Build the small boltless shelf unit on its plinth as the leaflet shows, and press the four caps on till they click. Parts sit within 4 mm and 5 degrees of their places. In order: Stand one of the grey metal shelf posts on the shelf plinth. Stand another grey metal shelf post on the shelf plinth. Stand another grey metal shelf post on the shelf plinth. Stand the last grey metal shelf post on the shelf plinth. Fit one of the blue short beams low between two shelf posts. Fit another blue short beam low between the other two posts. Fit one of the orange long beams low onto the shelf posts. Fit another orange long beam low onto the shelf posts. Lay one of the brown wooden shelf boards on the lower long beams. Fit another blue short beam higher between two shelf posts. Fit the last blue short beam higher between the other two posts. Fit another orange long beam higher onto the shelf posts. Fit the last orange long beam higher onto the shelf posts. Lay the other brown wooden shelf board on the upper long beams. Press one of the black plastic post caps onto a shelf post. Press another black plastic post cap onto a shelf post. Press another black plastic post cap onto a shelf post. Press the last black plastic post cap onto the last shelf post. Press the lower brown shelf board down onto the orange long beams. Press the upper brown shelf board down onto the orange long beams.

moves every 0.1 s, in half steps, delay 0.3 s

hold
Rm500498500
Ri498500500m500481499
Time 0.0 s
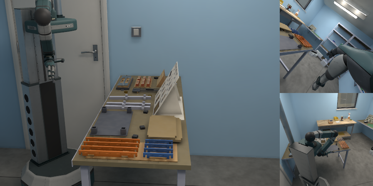C518 R364632712514588455517453413096t515488623i521606624m504606625e363536698

Ri496500500m500456485
Ri495500500m501445462
Rm502458456
Ri498500500m502482468
hold
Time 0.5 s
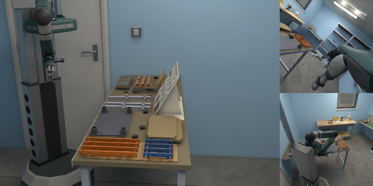C518 R364632712514588455517453413086t515488623i518605624m504573618e363536698

Rm501499493
Rt500501500i499499500
R510500499501496503500t500511501i499489501
R524500497501488503500t500514501
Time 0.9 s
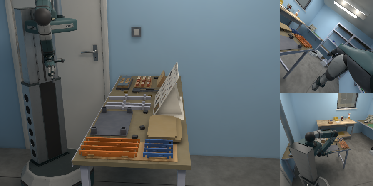C518 R364632712514588455517453413072t515488623i516605624m506544578e363536698

R552502496502476508500t500515501i500486501
R582504497503462515500t500513500i500487500
R606502503502452517500t500513500i500487500
R619502515501448519500t500513500i500489500
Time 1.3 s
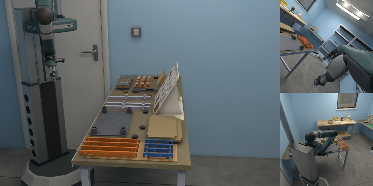C518 R368632712515589457523454414055t515499624i515595625m507543575e366535699

R623504526499446518500t500512500i500488500
R621504536497448519500t500503500i501495500m500500499
R620504547497448519500t501515497i502484497m500500497
R616502559496450516500t500502500i500498500m499500500
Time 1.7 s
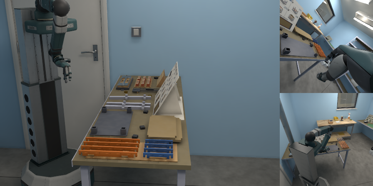C518 R391633713516591463558461428031t515515624i515579625m507543575e387524707

R611502567494450515500t500499500
R605504575492452514500t500509499i500491499m500500499
R598504583493452512500t500499500i500502500m500501500
R592504591492454511500
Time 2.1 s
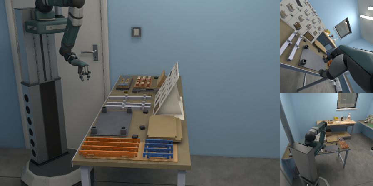C518 R413634722517592466582467453015t516525623i516567624m506543573e408515724

R586504597491454509500i499507501m500500501
R578504604491454509500
R571502609491456509500
R564502612490456506500
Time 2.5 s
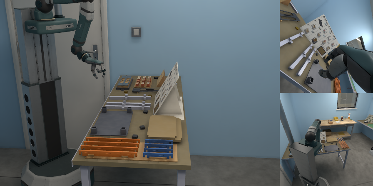C518 R436635741521592467597475492019t515523624i516571625m506544574e420508744

R557504617490456506500
R549504620490458506500
R540504624491458504500
R531504626490460501500
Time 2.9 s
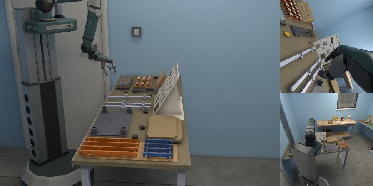C518 R451636764526590467595482526021t515522624i515572625m506544574e426505765

R524504627490460501500
R517504628490460501500
R507504629491460500500
R500504630490462497500
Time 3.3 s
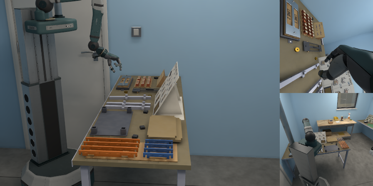C518 R460637789534589468583488554021t515521624i515572625m506544574e427504786

R494502629490462497500
R487502629492462498500
R479504630492462498500
R472504626491464495500
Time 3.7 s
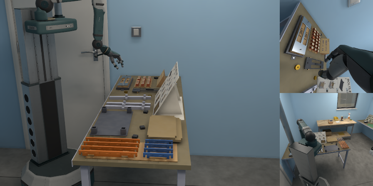C518 R462637813542586472566492575021t515521624i515572625m506544574e423504804

R467504619493466496500
R463502610493468496500
R467502587496474495500
R475502559497484496500
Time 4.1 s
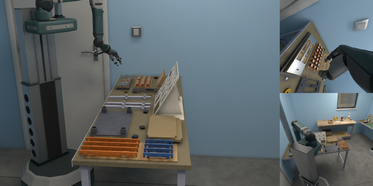C518 R458638843552583479540498592021t515521624i515572625m506544574e417505821

R486502531498492499500
R493500512500496500500
hold
hold
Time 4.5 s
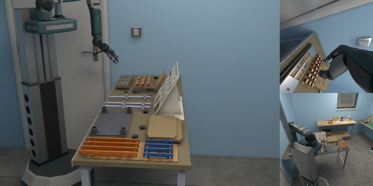C518 R452639859557581485524500597021t515521624i515572625m506544574e410506831

hold
B500500497
B500500489
B500500478
B500500466
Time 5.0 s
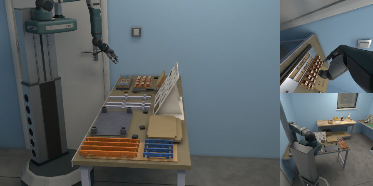C518 R452639860557581486524500597021t515521624i515572625m506544574e409506832

R501500498 B500500456
R501500498 B500500447
B500500440
R499498497 B500500433
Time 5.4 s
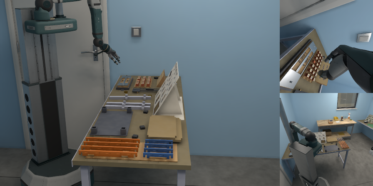C518 R457639851556581482531500595021t515521624i515572625m506544574e412506827

B500500427
R501500498 B500500423
B500500421
B500500421
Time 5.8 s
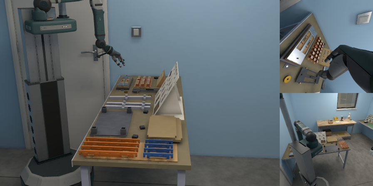C518 R466639827551581471548500588021t515521624i515572625m506544574e417506813

B500500421
B500500423
B500500427
B500500433
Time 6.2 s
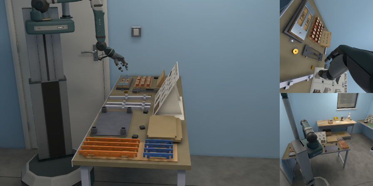C518 R471639794543581460568500574021t515521624i515572625m506544574e420506792

R498498499500500500500 B500500439
B500500448
R500500500 B500500457
B500500467
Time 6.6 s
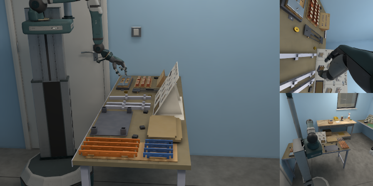C518 R468639765534581452582500558021t515521624i515572625m506544574e418506773

R499500502 B500500477
B500500489
R501500503 B502500499
B507500508
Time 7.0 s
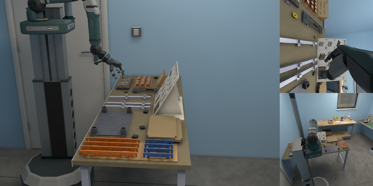C518 R464639748528581448588500547021t515521624i515572625m506544574e415506762

B515500517
B523501525
R499500497 B531501532
B537501538
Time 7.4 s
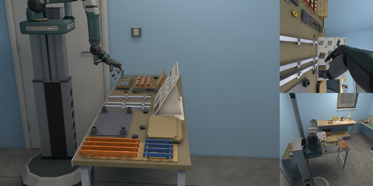C518 R464639748528581448588500547021t515521624i515572625m506544574e415506760

B543502544
R500500500 B549502551
B555503556
B559503561
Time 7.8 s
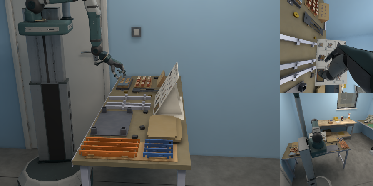C518 R468639747533581451583500556021t515521624i515572625m506544574e417506755

R500500500500500500500 B563504566
B567504569
B570505571
B571505573
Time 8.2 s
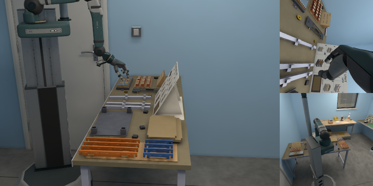C518 R475639747541581458572500570021t515521624i515572625m506544574e423506747

R502500501 B572505574
R501500503 B572505573
B572505573
B570505572
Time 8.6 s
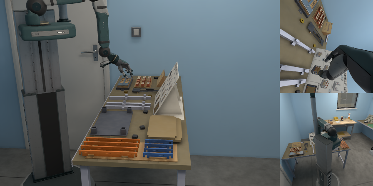C518 R483639749549581468554500584021t515521624i515572625m506544574e432506738

B568505569
B565505566
B561504561
B556504556
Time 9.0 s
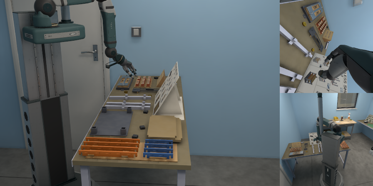C518 R490639753555581480534500594021t515521624i515572625m506544574e444506730

R500500500 B551503552
B546503546
B540502539
B533502532
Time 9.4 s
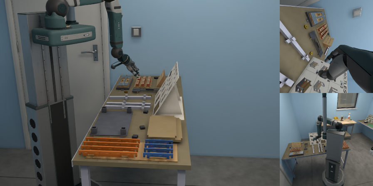C518 R496639757558581491516500599021t515521624i515572625m506544574e455506726

B525502525
R498498499 B518501517
B510501509
hold
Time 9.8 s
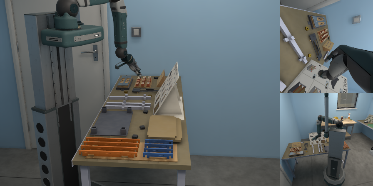C518 R499639760559581497504500600021t515521624i515572625m506544574e462506724

R500500500
hold
hold
R501500498
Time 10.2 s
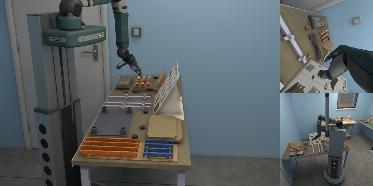C518 R501639760559581498503500600021t515521624i515572625m506544574e465506723

hold
hold
hold
hold
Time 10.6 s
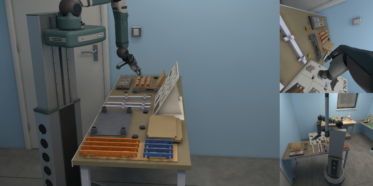C518 R500639760559581499502500600021t515521624i515572625m506544574e465506724

B500500500
R500506500
R500518500e500520500
R500534500e500536500
R500548500e500548500
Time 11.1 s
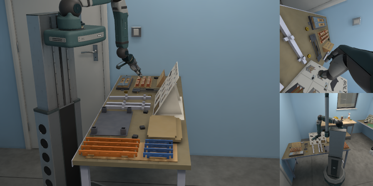C518 R500639760559581499502500600021t515521624i515572625m506544574e465506724

R500552500e502552501
R498544499e500544500
R498540499e500540500
R500540500e500540500
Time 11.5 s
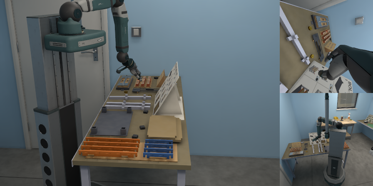C518 R500646761559581499502500600021t515521624i515572625m506544574e465513724

R500538500e500538500
R500530500e498530499
R500514500
hold
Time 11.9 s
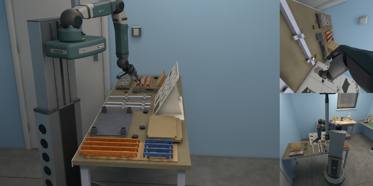C518 R500655761559581499502500600021t515521624i515572625m506544574e465523724

hold
hold
hold
R506508506
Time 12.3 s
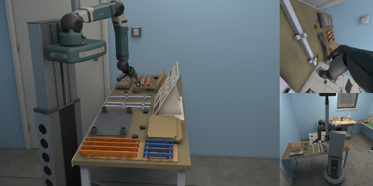C518 R500659761559581499502500600021t515521624i515572625m506544574e465527724

R512518511
R523534524501500498500
R534548534
R540556540501500498500
R538558539
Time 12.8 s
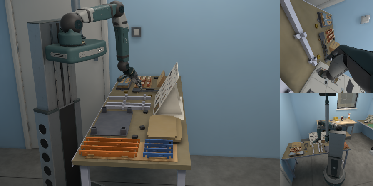C518 R501661762559581499502500600021t515521624i515572625m506544574e465529724

R530554532501500498500
R522548523
R511542513
R502536505
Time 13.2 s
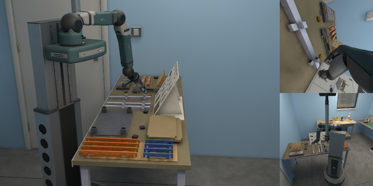C518 R510673770560580499502500600021t515521624i515572625m506544574e466543724

R497526501
R497516501
hold
hold
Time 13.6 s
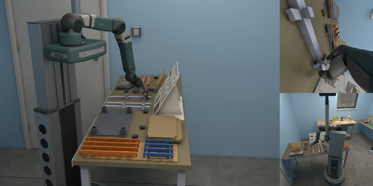C518 R513682773560580499502500600021t515521624i515572625m506544574e466554724

hold
Rt500511500i501488500
hold
Rt500511501i501488500
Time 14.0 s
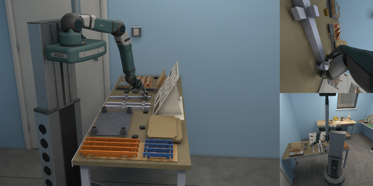C518 R513684773560580499502499600021t515521624i515572625m506544574e466556723

Rt500500501
Rt500502499i500495498
Rt501508497i501490496m500500497
Rt502514495i502488495
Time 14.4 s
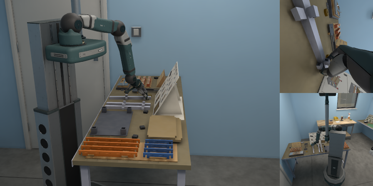C518 R513684773560580499502499600007t515530625i516562626m506543574e466556723

Rm500500497
Rt501515496i502487496m500500497
Rm500500497
Rm500500497
Rt501514496m500500497
hold
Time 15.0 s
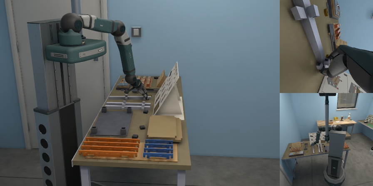C518 R513684773560580499502499600006t516531624i516560625m506544570e466556723

Rm500500497
hold
Rm500500497
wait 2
Rm500501499
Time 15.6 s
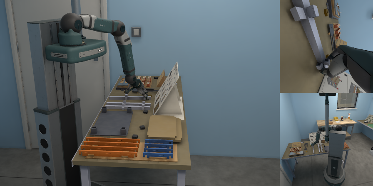C518 R513684773560580499502499600006t515531624i516560625m507544565e466556723

hold
R500496500
R500492500
R501488498
R501482498498498499500
R501472498
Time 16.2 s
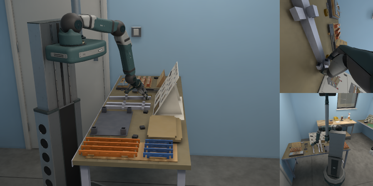C518 R513684773560580499502499600007t515531624i516560625m507545563e466556723

R500462500
R500446500
R500428500
R501408498
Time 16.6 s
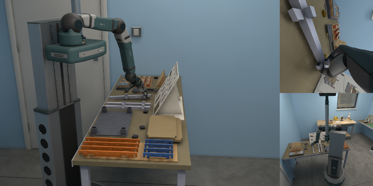C518 R513680773561579499502500600007t515531624i516560625m507545563e466552724

R501390498
R501380498
R501374498
R501372498
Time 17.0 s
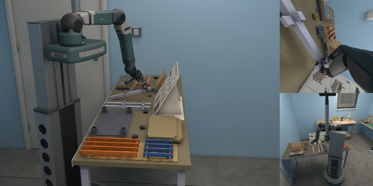C518 R512665773561579499501500600007t515531624i516560625m507545563e466537724

R498372499
R484386500500500504500
R466404500500500509500
R445434500500500512500
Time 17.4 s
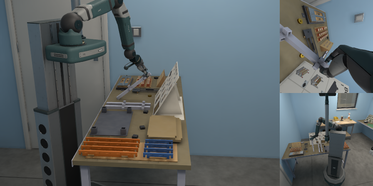C518 R512639773561579499501500600007t515531624i516560625m507545563e463512720

R431462501500500513500
R431480501499500515500
R436486501500500513500
R443486501500500512500
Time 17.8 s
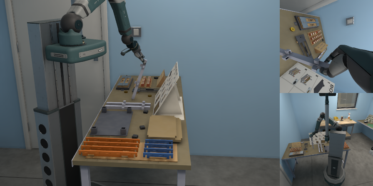C518 R505618773557582500501500600007t515531624i516560625m507545563e455494714

R451480498500502512500
R475460487501504507500
R506442469501506503500
R533442436500512500500
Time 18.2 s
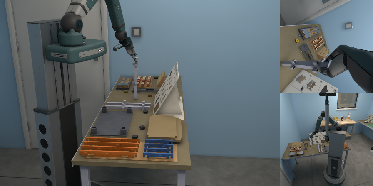C518 R491615773549587499501500600007t515531624i516560625m507545563e448487713

R546452407500518500500
R549456393500522500500
R547456389498524499500
R542456384498524499500
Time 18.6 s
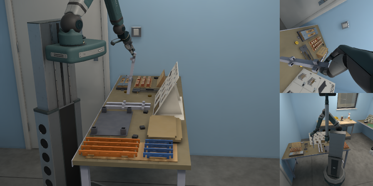C518 R491605766546589497507500600007t516531624i516560625m507545563e444479705

R535456380499524497500
R529454379499524497500
R526454377498524499500
R525462375496526498500
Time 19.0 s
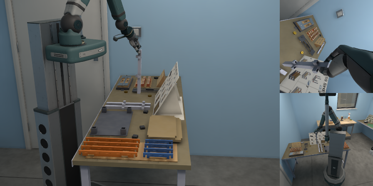C518 R500596743545589490523499597007t515531624i516560625m507545563e443470690

R528472374496528498500
R535488373498532499500
R543504375499534497500
R545516376497532496500
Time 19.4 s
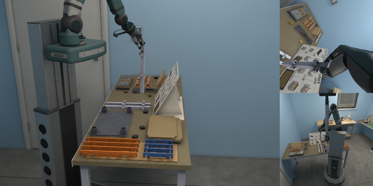C518 R505587718544588481541499591007t515531624i516560625m507545563e437462675

R542522377496532498500
R535524380496530498500
R527524387496528498500
R520522400496526498500
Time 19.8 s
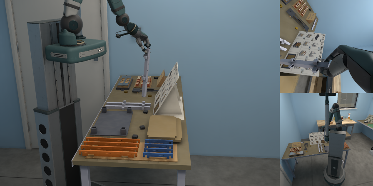C518 R511586696540587473558499581007t515531624i516560625m507545563e437461668

R514518412498522499500
R509514430498518499500
R505510448498512499500t500514495
R504506463498508499500
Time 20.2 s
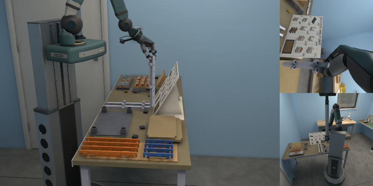C518 R517592670533587463575500566007t516531624i516560625m507545563e445464663

R502504476498506499500
hold
R498500495
hold
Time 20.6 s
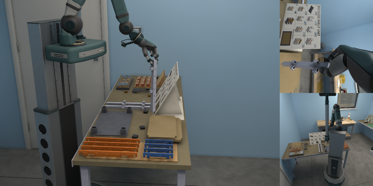C518 R519594659530586459581500558007t515531624i516560625m507545563e448465660

hold
hold
hold
hold
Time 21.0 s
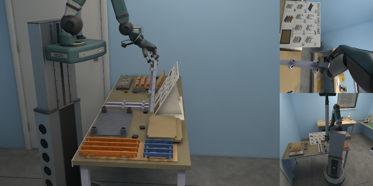C518 R519595657529586458582499557007t515531624i515560625m507545563e449465659

B498500496
B491500485
B482500469
R496498498 B473501454
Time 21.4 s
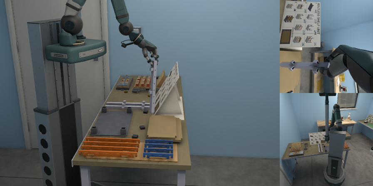C518 R519595657529586458582500557007t515531624i515560625m507545563e449465659

B467502442
B462502434
R498498499 B460502432
B460502432
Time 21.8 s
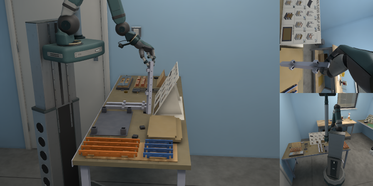C518 R512595651526586456587500550007t515531624i515560625m507545563e442466659

B462502435
B467502444
R503500499 B475501456
B484501472
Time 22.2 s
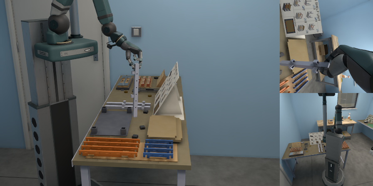C518 R493595638516586452595500531007t515531624i515560625m507545563e426465660

B493501487
R503500499
hold
hold
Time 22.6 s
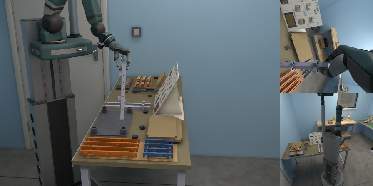C518 R478594633510586450598500518007t515531624i515560625m507545563e416466663

hold
hold
hold
R502502496502502501500
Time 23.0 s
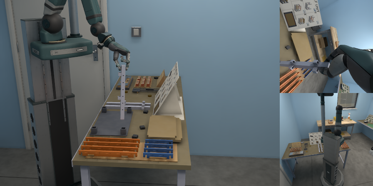C518 R479595632509586450598500518007t515531624i515560625m507545563e416466663

R501506494504504500500
R500510491506508501500
R502514488508510502500
R502518483511514501500
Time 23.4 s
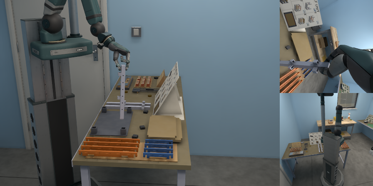C518 R479595632509586450599500517007t515531624i515560625m507545563e416466663

R503520481512516500500
R503522479513516500500
R503522479513516500500
R502520480511516501500
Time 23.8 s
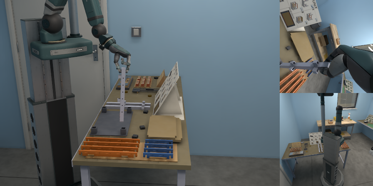C518 R479598630505589455600500510007t515531624i515560625m507545563e419467661

R501516485509512500500
R501512489505508498500
R499506493503506499500
R499504497
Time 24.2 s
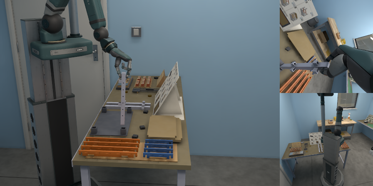C518 R479603626499593463600500497007t515531624i515560625m507545563e423471657

hold
R500500500
hold
hold
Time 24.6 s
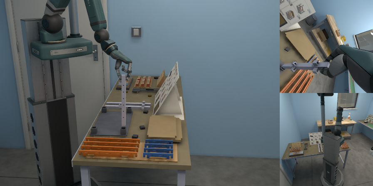C518 R480605624498594466600500493007t515531624i515560625m507545563e424472655

R499498497500502500500
R499500497
R501502498
R501502498
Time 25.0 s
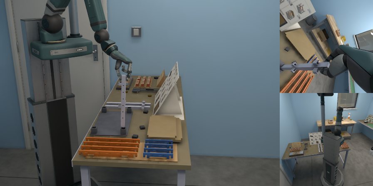C518 R480605624498594466600500493007t515531624i515560625m507545563e425472655

R502502496
hold
R499504497
R498506499
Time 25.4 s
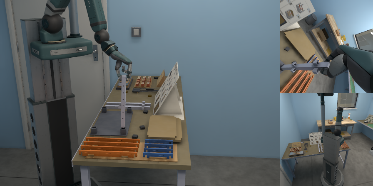C518 R480606623498594466600500492007t515531624i515560625m507545563e425473655

R499504497500502500500
R499500493
R498498492500502500500
R499498493
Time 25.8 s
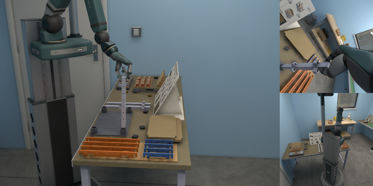C518 R480607623497594466600500492007t515531624i515560625m507545563e426473654

R498500495500502500500
hold
R498502499
R500504500
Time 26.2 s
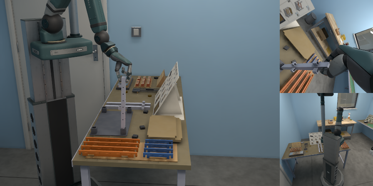C518 R480607621497594466600500491007t515531624i515560625m507545563e426474653

hold
Rt502514496
hold
hold
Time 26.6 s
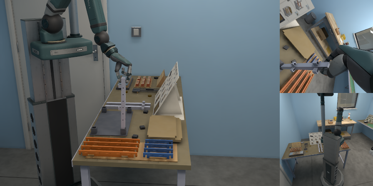C518 R479608621497594466600500490007t515531624i515560625m507545563e426474653

R499504502
R499508506502500501500
R495508518504500500500
R491504529
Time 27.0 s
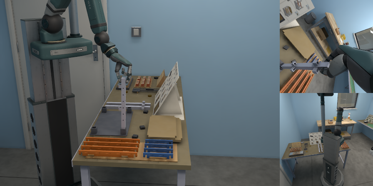C518 R479608621497594466600500490007t515531624i515560625m507545563e426474653

R490502535505498498500
R490504535
R491512529504500500500
R495518522504500500500
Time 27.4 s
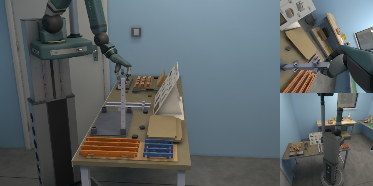C518 R478610624497595468600500490007t515531624i515560625m507545563e427475653

R498520512
R500518504
R499510502
hold
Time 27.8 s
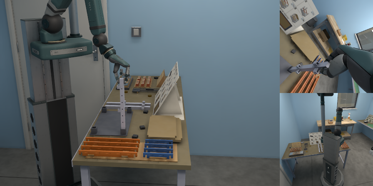C518 R477611630498596471600500491007t515531624i515560625m507545563e429475655

hold
hold
Rt501510497i502490497
Rt500503499i500496499
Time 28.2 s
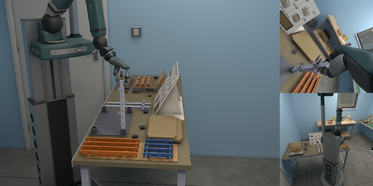C518 R476614631498596471600500491007t515531624i515560625m507545563e431477654

Rt500499500i500501500
Rt500497500i499503500
Rt500495500i500505500
Rt500490500i500512499m500498503
Rt500494501i500510500m500497505
Ri500506500m500501507
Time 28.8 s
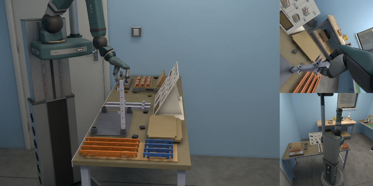C518 R476614631498596471600500491009t515529624i515562626m507545563e431477654

Rm500501507
Rm500501506
hold
R500492500
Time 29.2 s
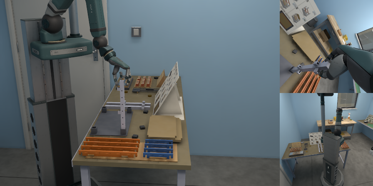C518 R476615631498596471600500491021t515521624i515573625m507543567e431477654

R500482500
R501464503
R505450512500496500500
R517456548497482501500m500500501
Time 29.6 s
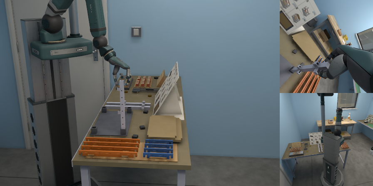C518 R477614631498596471600500491022t515521625i515573625m507544573e431477654

R530470587493468501500
R536486610493460501500
R535496624494456499500
R527500631492456498500
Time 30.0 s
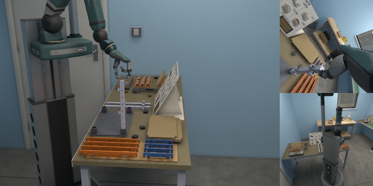C518 R478605636499595470600500496022t515521625i515573625m507544574e424470660

R520502634493456496500
R518506635493456496500
R518510635493456496500
R515510636493456496500
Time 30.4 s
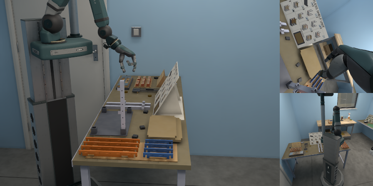C518 R485603660510593466596500527022t515521625i515573625m507544574e425469671

R512512636496458495500
R505514637496458495500
R499514636496460495500
R492514628497462494500
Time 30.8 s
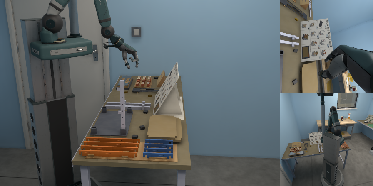C518 R489605687523591466582500557022t515521625i515573625m507544574e429471683

R486512613497466494500
R485510585498476495500
R490506556499486497500
R494502528501492498500
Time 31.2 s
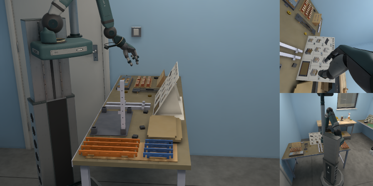C518 R490607714536589470563501578022t515521625i515573625m507544574e431475696

hold
hold
hold
B501500501
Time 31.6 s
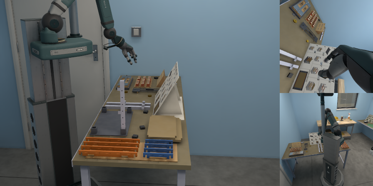C518 R489608726542587474552500585022t515521625i515573625m507544574e431477702

B509500508
B523500519
B539501526
R506502494 B550500529
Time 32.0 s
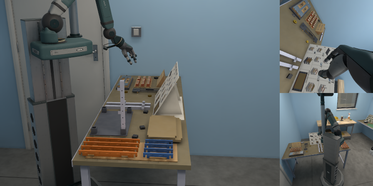C518 R489608727542587475552500586022t515521625i515573625m507544574e431477702

B555500534
R499500502 B553500536
B546500534
B533499525
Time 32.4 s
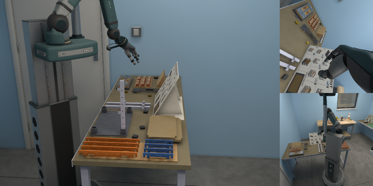C518 R495609725545587480542500591022t515521625i515573625m507544574e438477696

B517499513
R498500499
hold
hold
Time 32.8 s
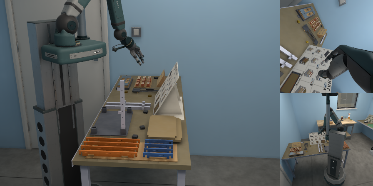C518 R502609723546587484533500594022t515521625i515573625m507544574e450477687

hold
hold
hold
hold
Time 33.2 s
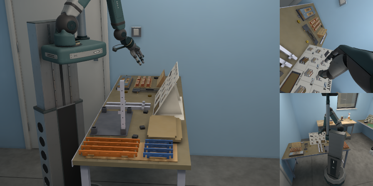C518 R502609723546587484533500594022t515521625i515573625m507544574e451477687

hold
hold
B500500500
R500506500e500506500
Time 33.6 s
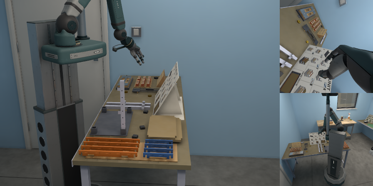C518 R502609723546587484533500594022t515521625i515573625m507544574e450477687

R500516500e500516500
R500528500e500528500
R500536500e500538500
R500546500e504544502
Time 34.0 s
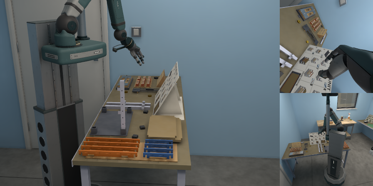C518 R502610723546587484533500594022t515521625i515573625m507544574e451477687

R500550500e506548506
R500546500e504544502
R500544500e502544501
R498542499e500542500
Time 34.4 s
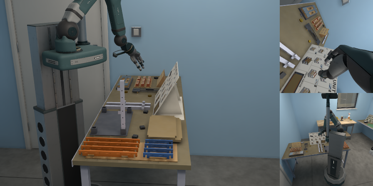C518 R502619723546587484533500594022t515521625i515573625m507544574e451485687

R498538499e498540499
R500540500e500540500
R500540500e500540500
R500540500e500540500
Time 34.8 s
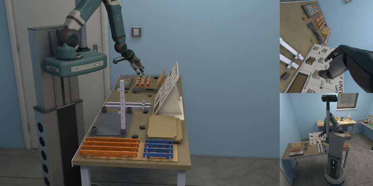C518 R502628723546587484533500594022t515521625i515573625m507544574e452495688

R500538500e498538499
R500540500e500540500
R501540498e500540500
R501540498e500540500
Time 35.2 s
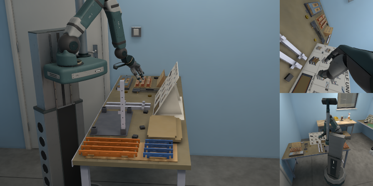C518 R502637723546587484533500594022t515521625i515573625m507544574e452504688

R498540499e498540499
R498540499e498540499
R500538500e498540499
R500540500e500540500
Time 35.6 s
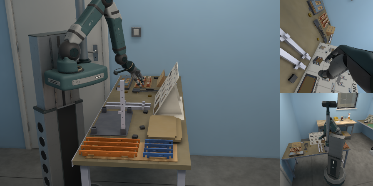C518 R502646723546587484533500594022t515521625i515573625m507544574e452512688

R500542500e500542500
R500536500e495538497
R500524500e490528493
R500514500e494516494
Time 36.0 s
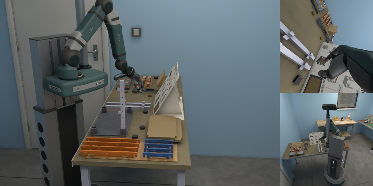C518 R502655723546587484533500594022t515521625i515573625m507544574e452521688

hold
hold
hold
R498500499
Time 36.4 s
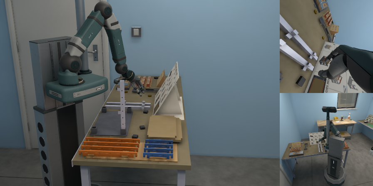C518 R502659723546587484533500594022t515521625i515573625m507544574e450527687

hold
R501504503499498497500
R505514507498494495500
R512526520496490491500
R520542534495484484500
R523554542495478477500
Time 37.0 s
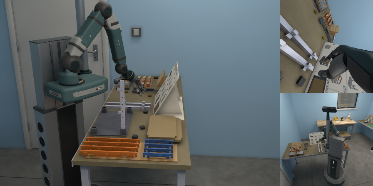C518 R502660723547587484532500595022t515521625i515573625m507544574e451528687

R524560547496476473500
R521558545495480475500
R513556534497484480500
R508548523499490486500
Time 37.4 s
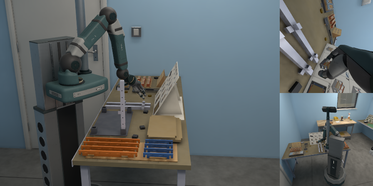C518 R505666728556582487523500597022t515521625i515573625m507544574e457537694

R503542511
R500532504501498498500
R499520502
R498512499
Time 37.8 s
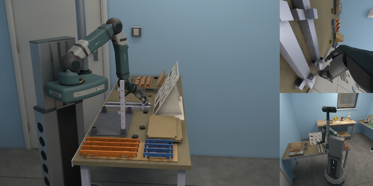C518 R510679737571571493509500600022t515521625i515573625m507544574e463552703

R498504499500500500500
hold
Rm499500500
hold
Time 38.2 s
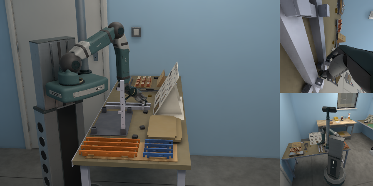C518 R510684738571570494509500600022t515521625i515573625m507544574e465557705

Rt500512500i500489500
Rt500513500i500488500
Rt500512500i500487500
Rt500504499i500497499
Rt501508497i501495498m500500498
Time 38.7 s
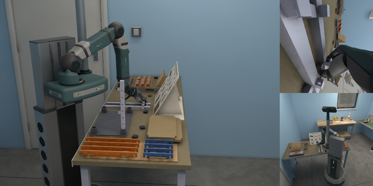C518 R510684738571570494509500600014t515527625i515568626m506544574e465557705

Rt502513495i502490496m501500497
Rt502514495i502489496
Rt502516495i502487496m500500497
Rt501513497i501489497m500500497
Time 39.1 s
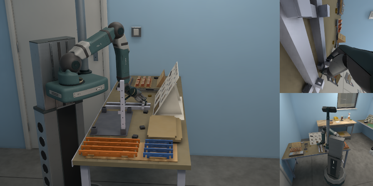C518 R510684738571570494509500600007t515531625i516562625m506544573e465557705

Rt501508498i501494498m500500497
Rt501507499i501495499m500500497
Rm500500497
Rm500500497
Rt502508498i501492498m500500497
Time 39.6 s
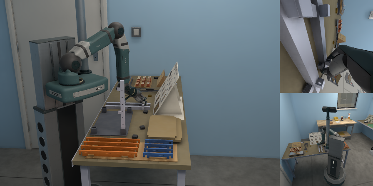C518 R510684738571570494509500600006t515532624i516562625m507544568e465557705

Rt501507498i500494498
Rt501508498i501492498
Rt501507498i501494498m500501499
hold
hold
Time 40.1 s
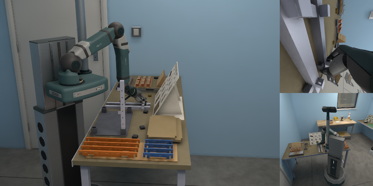C518 R510684738571570494509500600007t515532625i516562625m507545563e465557705

R500498500m500500501
R500496500
R500492500
R500486500
R502478501
R502470501
R503456499t501508498i501492498
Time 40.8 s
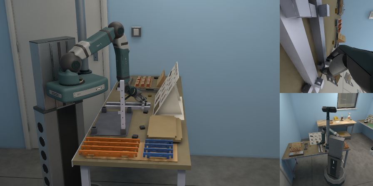C518 R510684738571570494509500600007t515532625i516562625m507545564e465556705

R503438499499500497500t501509497i501491497m500500499
R505420498t501511497i501489497
R510400499499500497500t501512496i502488496
R517388498500500496500t501514496i502487496
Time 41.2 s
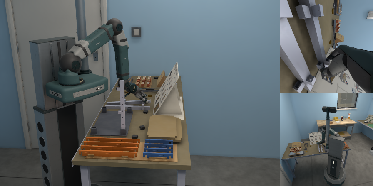C518 R511677738571570494509500600007t515532625i516562625m507545564e462550702

R522382498499500493500i502486496
R529380497499500490500
R537382495500500488500
R540386494498500487500
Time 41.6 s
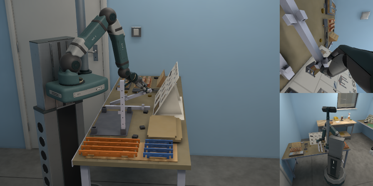C518 R512660738573568494508500600006t515532624i516562625m507545563e454534694

R534394496500500488500
R510414499500500496500
R469440503501500510500
R438464505503500520500
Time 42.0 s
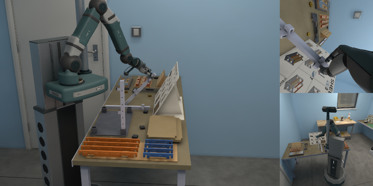C518 R520631737578562494508500600006t515532624i515562625m507545563e442521682

R432478504502500522500
R438486505500500521500
R445486504501500519500
R458472502501502514500
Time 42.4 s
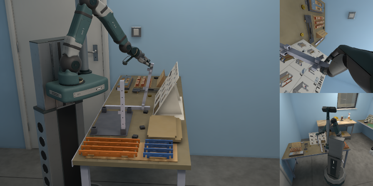C518 R517618738577564494508500600006t515532624i515562625m507545563e431514674

R481448492500506512500
R508432473503516515500
R532424445505532523500
R547430418509546530500
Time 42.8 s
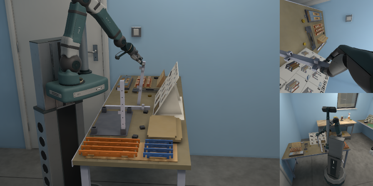C518 R503614738566575494509500600006t515532624i515562625m507545563e423511668

R554446400511554534500
R552466392512558532500
R546482391515558526500
R538492396515556522500
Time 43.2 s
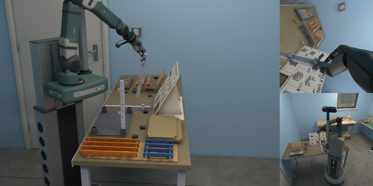C518 R506601730554583487525499597006t515532624i515562625m507545563e415508660

R532496404516550518500
R524500418513542514500
R517500436511532508500
R511500451506524506500
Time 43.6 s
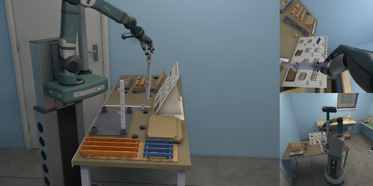C518 R515595708527594479562499578006t515532624i515562625m507545563e414508657

R507500467505516503500
R504500480502510501500
hold
R501498494500502500500
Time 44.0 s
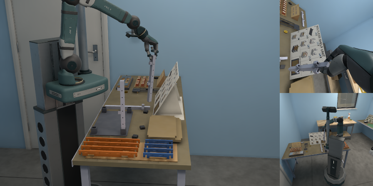C518 R519595693511598483583500556006t515532624i515562625m507545563e414508656

hold
Rt500513496i503485495
hold
hold
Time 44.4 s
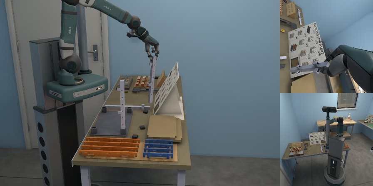C518 R519595690510598484585500552006t515532624i515562625m507545563e414508655

B499500498
B494500492
B487500483
B479500473
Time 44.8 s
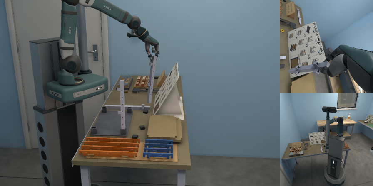C518 R519595690510598484585500552006t514532624i516562625m507545563e414508655

B471501464
R498498499 B464501455
B459502448
B454503440
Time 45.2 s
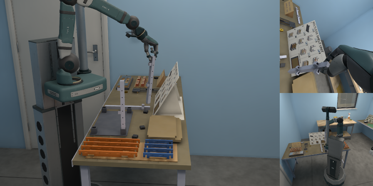C518 R517595688509598484588500548006t514532624i516562625m507545563e410508658

B449503435
B444504431
R499498502 B440504426
B437505422
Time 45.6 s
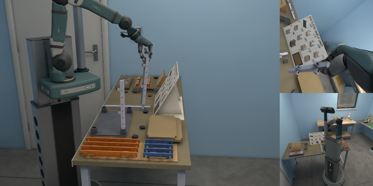C518 R507595681507598482594500534006t514532624i516562625m507545563e397508669

R500500500t502513496 B436505421
B436505419
B436505420
B436505421
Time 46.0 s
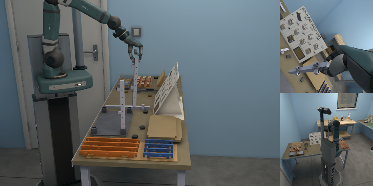C518 R494595677503598481599500515006t514532624i516562625m507545563e382508688

B438505423
B440505426
B444504431
B448504437
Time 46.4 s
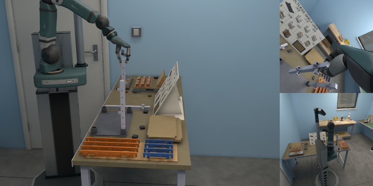C518 R474595674498598481599500488006t514532624i516562625m507545563e371508713

B454503442
B460503450
B465502458
R501498498t503513496 B472502466
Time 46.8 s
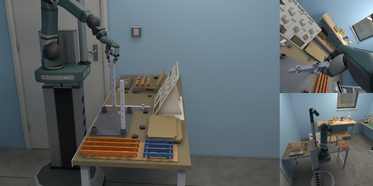C518 R459595676494598482594500467006t515532624i516562625m507545563e366508736

R502498501 B479501475
B486501484
R500500500 B494501493
hold
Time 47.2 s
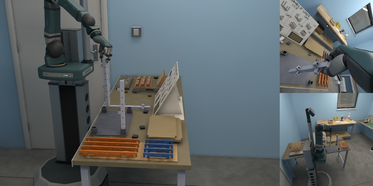C518 R450595679492598483589500454006t515532624i516562625m507545563e366508751

hold
hold
hold
hold
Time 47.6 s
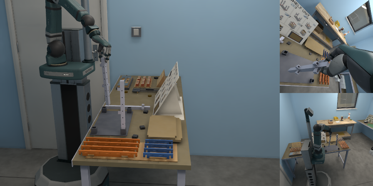C518 R448595681491598483588500452006t516532624i516562625m507545563e366508755

hold
hold
hold
R500498500 B500500500
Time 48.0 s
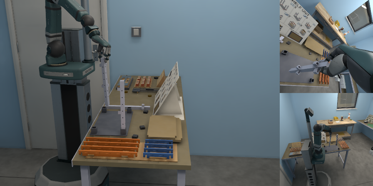C518 R448595680491598483588500452006t516532624i516562625m507545563e366508755

R499498497500502500500
R498496495503504499500
R497492489504508497500
R493488480506514497500
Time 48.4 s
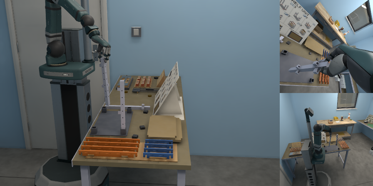C518 R448595680491598483588500452006t516532624i516562625m507545563e366508755

R489484469508522493500
R484476455512532491500
R477470442516540488500
R468468428516548484500
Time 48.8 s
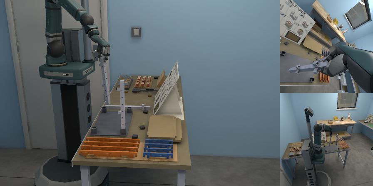C518 R447593677492599487584500446006t516532624i516562625m507545563e366508754

R460474419516554479500
R451496414515560476500
R444520410513562473500
R441542416509560471500
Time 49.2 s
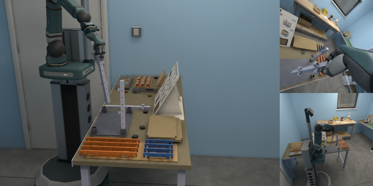C518 R443588666499600499565500424006t516532624i516562625m507545563e368509751

R443556426506554472500
R448558437504546475500
R453552449500536479500
R462542461498528483500
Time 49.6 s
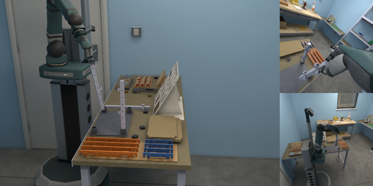C518 R434591648520598505526500403006t516532624i516562625m507545563e370510744

R470532472499522486500
R478520481500514491500
R486512488500508496500
R491506495499504497500
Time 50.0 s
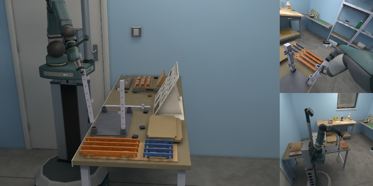C518 R426601638535594500500500400006t516532624i516562625m507545563e371511737

R495502497
hold
hold
hold
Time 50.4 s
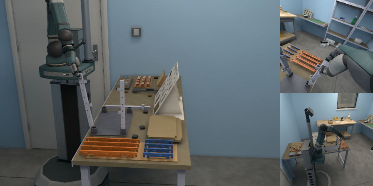C518 R423605634541591496490500400006t516532624i516562625m507545563e371512734

hold
R501498503
R504498502
R504500500
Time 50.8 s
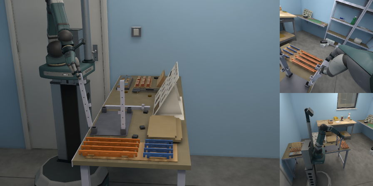C518 R422605633541591496490500401006t516532624i516562625m507545563e371512734

R507500499500498500500
R511500501
R512500502500498500500
R512502502498498499500
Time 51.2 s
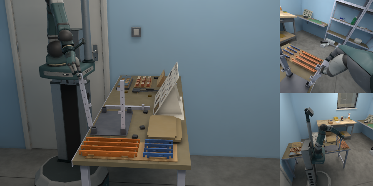C518 R423605634541591496490500400006t516532624i516562625m507545563e372512734

R512502502498498499500
R511500501500498500500
R508500502
R506500501
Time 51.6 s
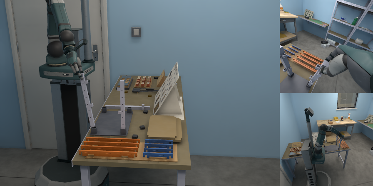C518 R425606634541591496492500400006t516532624i516562625m507545563e372513733

hold
R502498501500500500500
hold
hold
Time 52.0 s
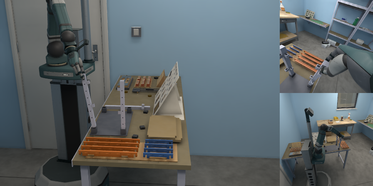C518 R427606634541591497493500400006t516532624i516562625m507545563e373513733

hold
R497500501
hold
hold
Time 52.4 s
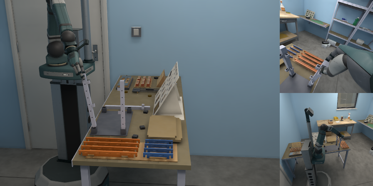C518 R427606634541591497493500400006t516532624i516562625m507545563e373513733

R497498501
hold
R499502502
R499506502
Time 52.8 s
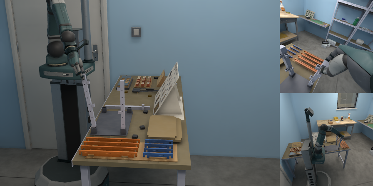C518 R427606634541591497493500400006t516532624i516562625m507545563e373513733

R497504501
R493500501498502499500
R490498501
R492498502
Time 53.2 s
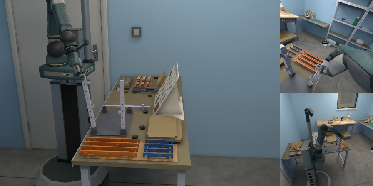C518 R427607634541591497493500400006t516532624i516562625m507545563e373513733

R495500502
R497502501
R500502500
R500504500
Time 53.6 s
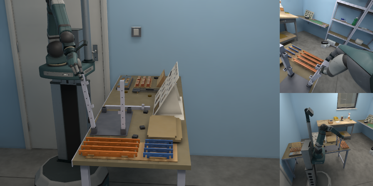C518 R425607634541591496492499400006t516532624i516562625m507545563e372513733

hold
hold
hold
R502504501501502498500
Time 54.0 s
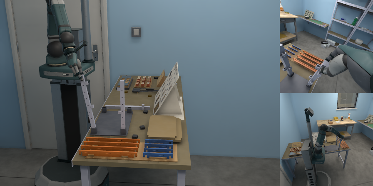C518 R425608634541591496492499400006t516532624i516562625m507545563e372513733

R507508499
R519508499501502494500
R530504498499502490500
R537504499500504488500t501513496i502485494
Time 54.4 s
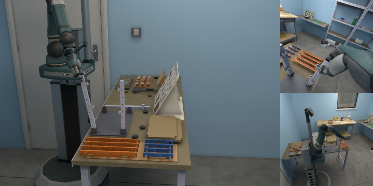C518 R425608634541591496491499400006t516532624i516562625m507545563e373513732

R537506499500504488500t500511497i501487495m500500499
R531512501499502490500t500507498i500492497
R524516502499502493500i500494498
R512520502t501509498i501492498
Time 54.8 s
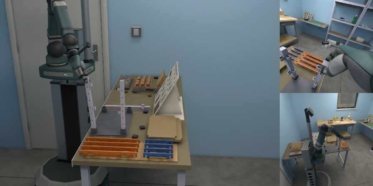C518 R432610634548588495489500401006t516532624i516561625m507545563e375514730

R504518500499500497500t501510497i501490497
Rt501512497i502489497
Rt501513497i502487496
R499502502t501514496i502486495
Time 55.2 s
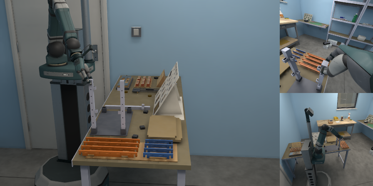C518 R436614634551586494488500401007t515531625i515562625m507545562e377515728

hold
Rt501510497i502489497
Rt500504499i500497499
Rt500499500i500501500
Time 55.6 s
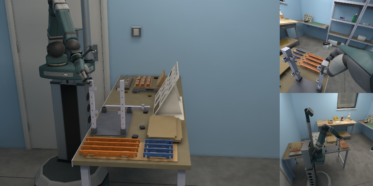C518 R436614634551585494488500401006t515532625i515561625m507545562e378516727

Rt500497500i500503500
Rt500495500i500505500
Rt500487499i500513500m500499505
Rt500489500i500510500m500499506
Rt500493500i500506500m500500506
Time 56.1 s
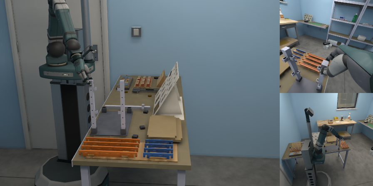C518 R436614634551586494488500401009t515530625i515564625m507545562e378516727

Rm500500506
Rm499500506
hold
hold
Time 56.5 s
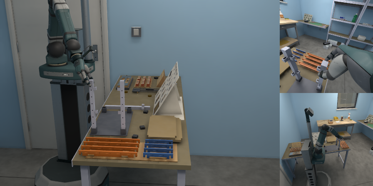C518 R436614634551586494488500401025t515519625i515574625m507544568e378516727

R500498500t500501500m500500501
R500490500
R500478500
R500462500
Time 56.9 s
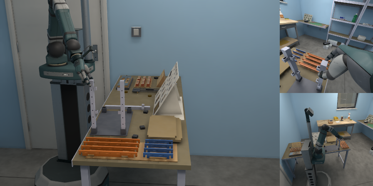C518 R436614634551586494488500401025t515519625i515575625m506544573e378516727

R500452500
R499458502
R500470500
R500486500
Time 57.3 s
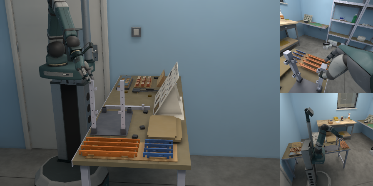C518 R436610634551585494488500401024t515519625i515575625m506544574e376515729

R500494500
hold
hold
hold
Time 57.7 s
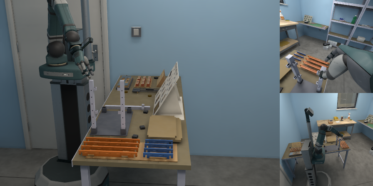C518 R436603634551586494488500401024t515519625i515575625m506544574e375513732

R487500491500504500500t500506500i500496500
R468500483500508500500
R439500469500512500500i500496500
R412500457500518500500t500504500i500496500
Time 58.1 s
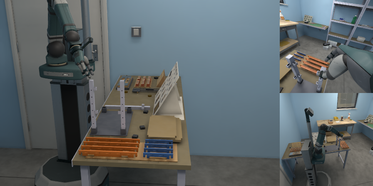C518 R436603634551586494488500401024t515520625i515574625m506544574e375513733

R392502452500522500500i500496500
R380504453500526500500t500501500i499500500
R375518457500526500500t500505499i500496499
R377534463500524500500t500501500i500498500
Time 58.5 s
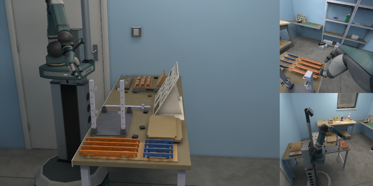C518 R421603626550585488477500403015t515526625i516570625m506544574e372513731

R378550468499524502500t500505499i500495499
R381564476500522500500t501509498i501491498m500500497
R384572483500522500500t500498500i500500501m500500501
R389574487500522500500m500500501
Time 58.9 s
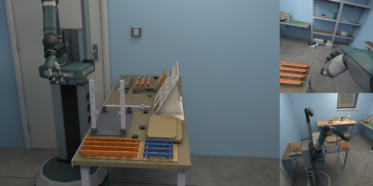C518 R397608617548585479459500409011t515529624i515567625m506544574e368514728

R395574493500520500500i499504501
R406566497499518502500
R429548500499512502500
R454530500500508500500
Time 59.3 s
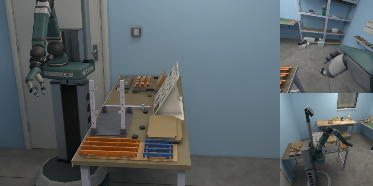C518 R376621614544585473447501416009t515530624i516565626m506543574e363518719

R477514501
hold
hold
R497500501500500500500
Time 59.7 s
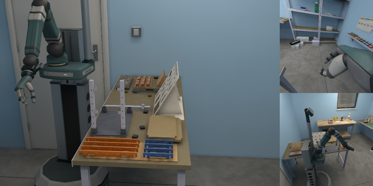C518 R361633613541585468438500421012t515527624i515566625m506544574e358522712

hold
hold
B497500503
B488500511
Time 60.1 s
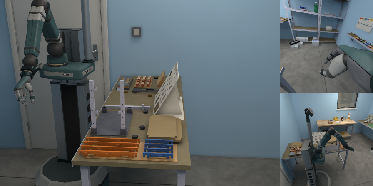C518 R360633613541585468438500422012t515527624i515566625m506544574e358522711

B475499524
R504496505 B462499536
B452498545
B444497553
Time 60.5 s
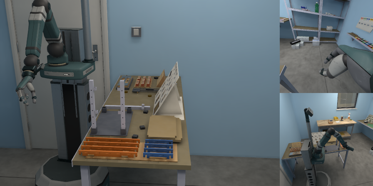C518 R364633616542586469439501420012t515527624i515566625m506544574e359522713

R499498502 B439497558
R501498503 B437497558
B438497558
B441497556
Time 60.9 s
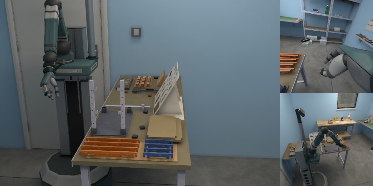C518 R391633639546585475452500412012t515527624i515566625m506544574e371522732

B447497549
B457498540
B468499528
R498502495 B481499516
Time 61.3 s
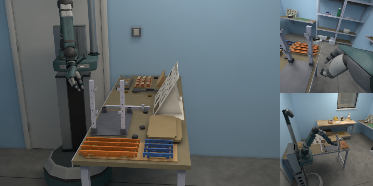C518 R418632672549585483467500405012t515527624i515566625m506544574e382522760

R497502496 B493499507
B500499505
B501499510
B500499519
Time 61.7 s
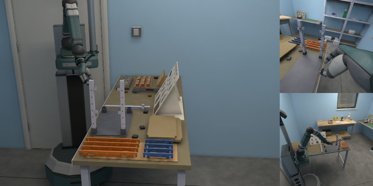C518 R427632688550585487474500403012t515527624i515566625m506544574e386522776

B500499526
R502500501 B500499532
B500499538
B500499544
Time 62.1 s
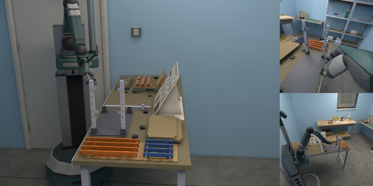C518 R431633689551585488477500403012t515527624i515566625m506544574e388522777

B500499550
B500499555
R500500500 B500499560
R502498501 B500499565
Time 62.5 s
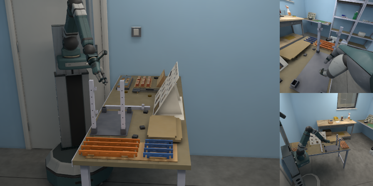C518 R450633699552585495490500400012t515527624i515566625m506544574e394522780

B501499569
B501499573
B500499577
B500499580
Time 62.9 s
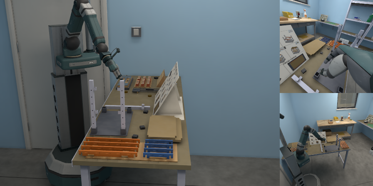C518 R474632717552585505509500400012t515527624i515566625m506544574e404522786

B501499581
B501499583
B501499585
R501500503 B500499586
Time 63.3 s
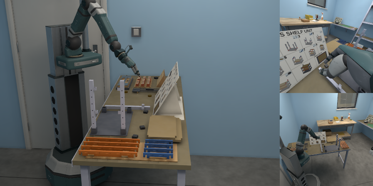C518 R496632741550585515529500404012t515527624i515566625m506544574e414522795

B500499586
B501499584
B501499583
B501499583
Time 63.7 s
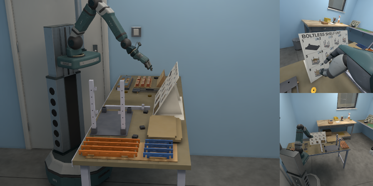C518 R518633781543585529555500416012t515527624i515566625m506544574e423522808

B501499580
B501499577
B501499575
B501499570
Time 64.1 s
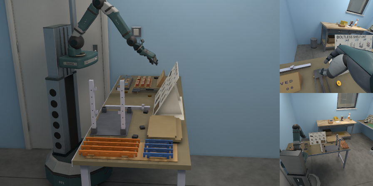C518 R527633820535585538574500432012t515527624i515566625m506544574e428522823

R498500499 B501499566
B501498561
B501498557
B501498551
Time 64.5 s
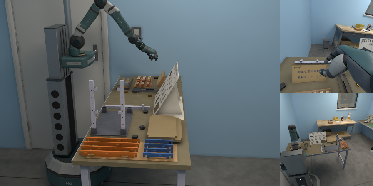C518 R526633856526585545587500450012t515527624i515566625m506544574e429522837

B501498545
R501500498 B501498539
B501498533
B501498526
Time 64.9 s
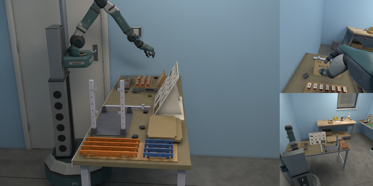C518 R521633881518585549594500465012t515527624i515566625m506544574e428522848

B500498519
B500498513
R501498498
hold
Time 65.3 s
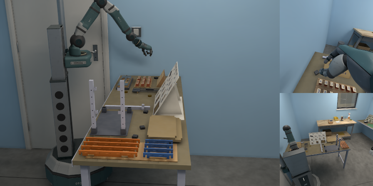C518 R516633895513585550596500474012t515527624i515566625m506544574e427522854

hold
hold
R514504499497498501500 B500500500
R535510499493496501500
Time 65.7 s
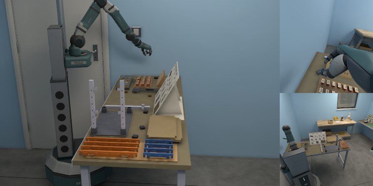C518 R516633897513586550597500475012t515527624i515566625m506544574e426522855

R565518494486494504500
R592524491482490504500
R611528485479488505500
R618530480477488504500
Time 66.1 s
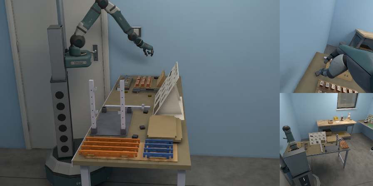C518 R521634897511587547597500477012t515527624i515566625m506544574e429524856

R614530475481488501500
R602528476484488500500
R575520479487492500500
R546512486492494498500
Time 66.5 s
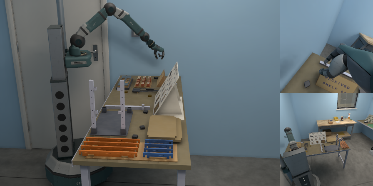C518 R541640894505593535599501484012t515527624i515566625m506544574e443537857

R521504491496498498500
hold
hold
hold
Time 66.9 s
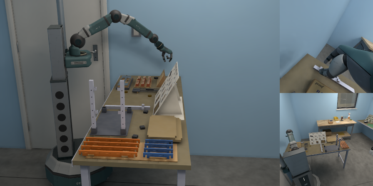C518 R557644891502597526600500491012t515527624i515566625m506544574e453550857

R506512501
R516528504
R528556506
R539578508
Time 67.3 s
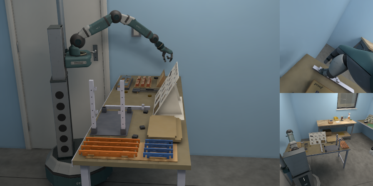C518 R558645890502597526600500491012t515527624i515566625m506544574e454550857

R545590509
R544588508
R533566507
R521540503
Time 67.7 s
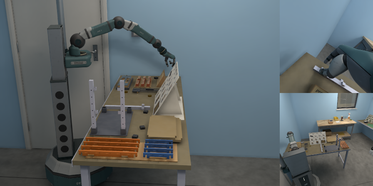C518 R565658891502597526600500491012t515527624i515566625m506544574e459562858

R509518500
hold
R500500500501500498500
hold
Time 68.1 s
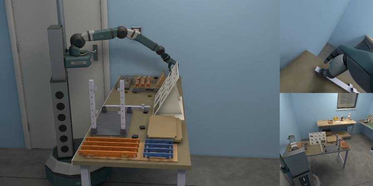C518 R571670893502597526600500491012t515527624i515566625m506544574e464580859

hold
R500508500
R500520500
R501534498
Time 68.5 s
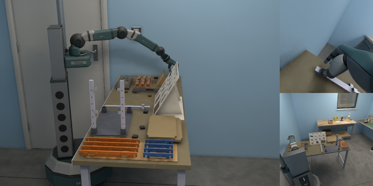C518 R571671893503597526600500491012t515527624i515566625m506544574e464581859

R501544498
R500542500
R500534500
R500524500
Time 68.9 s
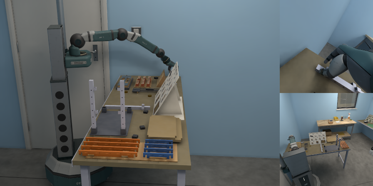C518 R571676892503597526600500491012t515527624i515566625m506544574e464584859

R500514500
R500508500
hold
hold
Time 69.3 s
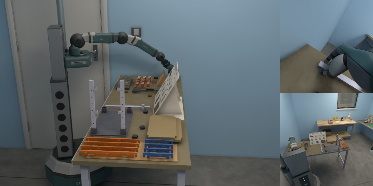C518 R571683893503597526600500491012t515527624i515566625m506544574e465591859

hold
Rt500505500i500496500
hold
Rt500505500i500496500
Rt500500499i500499500
Rt500505498i501494498m500500499
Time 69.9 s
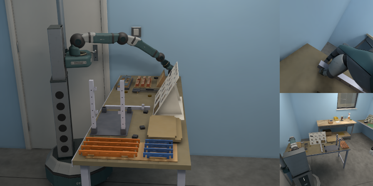C518 R571683893503597526600499491011t515528624i515565625m506544574e465592859

Rt501510497i502489497m500500497
Rt501514496i502486495
Ri502488496m500500497
Ri502488496m500500497
R500498500m500500497
Rm500500497
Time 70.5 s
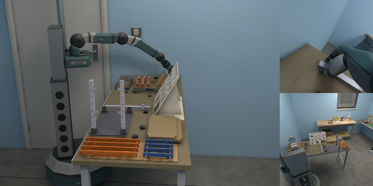C518 R571683893503597526600500491006t515531624i516562625m506544572e465592859

Rm500500497
hold
Rm500500497
hold
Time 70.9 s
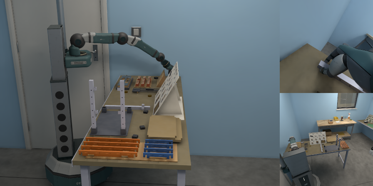C518 R571683893503597526600500491006t515531624i516561625m506544568e465592859

Rm500500497
hold
R500496500
R500494500
R498490499
R498486499
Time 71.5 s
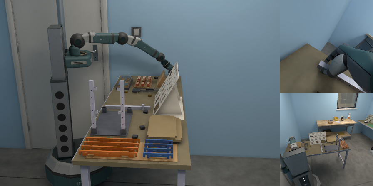C518 R571683893503597526600500491006t515531624i516561625m506544564e465592859

R499476497
R499468497
R498452495
R497434489499500502500
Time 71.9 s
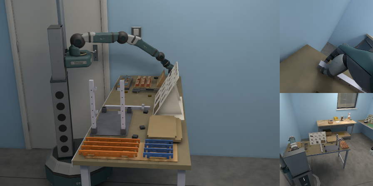C518 R571681893503597526600499491006t515531624i516561625m506544563e465590859

R497414480497500501500
R497398471497500501500
R495390459495500502500t502513496m500501499
R494388444493500501500
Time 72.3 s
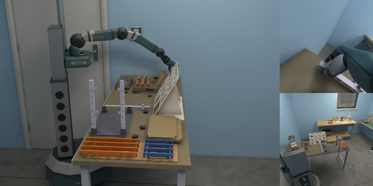C518 R571671891503597526600500491006t515532624i516561625m506544563e464581859

R493392433492500502500
R492400423492500502500
R492408414490500501500
R490418406487500502500
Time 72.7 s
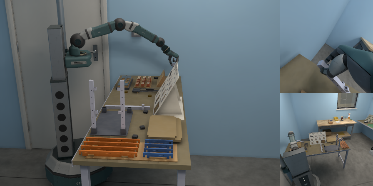C518 R570652884503597523600499491006t515532624i516561625m506545563e460563854

R491430399487500502500
R491444399487500502500
R492456402487500502500
R492466407490500501500
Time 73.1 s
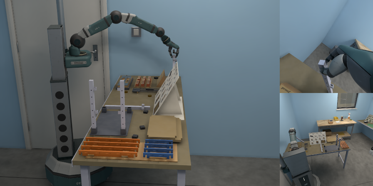C518 R568629865502599515600499491006t515532624i516561625m506545562e455549847

R492476414490500501500
R492482423490500501500
R494488431493500501500
R493492437493500501500
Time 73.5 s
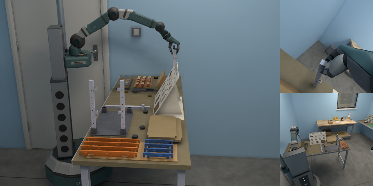C518 R566619844501600507600500491006t515532624i516561625m506545562e451543839

R495480451493500501500
R497458469
R506436501493490501500
R516422541487478502500t503513496i501488496
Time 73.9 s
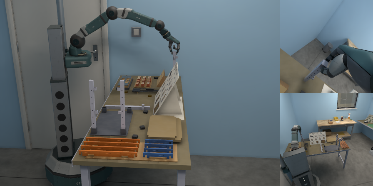C518 R565616829501600501600500491006t515532624i516561625m506545562e450542834

R525420568484468500500
R525424580482466499500
R522430576485468499500
R517440566488472498500
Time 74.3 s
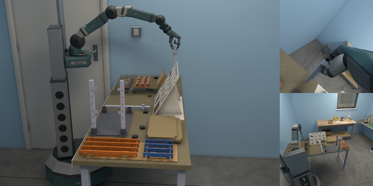C518 R566604829500600496600500499006t516532624i516561625m506545562e449541834

R513452555488476498500
R510462544492482498500t500513496
R506474531494488499500
R503482520496492498500
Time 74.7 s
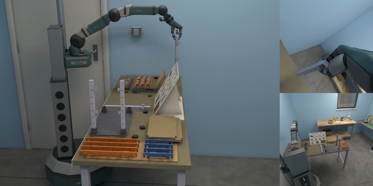C518 R571589844503599484597500522006t518532624i515561625m506545562e454547840

R501490510498496499500
R500494504
R501498503
Rt499513496
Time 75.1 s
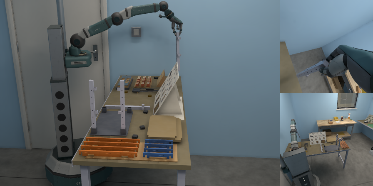C518 R573583851506598480595501533006t517532624i515561625m506545562e457553843

hold
hold
B498500499
B491500497
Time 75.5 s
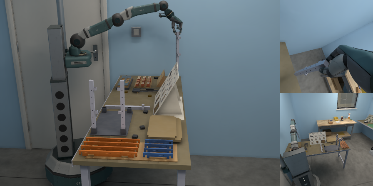C518 R573582852506598480594501533006t517532624i515561625m506545562e458555844

B480500494
B469500489
B460501485
B451501482
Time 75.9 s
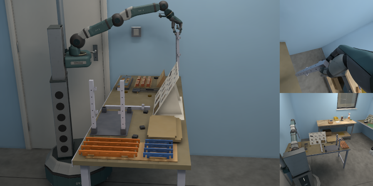C518 R572582851506598480594501533006t516532624i515561625m506545562e457555843

B445501482
B439501481
B435501479
R499498497 B432502478
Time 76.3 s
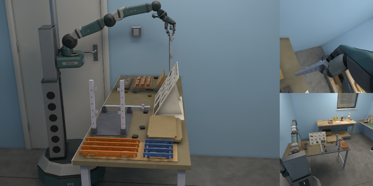C518 R556582840506598480596501529006t516532624i515561625m506545562e441555837

R499498497 B431502478
B432501480
B435501481
B440501480
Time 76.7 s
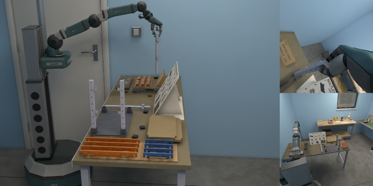C518 R532582827505598479597500524006t516532624i515561625m506545562e414556829

B446501482
R502500501 B453501485
B461501488
B470501491
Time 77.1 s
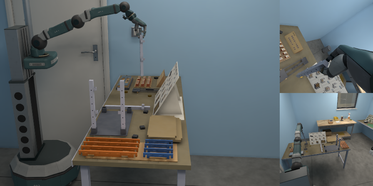C518 R499582811503598479599500517006t516532624i515561625m506545562e385556822

B480500495
B491500498
B498500495
B501500483
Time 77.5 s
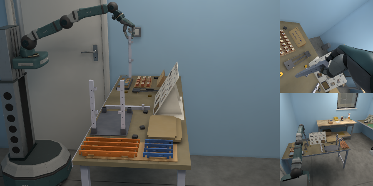C518 R482582803503598479599500514006t516532624i515561625m506545562e367556818

Rt499513497 B501500467
R497498494 B500500453
B500500443
B500500434
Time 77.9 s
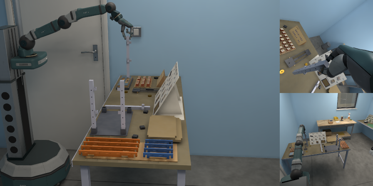C518 R478582801502598479599500512006t516532624i515561625m506545562e365556816

R498498499 B500500429
B500500426
B500500427
R500498500 B500500431
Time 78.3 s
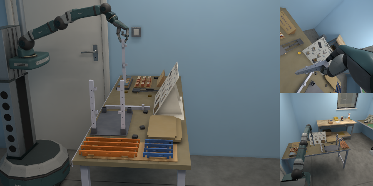C518 R472582770499598479600501497006t514532624i515561625m506545562e361555802

B500500438
B500500448
R499498502 B500500459
Rt502513496 B500500473
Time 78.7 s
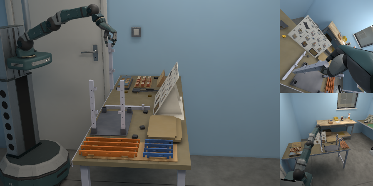C518 R451582724494598480596501473006t514532624i515561625m506545562e353555784

R501498503 B500500488
R503498504
hold
hold
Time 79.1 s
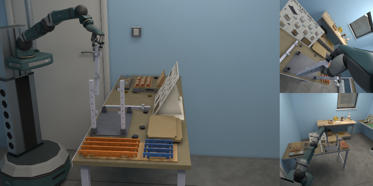C518 R436582702491598481592501461006t514532624i515561625m506545562e346555774

hold
R500500500
R501500503
R502506505497498501500
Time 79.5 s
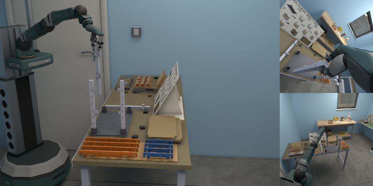C518 R436582702491598481592500461006t515532624i515561625m506545562e346556774

R504512509497494501500
R507520517495492502500
R511530522492488502500
R512542529492484502500
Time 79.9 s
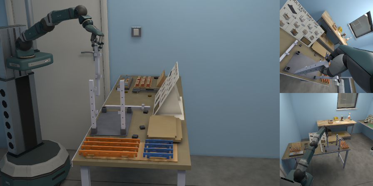C518 R436583703491598480592500462006t515532624i515561625m506545562e346554774

R513548534489482503500
R515552535487480502500
R515552535487482502500
R512546532490484501500
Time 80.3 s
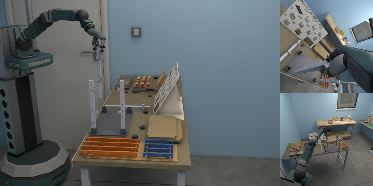C518 R439589707492596475595500470006t515532624i515561625m506545562e344547779

R509536525492486502500
R507524520493490501500
R504516514496494500500
R501508507
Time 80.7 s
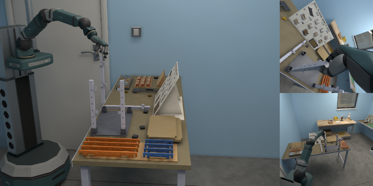C518 R441601713494594465599500483006t515532624i515561625m506545562e343542783

R501502503
R502500501500500500500t502514495
hold
hold
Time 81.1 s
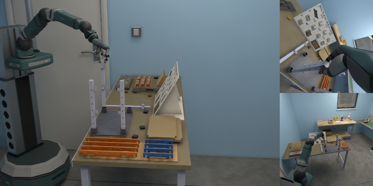C518 R443605716496592462599500488006t515532624i515561625m506545562e343541785

hold
hold
hold
R498498499
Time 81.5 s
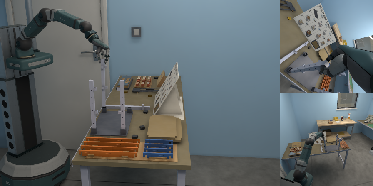C518 R443605716496592462599500488006t515532624i515562625m506545562e343541785

hold
hold
hold
R502502496
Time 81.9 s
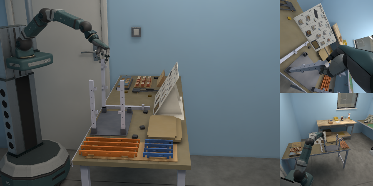C518 R443605716496592462599500488006t516532624i515562625m506545562e343541785

R503506495
R503508495
R501506498
R500502504
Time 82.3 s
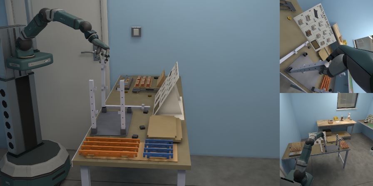C518 R443605716496592462599500488006t516532624i515562625m506545562e343541784

R500500509
R501500507
R499498506500498500500
R500500504
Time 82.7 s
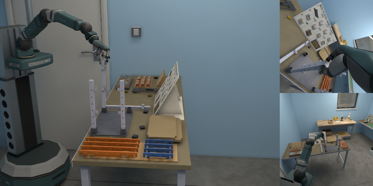C518 R443606716496592462599500488006t516532624i515562625m506545562e344542784

R501500503
R501502503
R499504502
hold
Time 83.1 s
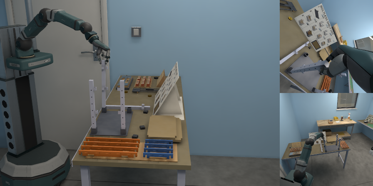C518 R443606717496592462599500489006t516532624i515562625m506545562e343541785

hold
hold
R499504497
R499508493497500501500
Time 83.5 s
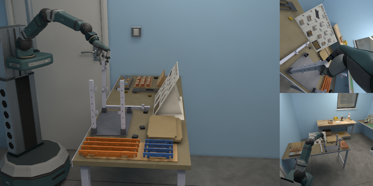C518 R443607718496592462599500489006t516532624i515562625m506545562e344541785

R498508483496498500500
R495508472493496501500
R494506465490494501500
R494506465490496501500
R495514472493496501500
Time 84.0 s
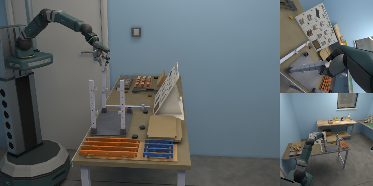C518 R443609717496592461599500490006t515532624i515562625m506545562e344542784

R496518482493498501500
R497520489
R497516496
R498508499
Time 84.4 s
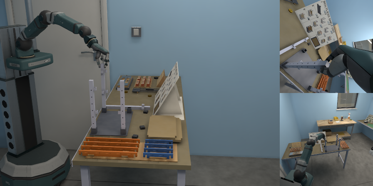C518 R442611709497589455600500493006t516532624i515562625m506545562e344545781

Rt501513496
R500504500500500500500
hold
Rt501509497i502490497
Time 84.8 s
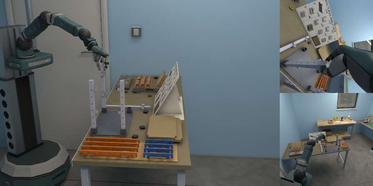C518 R442614708497588453600500494006t516532624i515562625m506545562e345546781

Rt500503499i500497499
Rt500499500i500501500
Rt500497500i500503500
Rt500495500i500505500
Rt500488500i500512500m500499505
Rt500490500i500510500m500499506
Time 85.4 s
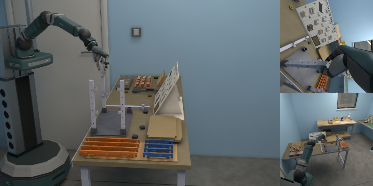C518 R442614708497588453600500494008t515531624i515563625m506545562e345546781

Rt500494500i500506500m500500506
Rm500500506
Rm500500506
hold
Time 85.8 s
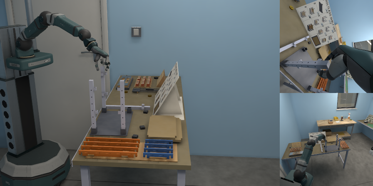C518 R442614708497588453600500494023t515520624i515574625m506544567e345546781

hold
R500498500m500500501
R500490500
R500478500
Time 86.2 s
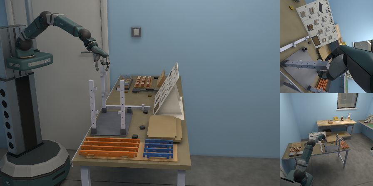C518 R442614708497588453600500494024t515520624i515574625m506544573e345546781

R500462500
R500452500
R500458500
R500470500
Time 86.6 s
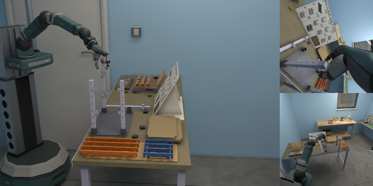C518 R442611708497588453600500494024t515520624i515574625m506544574e344545781

R501484498
hold
hold
hold
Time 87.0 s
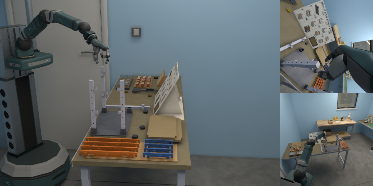C518 R442603708497588453600500494024t515520624i515574625m506544574e343543782

R507500513500498500500t500504500i500496500
R519500528500494500500
R535500553500490500500i500496500
R550502575500486500500t500499500i499500500
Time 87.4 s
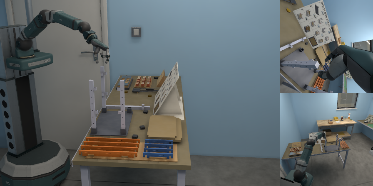C518 R442603708497588453600500494024t515520624i515574625m506544574e343543782

R559500593500484500500t500503500i500496500m500500499
R560500603500482500500t500502500i500498500m500500501
R558500611500482500500t500503500i500496500m499500500
R554500614500482500500t500501500i500500501m500500501
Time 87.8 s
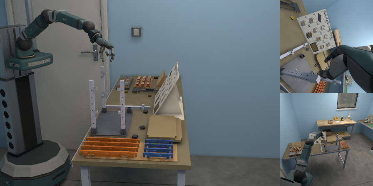C518 R451603721501588453600500502019t515523624i515571625m506544574e346543785

R552500615500482500500t500504499i500495499m500500499
R547502614500482500500t500500501i500501500m500500501
R543502617500482500500t500499501
R540502620500482500500m500500501
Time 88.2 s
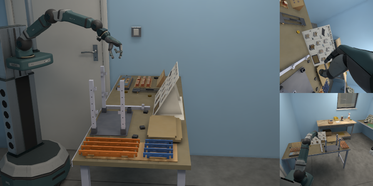C518 R463603744507588453599500516016t515525624i515568626m506544574e350543794

R534504621500482500500t500499500
R530506621500482500500
R527506622500482500500
R524508623502482501500
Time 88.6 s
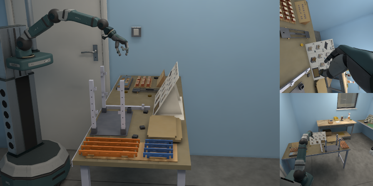C518 R472604769514588455596500529016t515525625i515569625m506544575e353544802

R519508624502482501500
R515508624501482498500
R507508625501482498500
R504508623500482500500
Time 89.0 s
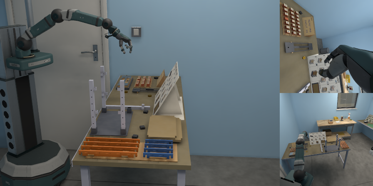C518 R478605794519588457591501542016t515525624i515569625m506544575e356544812

R503508616500482500500
R500508605500484500500
R496504578502490501500
R497502548502494501500
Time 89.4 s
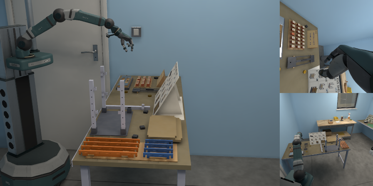C518 R480607820525588460584500554016t515525624i515569625m506544575e357544821

R498502524
hold
hold
hold
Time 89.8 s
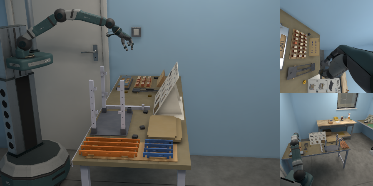C518 R479608835528588462580500560016t515525624i515569625m506544575e357545827

hold
B502500498
B507500495
B512500490
B517500486
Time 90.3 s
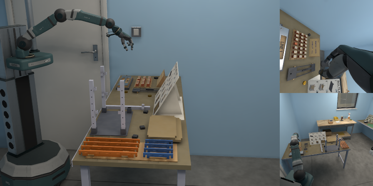C518 R479608835528589463580500560016t515525624i515569625m506544575e357545828

B521500483
B526500480
R501500498 B530499475
B535499471
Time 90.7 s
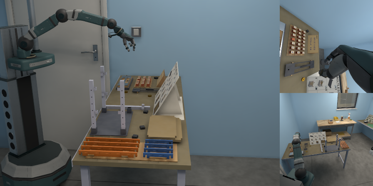C518 R484608826526588462582500557016t515525624i515569625m506544575e361545823

B539499470
B543499467
R501500498 B547498463
B551498460
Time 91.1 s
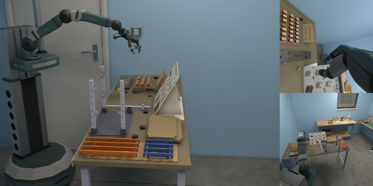C518 R495608802523588460586500551016t515525624i515569625m506544575e370545810

B554498458
R498500499 B557498455
B560497453
B564497450
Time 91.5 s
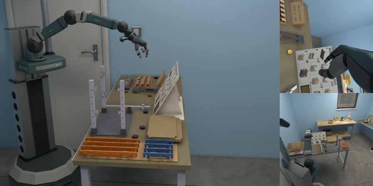C518 R507608764519588457591500540016t515525624i515569625m506544575e384545787

B566497449
B568497448
B570496445
B572496443
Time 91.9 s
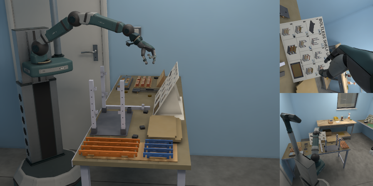C518 R516608715512588455596500527016t515525624i515569625m506544575e397545757

B573496443
B574496444
B575496442
B576495442
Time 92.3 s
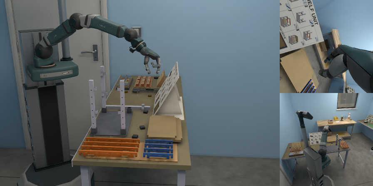C518 R518608657504588454600500510016t515525624i515569625m506544575e408545719

B576495441
B576495443
B575496444
B574496443
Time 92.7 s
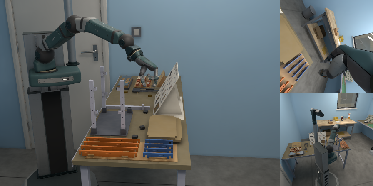C518 R509608597496588454600500492016t515525624i515569625m506544575e412545677

B573495443
B572495444
B570496448
B568496450
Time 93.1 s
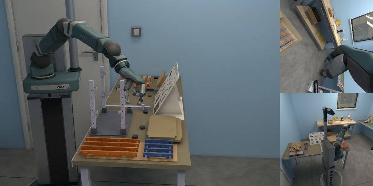C518 R493608546489588455597500477016t515525624i515569625m506544575e408545635

B565496450
B563496452
B560497455
B557497458
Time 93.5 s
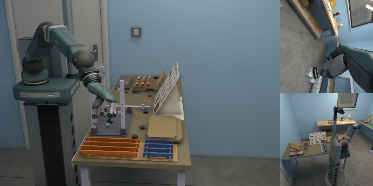C518 R463608489480588458591500459016t515525624i515569625m506544575e398545597

B554497461
B551498464
B547498468
B542498470
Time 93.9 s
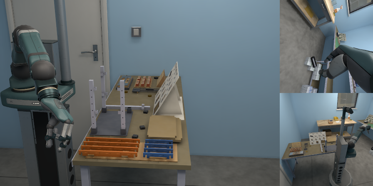C518 R436608455475589461585500447016t515525624i515569625m506544575e384545566

R501498503 B538499473
B534499478
B531499480
B526499483
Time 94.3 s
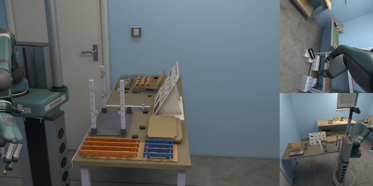C518 R406608424470589464578500437016t515525624i515569625m506544575e370545543

R500500500 B521500488
B516500491
B511500493
R499498502 B506500495
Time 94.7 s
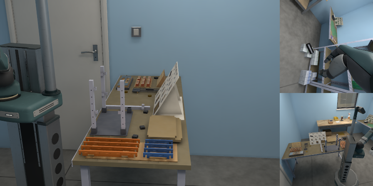C518 R388608408468589466573500432016t515525624i515569625m506544575e359545529

hold
B500500502
B500500509
B500500516
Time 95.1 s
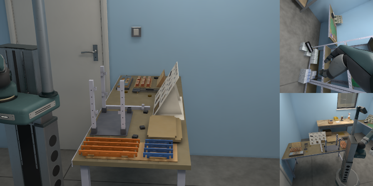C518 R384608404468589467572500431016t515525624i515569625m506544575e356545524

B500500524
R502500501 B500500531
B500500538
B500500544
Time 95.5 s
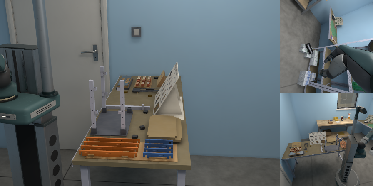C518 R392608406469589465575500434016t515525624i515569625m506544575e358545524

R502500501 B501500549
B501500555
B500500561
B500500566
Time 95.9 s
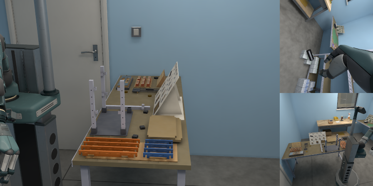C518 R415608413473589462582500443016t515525624i515569625m506544575e367545526

R501498503 B500500569
B500500573
B500500576
B501500579
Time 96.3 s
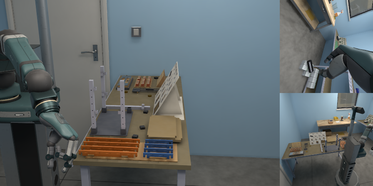C518 R450608430481589458591500460016t515525624i515569625m506544575e381545531

B501500581
R500500500498498499500 B500500584
B500500585
R501498503500500500500 B500500586
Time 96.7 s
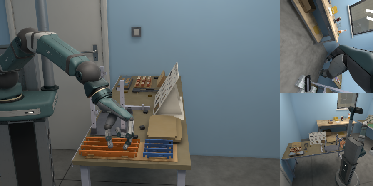C518 R488608459491589454598500482016t515525624i515569625m506544575e397545542

B501500585
B501500585
B501500584
B500500582
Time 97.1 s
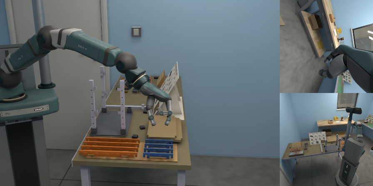C518 R517608495502588453600500504016t515525624i515569625m506544575e411545557

B500500579
B500500577
B500499574
B500499570
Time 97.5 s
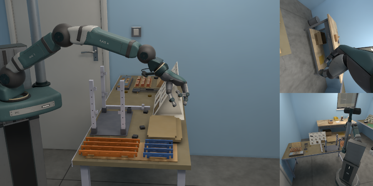C518 R541608547515588456595500532016t515525624i515569625m506544575e421545576

B501499566
R498500499 B501499561
R499500497 B500499556
B500499550
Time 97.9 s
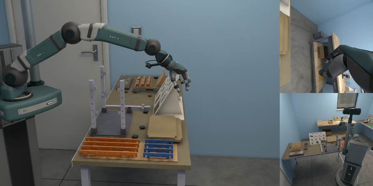C518 R548608587523588459587500550016t515525624i515569625m506544575e426545594

B500499544
B501499538
R501500498 B501499532
B500499526
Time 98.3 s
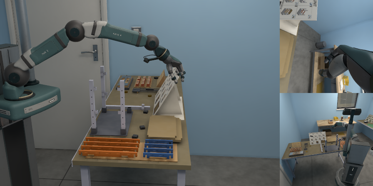C518 R548608625530588464576500565016t515525624i515569625m506544575e426545608

B500499519
R498500499 B500499512
R500500496
hold
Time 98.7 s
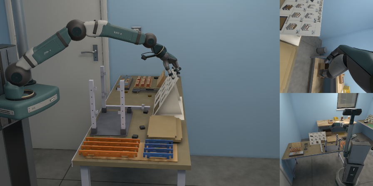C518 R546608644534588467570500572016t515525624i515569625m506544575e426545616

hold
hold
hold
R497508510498498499500 B500500500
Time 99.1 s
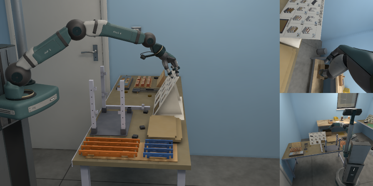C518 R545608646534588468569500573016t515525624i515569625m506544575e425545618

R493520526498494499500
R487538550497488496500
R481554569497484494500
R476564582495480493500
R470570588495478493500
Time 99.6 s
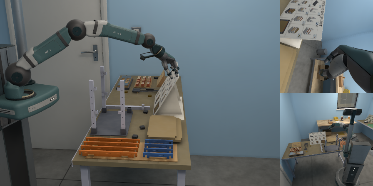C518 R545609647535588468568500574016t515525624i515569625m506544575e425545619

R466572591495478493500
R464572592495478493500
R462570591496478491500
R460572590496478491500
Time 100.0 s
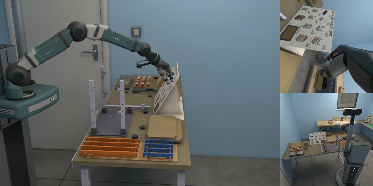C518 R541621663542585470558500582016t515525624i515569625m506544575e425548625

R457572588497478489500
R455572587497478489500
R451572585497478489500
R449572586497478489500
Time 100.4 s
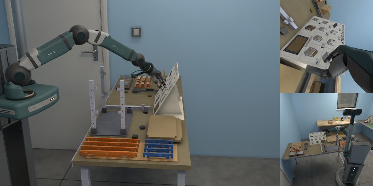C518 R532639684553581475542500591016t515525624i515569625m506544575e425554634

R447572585497478489500
R446570582497480489500
R446568575499480490500
R450560566499482490500
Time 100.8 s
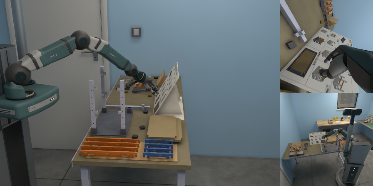C518 R524652700562576481529500596016t515525624i515569625m506544575e424562643

R463544548499488493500
R475526530500492496500
R487510516
hold
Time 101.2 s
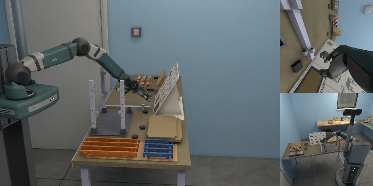C518 R512668719571570490513501599016t515525624i515569625m506544575e422572652

hold
hold
hold
R500510500
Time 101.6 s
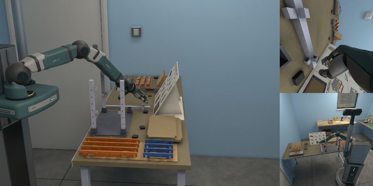C518 R509672723572569493509501600016t515525624i515569625m506544575e421575654

R502522501
R502532501
R500538500
R500538500503500499500
R500534500
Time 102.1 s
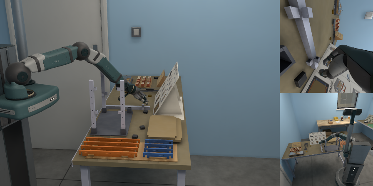C518 R509675723572569493509501600016t515525624i515569625m506544575e421577655

R500522500500500500500
R500514500
hold
R498502499
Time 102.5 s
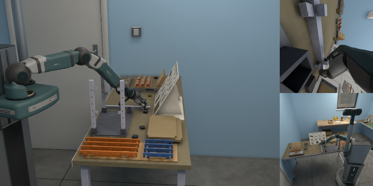C518 R509682723573569493509500600016t515525624i515569625m506544575e422584655

hold
hold
Rt500506500i500494500
Rt500502500i500498500
Rt501507499i501493499m500500498
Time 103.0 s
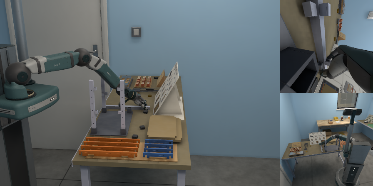C518 R509684723572569493509500600016t515525624i515569625m506544575e422585655

Rt501512497i502489497m500500497
Rt501515496i502486496m500500497
Rt501510497i501491497m500500497
Rt500505499i500495499m500500497
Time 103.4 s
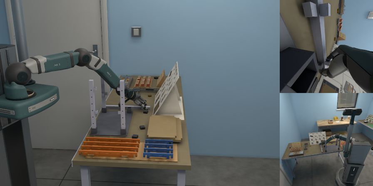C518 R509684723572569493509500600011t515528624i516565625m506544574e422585655

Rt500504499i500497499m500500497
Rm500500497
Ri500496499m500500497
Ri500495499m500500497
hold
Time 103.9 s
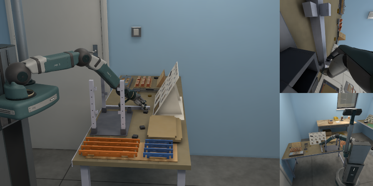C518 R509684723572569493509500600007t515531624i516562625m506544569e422585655

hold
hold
R500498500
R500496500
R500492500
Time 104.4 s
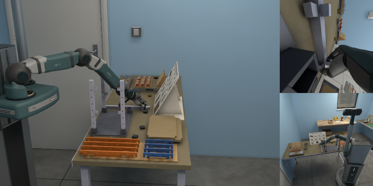C518 R509684723572569493509500600007t515531624i515562625m507544565e422585655

R501486498
R501480498
R500472500
R498462499t501506499i501494499m500501499
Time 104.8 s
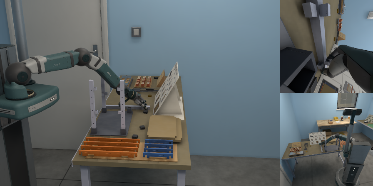C518 R509683723572569493509500600007t515531624i515562625m507544565e422585655

R496444498501502503500t501507498i501493498m500501498
R496424500t501509498i502491497
R493402501t501510497i502490497
R491388500499500502500t501512497i502489497m500500499
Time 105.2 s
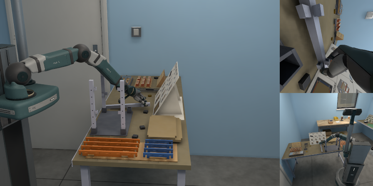C518 R509676723572569493509500600007t515531624i515562625m507544565e421580655

R485378499500500504500t501513496i502488496
R479374500500500504500i501488496
R472374501501500507500t500513496i501487495
R464378503501500507500
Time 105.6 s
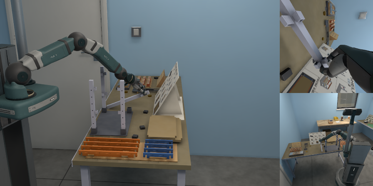C518 R507655723571570493510500600006t516532624i516562625m507545563e418564652

R450392505501500510500
R435412506501500514500
R428438506500500516500
R423462508500500516500
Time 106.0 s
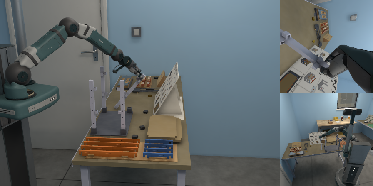C518 R500629724568573494509499600006t515532624i515561625m507545563e410545647

R425478507501500514500
R432484508502500513500
R440486506500500512500
R447482505499500511500
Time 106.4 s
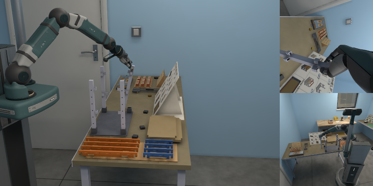C518 R486618725561579494510500600006t515532624i515561625m507545563e400533643

R467462498
R491440488500500500500
R512430466499500493500
R526434444498500487500
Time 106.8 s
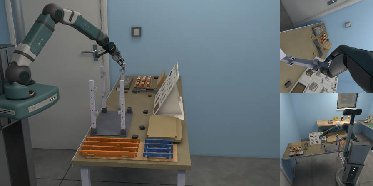C518 R472614726554584495509500600006t515532624i515561625m507545563e394528641

R532460433497500485500
R530488432498500483500
R524508443497500485500
R518516458497500489500
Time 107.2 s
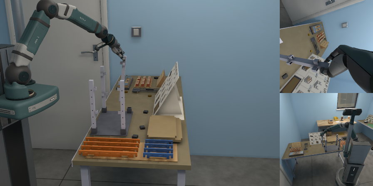C518 R475601720558581495509500600006t515532624i515561625m507545563e389522634

R513514473
R508510481500500496500
R504504489499500497500
hold
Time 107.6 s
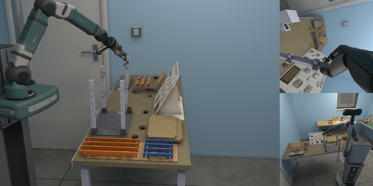C518 R480602707566574493509501600006t515532624i515561625m507545563e388519629

R501498498
hold
hold
hold
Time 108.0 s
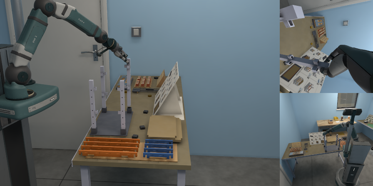C518 R481603705567573493509501600006t515532624i515561625m507545563e388519628

R500500500
R502502501
R502502501
R504504502
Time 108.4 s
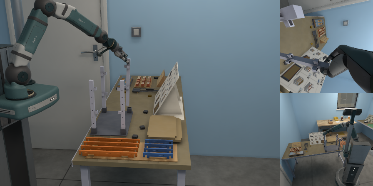C518 R481603705567573493509501600006t515532624i515561625m507545563e389519628

R504504502
R506506501
R506508501
R505508503
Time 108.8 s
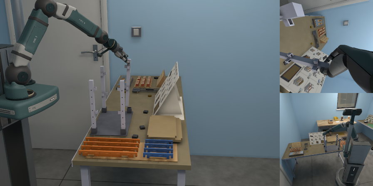C518 R482604706567573493509501600006t515532624i515561625m507545563e389519629

R505506503
R504504502
R502502501
R502500501
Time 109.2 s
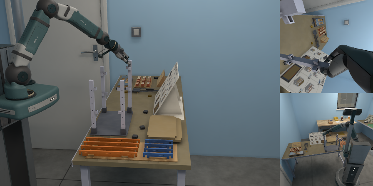C518 R483605706567573492510502600006t515532624i515561625m507545563e391520630

hold
hold
hold
R498498499
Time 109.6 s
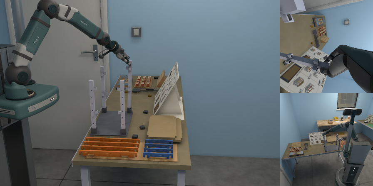C518 R484606707568573492510501600006t515532624i515561625m507545563e391521630

R496498500
hold
R496498500
R496498500
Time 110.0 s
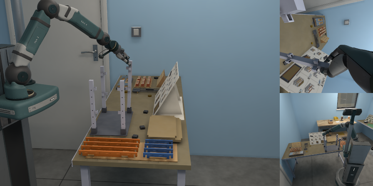C518 R484606707567573492510501600006t515532624i515561625m507545563e391521630

R496500500
R498504499
R498508499
hold
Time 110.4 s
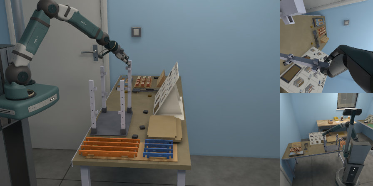C518 R483606707567574493509501600006t515532624i515561625m507545563e391521630

R498504499
hold
hold
R500500500
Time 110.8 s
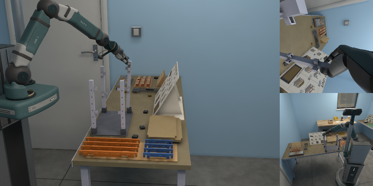C518 R482607707568573493509501600006t515532624i515561625m507545563e391521630

R500498500
R500496500
R501494498
R501494498
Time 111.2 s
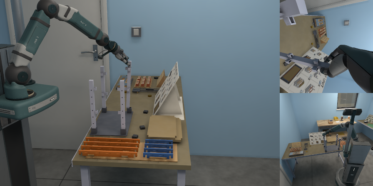C518 R482607707567574493509501600006t515532624i515561625m507545563e391521630

R500494500
hold
hold
hold
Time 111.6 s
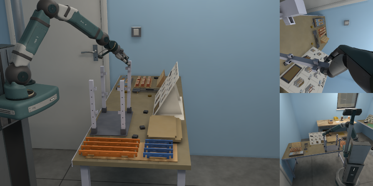C518 R483606707567574493509501600006t515532624i515561625m507545563e391521630

hold
hold
R500504500
R500508500
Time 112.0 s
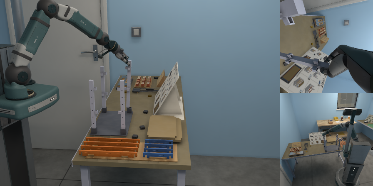C518 R483606707567574493509501600006t515532624i515561625m507545563e391521630

R500506500
hold
hold
R498504499
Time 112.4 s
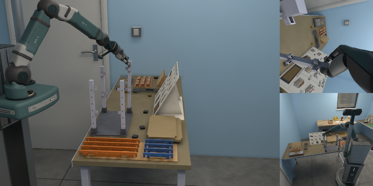C518 R483607707567574493509501600006t515532624i515561625m507545563e391521630

R498510499501500498500
R492514493500498496500
R486516488501498494500t502514496i502488496
R488520489
R492524493501500498500
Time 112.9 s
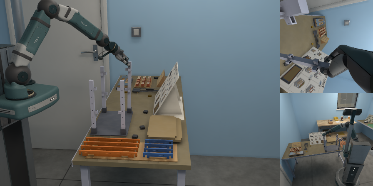C518 R483608707568573493509501600006t515532624i515561625m507545563e391521631

R496522498
R498516499
hold
hold
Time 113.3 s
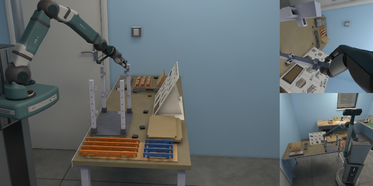C518 R480613705570571494508500600006t516532624i516561625m507545563e391521631

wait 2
R500502500t501507498i501494498
Rt501500500i500499500
Rt500498500i500502500
Rt500496500i500504500
Rt500489500i500511500m500500502
Rt500489500i500511500m500499507
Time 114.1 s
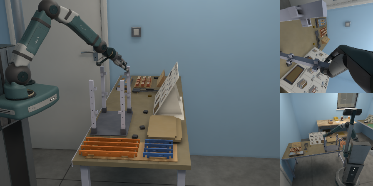C518 R480615705570571495508500600007t515532624i515562625m507545563e392522631

Rt500492500i500507500m500498508
Rm500499507
Rm500500505
hold
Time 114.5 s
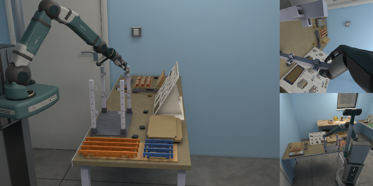C518 R480615705570571495508500600021t515522624i515572625m507544565e392522632

hold
hold
R500494500
R500484500
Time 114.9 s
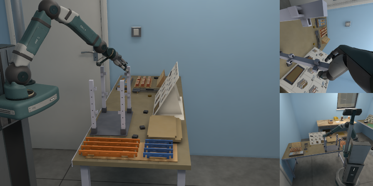C518 R480615705570571495508500600024t515519624i515574625m507543573e392522632

R500470500
R500456500
R500454500
R499462497
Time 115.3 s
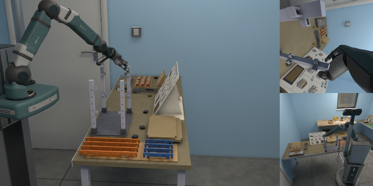C518 R480614705570571495508500600025t515519624i515574625m507543574e392521631

R499478497
hold
hold
hold
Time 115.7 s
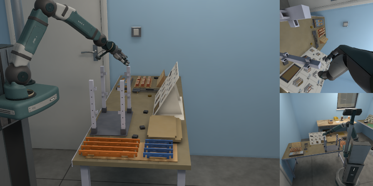C518 R480605705570571495508500600025t515519624i515574625m507543574e389519628

R500500500
hold
R502500501
hold
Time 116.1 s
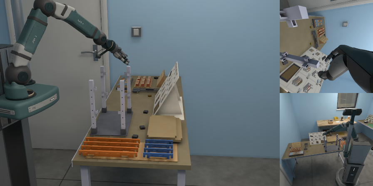C518 R480604705570571495508500600025t515519624i515574625m507543574e388519628

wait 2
Ri500502501m499500501
Rt500493502i501510502m499501512
Rt500482502i503517502m498512533
Rt500475500i504525499m498541547
Rt500476497i505522497m499555538
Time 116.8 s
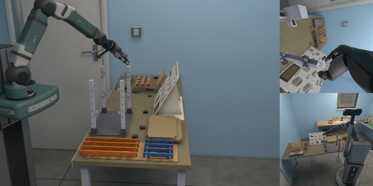C518 R481604705570571494508500600025t515519624i515574625m507543574e388519628

Rm500545518
Rm500528503
Rm500513499
hold
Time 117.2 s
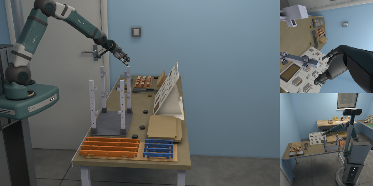C518 R481604705570571494508500600068t515498626i518597626m504566617e388519628

Rt500502501i500499501m500500499
R498498499498500504500t500516501i500484501m500488500
R496496495497504510500m500487500
R491492491496508520500t501512501i500488500m500487501
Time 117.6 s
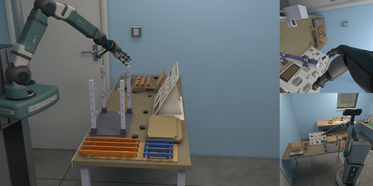C518 R481604705570571494508500600096t515488623i521606624m504605625e388519628

R485488485491514534500i500490499m500488500
R483484482488520543500t500502499i500488500m500488500
R479482480486526547500t500501498i500488500m500488500
R478484477485530549500t500506499i500488500m500488500
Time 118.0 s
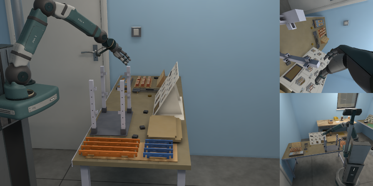C518 R479603704564576491511503599074t515502626i521590625m504593625e388518628

R477484476484532546500t500509499i500488500m500488500
R475484475482534545500t500510500i500488500m500488500
R474484472482536542500t500511500i500495500m500490500
R474486472480540541500t500511500i500495500m500495500
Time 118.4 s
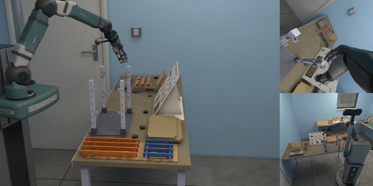C518 R474600699532591474525519595056t516506625i521576625m504578625e390520629

R474486472479542539500t500511500m500496500
R473486470478542536500t500511500m500498500
R472486469477544533500t500503499i500497499m500497499
R468486467474546531500t500505500i500499500m500499500
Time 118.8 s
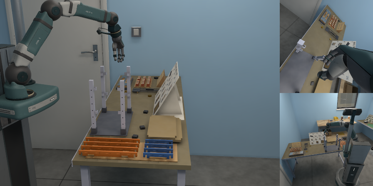C518 R467597693493591458540541582031t515519625i521566625m504565625e396524633

R468486467473546529500t500504499i500497499m500499499
R468486467472546526500t500509498i500495499m500498499
R465486463469546524500t500502500i500499500m499500500
R464486462468546521500t499499501i500503501m500502501
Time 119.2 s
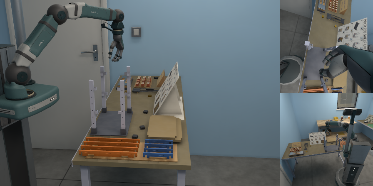C518 R459593686457577452550564558020t516527624i521562625m504562625e401529636

R463484464467548519500m500502501
R461484463465548515500
R458484459464548512500
R458484459466544509500
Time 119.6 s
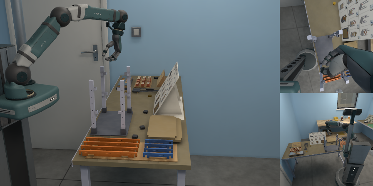C518 R451589679429557458552582523015t515532624i521561625m504562625e404531636

R461482463468540505500
R468486471473532504500
R478490481481522501500
R487494491490512501500
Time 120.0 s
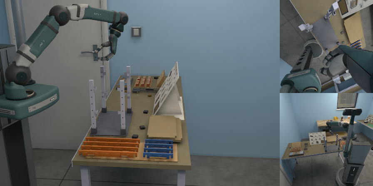C518 R442585671412541474546587483018t515530625i521563625m504563625e403529633

R495496497496504500500
R497500501
hold
hold
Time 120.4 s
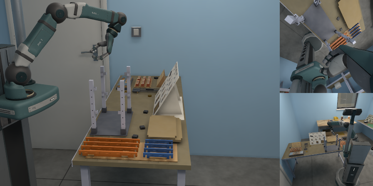C518 R437583666408536484540584463018t515530625i521563625m504563625e401526630

B500500498
B500500493
B500500486
B500500478
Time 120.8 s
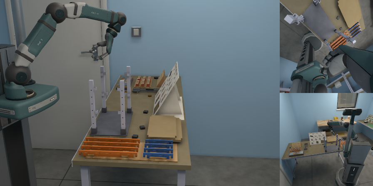C518 R436583666408536484540584462018t515530625i521563625m504563625e401526630

B500500471
R502500496 B500500465
B500500459
B500500452
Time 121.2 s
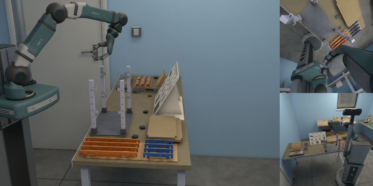C518 R438583663408536488538584461018t515530625i521563625m504563625e401526628

B500500446
B500500441
R501500498500500500500 B500500436
B500500431
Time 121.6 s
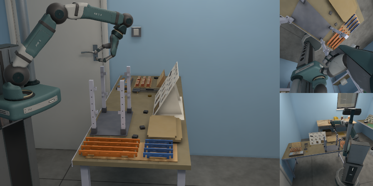C518 R445583651407536499533584456018t515530625i521563625m504563625e404526621

B500500428
R498498499 B500500424
B500500421
B500500419
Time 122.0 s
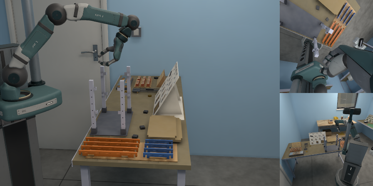C518 R452583631408536517524584451018t515530625i521563625m504563625e406526609

B500500417
B500500415
B500500414
B500500415
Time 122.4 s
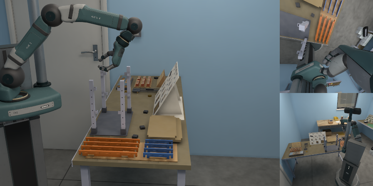C518 R454583608414536535514584447018t515530625i521563625m504563625e405526595

B500500416
B500500417
B500500418
B500500421
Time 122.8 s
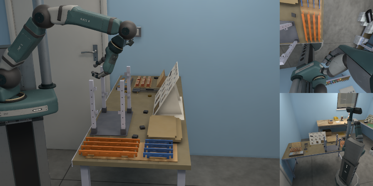C518 R452583580425536556500584445018t515530625i521563625m504563625e400526580

B500500424
B500500427
B500500431
B500500436
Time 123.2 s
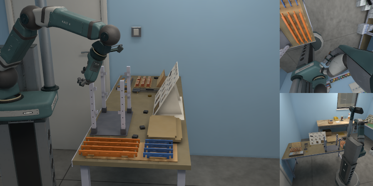C518 R440583551444536574485584448018t515530625i521563625m504563625e392526567

B500500441
B500500446
B500500452
B500500459
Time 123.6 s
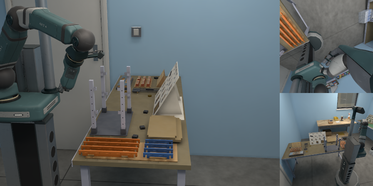C518 R427583532460536584474584452018t515530625i521563625m504563625e383526557

B500500465
R501500503 B500500472
B500500479
R502500501 B500500486
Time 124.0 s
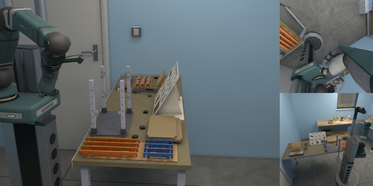C518 R415583521473536589467584456018t515530625i521563625m504563625e375526552

R504500502 B500500492
B501500499
B504500506
B509500513
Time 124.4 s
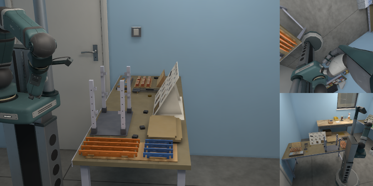C518 R409583517479536591465584458018t515530625i521563625m504563625e372526550

B515500519
B519500525
B523501531
B527501537
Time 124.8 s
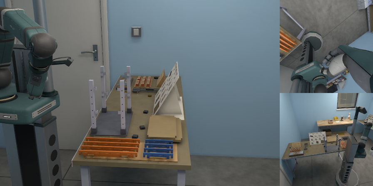C518 R410583516478536591465584458018t515530625i521563625m504563625e372526549

B532501541
B536501545
B540502551
R502500501 B543502557
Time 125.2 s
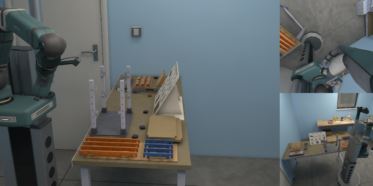C518 R415583513470536588469584455018t515530625i521563625m504563625e374526542

B547503561
B550503564
B553503568
B556504571
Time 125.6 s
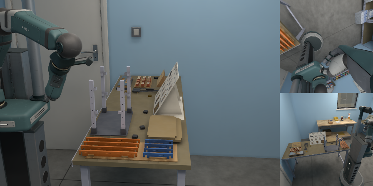C518 R424583509457536583476584451018t515530625i521563625m504563625e379526532

B559504576
B560504577
R500500500 B562505579
R499500502500498500500 B564505582
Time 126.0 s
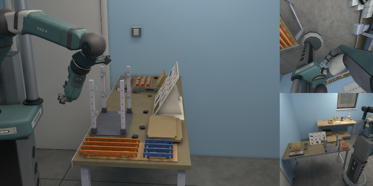C518 R435583505443536574485584447018t515530625i521563625m504563625e388526518

B565505582
R501500498500500500500 B565506584
B566506585
B567506584
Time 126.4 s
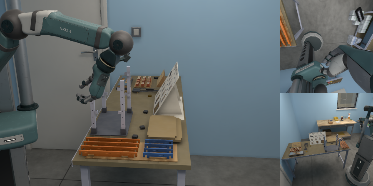C518 R452583504425536555500584445018t515530625i521563625m504563625e401526505

B566506583
B566506584
B565506582
B564505580
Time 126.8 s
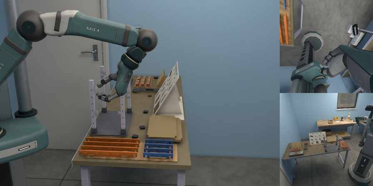C518 R468583507413536534514584447018t515530625i521563625m504563625e419526495

B563505578
B561505577
B559505576
B556505572
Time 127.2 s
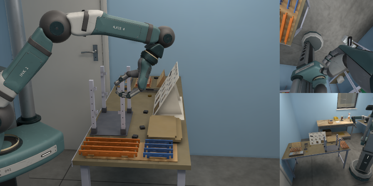C518 R481583514408536514526584452018t515530625i521563625m504563625e438526490

B553505568
B551504563
B548504557
B544503553
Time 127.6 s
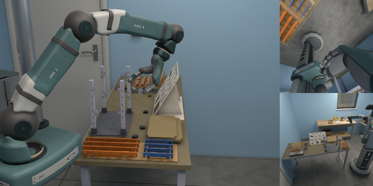C518 R494583524407536489537584460018t515530625i521563625m504563625e457526490

B541503548
B537502543
R501500498 B533502537
B528502531
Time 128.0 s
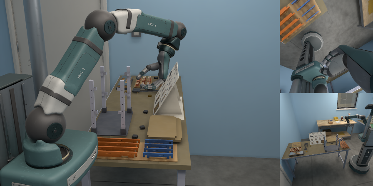C518 R502583534411536472544584468018t515530625i521563625m504563625e471526494

B524501526
B520501520
B516501515
R501500498 B511501510
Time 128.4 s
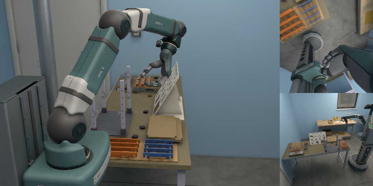C518 R506583542416536460548584474018t515530625i521563625m504563625e481526497

B506501506
hold
hold
hold
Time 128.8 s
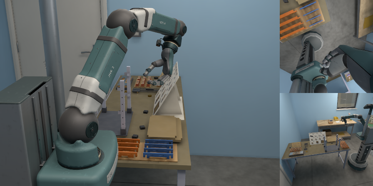C518 R509583545418536456549584477018t515530625i521563625m504563625e486526499

hold
hold
hold
hold
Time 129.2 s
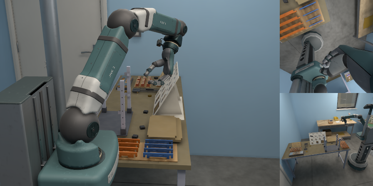C518 R509583545418536456550584477018t515530625i521563625m504563625e486526499

hold
R502512501496506498500 B500500500
R504526505491512495500
R508550511482524490500
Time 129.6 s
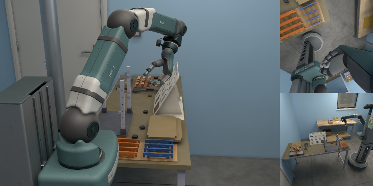C518 R508583545418536455550584477018t515530625i521563625m504563625e486526499

R509570516477534483500
R511586517477540476500
R510592519480542471500
R510592519485544465500
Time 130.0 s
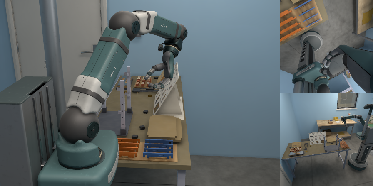C518 R509589546416537460550580467018t515530625i521563625m504563625e488529502

R509590521491544461500
R507588520500542459500
R506586519504542459500
R504584518505542462500
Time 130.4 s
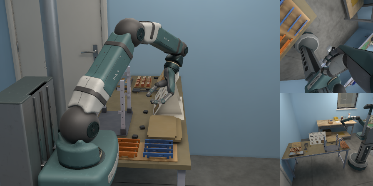C518 R512608551416550480550562440018t515530625i521563625m504563625e491534507

R504586518504544463500
R505590521502546467500
R504592523497548471500
R505594523490550476500
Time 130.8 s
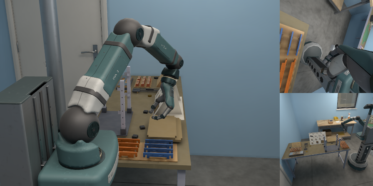C518 R514628556431572505545548425018t515530625i521563625m504563625e490534507

R505594523484550480500
R505590523481544485500
R506578522479538489500
R505556516482528490500
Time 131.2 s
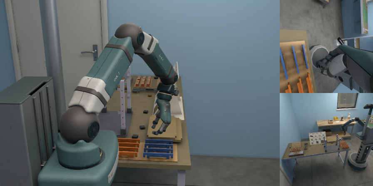C518 R516649561453585524525538411018t515530625i521563625m504563625e492540512

R501534510489518494500
R501514503495508497500
hold
hold
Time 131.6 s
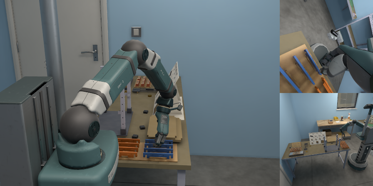C518 R518666566468592521501523403018t515530625i521563625m504563625e495555522

hold
hold
hold
R498506512
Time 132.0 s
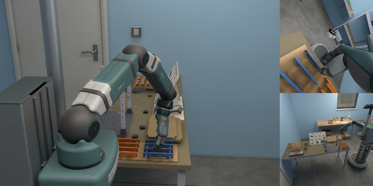C518 R518668566470593520498521402018t515530625i521563625m504563625e495557523

R494514528499500497500
R489526546500500496500
R487536554498500495500
R490542540500500496500
R496542516
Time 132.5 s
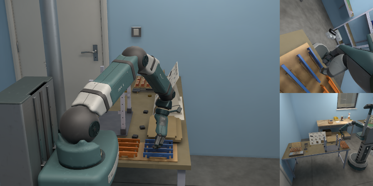C518 R518669569471593520498520402018t515530625i521563625m504563625e495560525

R501532503
R501520498
hold
R501502498
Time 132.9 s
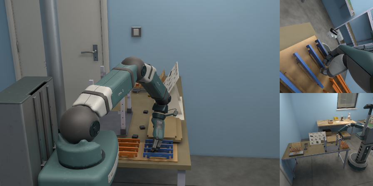C518 R516678577473594520499520402018t515530625i521563625m504563625e493571530

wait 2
Rt501508500i500494500m500500501
Rt502517497i500487496m500493501
Rt503518496i500487496m500488494
Rt502514496i500487495
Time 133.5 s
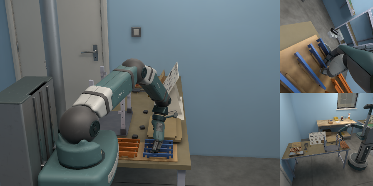C518 R516680577473594520499520402017t515530625i521563625m504562625e493572530

Rt503520492
R501500503t503522491i499488495
Ri499487495m501496498
Ri499489496
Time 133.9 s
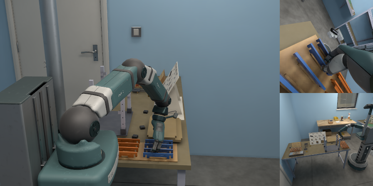C518 R516680577473594520499520402002t516540624i522558625m504555624e493572530

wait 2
R502496501t501520491i498488495
R502488501
R502474501
R502464501
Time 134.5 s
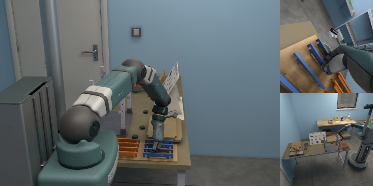C518 R515680577473594520499520402001t518541624i523558625m505556623e493572530

R500470500
R500480500
hold
hold
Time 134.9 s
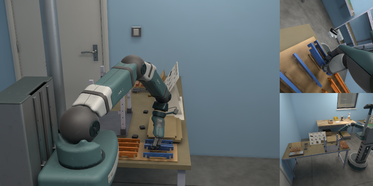C518 R516674577474594520499521402000t517542624i522558625m504556623e493569529

hold
hold
hold
R498498499
hold
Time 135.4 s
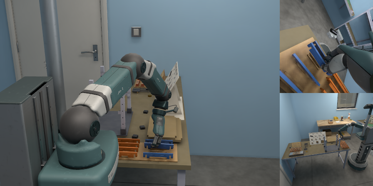C518 R516673577473594520499521402000t517542624i522558625m504556623e493567529

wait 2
R500494500504496500500
R498488499511490501500
R499476497519478503500
R499464497524468506500
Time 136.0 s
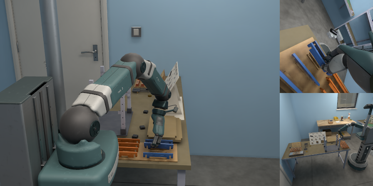C518 R516673577473594520499520402000t517542624i522558625m504556623e492567529

R500454500526460507500
R499450502525454509500
R499446502519450511500
R501446503514448512500
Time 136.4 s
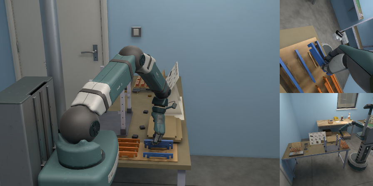C518 R515668577468591527513533406000t517542624i522558625m504556623e492558525

R502446505508448515500
R501448507500448521500
R501450507496448525500
R501450507495448527500
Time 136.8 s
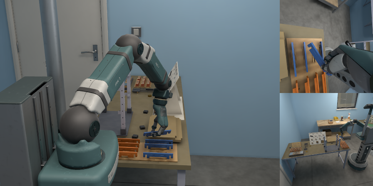C518 R515656578451583525541548422000t517542624i522558625m504556623e490548520

R501450507496450528500
R500452504498450529500
R500454504502452526500
R500456504506456522500
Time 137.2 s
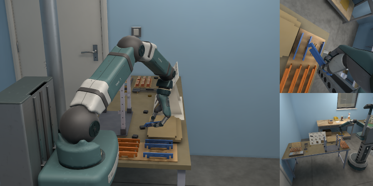C518 R514645579432573501559556442000t517542624i522558625m504556623e492551521

R501468503508468515500
R500480500504480509500
R501490498
R503496499502498501500
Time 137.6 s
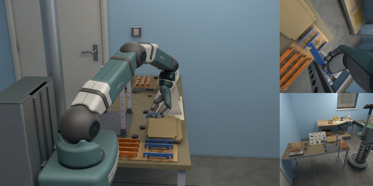C518 R513634579423560476564568464000t517542623i522558625m504556623e493556524

hold
R501500498500500500500
B499500500
B492500503
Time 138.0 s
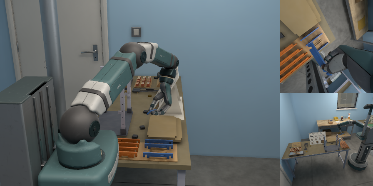C518 R513631579423557470564571472000t517542623i522558625m504556623e493556524

B479500507
B464500513
B452499518
B444499522
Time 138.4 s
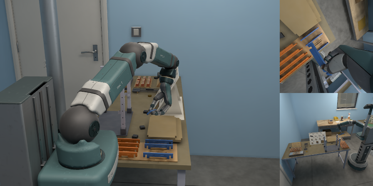C518 R513631579423557470564572472000t517542623i522558625m504556623e492556524

R495500502 B441499521
B442499520
B448499518
R503500499 B458499514
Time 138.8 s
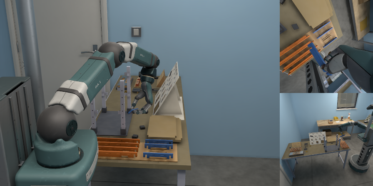C518 R492631582425557467565572474000t517542623i522558625m504556623e470556527

B472499509
B487500504
hold
hold
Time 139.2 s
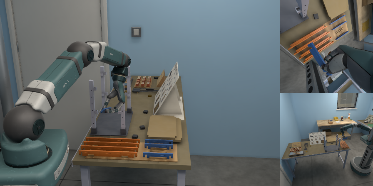C518 R457631587427557463567571478000t517542623i522558625m504556623e443556530

hold
R498498499
hold
hold
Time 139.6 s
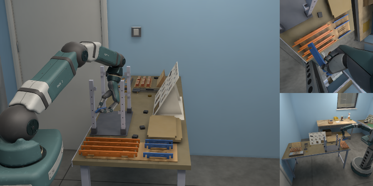C518 R454632587427557462567571479000t517542623i522558625m504556623e440556530

hold
hold
R499500497501494503500
R496500495503486506500
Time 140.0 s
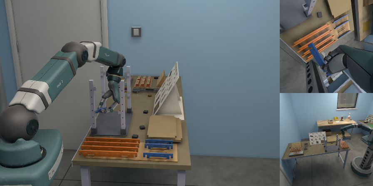C518 R454631587427557462567571479000t517542623i522558625m504556623e440556530

R491500491510474510500
R489498487517462511500
R489498483523454512500
R487498482526452512500
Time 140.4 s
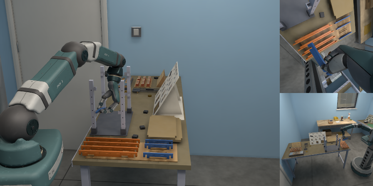C518 R453632586428555458566574485000t517542623i522558625m504556623e440556530

R487498482530450507500
R486496483532450504500
R490498497531450501500
R495504513533452498500
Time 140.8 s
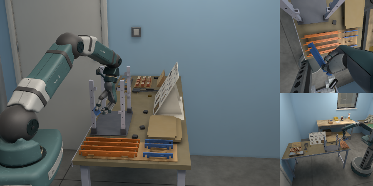C518 R451632582440558445558579520000t517542623i522558625m504556623e437548526

R502510533533452493500
R509512550534452491500
R513518564534452489500
R515522572533454486500
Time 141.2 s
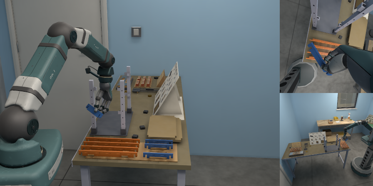C518 R450633583462572442544569557000t517542623i522558625m504556623e433538519

R517522578535454482500
R519520579536456481500
R518522576535458478500
R516522575534460475500
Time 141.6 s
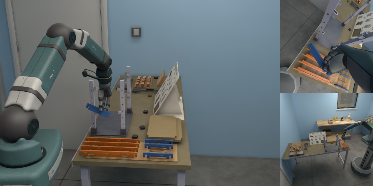C518 R454637598488587453523549584000t517542623i522558625m504556623e431538521

R513522568532464474500
R510518560531468476500
R508514543524478481500
R506508526516488488500
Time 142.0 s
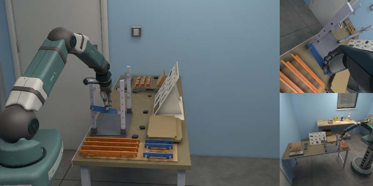C518 R459642615515596476500524597000t517542623i522558625m504556623e431543524

R503506511507494495500
hold
hold
R498500499500500500500
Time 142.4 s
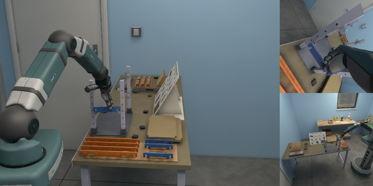C518 R461645624530595494488510599000t517542623i522558625m504556623e430545526

R499500502
R499502511502500501500
R497504521
R498502524
R500500521
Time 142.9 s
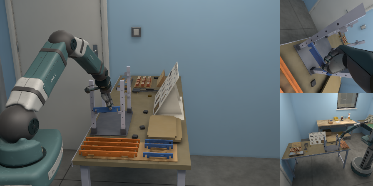C518 R461645624530595494488510599000t517542623i522558625m504556623e430546527

R502498513
R505498507
R506500506503502499500
R504502505506506501500
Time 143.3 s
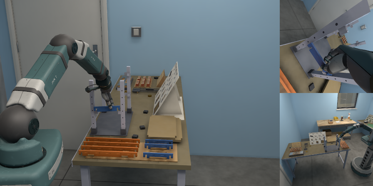C518 R461646629530595495488509599000t517542623i522558625m504556623e431549529

R501502503510508503500
R498502504510508503500
R498502504507508504500
R498502504505506503500
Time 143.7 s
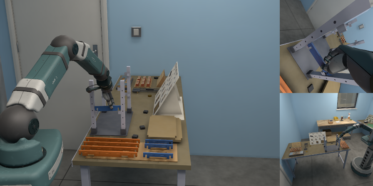C518 R462646630529596497490506599000t517542623i522558625m504556623e431550530

hold
hold
hold
hold
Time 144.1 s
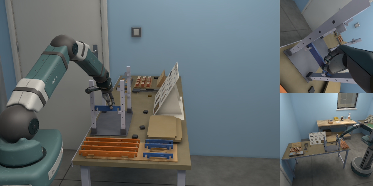C518 R462646631526596500495501600000t517542623i522558625m504556623e431550529

R503500499
R503502499499502502500
R501506498
R500508500500500500500
R500510500
R500510500
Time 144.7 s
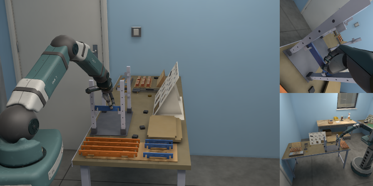C518 R462647631526597500496501600000t517542623i522558625m504556623e431550529

R500510500
R500508500
R500508500
R500508500
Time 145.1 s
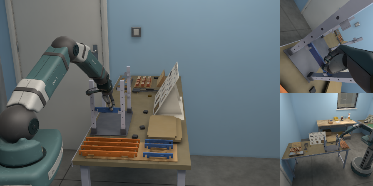C518 R462649631526597500496501600000t517542623i522558625m504556623e431551530

R498506499
R499504497
hold
hold
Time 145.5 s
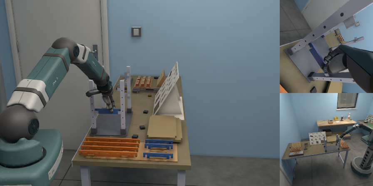C518 R462651631526597500496501600000t517542623i522558625m504556623e432552531

hold
R500502500t501511496i499493498m500497499
Rt500501500i500499500m500499500
Rt500498500i500502500m500502500
R500500500t500496500i500504500m500504500
R500494500t500496500i500504500m500505500
R500482500t500497500
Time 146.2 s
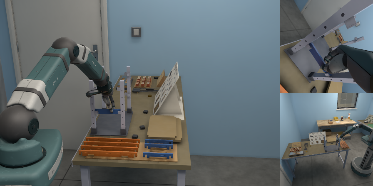C518 R462651631526597500496501600002t517541624i522559625m504557623e431552531

R499462497t499494500i500501500m500501501
R498444492498498499500t499494500i499500500
R488430468492488493500t498495500i499500500m500501502
R479434438484476487500
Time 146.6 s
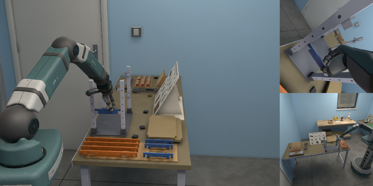C518 R462650631526597500496501600010t517537624i522563625m504562623e431552530

R472474417482468483500
R469528410483466482500
R475580429487472486500
R485610453491482491500
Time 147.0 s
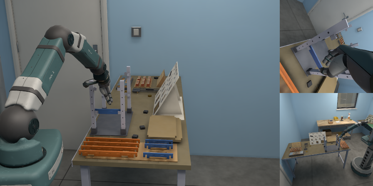C518 R459636622533594497484509598016t515531624i521563625m504563625e429541523

R491616470494488494500
R494604478496492495500
R494576485497494496500
R494548490
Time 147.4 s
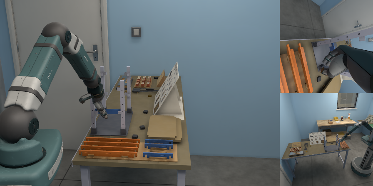C518 R455653608542590496468519593017t515531624i521563625m504563625e427538522

R497522494
hold
R500498500500500500500
hold
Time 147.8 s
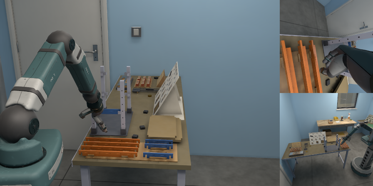C518 R454668606544590496465521591017t515531624i521563625m504563625e429546527

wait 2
B501500496
B505500485
B510500469
R505500498 B514499453
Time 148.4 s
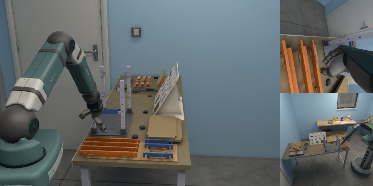C518 R454668606544590496465521591017t515531624i521563625m504563625e429546528

B517499441
R501500498 B520499434
B522499430
R501500498 B521499430
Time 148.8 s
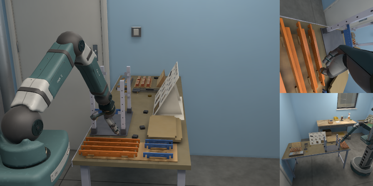C518 R470668600544590493473521594017t515531624i521563625m504563625e438546525

B519499435
B517499444
B513499457
R500500500 B509500473
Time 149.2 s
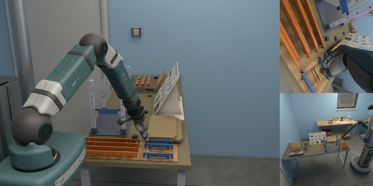C518 R510668579541590483495521598017t515531624i521563625m504563625e460546514

R497500501 B504500489
R496498503
hold
hold
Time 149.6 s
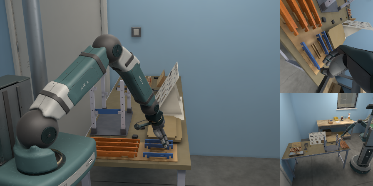C518 R528668565539590478506521598017t515531624i521563625m504563625e472546505

R501500498
hold
hold
R499510502
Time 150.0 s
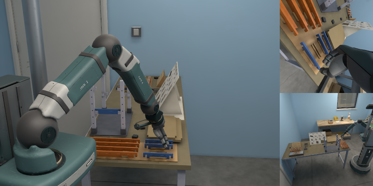C518 R527668565539590478506521598017t515531624i521563625m504563625e472546504

R496520503
R496532503
R496540503500498500500
R498538504
R499534502
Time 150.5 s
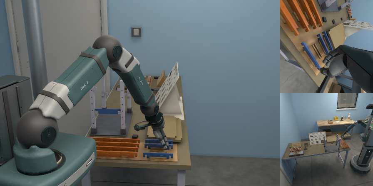C518 R527670566539590478506521598017t515531624i521563625m504563625e473548505

R498524499
R500514500
R500506500
hold
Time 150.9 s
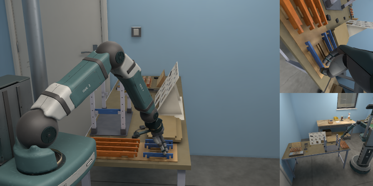C518 R527678566539590478505521598017t515531624i521563625m504563625e475553508

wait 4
R501500498
hold
hold
hold
Rt502513498i500487496m500488494
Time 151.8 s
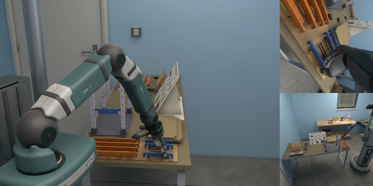C518 R527680566539590479505521598017t515531624i521563625m504563625e475555509

Rt502514497
Rt502514497i499487495m500488494
R499500497500500500500t502515496i499488495m501489493
Rt501515496m501489493
hold
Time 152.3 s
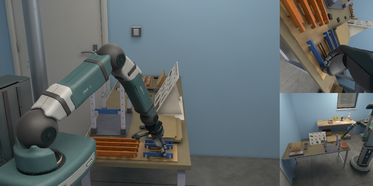C518 R527680566539590479505521598002t516538623i522557624m504554621e475555509

hold
hold
Rm499491494
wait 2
R499494497
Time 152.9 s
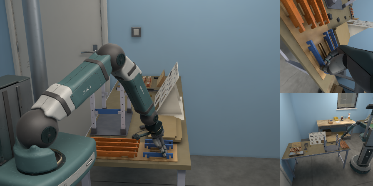C518 R527680566539590479505521598001t517538624i522556624m506553620e475555508

R499486497
R499472497
R499464497
R500470500
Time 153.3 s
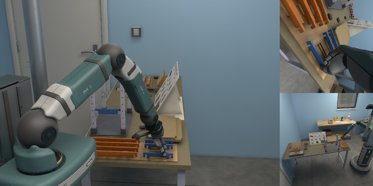C518 R527680566539590479505521598001t517538624i522557624m504553620e475554508

R500480500
hold
R501496498
hold
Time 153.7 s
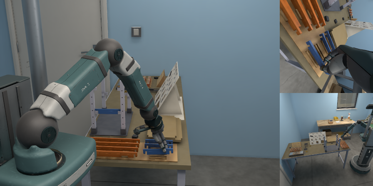C518 R527673566539590479505521598000t517537625i522554623m504552619e474550507

hold
R506488494500502500500
R517472486500504500500
R530446473500508500500
R543426459500510500500
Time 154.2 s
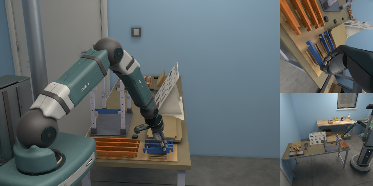C518 R527673566539590479505521598000t517537625i522554623m504552619e473549506

R551410448498512499500
R556404444498514499500
R556400439499514502500
R555400437497514501500
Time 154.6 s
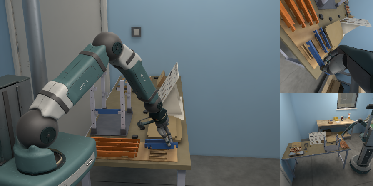C518 R533662560538589477510521597000t517537625i522554623m504552619e473543500

R553400436498514499500
R551400435500514500500
R550400434498514499500
R549402431497514501500
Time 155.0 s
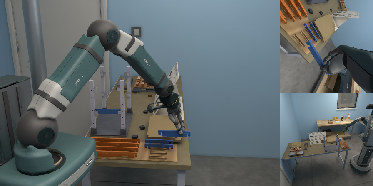C518 R544641548535589472520522596000t517537625i522554623m504551619e471532489

R547402430497514501500
R544402431500514500500
R539406432500514500500
R534416437498512499500
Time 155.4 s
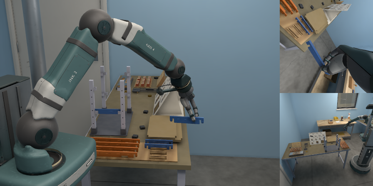C518 R553622536533589469528522593000t517537625i522554623m504551619e468524478

R526440453497508501500
R516464470
R509484484500502500500
hold
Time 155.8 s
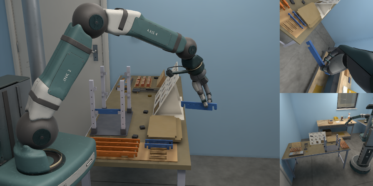C518 R562600520529589465539523589000t517537625i522554623m504551619e465520471

hold
R501500498500500500500
hold
hold
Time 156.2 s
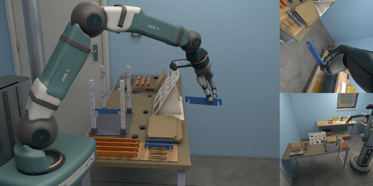C518 R564595516528589464541523588000t517537625i522554623m504551619e465519469

B498500498
B493500491
B485500482
R497498501 B476501473
R497498501 B468501464
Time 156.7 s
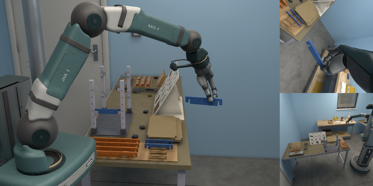C518 R565595516528589464541523588000t517537625i522554623m504551619e465519469

R498498499 B461501456
B454502449
B448503440
B443503435
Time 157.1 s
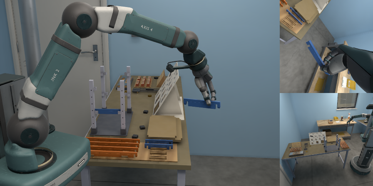C518 R560595508525589462547523585000t517537625i522554623m504551619e457519469

R498498499 B438504431
B434504426
B432505422
B430505420
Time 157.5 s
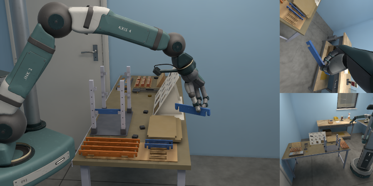C518 R548595491518589458561523575000t517537625i522554623m504551619e439519471

B429506419
R500500500 B429506419
B430506421
B432505425
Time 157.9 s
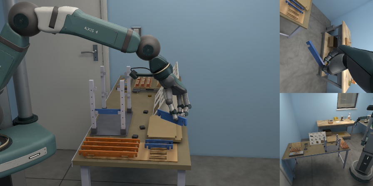C518 R527595473508589455577523559000t517537625i522554623m504551619e416519478

B435505428
B439504432
B443504437
R502500501 B449504443
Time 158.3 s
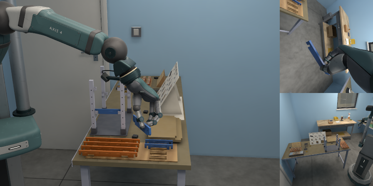C518 R501595459497589454589523539000t517537625i522554623m504551619e395519491

B455503449
B462502459
B470502467
R501502498 B477502475
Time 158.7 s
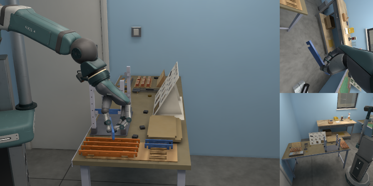C518 R480595454489589455595523522000t517537625i522554623m504551619e381519506

R501502498 B485501485
R502500501 B493501495
B499501501
B501501506
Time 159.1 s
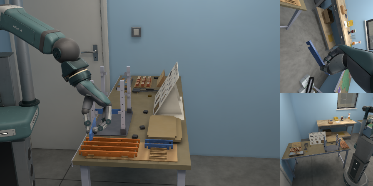C518 R465595453483589457597523509000t517537625i522554623m504551619e374519515

B501501512
B500501520
R501500503 B500501528
B500501535
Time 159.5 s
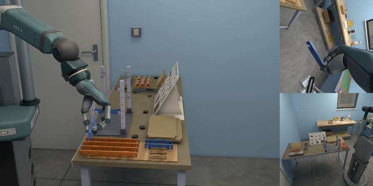C518 R465595455483589457597523510000t517537625i522554623m504551619e374519517

B500501542
B500501548
R501498503 B500501554
B499501558
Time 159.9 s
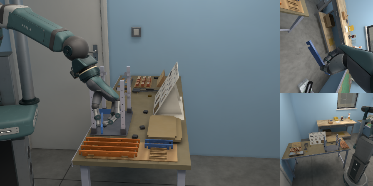C518 R471595464486589456596523516000t517537625i522554623m504551619e377519520

B499501563
R499500502 B500501569
B500501573
B499501575
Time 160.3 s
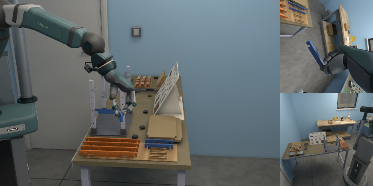C518 R485595488494589455592523532000t517537625i522554623m504551619e382519527

B499501578
R499498502 B499501582
B499501583
B499501585
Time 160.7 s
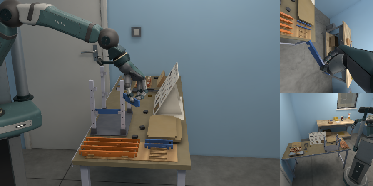C518 R496595522503589454583523551000t517537625i522554623m504551619e387519537

B499502586
B499502585
B499502584
B499502584
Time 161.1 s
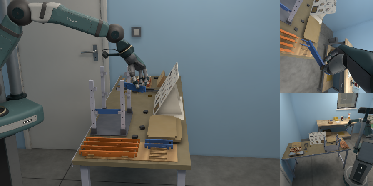C518 R499595563515589457567523570000t517537625i522554623m504551619e389519550

B498502582
B498502580
B498502578
B499502574
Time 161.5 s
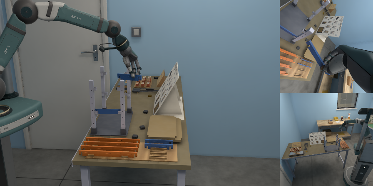C518 R492595604525589462547523585000t517537625i522554623m504551619e389519564

B498502570
B498502566
B498502562
B499503557
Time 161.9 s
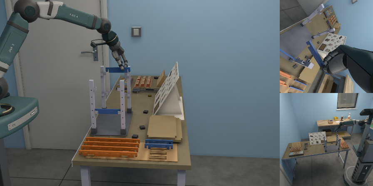C518 R476595639534589469526523594000t517537625i522554623m504551619e385519576

B499503551
R501500498 B499503544
B499503538
B499503533
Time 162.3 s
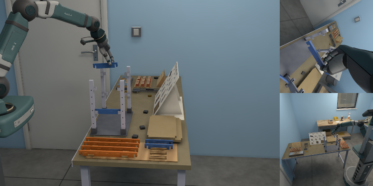C518 R457595663539589476508523597000t517537625i522554623m504551619e380519585

B499503526
B499503519
R501498498 B500503512
B500503506
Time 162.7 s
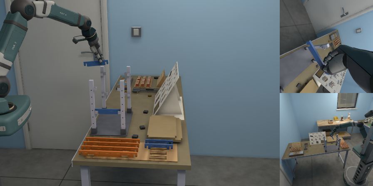C518 R445595676541589480498523597000t517537625i522554623m504551619e376519590

R501500498
hold
hold
hold
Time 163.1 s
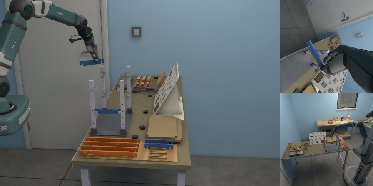C518 R438595681542589482492523597000t517537625i522554623m504551619e374519591

R514500508499502502500 B500500500
R534504516499506502500
R559522530498510504500
R577546539497512505500
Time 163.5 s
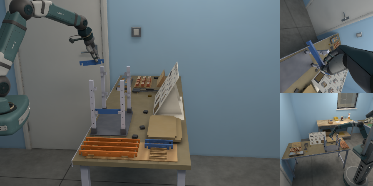C518 R439595681542589482493523597000t517537625i522554623m504551619e374519591

R579580539497512505500
R571606529497510505500
R557622522498508504500
R545628518501508503500
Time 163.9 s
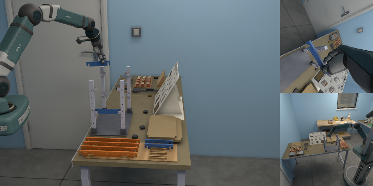C518 R449600687538590478498525597000t517537625i522554623m504551619e383528600

R542628516502506501500
R538620518500504500500
R530590525502504501500
R519556533
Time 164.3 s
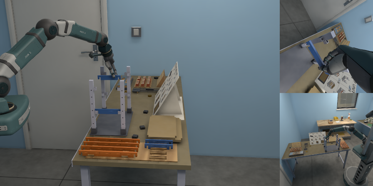C518 R462625692533591473504527596000t517537625i522554623m504551619e394545611

R507526529
R501510519
R500500509
hold
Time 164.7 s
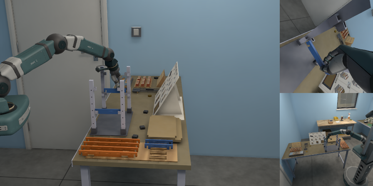C518 R469644697531591473507526596000t517537625i522554623m504551619e401562618

hold
hold
hold
R502502508
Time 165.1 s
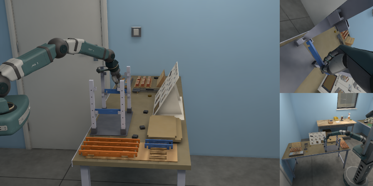C518 R469646700531591473507526596000t517537625i522554623m504551619e401566619

R504504514503500499500
R502506517
R499500518
R498500512502500501500
R495500509
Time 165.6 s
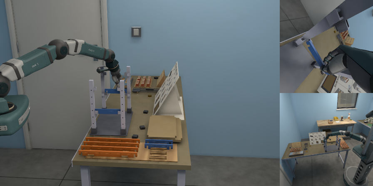C518 R470646701532591474507525597000t517537625i522554623m504551619e401568620

R496500507500498500500
R499498511498494499500
R500498512496492500500
R501498510494492499500
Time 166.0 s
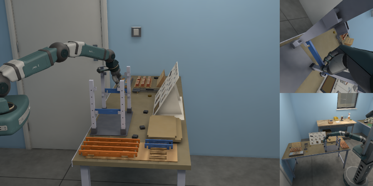C518 R469646704532591475507524597000t517537625i522554623m504551619e401572621

R502500508496492500500
R501500507496494500500
hold
hold
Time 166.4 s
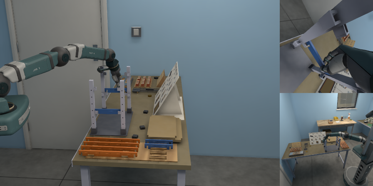C518 R469646707533590474502527596000t517537625i522554623m504551619e401578623

R501498498
hold
hold
R500498500
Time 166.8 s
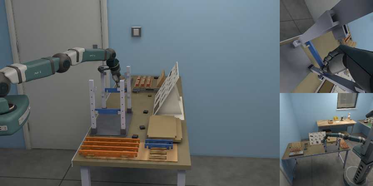C518 R469646708534590473500529596000t517537625i522554623m504551619e402585624

R500492500
R500488500
R501484498
R500484491
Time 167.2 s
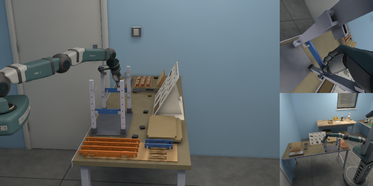C518 R469646708534590473500529596000t517537625i522554623m504551619e402586624

R498488478
R498492467
R495496459498500499500
R495498459
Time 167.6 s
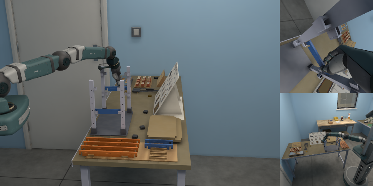C518 R470643707534590473500529596000t517537625i522554623m504551619e402583623

R494498465
R495498475
R500498484500500500500
hold
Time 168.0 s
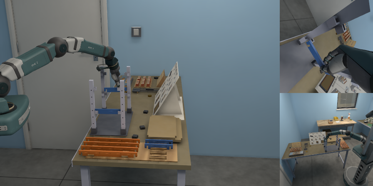C518 R469642698535589472500530595000t517537625i522554623m504551619e401565619

R501498498
hold
hold
R499496497506498494500
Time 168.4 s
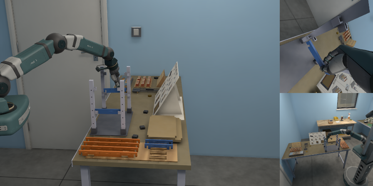C518 R469642695535589472500530595000t517537625i522554623m504551619e400560617

R497492494510498490500
R497492494509498491500
hold
hold
hold
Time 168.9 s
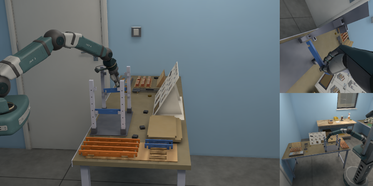C518 R468641695540589476500526597000t517537625i522554623m504551619e399556615

R500506500499506506500
R502516501497510510500
R506524515497510510500
R508522527498510508500
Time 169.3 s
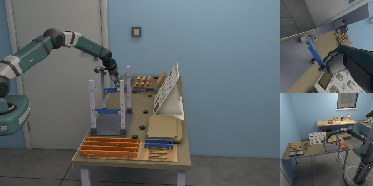C518 R469641695541589477500525597000t517537625i522554623m504551619e399554615

R505514528499506506500
R502508522501502503500
R500502516
R501500514503500499500
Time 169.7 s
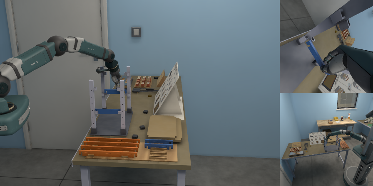C518 R469646698532591473506527596000t517537625i522554623m504551619e401563618

R500500516
R499500518
R497498514
R493500508502500501500
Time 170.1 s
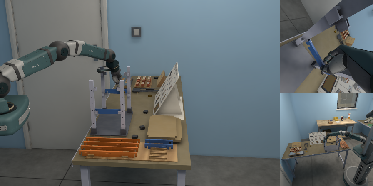C518 R470646702531591473507526596000t517537625i522554623m504551619e402570620

R496498507500498500500
R500498509498494499500
R500500512496492500500
R501500510494492499500
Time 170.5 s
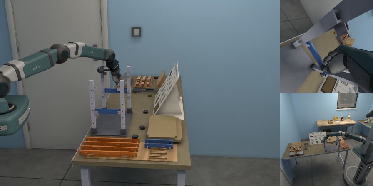C518 R469647704531591474506526596000t517537625i522554623m504551619e401573621

R502500508496492500500
R502498505496494500500e502588508
R499500502e502568505
Re500526500
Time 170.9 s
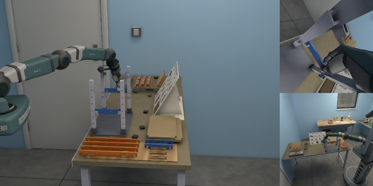C518 R469646707533590473501529596000t517537625i522554623m504551619e402581623

hold
hold
R502498501500500500500
R504498502501500498500
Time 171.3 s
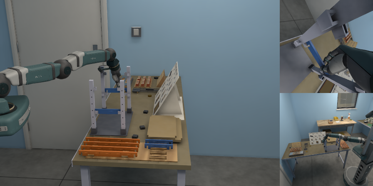C518 R469646707534590472499530595000t517537625i522554623m504551619e402594624

R501496498504500497500
R499502497e496420495
R497510496e495388497
R495506493
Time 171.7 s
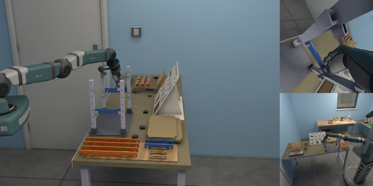C518 R470646707534590473499529596000t517537625i522554623m504551619e402593624

R497518496
R503512504
R499510502
R498508499
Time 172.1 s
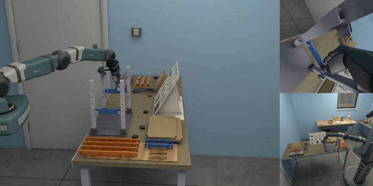C518 R469647707535590473499529596000t517537625i522554623m504551619e402582623

R500508500
R500510500
hold
hold
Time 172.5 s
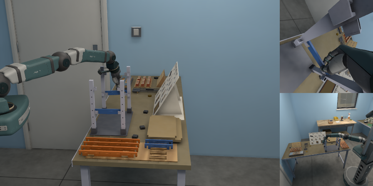C518 R469650707535590473499529596000t517537625i522554623m504551619e402584623

R500500500
hold
hold
Rt500508498i499496498m500496498
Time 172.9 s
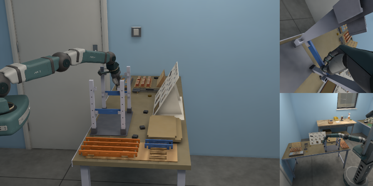C518 R469651707535590473499529596000t517537625i522554623m504551619e402584623

Rt500499500i500499500m500499500
Rt500498500i500502500m500502500
Rt500496499i501504500m500505500
Rt499490499i500511501m500512503
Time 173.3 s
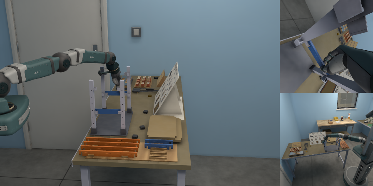C518 R469651707535590473499529596001t517536625i521554623m504551619e402585623

Ri500513502m500512505
Rt499494500i499508502m500509505
Rt499498500m500505503
Rt499500500m500503502
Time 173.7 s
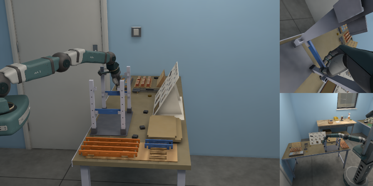C518 R469651707535590473499529596015t517530624i522561623m504559620e402585623

hold
R500496500
R500488500i500501500
R498472499
R499452497
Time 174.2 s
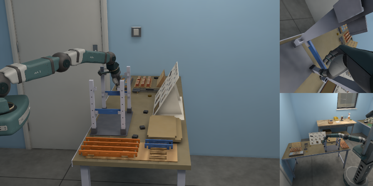C518 R469651707535590473499529596026t515526624i521567625m504566625e402585623

R491430495499502502500
R477410492500504504500
R463396489501508507500
R451386485500512509500
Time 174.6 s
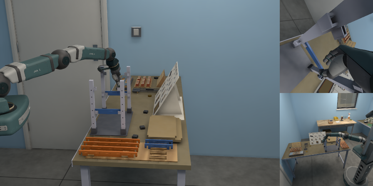C518 R469645707535590473499529596026t515526624i521567625m504567625e401581623

R448384483500512509500
R449384481500512509500
R441392475500516512500
R426408469502520513500
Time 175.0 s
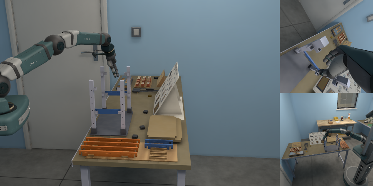C518 R461621704528592472504528596026t515526624i521568625m504567625e397563620

R408430459504522514500
R397454451503526515500
R393476442505530516500
R391492436508532515500
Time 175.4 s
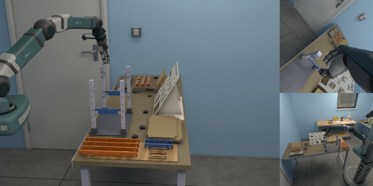C518 R446600699517594471514527595026t515526624i521568625m504567625e389544613

R395498434508530514500
R404500434508528514500
R425500446508524511500
R450500462505516507500
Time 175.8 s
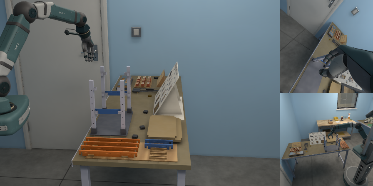C518 R423595686501597474531525592026t515526624i521568625m504567625e375523598

R472502480502510505500
R488502493
hold
hold
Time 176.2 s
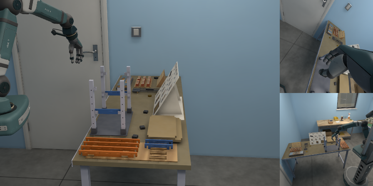C518 R408595675491598480544522587026t515526624i521568625m504567625e365514584

hold
B500500496
B500500490
B500500481
B500500474
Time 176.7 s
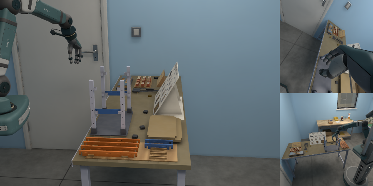C518 R407595675490597480544523587026t515526624i521568625m504567625e364513583

B500500466
R501500498 B500500459
B500500453
B500500447
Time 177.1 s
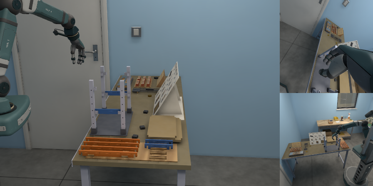C518 R413595671489597480549523584026t515526624i521568625m504567625e366514581

B500500441
R503500499 B500500435
B500500431
B500500427
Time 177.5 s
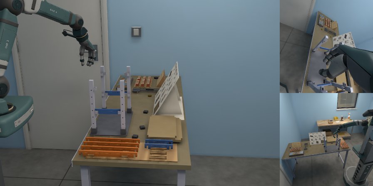C518 R429595659486597482560523577026t515526624i521568625m504567625e369513577

B500500423
B500500420
B500500418
B500500417
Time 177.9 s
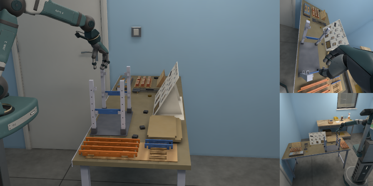C518 R446595641483597485572523565026t515526624i521568625m504567625e374514570

B500500416
R499498497 B500500415
B500500415
B500500417
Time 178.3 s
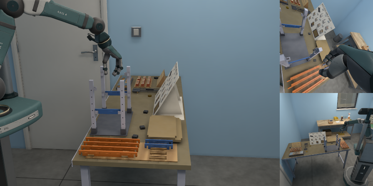C518 R466595608480597490587523543026t515526624i521568625m504567625e376514560

R500500500 B500500419
B500500422
B500500425
B500500429
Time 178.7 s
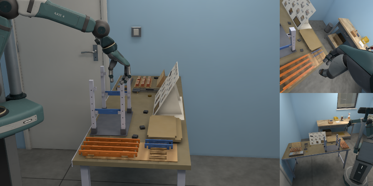C518 R474595578478597494595523523026t515526624i521568625m504567625e376514550

B500500434
B500500439
R499500502 B500500445
B500500451
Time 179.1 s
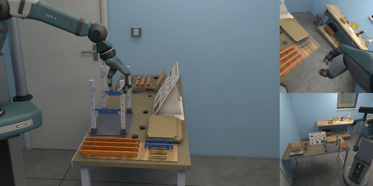C518 R476595542477597500597523498026t515526624i521568625m504567625e374514541

B500500457
B500500464
B500500471
B500500478
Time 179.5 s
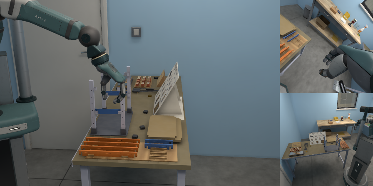C518 R472595521478597504596523483026t515526624i521568625m504567625e371514534

B500500486
R501500503 B501500494
B503500502
R500500500 B507501510
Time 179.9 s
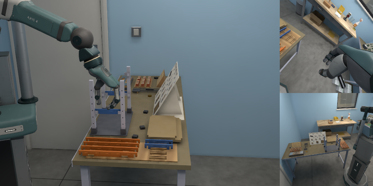C518 R468595506478597506593523473026t515526624i521568625m504567625e369514531

B513501519
B520501526
R501500498 B527501533
B533502541
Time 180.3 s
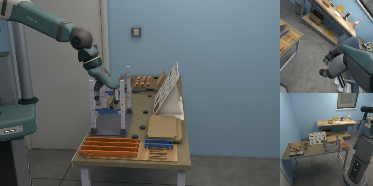C518 R469595505478597506594523473026t515526624i521568625m504567625e370514530

R502500501 B537502548
B542502553
B547503559
B551503566
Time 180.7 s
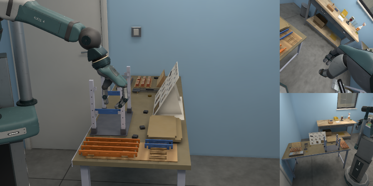C518 R475595508478597504595523481026t515526624i521568625m504567625e376514523

B555504570
B558504574
R499500502500498500500 B560505577
B562505579
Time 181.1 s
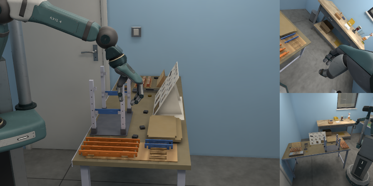C518 R490595516477597500597523500026t515526624i521568625m504567625e388514513

B563505581
R502500501 B564505582
B564505583
B563505581
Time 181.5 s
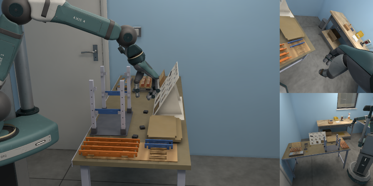C518 R505595530478597494595523523026t515526624i521568625m504567625e407513502

B562505580
B560505577
B558505574
B555505570
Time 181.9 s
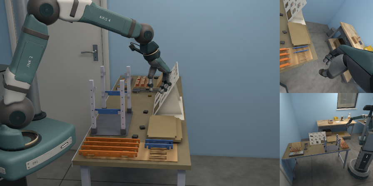C518 R517595547480597489586523546026t515526624i521568625m504567625e429514496

B551504565
R500500500 B547504558
B542503552
B537503545
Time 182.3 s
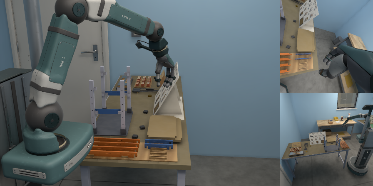C518 R523595564483597485575523563026t515526624i521568625m504567625e450514496

B532502537
R498500499 B527502529
B521501521
B514501513
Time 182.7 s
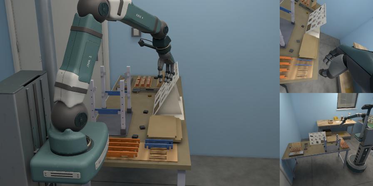C518 R526595579486597482562523575026t515526624i521568625m504567625e465514499

R499498497500502500500 B507501507
hold
hold
hold
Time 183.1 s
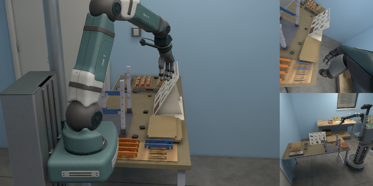C518 R527595587487597481554523581026t515526624i521568625m504567625e473514501

hold
hold
hold
hold
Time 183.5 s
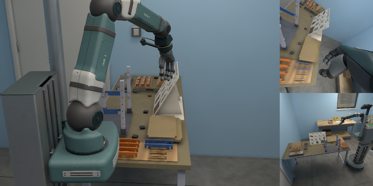C518 R527595587487597481555523581026t515526624i521568625m504567625e473514501

hold
R491510504500498500500 B500500500
R480526512500494500500
R461550522500490500500
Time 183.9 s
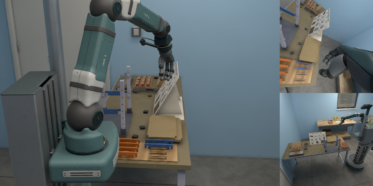C518 R527595588487597481554523581026t515526624i521568625m504567625e473514501

R444570531500488500500
R431584535500484500500
R422590535500482500500
R418592533500482500500
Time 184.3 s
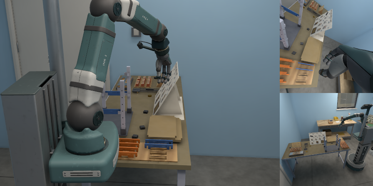C518 R523601590488597480551523583026t515526624i521568625m504567625e473514503

R418592530502482501500
R416594529502482501500
R415594527500482500500
R415592522500482500500
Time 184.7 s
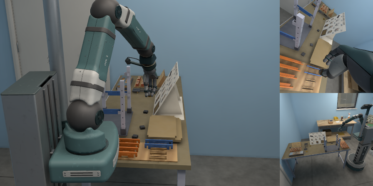C518 R507620597491597479540523589026t515526624i521568625m504567625e472517512

R413592518502482501500
R412592516503482499500
R413592514502482501500
R419586511500482500500
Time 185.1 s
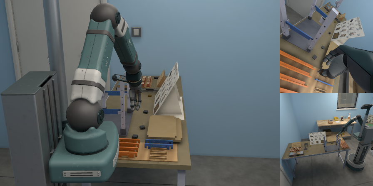C518 R490640603494597477527524593026t515526624i521568625m504567625e470523523

R425576507500484500500
R443556503502490501500
R465534501502494501500
R484514500
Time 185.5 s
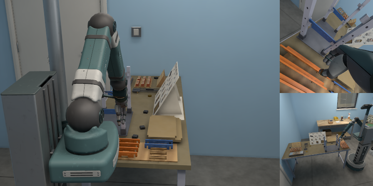C518 R472660606497597477514523596026t515526624i521568625m504567625e465532535

R493504501
hold
hold
R500510500
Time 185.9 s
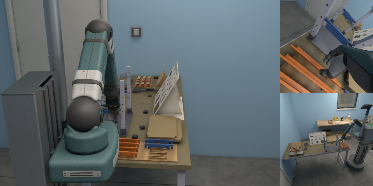C518 R465668606498597477509523597026t515526624i521568625m504567625e462537540

R500522500
R501534503
R501542503
R500540500503500499500
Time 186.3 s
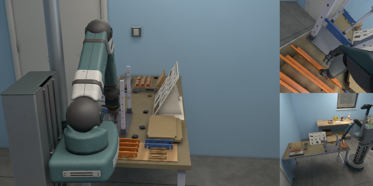C518 R464669606498597477509523597026t515526624i521568625m504567625e462538541

R500534500
R500524500
R500516500
hold
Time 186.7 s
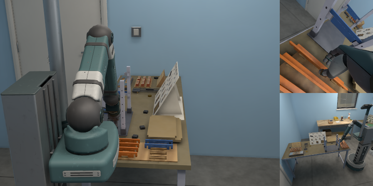C518 R464677607498597478509522597026t515526624i521568625m504567625e462544545

hold
hold
Rt500507500i501496500m500495500
Rt502516496i501491497m500492496
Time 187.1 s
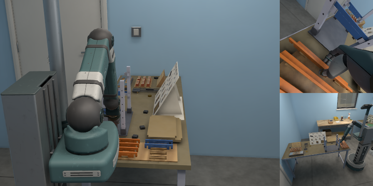C518 R464681607498598478509522597026t515526624i521568625m504567625e463546547

Rt502516496i501491498m500492497
Rt502516495i500491497m500492496
Rt501517494i499492497m500492496
R501498503i499492497
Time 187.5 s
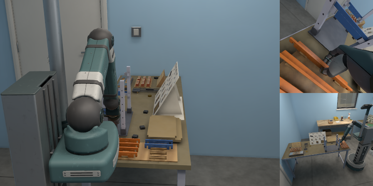C518 R464681606498598478509522597014t516533624i522562624m504561623e463546547

hold
Rm501496498
Rt501516494
hold
hold
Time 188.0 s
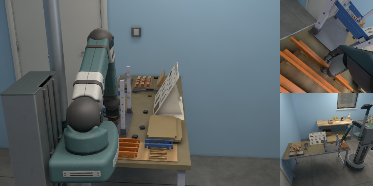C518 R464682606498597478509522597008t516535623i522558623m504558622e463546547

R501488507
R501478507
R501460507
R502446505
R501440503
R500444500t501511496m500495498
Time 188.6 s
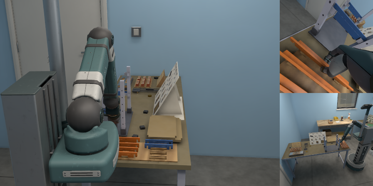C518 R464679606498597478509522597007t516536623i522558623m505558622e462545546

R500456500
R500472500
R500488500
Rm500496498
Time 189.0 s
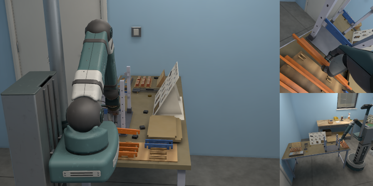C518 R464667607498598479509521597003t516539622i522557622m505557621e462538541

hold
hold
R513498493498502499500
R531496485498504499500
R557492470498510499500
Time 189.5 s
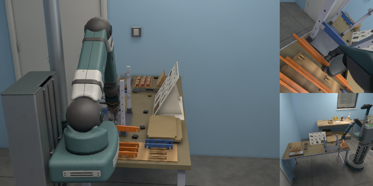C518 R464665607498598478509522597003t516539622i522557622m505557621e462535539

R579490454496516498500
R593486441494518499500
R601486432494518499500
R601486423494520499500
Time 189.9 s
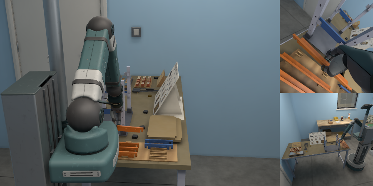C518 R469664604498597478511522597003t516539622i522557622m505557621e465534537

R598486417494522499500
R593484412494522499500
R589484407494520499500
R578486406494520499500
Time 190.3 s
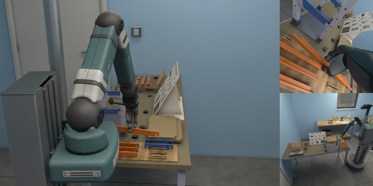C518 R491661589495596474526526593003t516539622i522557622m505557621e474529529

R566488413494518499500
R547490434496514500500
R531494455497508501500
R517498477497504501500
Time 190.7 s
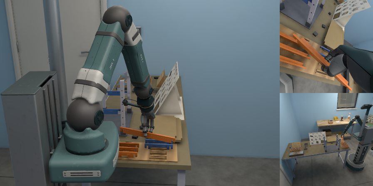C518 R508658571491595472541530586003t516539622i522557622m505557621e481524519

hold
hold
R501498498
hold
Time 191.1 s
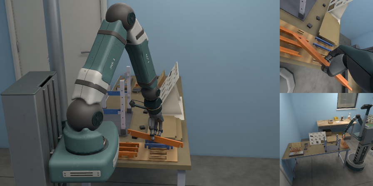C518 R515657561488595470547532583003t516539622i522557622m505557621e484522514

B497500496
B491500489
B484500480
B477501473
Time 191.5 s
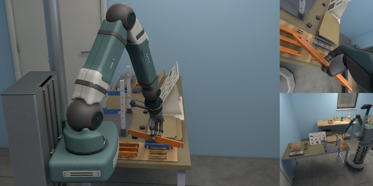C518 R515657560488595470547532582003t516539622i522557622m505557621e484522514

B471501466
B465501460
B459502453
R501498498 B454502444
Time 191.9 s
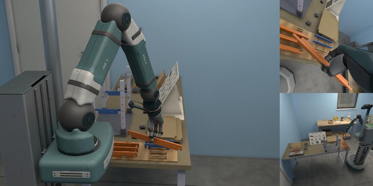C518 R513657555486595471553532579003t516539622i522557622m505557621e480522512

B450503439
B446503434
B442504430
B438504425
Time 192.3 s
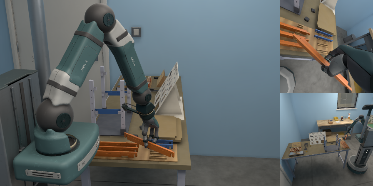C518 R507657546483595473562532571003t516539622i522557622m505557621e468522507

B436505421
R498500499 B434505420
B432505419
B432505418
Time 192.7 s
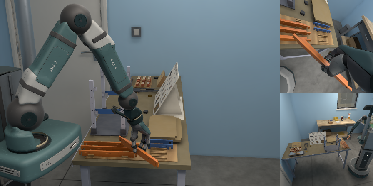C518 R494657532477595478578532554003t516539622i522557622m505557621e449522503

B432506416
B433506417
B434505421
B435505424
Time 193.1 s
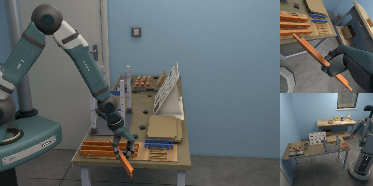C518 R477657520472595484589532533003t516539622i522557622m505557621e426522504

B438505425
B441505428
B445504434
B449504441
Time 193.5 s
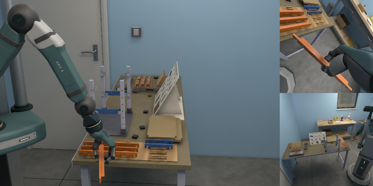C518 R458657514469595492594532511003t516539622i522557622m505557621e405522510

B454503446
B460503453
R503500499 B465502460
B471502468
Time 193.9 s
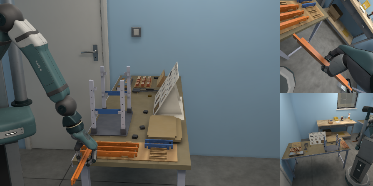C518 R442657512468595498594532492003t516539622i522557622m505557621e389522519

B477502476
R500498500 B484501484
R500500500 B490501492
hold
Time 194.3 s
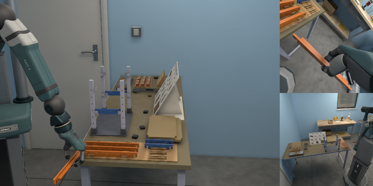C518 R432657512468595502593532480003t516539622i522557622m505557621e379522527

B496501498
B490501498
B481501499
B474501504
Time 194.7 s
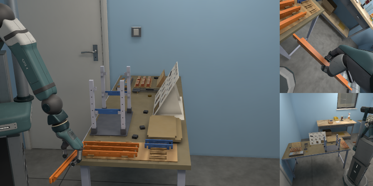C518 R430657514468595503592532478003t516539622i522557622m505557621e377522530

B467501507
B460500509
B454500511
B448499510
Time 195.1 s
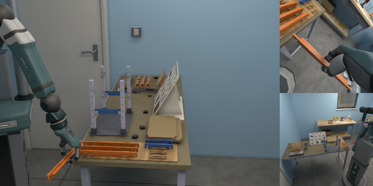C518 R426657520468595504592532476003t516539622i522557622m505557621e374522536

B443499509
B439499508
B435498507
B432498507
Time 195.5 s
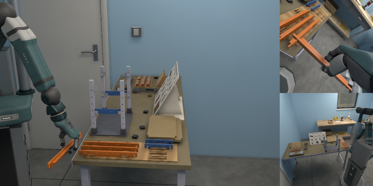C518 R422657538468595503592532477003t516539622i522557622m505557621e369522555

B430498505
B429498503
B427498502
B427498500
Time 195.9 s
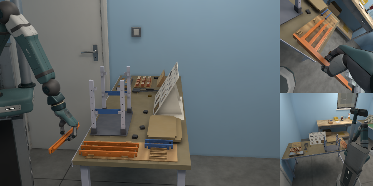C518 R414657569468595503592532478003t516539622i522557622m505557621e362522582

B428499499
B430499498
B433499499
B436499499
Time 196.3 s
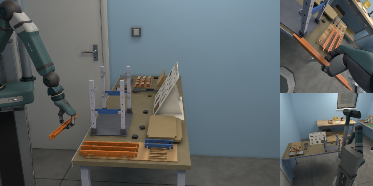C518 R405657600468595503592532479003t516539622i522557622m505557621e353522613

B439499498
B444499498
B450499498
B455499498
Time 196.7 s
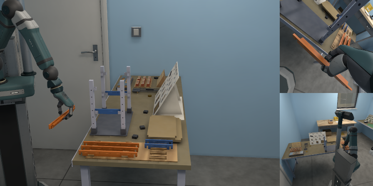C518 R397657628468595503592532479003t516539622i522557622m505557621e345522641

B461499498
B468499498
B476499498
B483499498
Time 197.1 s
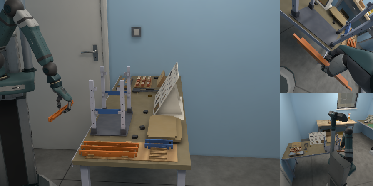C518 R391657648468595503592532479003t516539622i522557622m505557621e339522662

B490499499
hold
hold
hold
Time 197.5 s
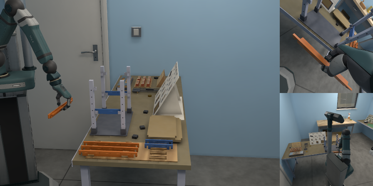C518 R388657657468595503592532479003t516539622i522557622m505557621e335522673

hold
hold
R500498500
hold
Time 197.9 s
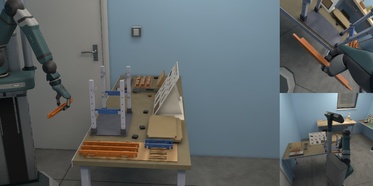C518 R388657657468595503592532478003t516539622i522557622m505557621e335522673

hold
R514496503500498500500 B500500500
R536490506500496500500
R566484513500494500500
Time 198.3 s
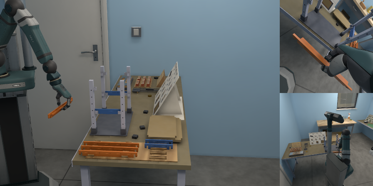C518 R388657657468595503592532479003t516539622i522557622m505557621e335522674

R592478523501492498500
R610474532501490498500
R618472539501490498500
R613474543501490498500
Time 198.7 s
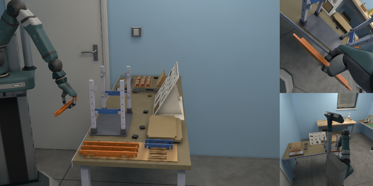C518 R398655659468595502593532482003t516539622i522557622m505557621e337523675

R599476545501490498500
R571482536
R542488523501496498500
R519494511
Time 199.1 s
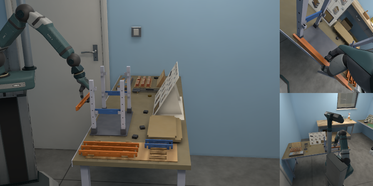C518 R423649667468595500594532490003t516539622i522557622m505557621e346530678

hold
hold
hold
R513502498
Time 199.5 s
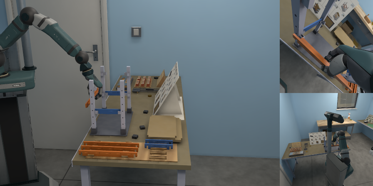C518 R431647672469595500595531492003t516539622i522557622m505557621e351534680

R525506495500502500500
R528506495
R522502498
R512498502
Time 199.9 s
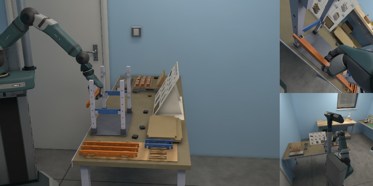C518 R433647671469595500595531492003t516539622i522557622m505557621e352534680

R506498506500500500500
R507498504500498500500
R508500502
R507500499498496499500
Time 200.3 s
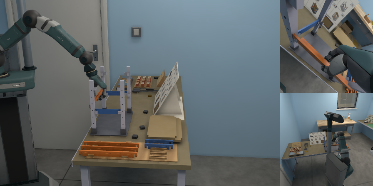C518 R437648671469595500595531492003t516539622i522557622m505557621e354537680

R508500498498496499500
R506500497498496499500
R504500497
R501500498499498502500
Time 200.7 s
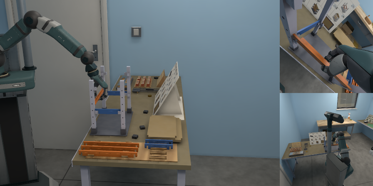C518 R438648672469595499595531494003t516539622i522557622m505557621e355538680

R500500500
R500500500500500500500
hold
hold
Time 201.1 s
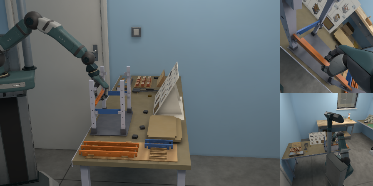C518 R439648671468595498595532495003t516539622i522557622m505557621e356539680

hold
R500500500
R500504500
R500508500
R500510500
R500510500
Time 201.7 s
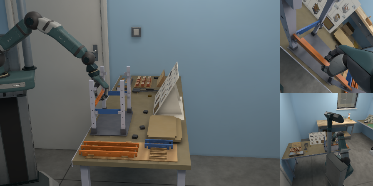C518 R439649671468595498595531495003t516539622i522557622m505557621e356539680

R500510500
R500510500
R500510500
R500508500
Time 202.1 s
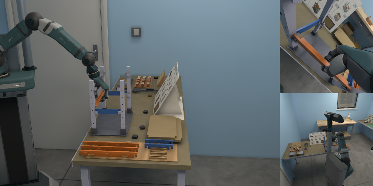C518 R439651671468595498595531495003t516539622i522557622m505557621e357541680

R500506500
hold
hold
R498502499t501508498i500496499m500497499
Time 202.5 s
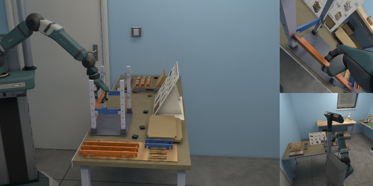C518 R440653671468595498595531495003t516539622i522557622m505557621e358542680

Rt500502500i500499500m500499500
Rt500499500i500501500m500501500
Rt500497499i500504500m500504500
R500500500t500497499
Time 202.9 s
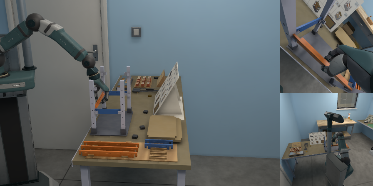C518 R440653671469595498595531495003t516539622i522557622m505556621e358542680

Rt500498500
Rt500495501i500502501m500502501
R500498500t500493502i499503502m500504503
R500490500t500493502i499504502m500505503
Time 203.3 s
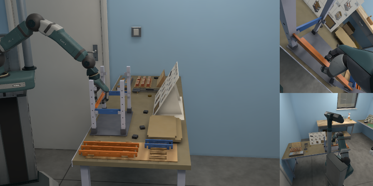C518 R440654671468595498595531495009t516536621i522561622m505560621e358542680

R500480500t500495502i499504502m500505503
R498460499t500497501
R495444502
R471444516501502498500t500499500
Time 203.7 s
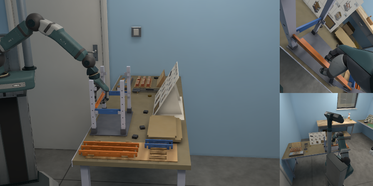C518 R440653671468595498595531495018t516530623i522564624m505564623e358542680

R441462529502504496500
R414498542503506495500
R394532549506508494500
R386548550506508494500m500501500
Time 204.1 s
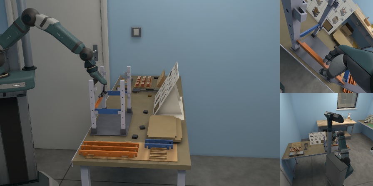C518 R437643672469595498595531495024t515527624i521567626m505567625e352535681

R384552546506508494500i500501500
R388550542506508494500
R399544534506508494500
R428534524504506497500
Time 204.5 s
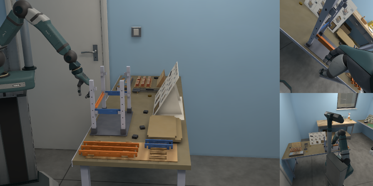C518 R413648683475597503596525490025t515527624i521567626m505567625e341525685

R456522515503502499500
R480510507
hold
hold
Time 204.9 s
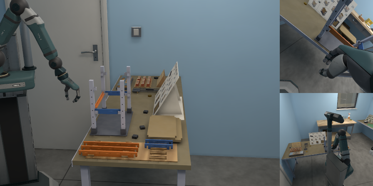C518 R396656689479597508597522486026t515527624i521568626m505568625e337521687

R500500500
hold
B504500500
B510500500
B518500500
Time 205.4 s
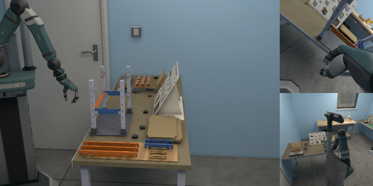C518 R393658690479597508597522486026t515527624i521568626m505568625e336521688

B526500500
B533500500
B539500501
B545500500
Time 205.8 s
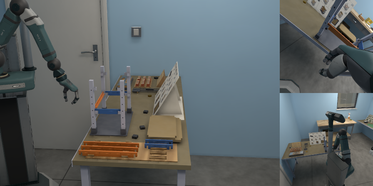C518 R394658686479597508597522486026t515527624i521568626m505568625e338521684

B551500500
B556500499
B561500499
B565500499
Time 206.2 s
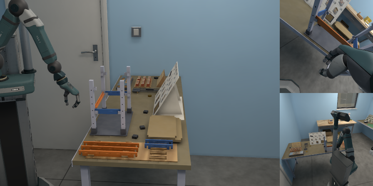C518 R400658668479597508597522486026t515527624i521568626m505568625e342521668

B568500499
B570500498
B572500498
B572500498
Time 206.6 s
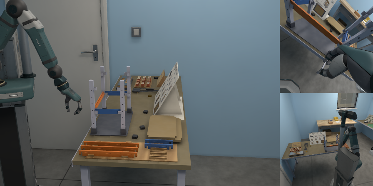C518 R407658642479597508596522486026t515527624i521568626m505568625e350521643

B572500498
B572500498
B570500498
B568500498
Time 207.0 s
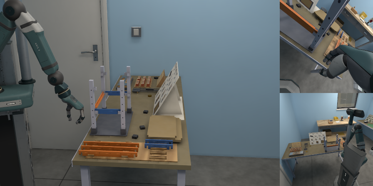C518 R416658611479597508596522485026t515527624i521568626m505568625e358521613

B565500498
B560500499
B556500499
B551500499
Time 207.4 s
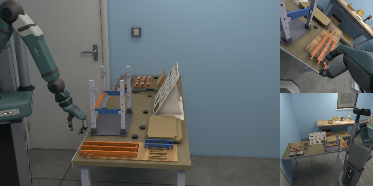C518 R424658582479597509596522485026t515527624i521568626m505568625e366521584

B545500499
B539500499
B533500499
B526500499
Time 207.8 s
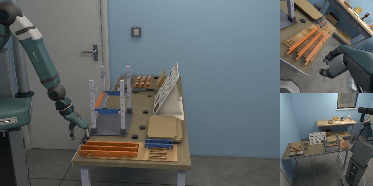C518 R430658559479597509596522484026t515527624i521568626m505568625e373521560

B518500499
B510500500
B504500501
B505500505
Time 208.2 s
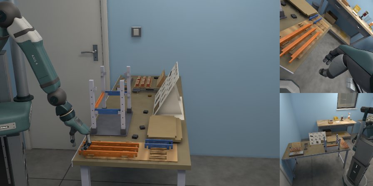C518 R434658546479597509596522484026t515527624i521568626m505568625e377521546

B510500511
B518500520
B525501528
R500500500 B531501535
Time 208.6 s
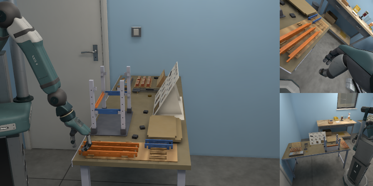C518 R435658544479597508596522485026t515527624i521568626m505568625e378521543

B536501540
B542502547
B548502554
B553503559
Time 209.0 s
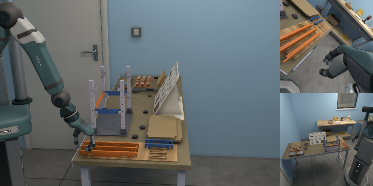C518 R438658543478597507597522492026t515527624i521568626m505568625e382521537

R500500500 B558503564
B562504568
B565504571
B567505575
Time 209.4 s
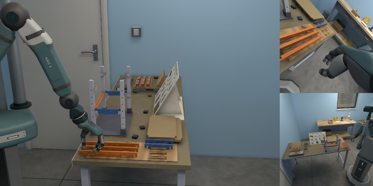C518 R446658542478597503597522507026t515527624i521568626m505568625e392521527

B570505577
B572506579
B573506580
B573506580
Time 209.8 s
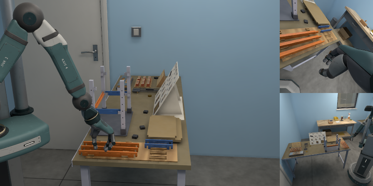C518 R459658542477597498592522531026t515527624i521568626m505568625e407521516

B573506578
B572506578
B571506577
B568505574
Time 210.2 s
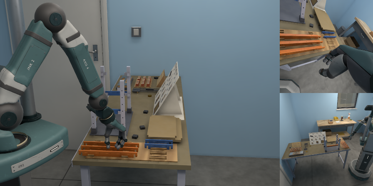C518 R470658545478597493584522550026t515527624i521568626m505568625e428521507

B565505571
B562505567
B559504564
B554504557
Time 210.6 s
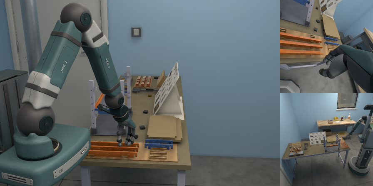C518 R483658551481597488568522570026t515527624i521568626m505568625e449521504

B549503553
B544503547
R500500500 B538503541
B532502534
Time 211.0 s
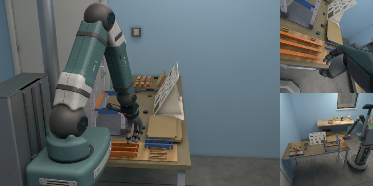C518 R490658558484597484553522582026t515527624i521568626m505568625e467521505

B526502524
B520501517
R501500498 B513501510
B506501504
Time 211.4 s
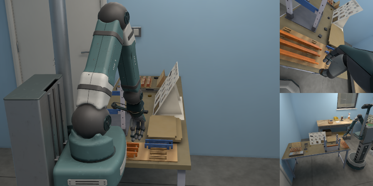C518 R494658563486597482542522588026t515527624i521568626m505568625e479521508

hold
hold
hold
hold
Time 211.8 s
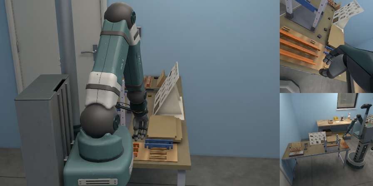C518 R497658564486597482540522589026t515527624i521568626m505568625e483521509

hold
hold
hold
hold
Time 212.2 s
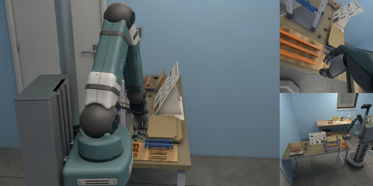C518 R497658564486597482540522589026t515527624i521568626m505568625e483521509

R491504513500496500500 B500500500
R478508529500492500500
R458516552500486500500
R438524573500480500500
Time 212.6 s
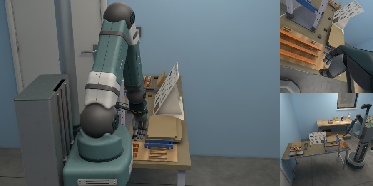C518 R496658565486597482539522589026t515527624i521568626m505568625e483521509

R419530586500476500500
R407530588500474500500
R402528579502476501500
R409524567502480501500
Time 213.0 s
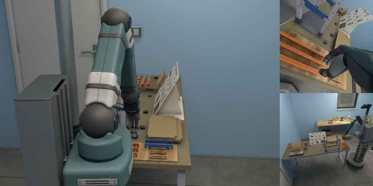C518 R486662577489597480528523593026t515527624i521568626m505568625e480526517

R430518546502484501500
R452510529502490501500
R474504513
hold
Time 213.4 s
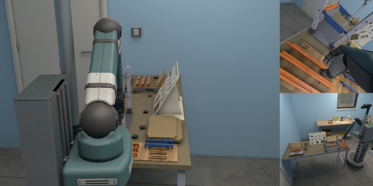C518 R468668593492597478512523597026t515527624i521568626m505568625e472535528

R498500499500500500500
hold
hold
R500508500
R500520500
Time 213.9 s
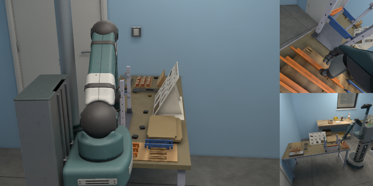C518 R463669595493597478509523597026t515527624i521568626m505568625e468537530

R500532500
R500540500503500499500
R499538502
R500534500
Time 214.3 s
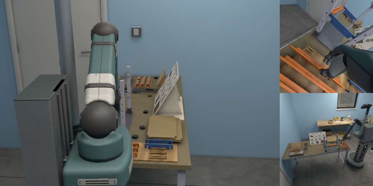C518 R463672596493597478509523597026t515527624i521568626m505568625e468539531

R500524500500500500500
R500514500
hold
hold
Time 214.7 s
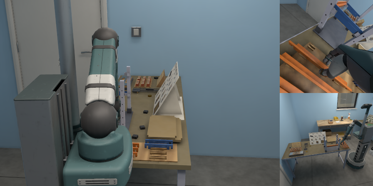C518 R463680596493597479509522597026t515527624i521568626m505568625e468544536

R501500498
hold
Rt500507500i500496500m499495500
Rt501512499i501491498m500491497
Rt502516496i501491498
Rt502517494i500491497m500492496
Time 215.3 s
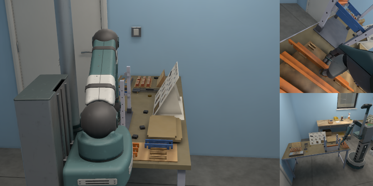C518 R463681596493597479509522597026t515527624i521568626m505568625e468546537

Rt502517494i499491497m500492496
hold
Ri499491497
Rm500496498
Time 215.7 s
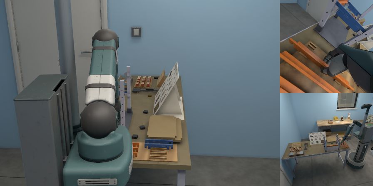C518 R463681595493597479509522597012t516534624i522561624m504561623e468546537

hold
hold
R500488504
R500478504
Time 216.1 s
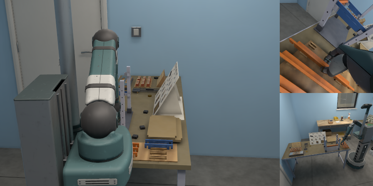C518 R463681595493597478509522597008t516534624i522558624m504558622e468546537

R500462504
R502446505
R500440504
R500444500t501511496m500497499
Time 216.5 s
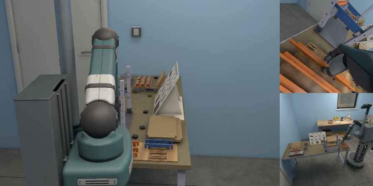C518 R463679595493597478509522597007t516535623i522558624m504557622e468545536

R500458500m500496498
R500472500
hold
hold
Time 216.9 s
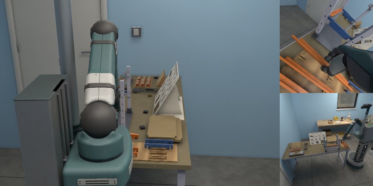C518 R463667596493598479509521597003t517538623i522557623m504556621e468537530

hold
R500498500
hold
R500494500496496498500
R502488501493492496500
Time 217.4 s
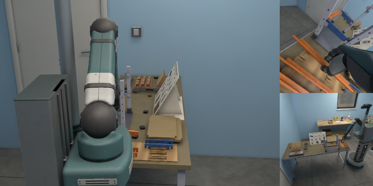C518 R463665596493597479509522597003t517538623i522557623m504556621e468535528

R504476502489488494500
R504468502483482493500
R503462504480478491500
R504460505479476493500
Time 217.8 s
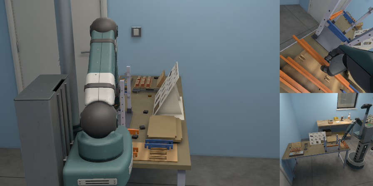C518 R463663596496597475505525597003t517538623i522557623m504556621e468535528

R505458503479474493500
R504456502481474494500
R504458502480474496500
R505458503480474496500
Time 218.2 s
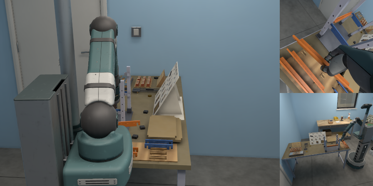C518 R465655596506592461492539592003t517538623i522557623m504556621e468533527

R505458503481474497500
R504458502483474498500
R504460500483474498500
R504460500484474500500
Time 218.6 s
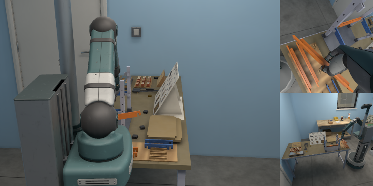C518 R466645596518585451476552582003t517538623i522557623m504556621e468534527

R504458500484474500500
R504458500486472501500
R504458500487472502500
R504458500487474502500
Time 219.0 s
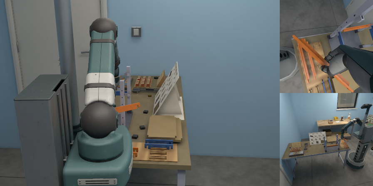C518 R468636596529579446461562569003t517538623i522557623m504556621e468535528

R504458500487474502500
R505458498489474503500
R505458498491474504500
R505458498491476504500
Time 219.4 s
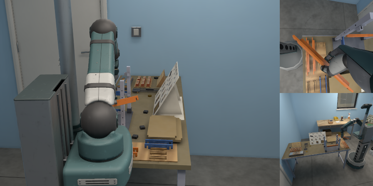C518 R469628596538574445449566555003t517538623i522557623m504556621e468536529

R505458498493474505500
R505458498495474504500
R505456498497474505500
R505456498497476505500
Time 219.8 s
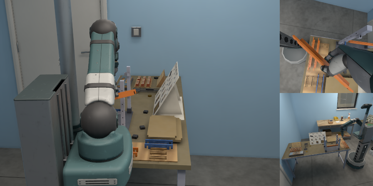C518 R471618596548572449437568537003t517538623i522557623m504556621e468536529

R504456497500476504500
R505458496502474505500
R505456496502474505500
R506456497504476505500
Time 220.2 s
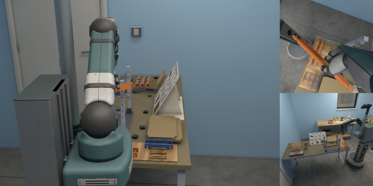C518 R472609596554572457429566523003t517538623i522557623m504556621e468535528

R506460497507476504500
R505464496507478504500
R502472496505486503500
R501484498502492501500
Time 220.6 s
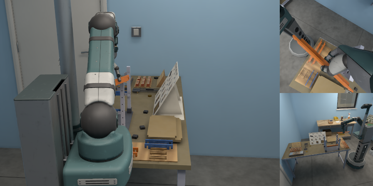C518 R474600596558576471423563511003t517538623i522557623m504556621e468531524

R501492498500496500500
R501496498500498500500
hold
R500500500
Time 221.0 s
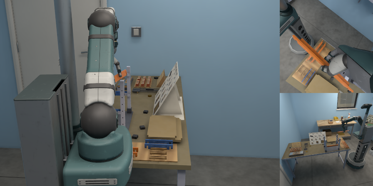C518 R474595596560578479421562505003t517538623i522557623m504556621e468528520

hold
hold
B499500499
B496500496
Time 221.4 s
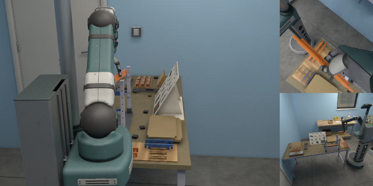C518 R475595596560578479421562504003t517538623i522557623m504556621e468528520

B492500491
B487500486
B482500481
B477500476
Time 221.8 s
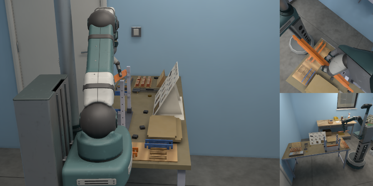C518 R475595596559578479421562505003t517538623i522557623m504556621e468528520

B473501472
B470501467
R501500498 B466501464
B462501460
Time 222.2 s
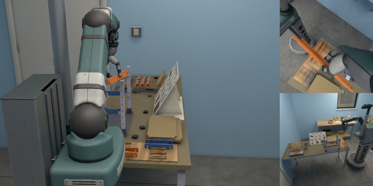C518 R474595594558578475422562510003t517538623i522557623m504556621e463528520

B457502455
B453502450
R500498500 B450502447
B447503444
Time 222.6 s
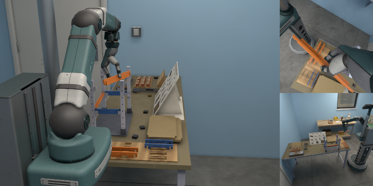C518 R474595592555578469423561517003t517538623i522557623m504556621e455528519

B444503440
B441504437
B438504434
R500500500 B436504432
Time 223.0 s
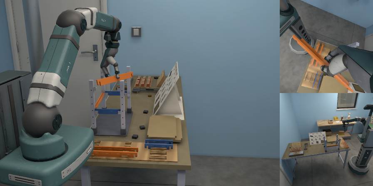C518 R472595588549578460428562531003t517538623i522557623m504556621e442528519

B434504430
B431505427
B429505425
B428505424
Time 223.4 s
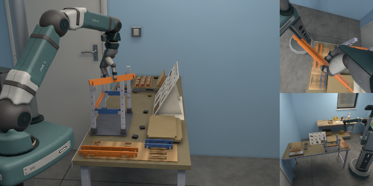C518 R470595584540578451435562545003t517538623i522557623m504556621e426528523

B427506422
B426506420
B425506422
B425506422
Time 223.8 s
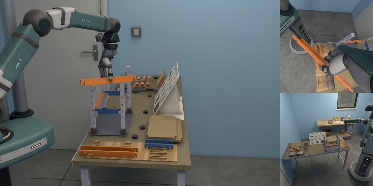C518 R466595580529578444446562557003t517538623i522557623m504556621e410528530

B424506420
B424506420
B425506421
B426506421
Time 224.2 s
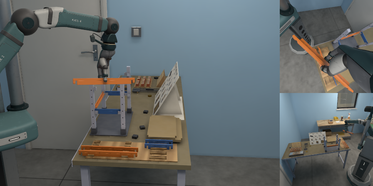C518 R461595577514578439461562569003t517538623i522557623m504556621e394528542

R501500498 B426506423
B427506424
B429506426
B431506428
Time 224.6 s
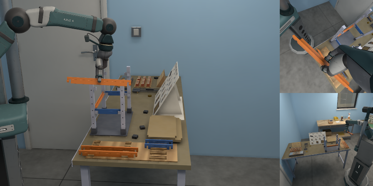C518 R455595575497578437481562577003t517538623i522557623m504556621e382528558

B433506430
B435505434
B437505438
B440504441
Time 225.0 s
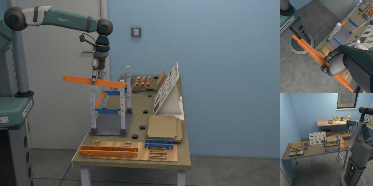C518 R449595575483578439500562579003t517538623i522557623m504556621e374528575

B443504444
R500498500 B446503448
B449503451
B453502455
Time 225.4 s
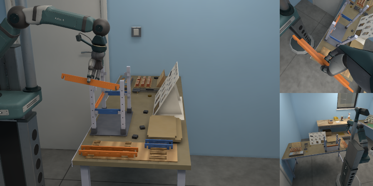C518 R444595576471578444516562577003t517538623i522557623m504556621e371528591

R500500500 B456502458
B460502462
B464501466
B468501472
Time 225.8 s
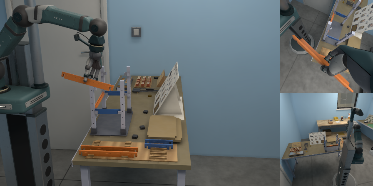C518 R441595577463578449527562574003t517538623i522557623m504556621e371528605

B472501475
R500500500 B476500479
B480500484
R502498501 B485500487
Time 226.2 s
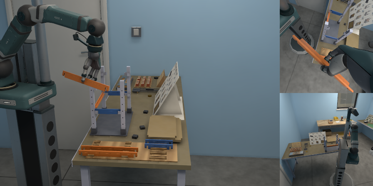C518 R439595579457578454535562570003t517538623i522557623m504556621e373528615

B490500490
R498500499 B494500494
B498500497
B500500505
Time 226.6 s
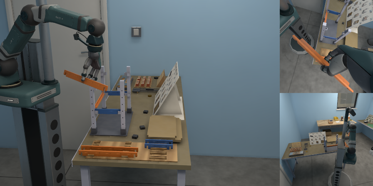C518 R439595581454578457540562568003t517538623i522557623m504556621e374528620

B500500516
B500500529
R502498505 B500500540
B500500550
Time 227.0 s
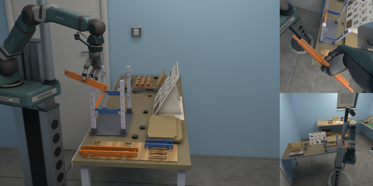C518 R439595582455578456539562568003t517538623i522557623m504556621e375528622

B500500559
R501500503 B500500567
B500500572
B500500576
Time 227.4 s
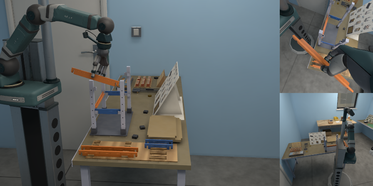C518 R449595597461578451530562573003t517538623i522557623m504556621e379528627

B499500578
B499500579
B499500578
B500500575
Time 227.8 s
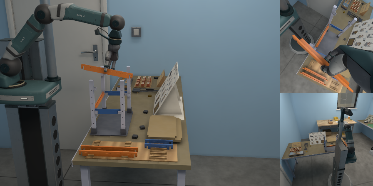C518 R460595624472578443513562578003t517538623i522557623m504556621e385528637

B500500570
B500500563
B499500555
B499500546
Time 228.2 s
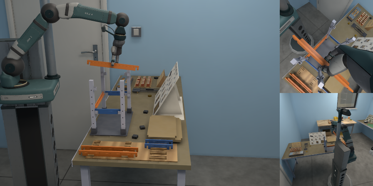C518 R464595654486577438495562579003t517538623i522557623m504556621e388528650

R499498497 B499500536
B500500525
B500500513
R500500496
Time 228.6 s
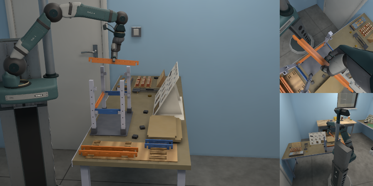C518 R463595675496577437483562577003t517538623i522557623m504556621e389528660

hold
hold
hold
R500502500501498498500
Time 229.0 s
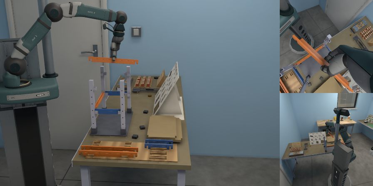C518 R463595679498578437480562576003t517538623i522557623m504556621e389528663

R501506498502494496500
R505512496503488495500
R506518497504484493500
R509522496505480491500
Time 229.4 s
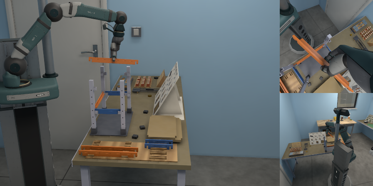C518 R463595679499578437480561576003t517538623i522557623m504556621e389527662

R507524495506478489500
R508526493505478487500
R508526493505478487500
R508524493504478489500
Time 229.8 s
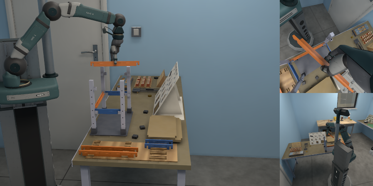C518 R465600678511580440474560575003t517538623i522557623m504556621e387526662

R508526493503478490500
R508526493503478490500
R508524493501478489500
R508524493500480491500
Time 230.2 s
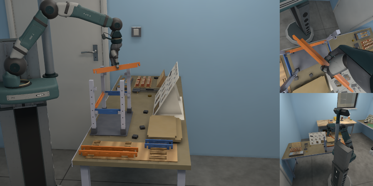C518 R468606677528580446467560572003t517538623i522557623m504556621e384524660

R510526494499480493500
R510528494499478493500
R510526494498478495500
R510524494497480496500
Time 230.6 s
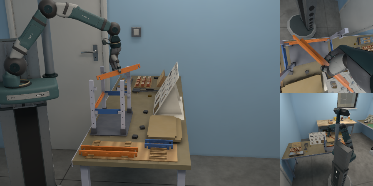C518 R470611676541578453460562567003t517538623i522557623m504556621e383523659

R510526494499480497500
R510526494498478499500
R509526491497478501500
R511526492497480501500
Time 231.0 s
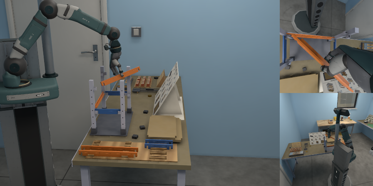C518 R473617675551576459452564560003t517538623i522557623m504556621e384523659

R511526492497480501500
R511524492496480503500
R511524492497480505500
R511526492497480505500
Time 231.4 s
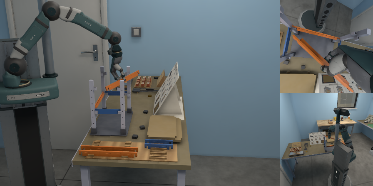C518 R476623673557575466443565550003t517538623i522557623m504556621e387526659

R513526493497480505500
R513524493496480507500
R511524492497480510500
R512524491497480510500
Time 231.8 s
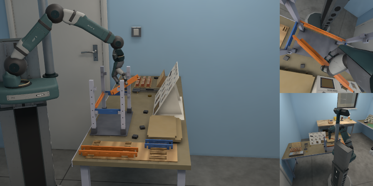C518 R478628672559576472435565540003t517538623i522557623m504556621e392529659

R512524491497480510500
R511526492497480510500
R513526493499480511500
R514524492499480511500
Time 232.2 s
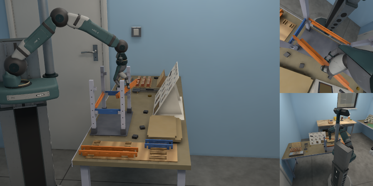C518 R481634671557580480425560526003t517538623i522557623m504556621e397534659

R514524492500480513500
R514522492500480513500
R513522493500480513500
R511522492500482512500
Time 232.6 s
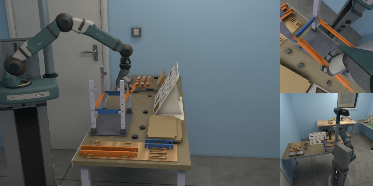C518 R484640669552584488417554514003t517538623i522557623m504556621e403540659

R510520494500486512500
R507514495500490509500
R505508498502492505500
hold
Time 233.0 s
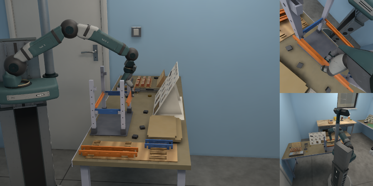C518 R487645668545589495411545502003t517538623i522557623m504556621e409548659

R500500500500500500500
hold
hold
R485502499
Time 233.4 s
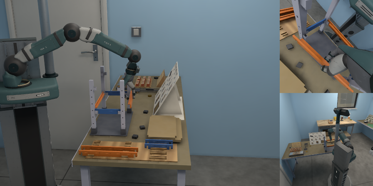C518 R488647667542591497409542497003t517538623i522557623m504556621e411553659

R471504498499500502500
R469502499
R477498501
R486498504500498500500
R492498507
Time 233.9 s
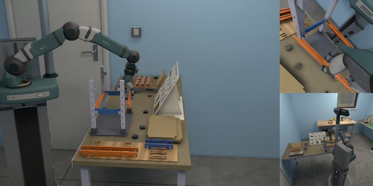C518 R485648667541591497409541498003t517538623i522557623m504556621e410551659

R494498506500502500500
R491500504498504499500
R490500501
R491498500499504497500
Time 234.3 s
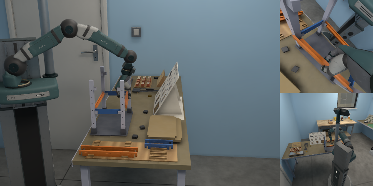C518 R481648668541591497409541497003t517538623i522557623m504556621e408548659

R492498498
R493498496500504500500
R496498498500502500500
hold
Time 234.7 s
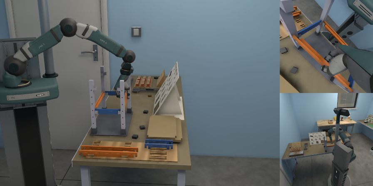C518 R480648669542591495409542499003t517538623i522557623m504556621e407546659

hold
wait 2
R500500500499500502500
R500500500500500504500
R502504501
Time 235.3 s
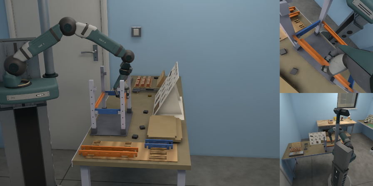C518 R479648668542590494409542500003t517538623i522557623m504556621e406545659

R500508500500500500500
R497510501
R497510501
R500510500
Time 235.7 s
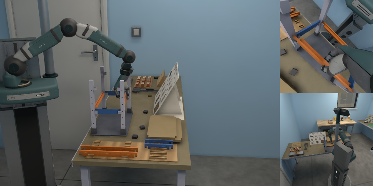C518 R479648668540591494409541500003t517538623i522557623m504556621e407547659

R500510500
R500510500
R500508500
R500506500
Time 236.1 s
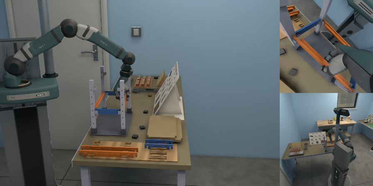C518 R479651668541591494409541500003t517538623i522557623m504556621e408548660

R498506499
R498504499
hold
hold
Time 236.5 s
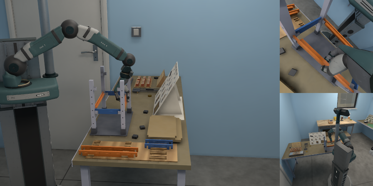C518 R479653668541591494409541500003t517538623i522557623m504556621e409549660

Rt500506498i500497499m500498499
Rt500501500i500500501m500500501
Rt500498500i500502500m500502500
Rt500496500i500504500m500505500
Rt500487500i500512500m500512501
Rt499481501i500518502m500516504
Ri500514502m500514504
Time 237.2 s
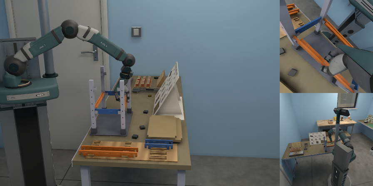C518 R479653668541591494409541500005t517537623i522558624m504556621e409549660

Rt499491501m500509503
R500500500
Rm501502501
Ri499501500
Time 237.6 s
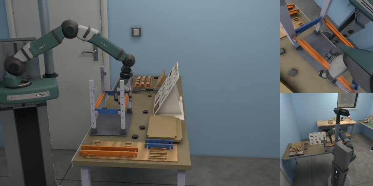C518 R479653668541591494409541500037t516520624i522574625m504572624e409549660

Rm500501500
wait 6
R500496500
R500488500
R498472499
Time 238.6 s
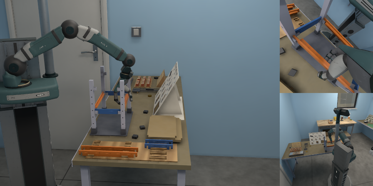C518 R479653668541591494409541500044t515517624i521576626m504576625e409549660

R498454499
R498436487498508499500
R499420468498520499500
R495408450496530500500
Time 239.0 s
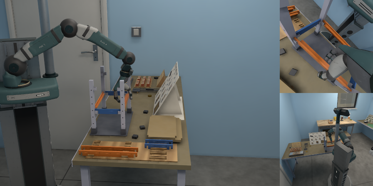C518 R479649668541591494409541500044t515517624i521576626m504576625e408548660

R493404437494538499500
R492402432494542499500
R491402429494544499500
R488402430494544499500
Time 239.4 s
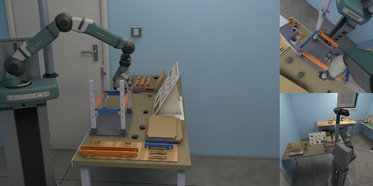C518 R478631660540590485410542514044t515517624i521576626m504577625e403540656

R485402431494544499500
R483402431494544499500
R482402433494544499500
R480404432494546499500
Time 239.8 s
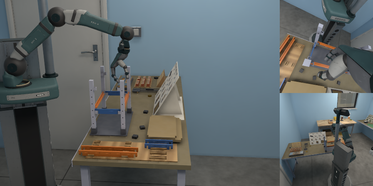C518 R476610644534589469420545540044t515517624i521576626m504577625e397532649

R478408431493550501500
R471420423493556501500
R465442410491564500500
R455462403491572500500
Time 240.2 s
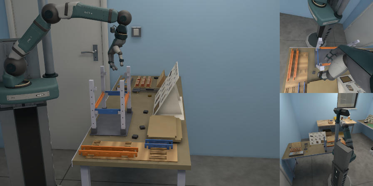C518 R471589628521587455438548562044t515517624i521576626m504577625e392528642

R450480400490574501500
R444492401490576501500
R440498406490578501500
R435500410490578501500
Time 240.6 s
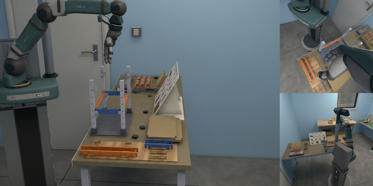C518 R462577607496583444474553581044t515517624i521576626m504577625e388526635

R433500414490578501500
R429500416490578501500
R425500420490578501500
R422500426492578502500
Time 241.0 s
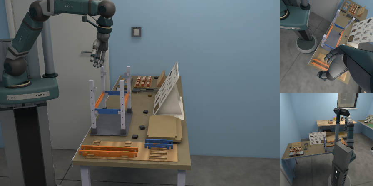C518 R449576589467579449515558580044t515517624i521576626m504577625e383524626

R418500428492580502500
R415500434491580504500
R413500439493580505500
R410502444493580505500
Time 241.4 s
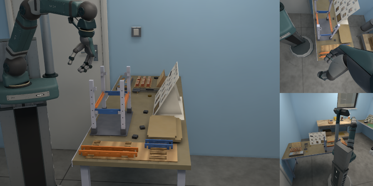C518 R429576570439575475559564549044t515517624i521576626m504577625e375521619

R408508448494580503500
R405510453494580503500
R404512459494580503500
R402512467493582505500
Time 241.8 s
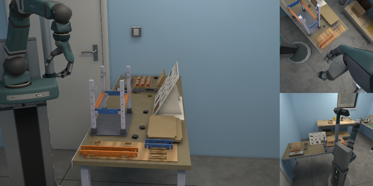C518 R412577559432573506573567510044t515517624i521576626m504577625e366519614

R402514472494582506500
R403514477495578504500
R411514484495572504500
R430510491496558503500
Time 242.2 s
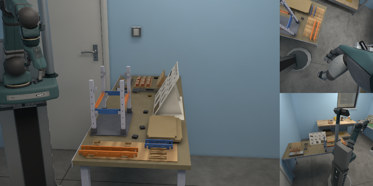C518 R388580550448572546559569458044t515517624i521576626m504577625e355516614

R452506497498540504500
R476504498499522502500
hold
R502500501
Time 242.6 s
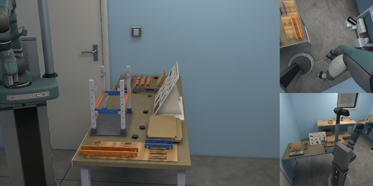C518 R371582548473572564530569434044t515517624i521576626m504577625e347514616

hold
hold
hold
hold
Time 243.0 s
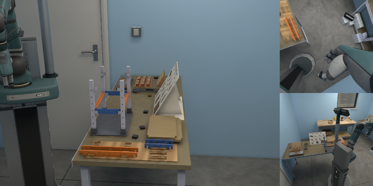C518 R369583548477572565525569432044t515517624i521576626m504577625e346513616

R502500501
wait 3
B500500502
B500500506
B500500513
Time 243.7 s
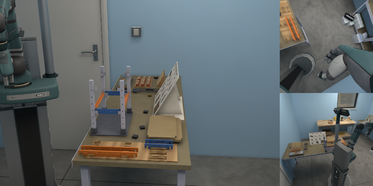C518 R370583548477572565525569432044t515517624i521576626m504577625e346513617

B500500520
R502500501 B500500526
B500500532
B500500539
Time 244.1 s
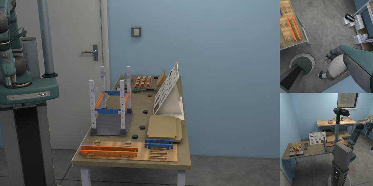C518 R373583549475572564527569433044t515517624i521576626m504577625e346513617

B500500545
B500500550
R502500501 B500500555
B500500559
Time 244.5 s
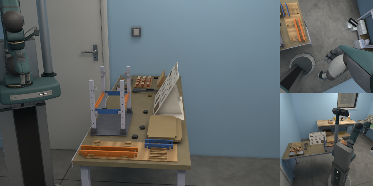C518 R384583553468572561534569436044t515517624i521576626m504577625e350513618

B500500564
B500500569
B500500573
B500500576
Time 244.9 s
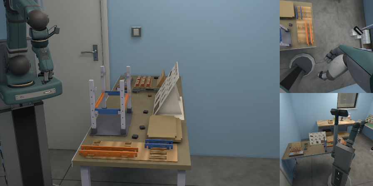C518 R401583564458572555544569443044t515517624i521576626m504577625e357513622

B500500579
B500500581
B500500583
B500500584
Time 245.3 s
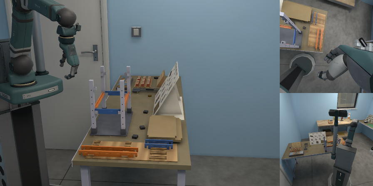C518 R418583579449572546554569452044t515517624i521576626m504577625e365513628

B500500586
B500500586
B500500586
B500500585
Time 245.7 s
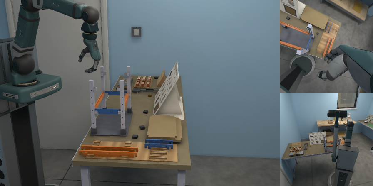C518 R437583606438572530565569469044t515517624i521576626m504577625e371513637

B500500584
B500500582
B500500580
B500500577
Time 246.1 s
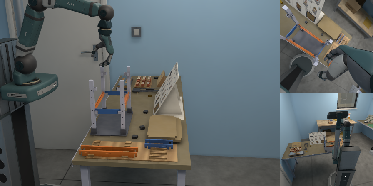C518 R448583634432572513571569487044t515517624i521576626m504577625e376513647

B500500574
B500500570
B500500566
B500500561
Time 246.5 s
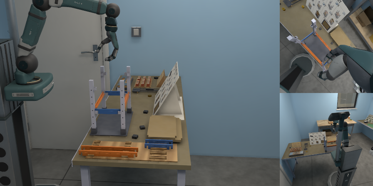C518 R450583662431572497572569504044t515517624i521576626m504577625e377513658

B500500556
B500500551
B500500546
B500500540
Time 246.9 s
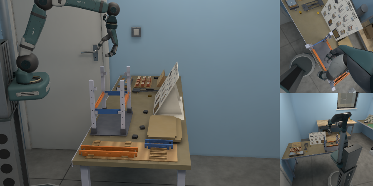C518 R447583685433572484570569518044t515517624i521576626m504577625e377513667

B500500534
R501500498 B500500528
B500500521
B500500514
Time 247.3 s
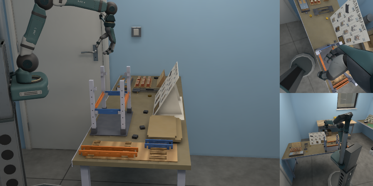C518 R443583700436572475567569527044t515517624i521576626m504577625e375513673

R502500496 B500500508
B503500506
B512500513
B525501527
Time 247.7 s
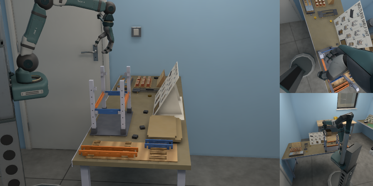C518 R441583706437572471565569531044t515517624i521576626m504577625e374513676

R503502506 B538502543
B549502554
B557503561
B561504567
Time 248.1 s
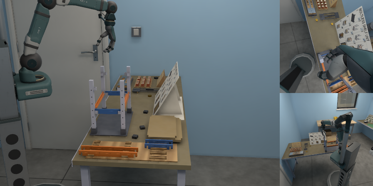C518 R444583715439573468564569535044t515517624i521576626m504577625e378513680

R499500502 B561504568
B558503563
B551503556
B541502546
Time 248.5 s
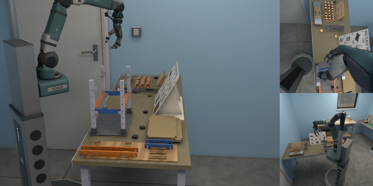C518 R452583743445572458557569545044t515517624i521576626m504577625e394513699

B529501531
R498498495 B515501515
R501498494
hold
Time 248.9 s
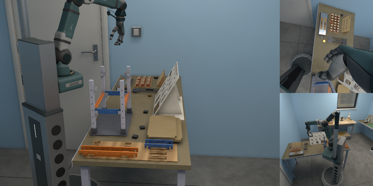C518 R456583775454572448548569554044t515517624i521576626m504577625e406513720

hold
hold
hold
hold
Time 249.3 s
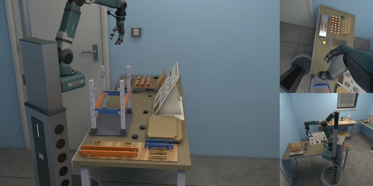C518 R456583777454572448547569555044t515517624i521576626m504577625e408513723

R501500498500502500500
R510506494500510500500
R523514487498522499500
R543528471499542497500
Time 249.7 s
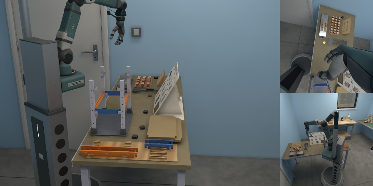C518 R456583777454572448547569555044t515517624i521576626m504577625e408513723

R561540458498560495500
R572548448498572495500
R575552441498578495500
R573554433496578495500
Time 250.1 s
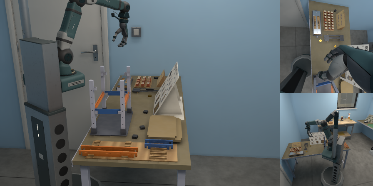C518 R461586775447572456556569545044t515517624i521576626m504577625e410514722

R570554429496580495500
R567554427497580494500
R563554423497580494500
R557554420496578495500
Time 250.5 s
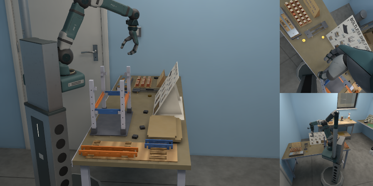C518 R478598761433574493574567501044t515517624i521577626m504577625e417515719

R555554416497578496500
R551554414496578495500
R546554411497578494500
R542554407496578495500
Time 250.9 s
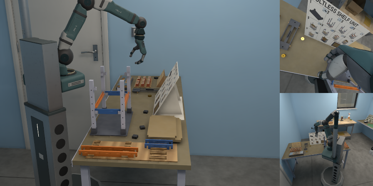C518 R490608748440576525566565462044t515517624i521577626m504577625e423517715

R538554405497578496500
R534554405497576496500
R528554402497576496500
R525554400497576496500
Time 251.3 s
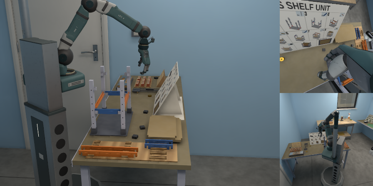C518 R502620729465578552535562430044t515517624i521577626m504577625e429519708

R520554400497576496500
R515554397497576496500
R511554397496576498500
R504554395498574499500
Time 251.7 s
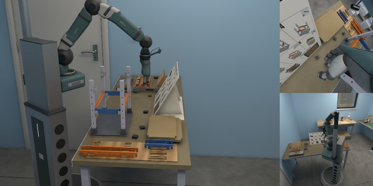C518 R510633705504580560487560421044t515517624i521577626m504577625e435523701

R503554394497574496500
R498554394497574496500
R491552395498574499500
R487552395498574499500
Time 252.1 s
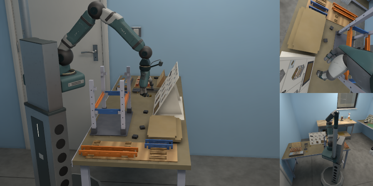C518 R513645682535581547447559439044t515517624i521577626m504577625e440527692

R484552396497572496500
R482550404499566497500
R481544414498560499500
R483530439498544499500
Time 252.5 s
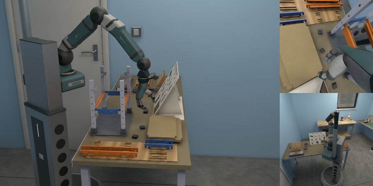C518 R512656658556581520423559474044t515517624i521577626m504577625e445534681

R489518462498528499500
R495508484
R497504496500504500500
R500500500
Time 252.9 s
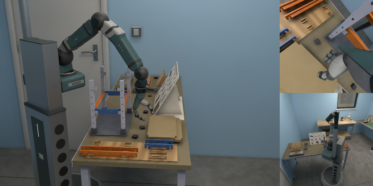C518 R509664641560580497420560505044t515517624i521577626m504577625e447540672

hold
Rt499492500i500493500m500494500
Rt498488501i501496501m500496502
Rt498489501i501496501m500496502
Rt498491500i501495500m500495500
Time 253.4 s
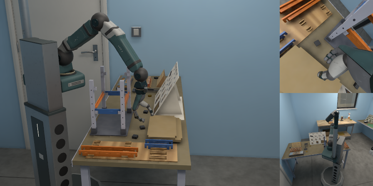C518 R509665639560580494420560508044t515517624i521577626m504577625e447541671

Rt498492499i500494499m500493499
Rt498492499i500493499m500493499
Ri499494499m500494499
Rt499496500
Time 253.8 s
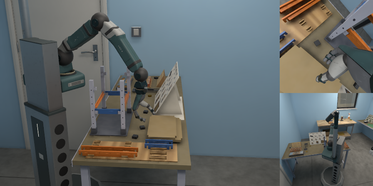C518 R509665639560580495420560508051t513505625i522571626m504571627e447541671

hold
Rt500499500i500499500
hold
hold
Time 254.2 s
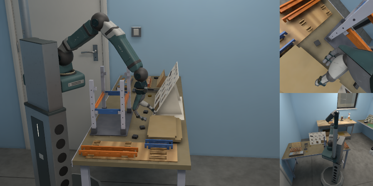C518 R509665639560580495420560507051t511496624i521563625m504563625e447541671

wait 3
R499500497
hold
R500500500
hold
R500502500
R500514500
R499532502
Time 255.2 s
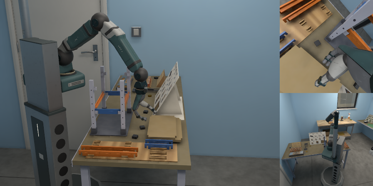C518 R509665639560580495420560507051t511496624i521562625m504563625e447541671

R499552502
R502564501
R510556499499500497500
R520540497
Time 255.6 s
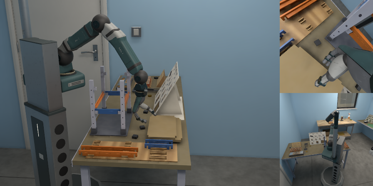C518 R509669639560580495420560507051t511496624i521562625m504563625e448543670

R529520497
R533504498
R526488498
R516476500
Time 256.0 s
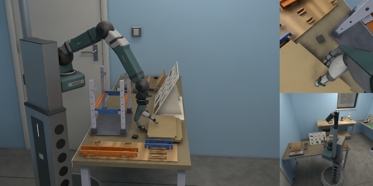C518 R512681639560580494421561507051t511496624i521562625m504563625e453552668

R510462499500500500500i500499500
R507450499i500497500
R512444500i500496500
R514444499i500494499
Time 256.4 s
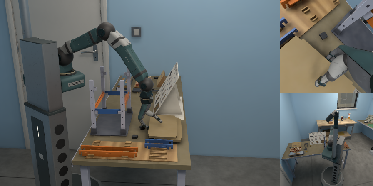C518 R516678639560580494421561507052t511496624i521564625m504563625e455553669

R514456499i500494499
R510472499i500495498
R505486498i500498498
Ri500501499
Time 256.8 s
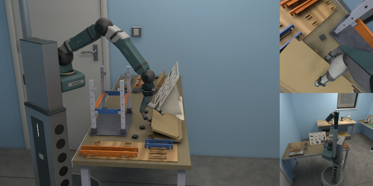C518 R519666638560580494421561507051t511496624i521561626m504563625e452548671

Ri499504499
Ri499505500
Ri499503501
Rt503515500i500500501m501500500
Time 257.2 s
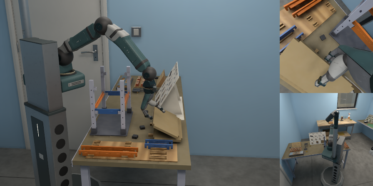C518 R520664638560580494421560507051t511496624i521561625m504563625e451546671

Rt504526501i501491500m500501499
Rt504532501i500482494
Rt505534496i500499499
Rt505534491i500490497m501486495
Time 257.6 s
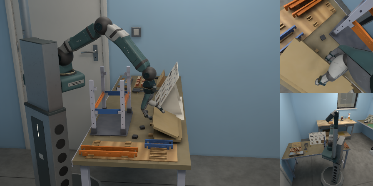C518 R520664638560580494421560507046t513504625i521565626m504564626e451546671

Rt505534487i499483492m501483492
Rt505532482i499481491m501484491
Rt504533481m500484491
hold
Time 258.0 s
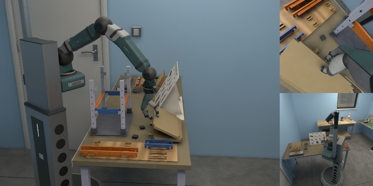C518 R520664638560580494421561507009t518537623i522561625m504561624e451546671

Rt503530482
Rt504530483i498481492m502483491
hold
hold
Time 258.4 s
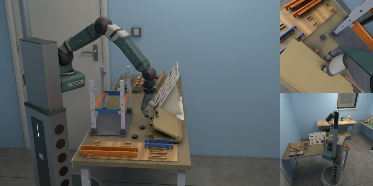C518 R520664638561579494421561507007t518539622i522561624m503561624e451546671

R502494501
R504488500
R512476500
R516466500
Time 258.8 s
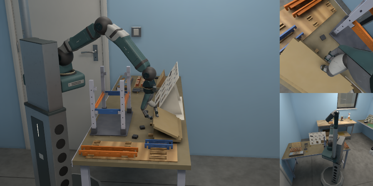C518 R520664638560579494421561507007t518539622i522561624m506561624e451546671

R524456497
R531450497
R536446497
R533442498
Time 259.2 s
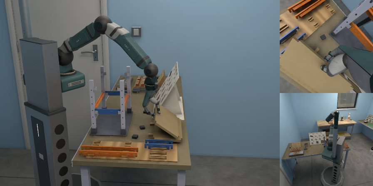C518 R523658638560580494421561507006t518539622i522560624m506560623e451545672

R526440498
R517442498
R510456499
R507472499
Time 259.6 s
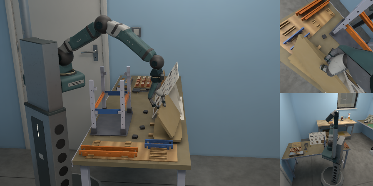C518 R530647637560580495420560507005t521538622i522559624m506557622e451545673

R502488501
R500494500
hold
hold
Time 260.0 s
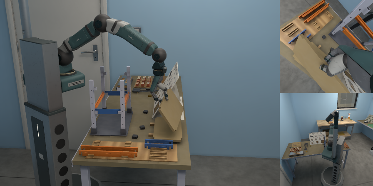C518 R533639637560580494420560507005t521538622i522559624m506557622e450543674

R497494501501498498500
R494488499501494498500
R489476496499488497500
R486466497501484498500
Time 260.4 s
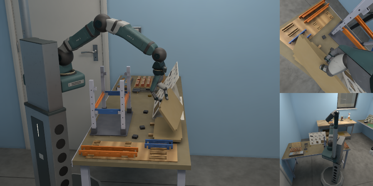C518 R532639637560580495420560507005t521538622i522559624m506557622e450543674

R484460496500482500500
R482458495500480500500
R482458495500480500500
R481458497500480500500
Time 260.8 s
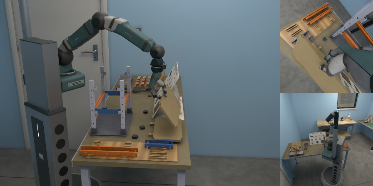C518 R530633637560580500420560500005t521538622i522559624m506557622e448540674

R481458497499478497500
R481456497499478497500
R481456497500480500500
R482458495500480500500
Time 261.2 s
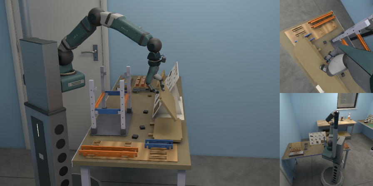C518 R527626636560580508421560489005t521538622i522559624m506557622e443535675

R484458496500480500500
R482458495500480500500
R482456495500480500500
R481456497500480500500
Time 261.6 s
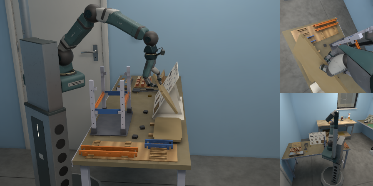C518 R523616635558580518424561475005t521538622i522559624m506557622e438530675

R483456498499478497500
R483458498499478497500
R483458498500480500500
R482458495500480500500
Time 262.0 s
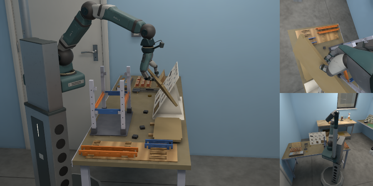C518 R519607635554580527429560464005t521538622i522559624m506557622e434527676

R484458496500480500500
R483456498500478500500
R483456498500478500500
R483458498500480500500
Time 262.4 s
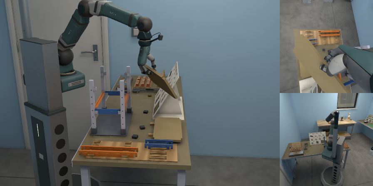C518 R515598634550580535436561453005t521538622i522559624m506557622e430524677

R483458498500480500500
R483456498500478500500
R483456498500478500500
R485458499500480500500
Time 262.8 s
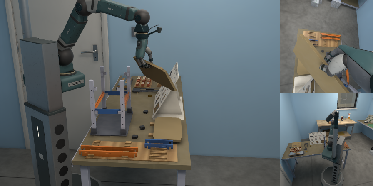C518 R511589634543580542444560443005t521538622i522559624m506557622e427522677

R485458499500480500500
R483456498500478500500
R482458499500478500500
R484458500500478500500
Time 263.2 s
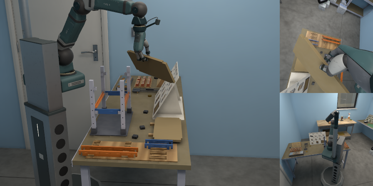C518 R508580634536580548453560435005t521538622i522559624m506557622e424520678

R484458500500478500500
R482458499500476500500
R480462498500472500500
R478466499500470500500
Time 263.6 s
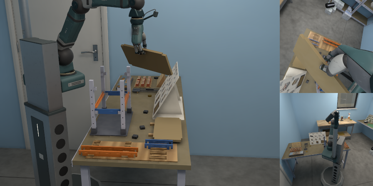C518 R504571634527580553465560428005t521538622i522559624m506557622e422519678

R475474500500466500500
R475482500500464500500
R477490501500464500500
R477494501500466500500
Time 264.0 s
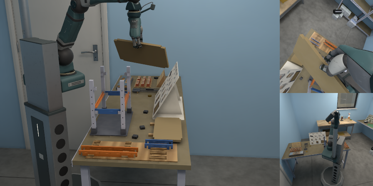C518 R499564634516580558481560422005t521538622i522559624m506557622e421518678

R477500501500466500500
R476506503500464500500
R476508503502464501500
R476508503502464501500
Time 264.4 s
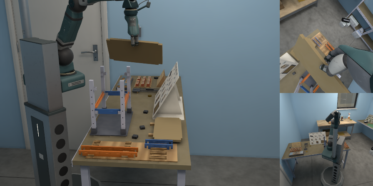C518 R494562634502580559500559420005t521538622i522559624m506557622e418517679

R477508504500462500500
R477508504500462500500
R477508505500464500500
R477508504500466500500
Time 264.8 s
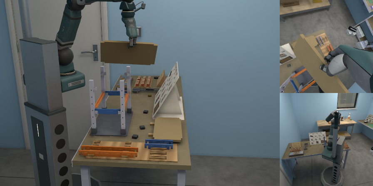C518 R487565635483581557524559423005t521538622i522559624m506557622e415516680

R485504503502478501500
hold
hold
hold
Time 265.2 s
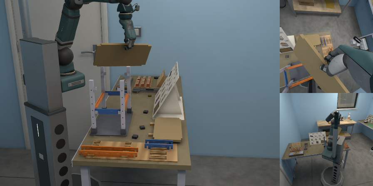C518 R482567635469581550543559431005t521538622i522559624m506557622e413514682

R490502501500484500500
R481506506500468500500
R476508507500462500500
R476510507500462500500
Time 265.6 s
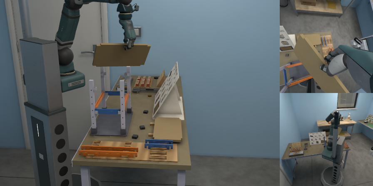C518 R482567635468581550545559433005t521538622i522559624m506556622e412514682

R477508508500462500500
R477508508502462501500
R477508508501462503500
R477508508500462500500
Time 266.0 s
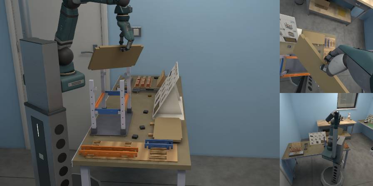C518 R476569636456581538562558447005t521538622i522559624m506556622e410513684

R477508508500464500500
R479506509500468500500
R485504506502476501500
R491502504502484501500
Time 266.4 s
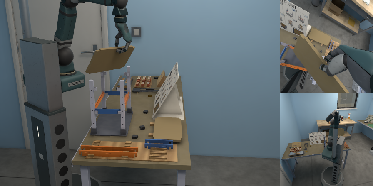C518 R471571638446581524574559467005t521538622i522559624m506556622e406512686

hold
hold
hold
R500498500500500500500 B499500503
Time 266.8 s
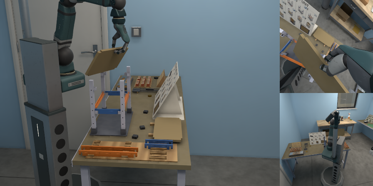C518 R468573638443581514578559479005t521538622i522559624m506556622e404511688

B496500515
B493500532
R500498500 B489500550
B487499563
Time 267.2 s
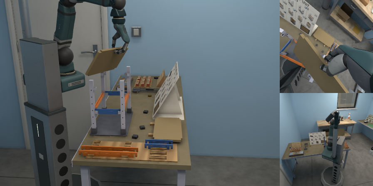C518 R468573639443581514578559479005t521538622i522559624m506556622e404511688

B485499573
R499498502 B484499577
B484499577
R500498500 B485499573
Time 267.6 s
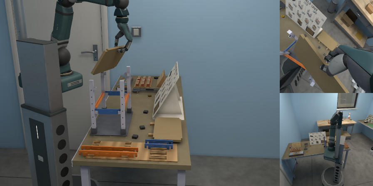C518 R471573648442581506580559490005t521538622i522559624m506556622e401511688

B487499562
B489499548
B493499531
R501498498
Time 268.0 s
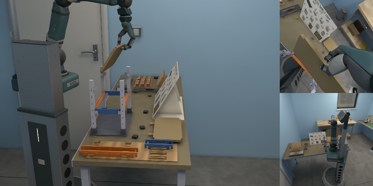C518 R474573663442581494581559507005t521538622i522559624m506556622e397511689

R501498498
hold
hold
R498498499
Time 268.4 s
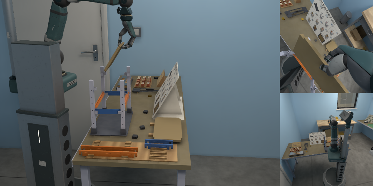C518 R474573669442581490580559513005t521538622i522559624m506556622e396511688

hold
hold
R496506503 B500500500
R492514502501502503500
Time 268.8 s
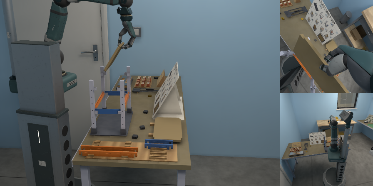C518 R474573669442581490580559513005t521538622i522559624m506556622e396511688

R485530508501504503500
R481544510501504503500
R481558510502504505500
R485566508502504508500
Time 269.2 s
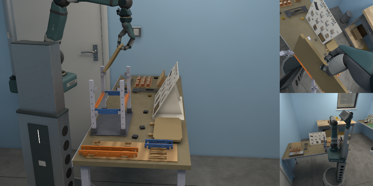C518 R473575669441581491580559512005t521538622i522559624m506556622e395511688

R495578504502502513500
R504586500504500514500
R510586499503500515500
R510582499503500515500
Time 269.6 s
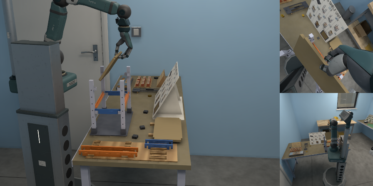C518 R469588671438578493577563510005t521538622i522559624m506556622e395510689

R507570499502500513500
R504558500503500511500
R504540500502500508500
R504524500502500505500
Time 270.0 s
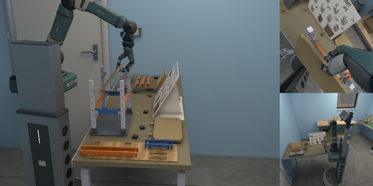C518 R471605671430572495571570512005t521538622i522559624m506556622e407514686

R502510501
hold
hold
hold
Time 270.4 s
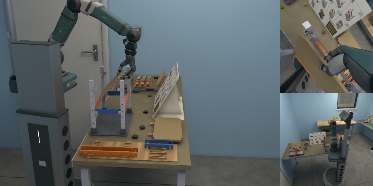C518 R471614670426567496566574513005t521538622i522559624m506556622e414518684

hold
hold
hold
R500496504
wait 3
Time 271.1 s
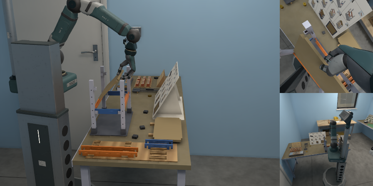C518 R471615670426567496566574513005t521538622i522559624m506556622e414518684

R500508500500500504500
R503518499501500507500
R504530497501502510500
R504538497502502513500
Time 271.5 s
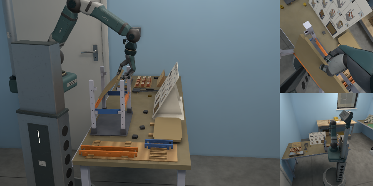C518 R471615671426567496566574513005t521538622i522559624m506556622e414518684

R505542498502502517500
R505542498505502521500
R505540498505500523500
R505536498505500523500
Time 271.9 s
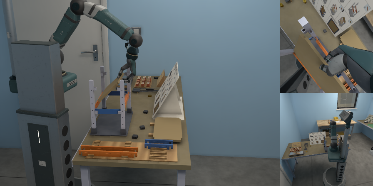C518 R472621670422562498562578513005t521538622i522559624m506556622e420522682

R504526500504500518500
R502516501502500513500
hold
R499500502
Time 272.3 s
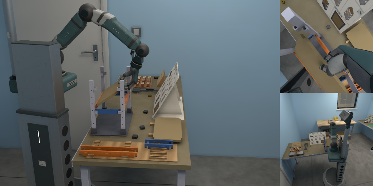C518 R472628670414551500550585516005t521538622i522559624m506556622e431531679

hold
hold
R499504502499502506500
R499508502500502509500
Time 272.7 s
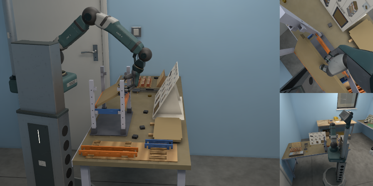C518 R473631670410544501544588517005t521538622i522559624m506556622e434534679

R502512501501502510500
R502512501
R499510502
R499506502501500503500
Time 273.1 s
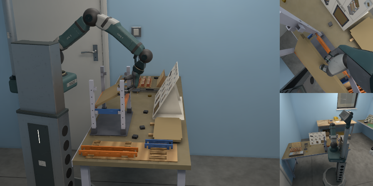C518 R472632670409541502541590517005t521538622i522559624m506556622e436536678

R499508502
R502508501500500504500
hold
R501502503
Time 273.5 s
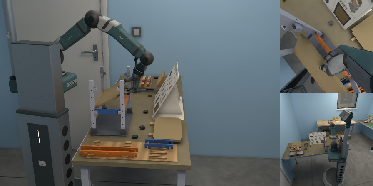C518 R472634670408539503539590517005t521538622i522559624m506556622e438538678

hold
hold
hold
hold
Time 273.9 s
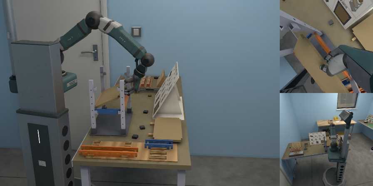C518 R473636670408538503538591517005t521538622i522559624m506556622e439539677

R499498502501500498500t500517493i499491497m500494497
R499498502499500497500t500501500i500499500m500499500
R499500502498502495500t500498500i500502500m500502500
R500500500498502492500t500496500i500504500m500504500
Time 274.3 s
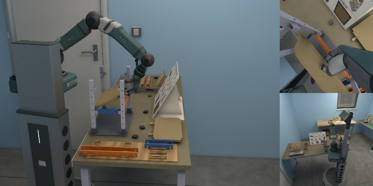C518 R473636670408538503538591517005t521538622i522559624m506556622e439540677

R498500499497502489500t498487500i500511500m500512501
R497500501497502489500t496484501i500516500m499516502
R497498501495502488500t495487501i499516500m499518502
R497498501496502486500i499512500m498514502
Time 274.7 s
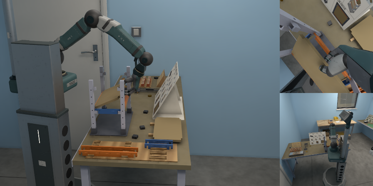C518 R473636670410543503543589516012t521534623i522563624m506560622e437538678

R496500498496500486500m498509501
R496500498496500486500t499499501m498504501
R496500500496502486500i500498501m499500501
R496500500496502486500i500495501m500494500
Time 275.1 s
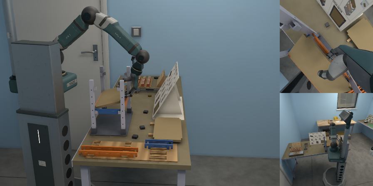C518 R472636670414551503551585512047t516520624i521583625m504582625e434533679

R496504500495502484500t499500500i500493501m501491500
R497506501494502481500i500493500m501492499
R497508501494500478500i500494500m501493499
R496510503495500477500i500495500
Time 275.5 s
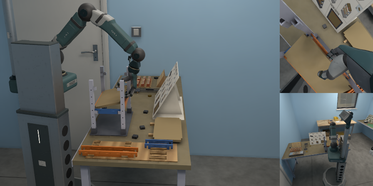C518 R472637670420560502559580509048t516519625i521583626m503581626e429529680

R496510503495502477500i500496500m500496499
R496510503494502478500
R495510502494500478500
R497512501495500479500
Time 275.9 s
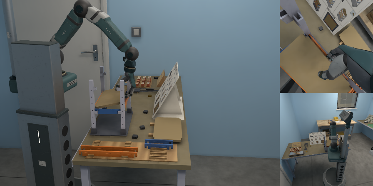C518 R472639670429570500570571506042t515519624i521577626m504575625e424524681

R502506501496500486500
R506502501i500499499
R510500499
R510498499
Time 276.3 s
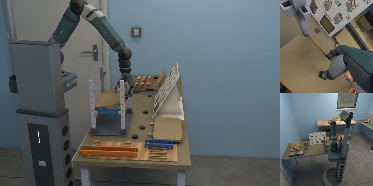C518 R471643670442581497581558503040t515519624i521576626m504573625e418521682

R507498499m501500500
R507498499
R507500499
R507500499i500501500
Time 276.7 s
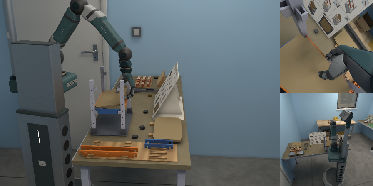C518 R473643670443582497582557503040t515519624i521575625m504573625e419521682

R507498499
R507498499i500501501m499499500
R509500500i500498501m499500501
R509500500m499501500
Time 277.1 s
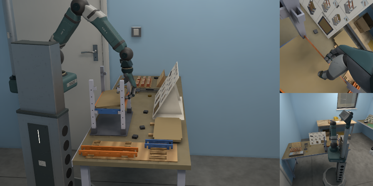C518 R475643670443582497582557503041t515519624i521576625m505574625e420522682

Ri500498500m500501500
hold
R500500500
hold
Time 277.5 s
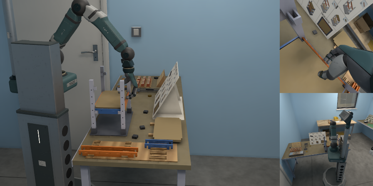C518 R477642670443582497582557503040t515519624i521575626m504574625e421522682

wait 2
R503494499t500511500i500489500m500489500
R504484500t501509499i500494499m500497500
R507462499t500504500i500495500m500496500
R513448505500498500500t500504500i500496500m500495500
R545466527500492500500t500502500m500495500
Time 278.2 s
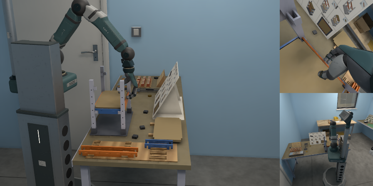C518 R477642670443582497582557503036t515521625i521572626m504572625e421522682

R579494552500484500500t500504500m500496500
R598522571500478500500t501513496i500490497m500496498
R597538580500478500500t500501500i500499500m500499500
R587542584500480500500t500507498i500495498m500497499
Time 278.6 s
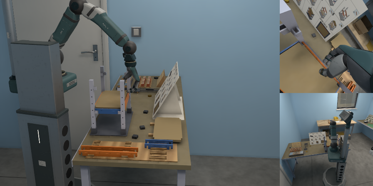C518 R480634671443582496582557504023t515527624i521566626m504566626e419521684

R577540581500482500500t499495502i500504501m500501501
R555530562501486498500i500503501
R532518538499492497500
R514506517
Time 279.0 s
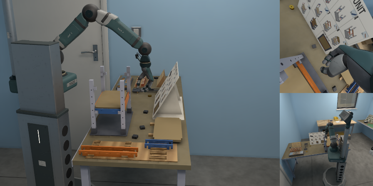C518 R502640688444582487580558518012t516534623i521560625m504562625e435533690

hold
hold
R500500500500500500500
hold
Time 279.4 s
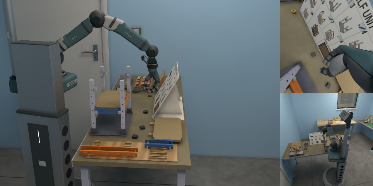C518 R510645697445582483578558523017t515531624i521563626m504563625e441540695

hold
R500494500
R498484499e498482499
R498472499e500470500
R500464500e500462500
R500458500e500458500
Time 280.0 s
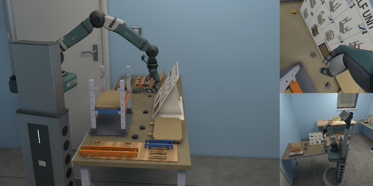C518 R510645697445582483578557523017t515531624i521563626m504563625e441540695

R500446500e497452501
R500448500e497452501
R500452500e497454501
R500456500e500456500
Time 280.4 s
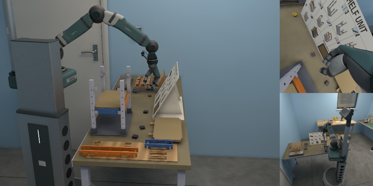C518 R510637697445582483579557523017t515531624i521563626m504563625e441532695

R500458500e500456500
R500458500e500456500
R500456500e500456500
R500456500e500456500
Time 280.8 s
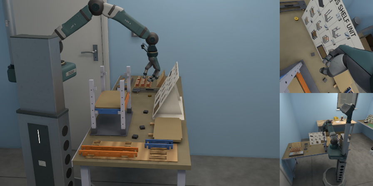C518 R510626697445582483579557523017t515531624i521563626m504563625e440522695

R499458502e500456500
R499456502e500456500
R500456500e500456500
R500456500e500456500
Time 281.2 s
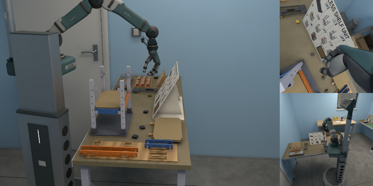C518 R510616697445582483579557523017t515531624i521563626m504563625e440512695

R500458500e500456500
R500458500e500456500
R500456500e500456500
R500458500e500458500
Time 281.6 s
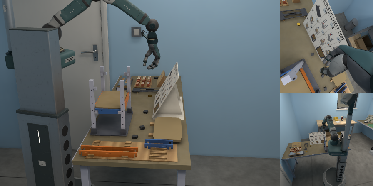C518 R510607697445582483579557523017t515531624i521563626m504563625e440502695

R500466500e503462499
R500478500e503470499
R500490500
hold
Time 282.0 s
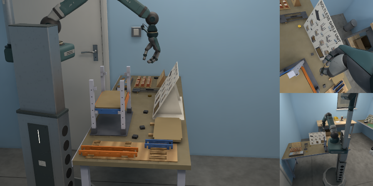C518 R510597697445582483579557523017t515531624i521563626m504563625e440493695

hold
hold
hold
R500498500
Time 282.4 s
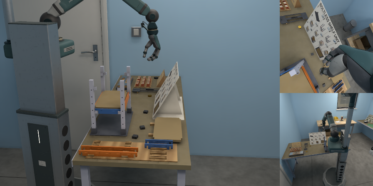C518 R510595697445582483579557523017t515531624i521563626m504563625e441490695

B501500497
B504500490
B508500480
B512500469
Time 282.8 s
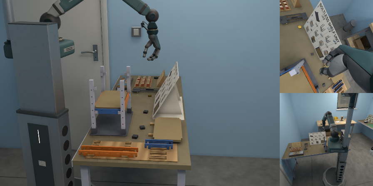C518 R510595697445582483579557523017t515531624i521563626m504563625e441489695

R500500500 B515499460
R501500498 B519499452
B522499445
B524499439
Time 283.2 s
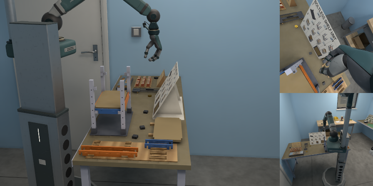C518 R512594691444582486580557518017t515531624i521563626m504563625e443489694

R500500500 B527498432
B529498427
B530498424
B531498421
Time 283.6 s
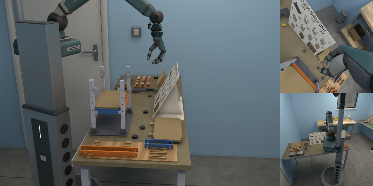C518 R516595675443582496582557504017t515531624i521563626m504563625e448489690

B532497419
B532497418
R501500498 B532497420
B532497422
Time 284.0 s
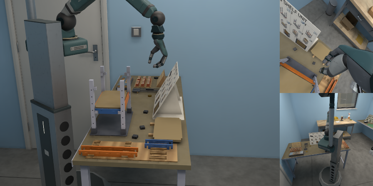C518 R516594653443582510580557485017t515531624i521563626m504563625e453489684

B530498425
B528498429
B526498434
B524498439
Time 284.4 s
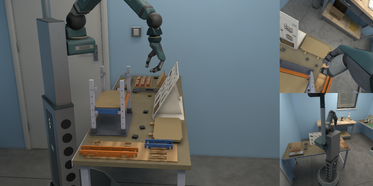C518 R512595631447582523574557465017t515531624i521563626m504563625e458490676

B521498447
R501498503 B518499455
B515499463
B512499471
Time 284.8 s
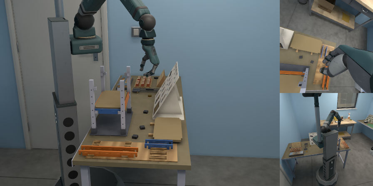C518 R504595614453582533566557452017t515531624i521563626m504563625e460490668

R500500500 B508499479
B504499490
R499500502 B501499491
B499499479
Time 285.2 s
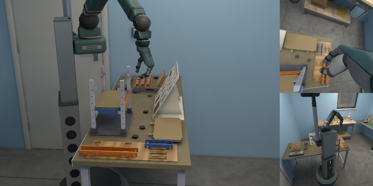C518 R500594607456582537561557446017t515531624i521563626m504563625e461489664

B499499460
R499500497 B500499445
R497500496 B500499438
B500499440
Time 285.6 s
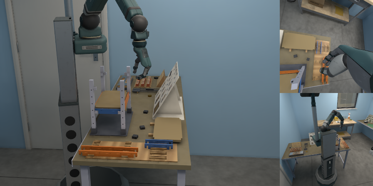C518 R495594603458582539558557442017t515531624i521563626m504563625e460489663

B500499448
B500499464
R504500502 B499499483
hold
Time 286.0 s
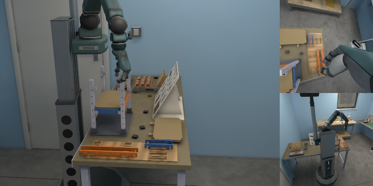C518 R475594591465582546548557434017t515531624i521563626m504563625e450489655

hold
hold
hold
R508512498498502499500 B500500500
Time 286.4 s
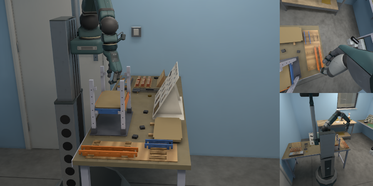C518 R467594587468582548544557431017t515531624i521563626m504563625e446489652

R520526497496506498500
R538548493493514496500
R553570490489518494500
R562584491486522492500
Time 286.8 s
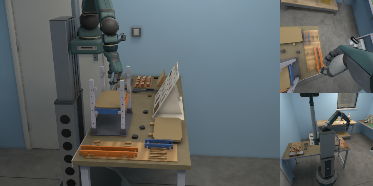C518 R468596587469582548543557430017t515531624i521563626m504563625e446490652

R568590492485524490500
R571592495484524487500
R574592497484522487500
R575592500484522484500
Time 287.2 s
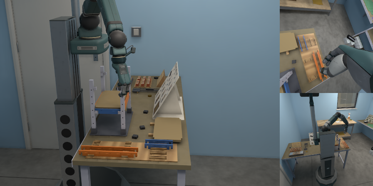C518 R478609585478586545536551422017t515531624i521563626m504563625e451497649

R573594503483522482500
R574592506482522479500
R576592507483522477500
R575592509484522475500
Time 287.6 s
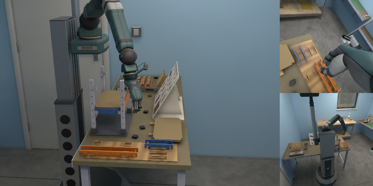C518 R494629584493592538526539412017t515531624i521563626m504563625e459508645

R573592512485520474500
R569586515483518473500
R560576515485514474500
R544556510491510479500
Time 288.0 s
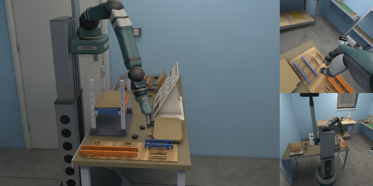C518 R513652585516595526515523404017t515531624i521563626m504563625e468523644

R530536507494506485500
R514516503
R504504502497502496500
hold
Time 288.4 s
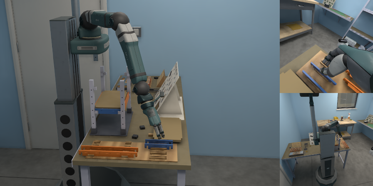C518 R525666587533593516509513401017t515531624i521563626m504563625e474539646

R500500500500500500500
hold
hold
hold
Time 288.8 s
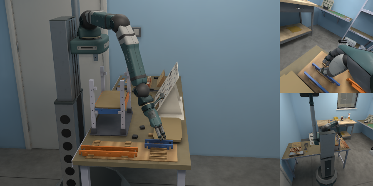C518 R526667587536592514508512401017t515531624i521563626m504563625e475541646

hold
hold
R498500499
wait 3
R502510501
R502522501
R502534501
R502542501
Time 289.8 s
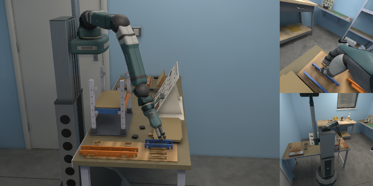C518 R526667587536592514509512401017t515531624i521563626m504563625e475541646

R500540500
R500534500
R500524500
R500516500
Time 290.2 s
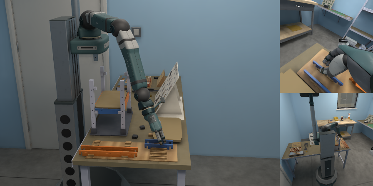C518 R526673587536592514509512401017t515531624i521563626m504563625e475548646

hold
R498502499
hold
R500500500
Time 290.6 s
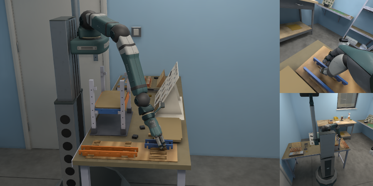C518 R526679587536592514509512401017t515531624i521563626m504563625e475554647

Rt501508500i500494500m500493500
Rt503516496i500487495m500488494
Rt503517496i500487496m500488494
Rt502516495i499487495m501488494
Rt502520493i499488495m501488494
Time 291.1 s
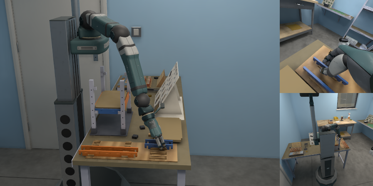C518 R526680587536592514509512401015t515532625i521562626m504562626e475555647

Rt502520492m501488494
hold
hold
Rm500488493
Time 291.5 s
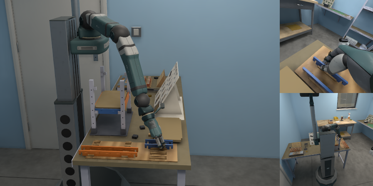C518 R526680587536592514509512401001t517539624i521556624m504556623e475555647

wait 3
R500494504
R500486504
R501474503
R499468502
R500470500
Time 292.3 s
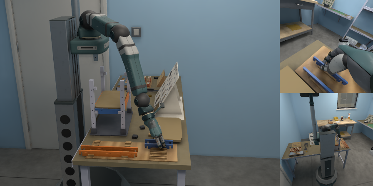C518 R526679587536592514509512401000t517540624i521556624m504553622e475554647

R500480500
hold
R500496500
R500498500
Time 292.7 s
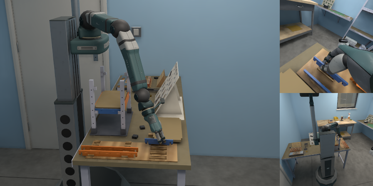C518 R526673587536592514509512401000t517540624i521556624m504553621e475548646

hold
R500498500
R496486507
R491468513
R481442526
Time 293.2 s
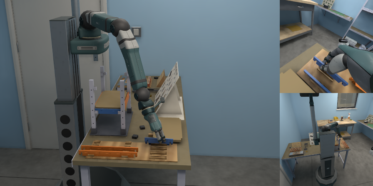C518 R526672587536592514509512401000t517540624i521556624m504553621e475547646

R475416539
R471396546
R466388550
R465386552
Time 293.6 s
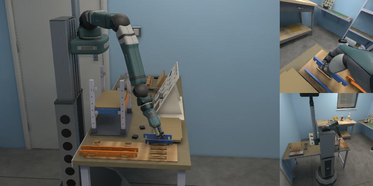C518 R524665590536592514509512401000t517540624i521556624m504553621e475538646

R467386553
R467384553
R467384553
R467386553
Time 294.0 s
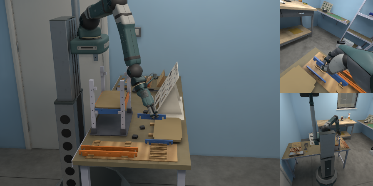C518 R518645599536592514508511401000t517540624i521556624m504553621e471511651

R467388553
R464402558
R465422561
R474454552502498501500
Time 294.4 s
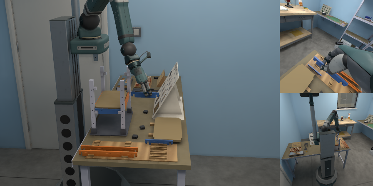C518 R510621610536592514508511401000t517540624i521556624m504553621e463487663

R483484539
R494498519
R499500506
hold
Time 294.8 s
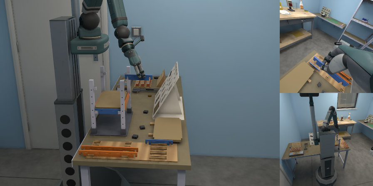C518 R502601623536592514509511401000t517540624i521556624m504553621e454472677

hold
B499500499
B491500495
B476500487
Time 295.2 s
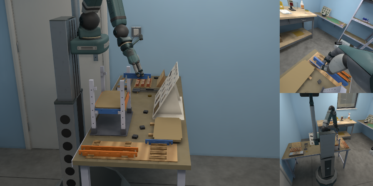C518 R501601625536592515509512401000t517540624i521556624m504553621e453471678

B461501478
B451501472
R494498499 B449501472
B454501475
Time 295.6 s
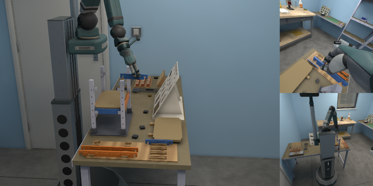C518 R493601624535593514507512401000t517540624i521556624m504553621e448471678

B466501481
R506500501 B483500490
hold
hold
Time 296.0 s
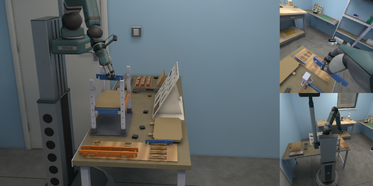C518 R464601619537592511499512401000t517540624i521556624m504553621e424472676

hold
hold
hold
hold
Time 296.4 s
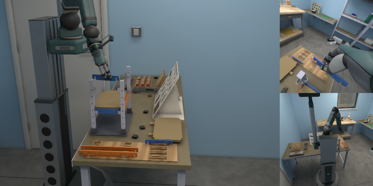C518 R462601619537592511498512401000t517540624i521556624m504553621e419471677

hold
hold
hold
R500502512497496501500
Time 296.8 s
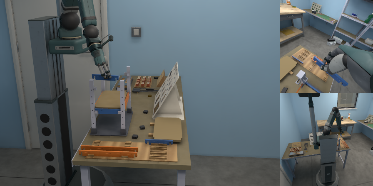C518 R461601619537592511498512401000t517540624i521556624m504553621e419471677

R502504526496492500500
R503508545493488501500
R502512558490484501500
R502510551492486502500
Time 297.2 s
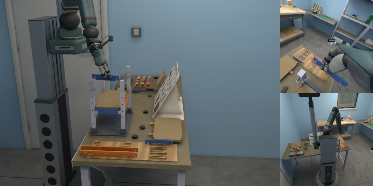C518 R461601620537592510500511401000t517540624i521556624m504553621e420471677

R501506535495490502500
R502504517
hold
hold
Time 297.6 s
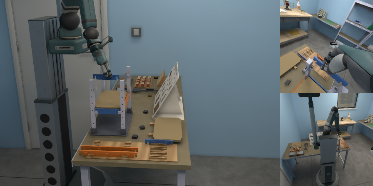C518 R461603630535593508510505401000t517540624i521556624m504553621e421471679

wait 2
R502504501499500497500
R502508501496502495500
R501510503491504491500
R496512503489504487500
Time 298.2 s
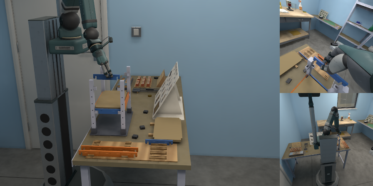C518 R461604632535593508511504401000t517540624i521556624m504553621e421471679

R494510503491504491500
R492506502496502495500
R496510500503498504500
R499518497509496509500
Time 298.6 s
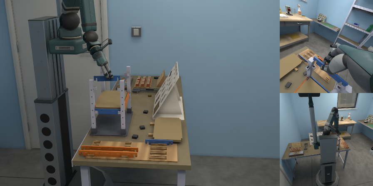C518 R462605632539592503510500400000t517540624i521556624m504553621e424474676

R504524497510496510500
R505524498509496509500
R503524499
R501520498
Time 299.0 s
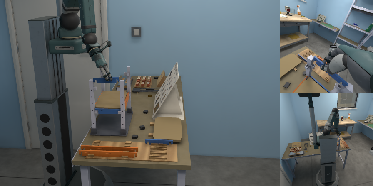C518 R461608632540592502509498400000t517540624i521556624m504553621e425475674

hold
hold
hold
R499500502
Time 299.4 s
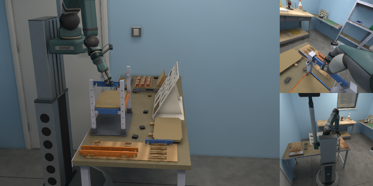C518 R461613632535593507511504401000t517540624i521556624m504553621e427478671

R499502502501498503500
R498502499
R498504499
R500508500
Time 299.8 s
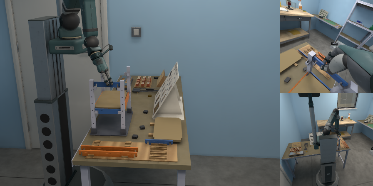C518 R461614632535593507511504401000t517540624i521556624m504553621e427478670

R500512500
R500512500
R500510500
R500510500
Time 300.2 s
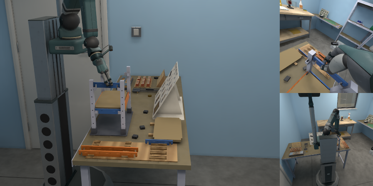C518 R461615632534594508512504401000t517540624i521556624m504553621e427479670

R500510500
R500508500
R500506500
hold
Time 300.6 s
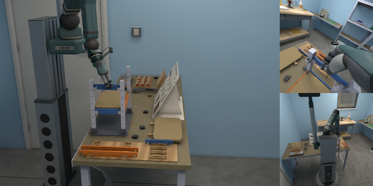C518 R461618632534594508512504401000t517540624i521556624m504553621e429481668

hold
Rt501512495i499493497m501495497
Rt500502500i500499500m500499500
Rt500498500i500502500m500502500
Rt500497500i500504500m499504500
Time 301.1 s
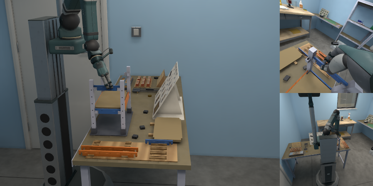C518 R461619632534594508512504401000t518539624i521556624m504553621e429482667

R498494499t500496499i500505500m500505500
R498482499
R500466500t499495500i500501500m500502501
R506450501i500501501m500503503
R526436494502498496500t498497501i500501501m500504503
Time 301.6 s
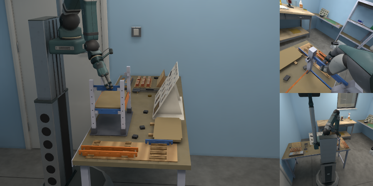C518 R461618632534594508512504401007t518536624i521560624m504556621e429482667

R551432487503498495500
R579448481504498493500i500501500m500503501
R598474483507496492500
R601518486507496492500
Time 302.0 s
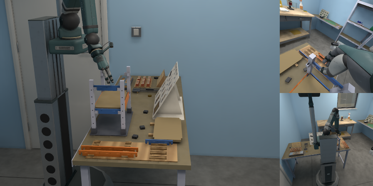C518 R463608632535593508513504401015t517531624i521562625m504560624e425474675

R592558491505498491500
R577578496505498491500
R563578498504498493500
R543560501
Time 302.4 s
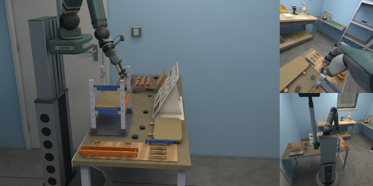C518 R482603628539591513515508401017t515530625i521563625m504563625e429475678

R526538503500500496500
R511516501
hold
hold
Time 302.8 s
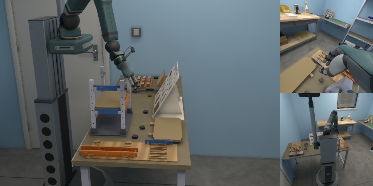C518 R496618627543589516517510402017t515530625i521563625m504563625e442488670

B501500499
B509500491
R500502500 B524500476
R504504497 B540499462
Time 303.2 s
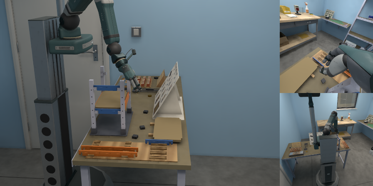C518 R497620628544588516517510402017t515530625i521563625m504563625e444490669

B549498453
B552498451
B547498456
B536499465
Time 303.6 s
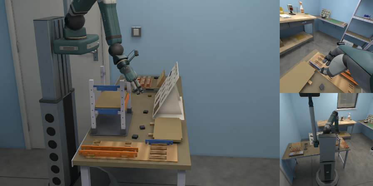C518 R501620616546588512508509401017t515530625i521563625m504563625e450490664

B520500480
hold
R495496504
hold
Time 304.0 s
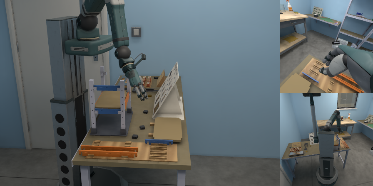C518 R506621598546588507496510401017t515530625i521563625m504563625e461490651

hold
hold
hold
hold
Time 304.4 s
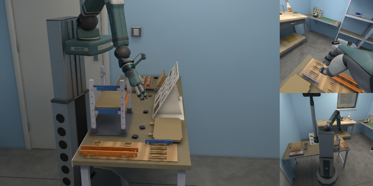C518 R505620598547588507496510401017t515530625i521563625m504563625e462490650

hold
hold
R507512499
R514528499500498500500
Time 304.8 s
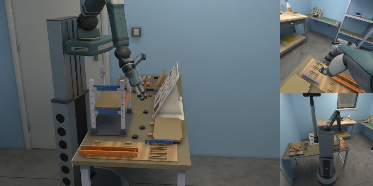C518 R505620598547588507496510401017t515530625i521563625m504563625e462490650

R528554499500496500500
R540576497500494500500
R548594496500492500500
R552600496500492500500
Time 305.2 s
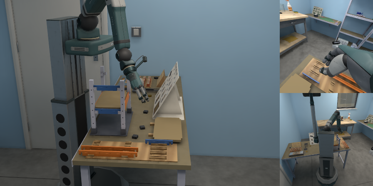C518 R507624597547588507497510401017t515530625i521563625m504563625e463493648

R553602499498492499500
R554600502498492499500
R551596503500492500500
R545586502500492500500
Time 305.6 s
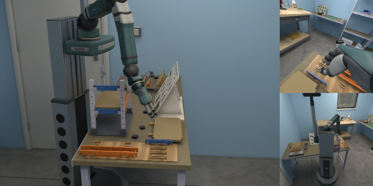C518 R516642597546588510502510401017t515530625i521563625m504563625e472511643

R531562501498494499500
R520538502
R510516499
R503504499
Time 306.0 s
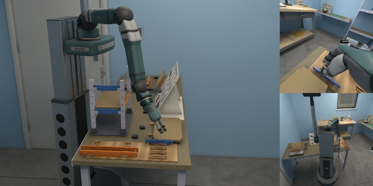C518 R528664598545588513509510401017t515530625i521563625m504563625e480531641

hold
hold
R498510499
R498522499
R498534499
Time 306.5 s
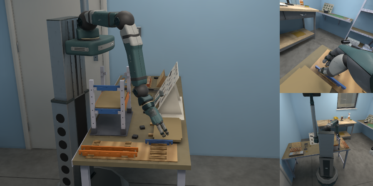C518 R530668598546588513510510401017t515530625i521563625m504563625e481537642

R500538500
R500538500
R500532500
R498524499
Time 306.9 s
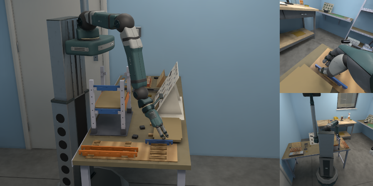C518 R530672598546588513510510401017t515530625i521563625m504563625e481541641

R498514499
R498508499
R500502500
hold
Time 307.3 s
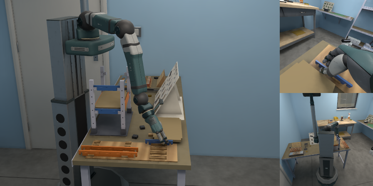C518 R530679598546588513510510401017t515530625i521563625m504563625e481548642

hold
Rt499500500i500494500m500493501
Rt500506500i500487496m501488494
Rt502518496i500487495m501488494
Rt503518496i499488495m501488494
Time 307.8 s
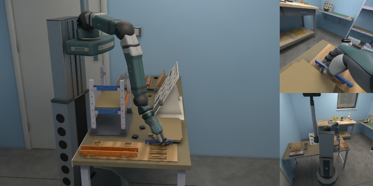C518 R530680598546588513510510401017t515531625i521563625m504563625e481549642

Rt503521493i499488494m500489493
Rt503523490i499488494m500489493
Rt503523490
Rt502523490i498488494
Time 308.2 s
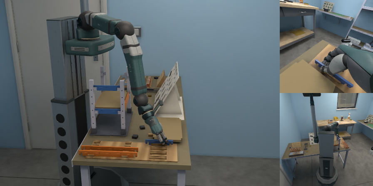C518 R530680597546588513510509401003t516537624i522554623m505556622e481549642

Ri498489495
hold
hold
R498494504
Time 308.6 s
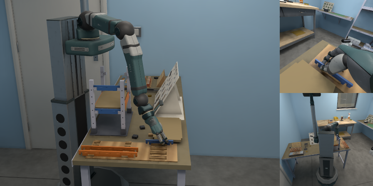C518 R530680597546588513510509401001t517539624i523555623m504555622e481549642

R498486504
R502474501
R500468500
R500470500
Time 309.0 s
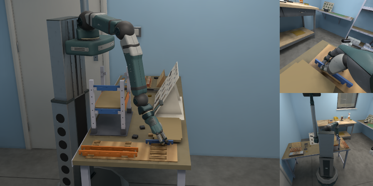C518 R530679597546588513510509401000t517539624i522555623m504553620e481549642

R499480502
hold
Rm501493496
hold
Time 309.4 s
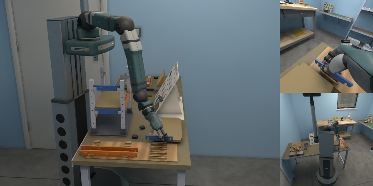C518 R530674598546588513510509401000t517539624i522555623m504553620e481543641

hold
R498484499
R494466499
R487440500499500502500
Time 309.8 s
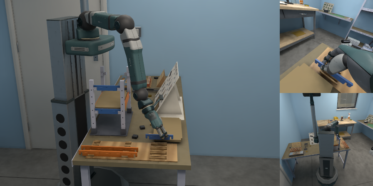C518 R530672598546588513510510401000t517539624i522555623m504553620e481542641

R481416501497500501500
R478396502
R477388501497502501500
R477384501
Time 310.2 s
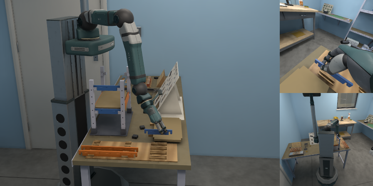C518 R528663597545588512509509401000t517539624i522555623m504553620e480535641

R476384503497502501500
R476384503
R476386503497502501500
R478386502
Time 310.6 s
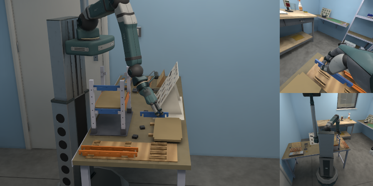C518 R523642597545589510508507401000t517539624i522555623m504553620e475512644

R478386502497502501500
R478392502
R480404503
R487430502500502500500
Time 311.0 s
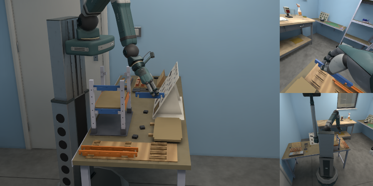C518 R517614598545589507507505400000t517539624i522555623m504553620e466491652

R493458501498500499500
R498482499
R500494500
hold
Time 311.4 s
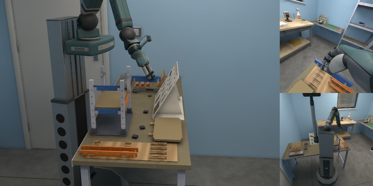C518 R513596598546589506506503400000t517539624i522555623m504553620e457477663

hold
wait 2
B499500499
B496500494
B492500487
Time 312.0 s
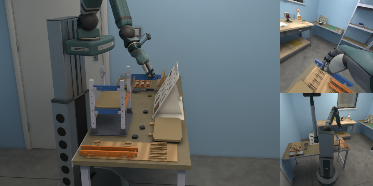C518 R513595598546589505506503400000t517539624i522555623m504553620e456475664

B488500480
R496498500 B484500474
B480501467
R498500499 B477501461
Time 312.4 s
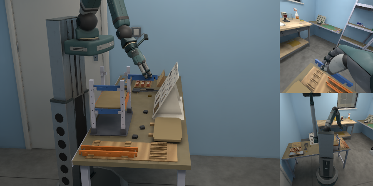C518 R508595596546589504503503400000t517539624i522555623m504553620e453475664

B473501457
B469501451
R497498501500500500500 B466501444
B464502437
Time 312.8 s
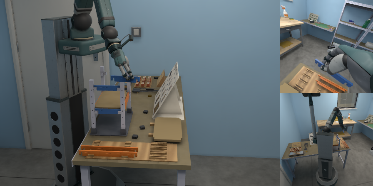C518 R489595590546589499493503400000t517539624i522555623m504553620e440475663

B462502432
R498500499 B459503428
B457503425
B455503422
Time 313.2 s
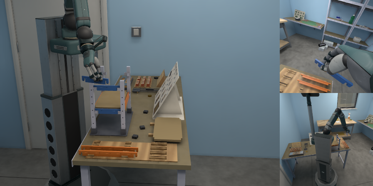C518 R449595585545589491474503403000t517539624i522555623m504553620e419476665

B454503420
B452504417
B452504415
B452504417
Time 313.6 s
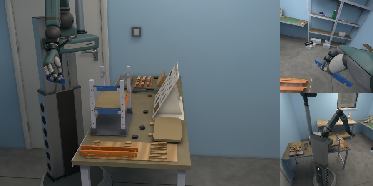C518 R402595588541589481453503412000t517539624i522555623m504553620e392476673

R499498502 B452504417
B452504417
B453504418
B454504420
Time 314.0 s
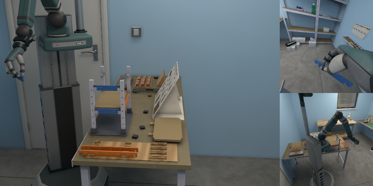C518 R353595604535589471432503427000t517539624i522555623m504553620e364476689

B455504423
B457504426
B459503431
B461503435
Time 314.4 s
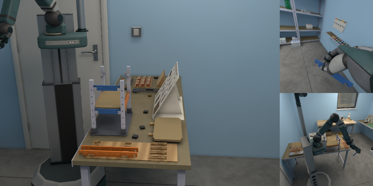C518 R310595632527589463416503446000t517539624i522555623m504553620e342475711

B464503440
R502500501 B468503445
B471502452
B474502459
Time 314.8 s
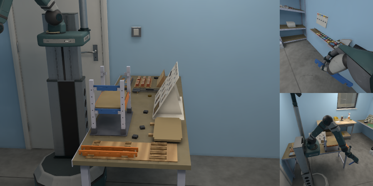C518 R279595664518589458406503465000t517539624i522555623m504553620e327475735

R501500498 B477502465
B481501471
B485501478
B489501482
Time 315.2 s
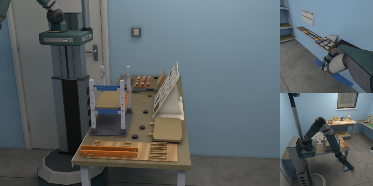C518 R262595690512589456402503480000t517539624i522555623m504553620e320475754

R501500498 B493501488
B497501494
B499501500
B500501506
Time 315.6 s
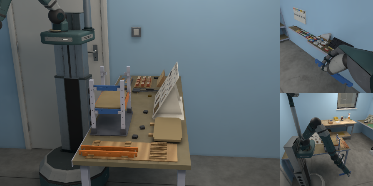C518 R257595702509589455401503486000t517539624i522555623m504553620e317475764

B500501513
B500501521
R500500500 B500501528
R501500498 B500501535
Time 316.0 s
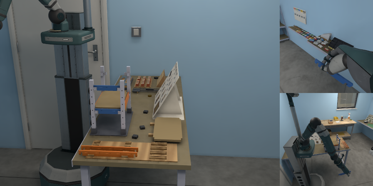C518 R258595702509589455401503485000t517539624i522555623m504553620e318475765

B500501541
B500501548
B500501554
R502500501 B500501558
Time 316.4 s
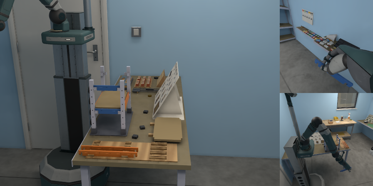C518 R267595694513589456403503478000t517539624i522555623m504553620e322476761

R503500499 B499501563
B499501568
B499501573
B499501576
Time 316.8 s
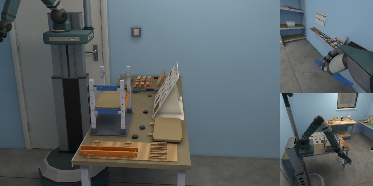C518 R290595678520589459408503460000t517539624i522555623m504553620e331476755

B499501579
B499501581
R502498501500500500500 B499501583
B499501584
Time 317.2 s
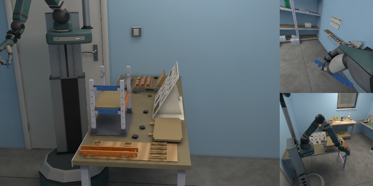C518 R321595666529589464419503441000t517539624i522555623m504553620e344476750

R500500500 B499501585
B499501585
B499501585
B499501584
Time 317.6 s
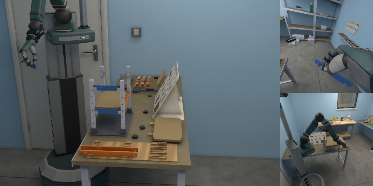C518 R354595660536589472434503425000t517539624i522555623m504553620e360475747

B499501582
B499501581
B499502577
B499502574
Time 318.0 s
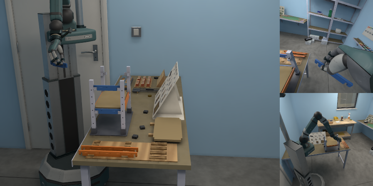C518 R398595664543589483458503409000t517539624i522555623m504553620e376476749

B499502570
B499502566
B498502561
B498502556
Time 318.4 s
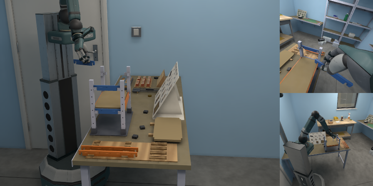C518 R431595676545589493480503402000t517539624i522555623m504553620e391476754

B498502552
B499502546
R498500499 B498502539
B498502531
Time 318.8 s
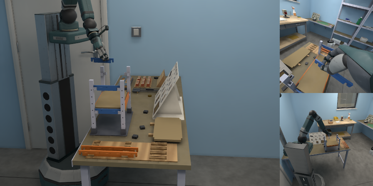C518 R454595691546589501498503400000t517539624i522555623m504553620e401476760

B498502526
B499502520
B499502512
R499500497
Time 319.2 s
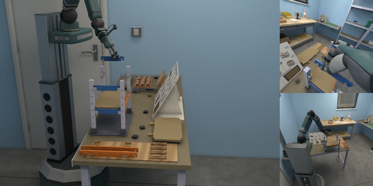C518 R466595700545589506508503400000t517539624i522555623m504553620e407476765

hold
hold
hold
hold
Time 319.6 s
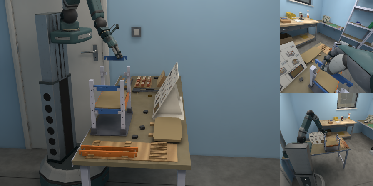C518 R470595705545589508511503401000t517539624i522555623m504553620e409476767

R499516502 B500500500
R495534504503502499500
R495542504
R495538504503502499500
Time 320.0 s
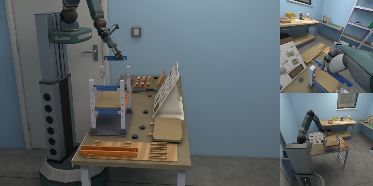C518 R470595705545589508511503401000t517539624i522555623m504553620e409476767

R496522503
hold
hold
R502502501498498499500
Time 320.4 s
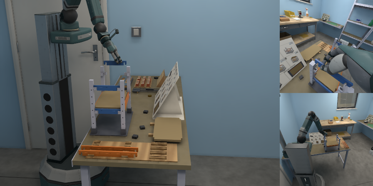C518 R469603706546589509510505401000t517539624i522555623m504553620e412480763

R504506502495498497500
R501510503492500493500
R498512504491504488500
R494510503
R490506501497502496500
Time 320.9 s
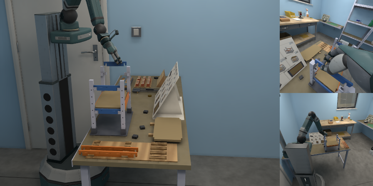C518 R469604706546588507511503401000t517539624i522555623m504553620e413481762

R496510500501500503500
R501518498506496510500
R504524497508496511500
R504524497508498507500
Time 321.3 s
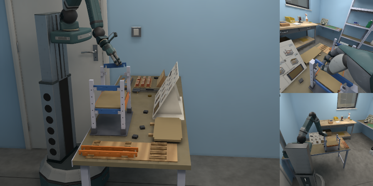C518 R468606706551586502509498400000t517539624i522555623m504553620e414483761

R504522497505500503500
R500520500
R500510500
hold
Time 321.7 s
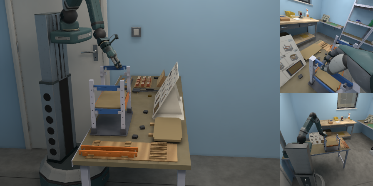C518 R469611706546588507511503401000t517539624i522555623m504553620e415485759

hold
R498500499
R498502499
R499504497
R501508498
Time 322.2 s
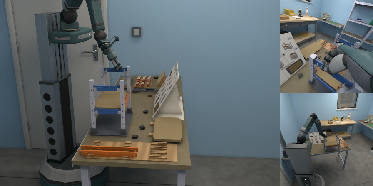C518 R469613706546589508510504401000t517539624i522555623m504553620e416487758

R500510500
R500510500
R500510500
R500510500
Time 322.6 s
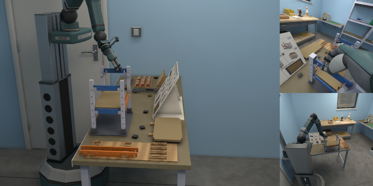C518 R469615706546589508510504401000t517539624i522555623m504553620e417488757

R498510499
R498510499
R500508500
R500506500
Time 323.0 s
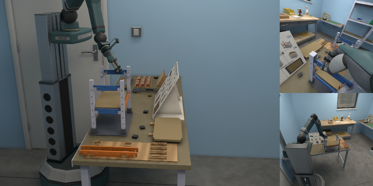C518 R469617706546589508510504401000t517539624i522555623m504553620e418489756

hold
hold
Rt501520492i498490496
R500502500t500509497i499495498m500497498
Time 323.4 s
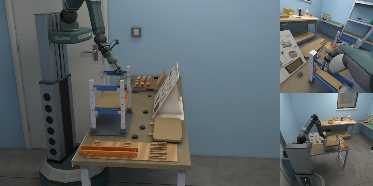C518 R469618706546589508510504401000t517539624i522555623m504553620e418491755

Rt500499500i500501500m500501500
Rt500497500i501503500m500503500
Rt500496500i501505501m500505501
Rt499489500i500510502m500511503
Ri499510502m500510504
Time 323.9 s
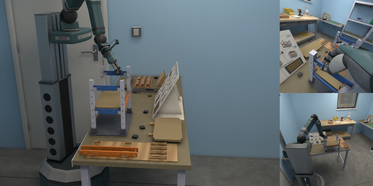C518 R469619706546589508510504401001t517538624i522556623m504553620e418491755

Rt498493500i499505501
Rm500503502
Ri499500500m500502501
hold
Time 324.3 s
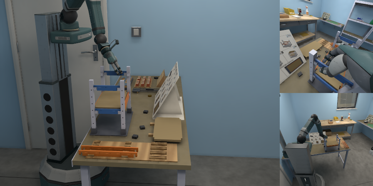C518 R469619706546589508510504401020t517529624i522565625m504563623e418491755

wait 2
R500494500
R500486500
R498470499
R496452498500500500500
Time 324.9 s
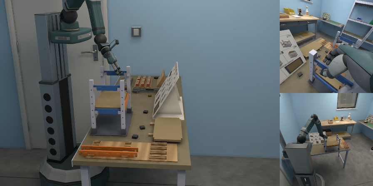C518 R469619706546589508510504401025t515526624i521567625m504567625e418491755

R475444484500506500500
R447442464500514500500
R423448449502520501500
R406456442500522500500
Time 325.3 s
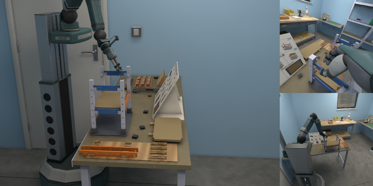C518 R468611705546589508510504401025t515526624i521567625m504567625e416486758

R403462445500522500500
R405466453500522500500
R423472465500518500500
R448482479499510502500
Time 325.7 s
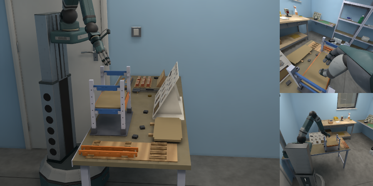C518 R454601695546589502497504400025t515526624i521567625m504567625e405478760

R473492487499504502500
hold
R496500498
hold
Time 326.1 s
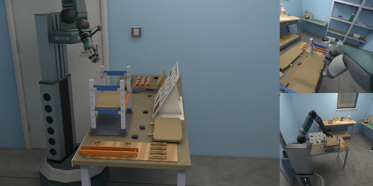C518 R438595688546589496484504401025t515526624i521567625m504567625e397474761

hold
B500500503
B500500510
B500500519
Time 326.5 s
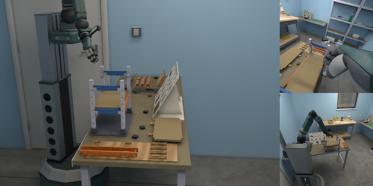C518 R437595687546589496484503401025t515526624i521567625m504567625e396474761

B500500528
R502500501 B500500537
B500500545
R502500501 B500500552
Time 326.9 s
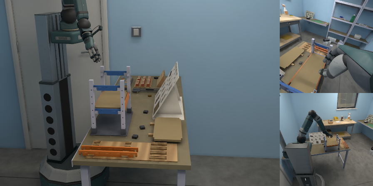C518 R441595690546589497487503401025t515526624i521567625m504567625e397474762

B500500559
B500500565
B500500570
B500500574
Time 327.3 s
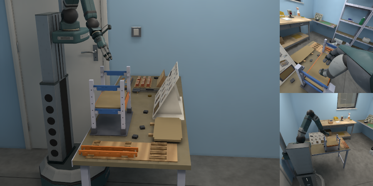C518 R458595702546589504502504400025t515526624i521567625m504567625e404474767

R501500503 B500500578
B500500581
B499500583
B499500583
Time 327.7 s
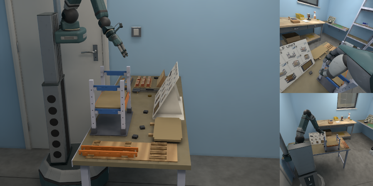C518 R479595725544589514523504403025t515526624i521567625m504567625e412474777

B500500582
B500500581
B500500579
B500500575
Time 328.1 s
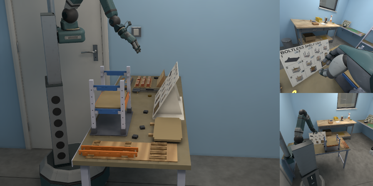C518 R497595757539589524546504411025t515526624i521567625m504567625e419474790

B500500571
B500500565
B500500559
R501500498 B500500552
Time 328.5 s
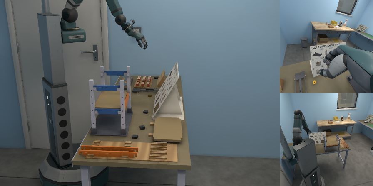C518 R505595786533589532563504423025t515526624i521567625m504567625e423474804

B499500546
B499500537
B500500529
B500500520
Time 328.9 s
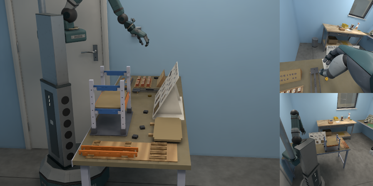C518 R508595815527589537577504437025t515526624i521567625m504567625e423474815

R500500500 B500500511
R499498497 B499500504
B497500502
R500500500 B492500504
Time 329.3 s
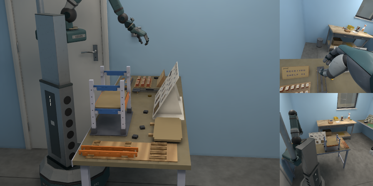C518 R507595826524589539582503443025t515526624i521567625m504567625e423474821

B487500508
B482500512
B478500515
B473500518
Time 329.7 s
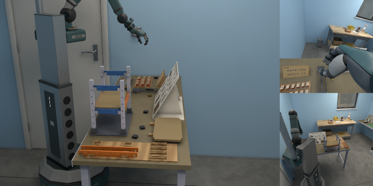C518 R506595826523589540583504444025t515526624i521567625m504567625e421474820

B469500521
B465499524
B461499526
B457499527
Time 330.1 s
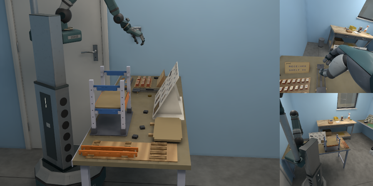C518 R498595824521589541585503447025t515526624i521567625m504567625e415474816

R500500500 B454499529
B450499532
B446498534
B443498536
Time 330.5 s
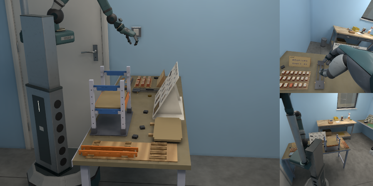C518 R485595822518589542589503454025t515526624i521567625m504567625e404474807

B440498537
B438498538
R500500500 B435497541
B433497542
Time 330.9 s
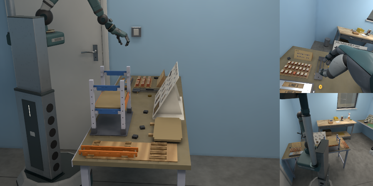C518 R468595817514589544593503464025t515526624i521567625m504567625e389474794

B430497542
B429497543
B427497545
B426497546
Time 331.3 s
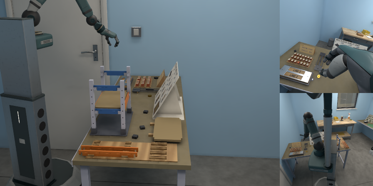C518 R448595808508589545597503476025t515526624i521567625m504567625e373474776

B426496546
B425496547
B424496545
B424497545
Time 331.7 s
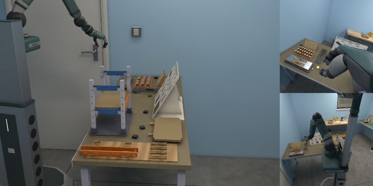C518 R428595796502589546599503489025t515526624i521567625m504567625e358474754

B424496546
B425496547
B426496545
B427497543
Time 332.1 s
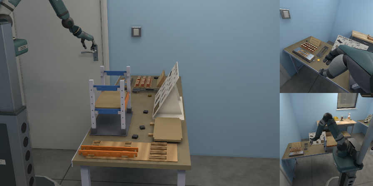C518 R409595779495589546600503503025t515526624i521567625m504567625e346474728

B428497543
B429497543
B431497543
B433497541
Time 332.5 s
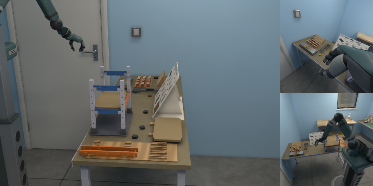C518 R395595764490589545599503516025t515526624i521567625m504567625e338474702

B436497539
B438497537
B441497536
B444498534
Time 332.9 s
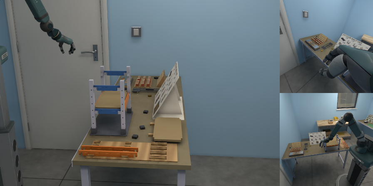C518 R380595743483589543595503530025t515526624i521567625m504567625e333474676

B447498531
B450498529
B454498527
B459499524
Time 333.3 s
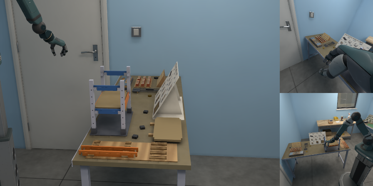C518 R372595726479589541591503540025t515526624i521567625m504567625e332474654

B462499521
B466499519
B470499517
R503500499 B475499513
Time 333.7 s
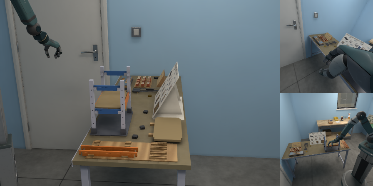C518 R366595713475589539588503548025t515526624i521567625m504567625e333474637

B479499510
B484500508
R499500502 B488500506
B493500504
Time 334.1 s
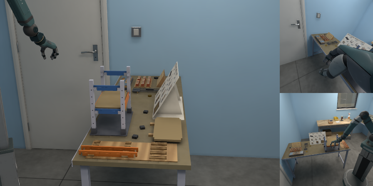C518 R364595705473589538585503552025t515526624i521567625m504567625e334474626

hold
hold
hold
hold
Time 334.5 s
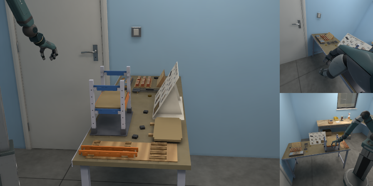C518 R364595700473589537584503554025t515526624i521567625m504567625e335474621

hold
hold
hold
hold
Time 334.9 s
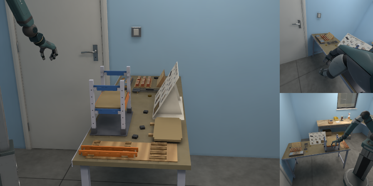C518 R363595701473589537584503554025t515526624i521567625m504567625e335474621

hold
hold
B497500502
B491500505
B484500509
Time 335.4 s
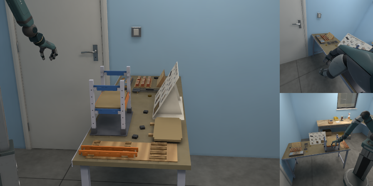C518 R363595701473589537584503554025t515526624i521567625m504567625e335474621

B478500512
B472500516
B467500519
B461499523
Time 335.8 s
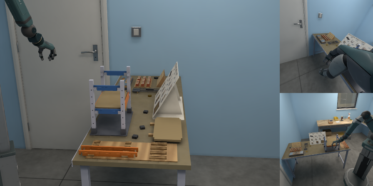C518 R362595698472589536583503556025t515526624i521567625m504567625e336474618

B455499527
R499498497 B450499530
B446499533
B442498538
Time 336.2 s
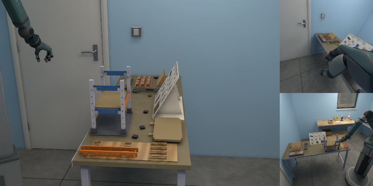C518 R359595687469589534579503561025t515526624i521567625m504567625e338474606

B438498541
B435498541
R500500500 B432497543
B430497545
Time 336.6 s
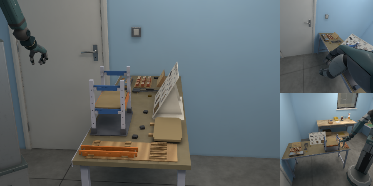C518 R357595671466589531573503568025t515526624i521567625m504567625e344474587

B428497545
B427497545
B426497547
B426497547
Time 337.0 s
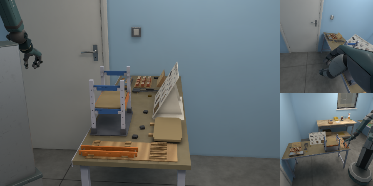C518 R356595646462589526562503578025t515526624i521567625m504567625e354474564

B427496547
B428496546
B430497542
B432497540
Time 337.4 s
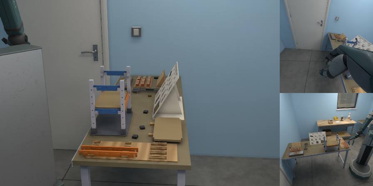C518 R359595622459589520550503586025t515526624i521567625m504567625e369474541

B435497541
B438497539
B441498536
B446498533
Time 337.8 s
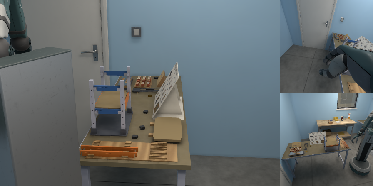C518 R365595600456589515538503592025t515526624i521567625m504567625e385474521

B451498531
B456498527
B461499523
B466499519
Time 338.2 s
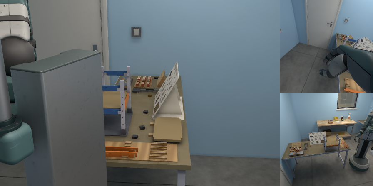C518 R371595584455589510529503596025t515526624i521567625m504567625e401474505

R501500503 B472499516
B479499511
R499502502 B485499507
B491499505
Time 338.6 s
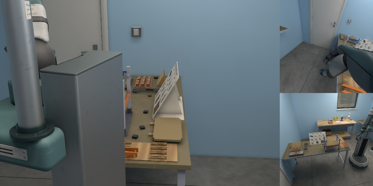C518 R377595571454589506521503598025t515526624i521567625m504567625e413474496

hold
hold
hold
hold
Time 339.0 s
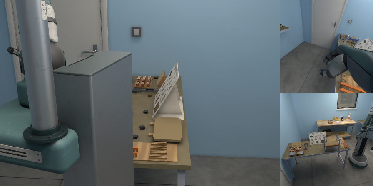C518 R380595568454589506519503598025t515526624i521567625m504567625e419474493

hold
hold
hold
hold
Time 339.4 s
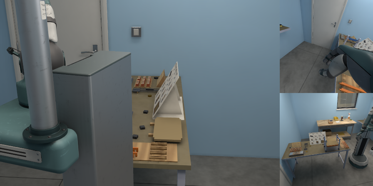C518 R380595568454589506519503598025t515526624i521567625m504567625e419474493

hold
R511510506499500497500 B500500500
R523522512497500494500
R541542525495500488500
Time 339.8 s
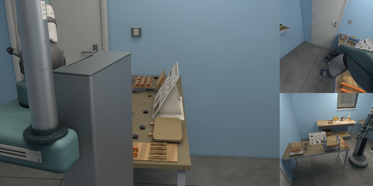C518 R380595568454589506519503598025t515526624i521567625m504567625e418474493

R561560533493498483500
R577574538491498479500
R586580538491496479500
R590580535490496481500
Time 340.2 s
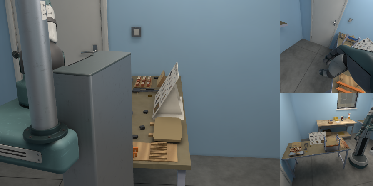C518 R384600571459591504519505598025t515526624i521567625m504567625e419477497

R594580533490496481500
R594580528491496484500
R596582525492496485500
R598582521492494485500
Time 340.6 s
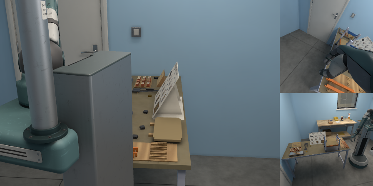C518 R404619579474596495517510598025t515526624i521567625m504567625e424488510

R598582517492494485500
R598580512492494486500
R599580511493494487500
R599580506493494487500
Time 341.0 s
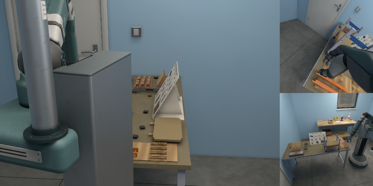C518 R425637584486598487514515598025t515526624i521567625m504567625e432501520

R597580502493494487500
R591576500495494488500
R582566497496494491500
R562548495497496494500
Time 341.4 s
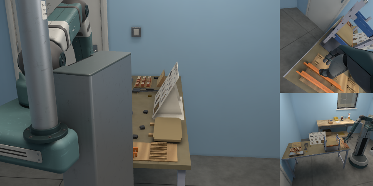C518 R446655586496598481512520597025t515526624i521567625m504567625e443517527

R539530496498498495500
R520514497
hold
hold
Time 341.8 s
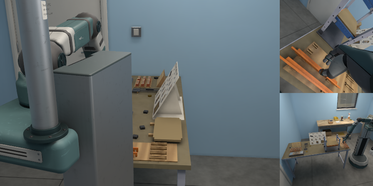C518 R461668585503597477509523597025t515526624i521567625m504567625e452531529

R500498500500500500500
R500500500
R498510499
R498522499
R498534499
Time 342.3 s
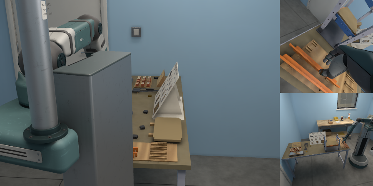C518 R462668585503597477509522597025t515526624i521567625m504567625e454532529

R498540499
R498540499
R501534498
R501524498
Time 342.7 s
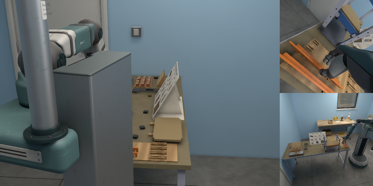C518 R462674585503597477509523597025t515526624i521567625m504567625e454536530

R500514500
hold
hold
hold
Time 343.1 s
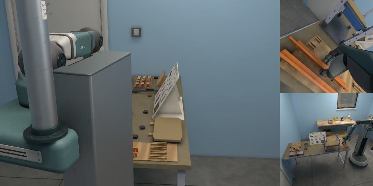C518 R462680585503597477509522597025t515526624i521567625m504567625e454543530

hold
Rt500507500i501496500m499495500
R500500500t502516496i501491498m500492497
Rt502516496m500492497
Rt502516494i500491497m501492496
Rt502517494i499491497m501492496
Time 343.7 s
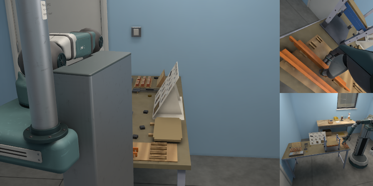C518 R462681585503597477509522597023t515527624i521566625m504566625e454544530

Rm501492496
Rt501516494i499492497m500492496
Ri499492497
hold
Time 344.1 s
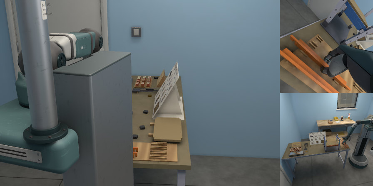C518 R462681584503597477509523597009t516535623i522558623m505559623e454544530

hold
R501488507
R501476507
R501460507
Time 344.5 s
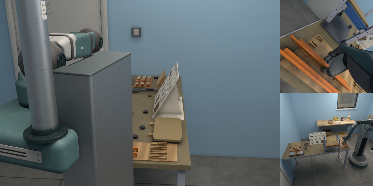C518 R462681584503597477509523597007t516535623i522556623m504557622e454544530

R502448505i499493497
R503440504m500496498
R501440503
R500456500m500494497
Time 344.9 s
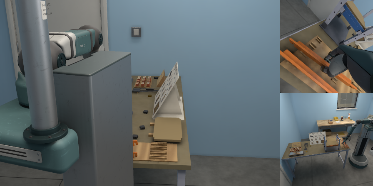C518 R462678584503597477509523597003t516537622i522556623m505554620e454541530

R500472500
Rm500495497
R500496500
hold
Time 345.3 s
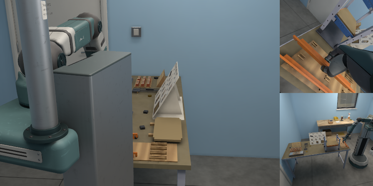C518 R462667585503597478509522597002t516538622i521555622m504554620e454530529

hold
R496484495
R491466491499502502500
R485436485498506504500
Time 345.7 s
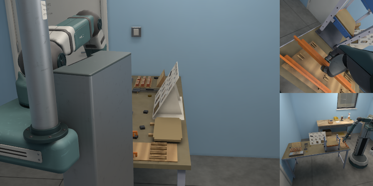C518 R462665585503597477509522597002t516538622i521555622m504554620e454528529

R478408477497510505500
R474388472496512507500
R472380469495514509500
R471376466495514509500
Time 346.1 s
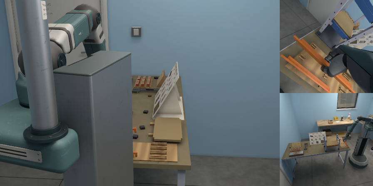C518 R460657583502597477511523597002t516538622i521555622m504554620e453521527

R472374464496514507500
R473376465496514507500
R474376468496514507500
R476384469496512507500
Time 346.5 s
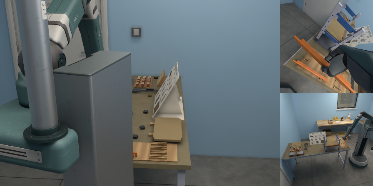C518 R454632576494597475519526595002t516538622i521555622m504554620e449498518

R478396470496512507500
R483422477497508505500
R489452487496504503500
R495478497
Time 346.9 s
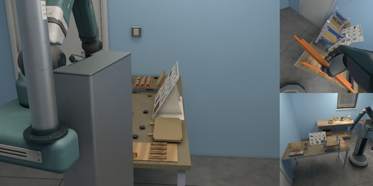C518 R450609570487596475526528593002t516538622i521555622m504554620e445478501

R497492501
hold
hold
R500500500
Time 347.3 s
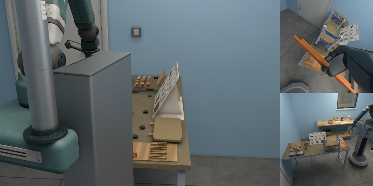C518 R446595566483595474530530591002t516538622i521555622m504554620e443472493

B503500498
B507500495
B512500491
B517500487
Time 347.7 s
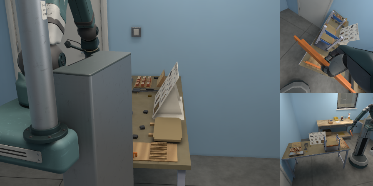C518 R446595566483595474529530591002t516538622i521555622m504554620e443472492

B523500484
B528500481
B532499477
R500500500500502500500 B536499473
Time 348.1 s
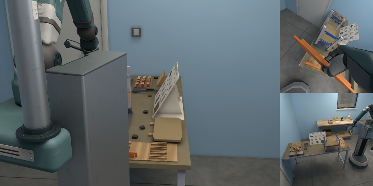C518 R445595567482595474532530590002t516538622i521555622m504554620e440472494

B541499471
B546499468
B549498463
B553498460
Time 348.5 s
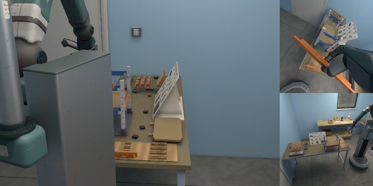C518 R442595572480595476538530587002t516538622i521555622m504554620e431472500

B557498459
B560498457
B562497454
B565497451
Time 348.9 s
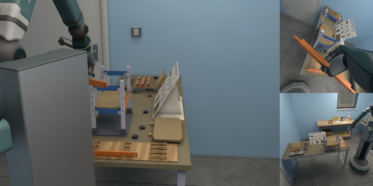C518 R436595580478595478548530582002t516538622i521555622m504554620e418472510

B568497450
B570497449
B572496448
B574496446
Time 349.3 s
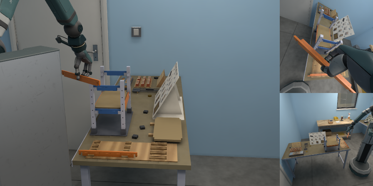C518 R431595592475595481559530575002t516538622i521555622m504554620e403472524

B574496447
B575496446
B575496445
B575496445
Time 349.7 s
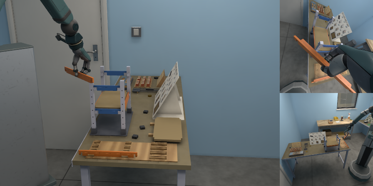C518 R427595606472595486570530565002t516538622i521555622m504554620e388472543

B575496446
B575496446
B573496447
B571496448
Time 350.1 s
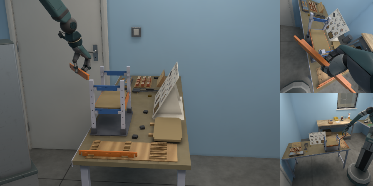C518 R425595621470595490580530552002t516538622i521555622m504554620e377472566

B570496450
B568496451
B566497453
B563497456
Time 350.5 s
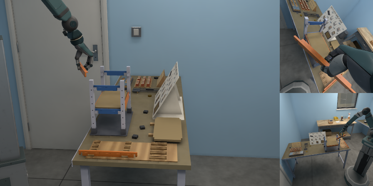C518 R425595635469595495587530538002t516538622i521555622m504554620e369472589

B560497457
B556497459
B553497463
B549498467
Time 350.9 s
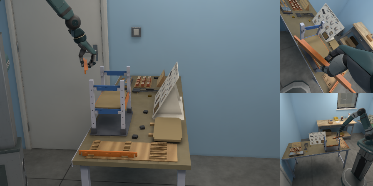C518 R428595649469595500592530525002t516538622i521555622m504554620e365472611

B545498470
B541498473
B536499476
B532499481
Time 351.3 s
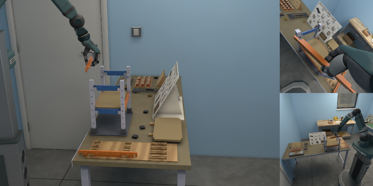C518 R432595659469595504594530513002t516538622i521555622m504554620e365472629

B527499484
R500498500 B522499487
B517500491
B512500494
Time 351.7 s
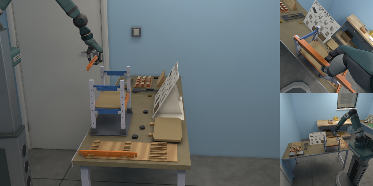C518 R435595665469595506595530505002t516538622i521555622m504554620e366472641

B507500496
hold
hold
R506522501 B500500500
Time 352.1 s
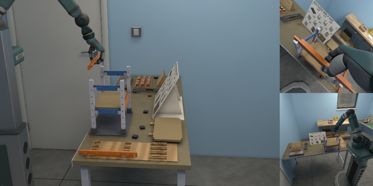C518 R437595670469595507595530502002t516538622i521555622m504554620e366472648

R513544505500502500500
R517554507
R515550506500502500500
R506530501
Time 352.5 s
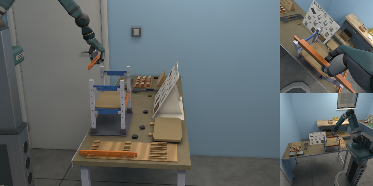C518 R437596670470595508595530502002t516538622i521555622m504554620e368473649

R501508498
R498500499
hold
hold
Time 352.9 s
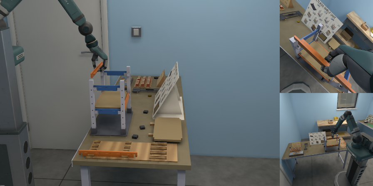C518 R440606672469595508595531501002t516538622i521555622m504554620e375478651

R500498500
R501500503501500498500
R501502507502500496500
R498508508503500490500
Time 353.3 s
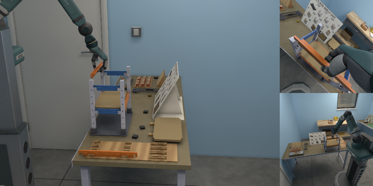C518 R440606671469595508595531501002t516538622i521555622m504554620e375479651

R498512504504500484500
R497510496504502484500
R497504489502502488500
R497502485500502491500
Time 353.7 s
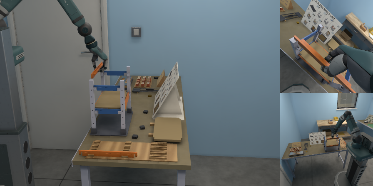C518 R440607672471595509596529501002t516538622i521555622m504554620e375479651

R496500482501502494500
R497500485500502496500
hold
hold
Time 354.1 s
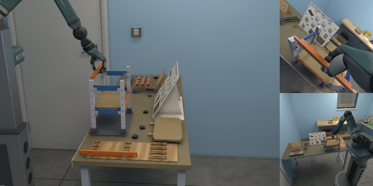C518 R440609671482598512598518501002t516538622i521555622m504554620e375478650

hold
R501504498498498504500
R501508498498498508500
R503510499497500510500
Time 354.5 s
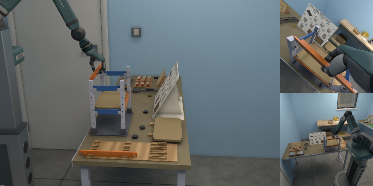C518 R439609669484598512599516500002t516538622i521555622m504554620e375478650

R503510499497500510500
R500506500
hold
R499498502500500500500
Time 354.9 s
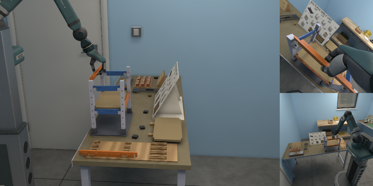C518 R440611669480597510598520501002t516538622i521555622m504554620e376479650

hold
R502500501501500498500
R499504506501500494500
R498508512503498490500
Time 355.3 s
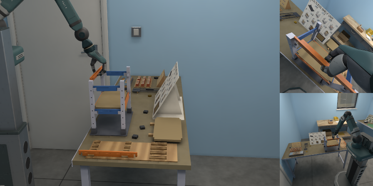C518 R440611669477597510597523501002t516538622i521555622m504554619e377480650

R501508514498496504500
R503508511495496518500
R503512506496498516500
R501514503
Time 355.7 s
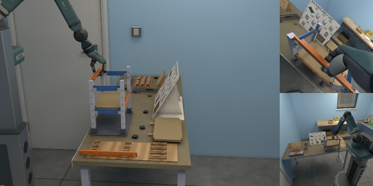C518 R440612670481598511598519502002t516538622i521555622m504554620e377480651

R500510500
hold
hold
R500498500
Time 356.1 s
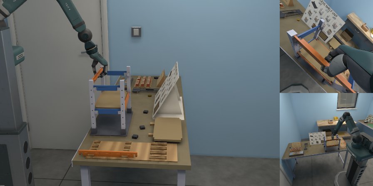C518 R440615671471596508596528503002t516538622i521555622m504554620e380483652

hold
R498502499501500503500
R500506500500502504500
R500510500
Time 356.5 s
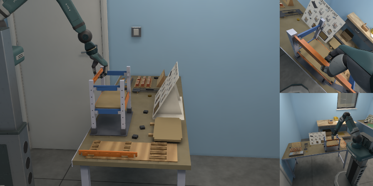C518 R440616671472596508596528503002t516538622i521555622m504554620e380483652

R500510500499500502500
R500510500
R500512500
R500512500
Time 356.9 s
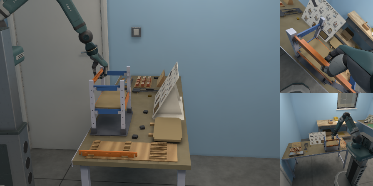C518 R440617671470595508595530502002t516538622i521555622m504554620e381484652

R500510500
R500508500
R500508500
R500506500
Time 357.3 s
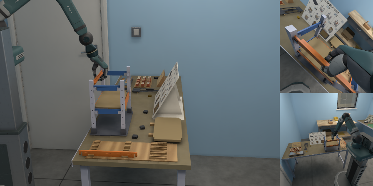C518 R440619671469595508595531502002t516538622i521555622m504554620e383486652

R500504500
hold
R498500499
hold
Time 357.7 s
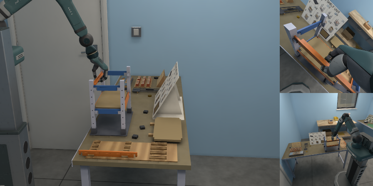C518 R440621671469595508595530502002t516538622i521555622m504554620e384487653

hold
Rt501512495
Rt500506498i500497499m500498499
Rt500499500i500501500m500501500
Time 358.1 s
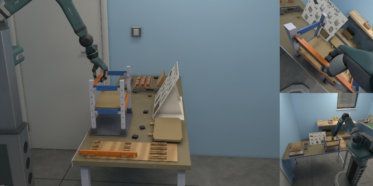C518 R440621671469595508595530502002t516538622i521555622m504554619e384487653

Rt500498500i500502500m500502500
Rt500496500i500504500m500504500
hold
Rt500496501m500502501
Rt500495501i500504502m500505503
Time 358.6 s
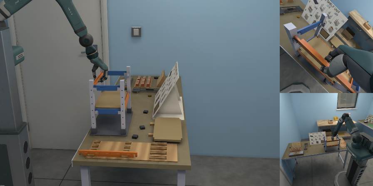C518 R440621671469595508595530502005t516536622i521557622m504555619e384487653

Rt499495501i500505502m500507504
R500492500t499496501i500506502m500507504
R500482500t500497501m500505503
R499464502t500498501i500503501
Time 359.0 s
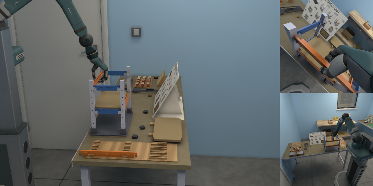C518 R440621671469595508595530502013t516532623i521560623m504559621e384487653

R494448506501496498500
R475442525499484493500
R456450542497474489500m500501500
R456470542497474489500
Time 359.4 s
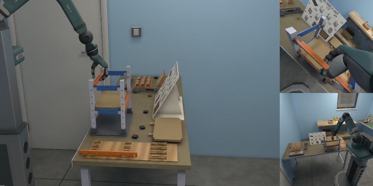C518 R440616671470595508595530503025t515527624i521567625m504566625e382485652

R467490532498480492500
R483500518
hold
R499500502500500500500
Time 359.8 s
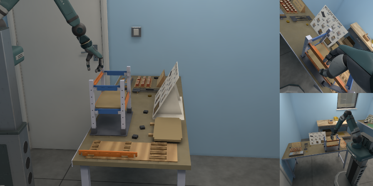C518 R433607678476597502596524516025t515527624i521567625m504567625e372476654

R499500502
hold
B499500501
B496500503
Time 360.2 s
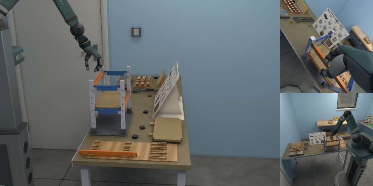C518 R431607680477597500595522521026t515527624i521567625m504567625e371476655

B491500507
B486500511
B481500515
B477500519
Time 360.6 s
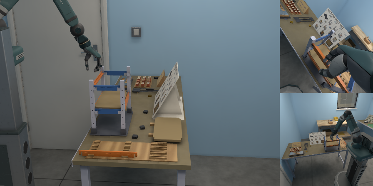C518 R431607680477597500595522521026t515527624i521567625m504567625e371476654

B473499522
B468499526
B464499528
B460499531
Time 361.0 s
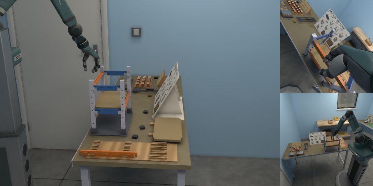C518 R428607676477597499594522526026t515527624i521567625m504567625e369476649

R500500500 B456499535
B452498538
B448498542
B445498543
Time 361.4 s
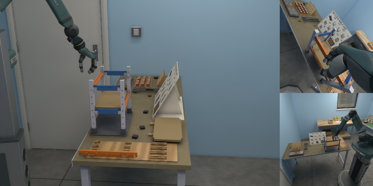C518 R424607670477597497592522533026t515527624i521567625m504567625e368476638

B442498546
R500500500 B439497550
B436497552
B434497552
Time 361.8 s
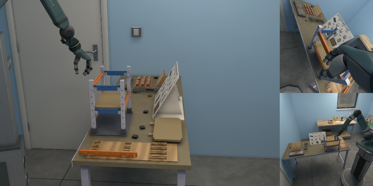C518 R419607659478597494586522545026t515527624i521567625m504567625e367476621

B432496554
R500500500500498500500 B430496557
B428496556
R500500500500500500500 B427496557
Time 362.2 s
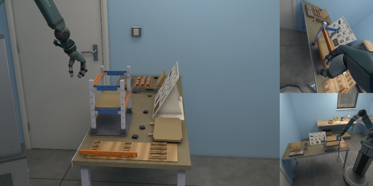C518 R414607648479597491579522557026t515527624i521567625m504567625e369476601

B426496559
B425496559
R501500503 B424495560
B424495561
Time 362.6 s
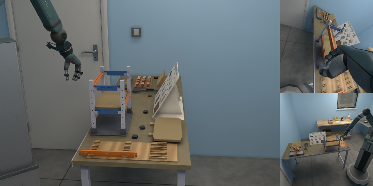C518 R411607631481597487566522572026t515527624i521567625m504567625e375476579

B425495559
B425496558
B425495558
B427495558
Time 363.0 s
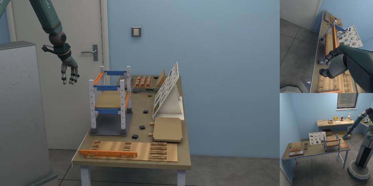C518 R411607615484597484552522583026t515527624i521567625m504567625e386476557

B428496556
B430496554
B432496554
B434496552
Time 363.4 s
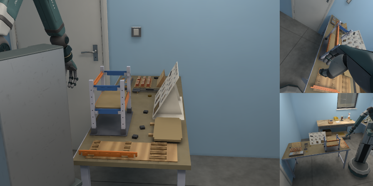C518 R415607599487597481536522591026t515527624i521567625m504567625e400476538

B435496549
B438497547
B442497544
B445497542
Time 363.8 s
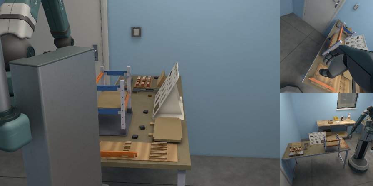C518 R419607587490597480522522595026t515527624i521567625m504567625e416476522

B448497539
R500500500 B452498535
B456498531
B459498528
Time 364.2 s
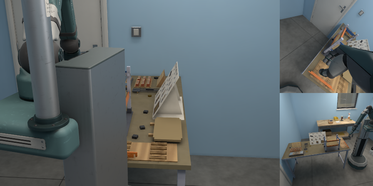C518 R426607575493597478506522597026t515527624i521567625m504567625e431476511

B463499525
B468499521
B472499518
R499500502 B476499515
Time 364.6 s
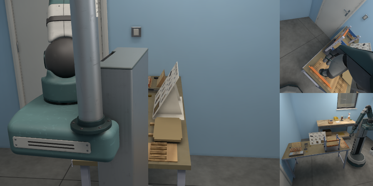C518 R432607568496597478496522597026t515527624i521567625m504567625e444476505

B481500510
B486500508
B490500506
B495500505
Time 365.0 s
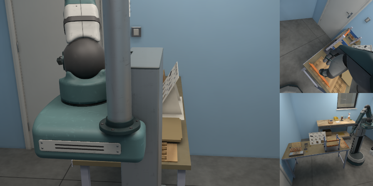C518 R436607564497597477490522597026t515527624i521567625m504567625e453476501

hold
hold
R504514502 B500500500
R511530506500502500500
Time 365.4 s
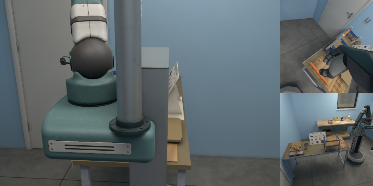C518 R439607563497597477489522597026t515527624i521567625m504567625e457476500

R521554511500506500500
R529580518500508500500
R534598521500510500500
R539604521500510500500
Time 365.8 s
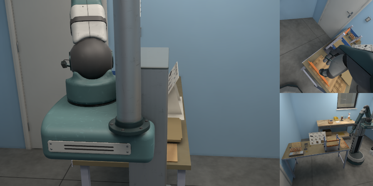C518 R439610563497597477490522597026t515527624i521567625m504567625e457478503

R544606519502510501500
R544606519502510501500
R542606518502510501500
R543606517502510501500
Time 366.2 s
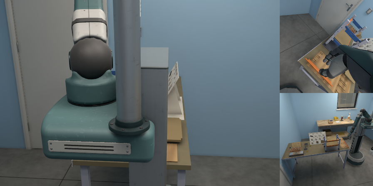C518 R446630568496597477496523597025t515527624i521567625m504567625e458492516

R542600514502510501500
R538588514502508501500
R529564509500506500500
R519540506
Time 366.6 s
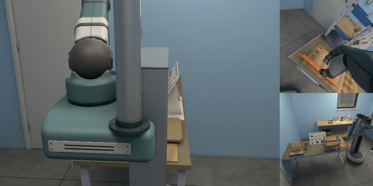C518 R456656572494597478505523597025t515527624i521567625m504567625e463512528

R510518503503502499500
hold
hold
hold
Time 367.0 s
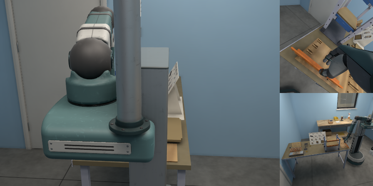C518 R461668574493597478508523597025t515527624i521567625m504567625e466525533

R500510500
R501522498
R501534498
R501540498500502500500
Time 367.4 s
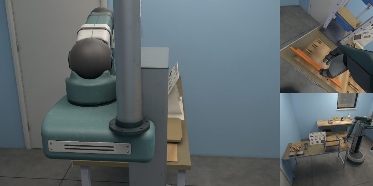C518 R461668574493597479509522597025t515527624i521567625m504567625e467526533

R501540498
R500534500500500500500
R500524500
R500514500
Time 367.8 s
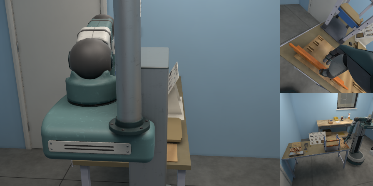C518 R461676574492597478509522597025t515527624i521567625m504567625e467532534

R500506500
hold
hold
Rt501507500i500496500m500496501
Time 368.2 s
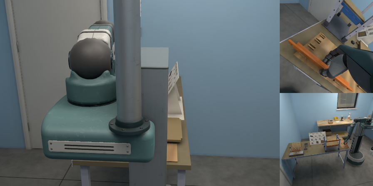C518 R461681574492597478509522597025t515527624i521567625m504567625e467538534

Rt501512498i501491498m501492497
Rt502516496i501491498m501491497
Rt502516494i500491497m501492496
Rt501517494i500491497m500492496
Rt501517493m500492496
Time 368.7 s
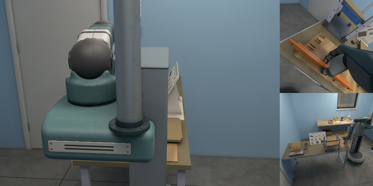C518 R461681574492597478509522597017t516532624i521563625m504564625e467538534

Rt500517493i500491497
hold
hold
R501488507
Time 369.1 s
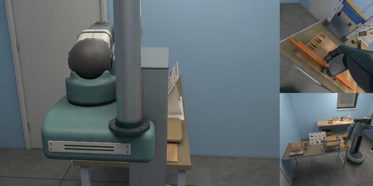C518 R461681573492597478509523597008t516535623i523559624m504558622e467538534

R501478507
R501462507
R501446507
R501440503500500500500
R500444500m500496498
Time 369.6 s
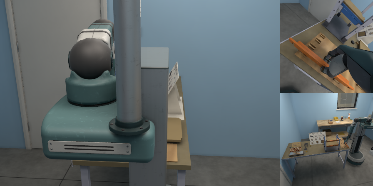C518 R461679573492597478509523597006t516536622i523558623m504557622e467537534

R500458500t501514494
R500474500
R501488498
R500496500
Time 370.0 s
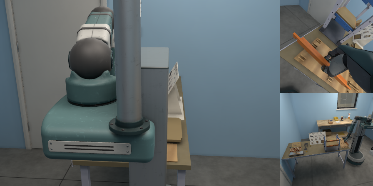C518 R461667574492597478509522597002t515539621i523557623m504556621e467526533

hold
hold
R501490503495506502500
R502476505488512505500
R506456510479524509500
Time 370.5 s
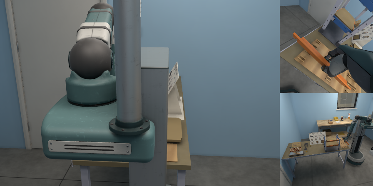C518 R461665574492597478509522597002t515539621i523557623m504556621e467523532

R508440514472536510500
R508426518466544511500
R508416518465550510500
R508410518464552508500
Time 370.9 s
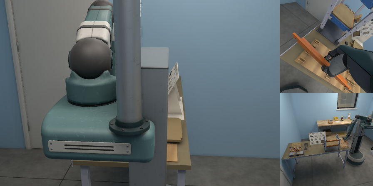C518 R462660575487595471517531593002t515539621i523557623m504556621e468519531

R511408517466554504500
R511406517471556503500
R509402516475558500500
R509398516480560496500
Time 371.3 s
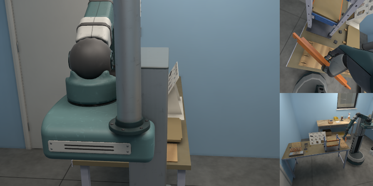C518 R463642578467584457544554571002t515539621i523557623m504557621e469510528

R509394516485560494500
R508394514495560493500
R507398513504560493500
R506418510510558494500
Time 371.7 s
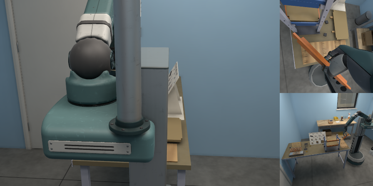C518 R464621581448576461568564535002t515539621i523557623m504557621e471502524

R506442510515558494500
R506466510516558495500
R505480512517558498500
R505490512512556500500
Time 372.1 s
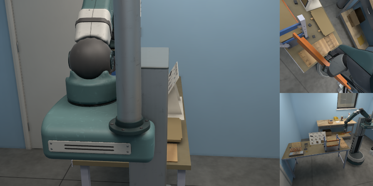C518 R465600585440579488579561503002t515539621i523557623m504557621e471489515

R505494512504558500500
R504498514497558501500
R503500515490556501500
R502500517482554499500
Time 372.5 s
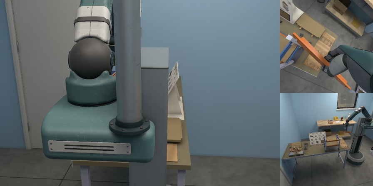C518 R467595589443579522575561475002t515539621i523557623m504557621e471483510

R502498517476554498500
R504498518471552495500
R504498518470548493500
R502498517469544490500
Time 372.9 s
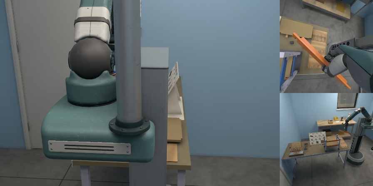C518 R468595593456581538558558443002t515540621i523557623m504557621e470486513

R501498514470538488500
R500498512477526492500
R501500507487516495500
R501500503495508497500
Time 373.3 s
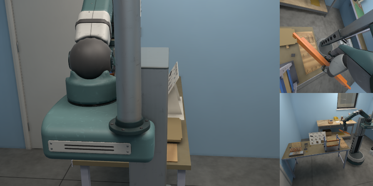C518 R469595596474591532534539414002t515540621i523557623m504557621e469498522

R501498498498502499500
R501498498
hold
hold
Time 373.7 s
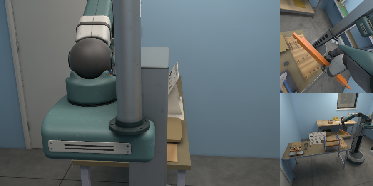C518 R470595598483596524522527406002t515539621i523557623m504557621e468508527

B502500499
B505500496
B509500492
B513500489
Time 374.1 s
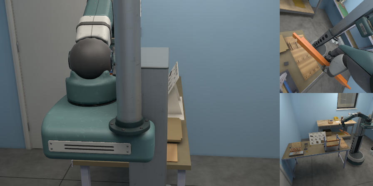C518 R470595598483596524522527406002t515539621i523557623m504557621e468508527

B517500487
B520500484
B524500481
B528499478
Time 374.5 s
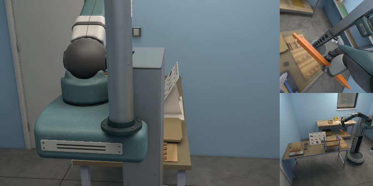C518 R469595598483596524520527406002t515539621i523557623m504557621e467508528

B531499475
R500500500 B534499473
B538499472
B541499468
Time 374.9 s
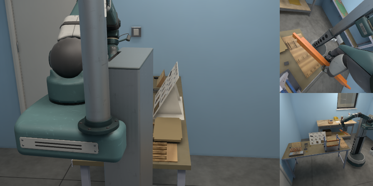C518 R468595600485596525514527405002t515539621i523557623m504557621e461508530

B544499465
B547498462
B550498459
B553498458
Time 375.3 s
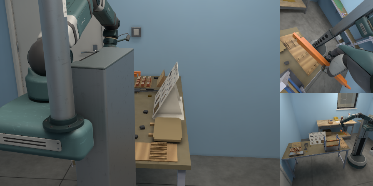C518 R465595603487596526506527404002t515539621i523557623m504557621e453508533

B556498457
B559497454
B561497451
B562497451
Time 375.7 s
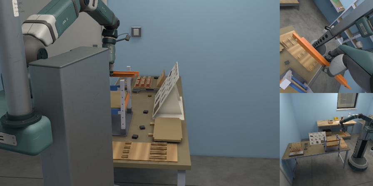C518 R463595608491596528494527404002t515540621i523557623m504557621e442508540

B564497450
R502498501 B567497447
B569496445
R499500502 B570496444
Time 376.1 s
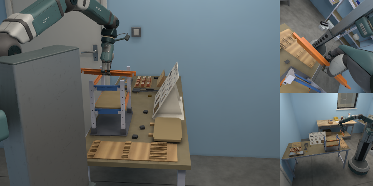C518 R461595612494596529481527406002t515540621i523557623m504557621e430508549

B572496444
B573496444
B574496442
B575496441
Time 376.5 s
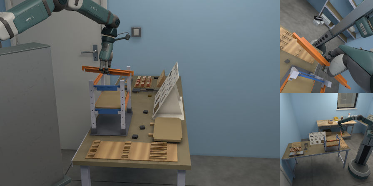C518 R460595619499596529466527410002t515540621i523557623m504557621e418508561

B576495440
B576495440
B576495441
B576495441
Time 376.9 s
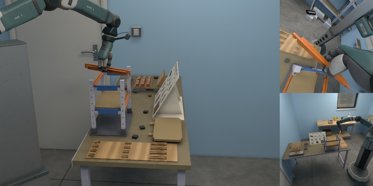C518 R459595627505596529449527419002t515540621i523557623m504557621e408508577

B577495440
B577495441
B576495441
B575495442
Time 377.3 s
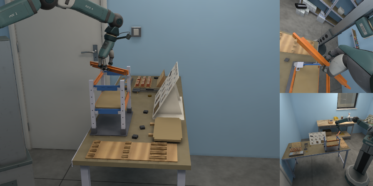C518 R460595633510596528436527428002t515540621i523557623m504557621e401508594

B575496443
B574496444
B572496444
B571496445
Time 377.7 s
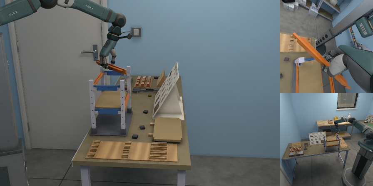C518 R462595641515596525424527441002t515540621i523557623m504557621e396508613

B569496448
B568496449
B566497450
B564497452
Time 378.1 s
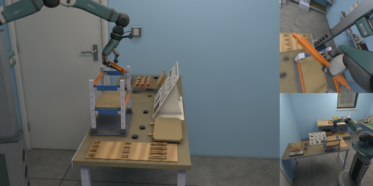C518 R465595648519596522414527457002t515540621i523557623m504557621e396508632

B562497453
B560497455
B558498458
B555498460
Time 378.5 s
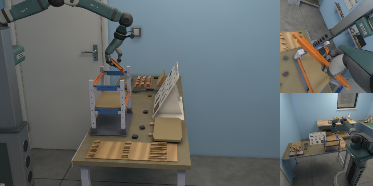C518 R469595653522596519409527470002t515540621i523557623m504557621e398508648

B552498461
B549498462
B546498466
B543499468
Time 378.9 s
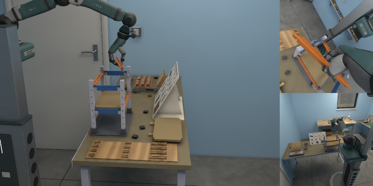C518 R473595658525596515405527484002t515540621i523557623m504557621e402508663

B540499471
B537499473
R500500500 B534499475
B530499479
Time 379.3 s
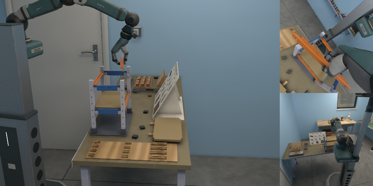C518 R477595660526596513404527495002t515540621i523557623m504557621e407508673

B526500481
R499498502 B523500484
B520500486
B516500488
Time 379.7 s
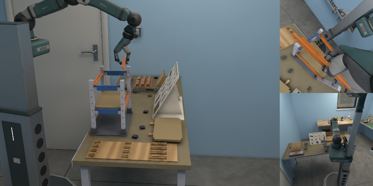C518 R480595662527596511404527502002t515540621i523557623m504557621e411508681

B512500490
B508500492
B504500495
hold
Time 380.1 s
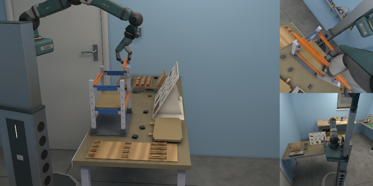C518 R482595664528596509404527506002t515540621i523557623m504557621e414508686

hold
R494520506 B500500500
R490544515498502499500
R488554518
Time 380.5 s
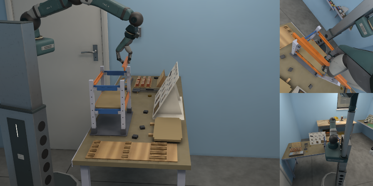C518 R482595664528596509404527507002t515540621i523557623m504557621e415508687

R489548517498502499500
R493530510
hold
hold
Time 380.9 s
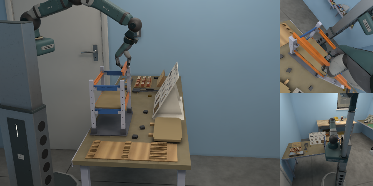C518 R480604667528596508404528507002t515540621i523557623m504557621e415508688

hold
R496502495498500495500
R495506493497502489500
R494508494494502481500
R494512499492502477500
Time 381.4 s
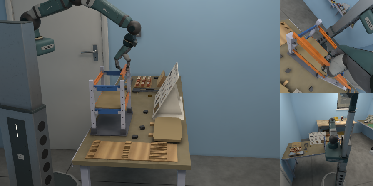C518 R480606668528596507404528508002t515540621i523557623m504557621e416509689

R496508507495502484500
R500502513
R502500517499500502500
R500502516
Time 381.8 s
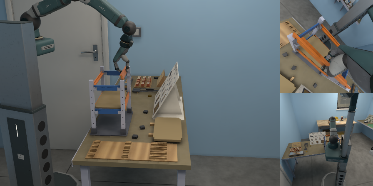C518 R479608667540592503409540508002t515540621i523557623m504557621e412502689

R501500510
hold
hold
hold
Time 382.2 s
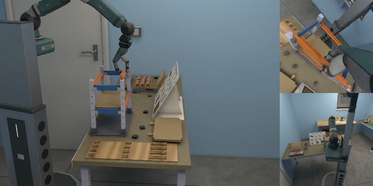C518 R479609670542591502409541508002t515540621i523557623m504556621e412501691

R502508501502500508500
R502516501504500518500
R502518496505500516500
R502514492503498511500
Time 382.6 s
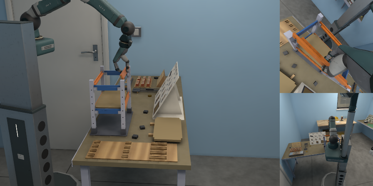C518 R479609670541591502409541508002t515540621i523557623m504557621e412501691

R499512490504498509500
R499512490503498506500
R501514494503500504500
R501516498
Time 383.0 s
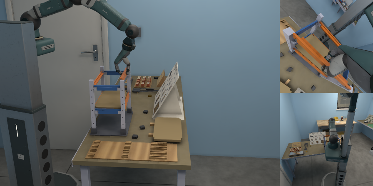C518 R480612670532594505406532508002t515540621i523557623m504556621e416509689

R502510501500500500500
R499504502
hold
hold
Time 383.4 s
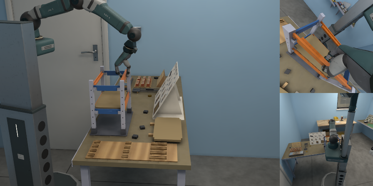C518 R479615668528596507404527508002t515540621i523557623m504557621e418514688

hold
R498498499
R498496499499498497500
R498502499
R498508499
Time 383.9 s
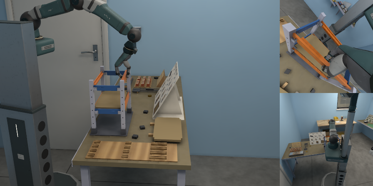C518 R479616668528596507404528508002t515540621i523557623m504557621e418515688

R500510500500500500500
R500510500
R500510500
R500510500
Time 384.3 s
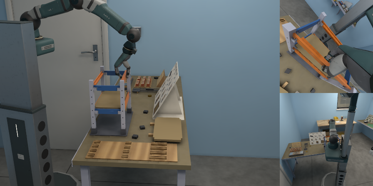C518 R479617668529595507404529507002t515540621i523557623m504557621e418514688

R500510500
R500508500
R500506500
R500506500
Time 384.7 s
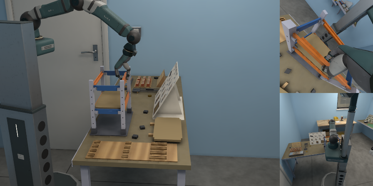C518 R479619668529595507404529507002t515540621i523557623m504557621e418516688

hold
hold
Rt501510496i499495499m500497499
Rt500504499i500498500m500499500
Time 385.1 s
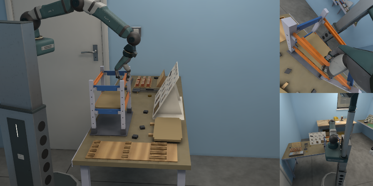C518 R479621668529595507405529507002t515540621i523557623m504557621e419517688

Rt500499500i500501500m500501500
Rt500497500i500503500m500503500
Rt500495500i500505500m500505500
Rt500481502i501518501m500517503
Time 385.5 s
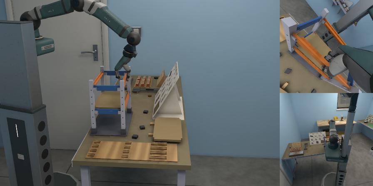C518 R479621668529595507405529507003t515539621i523557624m504557621e419517688

Ri499515501
Rt501486502i498511501m500512503
Rt501494501i498504501m500505501
Rt500497501m500503501
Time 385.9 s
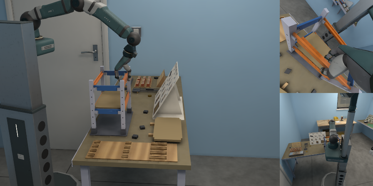C518 R479621668529595507404529507026t514527623i524569624m504568623e419517688

hold
Rt500499500
hold
hold
hold
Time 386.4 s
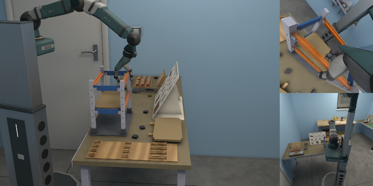C518 R479621668529595507405529507044t515517624i522576626m504577625e419517688

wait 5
R499498502
R499492502
R500482500
R500464500
R502448508500498500500
R509440537500492500500
R517438569500486500500
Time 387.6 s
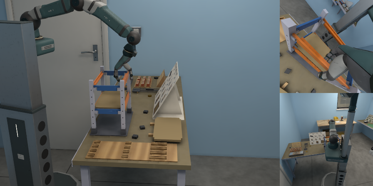C518 R479619668529595507404529507044t515517624i522576626m504577625e418516688

R524442595500480500500
R522450605500478500500
R518456601500480500500
R512460591500482500500
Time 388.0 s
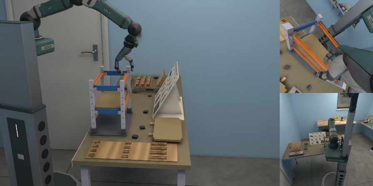C518 R481607676529595509404529502044t515517624i522576626m504577625e417508693

R508470566500486500500
R504480539502490501500
R501492514
hold
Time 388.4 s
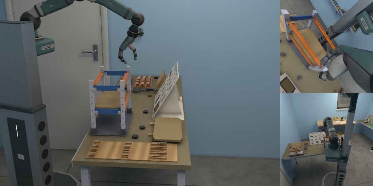C518 R485597698528595513405529488044t515517624i522576626m504577625e416503705

R499500497500500500500
hold
hold
B500500496
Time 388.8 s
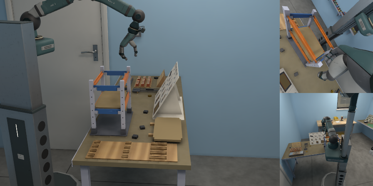C518 R486595704527595514406529483044t515517624i522576626m504577625e416502708

B500500488
B500500478
R499500497 B500500468
B500500460
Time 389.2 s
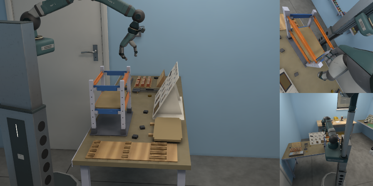C518 R486595702527595514406529484044t515517624i522576626m504577625e416502708

B500500453
R501500498 B500500446
B500500439
R499500497 B500500433
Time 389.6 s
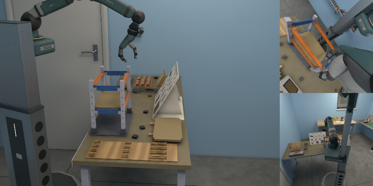C518 R485595689528595512405529492044t515517624i522576626m504577625e416502700

B500500429
B500500425
B500500421
R500500500 B500500418
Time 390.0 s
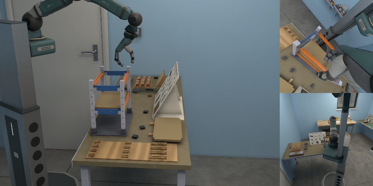C518 R481595659530595506405529512044t515517624i522576626m504577625e416502686

B500500418
B500500418
B500500418
B500500419
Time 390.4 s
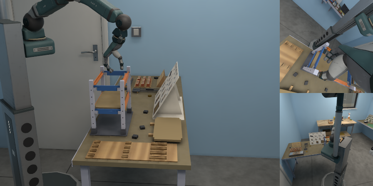C518 R467595625530595499411529534044t515517624i522576626m504577625e411502667

B500500423
B500500427
B500500432
B500500437
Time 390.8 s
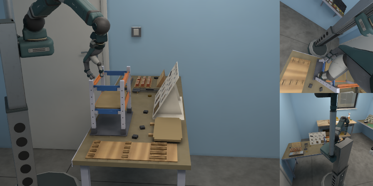C518 R446595595529595492421529555044t515517624i522576626m504577625e401502650

B500500443
B500500450
B500500458
B500500466
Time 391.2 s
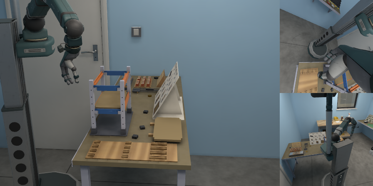C518 R423595575527595486434529569044t515517624i522576626m504577625e390502637

R504500502 B500500475
B500500484
R504500502 B500500493
B506500500
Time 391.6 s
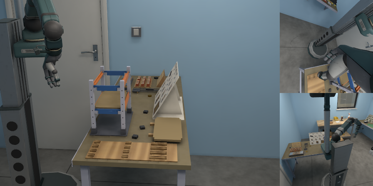C518 R408595565525595483443529577044t515517624i522576626m504577625e381502630

B518500507
B533500513
B546501517
B555501520
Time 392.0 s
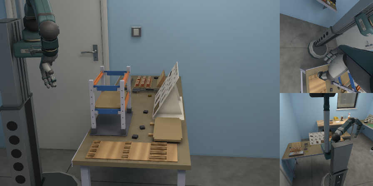C518 R406595564525595482444529578044t515517624i522576626m504577625e380502629

B558501520
B557501520
B552501518
B543501515
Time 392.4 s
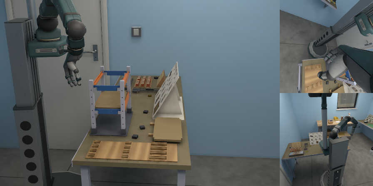C518 R435595570525595484440529575044t515517624i522576626m504577625e401502632

B530500510
B514500504
hold
hold
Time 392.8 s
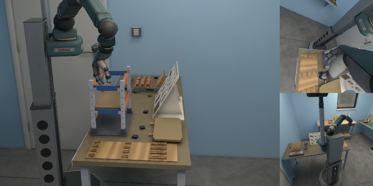C518 R463595577526595485436529572044t515517624i522576626m504577625e427502638

hold
hold
hold
hold
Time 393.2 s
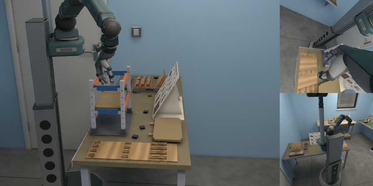C518 R464595577526595485436529571044t515517624i522576626m504577625e431502639

R508508507498498499500
R522522514496494498500
R543542530495488497500
R557558542494484494500
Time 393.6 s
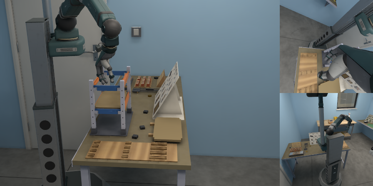C518 R464595577526595485436529571044t515517624i522576626m504577625e431502639

R565570551492480493500
R569576558490478493500
R569578562491478491500
R568580564491478491500
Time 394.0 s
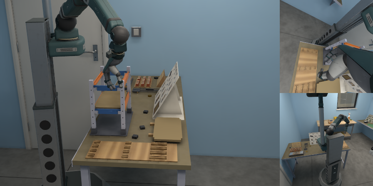C518 R474605584531594484431534564044t515517624i522576626m504577625e436503641

R565580565491476491500
R561578567491476491500
R558578570491478491500
R554580573493478492500
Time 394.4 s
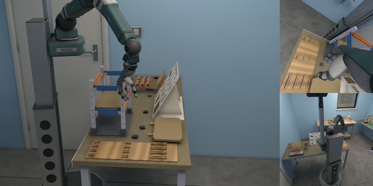C518 R488620596538591484424541551044t515517624i522576626m504577625e445507646

R553580574493478492500
R550580575492478489500
R549580577492476489500
R545578577494476490500
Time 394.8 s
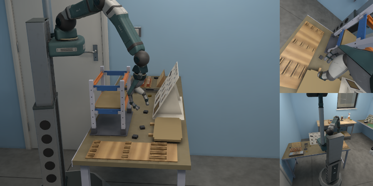C518 R503640613547587486419549533044t515517624i522576626m504577625e455513652

R539574576494478490500
R533566568494482490500
R522548551497486494500
R513530530497490496500
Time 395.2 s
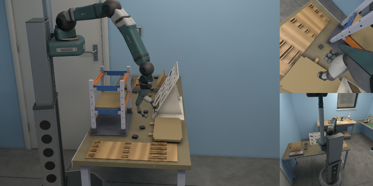C518 R514657630556583491419556516044t515517624i522576626m504577625e465523660

R506514515
hold
hold
hold
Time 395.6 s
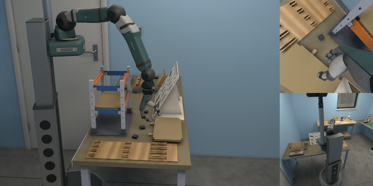C518 R518666640560580494420560508044t515517624i522576626m504577625e469531665

Rt499491500i499496500m500496500
Rt498488500
Ri500497500
Rt499493500
hold
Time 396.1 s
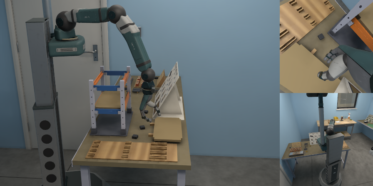C518 R518666641560580494421560507045t515517624i522576626m504577625e470531666

hold
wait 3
R500516500
R501532498
R503550499
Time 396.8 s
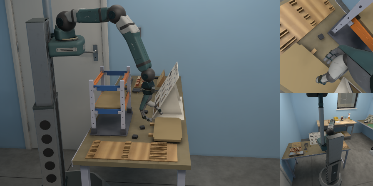C518 R518666640560580494420560507054t513504624i521573626m504573625e470531666

R507560499
R512552500
R515536497
R518518496
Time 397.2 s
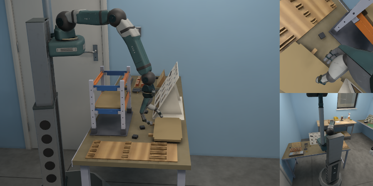C518 R519672640560580495420560507054t513504624i521573626m504573625e470537665

R520506497
R522500498
R524500497
R524500497i499498499m500499500
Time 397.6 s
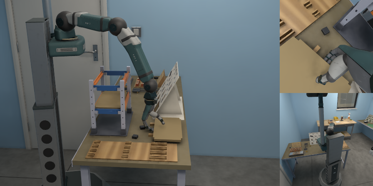C518 R522681640560580495420560507054t513504624i521573626m504573625e471548666

R524500497
R523500499i499497499
R523500499m501499500
R523500499i500498500m501500500
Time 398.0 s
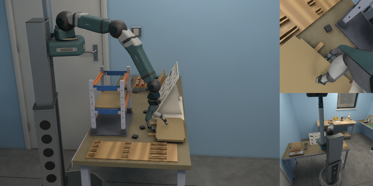C518 R526681639560580495420560507054t513504624i521573626m504573625e471551667

R522500498i501498501m500501500
R523498496i502499501
R522500498i502500501
R522498498
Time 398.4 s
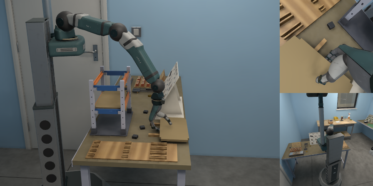C518 R532681639560580495420560507053t513503624i520572625m505571625e471555668

R517498498i500501500
R510498499i498500499
Ri497499498
R502498501i497498498
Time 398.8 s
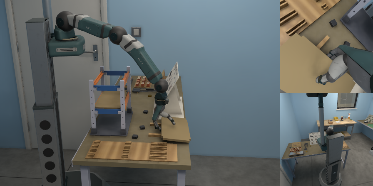C518 R536681638560580494420560507054t513503624i523573626m504573625e471560669

Ri498498498
Ri499499500
Ri501500501
Rt502510500i502499502m500493500
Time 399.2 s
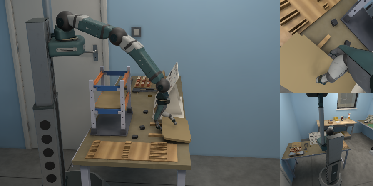C518 R538680638560580494420560507054t513503624i520572624m504573625e471561670

Rt504525500i502499501m500487498
Rt503525500i501500500m500483493
Rt504533494m500483492
Rt504531491i501491501m501484491
Rt504533488i500482495m501485490
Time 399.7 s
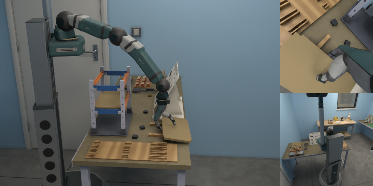C518 R538680638560580494420560507041t515513625i521572626m504566625e471561670

Rt504533486i500482495m501484490
Rt503534485i500482494
R496506500501502503500i499483492
Ri499483492
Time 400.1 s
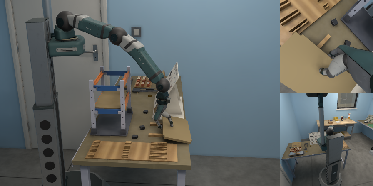C518 R538680638561579494421561507018t517529624i522566626m505559621e471560670

hold
hold
hold
R495500502
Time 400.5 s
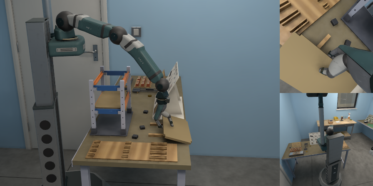C518 R538679638562578493422562507013t517529624i523557622m506558620e471559670

R495494502
R496482503
R496470503
R496460503
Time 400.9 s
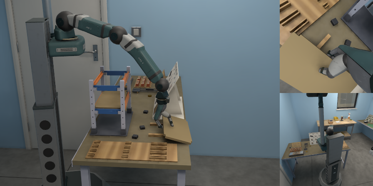C518 R538679638562578493422562507012t517529624i525556621m506557620e471559670

R502454501
R505452498
R509444500
R509436500
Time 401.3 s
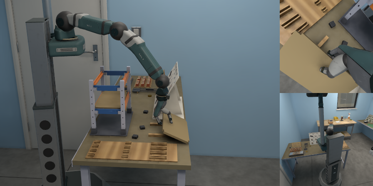C518 R538673639561579493422562508009t516533623i526556622m506557620e472552669

R509434500
R510434499
R510436499
R510438499
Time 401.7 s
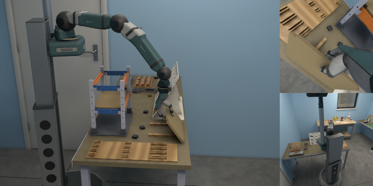C518 R540662638560580494421561508006t516533623i525554620m506555619e472542669

R507446499
R504460500
R503476499
R503488499
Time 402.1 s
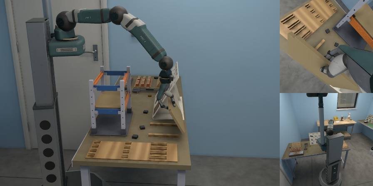C518 R542648638560580494421560508006t516533623i525554620m506555619e472532670

hold
hold
hold
R491486491500496500500
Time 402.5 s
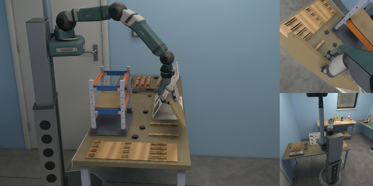C518 R543643638560580494421560508006t516533623i525554620m506555619e471528670

R482472479502492501500
R467450460501486503500
R454430443503480504500
R443416433504476505500
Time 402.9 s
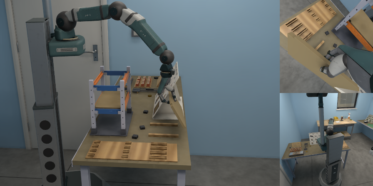C518 R542641637560580495420560506006t516533623i525554620m506555619e471527670

R436410429506474506500
R434406430506474506500
R433404431507474504500
R429406434507472504500
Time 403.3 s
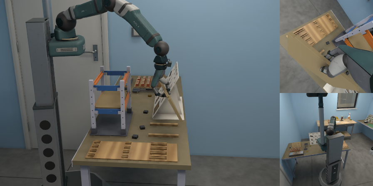C518 R531626625557582506418557495006t516533623i525554620m506555619e465516664

R427406438510472503500
R426406439510472503500
R427406442511472501500
R425404446511472501500
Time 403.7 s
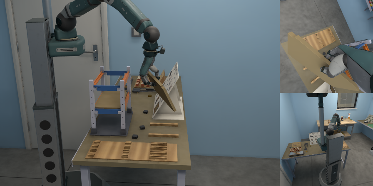C518 R516606611552583522419555482006t516533623i525554620m506555619e454503658

R423404449512472500500
R419404452512472500500
R417408452513470498500
R411430454514468496500
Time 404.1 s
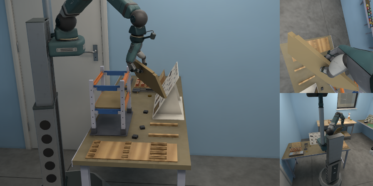C518 R500586599545581538423556469006t516533623i525554620m506555619e443494653

R408456455515468494500
R407482458515466494500
R404504464515466492500
R401522469516466491500
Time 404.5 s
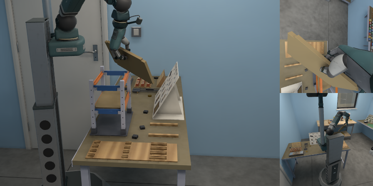C518 R481569590536576554433561458006t516533623i525554620m506555619e433490649

R403530473515466490500
R405532478516464488500
R405532482517464486500
R406532488515464485500
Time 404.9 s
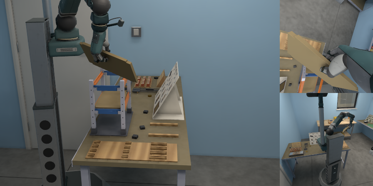C518 R460571583524567570448570451006t516533623i525554620m506555619e424492642

R406532492514466483500
R408532498514466483500
R410532501515466481500
R417530505513466480500
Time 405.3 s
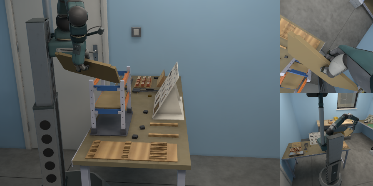C518 R441577580512558580467579448006t516533623i525554620m506555619e416497635

R428528506511470481500
R449518506508478486500
R469510506505486491500
R486504504
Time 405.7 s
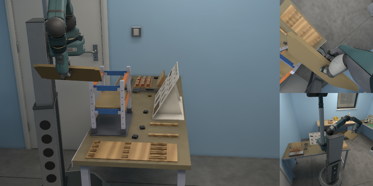C518 R419584580497548587494587452006t516533623i525554620m506555618e407501631

R499500502
R503498499502500501500
hold
R502498501
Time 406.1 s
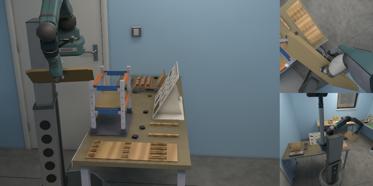C518 R412587581492546588503589454006t516533623i525554620m506555618e403502629

hold
B499500504
B497500511
B494500519
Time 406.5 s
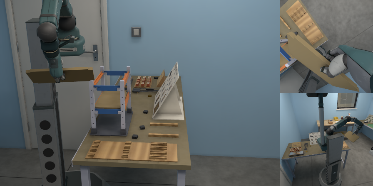C518 R413587581491546588503589454006t516533623i525554620m506555618e403503629

B492500527
B489500534
B487500541
R502498501 B485499547
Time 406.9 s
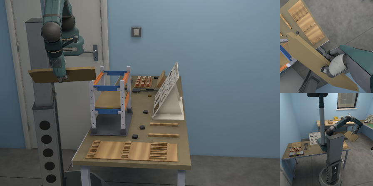C518 R416587582488546588505589454006t516533623i525554620m506555618e404503630

B484499554
B482499559
B481499564
B479499569
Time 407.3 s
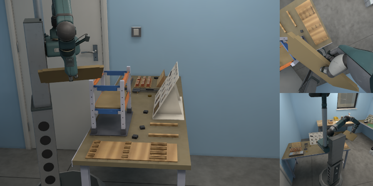C518 R426587586477546586511589455006t516533623i525554620m506555618e407503632

B477498574
B476498578
B476498579
B475498580
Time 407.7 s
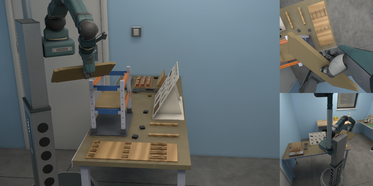C518 R439587596460546579519589458006t516533623i525554620m506555618e412503637

B474498582
R499498502 B474498584
B475498584
B475498583
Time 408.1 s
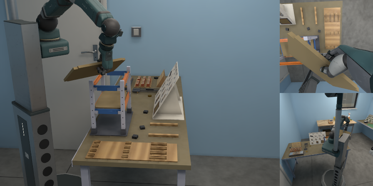C518 R451587608444546569528589463006t516533623i525554620m506555618e416503644

B475498581
B476498579
R499500497 B477498576
B478498573
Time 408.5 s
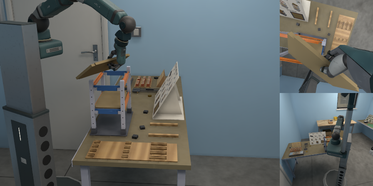C518 R463587629427546551537589473006t516533623i525554620m506555618e419503652

B479498568
B480498563
B482498557
B484498552
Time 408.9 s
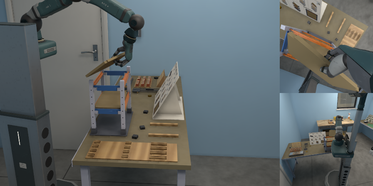C518 R468587647417546533542589482006t516533623i525554620m506555618e420503660

B486499545
R501498498 B488499539
R499498497 B491499533
B493499526
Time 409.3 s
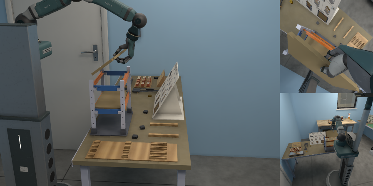C518 R468587661413546518545589489006t516533623i525554620m506555618e419503665

B495499518
R499498497 B497499510
hold
hold
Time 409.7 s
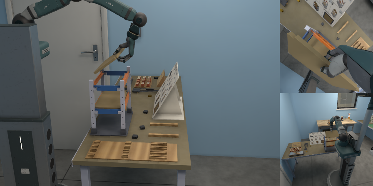C518 R468587668412546510545589493006t516533623i525554620m506555618e418503668

hold
R499506502501500503500 B500500500
R500518500500500504500
R501534503501500507500
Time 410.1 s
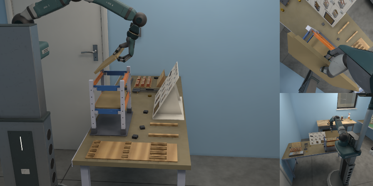C518 R467587668412546510545589494006t516533623i525554620m506555618e418503669

R503544504501498510500
R502548505501498510500
R500548504501498510500
R501538503501498507500
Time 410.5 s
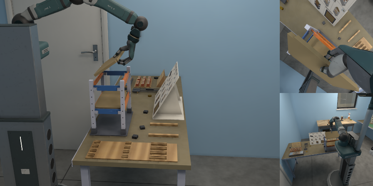C518 R468592668410543510542590494006t516533623i525554620m506555618e420507669

R499524502500500504500
R499510502
hold
hold
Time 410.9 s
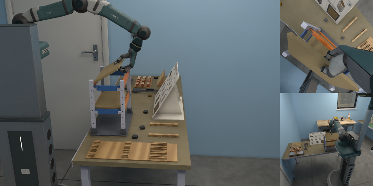C518 R468601669408537509537593495006t516533623i525554620m506555618e424517669

R497504501502498505500
R496512500502498508500
R497514501501498507500
R498512499502500505500
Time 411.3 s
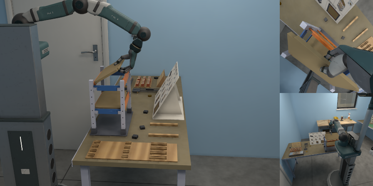C518 R468602669407537509537593495006t516533623i525554620m506555618e424518669

R498510499
R498506499501500503500
R500506500501500503500
R500508500500500504500
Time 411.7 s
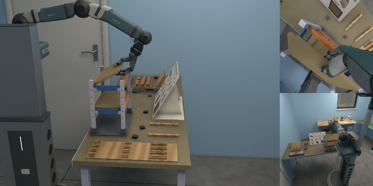C518 R467605669406532508532595497006t516533623i525554620m506555618e426523669

hold
hold
hold
hold
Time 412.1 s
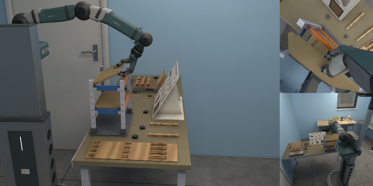C518 R467607669405530508530595497006t516533623i525554620m506555618e426526669

hold
R500500500499500497500t502516494i498494497m500494497
R500500500500500496500t500499500i500499500m500499500
R498498499499500493500t500498500i501502500m500502500
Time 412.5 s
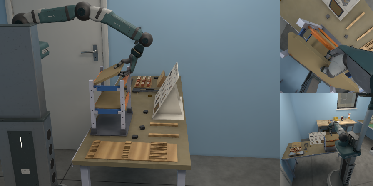C518 R467607669405530508530595497006t516533623i525554620m506555618e427527669

R497496501500500488500t500496500i501504501m500504501
R497496501499500486500t500488500i502513502m500513503
R497496501498500483500t499488501i498519504m499518505
R497496501499500481500i495521503m499521505
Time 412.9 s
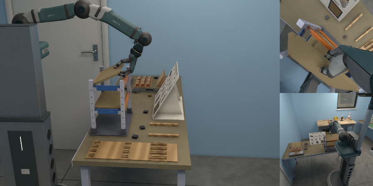C518 R467607669406533508533594496009t516531623i526555621m506556619e426524669

R497496501499500481500i494517502m498517504
R497496501498500483500t500499500i494511500m497511501
R496496500498500483500i494505500m498504501
R496496500498500483500i495500500m500493500
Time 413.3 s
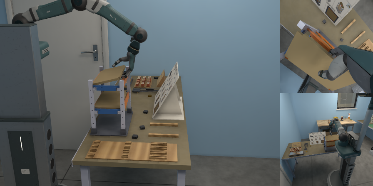C518 R467607669411544508544590495040t515520624i525576625m505576624e423514669

R496496500499500481500i497496500m501489499
R496500500499500481500i498494500m501490499
R496504500498500478500i500493500
R497506501499500477500i501494501m501496500
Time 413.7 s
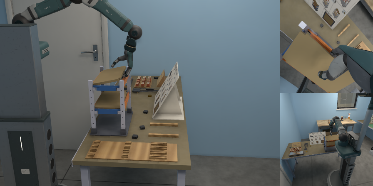C518 R467607669418556508556583494050t515519624i517587625m503582626e419505669

R497506501499500477500i502494501m501497500
R496506500498500478500i502495500
R496508500498500478500i502495500m500501500
R497514501498500478500i502497499
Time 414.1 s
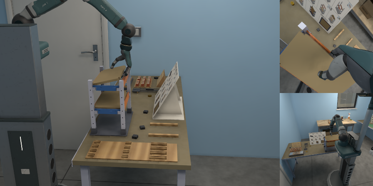C518 R466608669428569507569572493043t515519624i517580626m504574625e415497670

R497514501498500478500
R503504499499500486500i501498500
R510496499i501499500
R514492499
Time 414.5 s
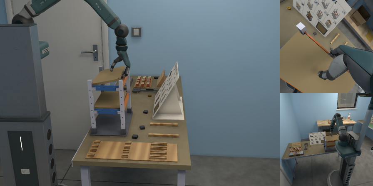C518 R466611669440579506579561493041t515519624i520576625m504575625e411492670

R516494500i501499500
R516496500
R514496499
R514496499m500499500
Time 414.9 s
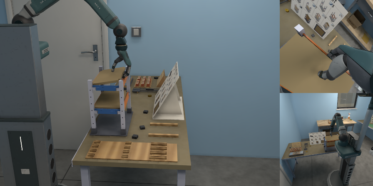C518 R468611669443582505582557492041t515519624i521577625m504574625e410490670

R512498500
R510498499
R507498499
R507498499
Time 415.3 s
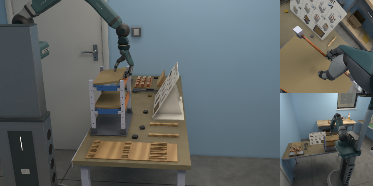C518 R472610669443582505582557492042t515519624i522577625m504575626e411492670

R507500499m499499499
R507500499
R507498499i500501500m500498499
R507498499
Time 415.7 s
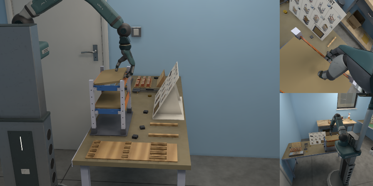C518 R474610669443582505582557492041t515519624i522576625m504575626e412493670

R507498499
R509500500i500497500m500500501
R509500500
Rm500501500
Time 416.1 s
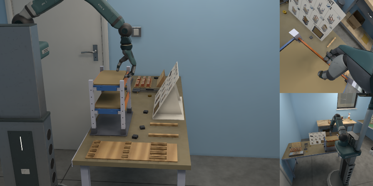C518 R475610669443582505582557492041t515519624i522577625m504574625e413494670

R501500498
hold
R500500500
hold
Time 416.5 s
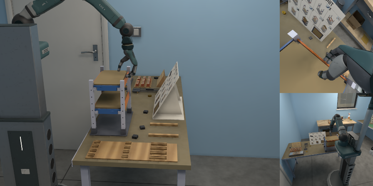C518 R477610669443582505582557492040t515519624i522574625m504574625e413495670

R502496501
R503490499
R504478500
R507468499
R507458499
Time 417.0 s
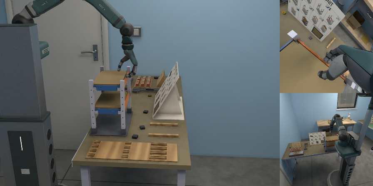C518 R477610669443582505582557492040t515519624i522574625m504574625e413495670

R503454499
R500462500
R500474500
hold
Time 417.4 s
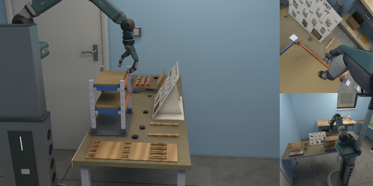C518 R478602669443582505582557492040t515519624i522574625m504574625e412493670

hold
R500500500
hold
Ri500501500
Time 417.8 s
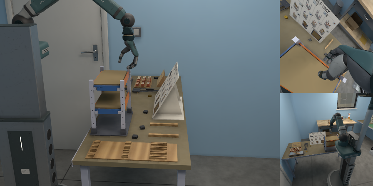C518 R478598668443582505582557492040t515519624i522574625m504574625e410490670

Rt500497501i499505501m500496498
Rt499487502i497515502m500481487
Rt500477501i496523500m501473471
Rt500474498i495522498m502475456
Rt500481497i496517497m502487467
Rm501499482
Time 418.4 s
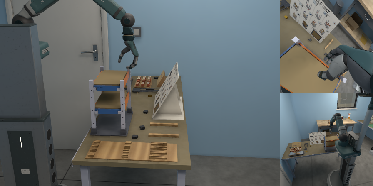C518 R478598668443582505582557492042t515517625i521577626m504572624e410490670

Rm500500492
hold
Rt500505501i500494501
Rt500511501i500487501
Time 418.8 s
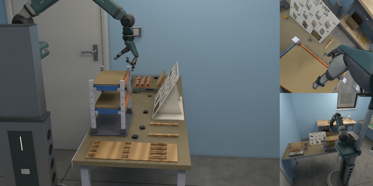C518 R478598668443582505582557492070t515489623i515604624m506544579e410490670

Rt500515501
Rt500513500i500493499
Rt500512500i500492499
Rt500512500i500489500
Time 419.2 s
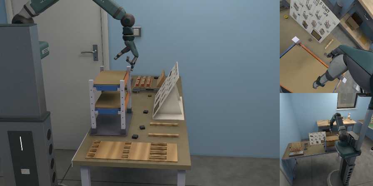C518 R478598668443582505582557492062t515493624i515597626m506543574e410490670

Rt500513500i500488500
Rt500503500i500497500
Rt501514498i501486498m500500498
Rt500502500i500496500m501500500
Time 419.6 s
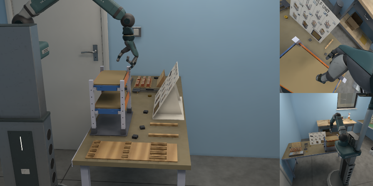C518 R478598668443582505582557492039t515509624i515584625m506543574e410490670

Rt500502500i500497500m500500501
Rt500507499i500492499m501500500
Rt500499500i500501500m500500501
Rt500499500
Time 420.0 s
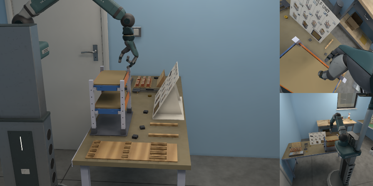C518 R478598668443582505582557492021t515521624i516572625m506543573e410490670

Rt500496501
hold
hold
B502500499
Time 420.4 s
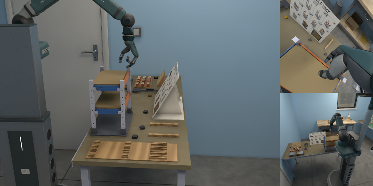C518 R478598668443582505582557492021t515521624i516572625m506543574e410490670

B508500496
B516500493
B525500489
B533500485
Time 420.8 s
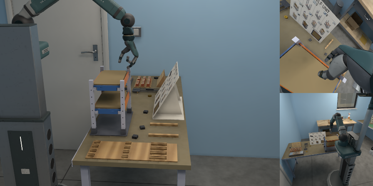C518 R478598669443582506582557492024t515519625i516574625m506543575e410490670

B541499481
B547499477
R500500500 B553499475
B559499473
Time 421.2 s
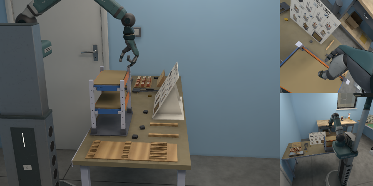C518 R479598675443582508581557489024t515519625i516574625m506543575e411490678

B564498471
B567498469
B569498468
B571498468
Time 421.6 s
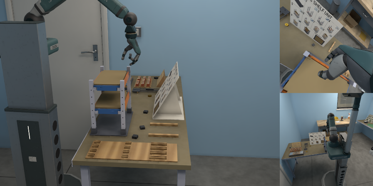C518 R482598688444582512580557483024t515519625i516574625m506543575e414490695

B571498467
B570498467
B569498468
B566498469
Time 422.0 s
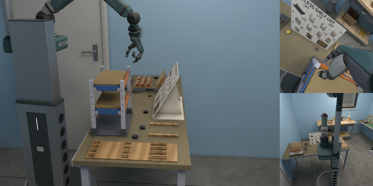C518 R487598704446582517578557475024t515519625i516574625m506543575e420490718

B562498471
B557498474
B552498477
B546499480
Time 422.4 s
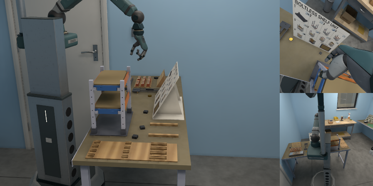C518 R494598719448582523575557468024t515519625i516574625m506543575e428490740

B538499484
R500500500 B530499487
B522499490
B514499495
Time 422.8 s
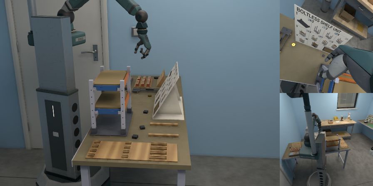C518 R499598731449582526573557463024t515519625i516574625m506543575e436490756

B506500498
hold
hold
hold
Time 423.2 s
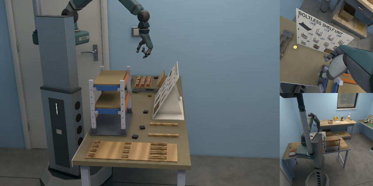C518 R502598735450582527572557461024t515519625i516574625m506543575e440490763

hold
hold
R500512496499498497500 B500500500
R501530489497496494500
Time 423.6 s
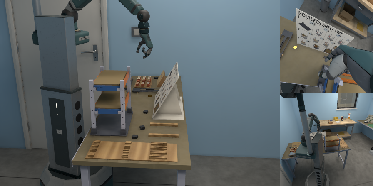C518 R502598735450582527572557461024t515519625i516574625m506543575e440490763

R505556482492494489500
R509580475489490483500
R507596470486488479500
R507604465485488478500
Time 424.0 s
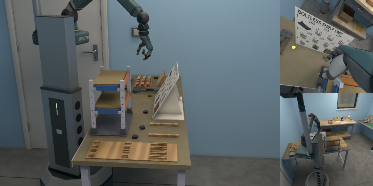C518 R502601734451583526574555461024t515519625i516574625m506543575e440491763

R506608464482488479500
R507608463480488478500
R507610463480488478500
R506610464477488479500
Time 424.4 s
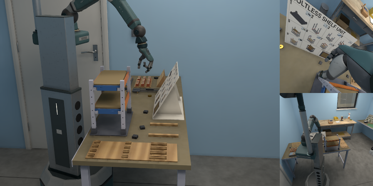C518 R505623726463592512584539463024t515519625i516574625m506543575e444499758

R504610463477488479500
R504608463476488478500
R503602465477490480500
R503592470477492483500
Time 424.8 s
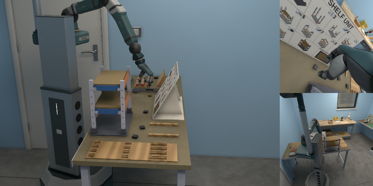C518 R507647718477597496592521467024t515519625i516574625m506543575e449514752

R502568476483494486500
R500542487489496492500
R501518494
R499506497
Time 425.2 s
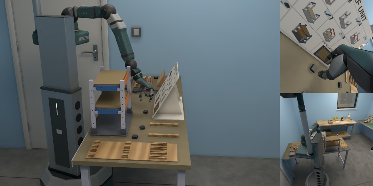C518 R508668710490597480596504472024t515519625i516574625m506543575e451534748

hold
hold
R500510500
R499522502498500499500
R499534502
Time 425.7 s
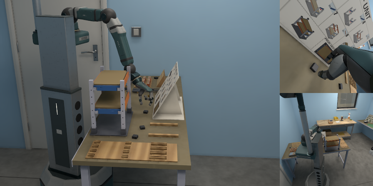C518 R508671709493597476596500473024t515519625i516574625m506543575e451540747

R502540501
R499540502500500500500
R499534502
R500524500
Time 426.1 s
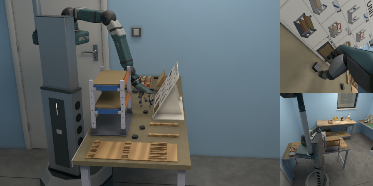C518 R508676709493597476596500473024t515519625i516574625m506543575e451544747

R500514500
R500506500
hold
hold
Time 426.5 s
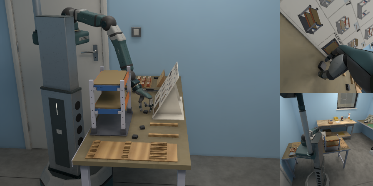C518 R508683709493597476596500473024t515519625i516574625m506543575e451552747

Rt500508500i500495500
Rt500513500i500489500
Rt500509500i500489500
Rt500505500i500495500
Rt500503499i500498499m500500499
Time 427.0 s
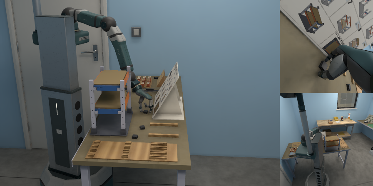C518 R508684709493597476596500473022t515521625i516573625m506543575e451553747

Rt501509497i501493498m500500497
Rt501514495i501488496
Rt501514496i502486496m500500497
Rm500500497
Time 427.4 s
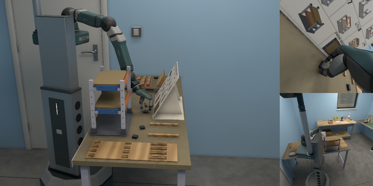C518 R508684709494597476596500473012t515528625i515567626m506543575e451553747

Ri502486496m500500497
Rm500500497
Rm500500497
hold
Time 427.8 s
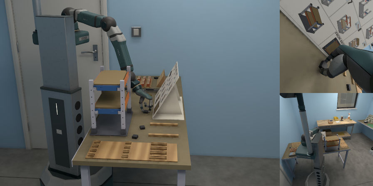C518 R508684709493597476596500473010t515530624i515566625m506544571e451553747

Rm500500497
hold
Rm500500497
hold
hold
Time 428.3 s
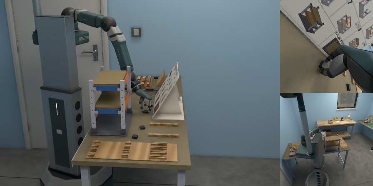C518 R508684709493597476596500473010t515530624i515566625m507544566e451553747

R500492500m500501499
R500482500
R499466502
R496448507
R493418517500498500500
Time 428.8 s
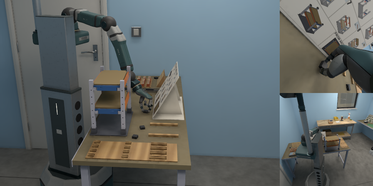C518 R508683709494597476596500473010t515530624i515566625m507544563e451552747

R487394527
R482380533500498500500
R478376536500496500500
R478376536500496500500
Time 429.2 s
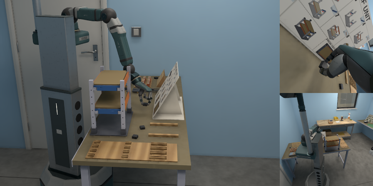C518 R507669711494597475597499474011t515530624i515566625m507545563e451540747

R480376537
R480376537502496501500
R478376536500496500500
R476376535500496500500
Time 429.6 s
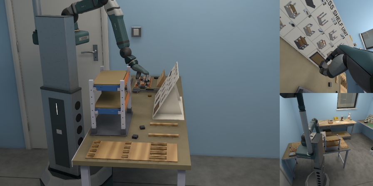C518 R503642719496597475597498476011t515530624i515566625m507545563e448513752

R477378533
R480384532500496500500
R482396529
R487424520
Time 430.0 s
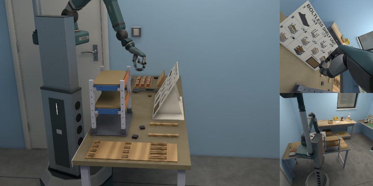C518 R498616726497597475598497479011t515530624i515566625m507545563e437489761

R492452511
R497478505
hold
R500500500500500500500
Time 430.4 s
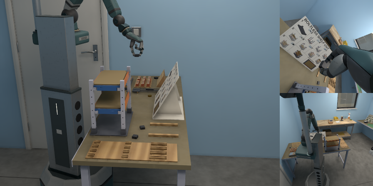C518 R495596732498597475598497481011t515530624i515566625m507545563e424474771

R500500500
B499500501
B492500503
B479500508
B464500513
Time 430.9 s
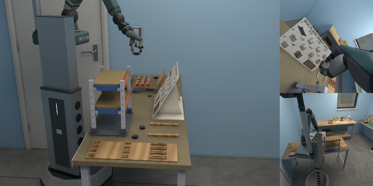C518 R494595732498597475598497481011t515530624i515566625m507545563e422472772

B452499517
B444499520
B441499520
B443499519
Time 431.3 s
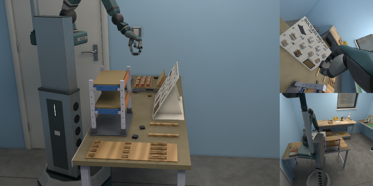C518 R493595730498597474598497482011t515530624i515566625m507545563e418472766

B450499518
B460499514
B473500509
Rt500513496 B488500504
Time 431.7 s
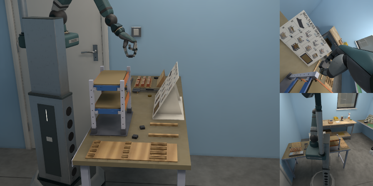C518 R485595712500597475599497489011t515530624i515566625m507545563e409472746

hold
hold
hold
hold
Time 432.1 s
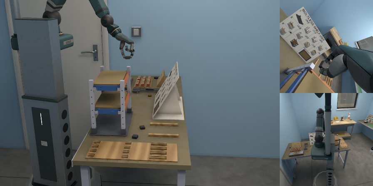C518 R481595704501597475600497492011t515530624i515566625m507545563e405472736

hold
hold
hold
hold
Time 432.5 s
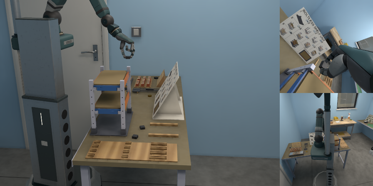C518 R481595705501597475600497492011t514530624i515566625m507545563e405472736

hold
R501518503
R502538505501500498500
R503548506502502496500
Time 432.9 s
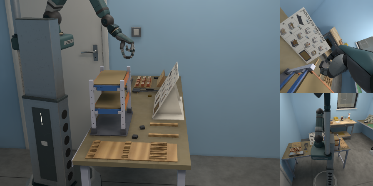C518 R482595705501597475600497492011t514530624i515566625m507545563e405472736

R502542505
R501526503
hold
hold
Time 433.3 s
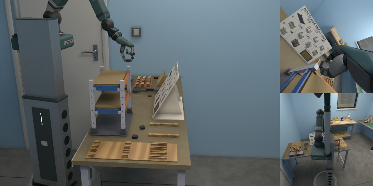C518 R482600705502597475600496492011t514530624i515566625m507545563e409475734

hold
R497502501498500495500
R496502503495500488500
R494504503492500482500
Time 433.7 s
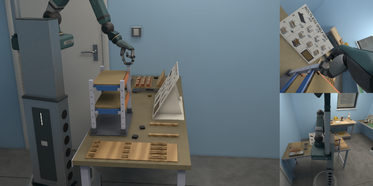C518 R482604706502597476600496491011t514530624i515566625m507545563e412477734

R491506504492500477500
R492506502493500480500
R495504502494500485500
R497508501
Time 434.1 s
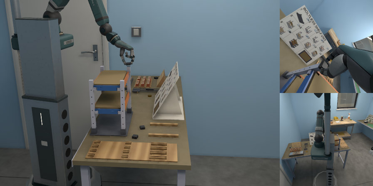C518 R482605706510596473599487492011t514530624i515566625m507545563e412478734

R498512499
hold
R502502501
R504500500
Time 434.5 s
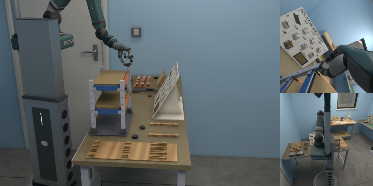C518 R481606706520593469597476492011t514530624i515566625m507545563e414480733

R507500499502500501500
R507502499504500509500
R507502499508500518500
R506502497510500524500
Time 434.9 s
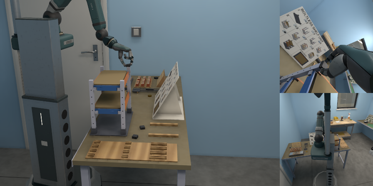C518 R481607706520593469597476492011t514530624i515566625m507545563e415481732

R504500497508500523500
R501500498506500515500
hold
Rt502513497
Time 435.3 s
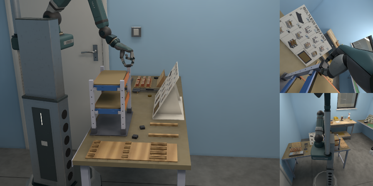C518 R482608706509596473599488491011t514530624i515566625m507545563e414480733

hold
hold
R497504501
R497508501
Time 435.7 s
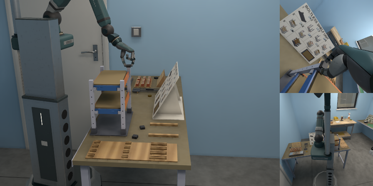C518 R482608706503597476599495491011t514530624i515566625m507545563e414479733

R500510500
R500510500
R500510500
hold
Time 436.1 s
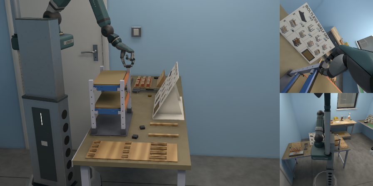C518 R482609706503597476599495491011t514529624i515566625m507545563e414480733

R500504500
R499500502
hold
hold
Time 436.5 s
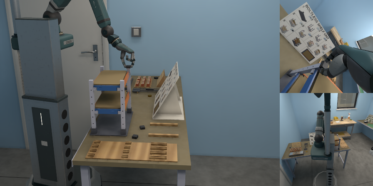C518 R482609706503597476599494491010t514530624i515566625m507545563e415480732

hold
R500502500t501507498i501493498
Rt499500500i500499500
Rt500498500i500502500
Rt500496500i500504500
Rt501491500i500508500m500499503
Rt501491500i500508500m500500506
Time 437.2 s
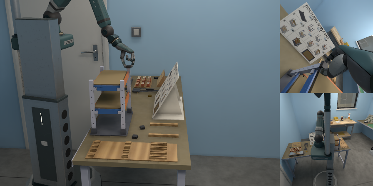C518 R482609706503597476599495491011t514529624i515567625m507545563e415480732

Rt501494500i500503500m500498507
Rm500500506
Rm500500505
Rm500501504
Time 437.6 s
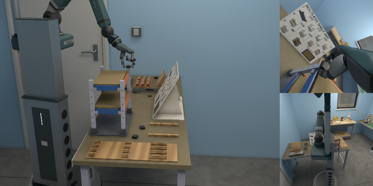C518 R482610706503597476599495491022t514521624i515574625m507544566e415480732

R500496500
R500488500
R497476501
R495462504
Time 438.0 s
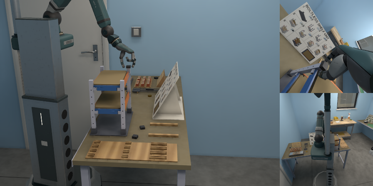C518 R482610706503597476599495491025t515519624i515574625m507543572e415480732

R480460516503500504500
R459470534505500507500
R453484540505498507500
R463494530504498505500
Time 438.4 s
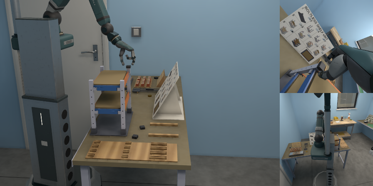C518 R482605706503597476599494491025t515519624i515574625m507544574e411477734

R479500518503500504500
hold
hold
hold
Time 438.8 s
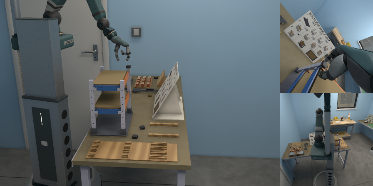C518 R473600713499598479600499492025t515519624i515574625m507544574e404471738

B503500500
B510500502
B521500504
B533500506
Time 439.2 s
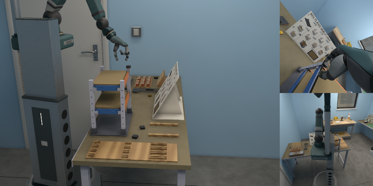C518 R472600714499598479600500492025t515519624i515574625m507544574e404471738

B543500508
B552500510
B558501511
B563501512
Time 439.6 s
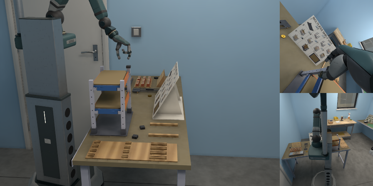C518 R476600726499598480600500493025t515519624i515574625m507544574e407471747

R499500502 B566501512
B567501511
B565501511
B562501510
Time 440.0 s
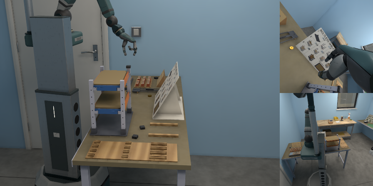C518 R484600754499598479600500496025t515519624i515574625m507544574e414471771

B557501510
B549500509
B541500507
B531500506
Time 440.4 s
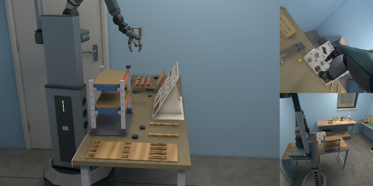C518 R492600782500598479600500499025t515519624i515574625m507544574e422471800

B520500504
B508500502
hold
hold
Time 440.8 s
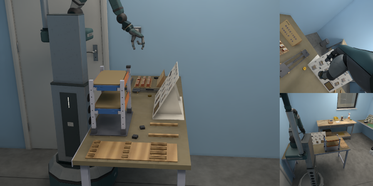C518 R497600802501598479600500502025t515519624i515574625m507544574e427471819

hold
hold
hold
hold
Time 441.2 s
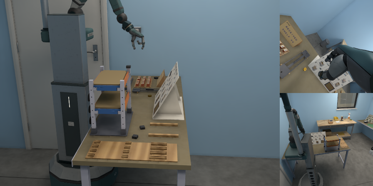C518 R497600804501598480600500502025t515519624i515574625m507544574e427471821

hold
hold
hold
R508508511500498500500
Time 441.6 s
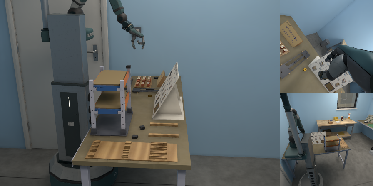C518 R497600804501598479600500502025t515519624i515574625m507544574e427471821

R517520523500494500500
R532540545500488500500
R547554569500482500500
R553564586500478500500
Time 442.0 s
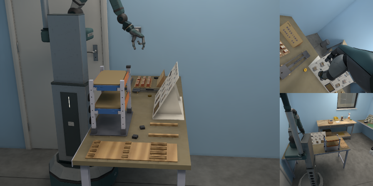C518 R498602806501598480600500503025t515519624i515574625m507544574e428471821

R550570596500476500500
R547572603501476498500
R545570606501476498500
R540570611501478498500
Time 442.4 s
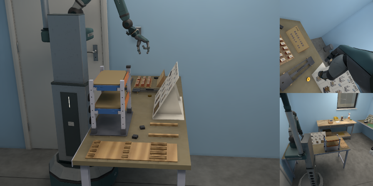C518 R507612818503598480599500515025t515519624i515574625m507544574e440480825

R535568612501478498500
R528568616500478500500
R524566615500478500500
R518566617501478498500
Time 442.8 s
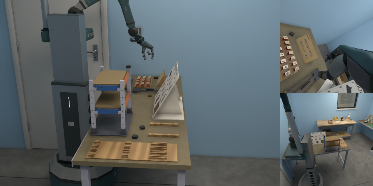C518 R517629842507598480594500533025t515519624i515574625m507544574e453494835

R513566619501478498500
R508566620501478498500
R503564620501478498500
R498558613500480500500
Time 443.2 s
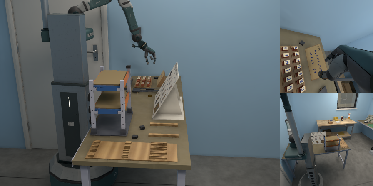C518 R522644866510598482588501548025t515519624i515574625m507544574e459508849

R493552601500482500500
R494538574501488498500
R495524547501492498500
R497508526
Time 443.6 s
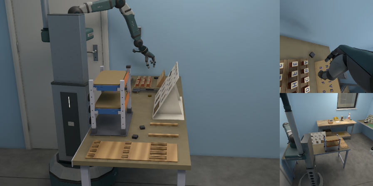C518 R523657889512598483579501561025t515519624i515574625m507544574e461523862

R497502510
hold
hold
R509510505
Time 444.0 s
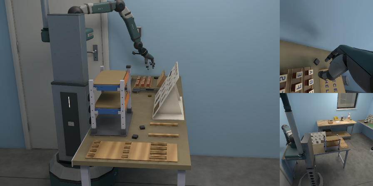C518 R522661898513598484576500565025t515519624i515574625m507544574e460531868

R518522510
R532542517500500500500
R544556524
R544562524
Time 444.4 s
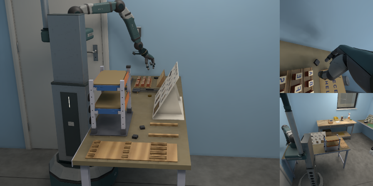C518 R523663899513598484576500565025t515519624i515574625m507544574e460532868

R537562520501500498500
R521554511
R509544505
R502530501
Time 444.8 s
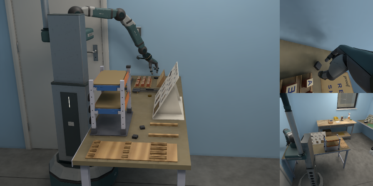C518 R532675903513598484576501565025t515519624i515574625m507544574e460547869

R500518500
hold
hold
R500500500
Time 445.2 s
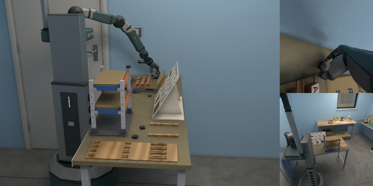C518 R534683904514598484576500565025t515519624i515574625m507544574e459561868

hold
Rt500506500i500494500
Rt501512500i501488500
hold
Rt500502500i500498500
Rt501505498i501495498m500500498
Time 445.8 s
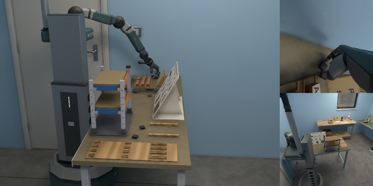C518 R534684904514598484576500565023t515520624i515573625m507544574e458562868

Rt501511497i502489497m500500497
Rt501513496i502487496
Rt501513497m500500497
Ri501487497m500500497
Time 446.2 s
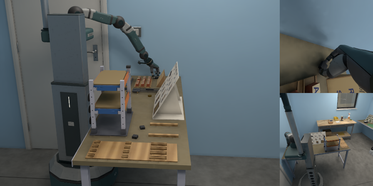C518 R534684904514598484576500565013t515527624i515566625m507544574e458562868

Rm500500497
Rm500500497
hold
Ri502487496m500500497
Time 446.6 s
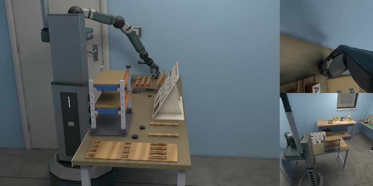C518 R534684904514598484576500565011t515528624i516565625m507544570e458562868

hold
Rm500500497
hold
hold
R500492500i502488496m500501499
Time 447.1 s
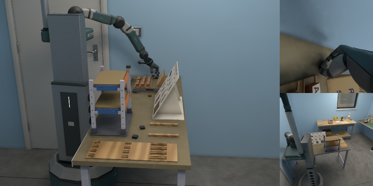C518 R534684904514598484576500565011t515528624i515565625m507544565e458562868

R499484502
R496468500
R492450498
R475426491500498500500
R454408484
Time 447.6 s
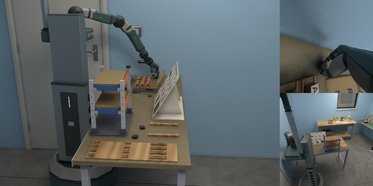C518 R534682905514598484576500565012t515528624i516565625m507545563e459560868

R442396482
R438394480
R439394478499498502500
R437392477
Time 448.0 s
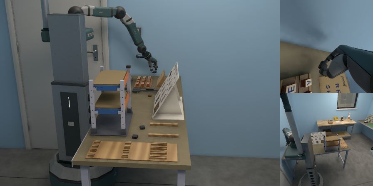C518 R529667903515598485575499566012t515528624i516565625m507545563e460540869

R437392477
R437394477
R439394478499498502500
R440392476
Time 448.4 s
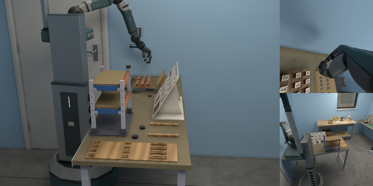C518 R515644899515598485574499567012t515528624i516565625m507545563e455513868

R440392476
R438394476
R442400477
R450412479500498500500
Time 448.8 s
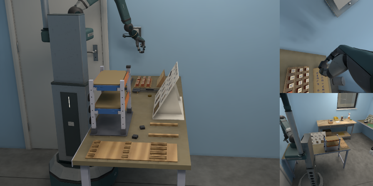C518 R502621894515598485574499568012t515528624i516565625m507545563e442489862

R465436485
R478460490499500502500
R492480498
R498494499
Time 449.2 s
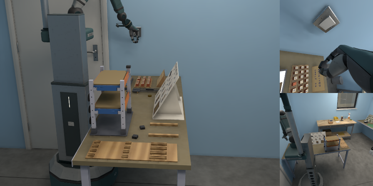C518 R490600889516598486573498568012t515528624i516565625m507545563e425472854

hold
hold
hold
B495500494
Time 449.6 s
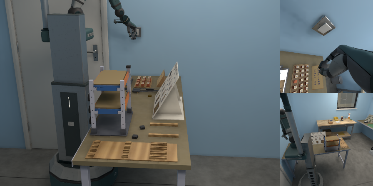C518 R487595888515598486573499568012t515528624i516565625m507545563e419468851

B487500485
B478501473
B469501462
B461502453
R499498497 B454502445
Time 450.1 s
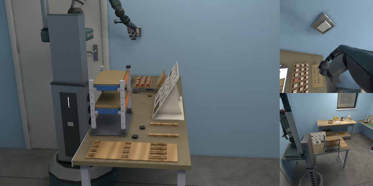C518 R487595884514598485574499567012t515528624i516565625m507545563e419468848

B448503437
R499500497 B442504431
B438504426
B435504424
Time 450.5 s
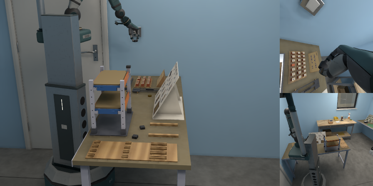C518 R491595853512598483583499556012t515528624i516565625m507545563e418468827

B434505421
B434505420
B435505423
B437504427
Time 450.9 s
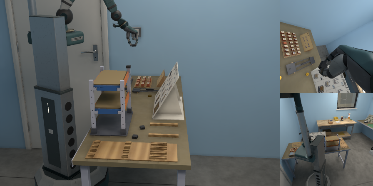C518 R487595803508598481593499537012t515528624i516565625m507545563e410468794

B441504431
B447504436
B453503443
B460503453
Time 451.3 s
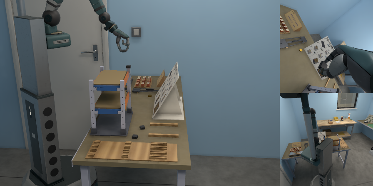C518 R470595751504598480599499514012t515528624i516565625m507545563e394468761

B468502463
R502500501 B476501473
R503500504 B485501484
hold
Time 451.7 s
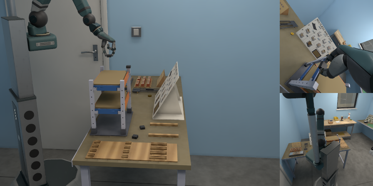C518 R450595716500598479600499496012t515528624i516565625m507545563e377468739

hold
hold
hold
hold
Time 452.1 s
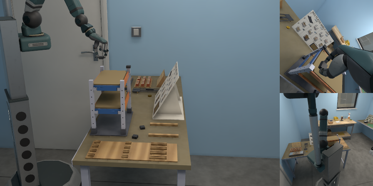C518 R442595706499598479600499491012t515528624i516565625m507545563e370468733

hold
R502500501
hold
hold
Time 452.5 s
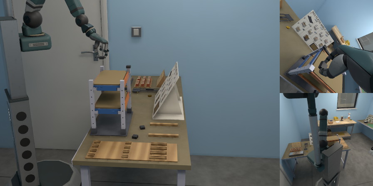C518 R443595706499598479600499491012t515528624i516565625m507545563e371468733

hold
R498518504
R498538508500498500500
R499546511
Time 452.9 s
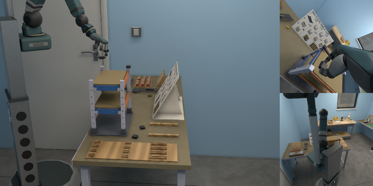C518 R443595706499598479600499490012t515528624i516565625m507545563e371468733

R500542509500498500500
R499524506
hold
R499500502
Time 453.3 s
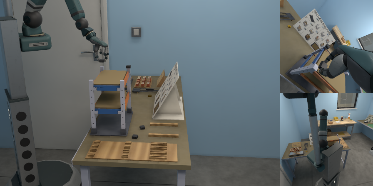C518 R443601708499598479600499491012t515528624i516565625m507545563e376471731

hold
R500500500501500503500t502514496
R503502499503500511500
R506504497506500519500
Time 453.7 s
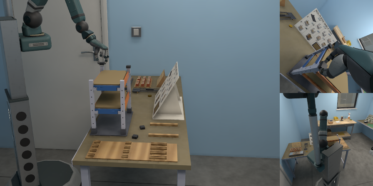C518 R442604708499598479600499492012t515528624i516565625m507545563e378473731

R508506498508500523500
R508506498508500523500
R505508498506500515500
R502510501
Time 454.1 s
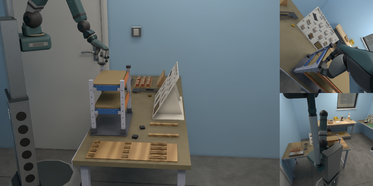C518 R443605708492598482599507492012t516528624i516565625m507545563e379473731

R499508502
hold
R496500500
R493498501499500497500
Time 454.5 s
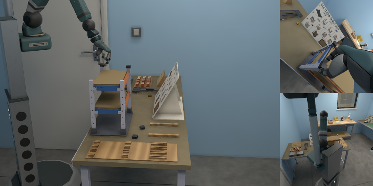C518 R443607708481597486598518493011t516528624i516565625m507545563e381475730

R493500501497500489500
R492504502494500481500
R492504502492500477500
R495502502492500477500
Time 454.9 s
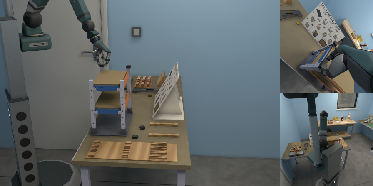C518 R443607708482597485598517492011t516528624i516565625m507545563e381475730

R497502501494500485500
R500502500
hold
hold
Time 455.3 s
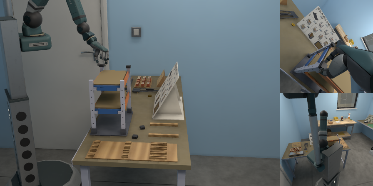C518 R442607709495598481600504492011t516528624i516565625m507545563e380474730

hold
R502502501
R504506500501500498500
R503510499
R500512500
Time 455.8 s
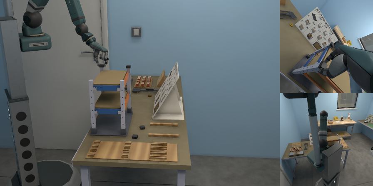C518 R442608708499598479600499492011t516528624i516565625m507545563e381475730

R499510502
R500510500
R500504500
R498500499
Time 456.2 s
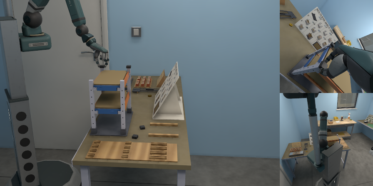C518 R442609709500598479600498492011t516529624i516565625m507545563e382476729

R498500499
hold
hold
Rt500506499i500494499
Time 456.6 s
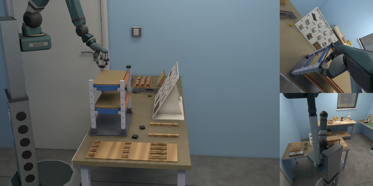C518 R442609708500598479600498492011t516529624i516565625m507545563e382476729

Rt499500500i500499500
Rt500498500i500502500
Rt501496500i501504500
Rt500493500i500507500m500499503
R500500500500500500500t500493500i500507500m500499506
Rm500498507
Rt500498500m499499507
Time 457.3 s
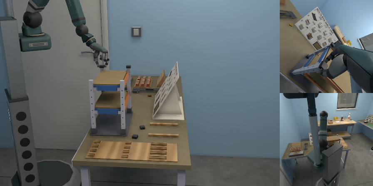C518 R442609708500598479600499492016t516525624i516568625m507545563e382476729

Rm499500505
hold
R502496501m500500502
R500488500m500500501
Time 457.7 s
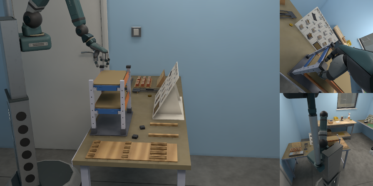C518 R442609708500598479600499492024t515519624i516574625m506543571e382476729

R502472505504502502500
R506456515508504507500
R513456530516506516500
R520472552524512527500
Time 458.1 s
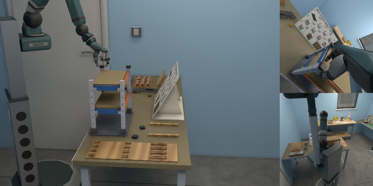C518 R442607709499598480600499491024t515519624i516575625m506543574e381475730

R526486564527516533500
R527492572527518535500
R522496576524520536500
R518496580520522538500
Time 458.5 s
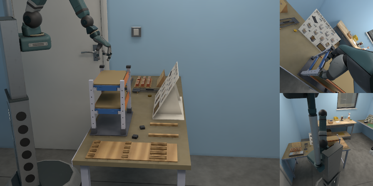C518 R445600717485599494598514486024t515519624i516575625m506543574e376471734

R515498581516522538500
R512498582512522536500
R509498584508524536500
R503498586503524536500
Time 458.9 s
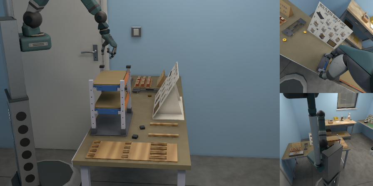C518 R448598734459590514587543476024t515519624i516575625m506543574e382474738

R501498587500524534500
R496498587494524531500
R492496587491524529500
R486496588487524527500
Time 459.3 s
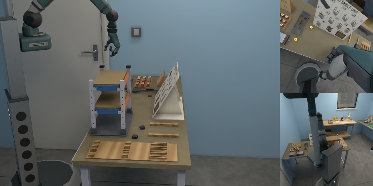C518 R449598753440576527567565465024t515519624i516575625m506543574e391481745

R481496590485524524500
R477496592482524517500
R473494588482522513500
R469494583483520507500
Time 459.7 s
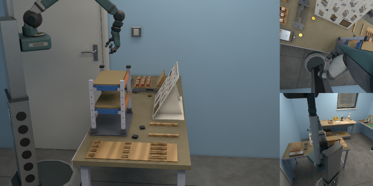C518 R446596773431564533544574449024t515519624i516575625m506543574e396487755

R473494567486516501500
R481496544489512499500
R491498520
hold
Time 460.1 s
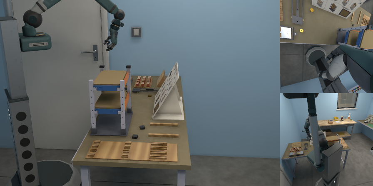C518 R440595793432564535530568433024t515519624i516575625m506543574e396489767

R502500496500500500500
hold
hold
B500500499
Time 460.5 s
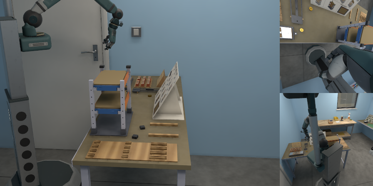C518 R438595797433566535527566430024t515519624i516575625m506543574e394489771

B500500494
B500500488
B500500481
B501500474
B501500468
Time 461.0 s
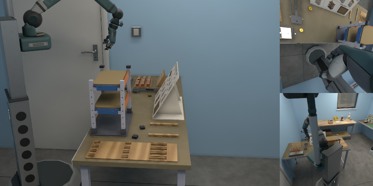C518 R438595796434566536527566430024t515519624i516575625m506543574e395489770

R501500498 B500500461
B500500456
B500500452
B500500446
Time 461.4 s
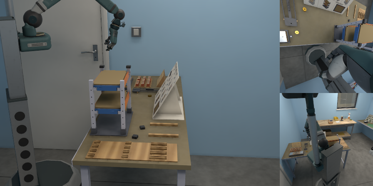C518 R442595787436566541522566428024t515519624i516575625m506543574e397489765

B501500441
B501500437
R501500498 B501500432
B501500428
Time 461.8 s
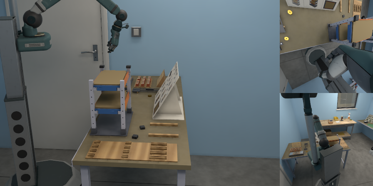C518 R448595769443566550511566425024t515519624i516575625m506543574e399489753

B501500424
B500500421
R498500499500502500500 B500500420
B501500418
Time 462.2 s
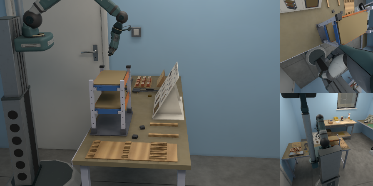C518 R451595746452566559498566425024t515519624i516575625m506543574e400489737

R500498500500500500500 B501500416
B501500414
B501501414
B501501415
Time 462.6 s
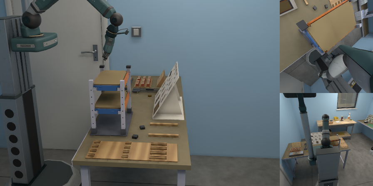C518 R447595711470566569477566428024t515519624i516575625m506543574e397489717

B501501415
B501501416
B501501417
B501501419
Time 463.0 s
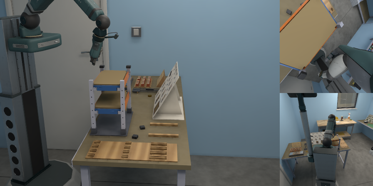C518 R436595679489566575460566436024t515519624i516575625m506543574e388489698

B501501422
B501501425
B501501428
B501501432
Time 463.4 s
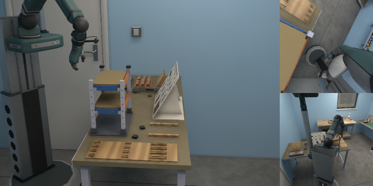C518 R417595652508566575445566448024t515519624i516575625m506543574e376489682

B501501437
B501501441
B501501445
B501501451
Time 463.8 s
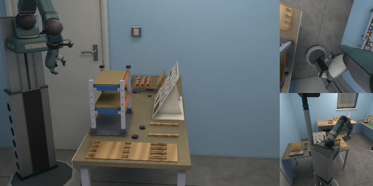C518 R395595633524566572435566461024t515519624i516575625m506543574e362489671

R502500501 B501501457
B501502462
B501502468
R502500501 B501502475
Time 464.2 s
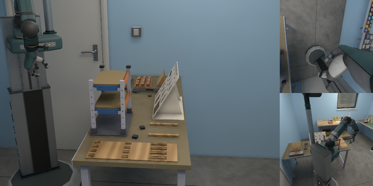C518 R376595622535566567430566473024t515519624i516575625m506543574e350489665

B501502481
B501502487
R502500501
B504502502
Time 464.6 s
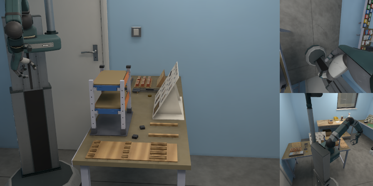C518 R365595617541566563428566479024t515519624i516575625m506543574e342489663

R502500501 B512502511
B522502518
B533502521
R505502496 B542502524
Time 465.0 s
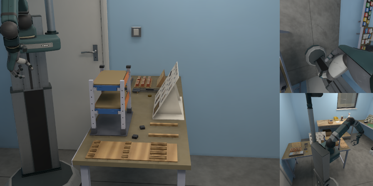C518 R362595616543566562427566481024t515519624i516575625m506543574e341489662

B550502532
B556502539
B561502546
B565502552
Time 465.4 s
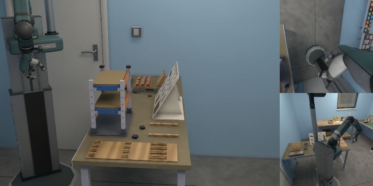C518 R380595609536566566429566474024t515519624i516575625m506543574e354489653

R502502501500498500500 B568503557
B569503559
B568503558
B565502556
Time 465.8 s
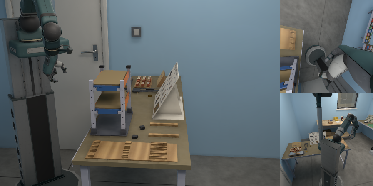C518 R411595597526566571434566463024t515519624i516575625m506543574e379489636

B561502554
B555502551
B549501545
B541501537
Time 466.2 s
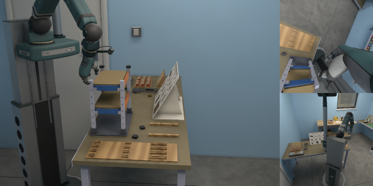C518 R450595590512566575442566451024t515519624i516575625m506543574e410489623

B532500530
R496498500 B522500522
B512500512
R494498499500502500500
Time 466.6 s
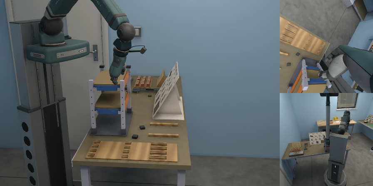C518 R479595590501566576450566444024t515519624i516575625m506543574e435489617

hold
hold
hold
R503500499
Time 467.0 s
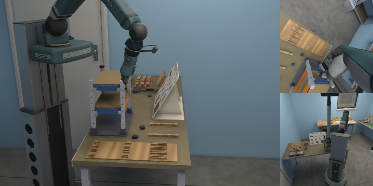C518 R487595590499566576452566442024t515519624i516575625m506543574e442489616

hold
hold
R502510508497504501500
R510524519495508502500
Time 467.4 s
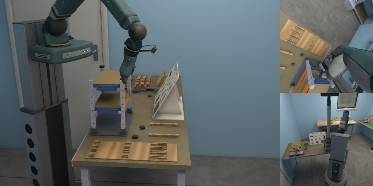C518 R487595590499566575451566442024t515519624i516575625m506543574e442489616

R519546536489516503500
R522566551485522503500
R526578562479526500500
R525584568477530497500
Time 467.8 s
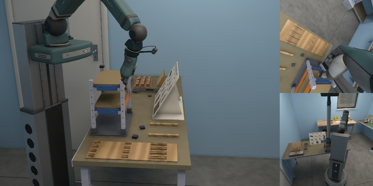C518 R488597592500567574450564442024t515519624i516575625m506543574e443489617

R523586571477530497500
R521586571481530497500
R520590572484530500500
R520590572485532506500
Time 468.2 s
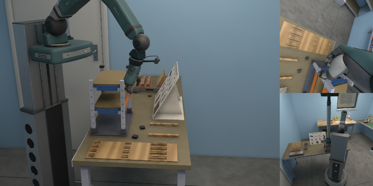C518 R493614605513577563438556444024t515519624i516575625m506543574e450492622

R518588571489530512500
R515586569490528518500
R513584568490528522500
R511582568488526526500
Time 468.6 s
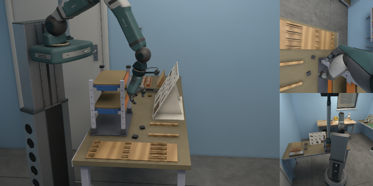C518 R498631618524583550428550451024t515519624i516575625m506543574e460500630

R509580564486524529500
R508576561486522531500
R506570556485518533500
R505562549484514530500
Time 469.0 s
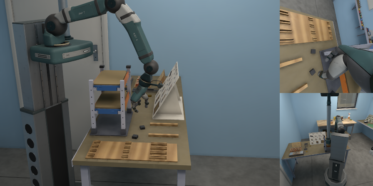C518 R501652635519591537411532467024t515519624i516575625m506543574e471518639

R502544533489510521500
R501526519491506513500
R501512507
hold
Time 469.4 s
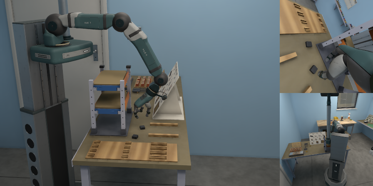C518 R502666646503597526403509477024t515519624i516575625m506543574e477542650

hold
R499500497500500500500
hold
hold
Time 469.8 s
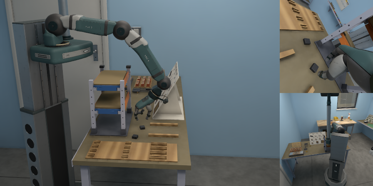C518 R502671650495598520402499480024t515519624i516575625m506543574e477550653

R501508498
R501520498
R500534500
R500542500
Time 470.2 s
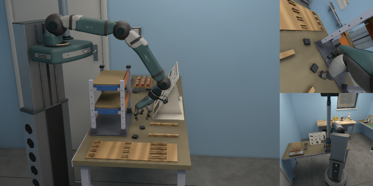C518 R502672650495598520402499481024t515519624i516575625m506543574e477550652

R500540500
R500534500
R500524500
R500516500
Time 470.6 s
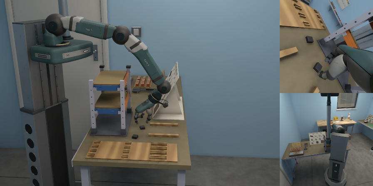C518 R502677650495598520402499480024t515519624i516575625m506543574e476558652

hold
hold
hold
Rt500511500i500489500
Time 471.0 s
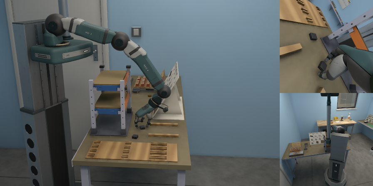C518 R502683650495598520402499480024t515519624i516575625m506543574e474564652

hold
Rt500511500i500489500
Rt500502499i500497499
Rt500506498i501493498m500500498
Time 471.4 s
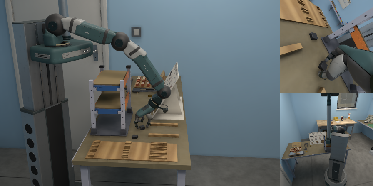C518 R502684650495598520402499480022t515521624i516573625m506543574e474565652

Rt501512496i502488496m500500497
Rm500500497
Rt501513497i501487496m500500497
Rm500500497
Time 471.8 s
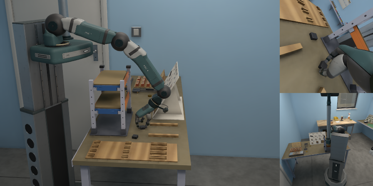C518 R502684650495598520402500480012t515527624i516566625m506543574e474565652

Rm500500497
Rm500500497
hold
Rm500500497
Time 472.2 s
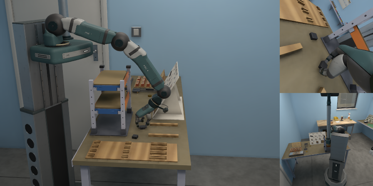C518 R502684650495598520402500480011t515528624i515565625m506543570e474565652

hold
Rm500500497
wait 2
R500492500m500501499
R498484499
R498466499501500498500
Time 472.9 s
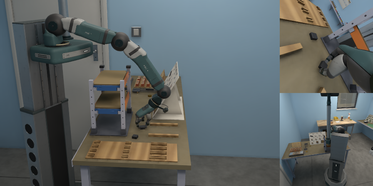C518 R502684650495598520402500480011t515528624i515565625m506544564e474565652

R499446497
R493416492500502500500
R484392487500504500500
R482376483500506500500
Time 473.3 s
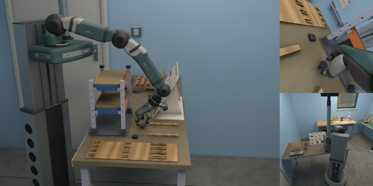C518 R502680650496598520402500480011t515528624i515565625m506544563e475559652

R480372482500506500500
R480372482499506502500
R480372482499506502500
R482372483499506502500
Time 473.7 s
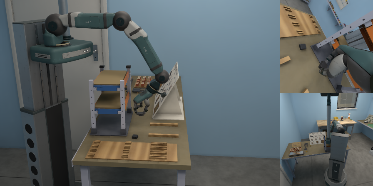C518 R500659647498598520401501483011t515528624i515565625m506544563e476534650

R479372484499506502500
R481372485501506503500
R479372484501506503500
R471378478499508502500
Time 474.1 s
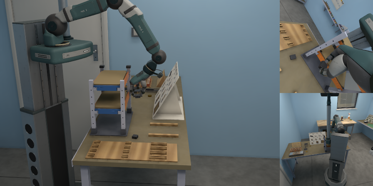C518 R496631643499598520401502487011t515528624i515565625m506544563e469509648

R459396471499512502500
R441456461497516501500
R432518458497520501500
R446538469497516501500
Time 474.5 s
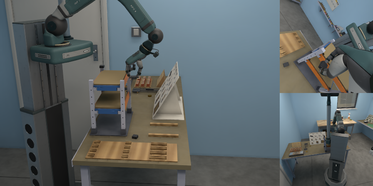C518 R491604639500598519400502492011t515528624i515565625m506544563e457489646

R468530483499510502500
R484516496
hold
hold
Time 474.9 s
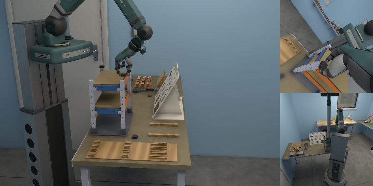C518 R478602631503598518400502505011t515528624i515565625m506544563e449482641

hold
R498502504497500489500
R495504504493500480500
R493504508490500476500
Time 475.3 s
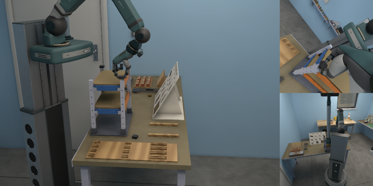C518 R476604630503598518400502507011t515528624i515565625m506544563e450483640

R493504508492500477500
R498506504496500486500
R500508500
hold
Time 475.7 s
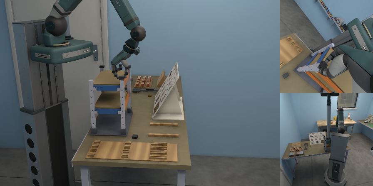C518 R476605631512598514401511507011t515528624i515565625m506544563e446479642

R501502498t500513497m500501500
R503500495
R505500491
R508504493504500509500
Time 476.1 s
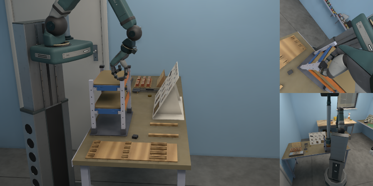C518 R476606632520597512402519506011t515528624i515565625m506544563e444477643

R509506496506500519500
R508506498507500524500
R505504498507500524500
R502502501
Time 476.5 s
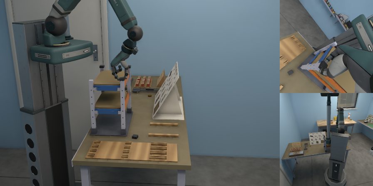C518 R476607630518598513402517507012t515528624i515565625m506545563e446479641

R498502504
R496500503500500500500
hold
hold
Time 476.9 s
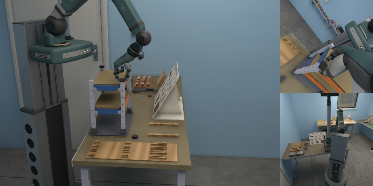C518 R477608630503598517400502507012t515528624i515565625m506545563e452485640

hold
hold
R500504500
R501508498
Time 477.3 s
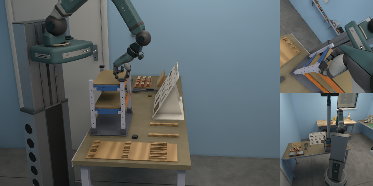C518 R477608631502598517400501507012t514528624i515565625m506545563e452485640

R501510498
R500510500
R499510502
R500510500
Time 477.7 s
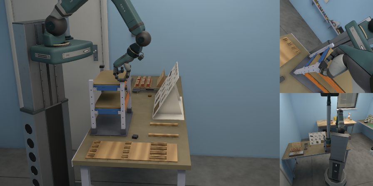C518 R477609631502598517400501507012t514528624i515565625m506545563e452486639

R500504500
R500500500
R500500500
hold
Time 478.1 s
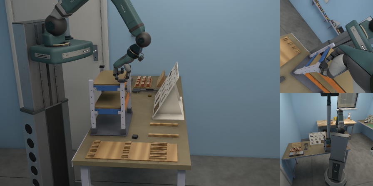C518 R477610631503598517400501507011t514528624i515565625m506545563e453486639

hold
Rt501507499i501494499
Rt500501500i500499500
Rt500498500i500502500
Rt500496500i500504500
Rt500492500i500508500m500500502
Rt501492500i500508500m500499506
Rt501495500i500504500
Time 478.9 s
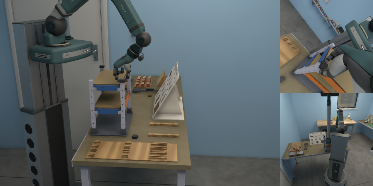C518 R477609630503598517400501507014t514527624i515567625m506545563e453486639

Rm500500506
Rm500500505
Rm500499505
R500496500
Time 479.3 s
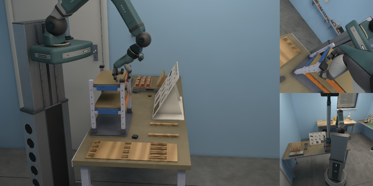C518 R477609631503598517400501507025t515519624i515574625m506544568e453486639

R500488500
R499472502m500500501
R499452502501500503500
R492456485501506503500
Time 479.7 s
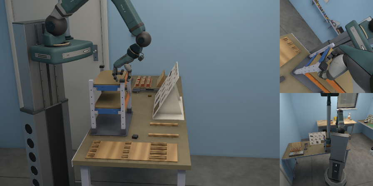C518 R477609631502598517400501507025t515519624i515574625m506543574e453486639

R483480456500514500500
R472518435500522500500
R465552422500528500500
R459572421499530502500
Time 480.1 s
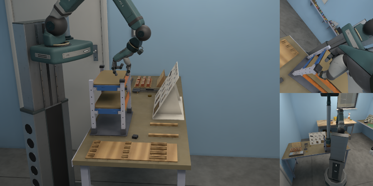C518 R476601629502598517401500510025t515519624i515574625m506543574e449482640

R454578425499530502500
R450578429497530501500
R446578432497530501500
R443578437497530501500
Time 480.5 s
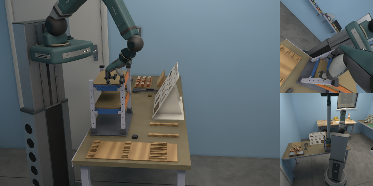C518 R468612612505598517405500530025t515519624i515574625m506543574e448487627

R439578440497530501500
R438578443498528499500
R434578446498528499500
R432576449497530501500
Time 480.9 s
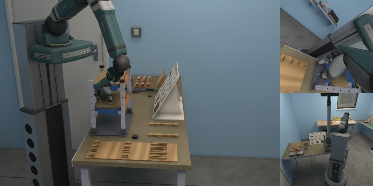C518 R455629596508599515414499551025t515519624i515574625m506543574e446499610

R430576453499530502500
R429574459499528502500
R432570465497526501500
R444556474497522501500
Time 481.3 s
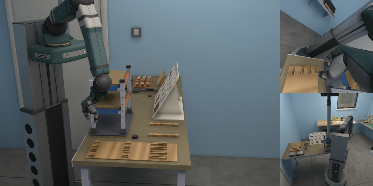C518 R442644585511599513426500567025t515519624i515574625m506543574e438512594

R463538484499514502500
R483520493499508502500
R496508498
hold
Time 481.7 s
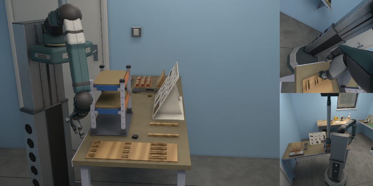C518 R426660577513599510441499581025t515519624i515574625m506543574e427525583

hold
hold
B500500503
B500500514
B500500531
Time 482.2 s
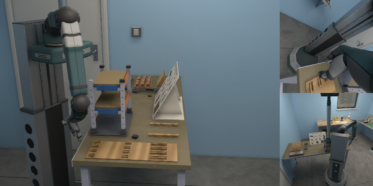C518 R425662576512599510443499582025t515519624i515574625m506543574e425528581

B500500548
R501498503 B500500559
B500500566
R502500501 B500500570
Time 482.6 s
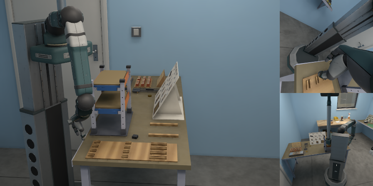C518 R430662579512599510438499579025t515519624i515574625m506543574e428528583

B500500570
B500500564
B500500554
B500500542
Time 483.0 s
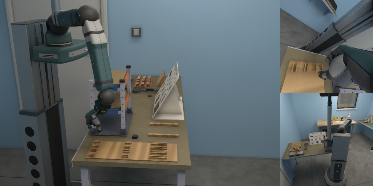C518 R445662590510599512425499567025t515519624i515574625m506543574e443528594

B500500527
R498500499 B502500513
R497500496 B510500513
R499500497 B525500527
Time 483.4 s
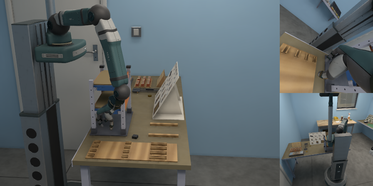C518 R458662603507599514415499552025t515519624i515574625m506543574e455528606

B539502545
B548502557
B549502556
B541502547
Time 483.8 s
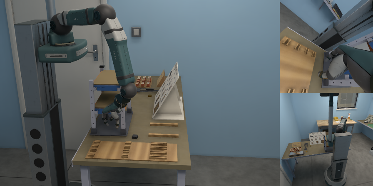C518 R467661606507599514412500547025t515519624i515574625m506543574e462528609

B527501532
hold
hold
hold
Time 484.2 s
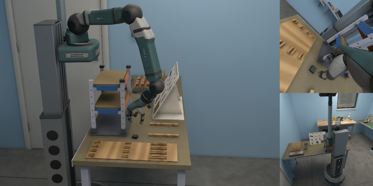C518 R496662619504599515406499533025t515519624i515574625m506543574e490528622

hold
hold
hold
hold
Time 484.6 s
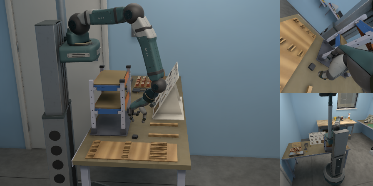C518 R496661620504599515405499532025t515519624i515574625m506543574e494528624

hold
hold
R497512501
R492526502
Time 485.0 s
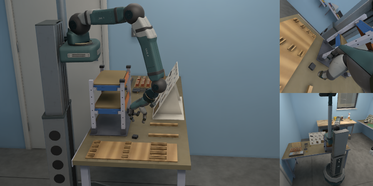C518 R496662620504599515405499532025t515519624i515574625m506543574e493528623

R485546506
R482562508498500499500
R485564508
R487558507
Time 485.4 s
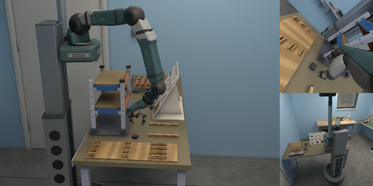C518 R495665620504599515405499532025t515519624i515574625m506543574e494530623

R492548502
R497538501
R500526500498500499500
R500516500
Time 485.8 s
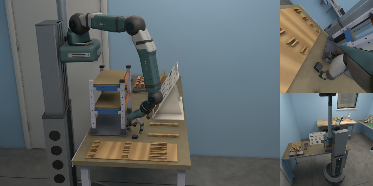C518 R492679622505599515406500533025t515519624i515574625m506543574e494541622

R500506500500500500500
hold
R500500500
hold
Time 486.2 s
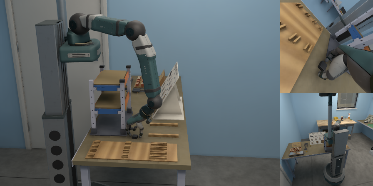C518 R492684622505599515406500533025t515519624i515574625m506543574e494547622

Rt500506500i500495500
Rt500512500i500489500
Rt500512500i500489500
Rt500503500i500498500
Rt501506498i501494498m500500498
Rt501511496i502489496m500500497
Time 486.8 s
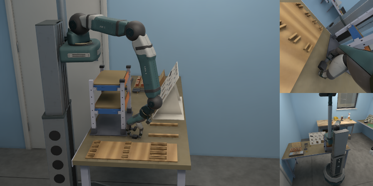C518 R492684622505599515406500533021t515522624i515572625m506543574e494547622

Rt501513496i502487496m500500497
Rt501514497m500500497
Rt501513497i502488497m500500497
Rm500500497
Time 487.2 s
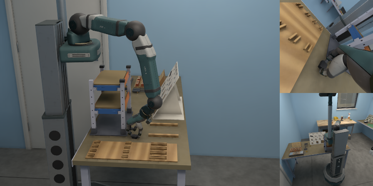C518 R492684622505599515406500533011t515528624i515566625m506544573e494547622

R500498500m500500497
hold
Rm500500497
hold
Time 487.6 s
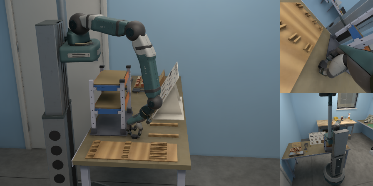C518 R492684622505599515406500533011t515529624i516565625m506544569e494547622

Rm500500497
hold
hold
R498494499m500501499
R499484497
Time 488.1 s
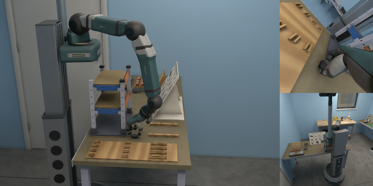C518 R492684622505599515406500533011t515529624i516565625m507544564e494547622

R502466496
R506448494500500500500
R522420485
R537398477
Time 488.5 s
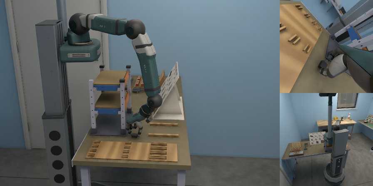C518 R492681621505599515406500533011t515529624i516565625m507545563e494545622

R547388473
R548386471
R550384470
R551384469
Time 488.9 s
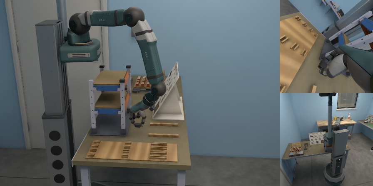C518 R498663618506599515406501533011t515529624i516565625m507545563e493531622

R551384469501498498500
R550384470
R550384470
R550384470
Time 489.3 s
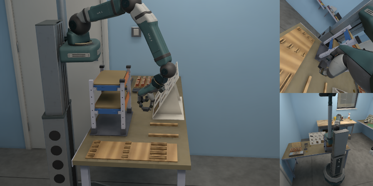C518 R508638611506599515406501533011t515529624i516565625m507545563e490515624

R545384472t502513496
R534386480502498501500
R485408510
R435436544
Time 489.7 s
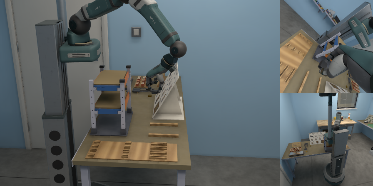C518 R519613605507599515405501532011t515529624i516565625m507545563e486504627

R404466564500498500500
R394486570
R398498565502498501500
R408502557
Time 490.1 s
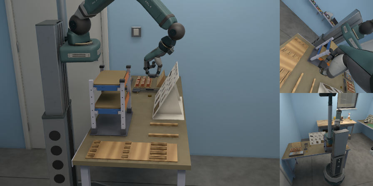C518 R513595610507599515405501532011t516529624i516566625m507545563e479491631

R431502542502498501500
R458500527
R482500513
hold
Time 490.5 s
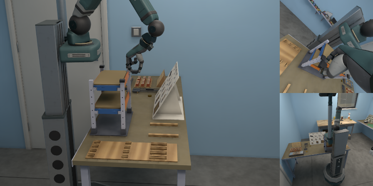C518 R492595623507599516405502530011t516529624i516566625m507545563e467476639

hold
hold
B499500500
B493500503
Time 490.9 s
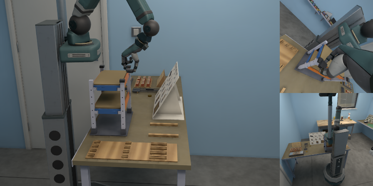C518 R488595625507599516405502530011t516529624i516566625m507545563e464474641

B481500510
B468499519
B456499528
B447498531
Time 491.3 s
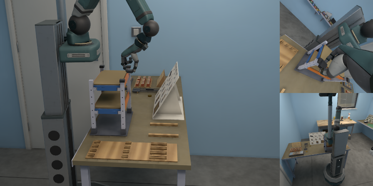C518 R487595625506599516405501530011t516529624i516566625m507545563e463474640

R497500501 B440498534
B437497535
B438497534
B441497531
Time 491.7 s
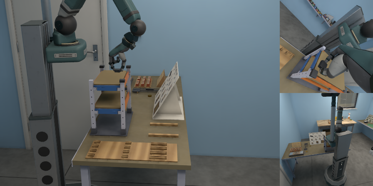C518 R469595630505599516403501523011t516529624i516566625m507545563e447474643

B448498526
B457498521
B468499516
B481499508
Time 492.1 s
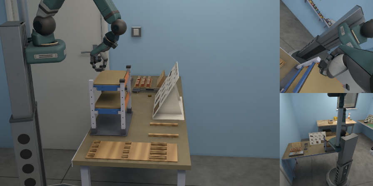C518 R446595633504599517401501513011t516529624i516566625m507545563e423474644

hold
hold
hold
hold
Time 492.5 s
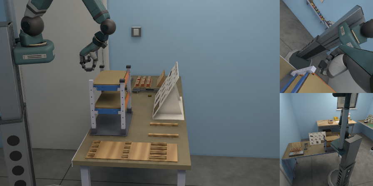C518 R435595634503598517400502509011t516529624i516566625m507545563e409474644

R496498498
hold
hold
hold
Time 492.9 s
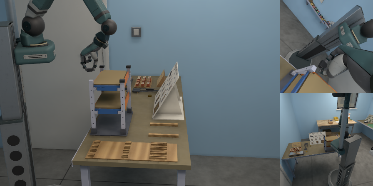C518 R436595634503599517400501509011t516529624i516566625m507545563e409474644

hold
R500518500501500503500 B500500500
R504538502503500506500
R508546502502498508500
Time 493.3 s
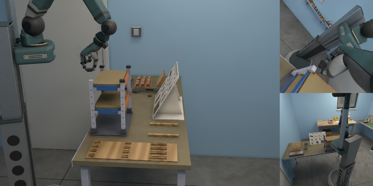C518 R436595634503598517400501509011t516529624i516566625m507545563e409474644

R505542503502498508500
R501524503
hold
R500500500
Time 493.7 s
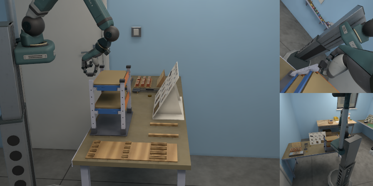C518 R437602634498598519400496508011t516529624i516566625m507545563e415479642

hold
R501500498501500503500
R504502497503500511500
R508504498506500519500
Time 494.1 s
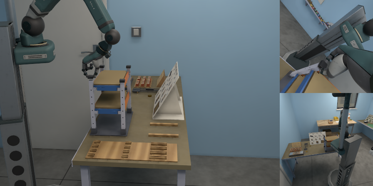C518 R437604634497598519400495508011t516529624i516566625m507545563e418481642

R510508499508500523500
R510508499508500523500
R505510498504500514500
R501510498502500505500
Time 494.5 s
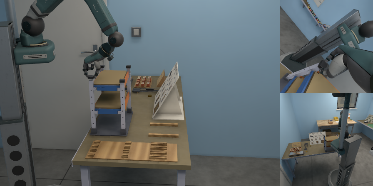C518 R437605634487597522401485508011t516529624i516566625m507545563e421485641

R498508499
R497502501
R496500500
R493500501499500497500
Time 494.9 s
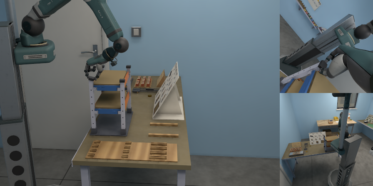C518 R438607634479594525403476507011t516529624i516566625m507545563e427492639

R490502501497500489500
R492502502494500481500
R492502502492500477500
R495500502492500477500
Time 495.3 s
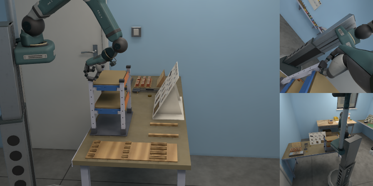C518 R437607634479595525403477507011t516529624i516566625m507545563e426491639

R499500502494500485500
R503500499
hold
hold
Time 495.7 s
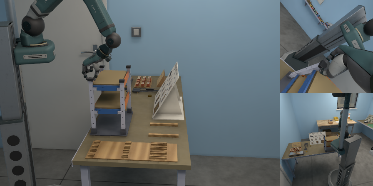C518 R436608634496598519401494508011t516529624i516566625m507545563e421484641

R500500500
hold
hold
R500504500
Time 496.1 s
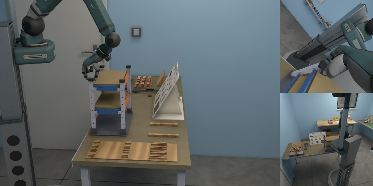C518 R437608634496598519400495508011t516529624i516566625m507545563e420484641

R499508502501498498500
R499512502
R500512500500500500500
R500510500
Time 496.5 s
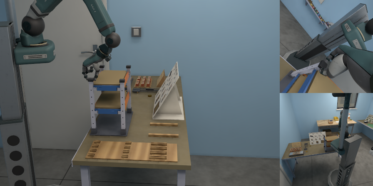C518 R437608634497598519400495508011t516529624i516566625m507545563e420484641

Rt502511497i501487496
R500504500
R500500500
R500500500
hold
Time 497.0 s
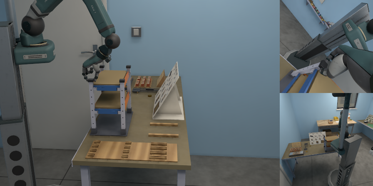C518 R437610634497598519400495508011t515529624i515566625m507545563e421485641

hold
Rt501506499i501493499
Rt499500500i500499500
Rt500498500i500502500
Rt500496500i500504500
Rt500493500i500507500m500500502
Rt500493500i500507500m500500506
Ri500504500m500498507
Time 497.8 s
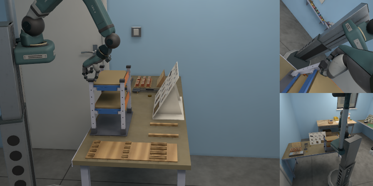C518 R437609634497598519400495508013t515527624i515567625m507545563e421484641

Rm500499507
Rm500500505
Rm500500504
R500496500
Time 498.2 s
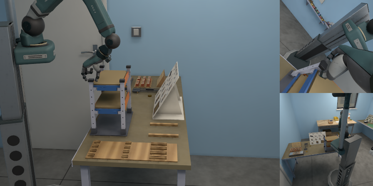C518 R437609634497598519400495508023t515521624i515574625m507544568e421484641

R500488500
R500476500
R500464500
R500462500501500503500
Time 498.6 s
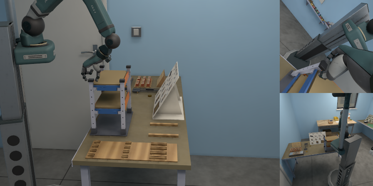C518 R437609634497598519400495508024t515520624i515574625m507543574e421484641

R500470500
R500484500
R500494500
hold
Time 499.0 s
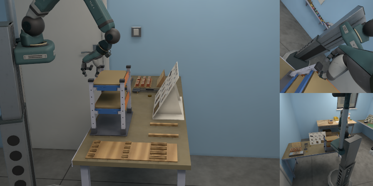C518 R437602634496598519400495508024t515520624i515574625m507543574e417481642

hold
Rt500499501i500502501m500501501
Rt500492502i501509502m499501509
Rt500481502i503519502m498513534
Rt500474500i504525499m497543548
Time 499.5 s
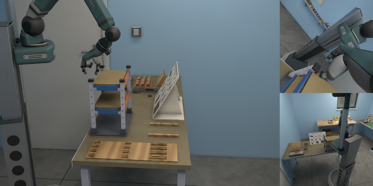C518 R437600634496598520400494508024t515520624i515574625m507543574e416480642

Rt500477497i504519497m498558539
Ri504512497m500543517
Rm501524501
Rt500497499m500512499
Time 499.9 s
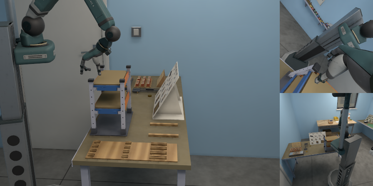C518 R437600634496598520400494508070t515497626i518598626m504567618e416480642

Rm500508500
Ri501503499m500492501
Ri501499501m500492501
Ri501492502m499492500
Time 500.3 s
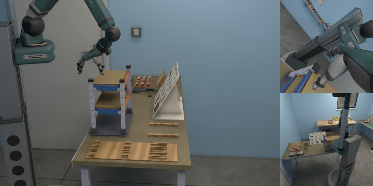C518 R437600634496598520400494508096t515488623i521604625m504604625e416480642

Rm499492500
Ri500492502m500492500
Ri500492501m500492500
Ri500492501m500493500
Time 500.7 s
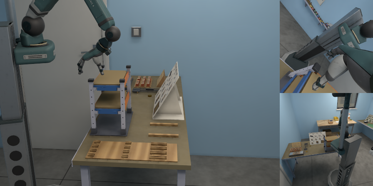C518 R437600634496598520400494508096t515488623i522600626m504597626e416480642

Ri500492501m500494500
Ri499492500m500494500
Ri499493500m500494500
Ri500495500m500494500
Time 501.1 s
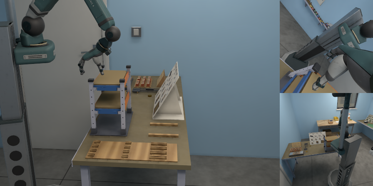C518 R437600634496598520400494508086t515487623i522590627m503586626e416480642

Ri500495500m500494500
Ri500496500m500495500
R503498499499500497500m500495500
R508494502498498492500i500498500m500494500
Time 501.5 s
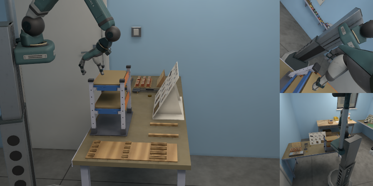C518 R437600634496598520400494508078t515487623i521582628m504579626e416480642

R518490505495496484500m500494499
R535480510491494470500m500494499
R553470515487490457500
R562464520486488447500
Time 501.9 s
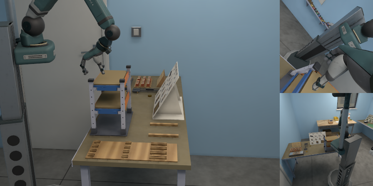C518 R438600635500598518400498507073t515487623i521579628m504572626e415479643

R568462526487486440500i500499499
R569462528488486439500
R569464528490486440500i500499499
R566468529490486442500i500497499
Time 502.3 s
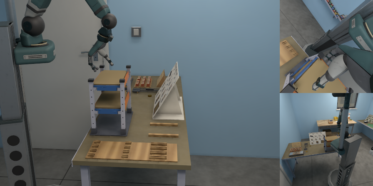C518 R449594637526596511404527500070t515487623i521578628m504568625e405470649

R559472530492488448500
R544480524496492461500i500497499
R527488517497494476500
R513494509
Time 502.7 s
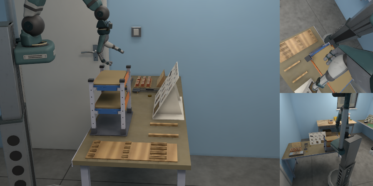C518 R467585645568573509428568485069t515487623i521575626m504568625e392464655

hold
hold
hold
B497500501
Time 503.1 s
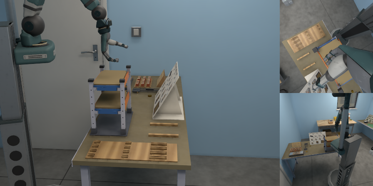C518 R473582648578562511440578481068t515487623i521573625m504568625e389462657

B487500504
B473500508
R492498498501500498500 B459500512
R490496497 B449499515
B442499518
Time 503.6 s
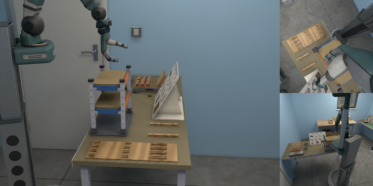C518 R472583648577563511440578481068t515487623i521573625m504568625e387462657

B439499518
B440499517
B445499516
R502500501500500500500 B453499513
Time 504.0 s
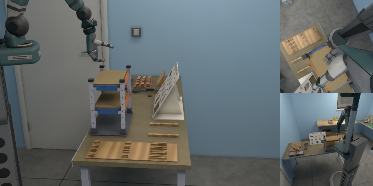C518 R454582648577562514441578479068t515487623i521573625m504568625e367462652

B464500510
B477500506
hold
hold
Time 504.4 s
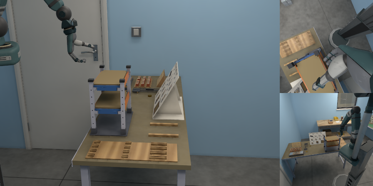C518 R430582645577562518442578476068t515487623i521573625m504568625e345462647

hold
hold
hold
hold
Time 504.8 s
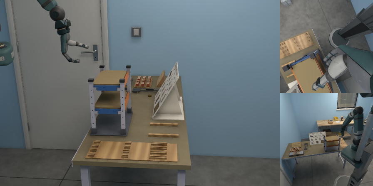C518 R423582645576562519443578475068t515487623i521573625m504568625e339462645

hold
R502502501
R500512504499498493500
R498526508501498482500
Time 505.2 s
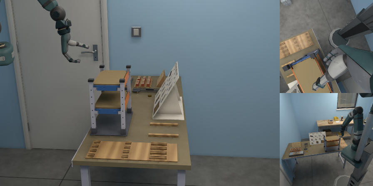C518 R423582645576562519443578475068t515487623i521573625m504568625e339462645

R498550517501496469500
R496570525502494455500
R495582529502492446500
R494584531504492443500
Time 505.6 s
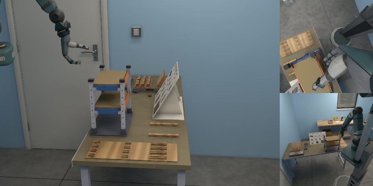C518 R423585646580557520448581475068t515487623i521573625m504568625e340463645

R494586531504492443500
R494584531504490443500
R494584531505492446500
R494582531506492447500
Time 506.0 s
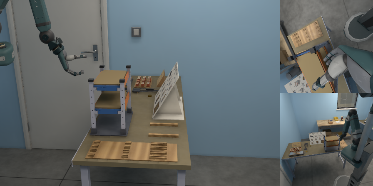C518 R423598651592530524477594474068t515487623i521573625m504567625e361474648

R493570526507494454500
R493550517504496468500
R495528509502498480500
R497512505
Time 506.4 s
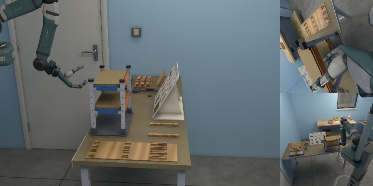C518 R423616658594485531522595478068t515487623i521573625m504567625e390511655

hold
hold
hold
R500500500
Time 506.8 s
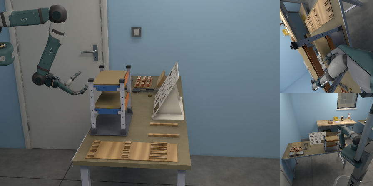C518 R422622660589469533538590481068t515487623i521573625m504567625e395530657

R500502500
R502512501500500500500
R502526501
R504548500
R505570498
R508586498
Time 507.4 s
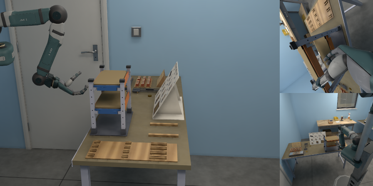C518 R422623661589470533538591481068t515487623i521573625m504567625e395531658

R507590499501500503500
R507588499
R507578499
R505558498499500502500
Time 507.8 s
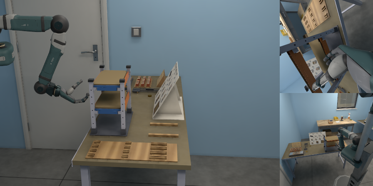C518 R423637661589469532538590481068t515487623i521573625m504567625e396545657

R503536499
R501516498
hold
hold
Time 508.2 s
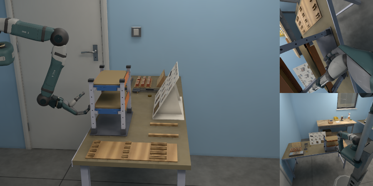C518 R425654661590470532537591481068t515487623i521573625m504567625e394560657

hold
R513500498
R529500497500502500500
R548498496
R559498496500502500500
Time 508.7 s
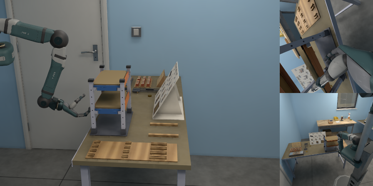C518 R425656660590470532537591481068t515487623i521573625m504567625e394562657

R557492495500502500500
R549484495500502500500
R536480497
R526478498
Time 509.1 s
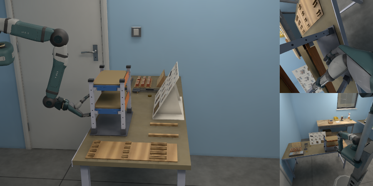C518 R434656660590470531537591480068t515487623i521573625m504567625e395559656

R514482499499500502500
R510484499
R505488498
R503488499
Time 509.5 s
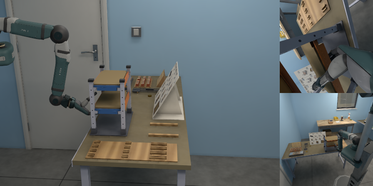C518 R442652659591470530537591479068t515487623i521573625m504567625e396554655

R500490500
R498492499
R500494500i500499500m501500500
R500496500i499497500m501499500
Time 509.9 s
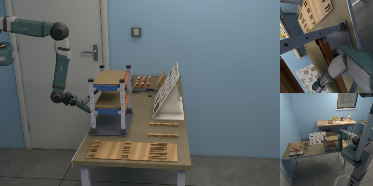C518 R444649659591471530536591479068t515487623i521573625m504567625e396551654

Ri499496500
Ri499495500m501498500
Ri500495500m500497501
hold
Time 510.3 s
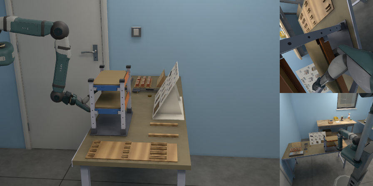C518 R444648659591471530536591479068t515487623i521574625m504568625e396550654

Ri501497499m499498500
Ri502500499m499499499
Ri502502499m498502499
Ri502503499m499504499
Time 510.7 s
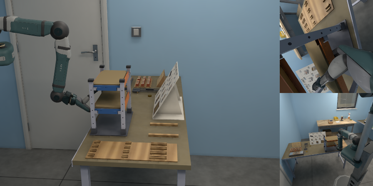C518 R444648659591471530536591479066t515487623i521571626m505566626e396550655

Ri500502500m500504499
Ri498499500m501502499
Ri497497501m502499500
R500498500500500500500m501498500
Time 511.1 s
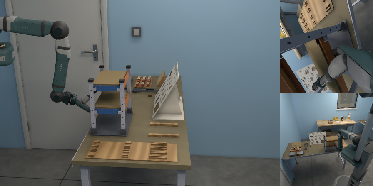C518 R444648659591471530536591479069t515487623i523574625m503568625e396550655

Ri498497500
Ri500495500m500498500
Ri501494500m500497501
Ri502494500m499496501
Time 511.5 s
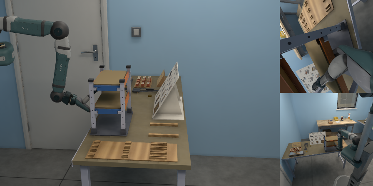C518 R444648659591470529536591479069t515487623i520575626m504569625e396550655

R500500500i502495499m499496501
Ri502498499m499497500
R498500499i502502499m500500499
Ri501503499m501504499
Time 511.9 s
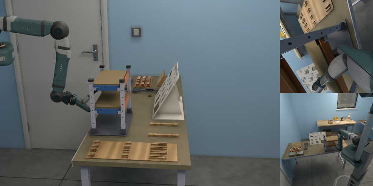C518 R444648659591470530536591479067t515487623i521571626m504567626e396550655

Ri499504499m502504499
Ri498502500m502504499
Ri497498501m502501499
Rm500498499
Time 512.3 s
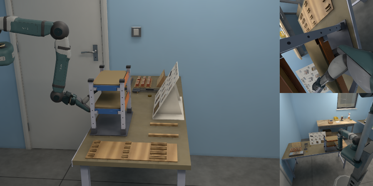C518 R444648659591471530536591479068t515487623i523573625m504567626e396550655

R503500499m499497500
R505498498i500496500
R507498499i501495500m499497501
R507498499i502494500m498496501
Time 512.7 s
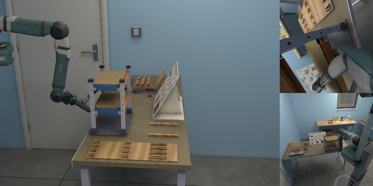C518 R443648659591470530536591479070t515487623i520575625m506570625e396550655

Ri502494499
Ri502497499m499497500
R501498498i502500499m500500499
Ri501502499m501502499
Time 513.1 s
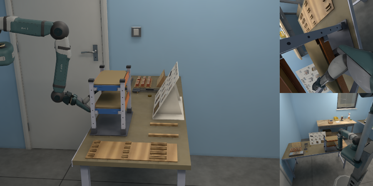C518 R445648659591471529536591479067t515487623i521572626m504567626e396550654

Ri499504499m502504499
Ri498503500m502504499
Ri497500501m502503500
Ri497497500m501500500
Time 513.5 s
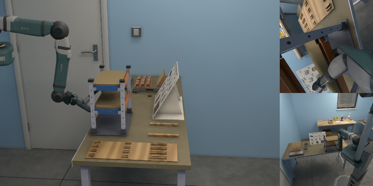C518 R445648659591471529536591479067t515487623i523572625m503566625e396550654

Ri498497501m500498501
R500500500500500500500i500497500
Ri502496500m498496500
Ri502495500m498495500
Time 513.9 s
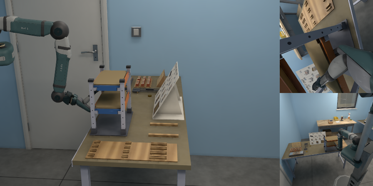C518 R445648659591471529536591479070t515487623i520575625m505570625e396550654

Ri502495500m498495499
Ri502496500m499496499
Ri502497499m501498499
Ri501500499m502500499
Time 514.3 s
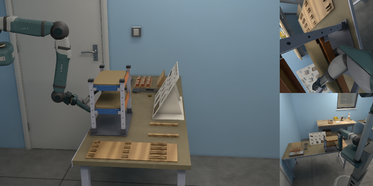C518 R445648659591470529536591479067t515487623i521572626m504567626e396550654

Ri500502499m502503499
Ri498504500m502505500
Rm501505501
Ri497501500
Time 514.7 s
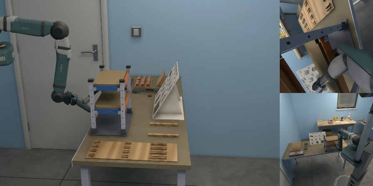C518 R445648659591471529536591479066t515487623i523571625m504565625e396550654

Ri498498500m499500501
Ri499497500m499498500
R500500500i501496501m499497500
R500502500i502496501
R500506500i502496500
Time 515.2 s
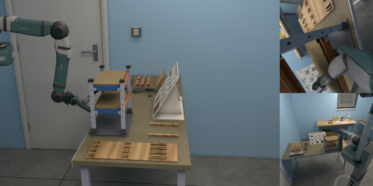C518 R445648659591470529536591479070t515487623i519575625m505570626e396550654

R500508500i502495499
R498510499i502498499m500499500
R498512499i501501499
R496512500i500503500
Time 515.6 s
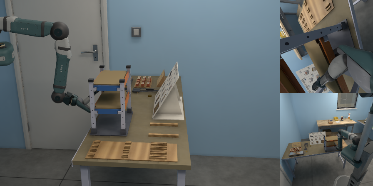C518 R445649659591470529536591479067t515487623i521571626m504568625e396551654

R490512501i499502500
R477516501
R461522504500498500500i499501500
R447520505
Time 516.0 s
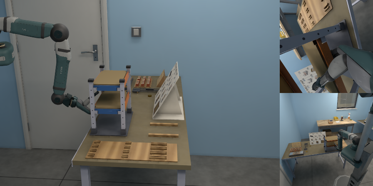C518 R445651659591470529536591479067t515487623i523571625m504567625e396553654

R438510505500498500500
R441502504500498500500
R452502504500498500500
R470502502
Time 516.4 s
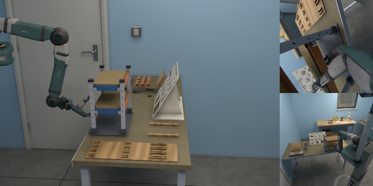C518 R435655660591470531536591480067t515487623i521572625m504567625e395558655

R486500501
hold
hold
hold
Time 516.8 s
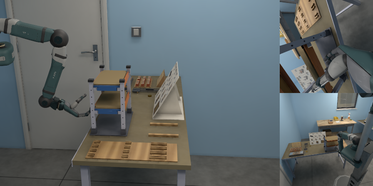C518 R426656660590471532536591480067t515487623i521573625m504567625e394561656

R514500496
R526502494501502498500
R545502493501504498500
R556500494
R555490496
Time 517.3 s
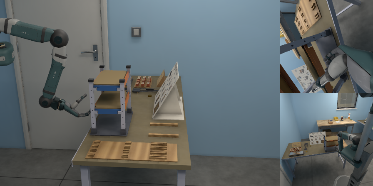C518 R428656660590470531537591480067t515487623i521573625m504567625e394561656

R546484495499502502500
R534480496
R524478497
R514482499
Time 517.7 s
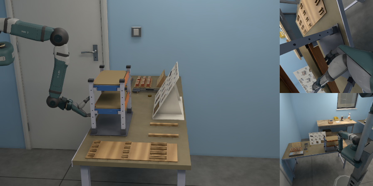C518 R439655659591470529537591480067t515487623i521573625m504567625e395558655

R510486499
R505488498
R503488499
R500490500
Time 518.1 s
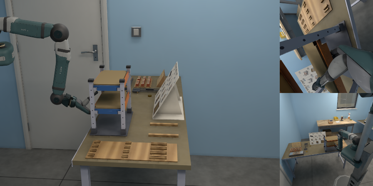C518 R443651658591470529536591479067t515487623i521573625m504567625e396553654

R498492499
R500494500501500498500
R500496500i500498500m500499499
Ri499497501
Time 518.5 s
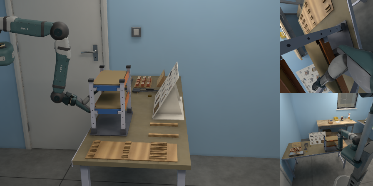C518 R444648658591470529536591479068t515487623i521573625m504568626e396551654

Rm500498498
Ri500496500
Ri500496499m500498499
Ri501498499m500498500
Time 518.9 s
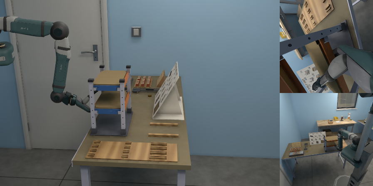C518 R444648658591470529537591479068t515487623i521573626m504568625e396550654

Ri501500499m500498501
Rm500498501
Ri501500499m500499501
R500500500499500502500m500500501
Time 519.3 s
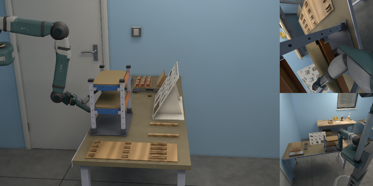C518 R444648658591470529537591479067t515487623i521572625m504566625e396550654

Ri500500501m500501500
Ri499498501m500501500
R499498502i498497500m500501499
Ri498496500m500500498
R498500504i498495499m501499498
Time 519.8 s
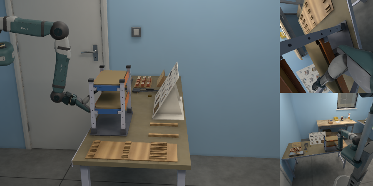C518 R444648658591470529536591479068t515487623i522574625m504567626e396550654

R499500502500500500500i499495500m501498499
Ri501496499m500499500
R502498501i502497499m499500501
R506498501i502499499
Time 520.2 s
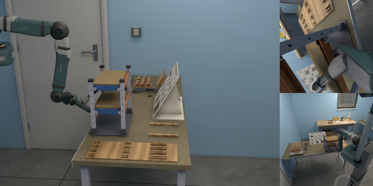C518 R444648659591470529536591479068t515487623i520572626m504568624e396550654

R506498501i502500500m500500501
R506498501i502500500
Ri502500500
Ri500500501
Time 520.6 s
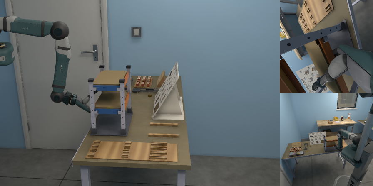C518 R444648659591470529536591479067t515487623i521572625m504568625e396550654

Ri498499501m500499500
Ri497497500
Ri497495499m500498499
Ri498495499
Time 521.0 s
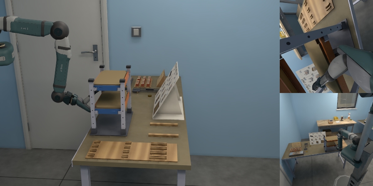C518 R445648659591470529536591479068t515487623i523574625m504568625e396550654

Rm500497499
Ri501497499
Ri502499499m500499500
Ri502501499m500500501
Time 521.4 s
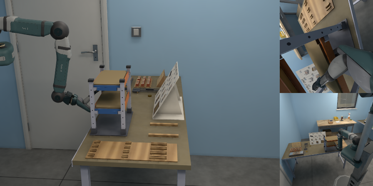C518 R445648659591470529536591479067t515487623i520572626m504567625e396550654

Ri503502500m500502501
Ri503503501m500503501
Ri502500501
Ri499497501
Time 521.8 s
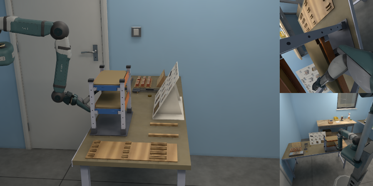C518 R445648659591470529536591479067t515487623i521572625m504566625e396550654

Ri497496500m500498498
R500500500i497495500m500498499
R500504500i497494499
R500506500
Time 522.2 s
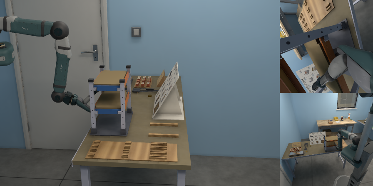C518 R445648659591470529536591479070t515487623i523575626m504569626e396550654

R498508499i500497499
R498510499i502501499
R500512500i502503499
R497512501i502503500
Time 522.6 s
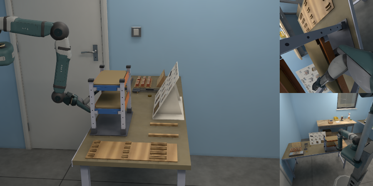C518 R445649659591470529536591479066t515487623i519570626m504568625e396551654

R488512500i500502501
R477516501500498500500
R462522502
R450520505
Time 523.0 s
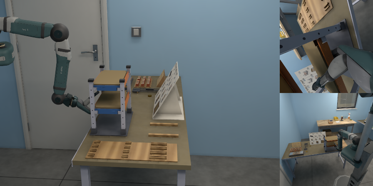C518 R445651659591470529536591479067t515487623i521572624m504567625e396553654

R438512505500498500500
R441504504500496500500
R451502503
R467500502
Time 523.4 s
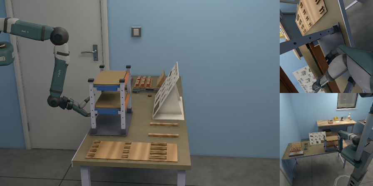C518 R437655659591470530536591480068t515487623i521573626m504567625e395558655

hold
R497500501
hold
hold
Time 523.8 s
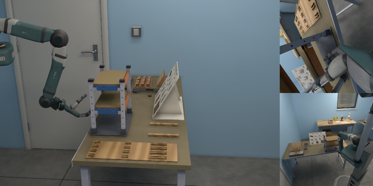C518 R427656660590471532537591480068t515487623i521573626m504567625e394561656

R512500500499500497500
R528500499
R545500497500502500500
R557498497
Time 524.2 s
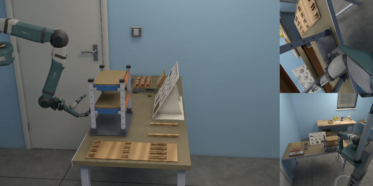C518 R426656660590470532537591480068t515487623i521573626m504567625e394561657

R553490495500502500500
R544484494500502500500
R531480497
R523478499
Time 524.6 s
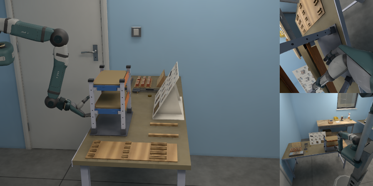C518 R437655660590469531538590480068t515487623i521573626m504567625e395560656

R514482499
R510486499500500500500
R504488500
R500490500
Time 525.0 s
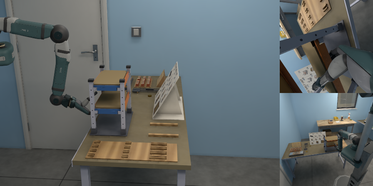C518 R443651659590469530537590479068t515487623i521573626m504567625e396555655

R500490500
R500490500
hold
Ri501498499
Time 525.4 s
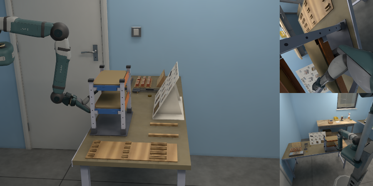C518 R444649659591470530537590479068t515487623i521573626m504567625e396552655

Ri501497499m500498500
Ri501496499
Ri501495500m500497500
Ri500496500
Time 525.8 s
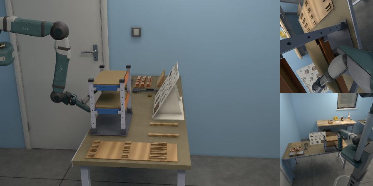C518 R444648659591470530537590479068t515487623i521574625m504568625e396551655

hold
Ri498498501m501500500
R501500498i498499500m501501499
R501500498502500501500i498500500m501502499
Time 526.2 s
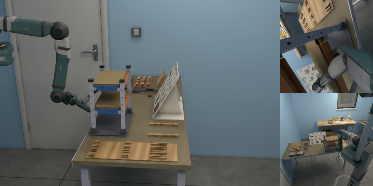C518 R444648659591470530537590479066t515487623i522571625m504566625e396551655

R501500498m500503499
R499500497499500502500i500500499m499502500
R498500499i502500499m498501500
R498498499500500500500m499499500
Ri502499500m500498501
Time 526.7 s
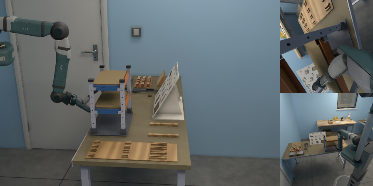C518 R444648659591470529537591480068t515487623i520573626m505568625e396551654

R500500500i502497500
Ri502496501m501498501
R503498499i500496501m501497500
R505498498m501497499
R508498498i497497499m500497498
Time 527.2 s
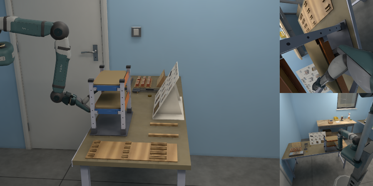C518 R444648659591470529536591480069t515487623i522574625m504568626e396550654

Rm500499498
R503498499i498501499m499500499
Ri499502499m499502500
Ri500502499m498503501
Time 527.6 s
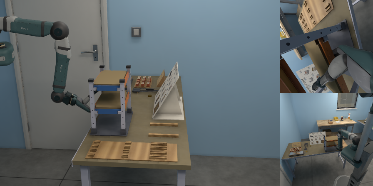C518 R445648659591470529536591479066t515487623i522571626m505566625e396550654

Ri502501500m499502502
Rm500500501
Ri502496501m501498501
R500500500i502496501m501498500
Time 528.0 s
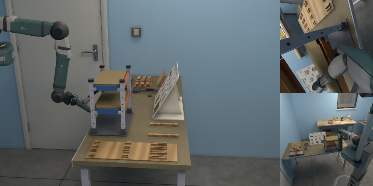C518 R445648659591470529536591479069t515487623i520574625m503569625e396550654

R500502500m502497499
R500504500i500496500m502497498
R500506500i498496499
R500510500
R498512499i498500499m499500500
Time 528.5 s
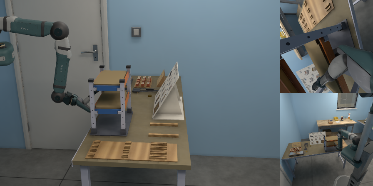C518 R445648659591470529536591479068t515487623i523573626m504568626e396551654

R498512499i499502500m499502501
R493512501i500503500
R483516502
R467520502500498500500
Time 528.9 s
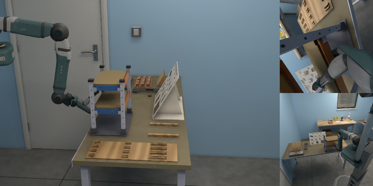C518 R445650659591470529536591479065t515487623i521569625m505565624e396553654

R454522505
R441514504500498500500
R436506504500496500500
R445502504
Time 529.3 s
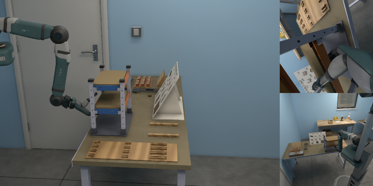C518 R441654659591470529537591480067t515487623i521572625m505567625e395556655

R461500504
R481500501
hold
hold
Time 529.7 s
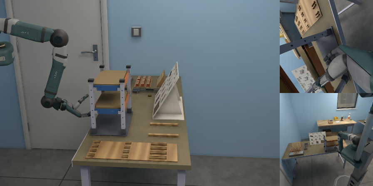C518 R430656660590470531537591480067t515487623i521572625m505567625e394561656

R502498501
R500488500
R499474502
R497452501
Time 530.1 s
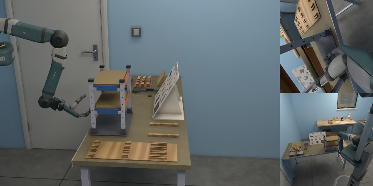C518 R426656660590470532537591480067t515487623i521572625m505567625e394561656

R497432501
R497416501
R496410503
R496414503499500497500
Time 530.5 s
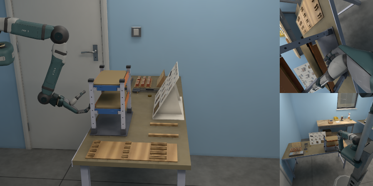C518 R426648660590470532537591481067t515487623i521572625m505567625e395556657

R497422501
R497444501
R497466501
R499484502
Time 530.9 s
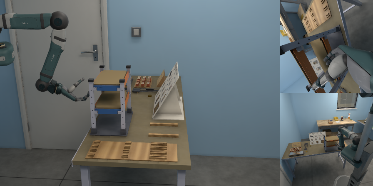C518 R425630660590470532537591480067t515487623i521572625m505567625e396538657

R500494500500500500500
R500500500
hold
hold
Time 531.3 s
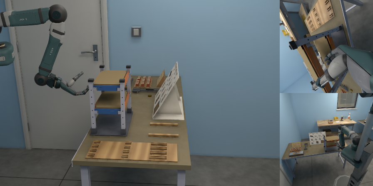C518 R425623660590470532537591480067t515487623i521572625m505567625e395530657

hold
R513502498
R529502497500502500500
R548500496
R559498496502504501500
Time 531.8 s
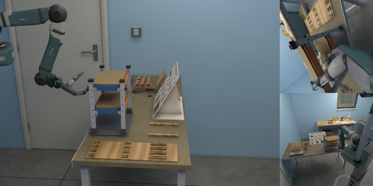C518 R425623660590470532537591480067t515487623i521572625m505567625e395529657

R557492495
R549484495500502500500
R536480497
R524478497
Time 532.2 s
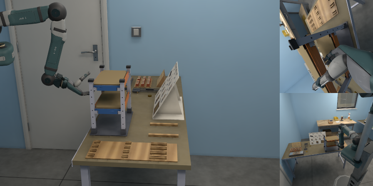C518 R436623660590470530537591480067t515487623i521572625m505567625e395527656

R514480499500500500500
R510486499
R505488498500500500500
R503488499
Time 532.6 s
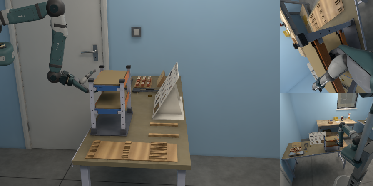C518 R443619659591470529537591480067t515487623i521572625m505567625e394522654

R500490500
R498492499
R500494500m499500500
R500496500i501499501m499499500
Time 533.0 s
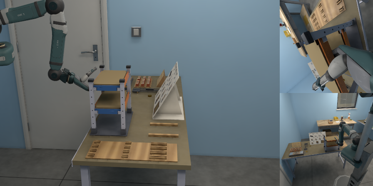C518 R444616659591470529537591479067t515487623i521572625m505567625e393519654

Ri501497500m499498499
Ri501496500m500497499
Ri500495500m500496499
Rm501497499
Ri499496499
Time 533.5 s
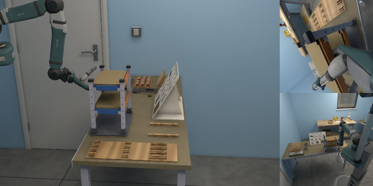C518 R443616659591470529537591480068t515487623i521574626m503568625e393518654

Ri499498499m502500500
Ri499501499m502502501
Ri499502499m501504502
R500500500i500502499m499504502
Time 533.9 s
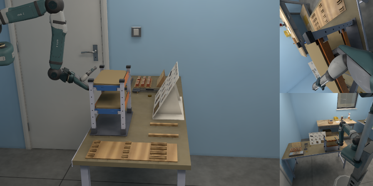C518 R444616659591470529537591480066t515487623i521571626m504565624e393518654

R500502500i500501500m498503501
Ri501499501m498499500
R501502498i502496501m499497499
hold
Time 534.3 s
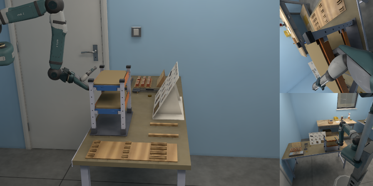C518 R443616659591470529537591480069t515487623i520574625m505570626e393518654

R500500500i501496500
Ri500496500
Ri499497499
R503498499i498497499
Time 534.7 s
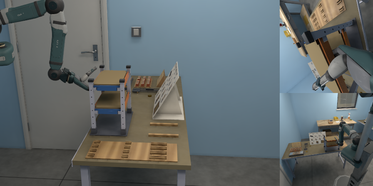C518 R444616659591470529537591480068t515487623i522572626m504568626e393518654

Ri498498499
R505498498i498498499
R507498499i499499499
R505500498500500500500i500500499
Ri502501500m501499499
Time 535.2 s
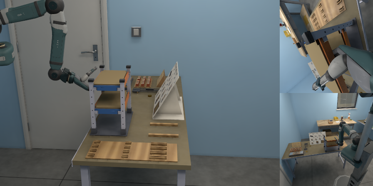C518 R444616659591470529537591480067t515487623i520572625m504568626e393518654

Ri502500501
Ri502498501m501500499
Ri502496501
hold
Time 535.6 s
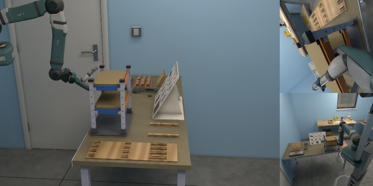C518 R445616659591470529537591479067t515487623i520572624m504567626e393518654

R500498500i500498500
Ri498499499
Ri498500499
Ri498501499
Ri498501499
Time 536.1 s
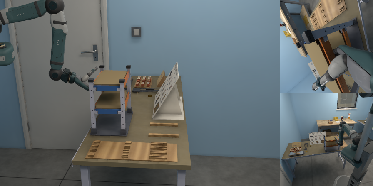C518 R445616659591470529536591480067t515487623i523572626m505567625e393518654

Rm499500501
R500504500i500499500m498499501
R501508498i501499501m498498501
R501508498m500499500
R498510499
R498512499i501500500
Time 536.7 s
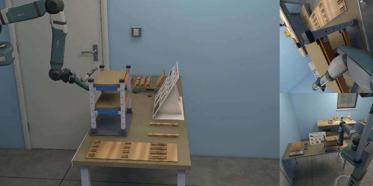C518 R445617659591470529537591479068t515487623i520573625m503567626e393518654

R497514501m501501500
R490512501
R480512503
R467518502
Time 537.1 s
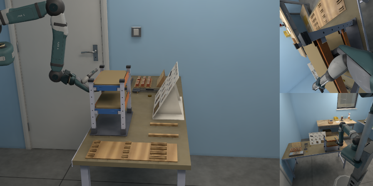C518 R445619659591470529537591479067t515487623i521572625m504567626e393520654

R452518504500498500500
R440512506500498500500
R438504505500496500500
R448502504
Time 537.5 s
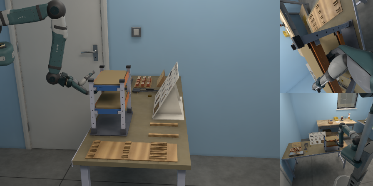C518 R439622659591470530537591480067t515487623i521572625m504567626e394524654

R465500501
R484500500
hold
R499500502
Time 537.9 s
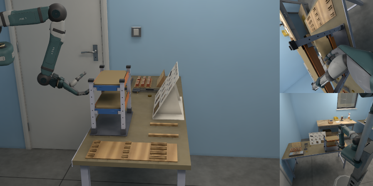C518 R427623660590470531537591480067t515487623i521572625m504567626e395528656

hold
R504500500
R516502500
R530502500
R547500498500502500500
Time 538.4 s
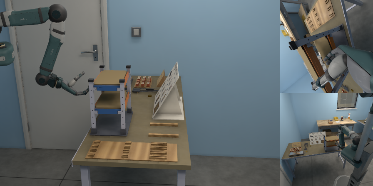C518 R426623660590470532537591481067t515487623i521572625m504567626e395529657

R557496497500502500500
R553490495500502500500
R541484495500502500500
R529478497
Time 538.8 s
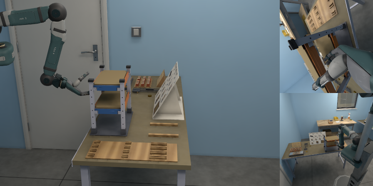C518 R434623660590470531537591480067t515487623i521572625m504567626e395528656

R519478499
R514482499
R510488499
R504488500500500500500
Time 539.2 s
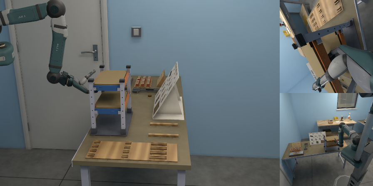C518 R442620659591470530537591480067t515487623i521572625m504567626e394523655

R500488500
R498490499
R500492500
hold
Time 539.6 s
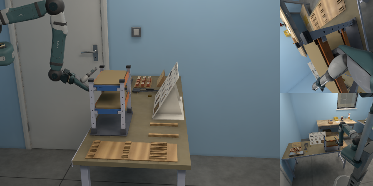C518 R444617659591470529537591480067t515487623i521572625m504567626e393519654

Ri499498500m499499499
Ri499497500m499498499
Rm499497498
Ri500496499
Ri501496499m501497499
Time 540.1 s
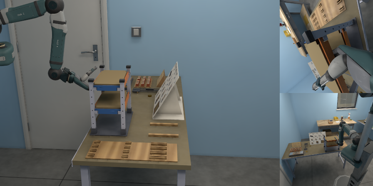C518 R444616659591470529537591480068t515487623i521573626m504568625e393518654

Rm502498500
R498498499i502498499m502499501
Ri502499500m502500501
Ri501500500m500501501
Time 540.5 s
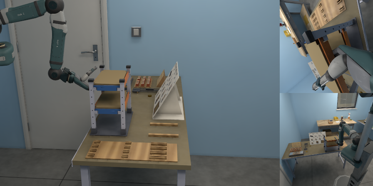C518 R444616659591470529537591480066t515487623i521571625m504566624e393518654

R500498500i499500501m499502502
Ri498500500m498503501
Ri497499500m498502500
R503498499m498501499
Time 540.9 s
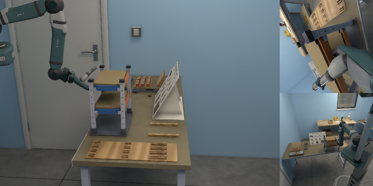C518 R444616659591470529537591480067t515487623i523572625m505567626e393518654

R505498498i498497500m499499498
R505498498i500495500m500498499
R505500498i502495500m501498500
hold
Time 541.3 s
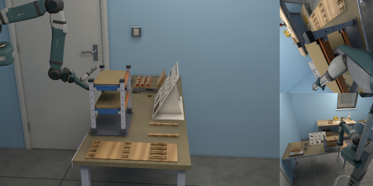C518 R444615659591470529537591480069t515487623i520574625m503569626e393518654

Ri502497499
Ri502499499
Ri502501499
Ri501501500
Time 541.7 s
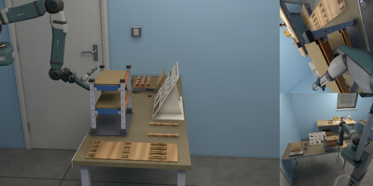C518 R445616659591470529537591480067t515487623i521571626m504567625e393518654

Ri499501500
Ri498500500m501499499
Ri497498500
R501502498499500502500i497497500
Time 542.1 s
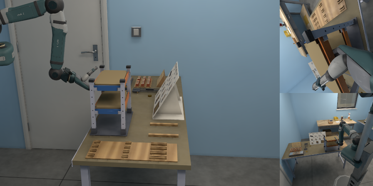C518 R445616659591470529537591480068t515487623i523574625m504568626e393518654

R501506498m501497499
R500508500i500496500
R500510500i502498500m500498500
R500512500i502501500m499501500
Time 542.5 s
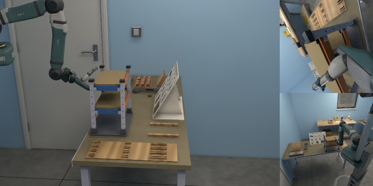C518 R445616659591470529536591479068t515487623i519573625m505568625e393518654

R494514499m499502501
R486514501
R474518502
R460522503500498500500
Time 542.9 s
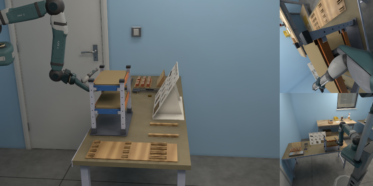C518 R445618659591471529536591479065t515487623i521570625m505566625e393519654

R445518504
R436508504500498500500
R441504504500498500500
R455502503500498500500
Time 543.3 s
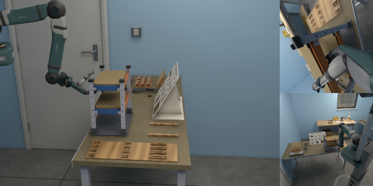C518 R438622659591471530536591480067t515487623i521572625m504567625e394524655

R474500502
hold
hold
R500500500
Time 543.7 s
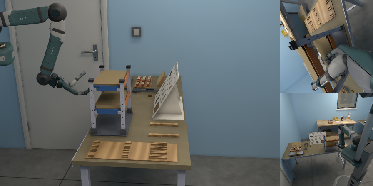C518 R427623660590471532536591480067t515487623i521572625m504567625e395528656

hold
B498500500
B489500500
B475500500
B460500501
B449500502
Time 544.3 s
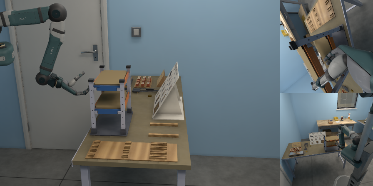C518 R426623660590471532536591480067t515487623i521572625m504567625e395528656

B444500502
B444500502
B449500502
B459500501
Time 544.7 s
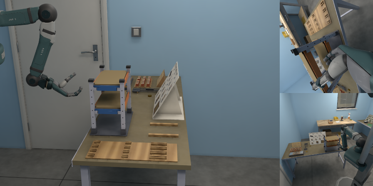C518 R415623655590471531536591480067t515487623i521572625m504567625e380528650

B473500501
R504502502500500500500
hold
hold
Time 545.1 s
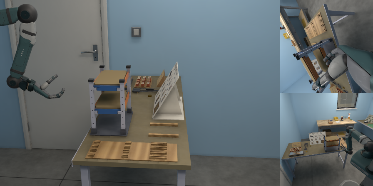C518 R391623646590471532537591480067t515487623i521572625m504567625e360528643

hold
R496498498
hold
hold
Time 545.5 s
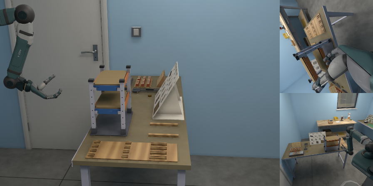C518 R389623646590471532536591480067t515487623i521572625m504567625e358528642

Rt500512502i500519500m500517500
Rt500503501i500531500m500536500
Rt500498500m500534500
Rm500523499
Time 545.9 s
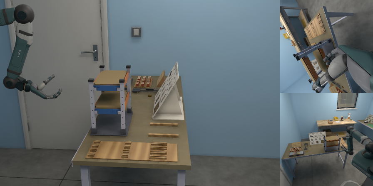C518 R389623646590471532537591480067t515487623i521572625m504567625e358528642

Ri500506498
Ri500503499
hold
hold
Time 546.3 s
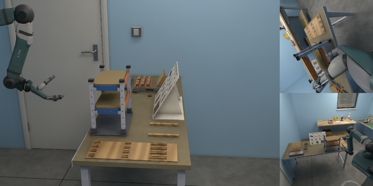C518 R389623646590471532537591480096t515489623i521603625m504603626e358528642

hold
hold
hold
hold
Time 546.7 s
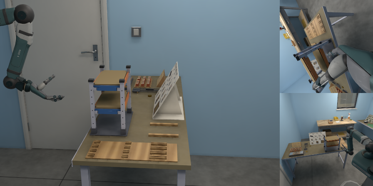C518 R389623646590471532537591480096t515488623i521605624m504606625e358528642

hold
hold
hold
hold
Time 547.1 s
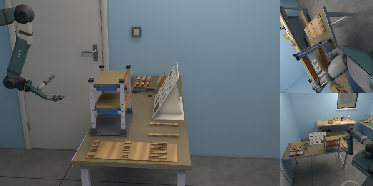C518 R389623646590471532537591480096t515488623i521606624m504606625e358528642

done
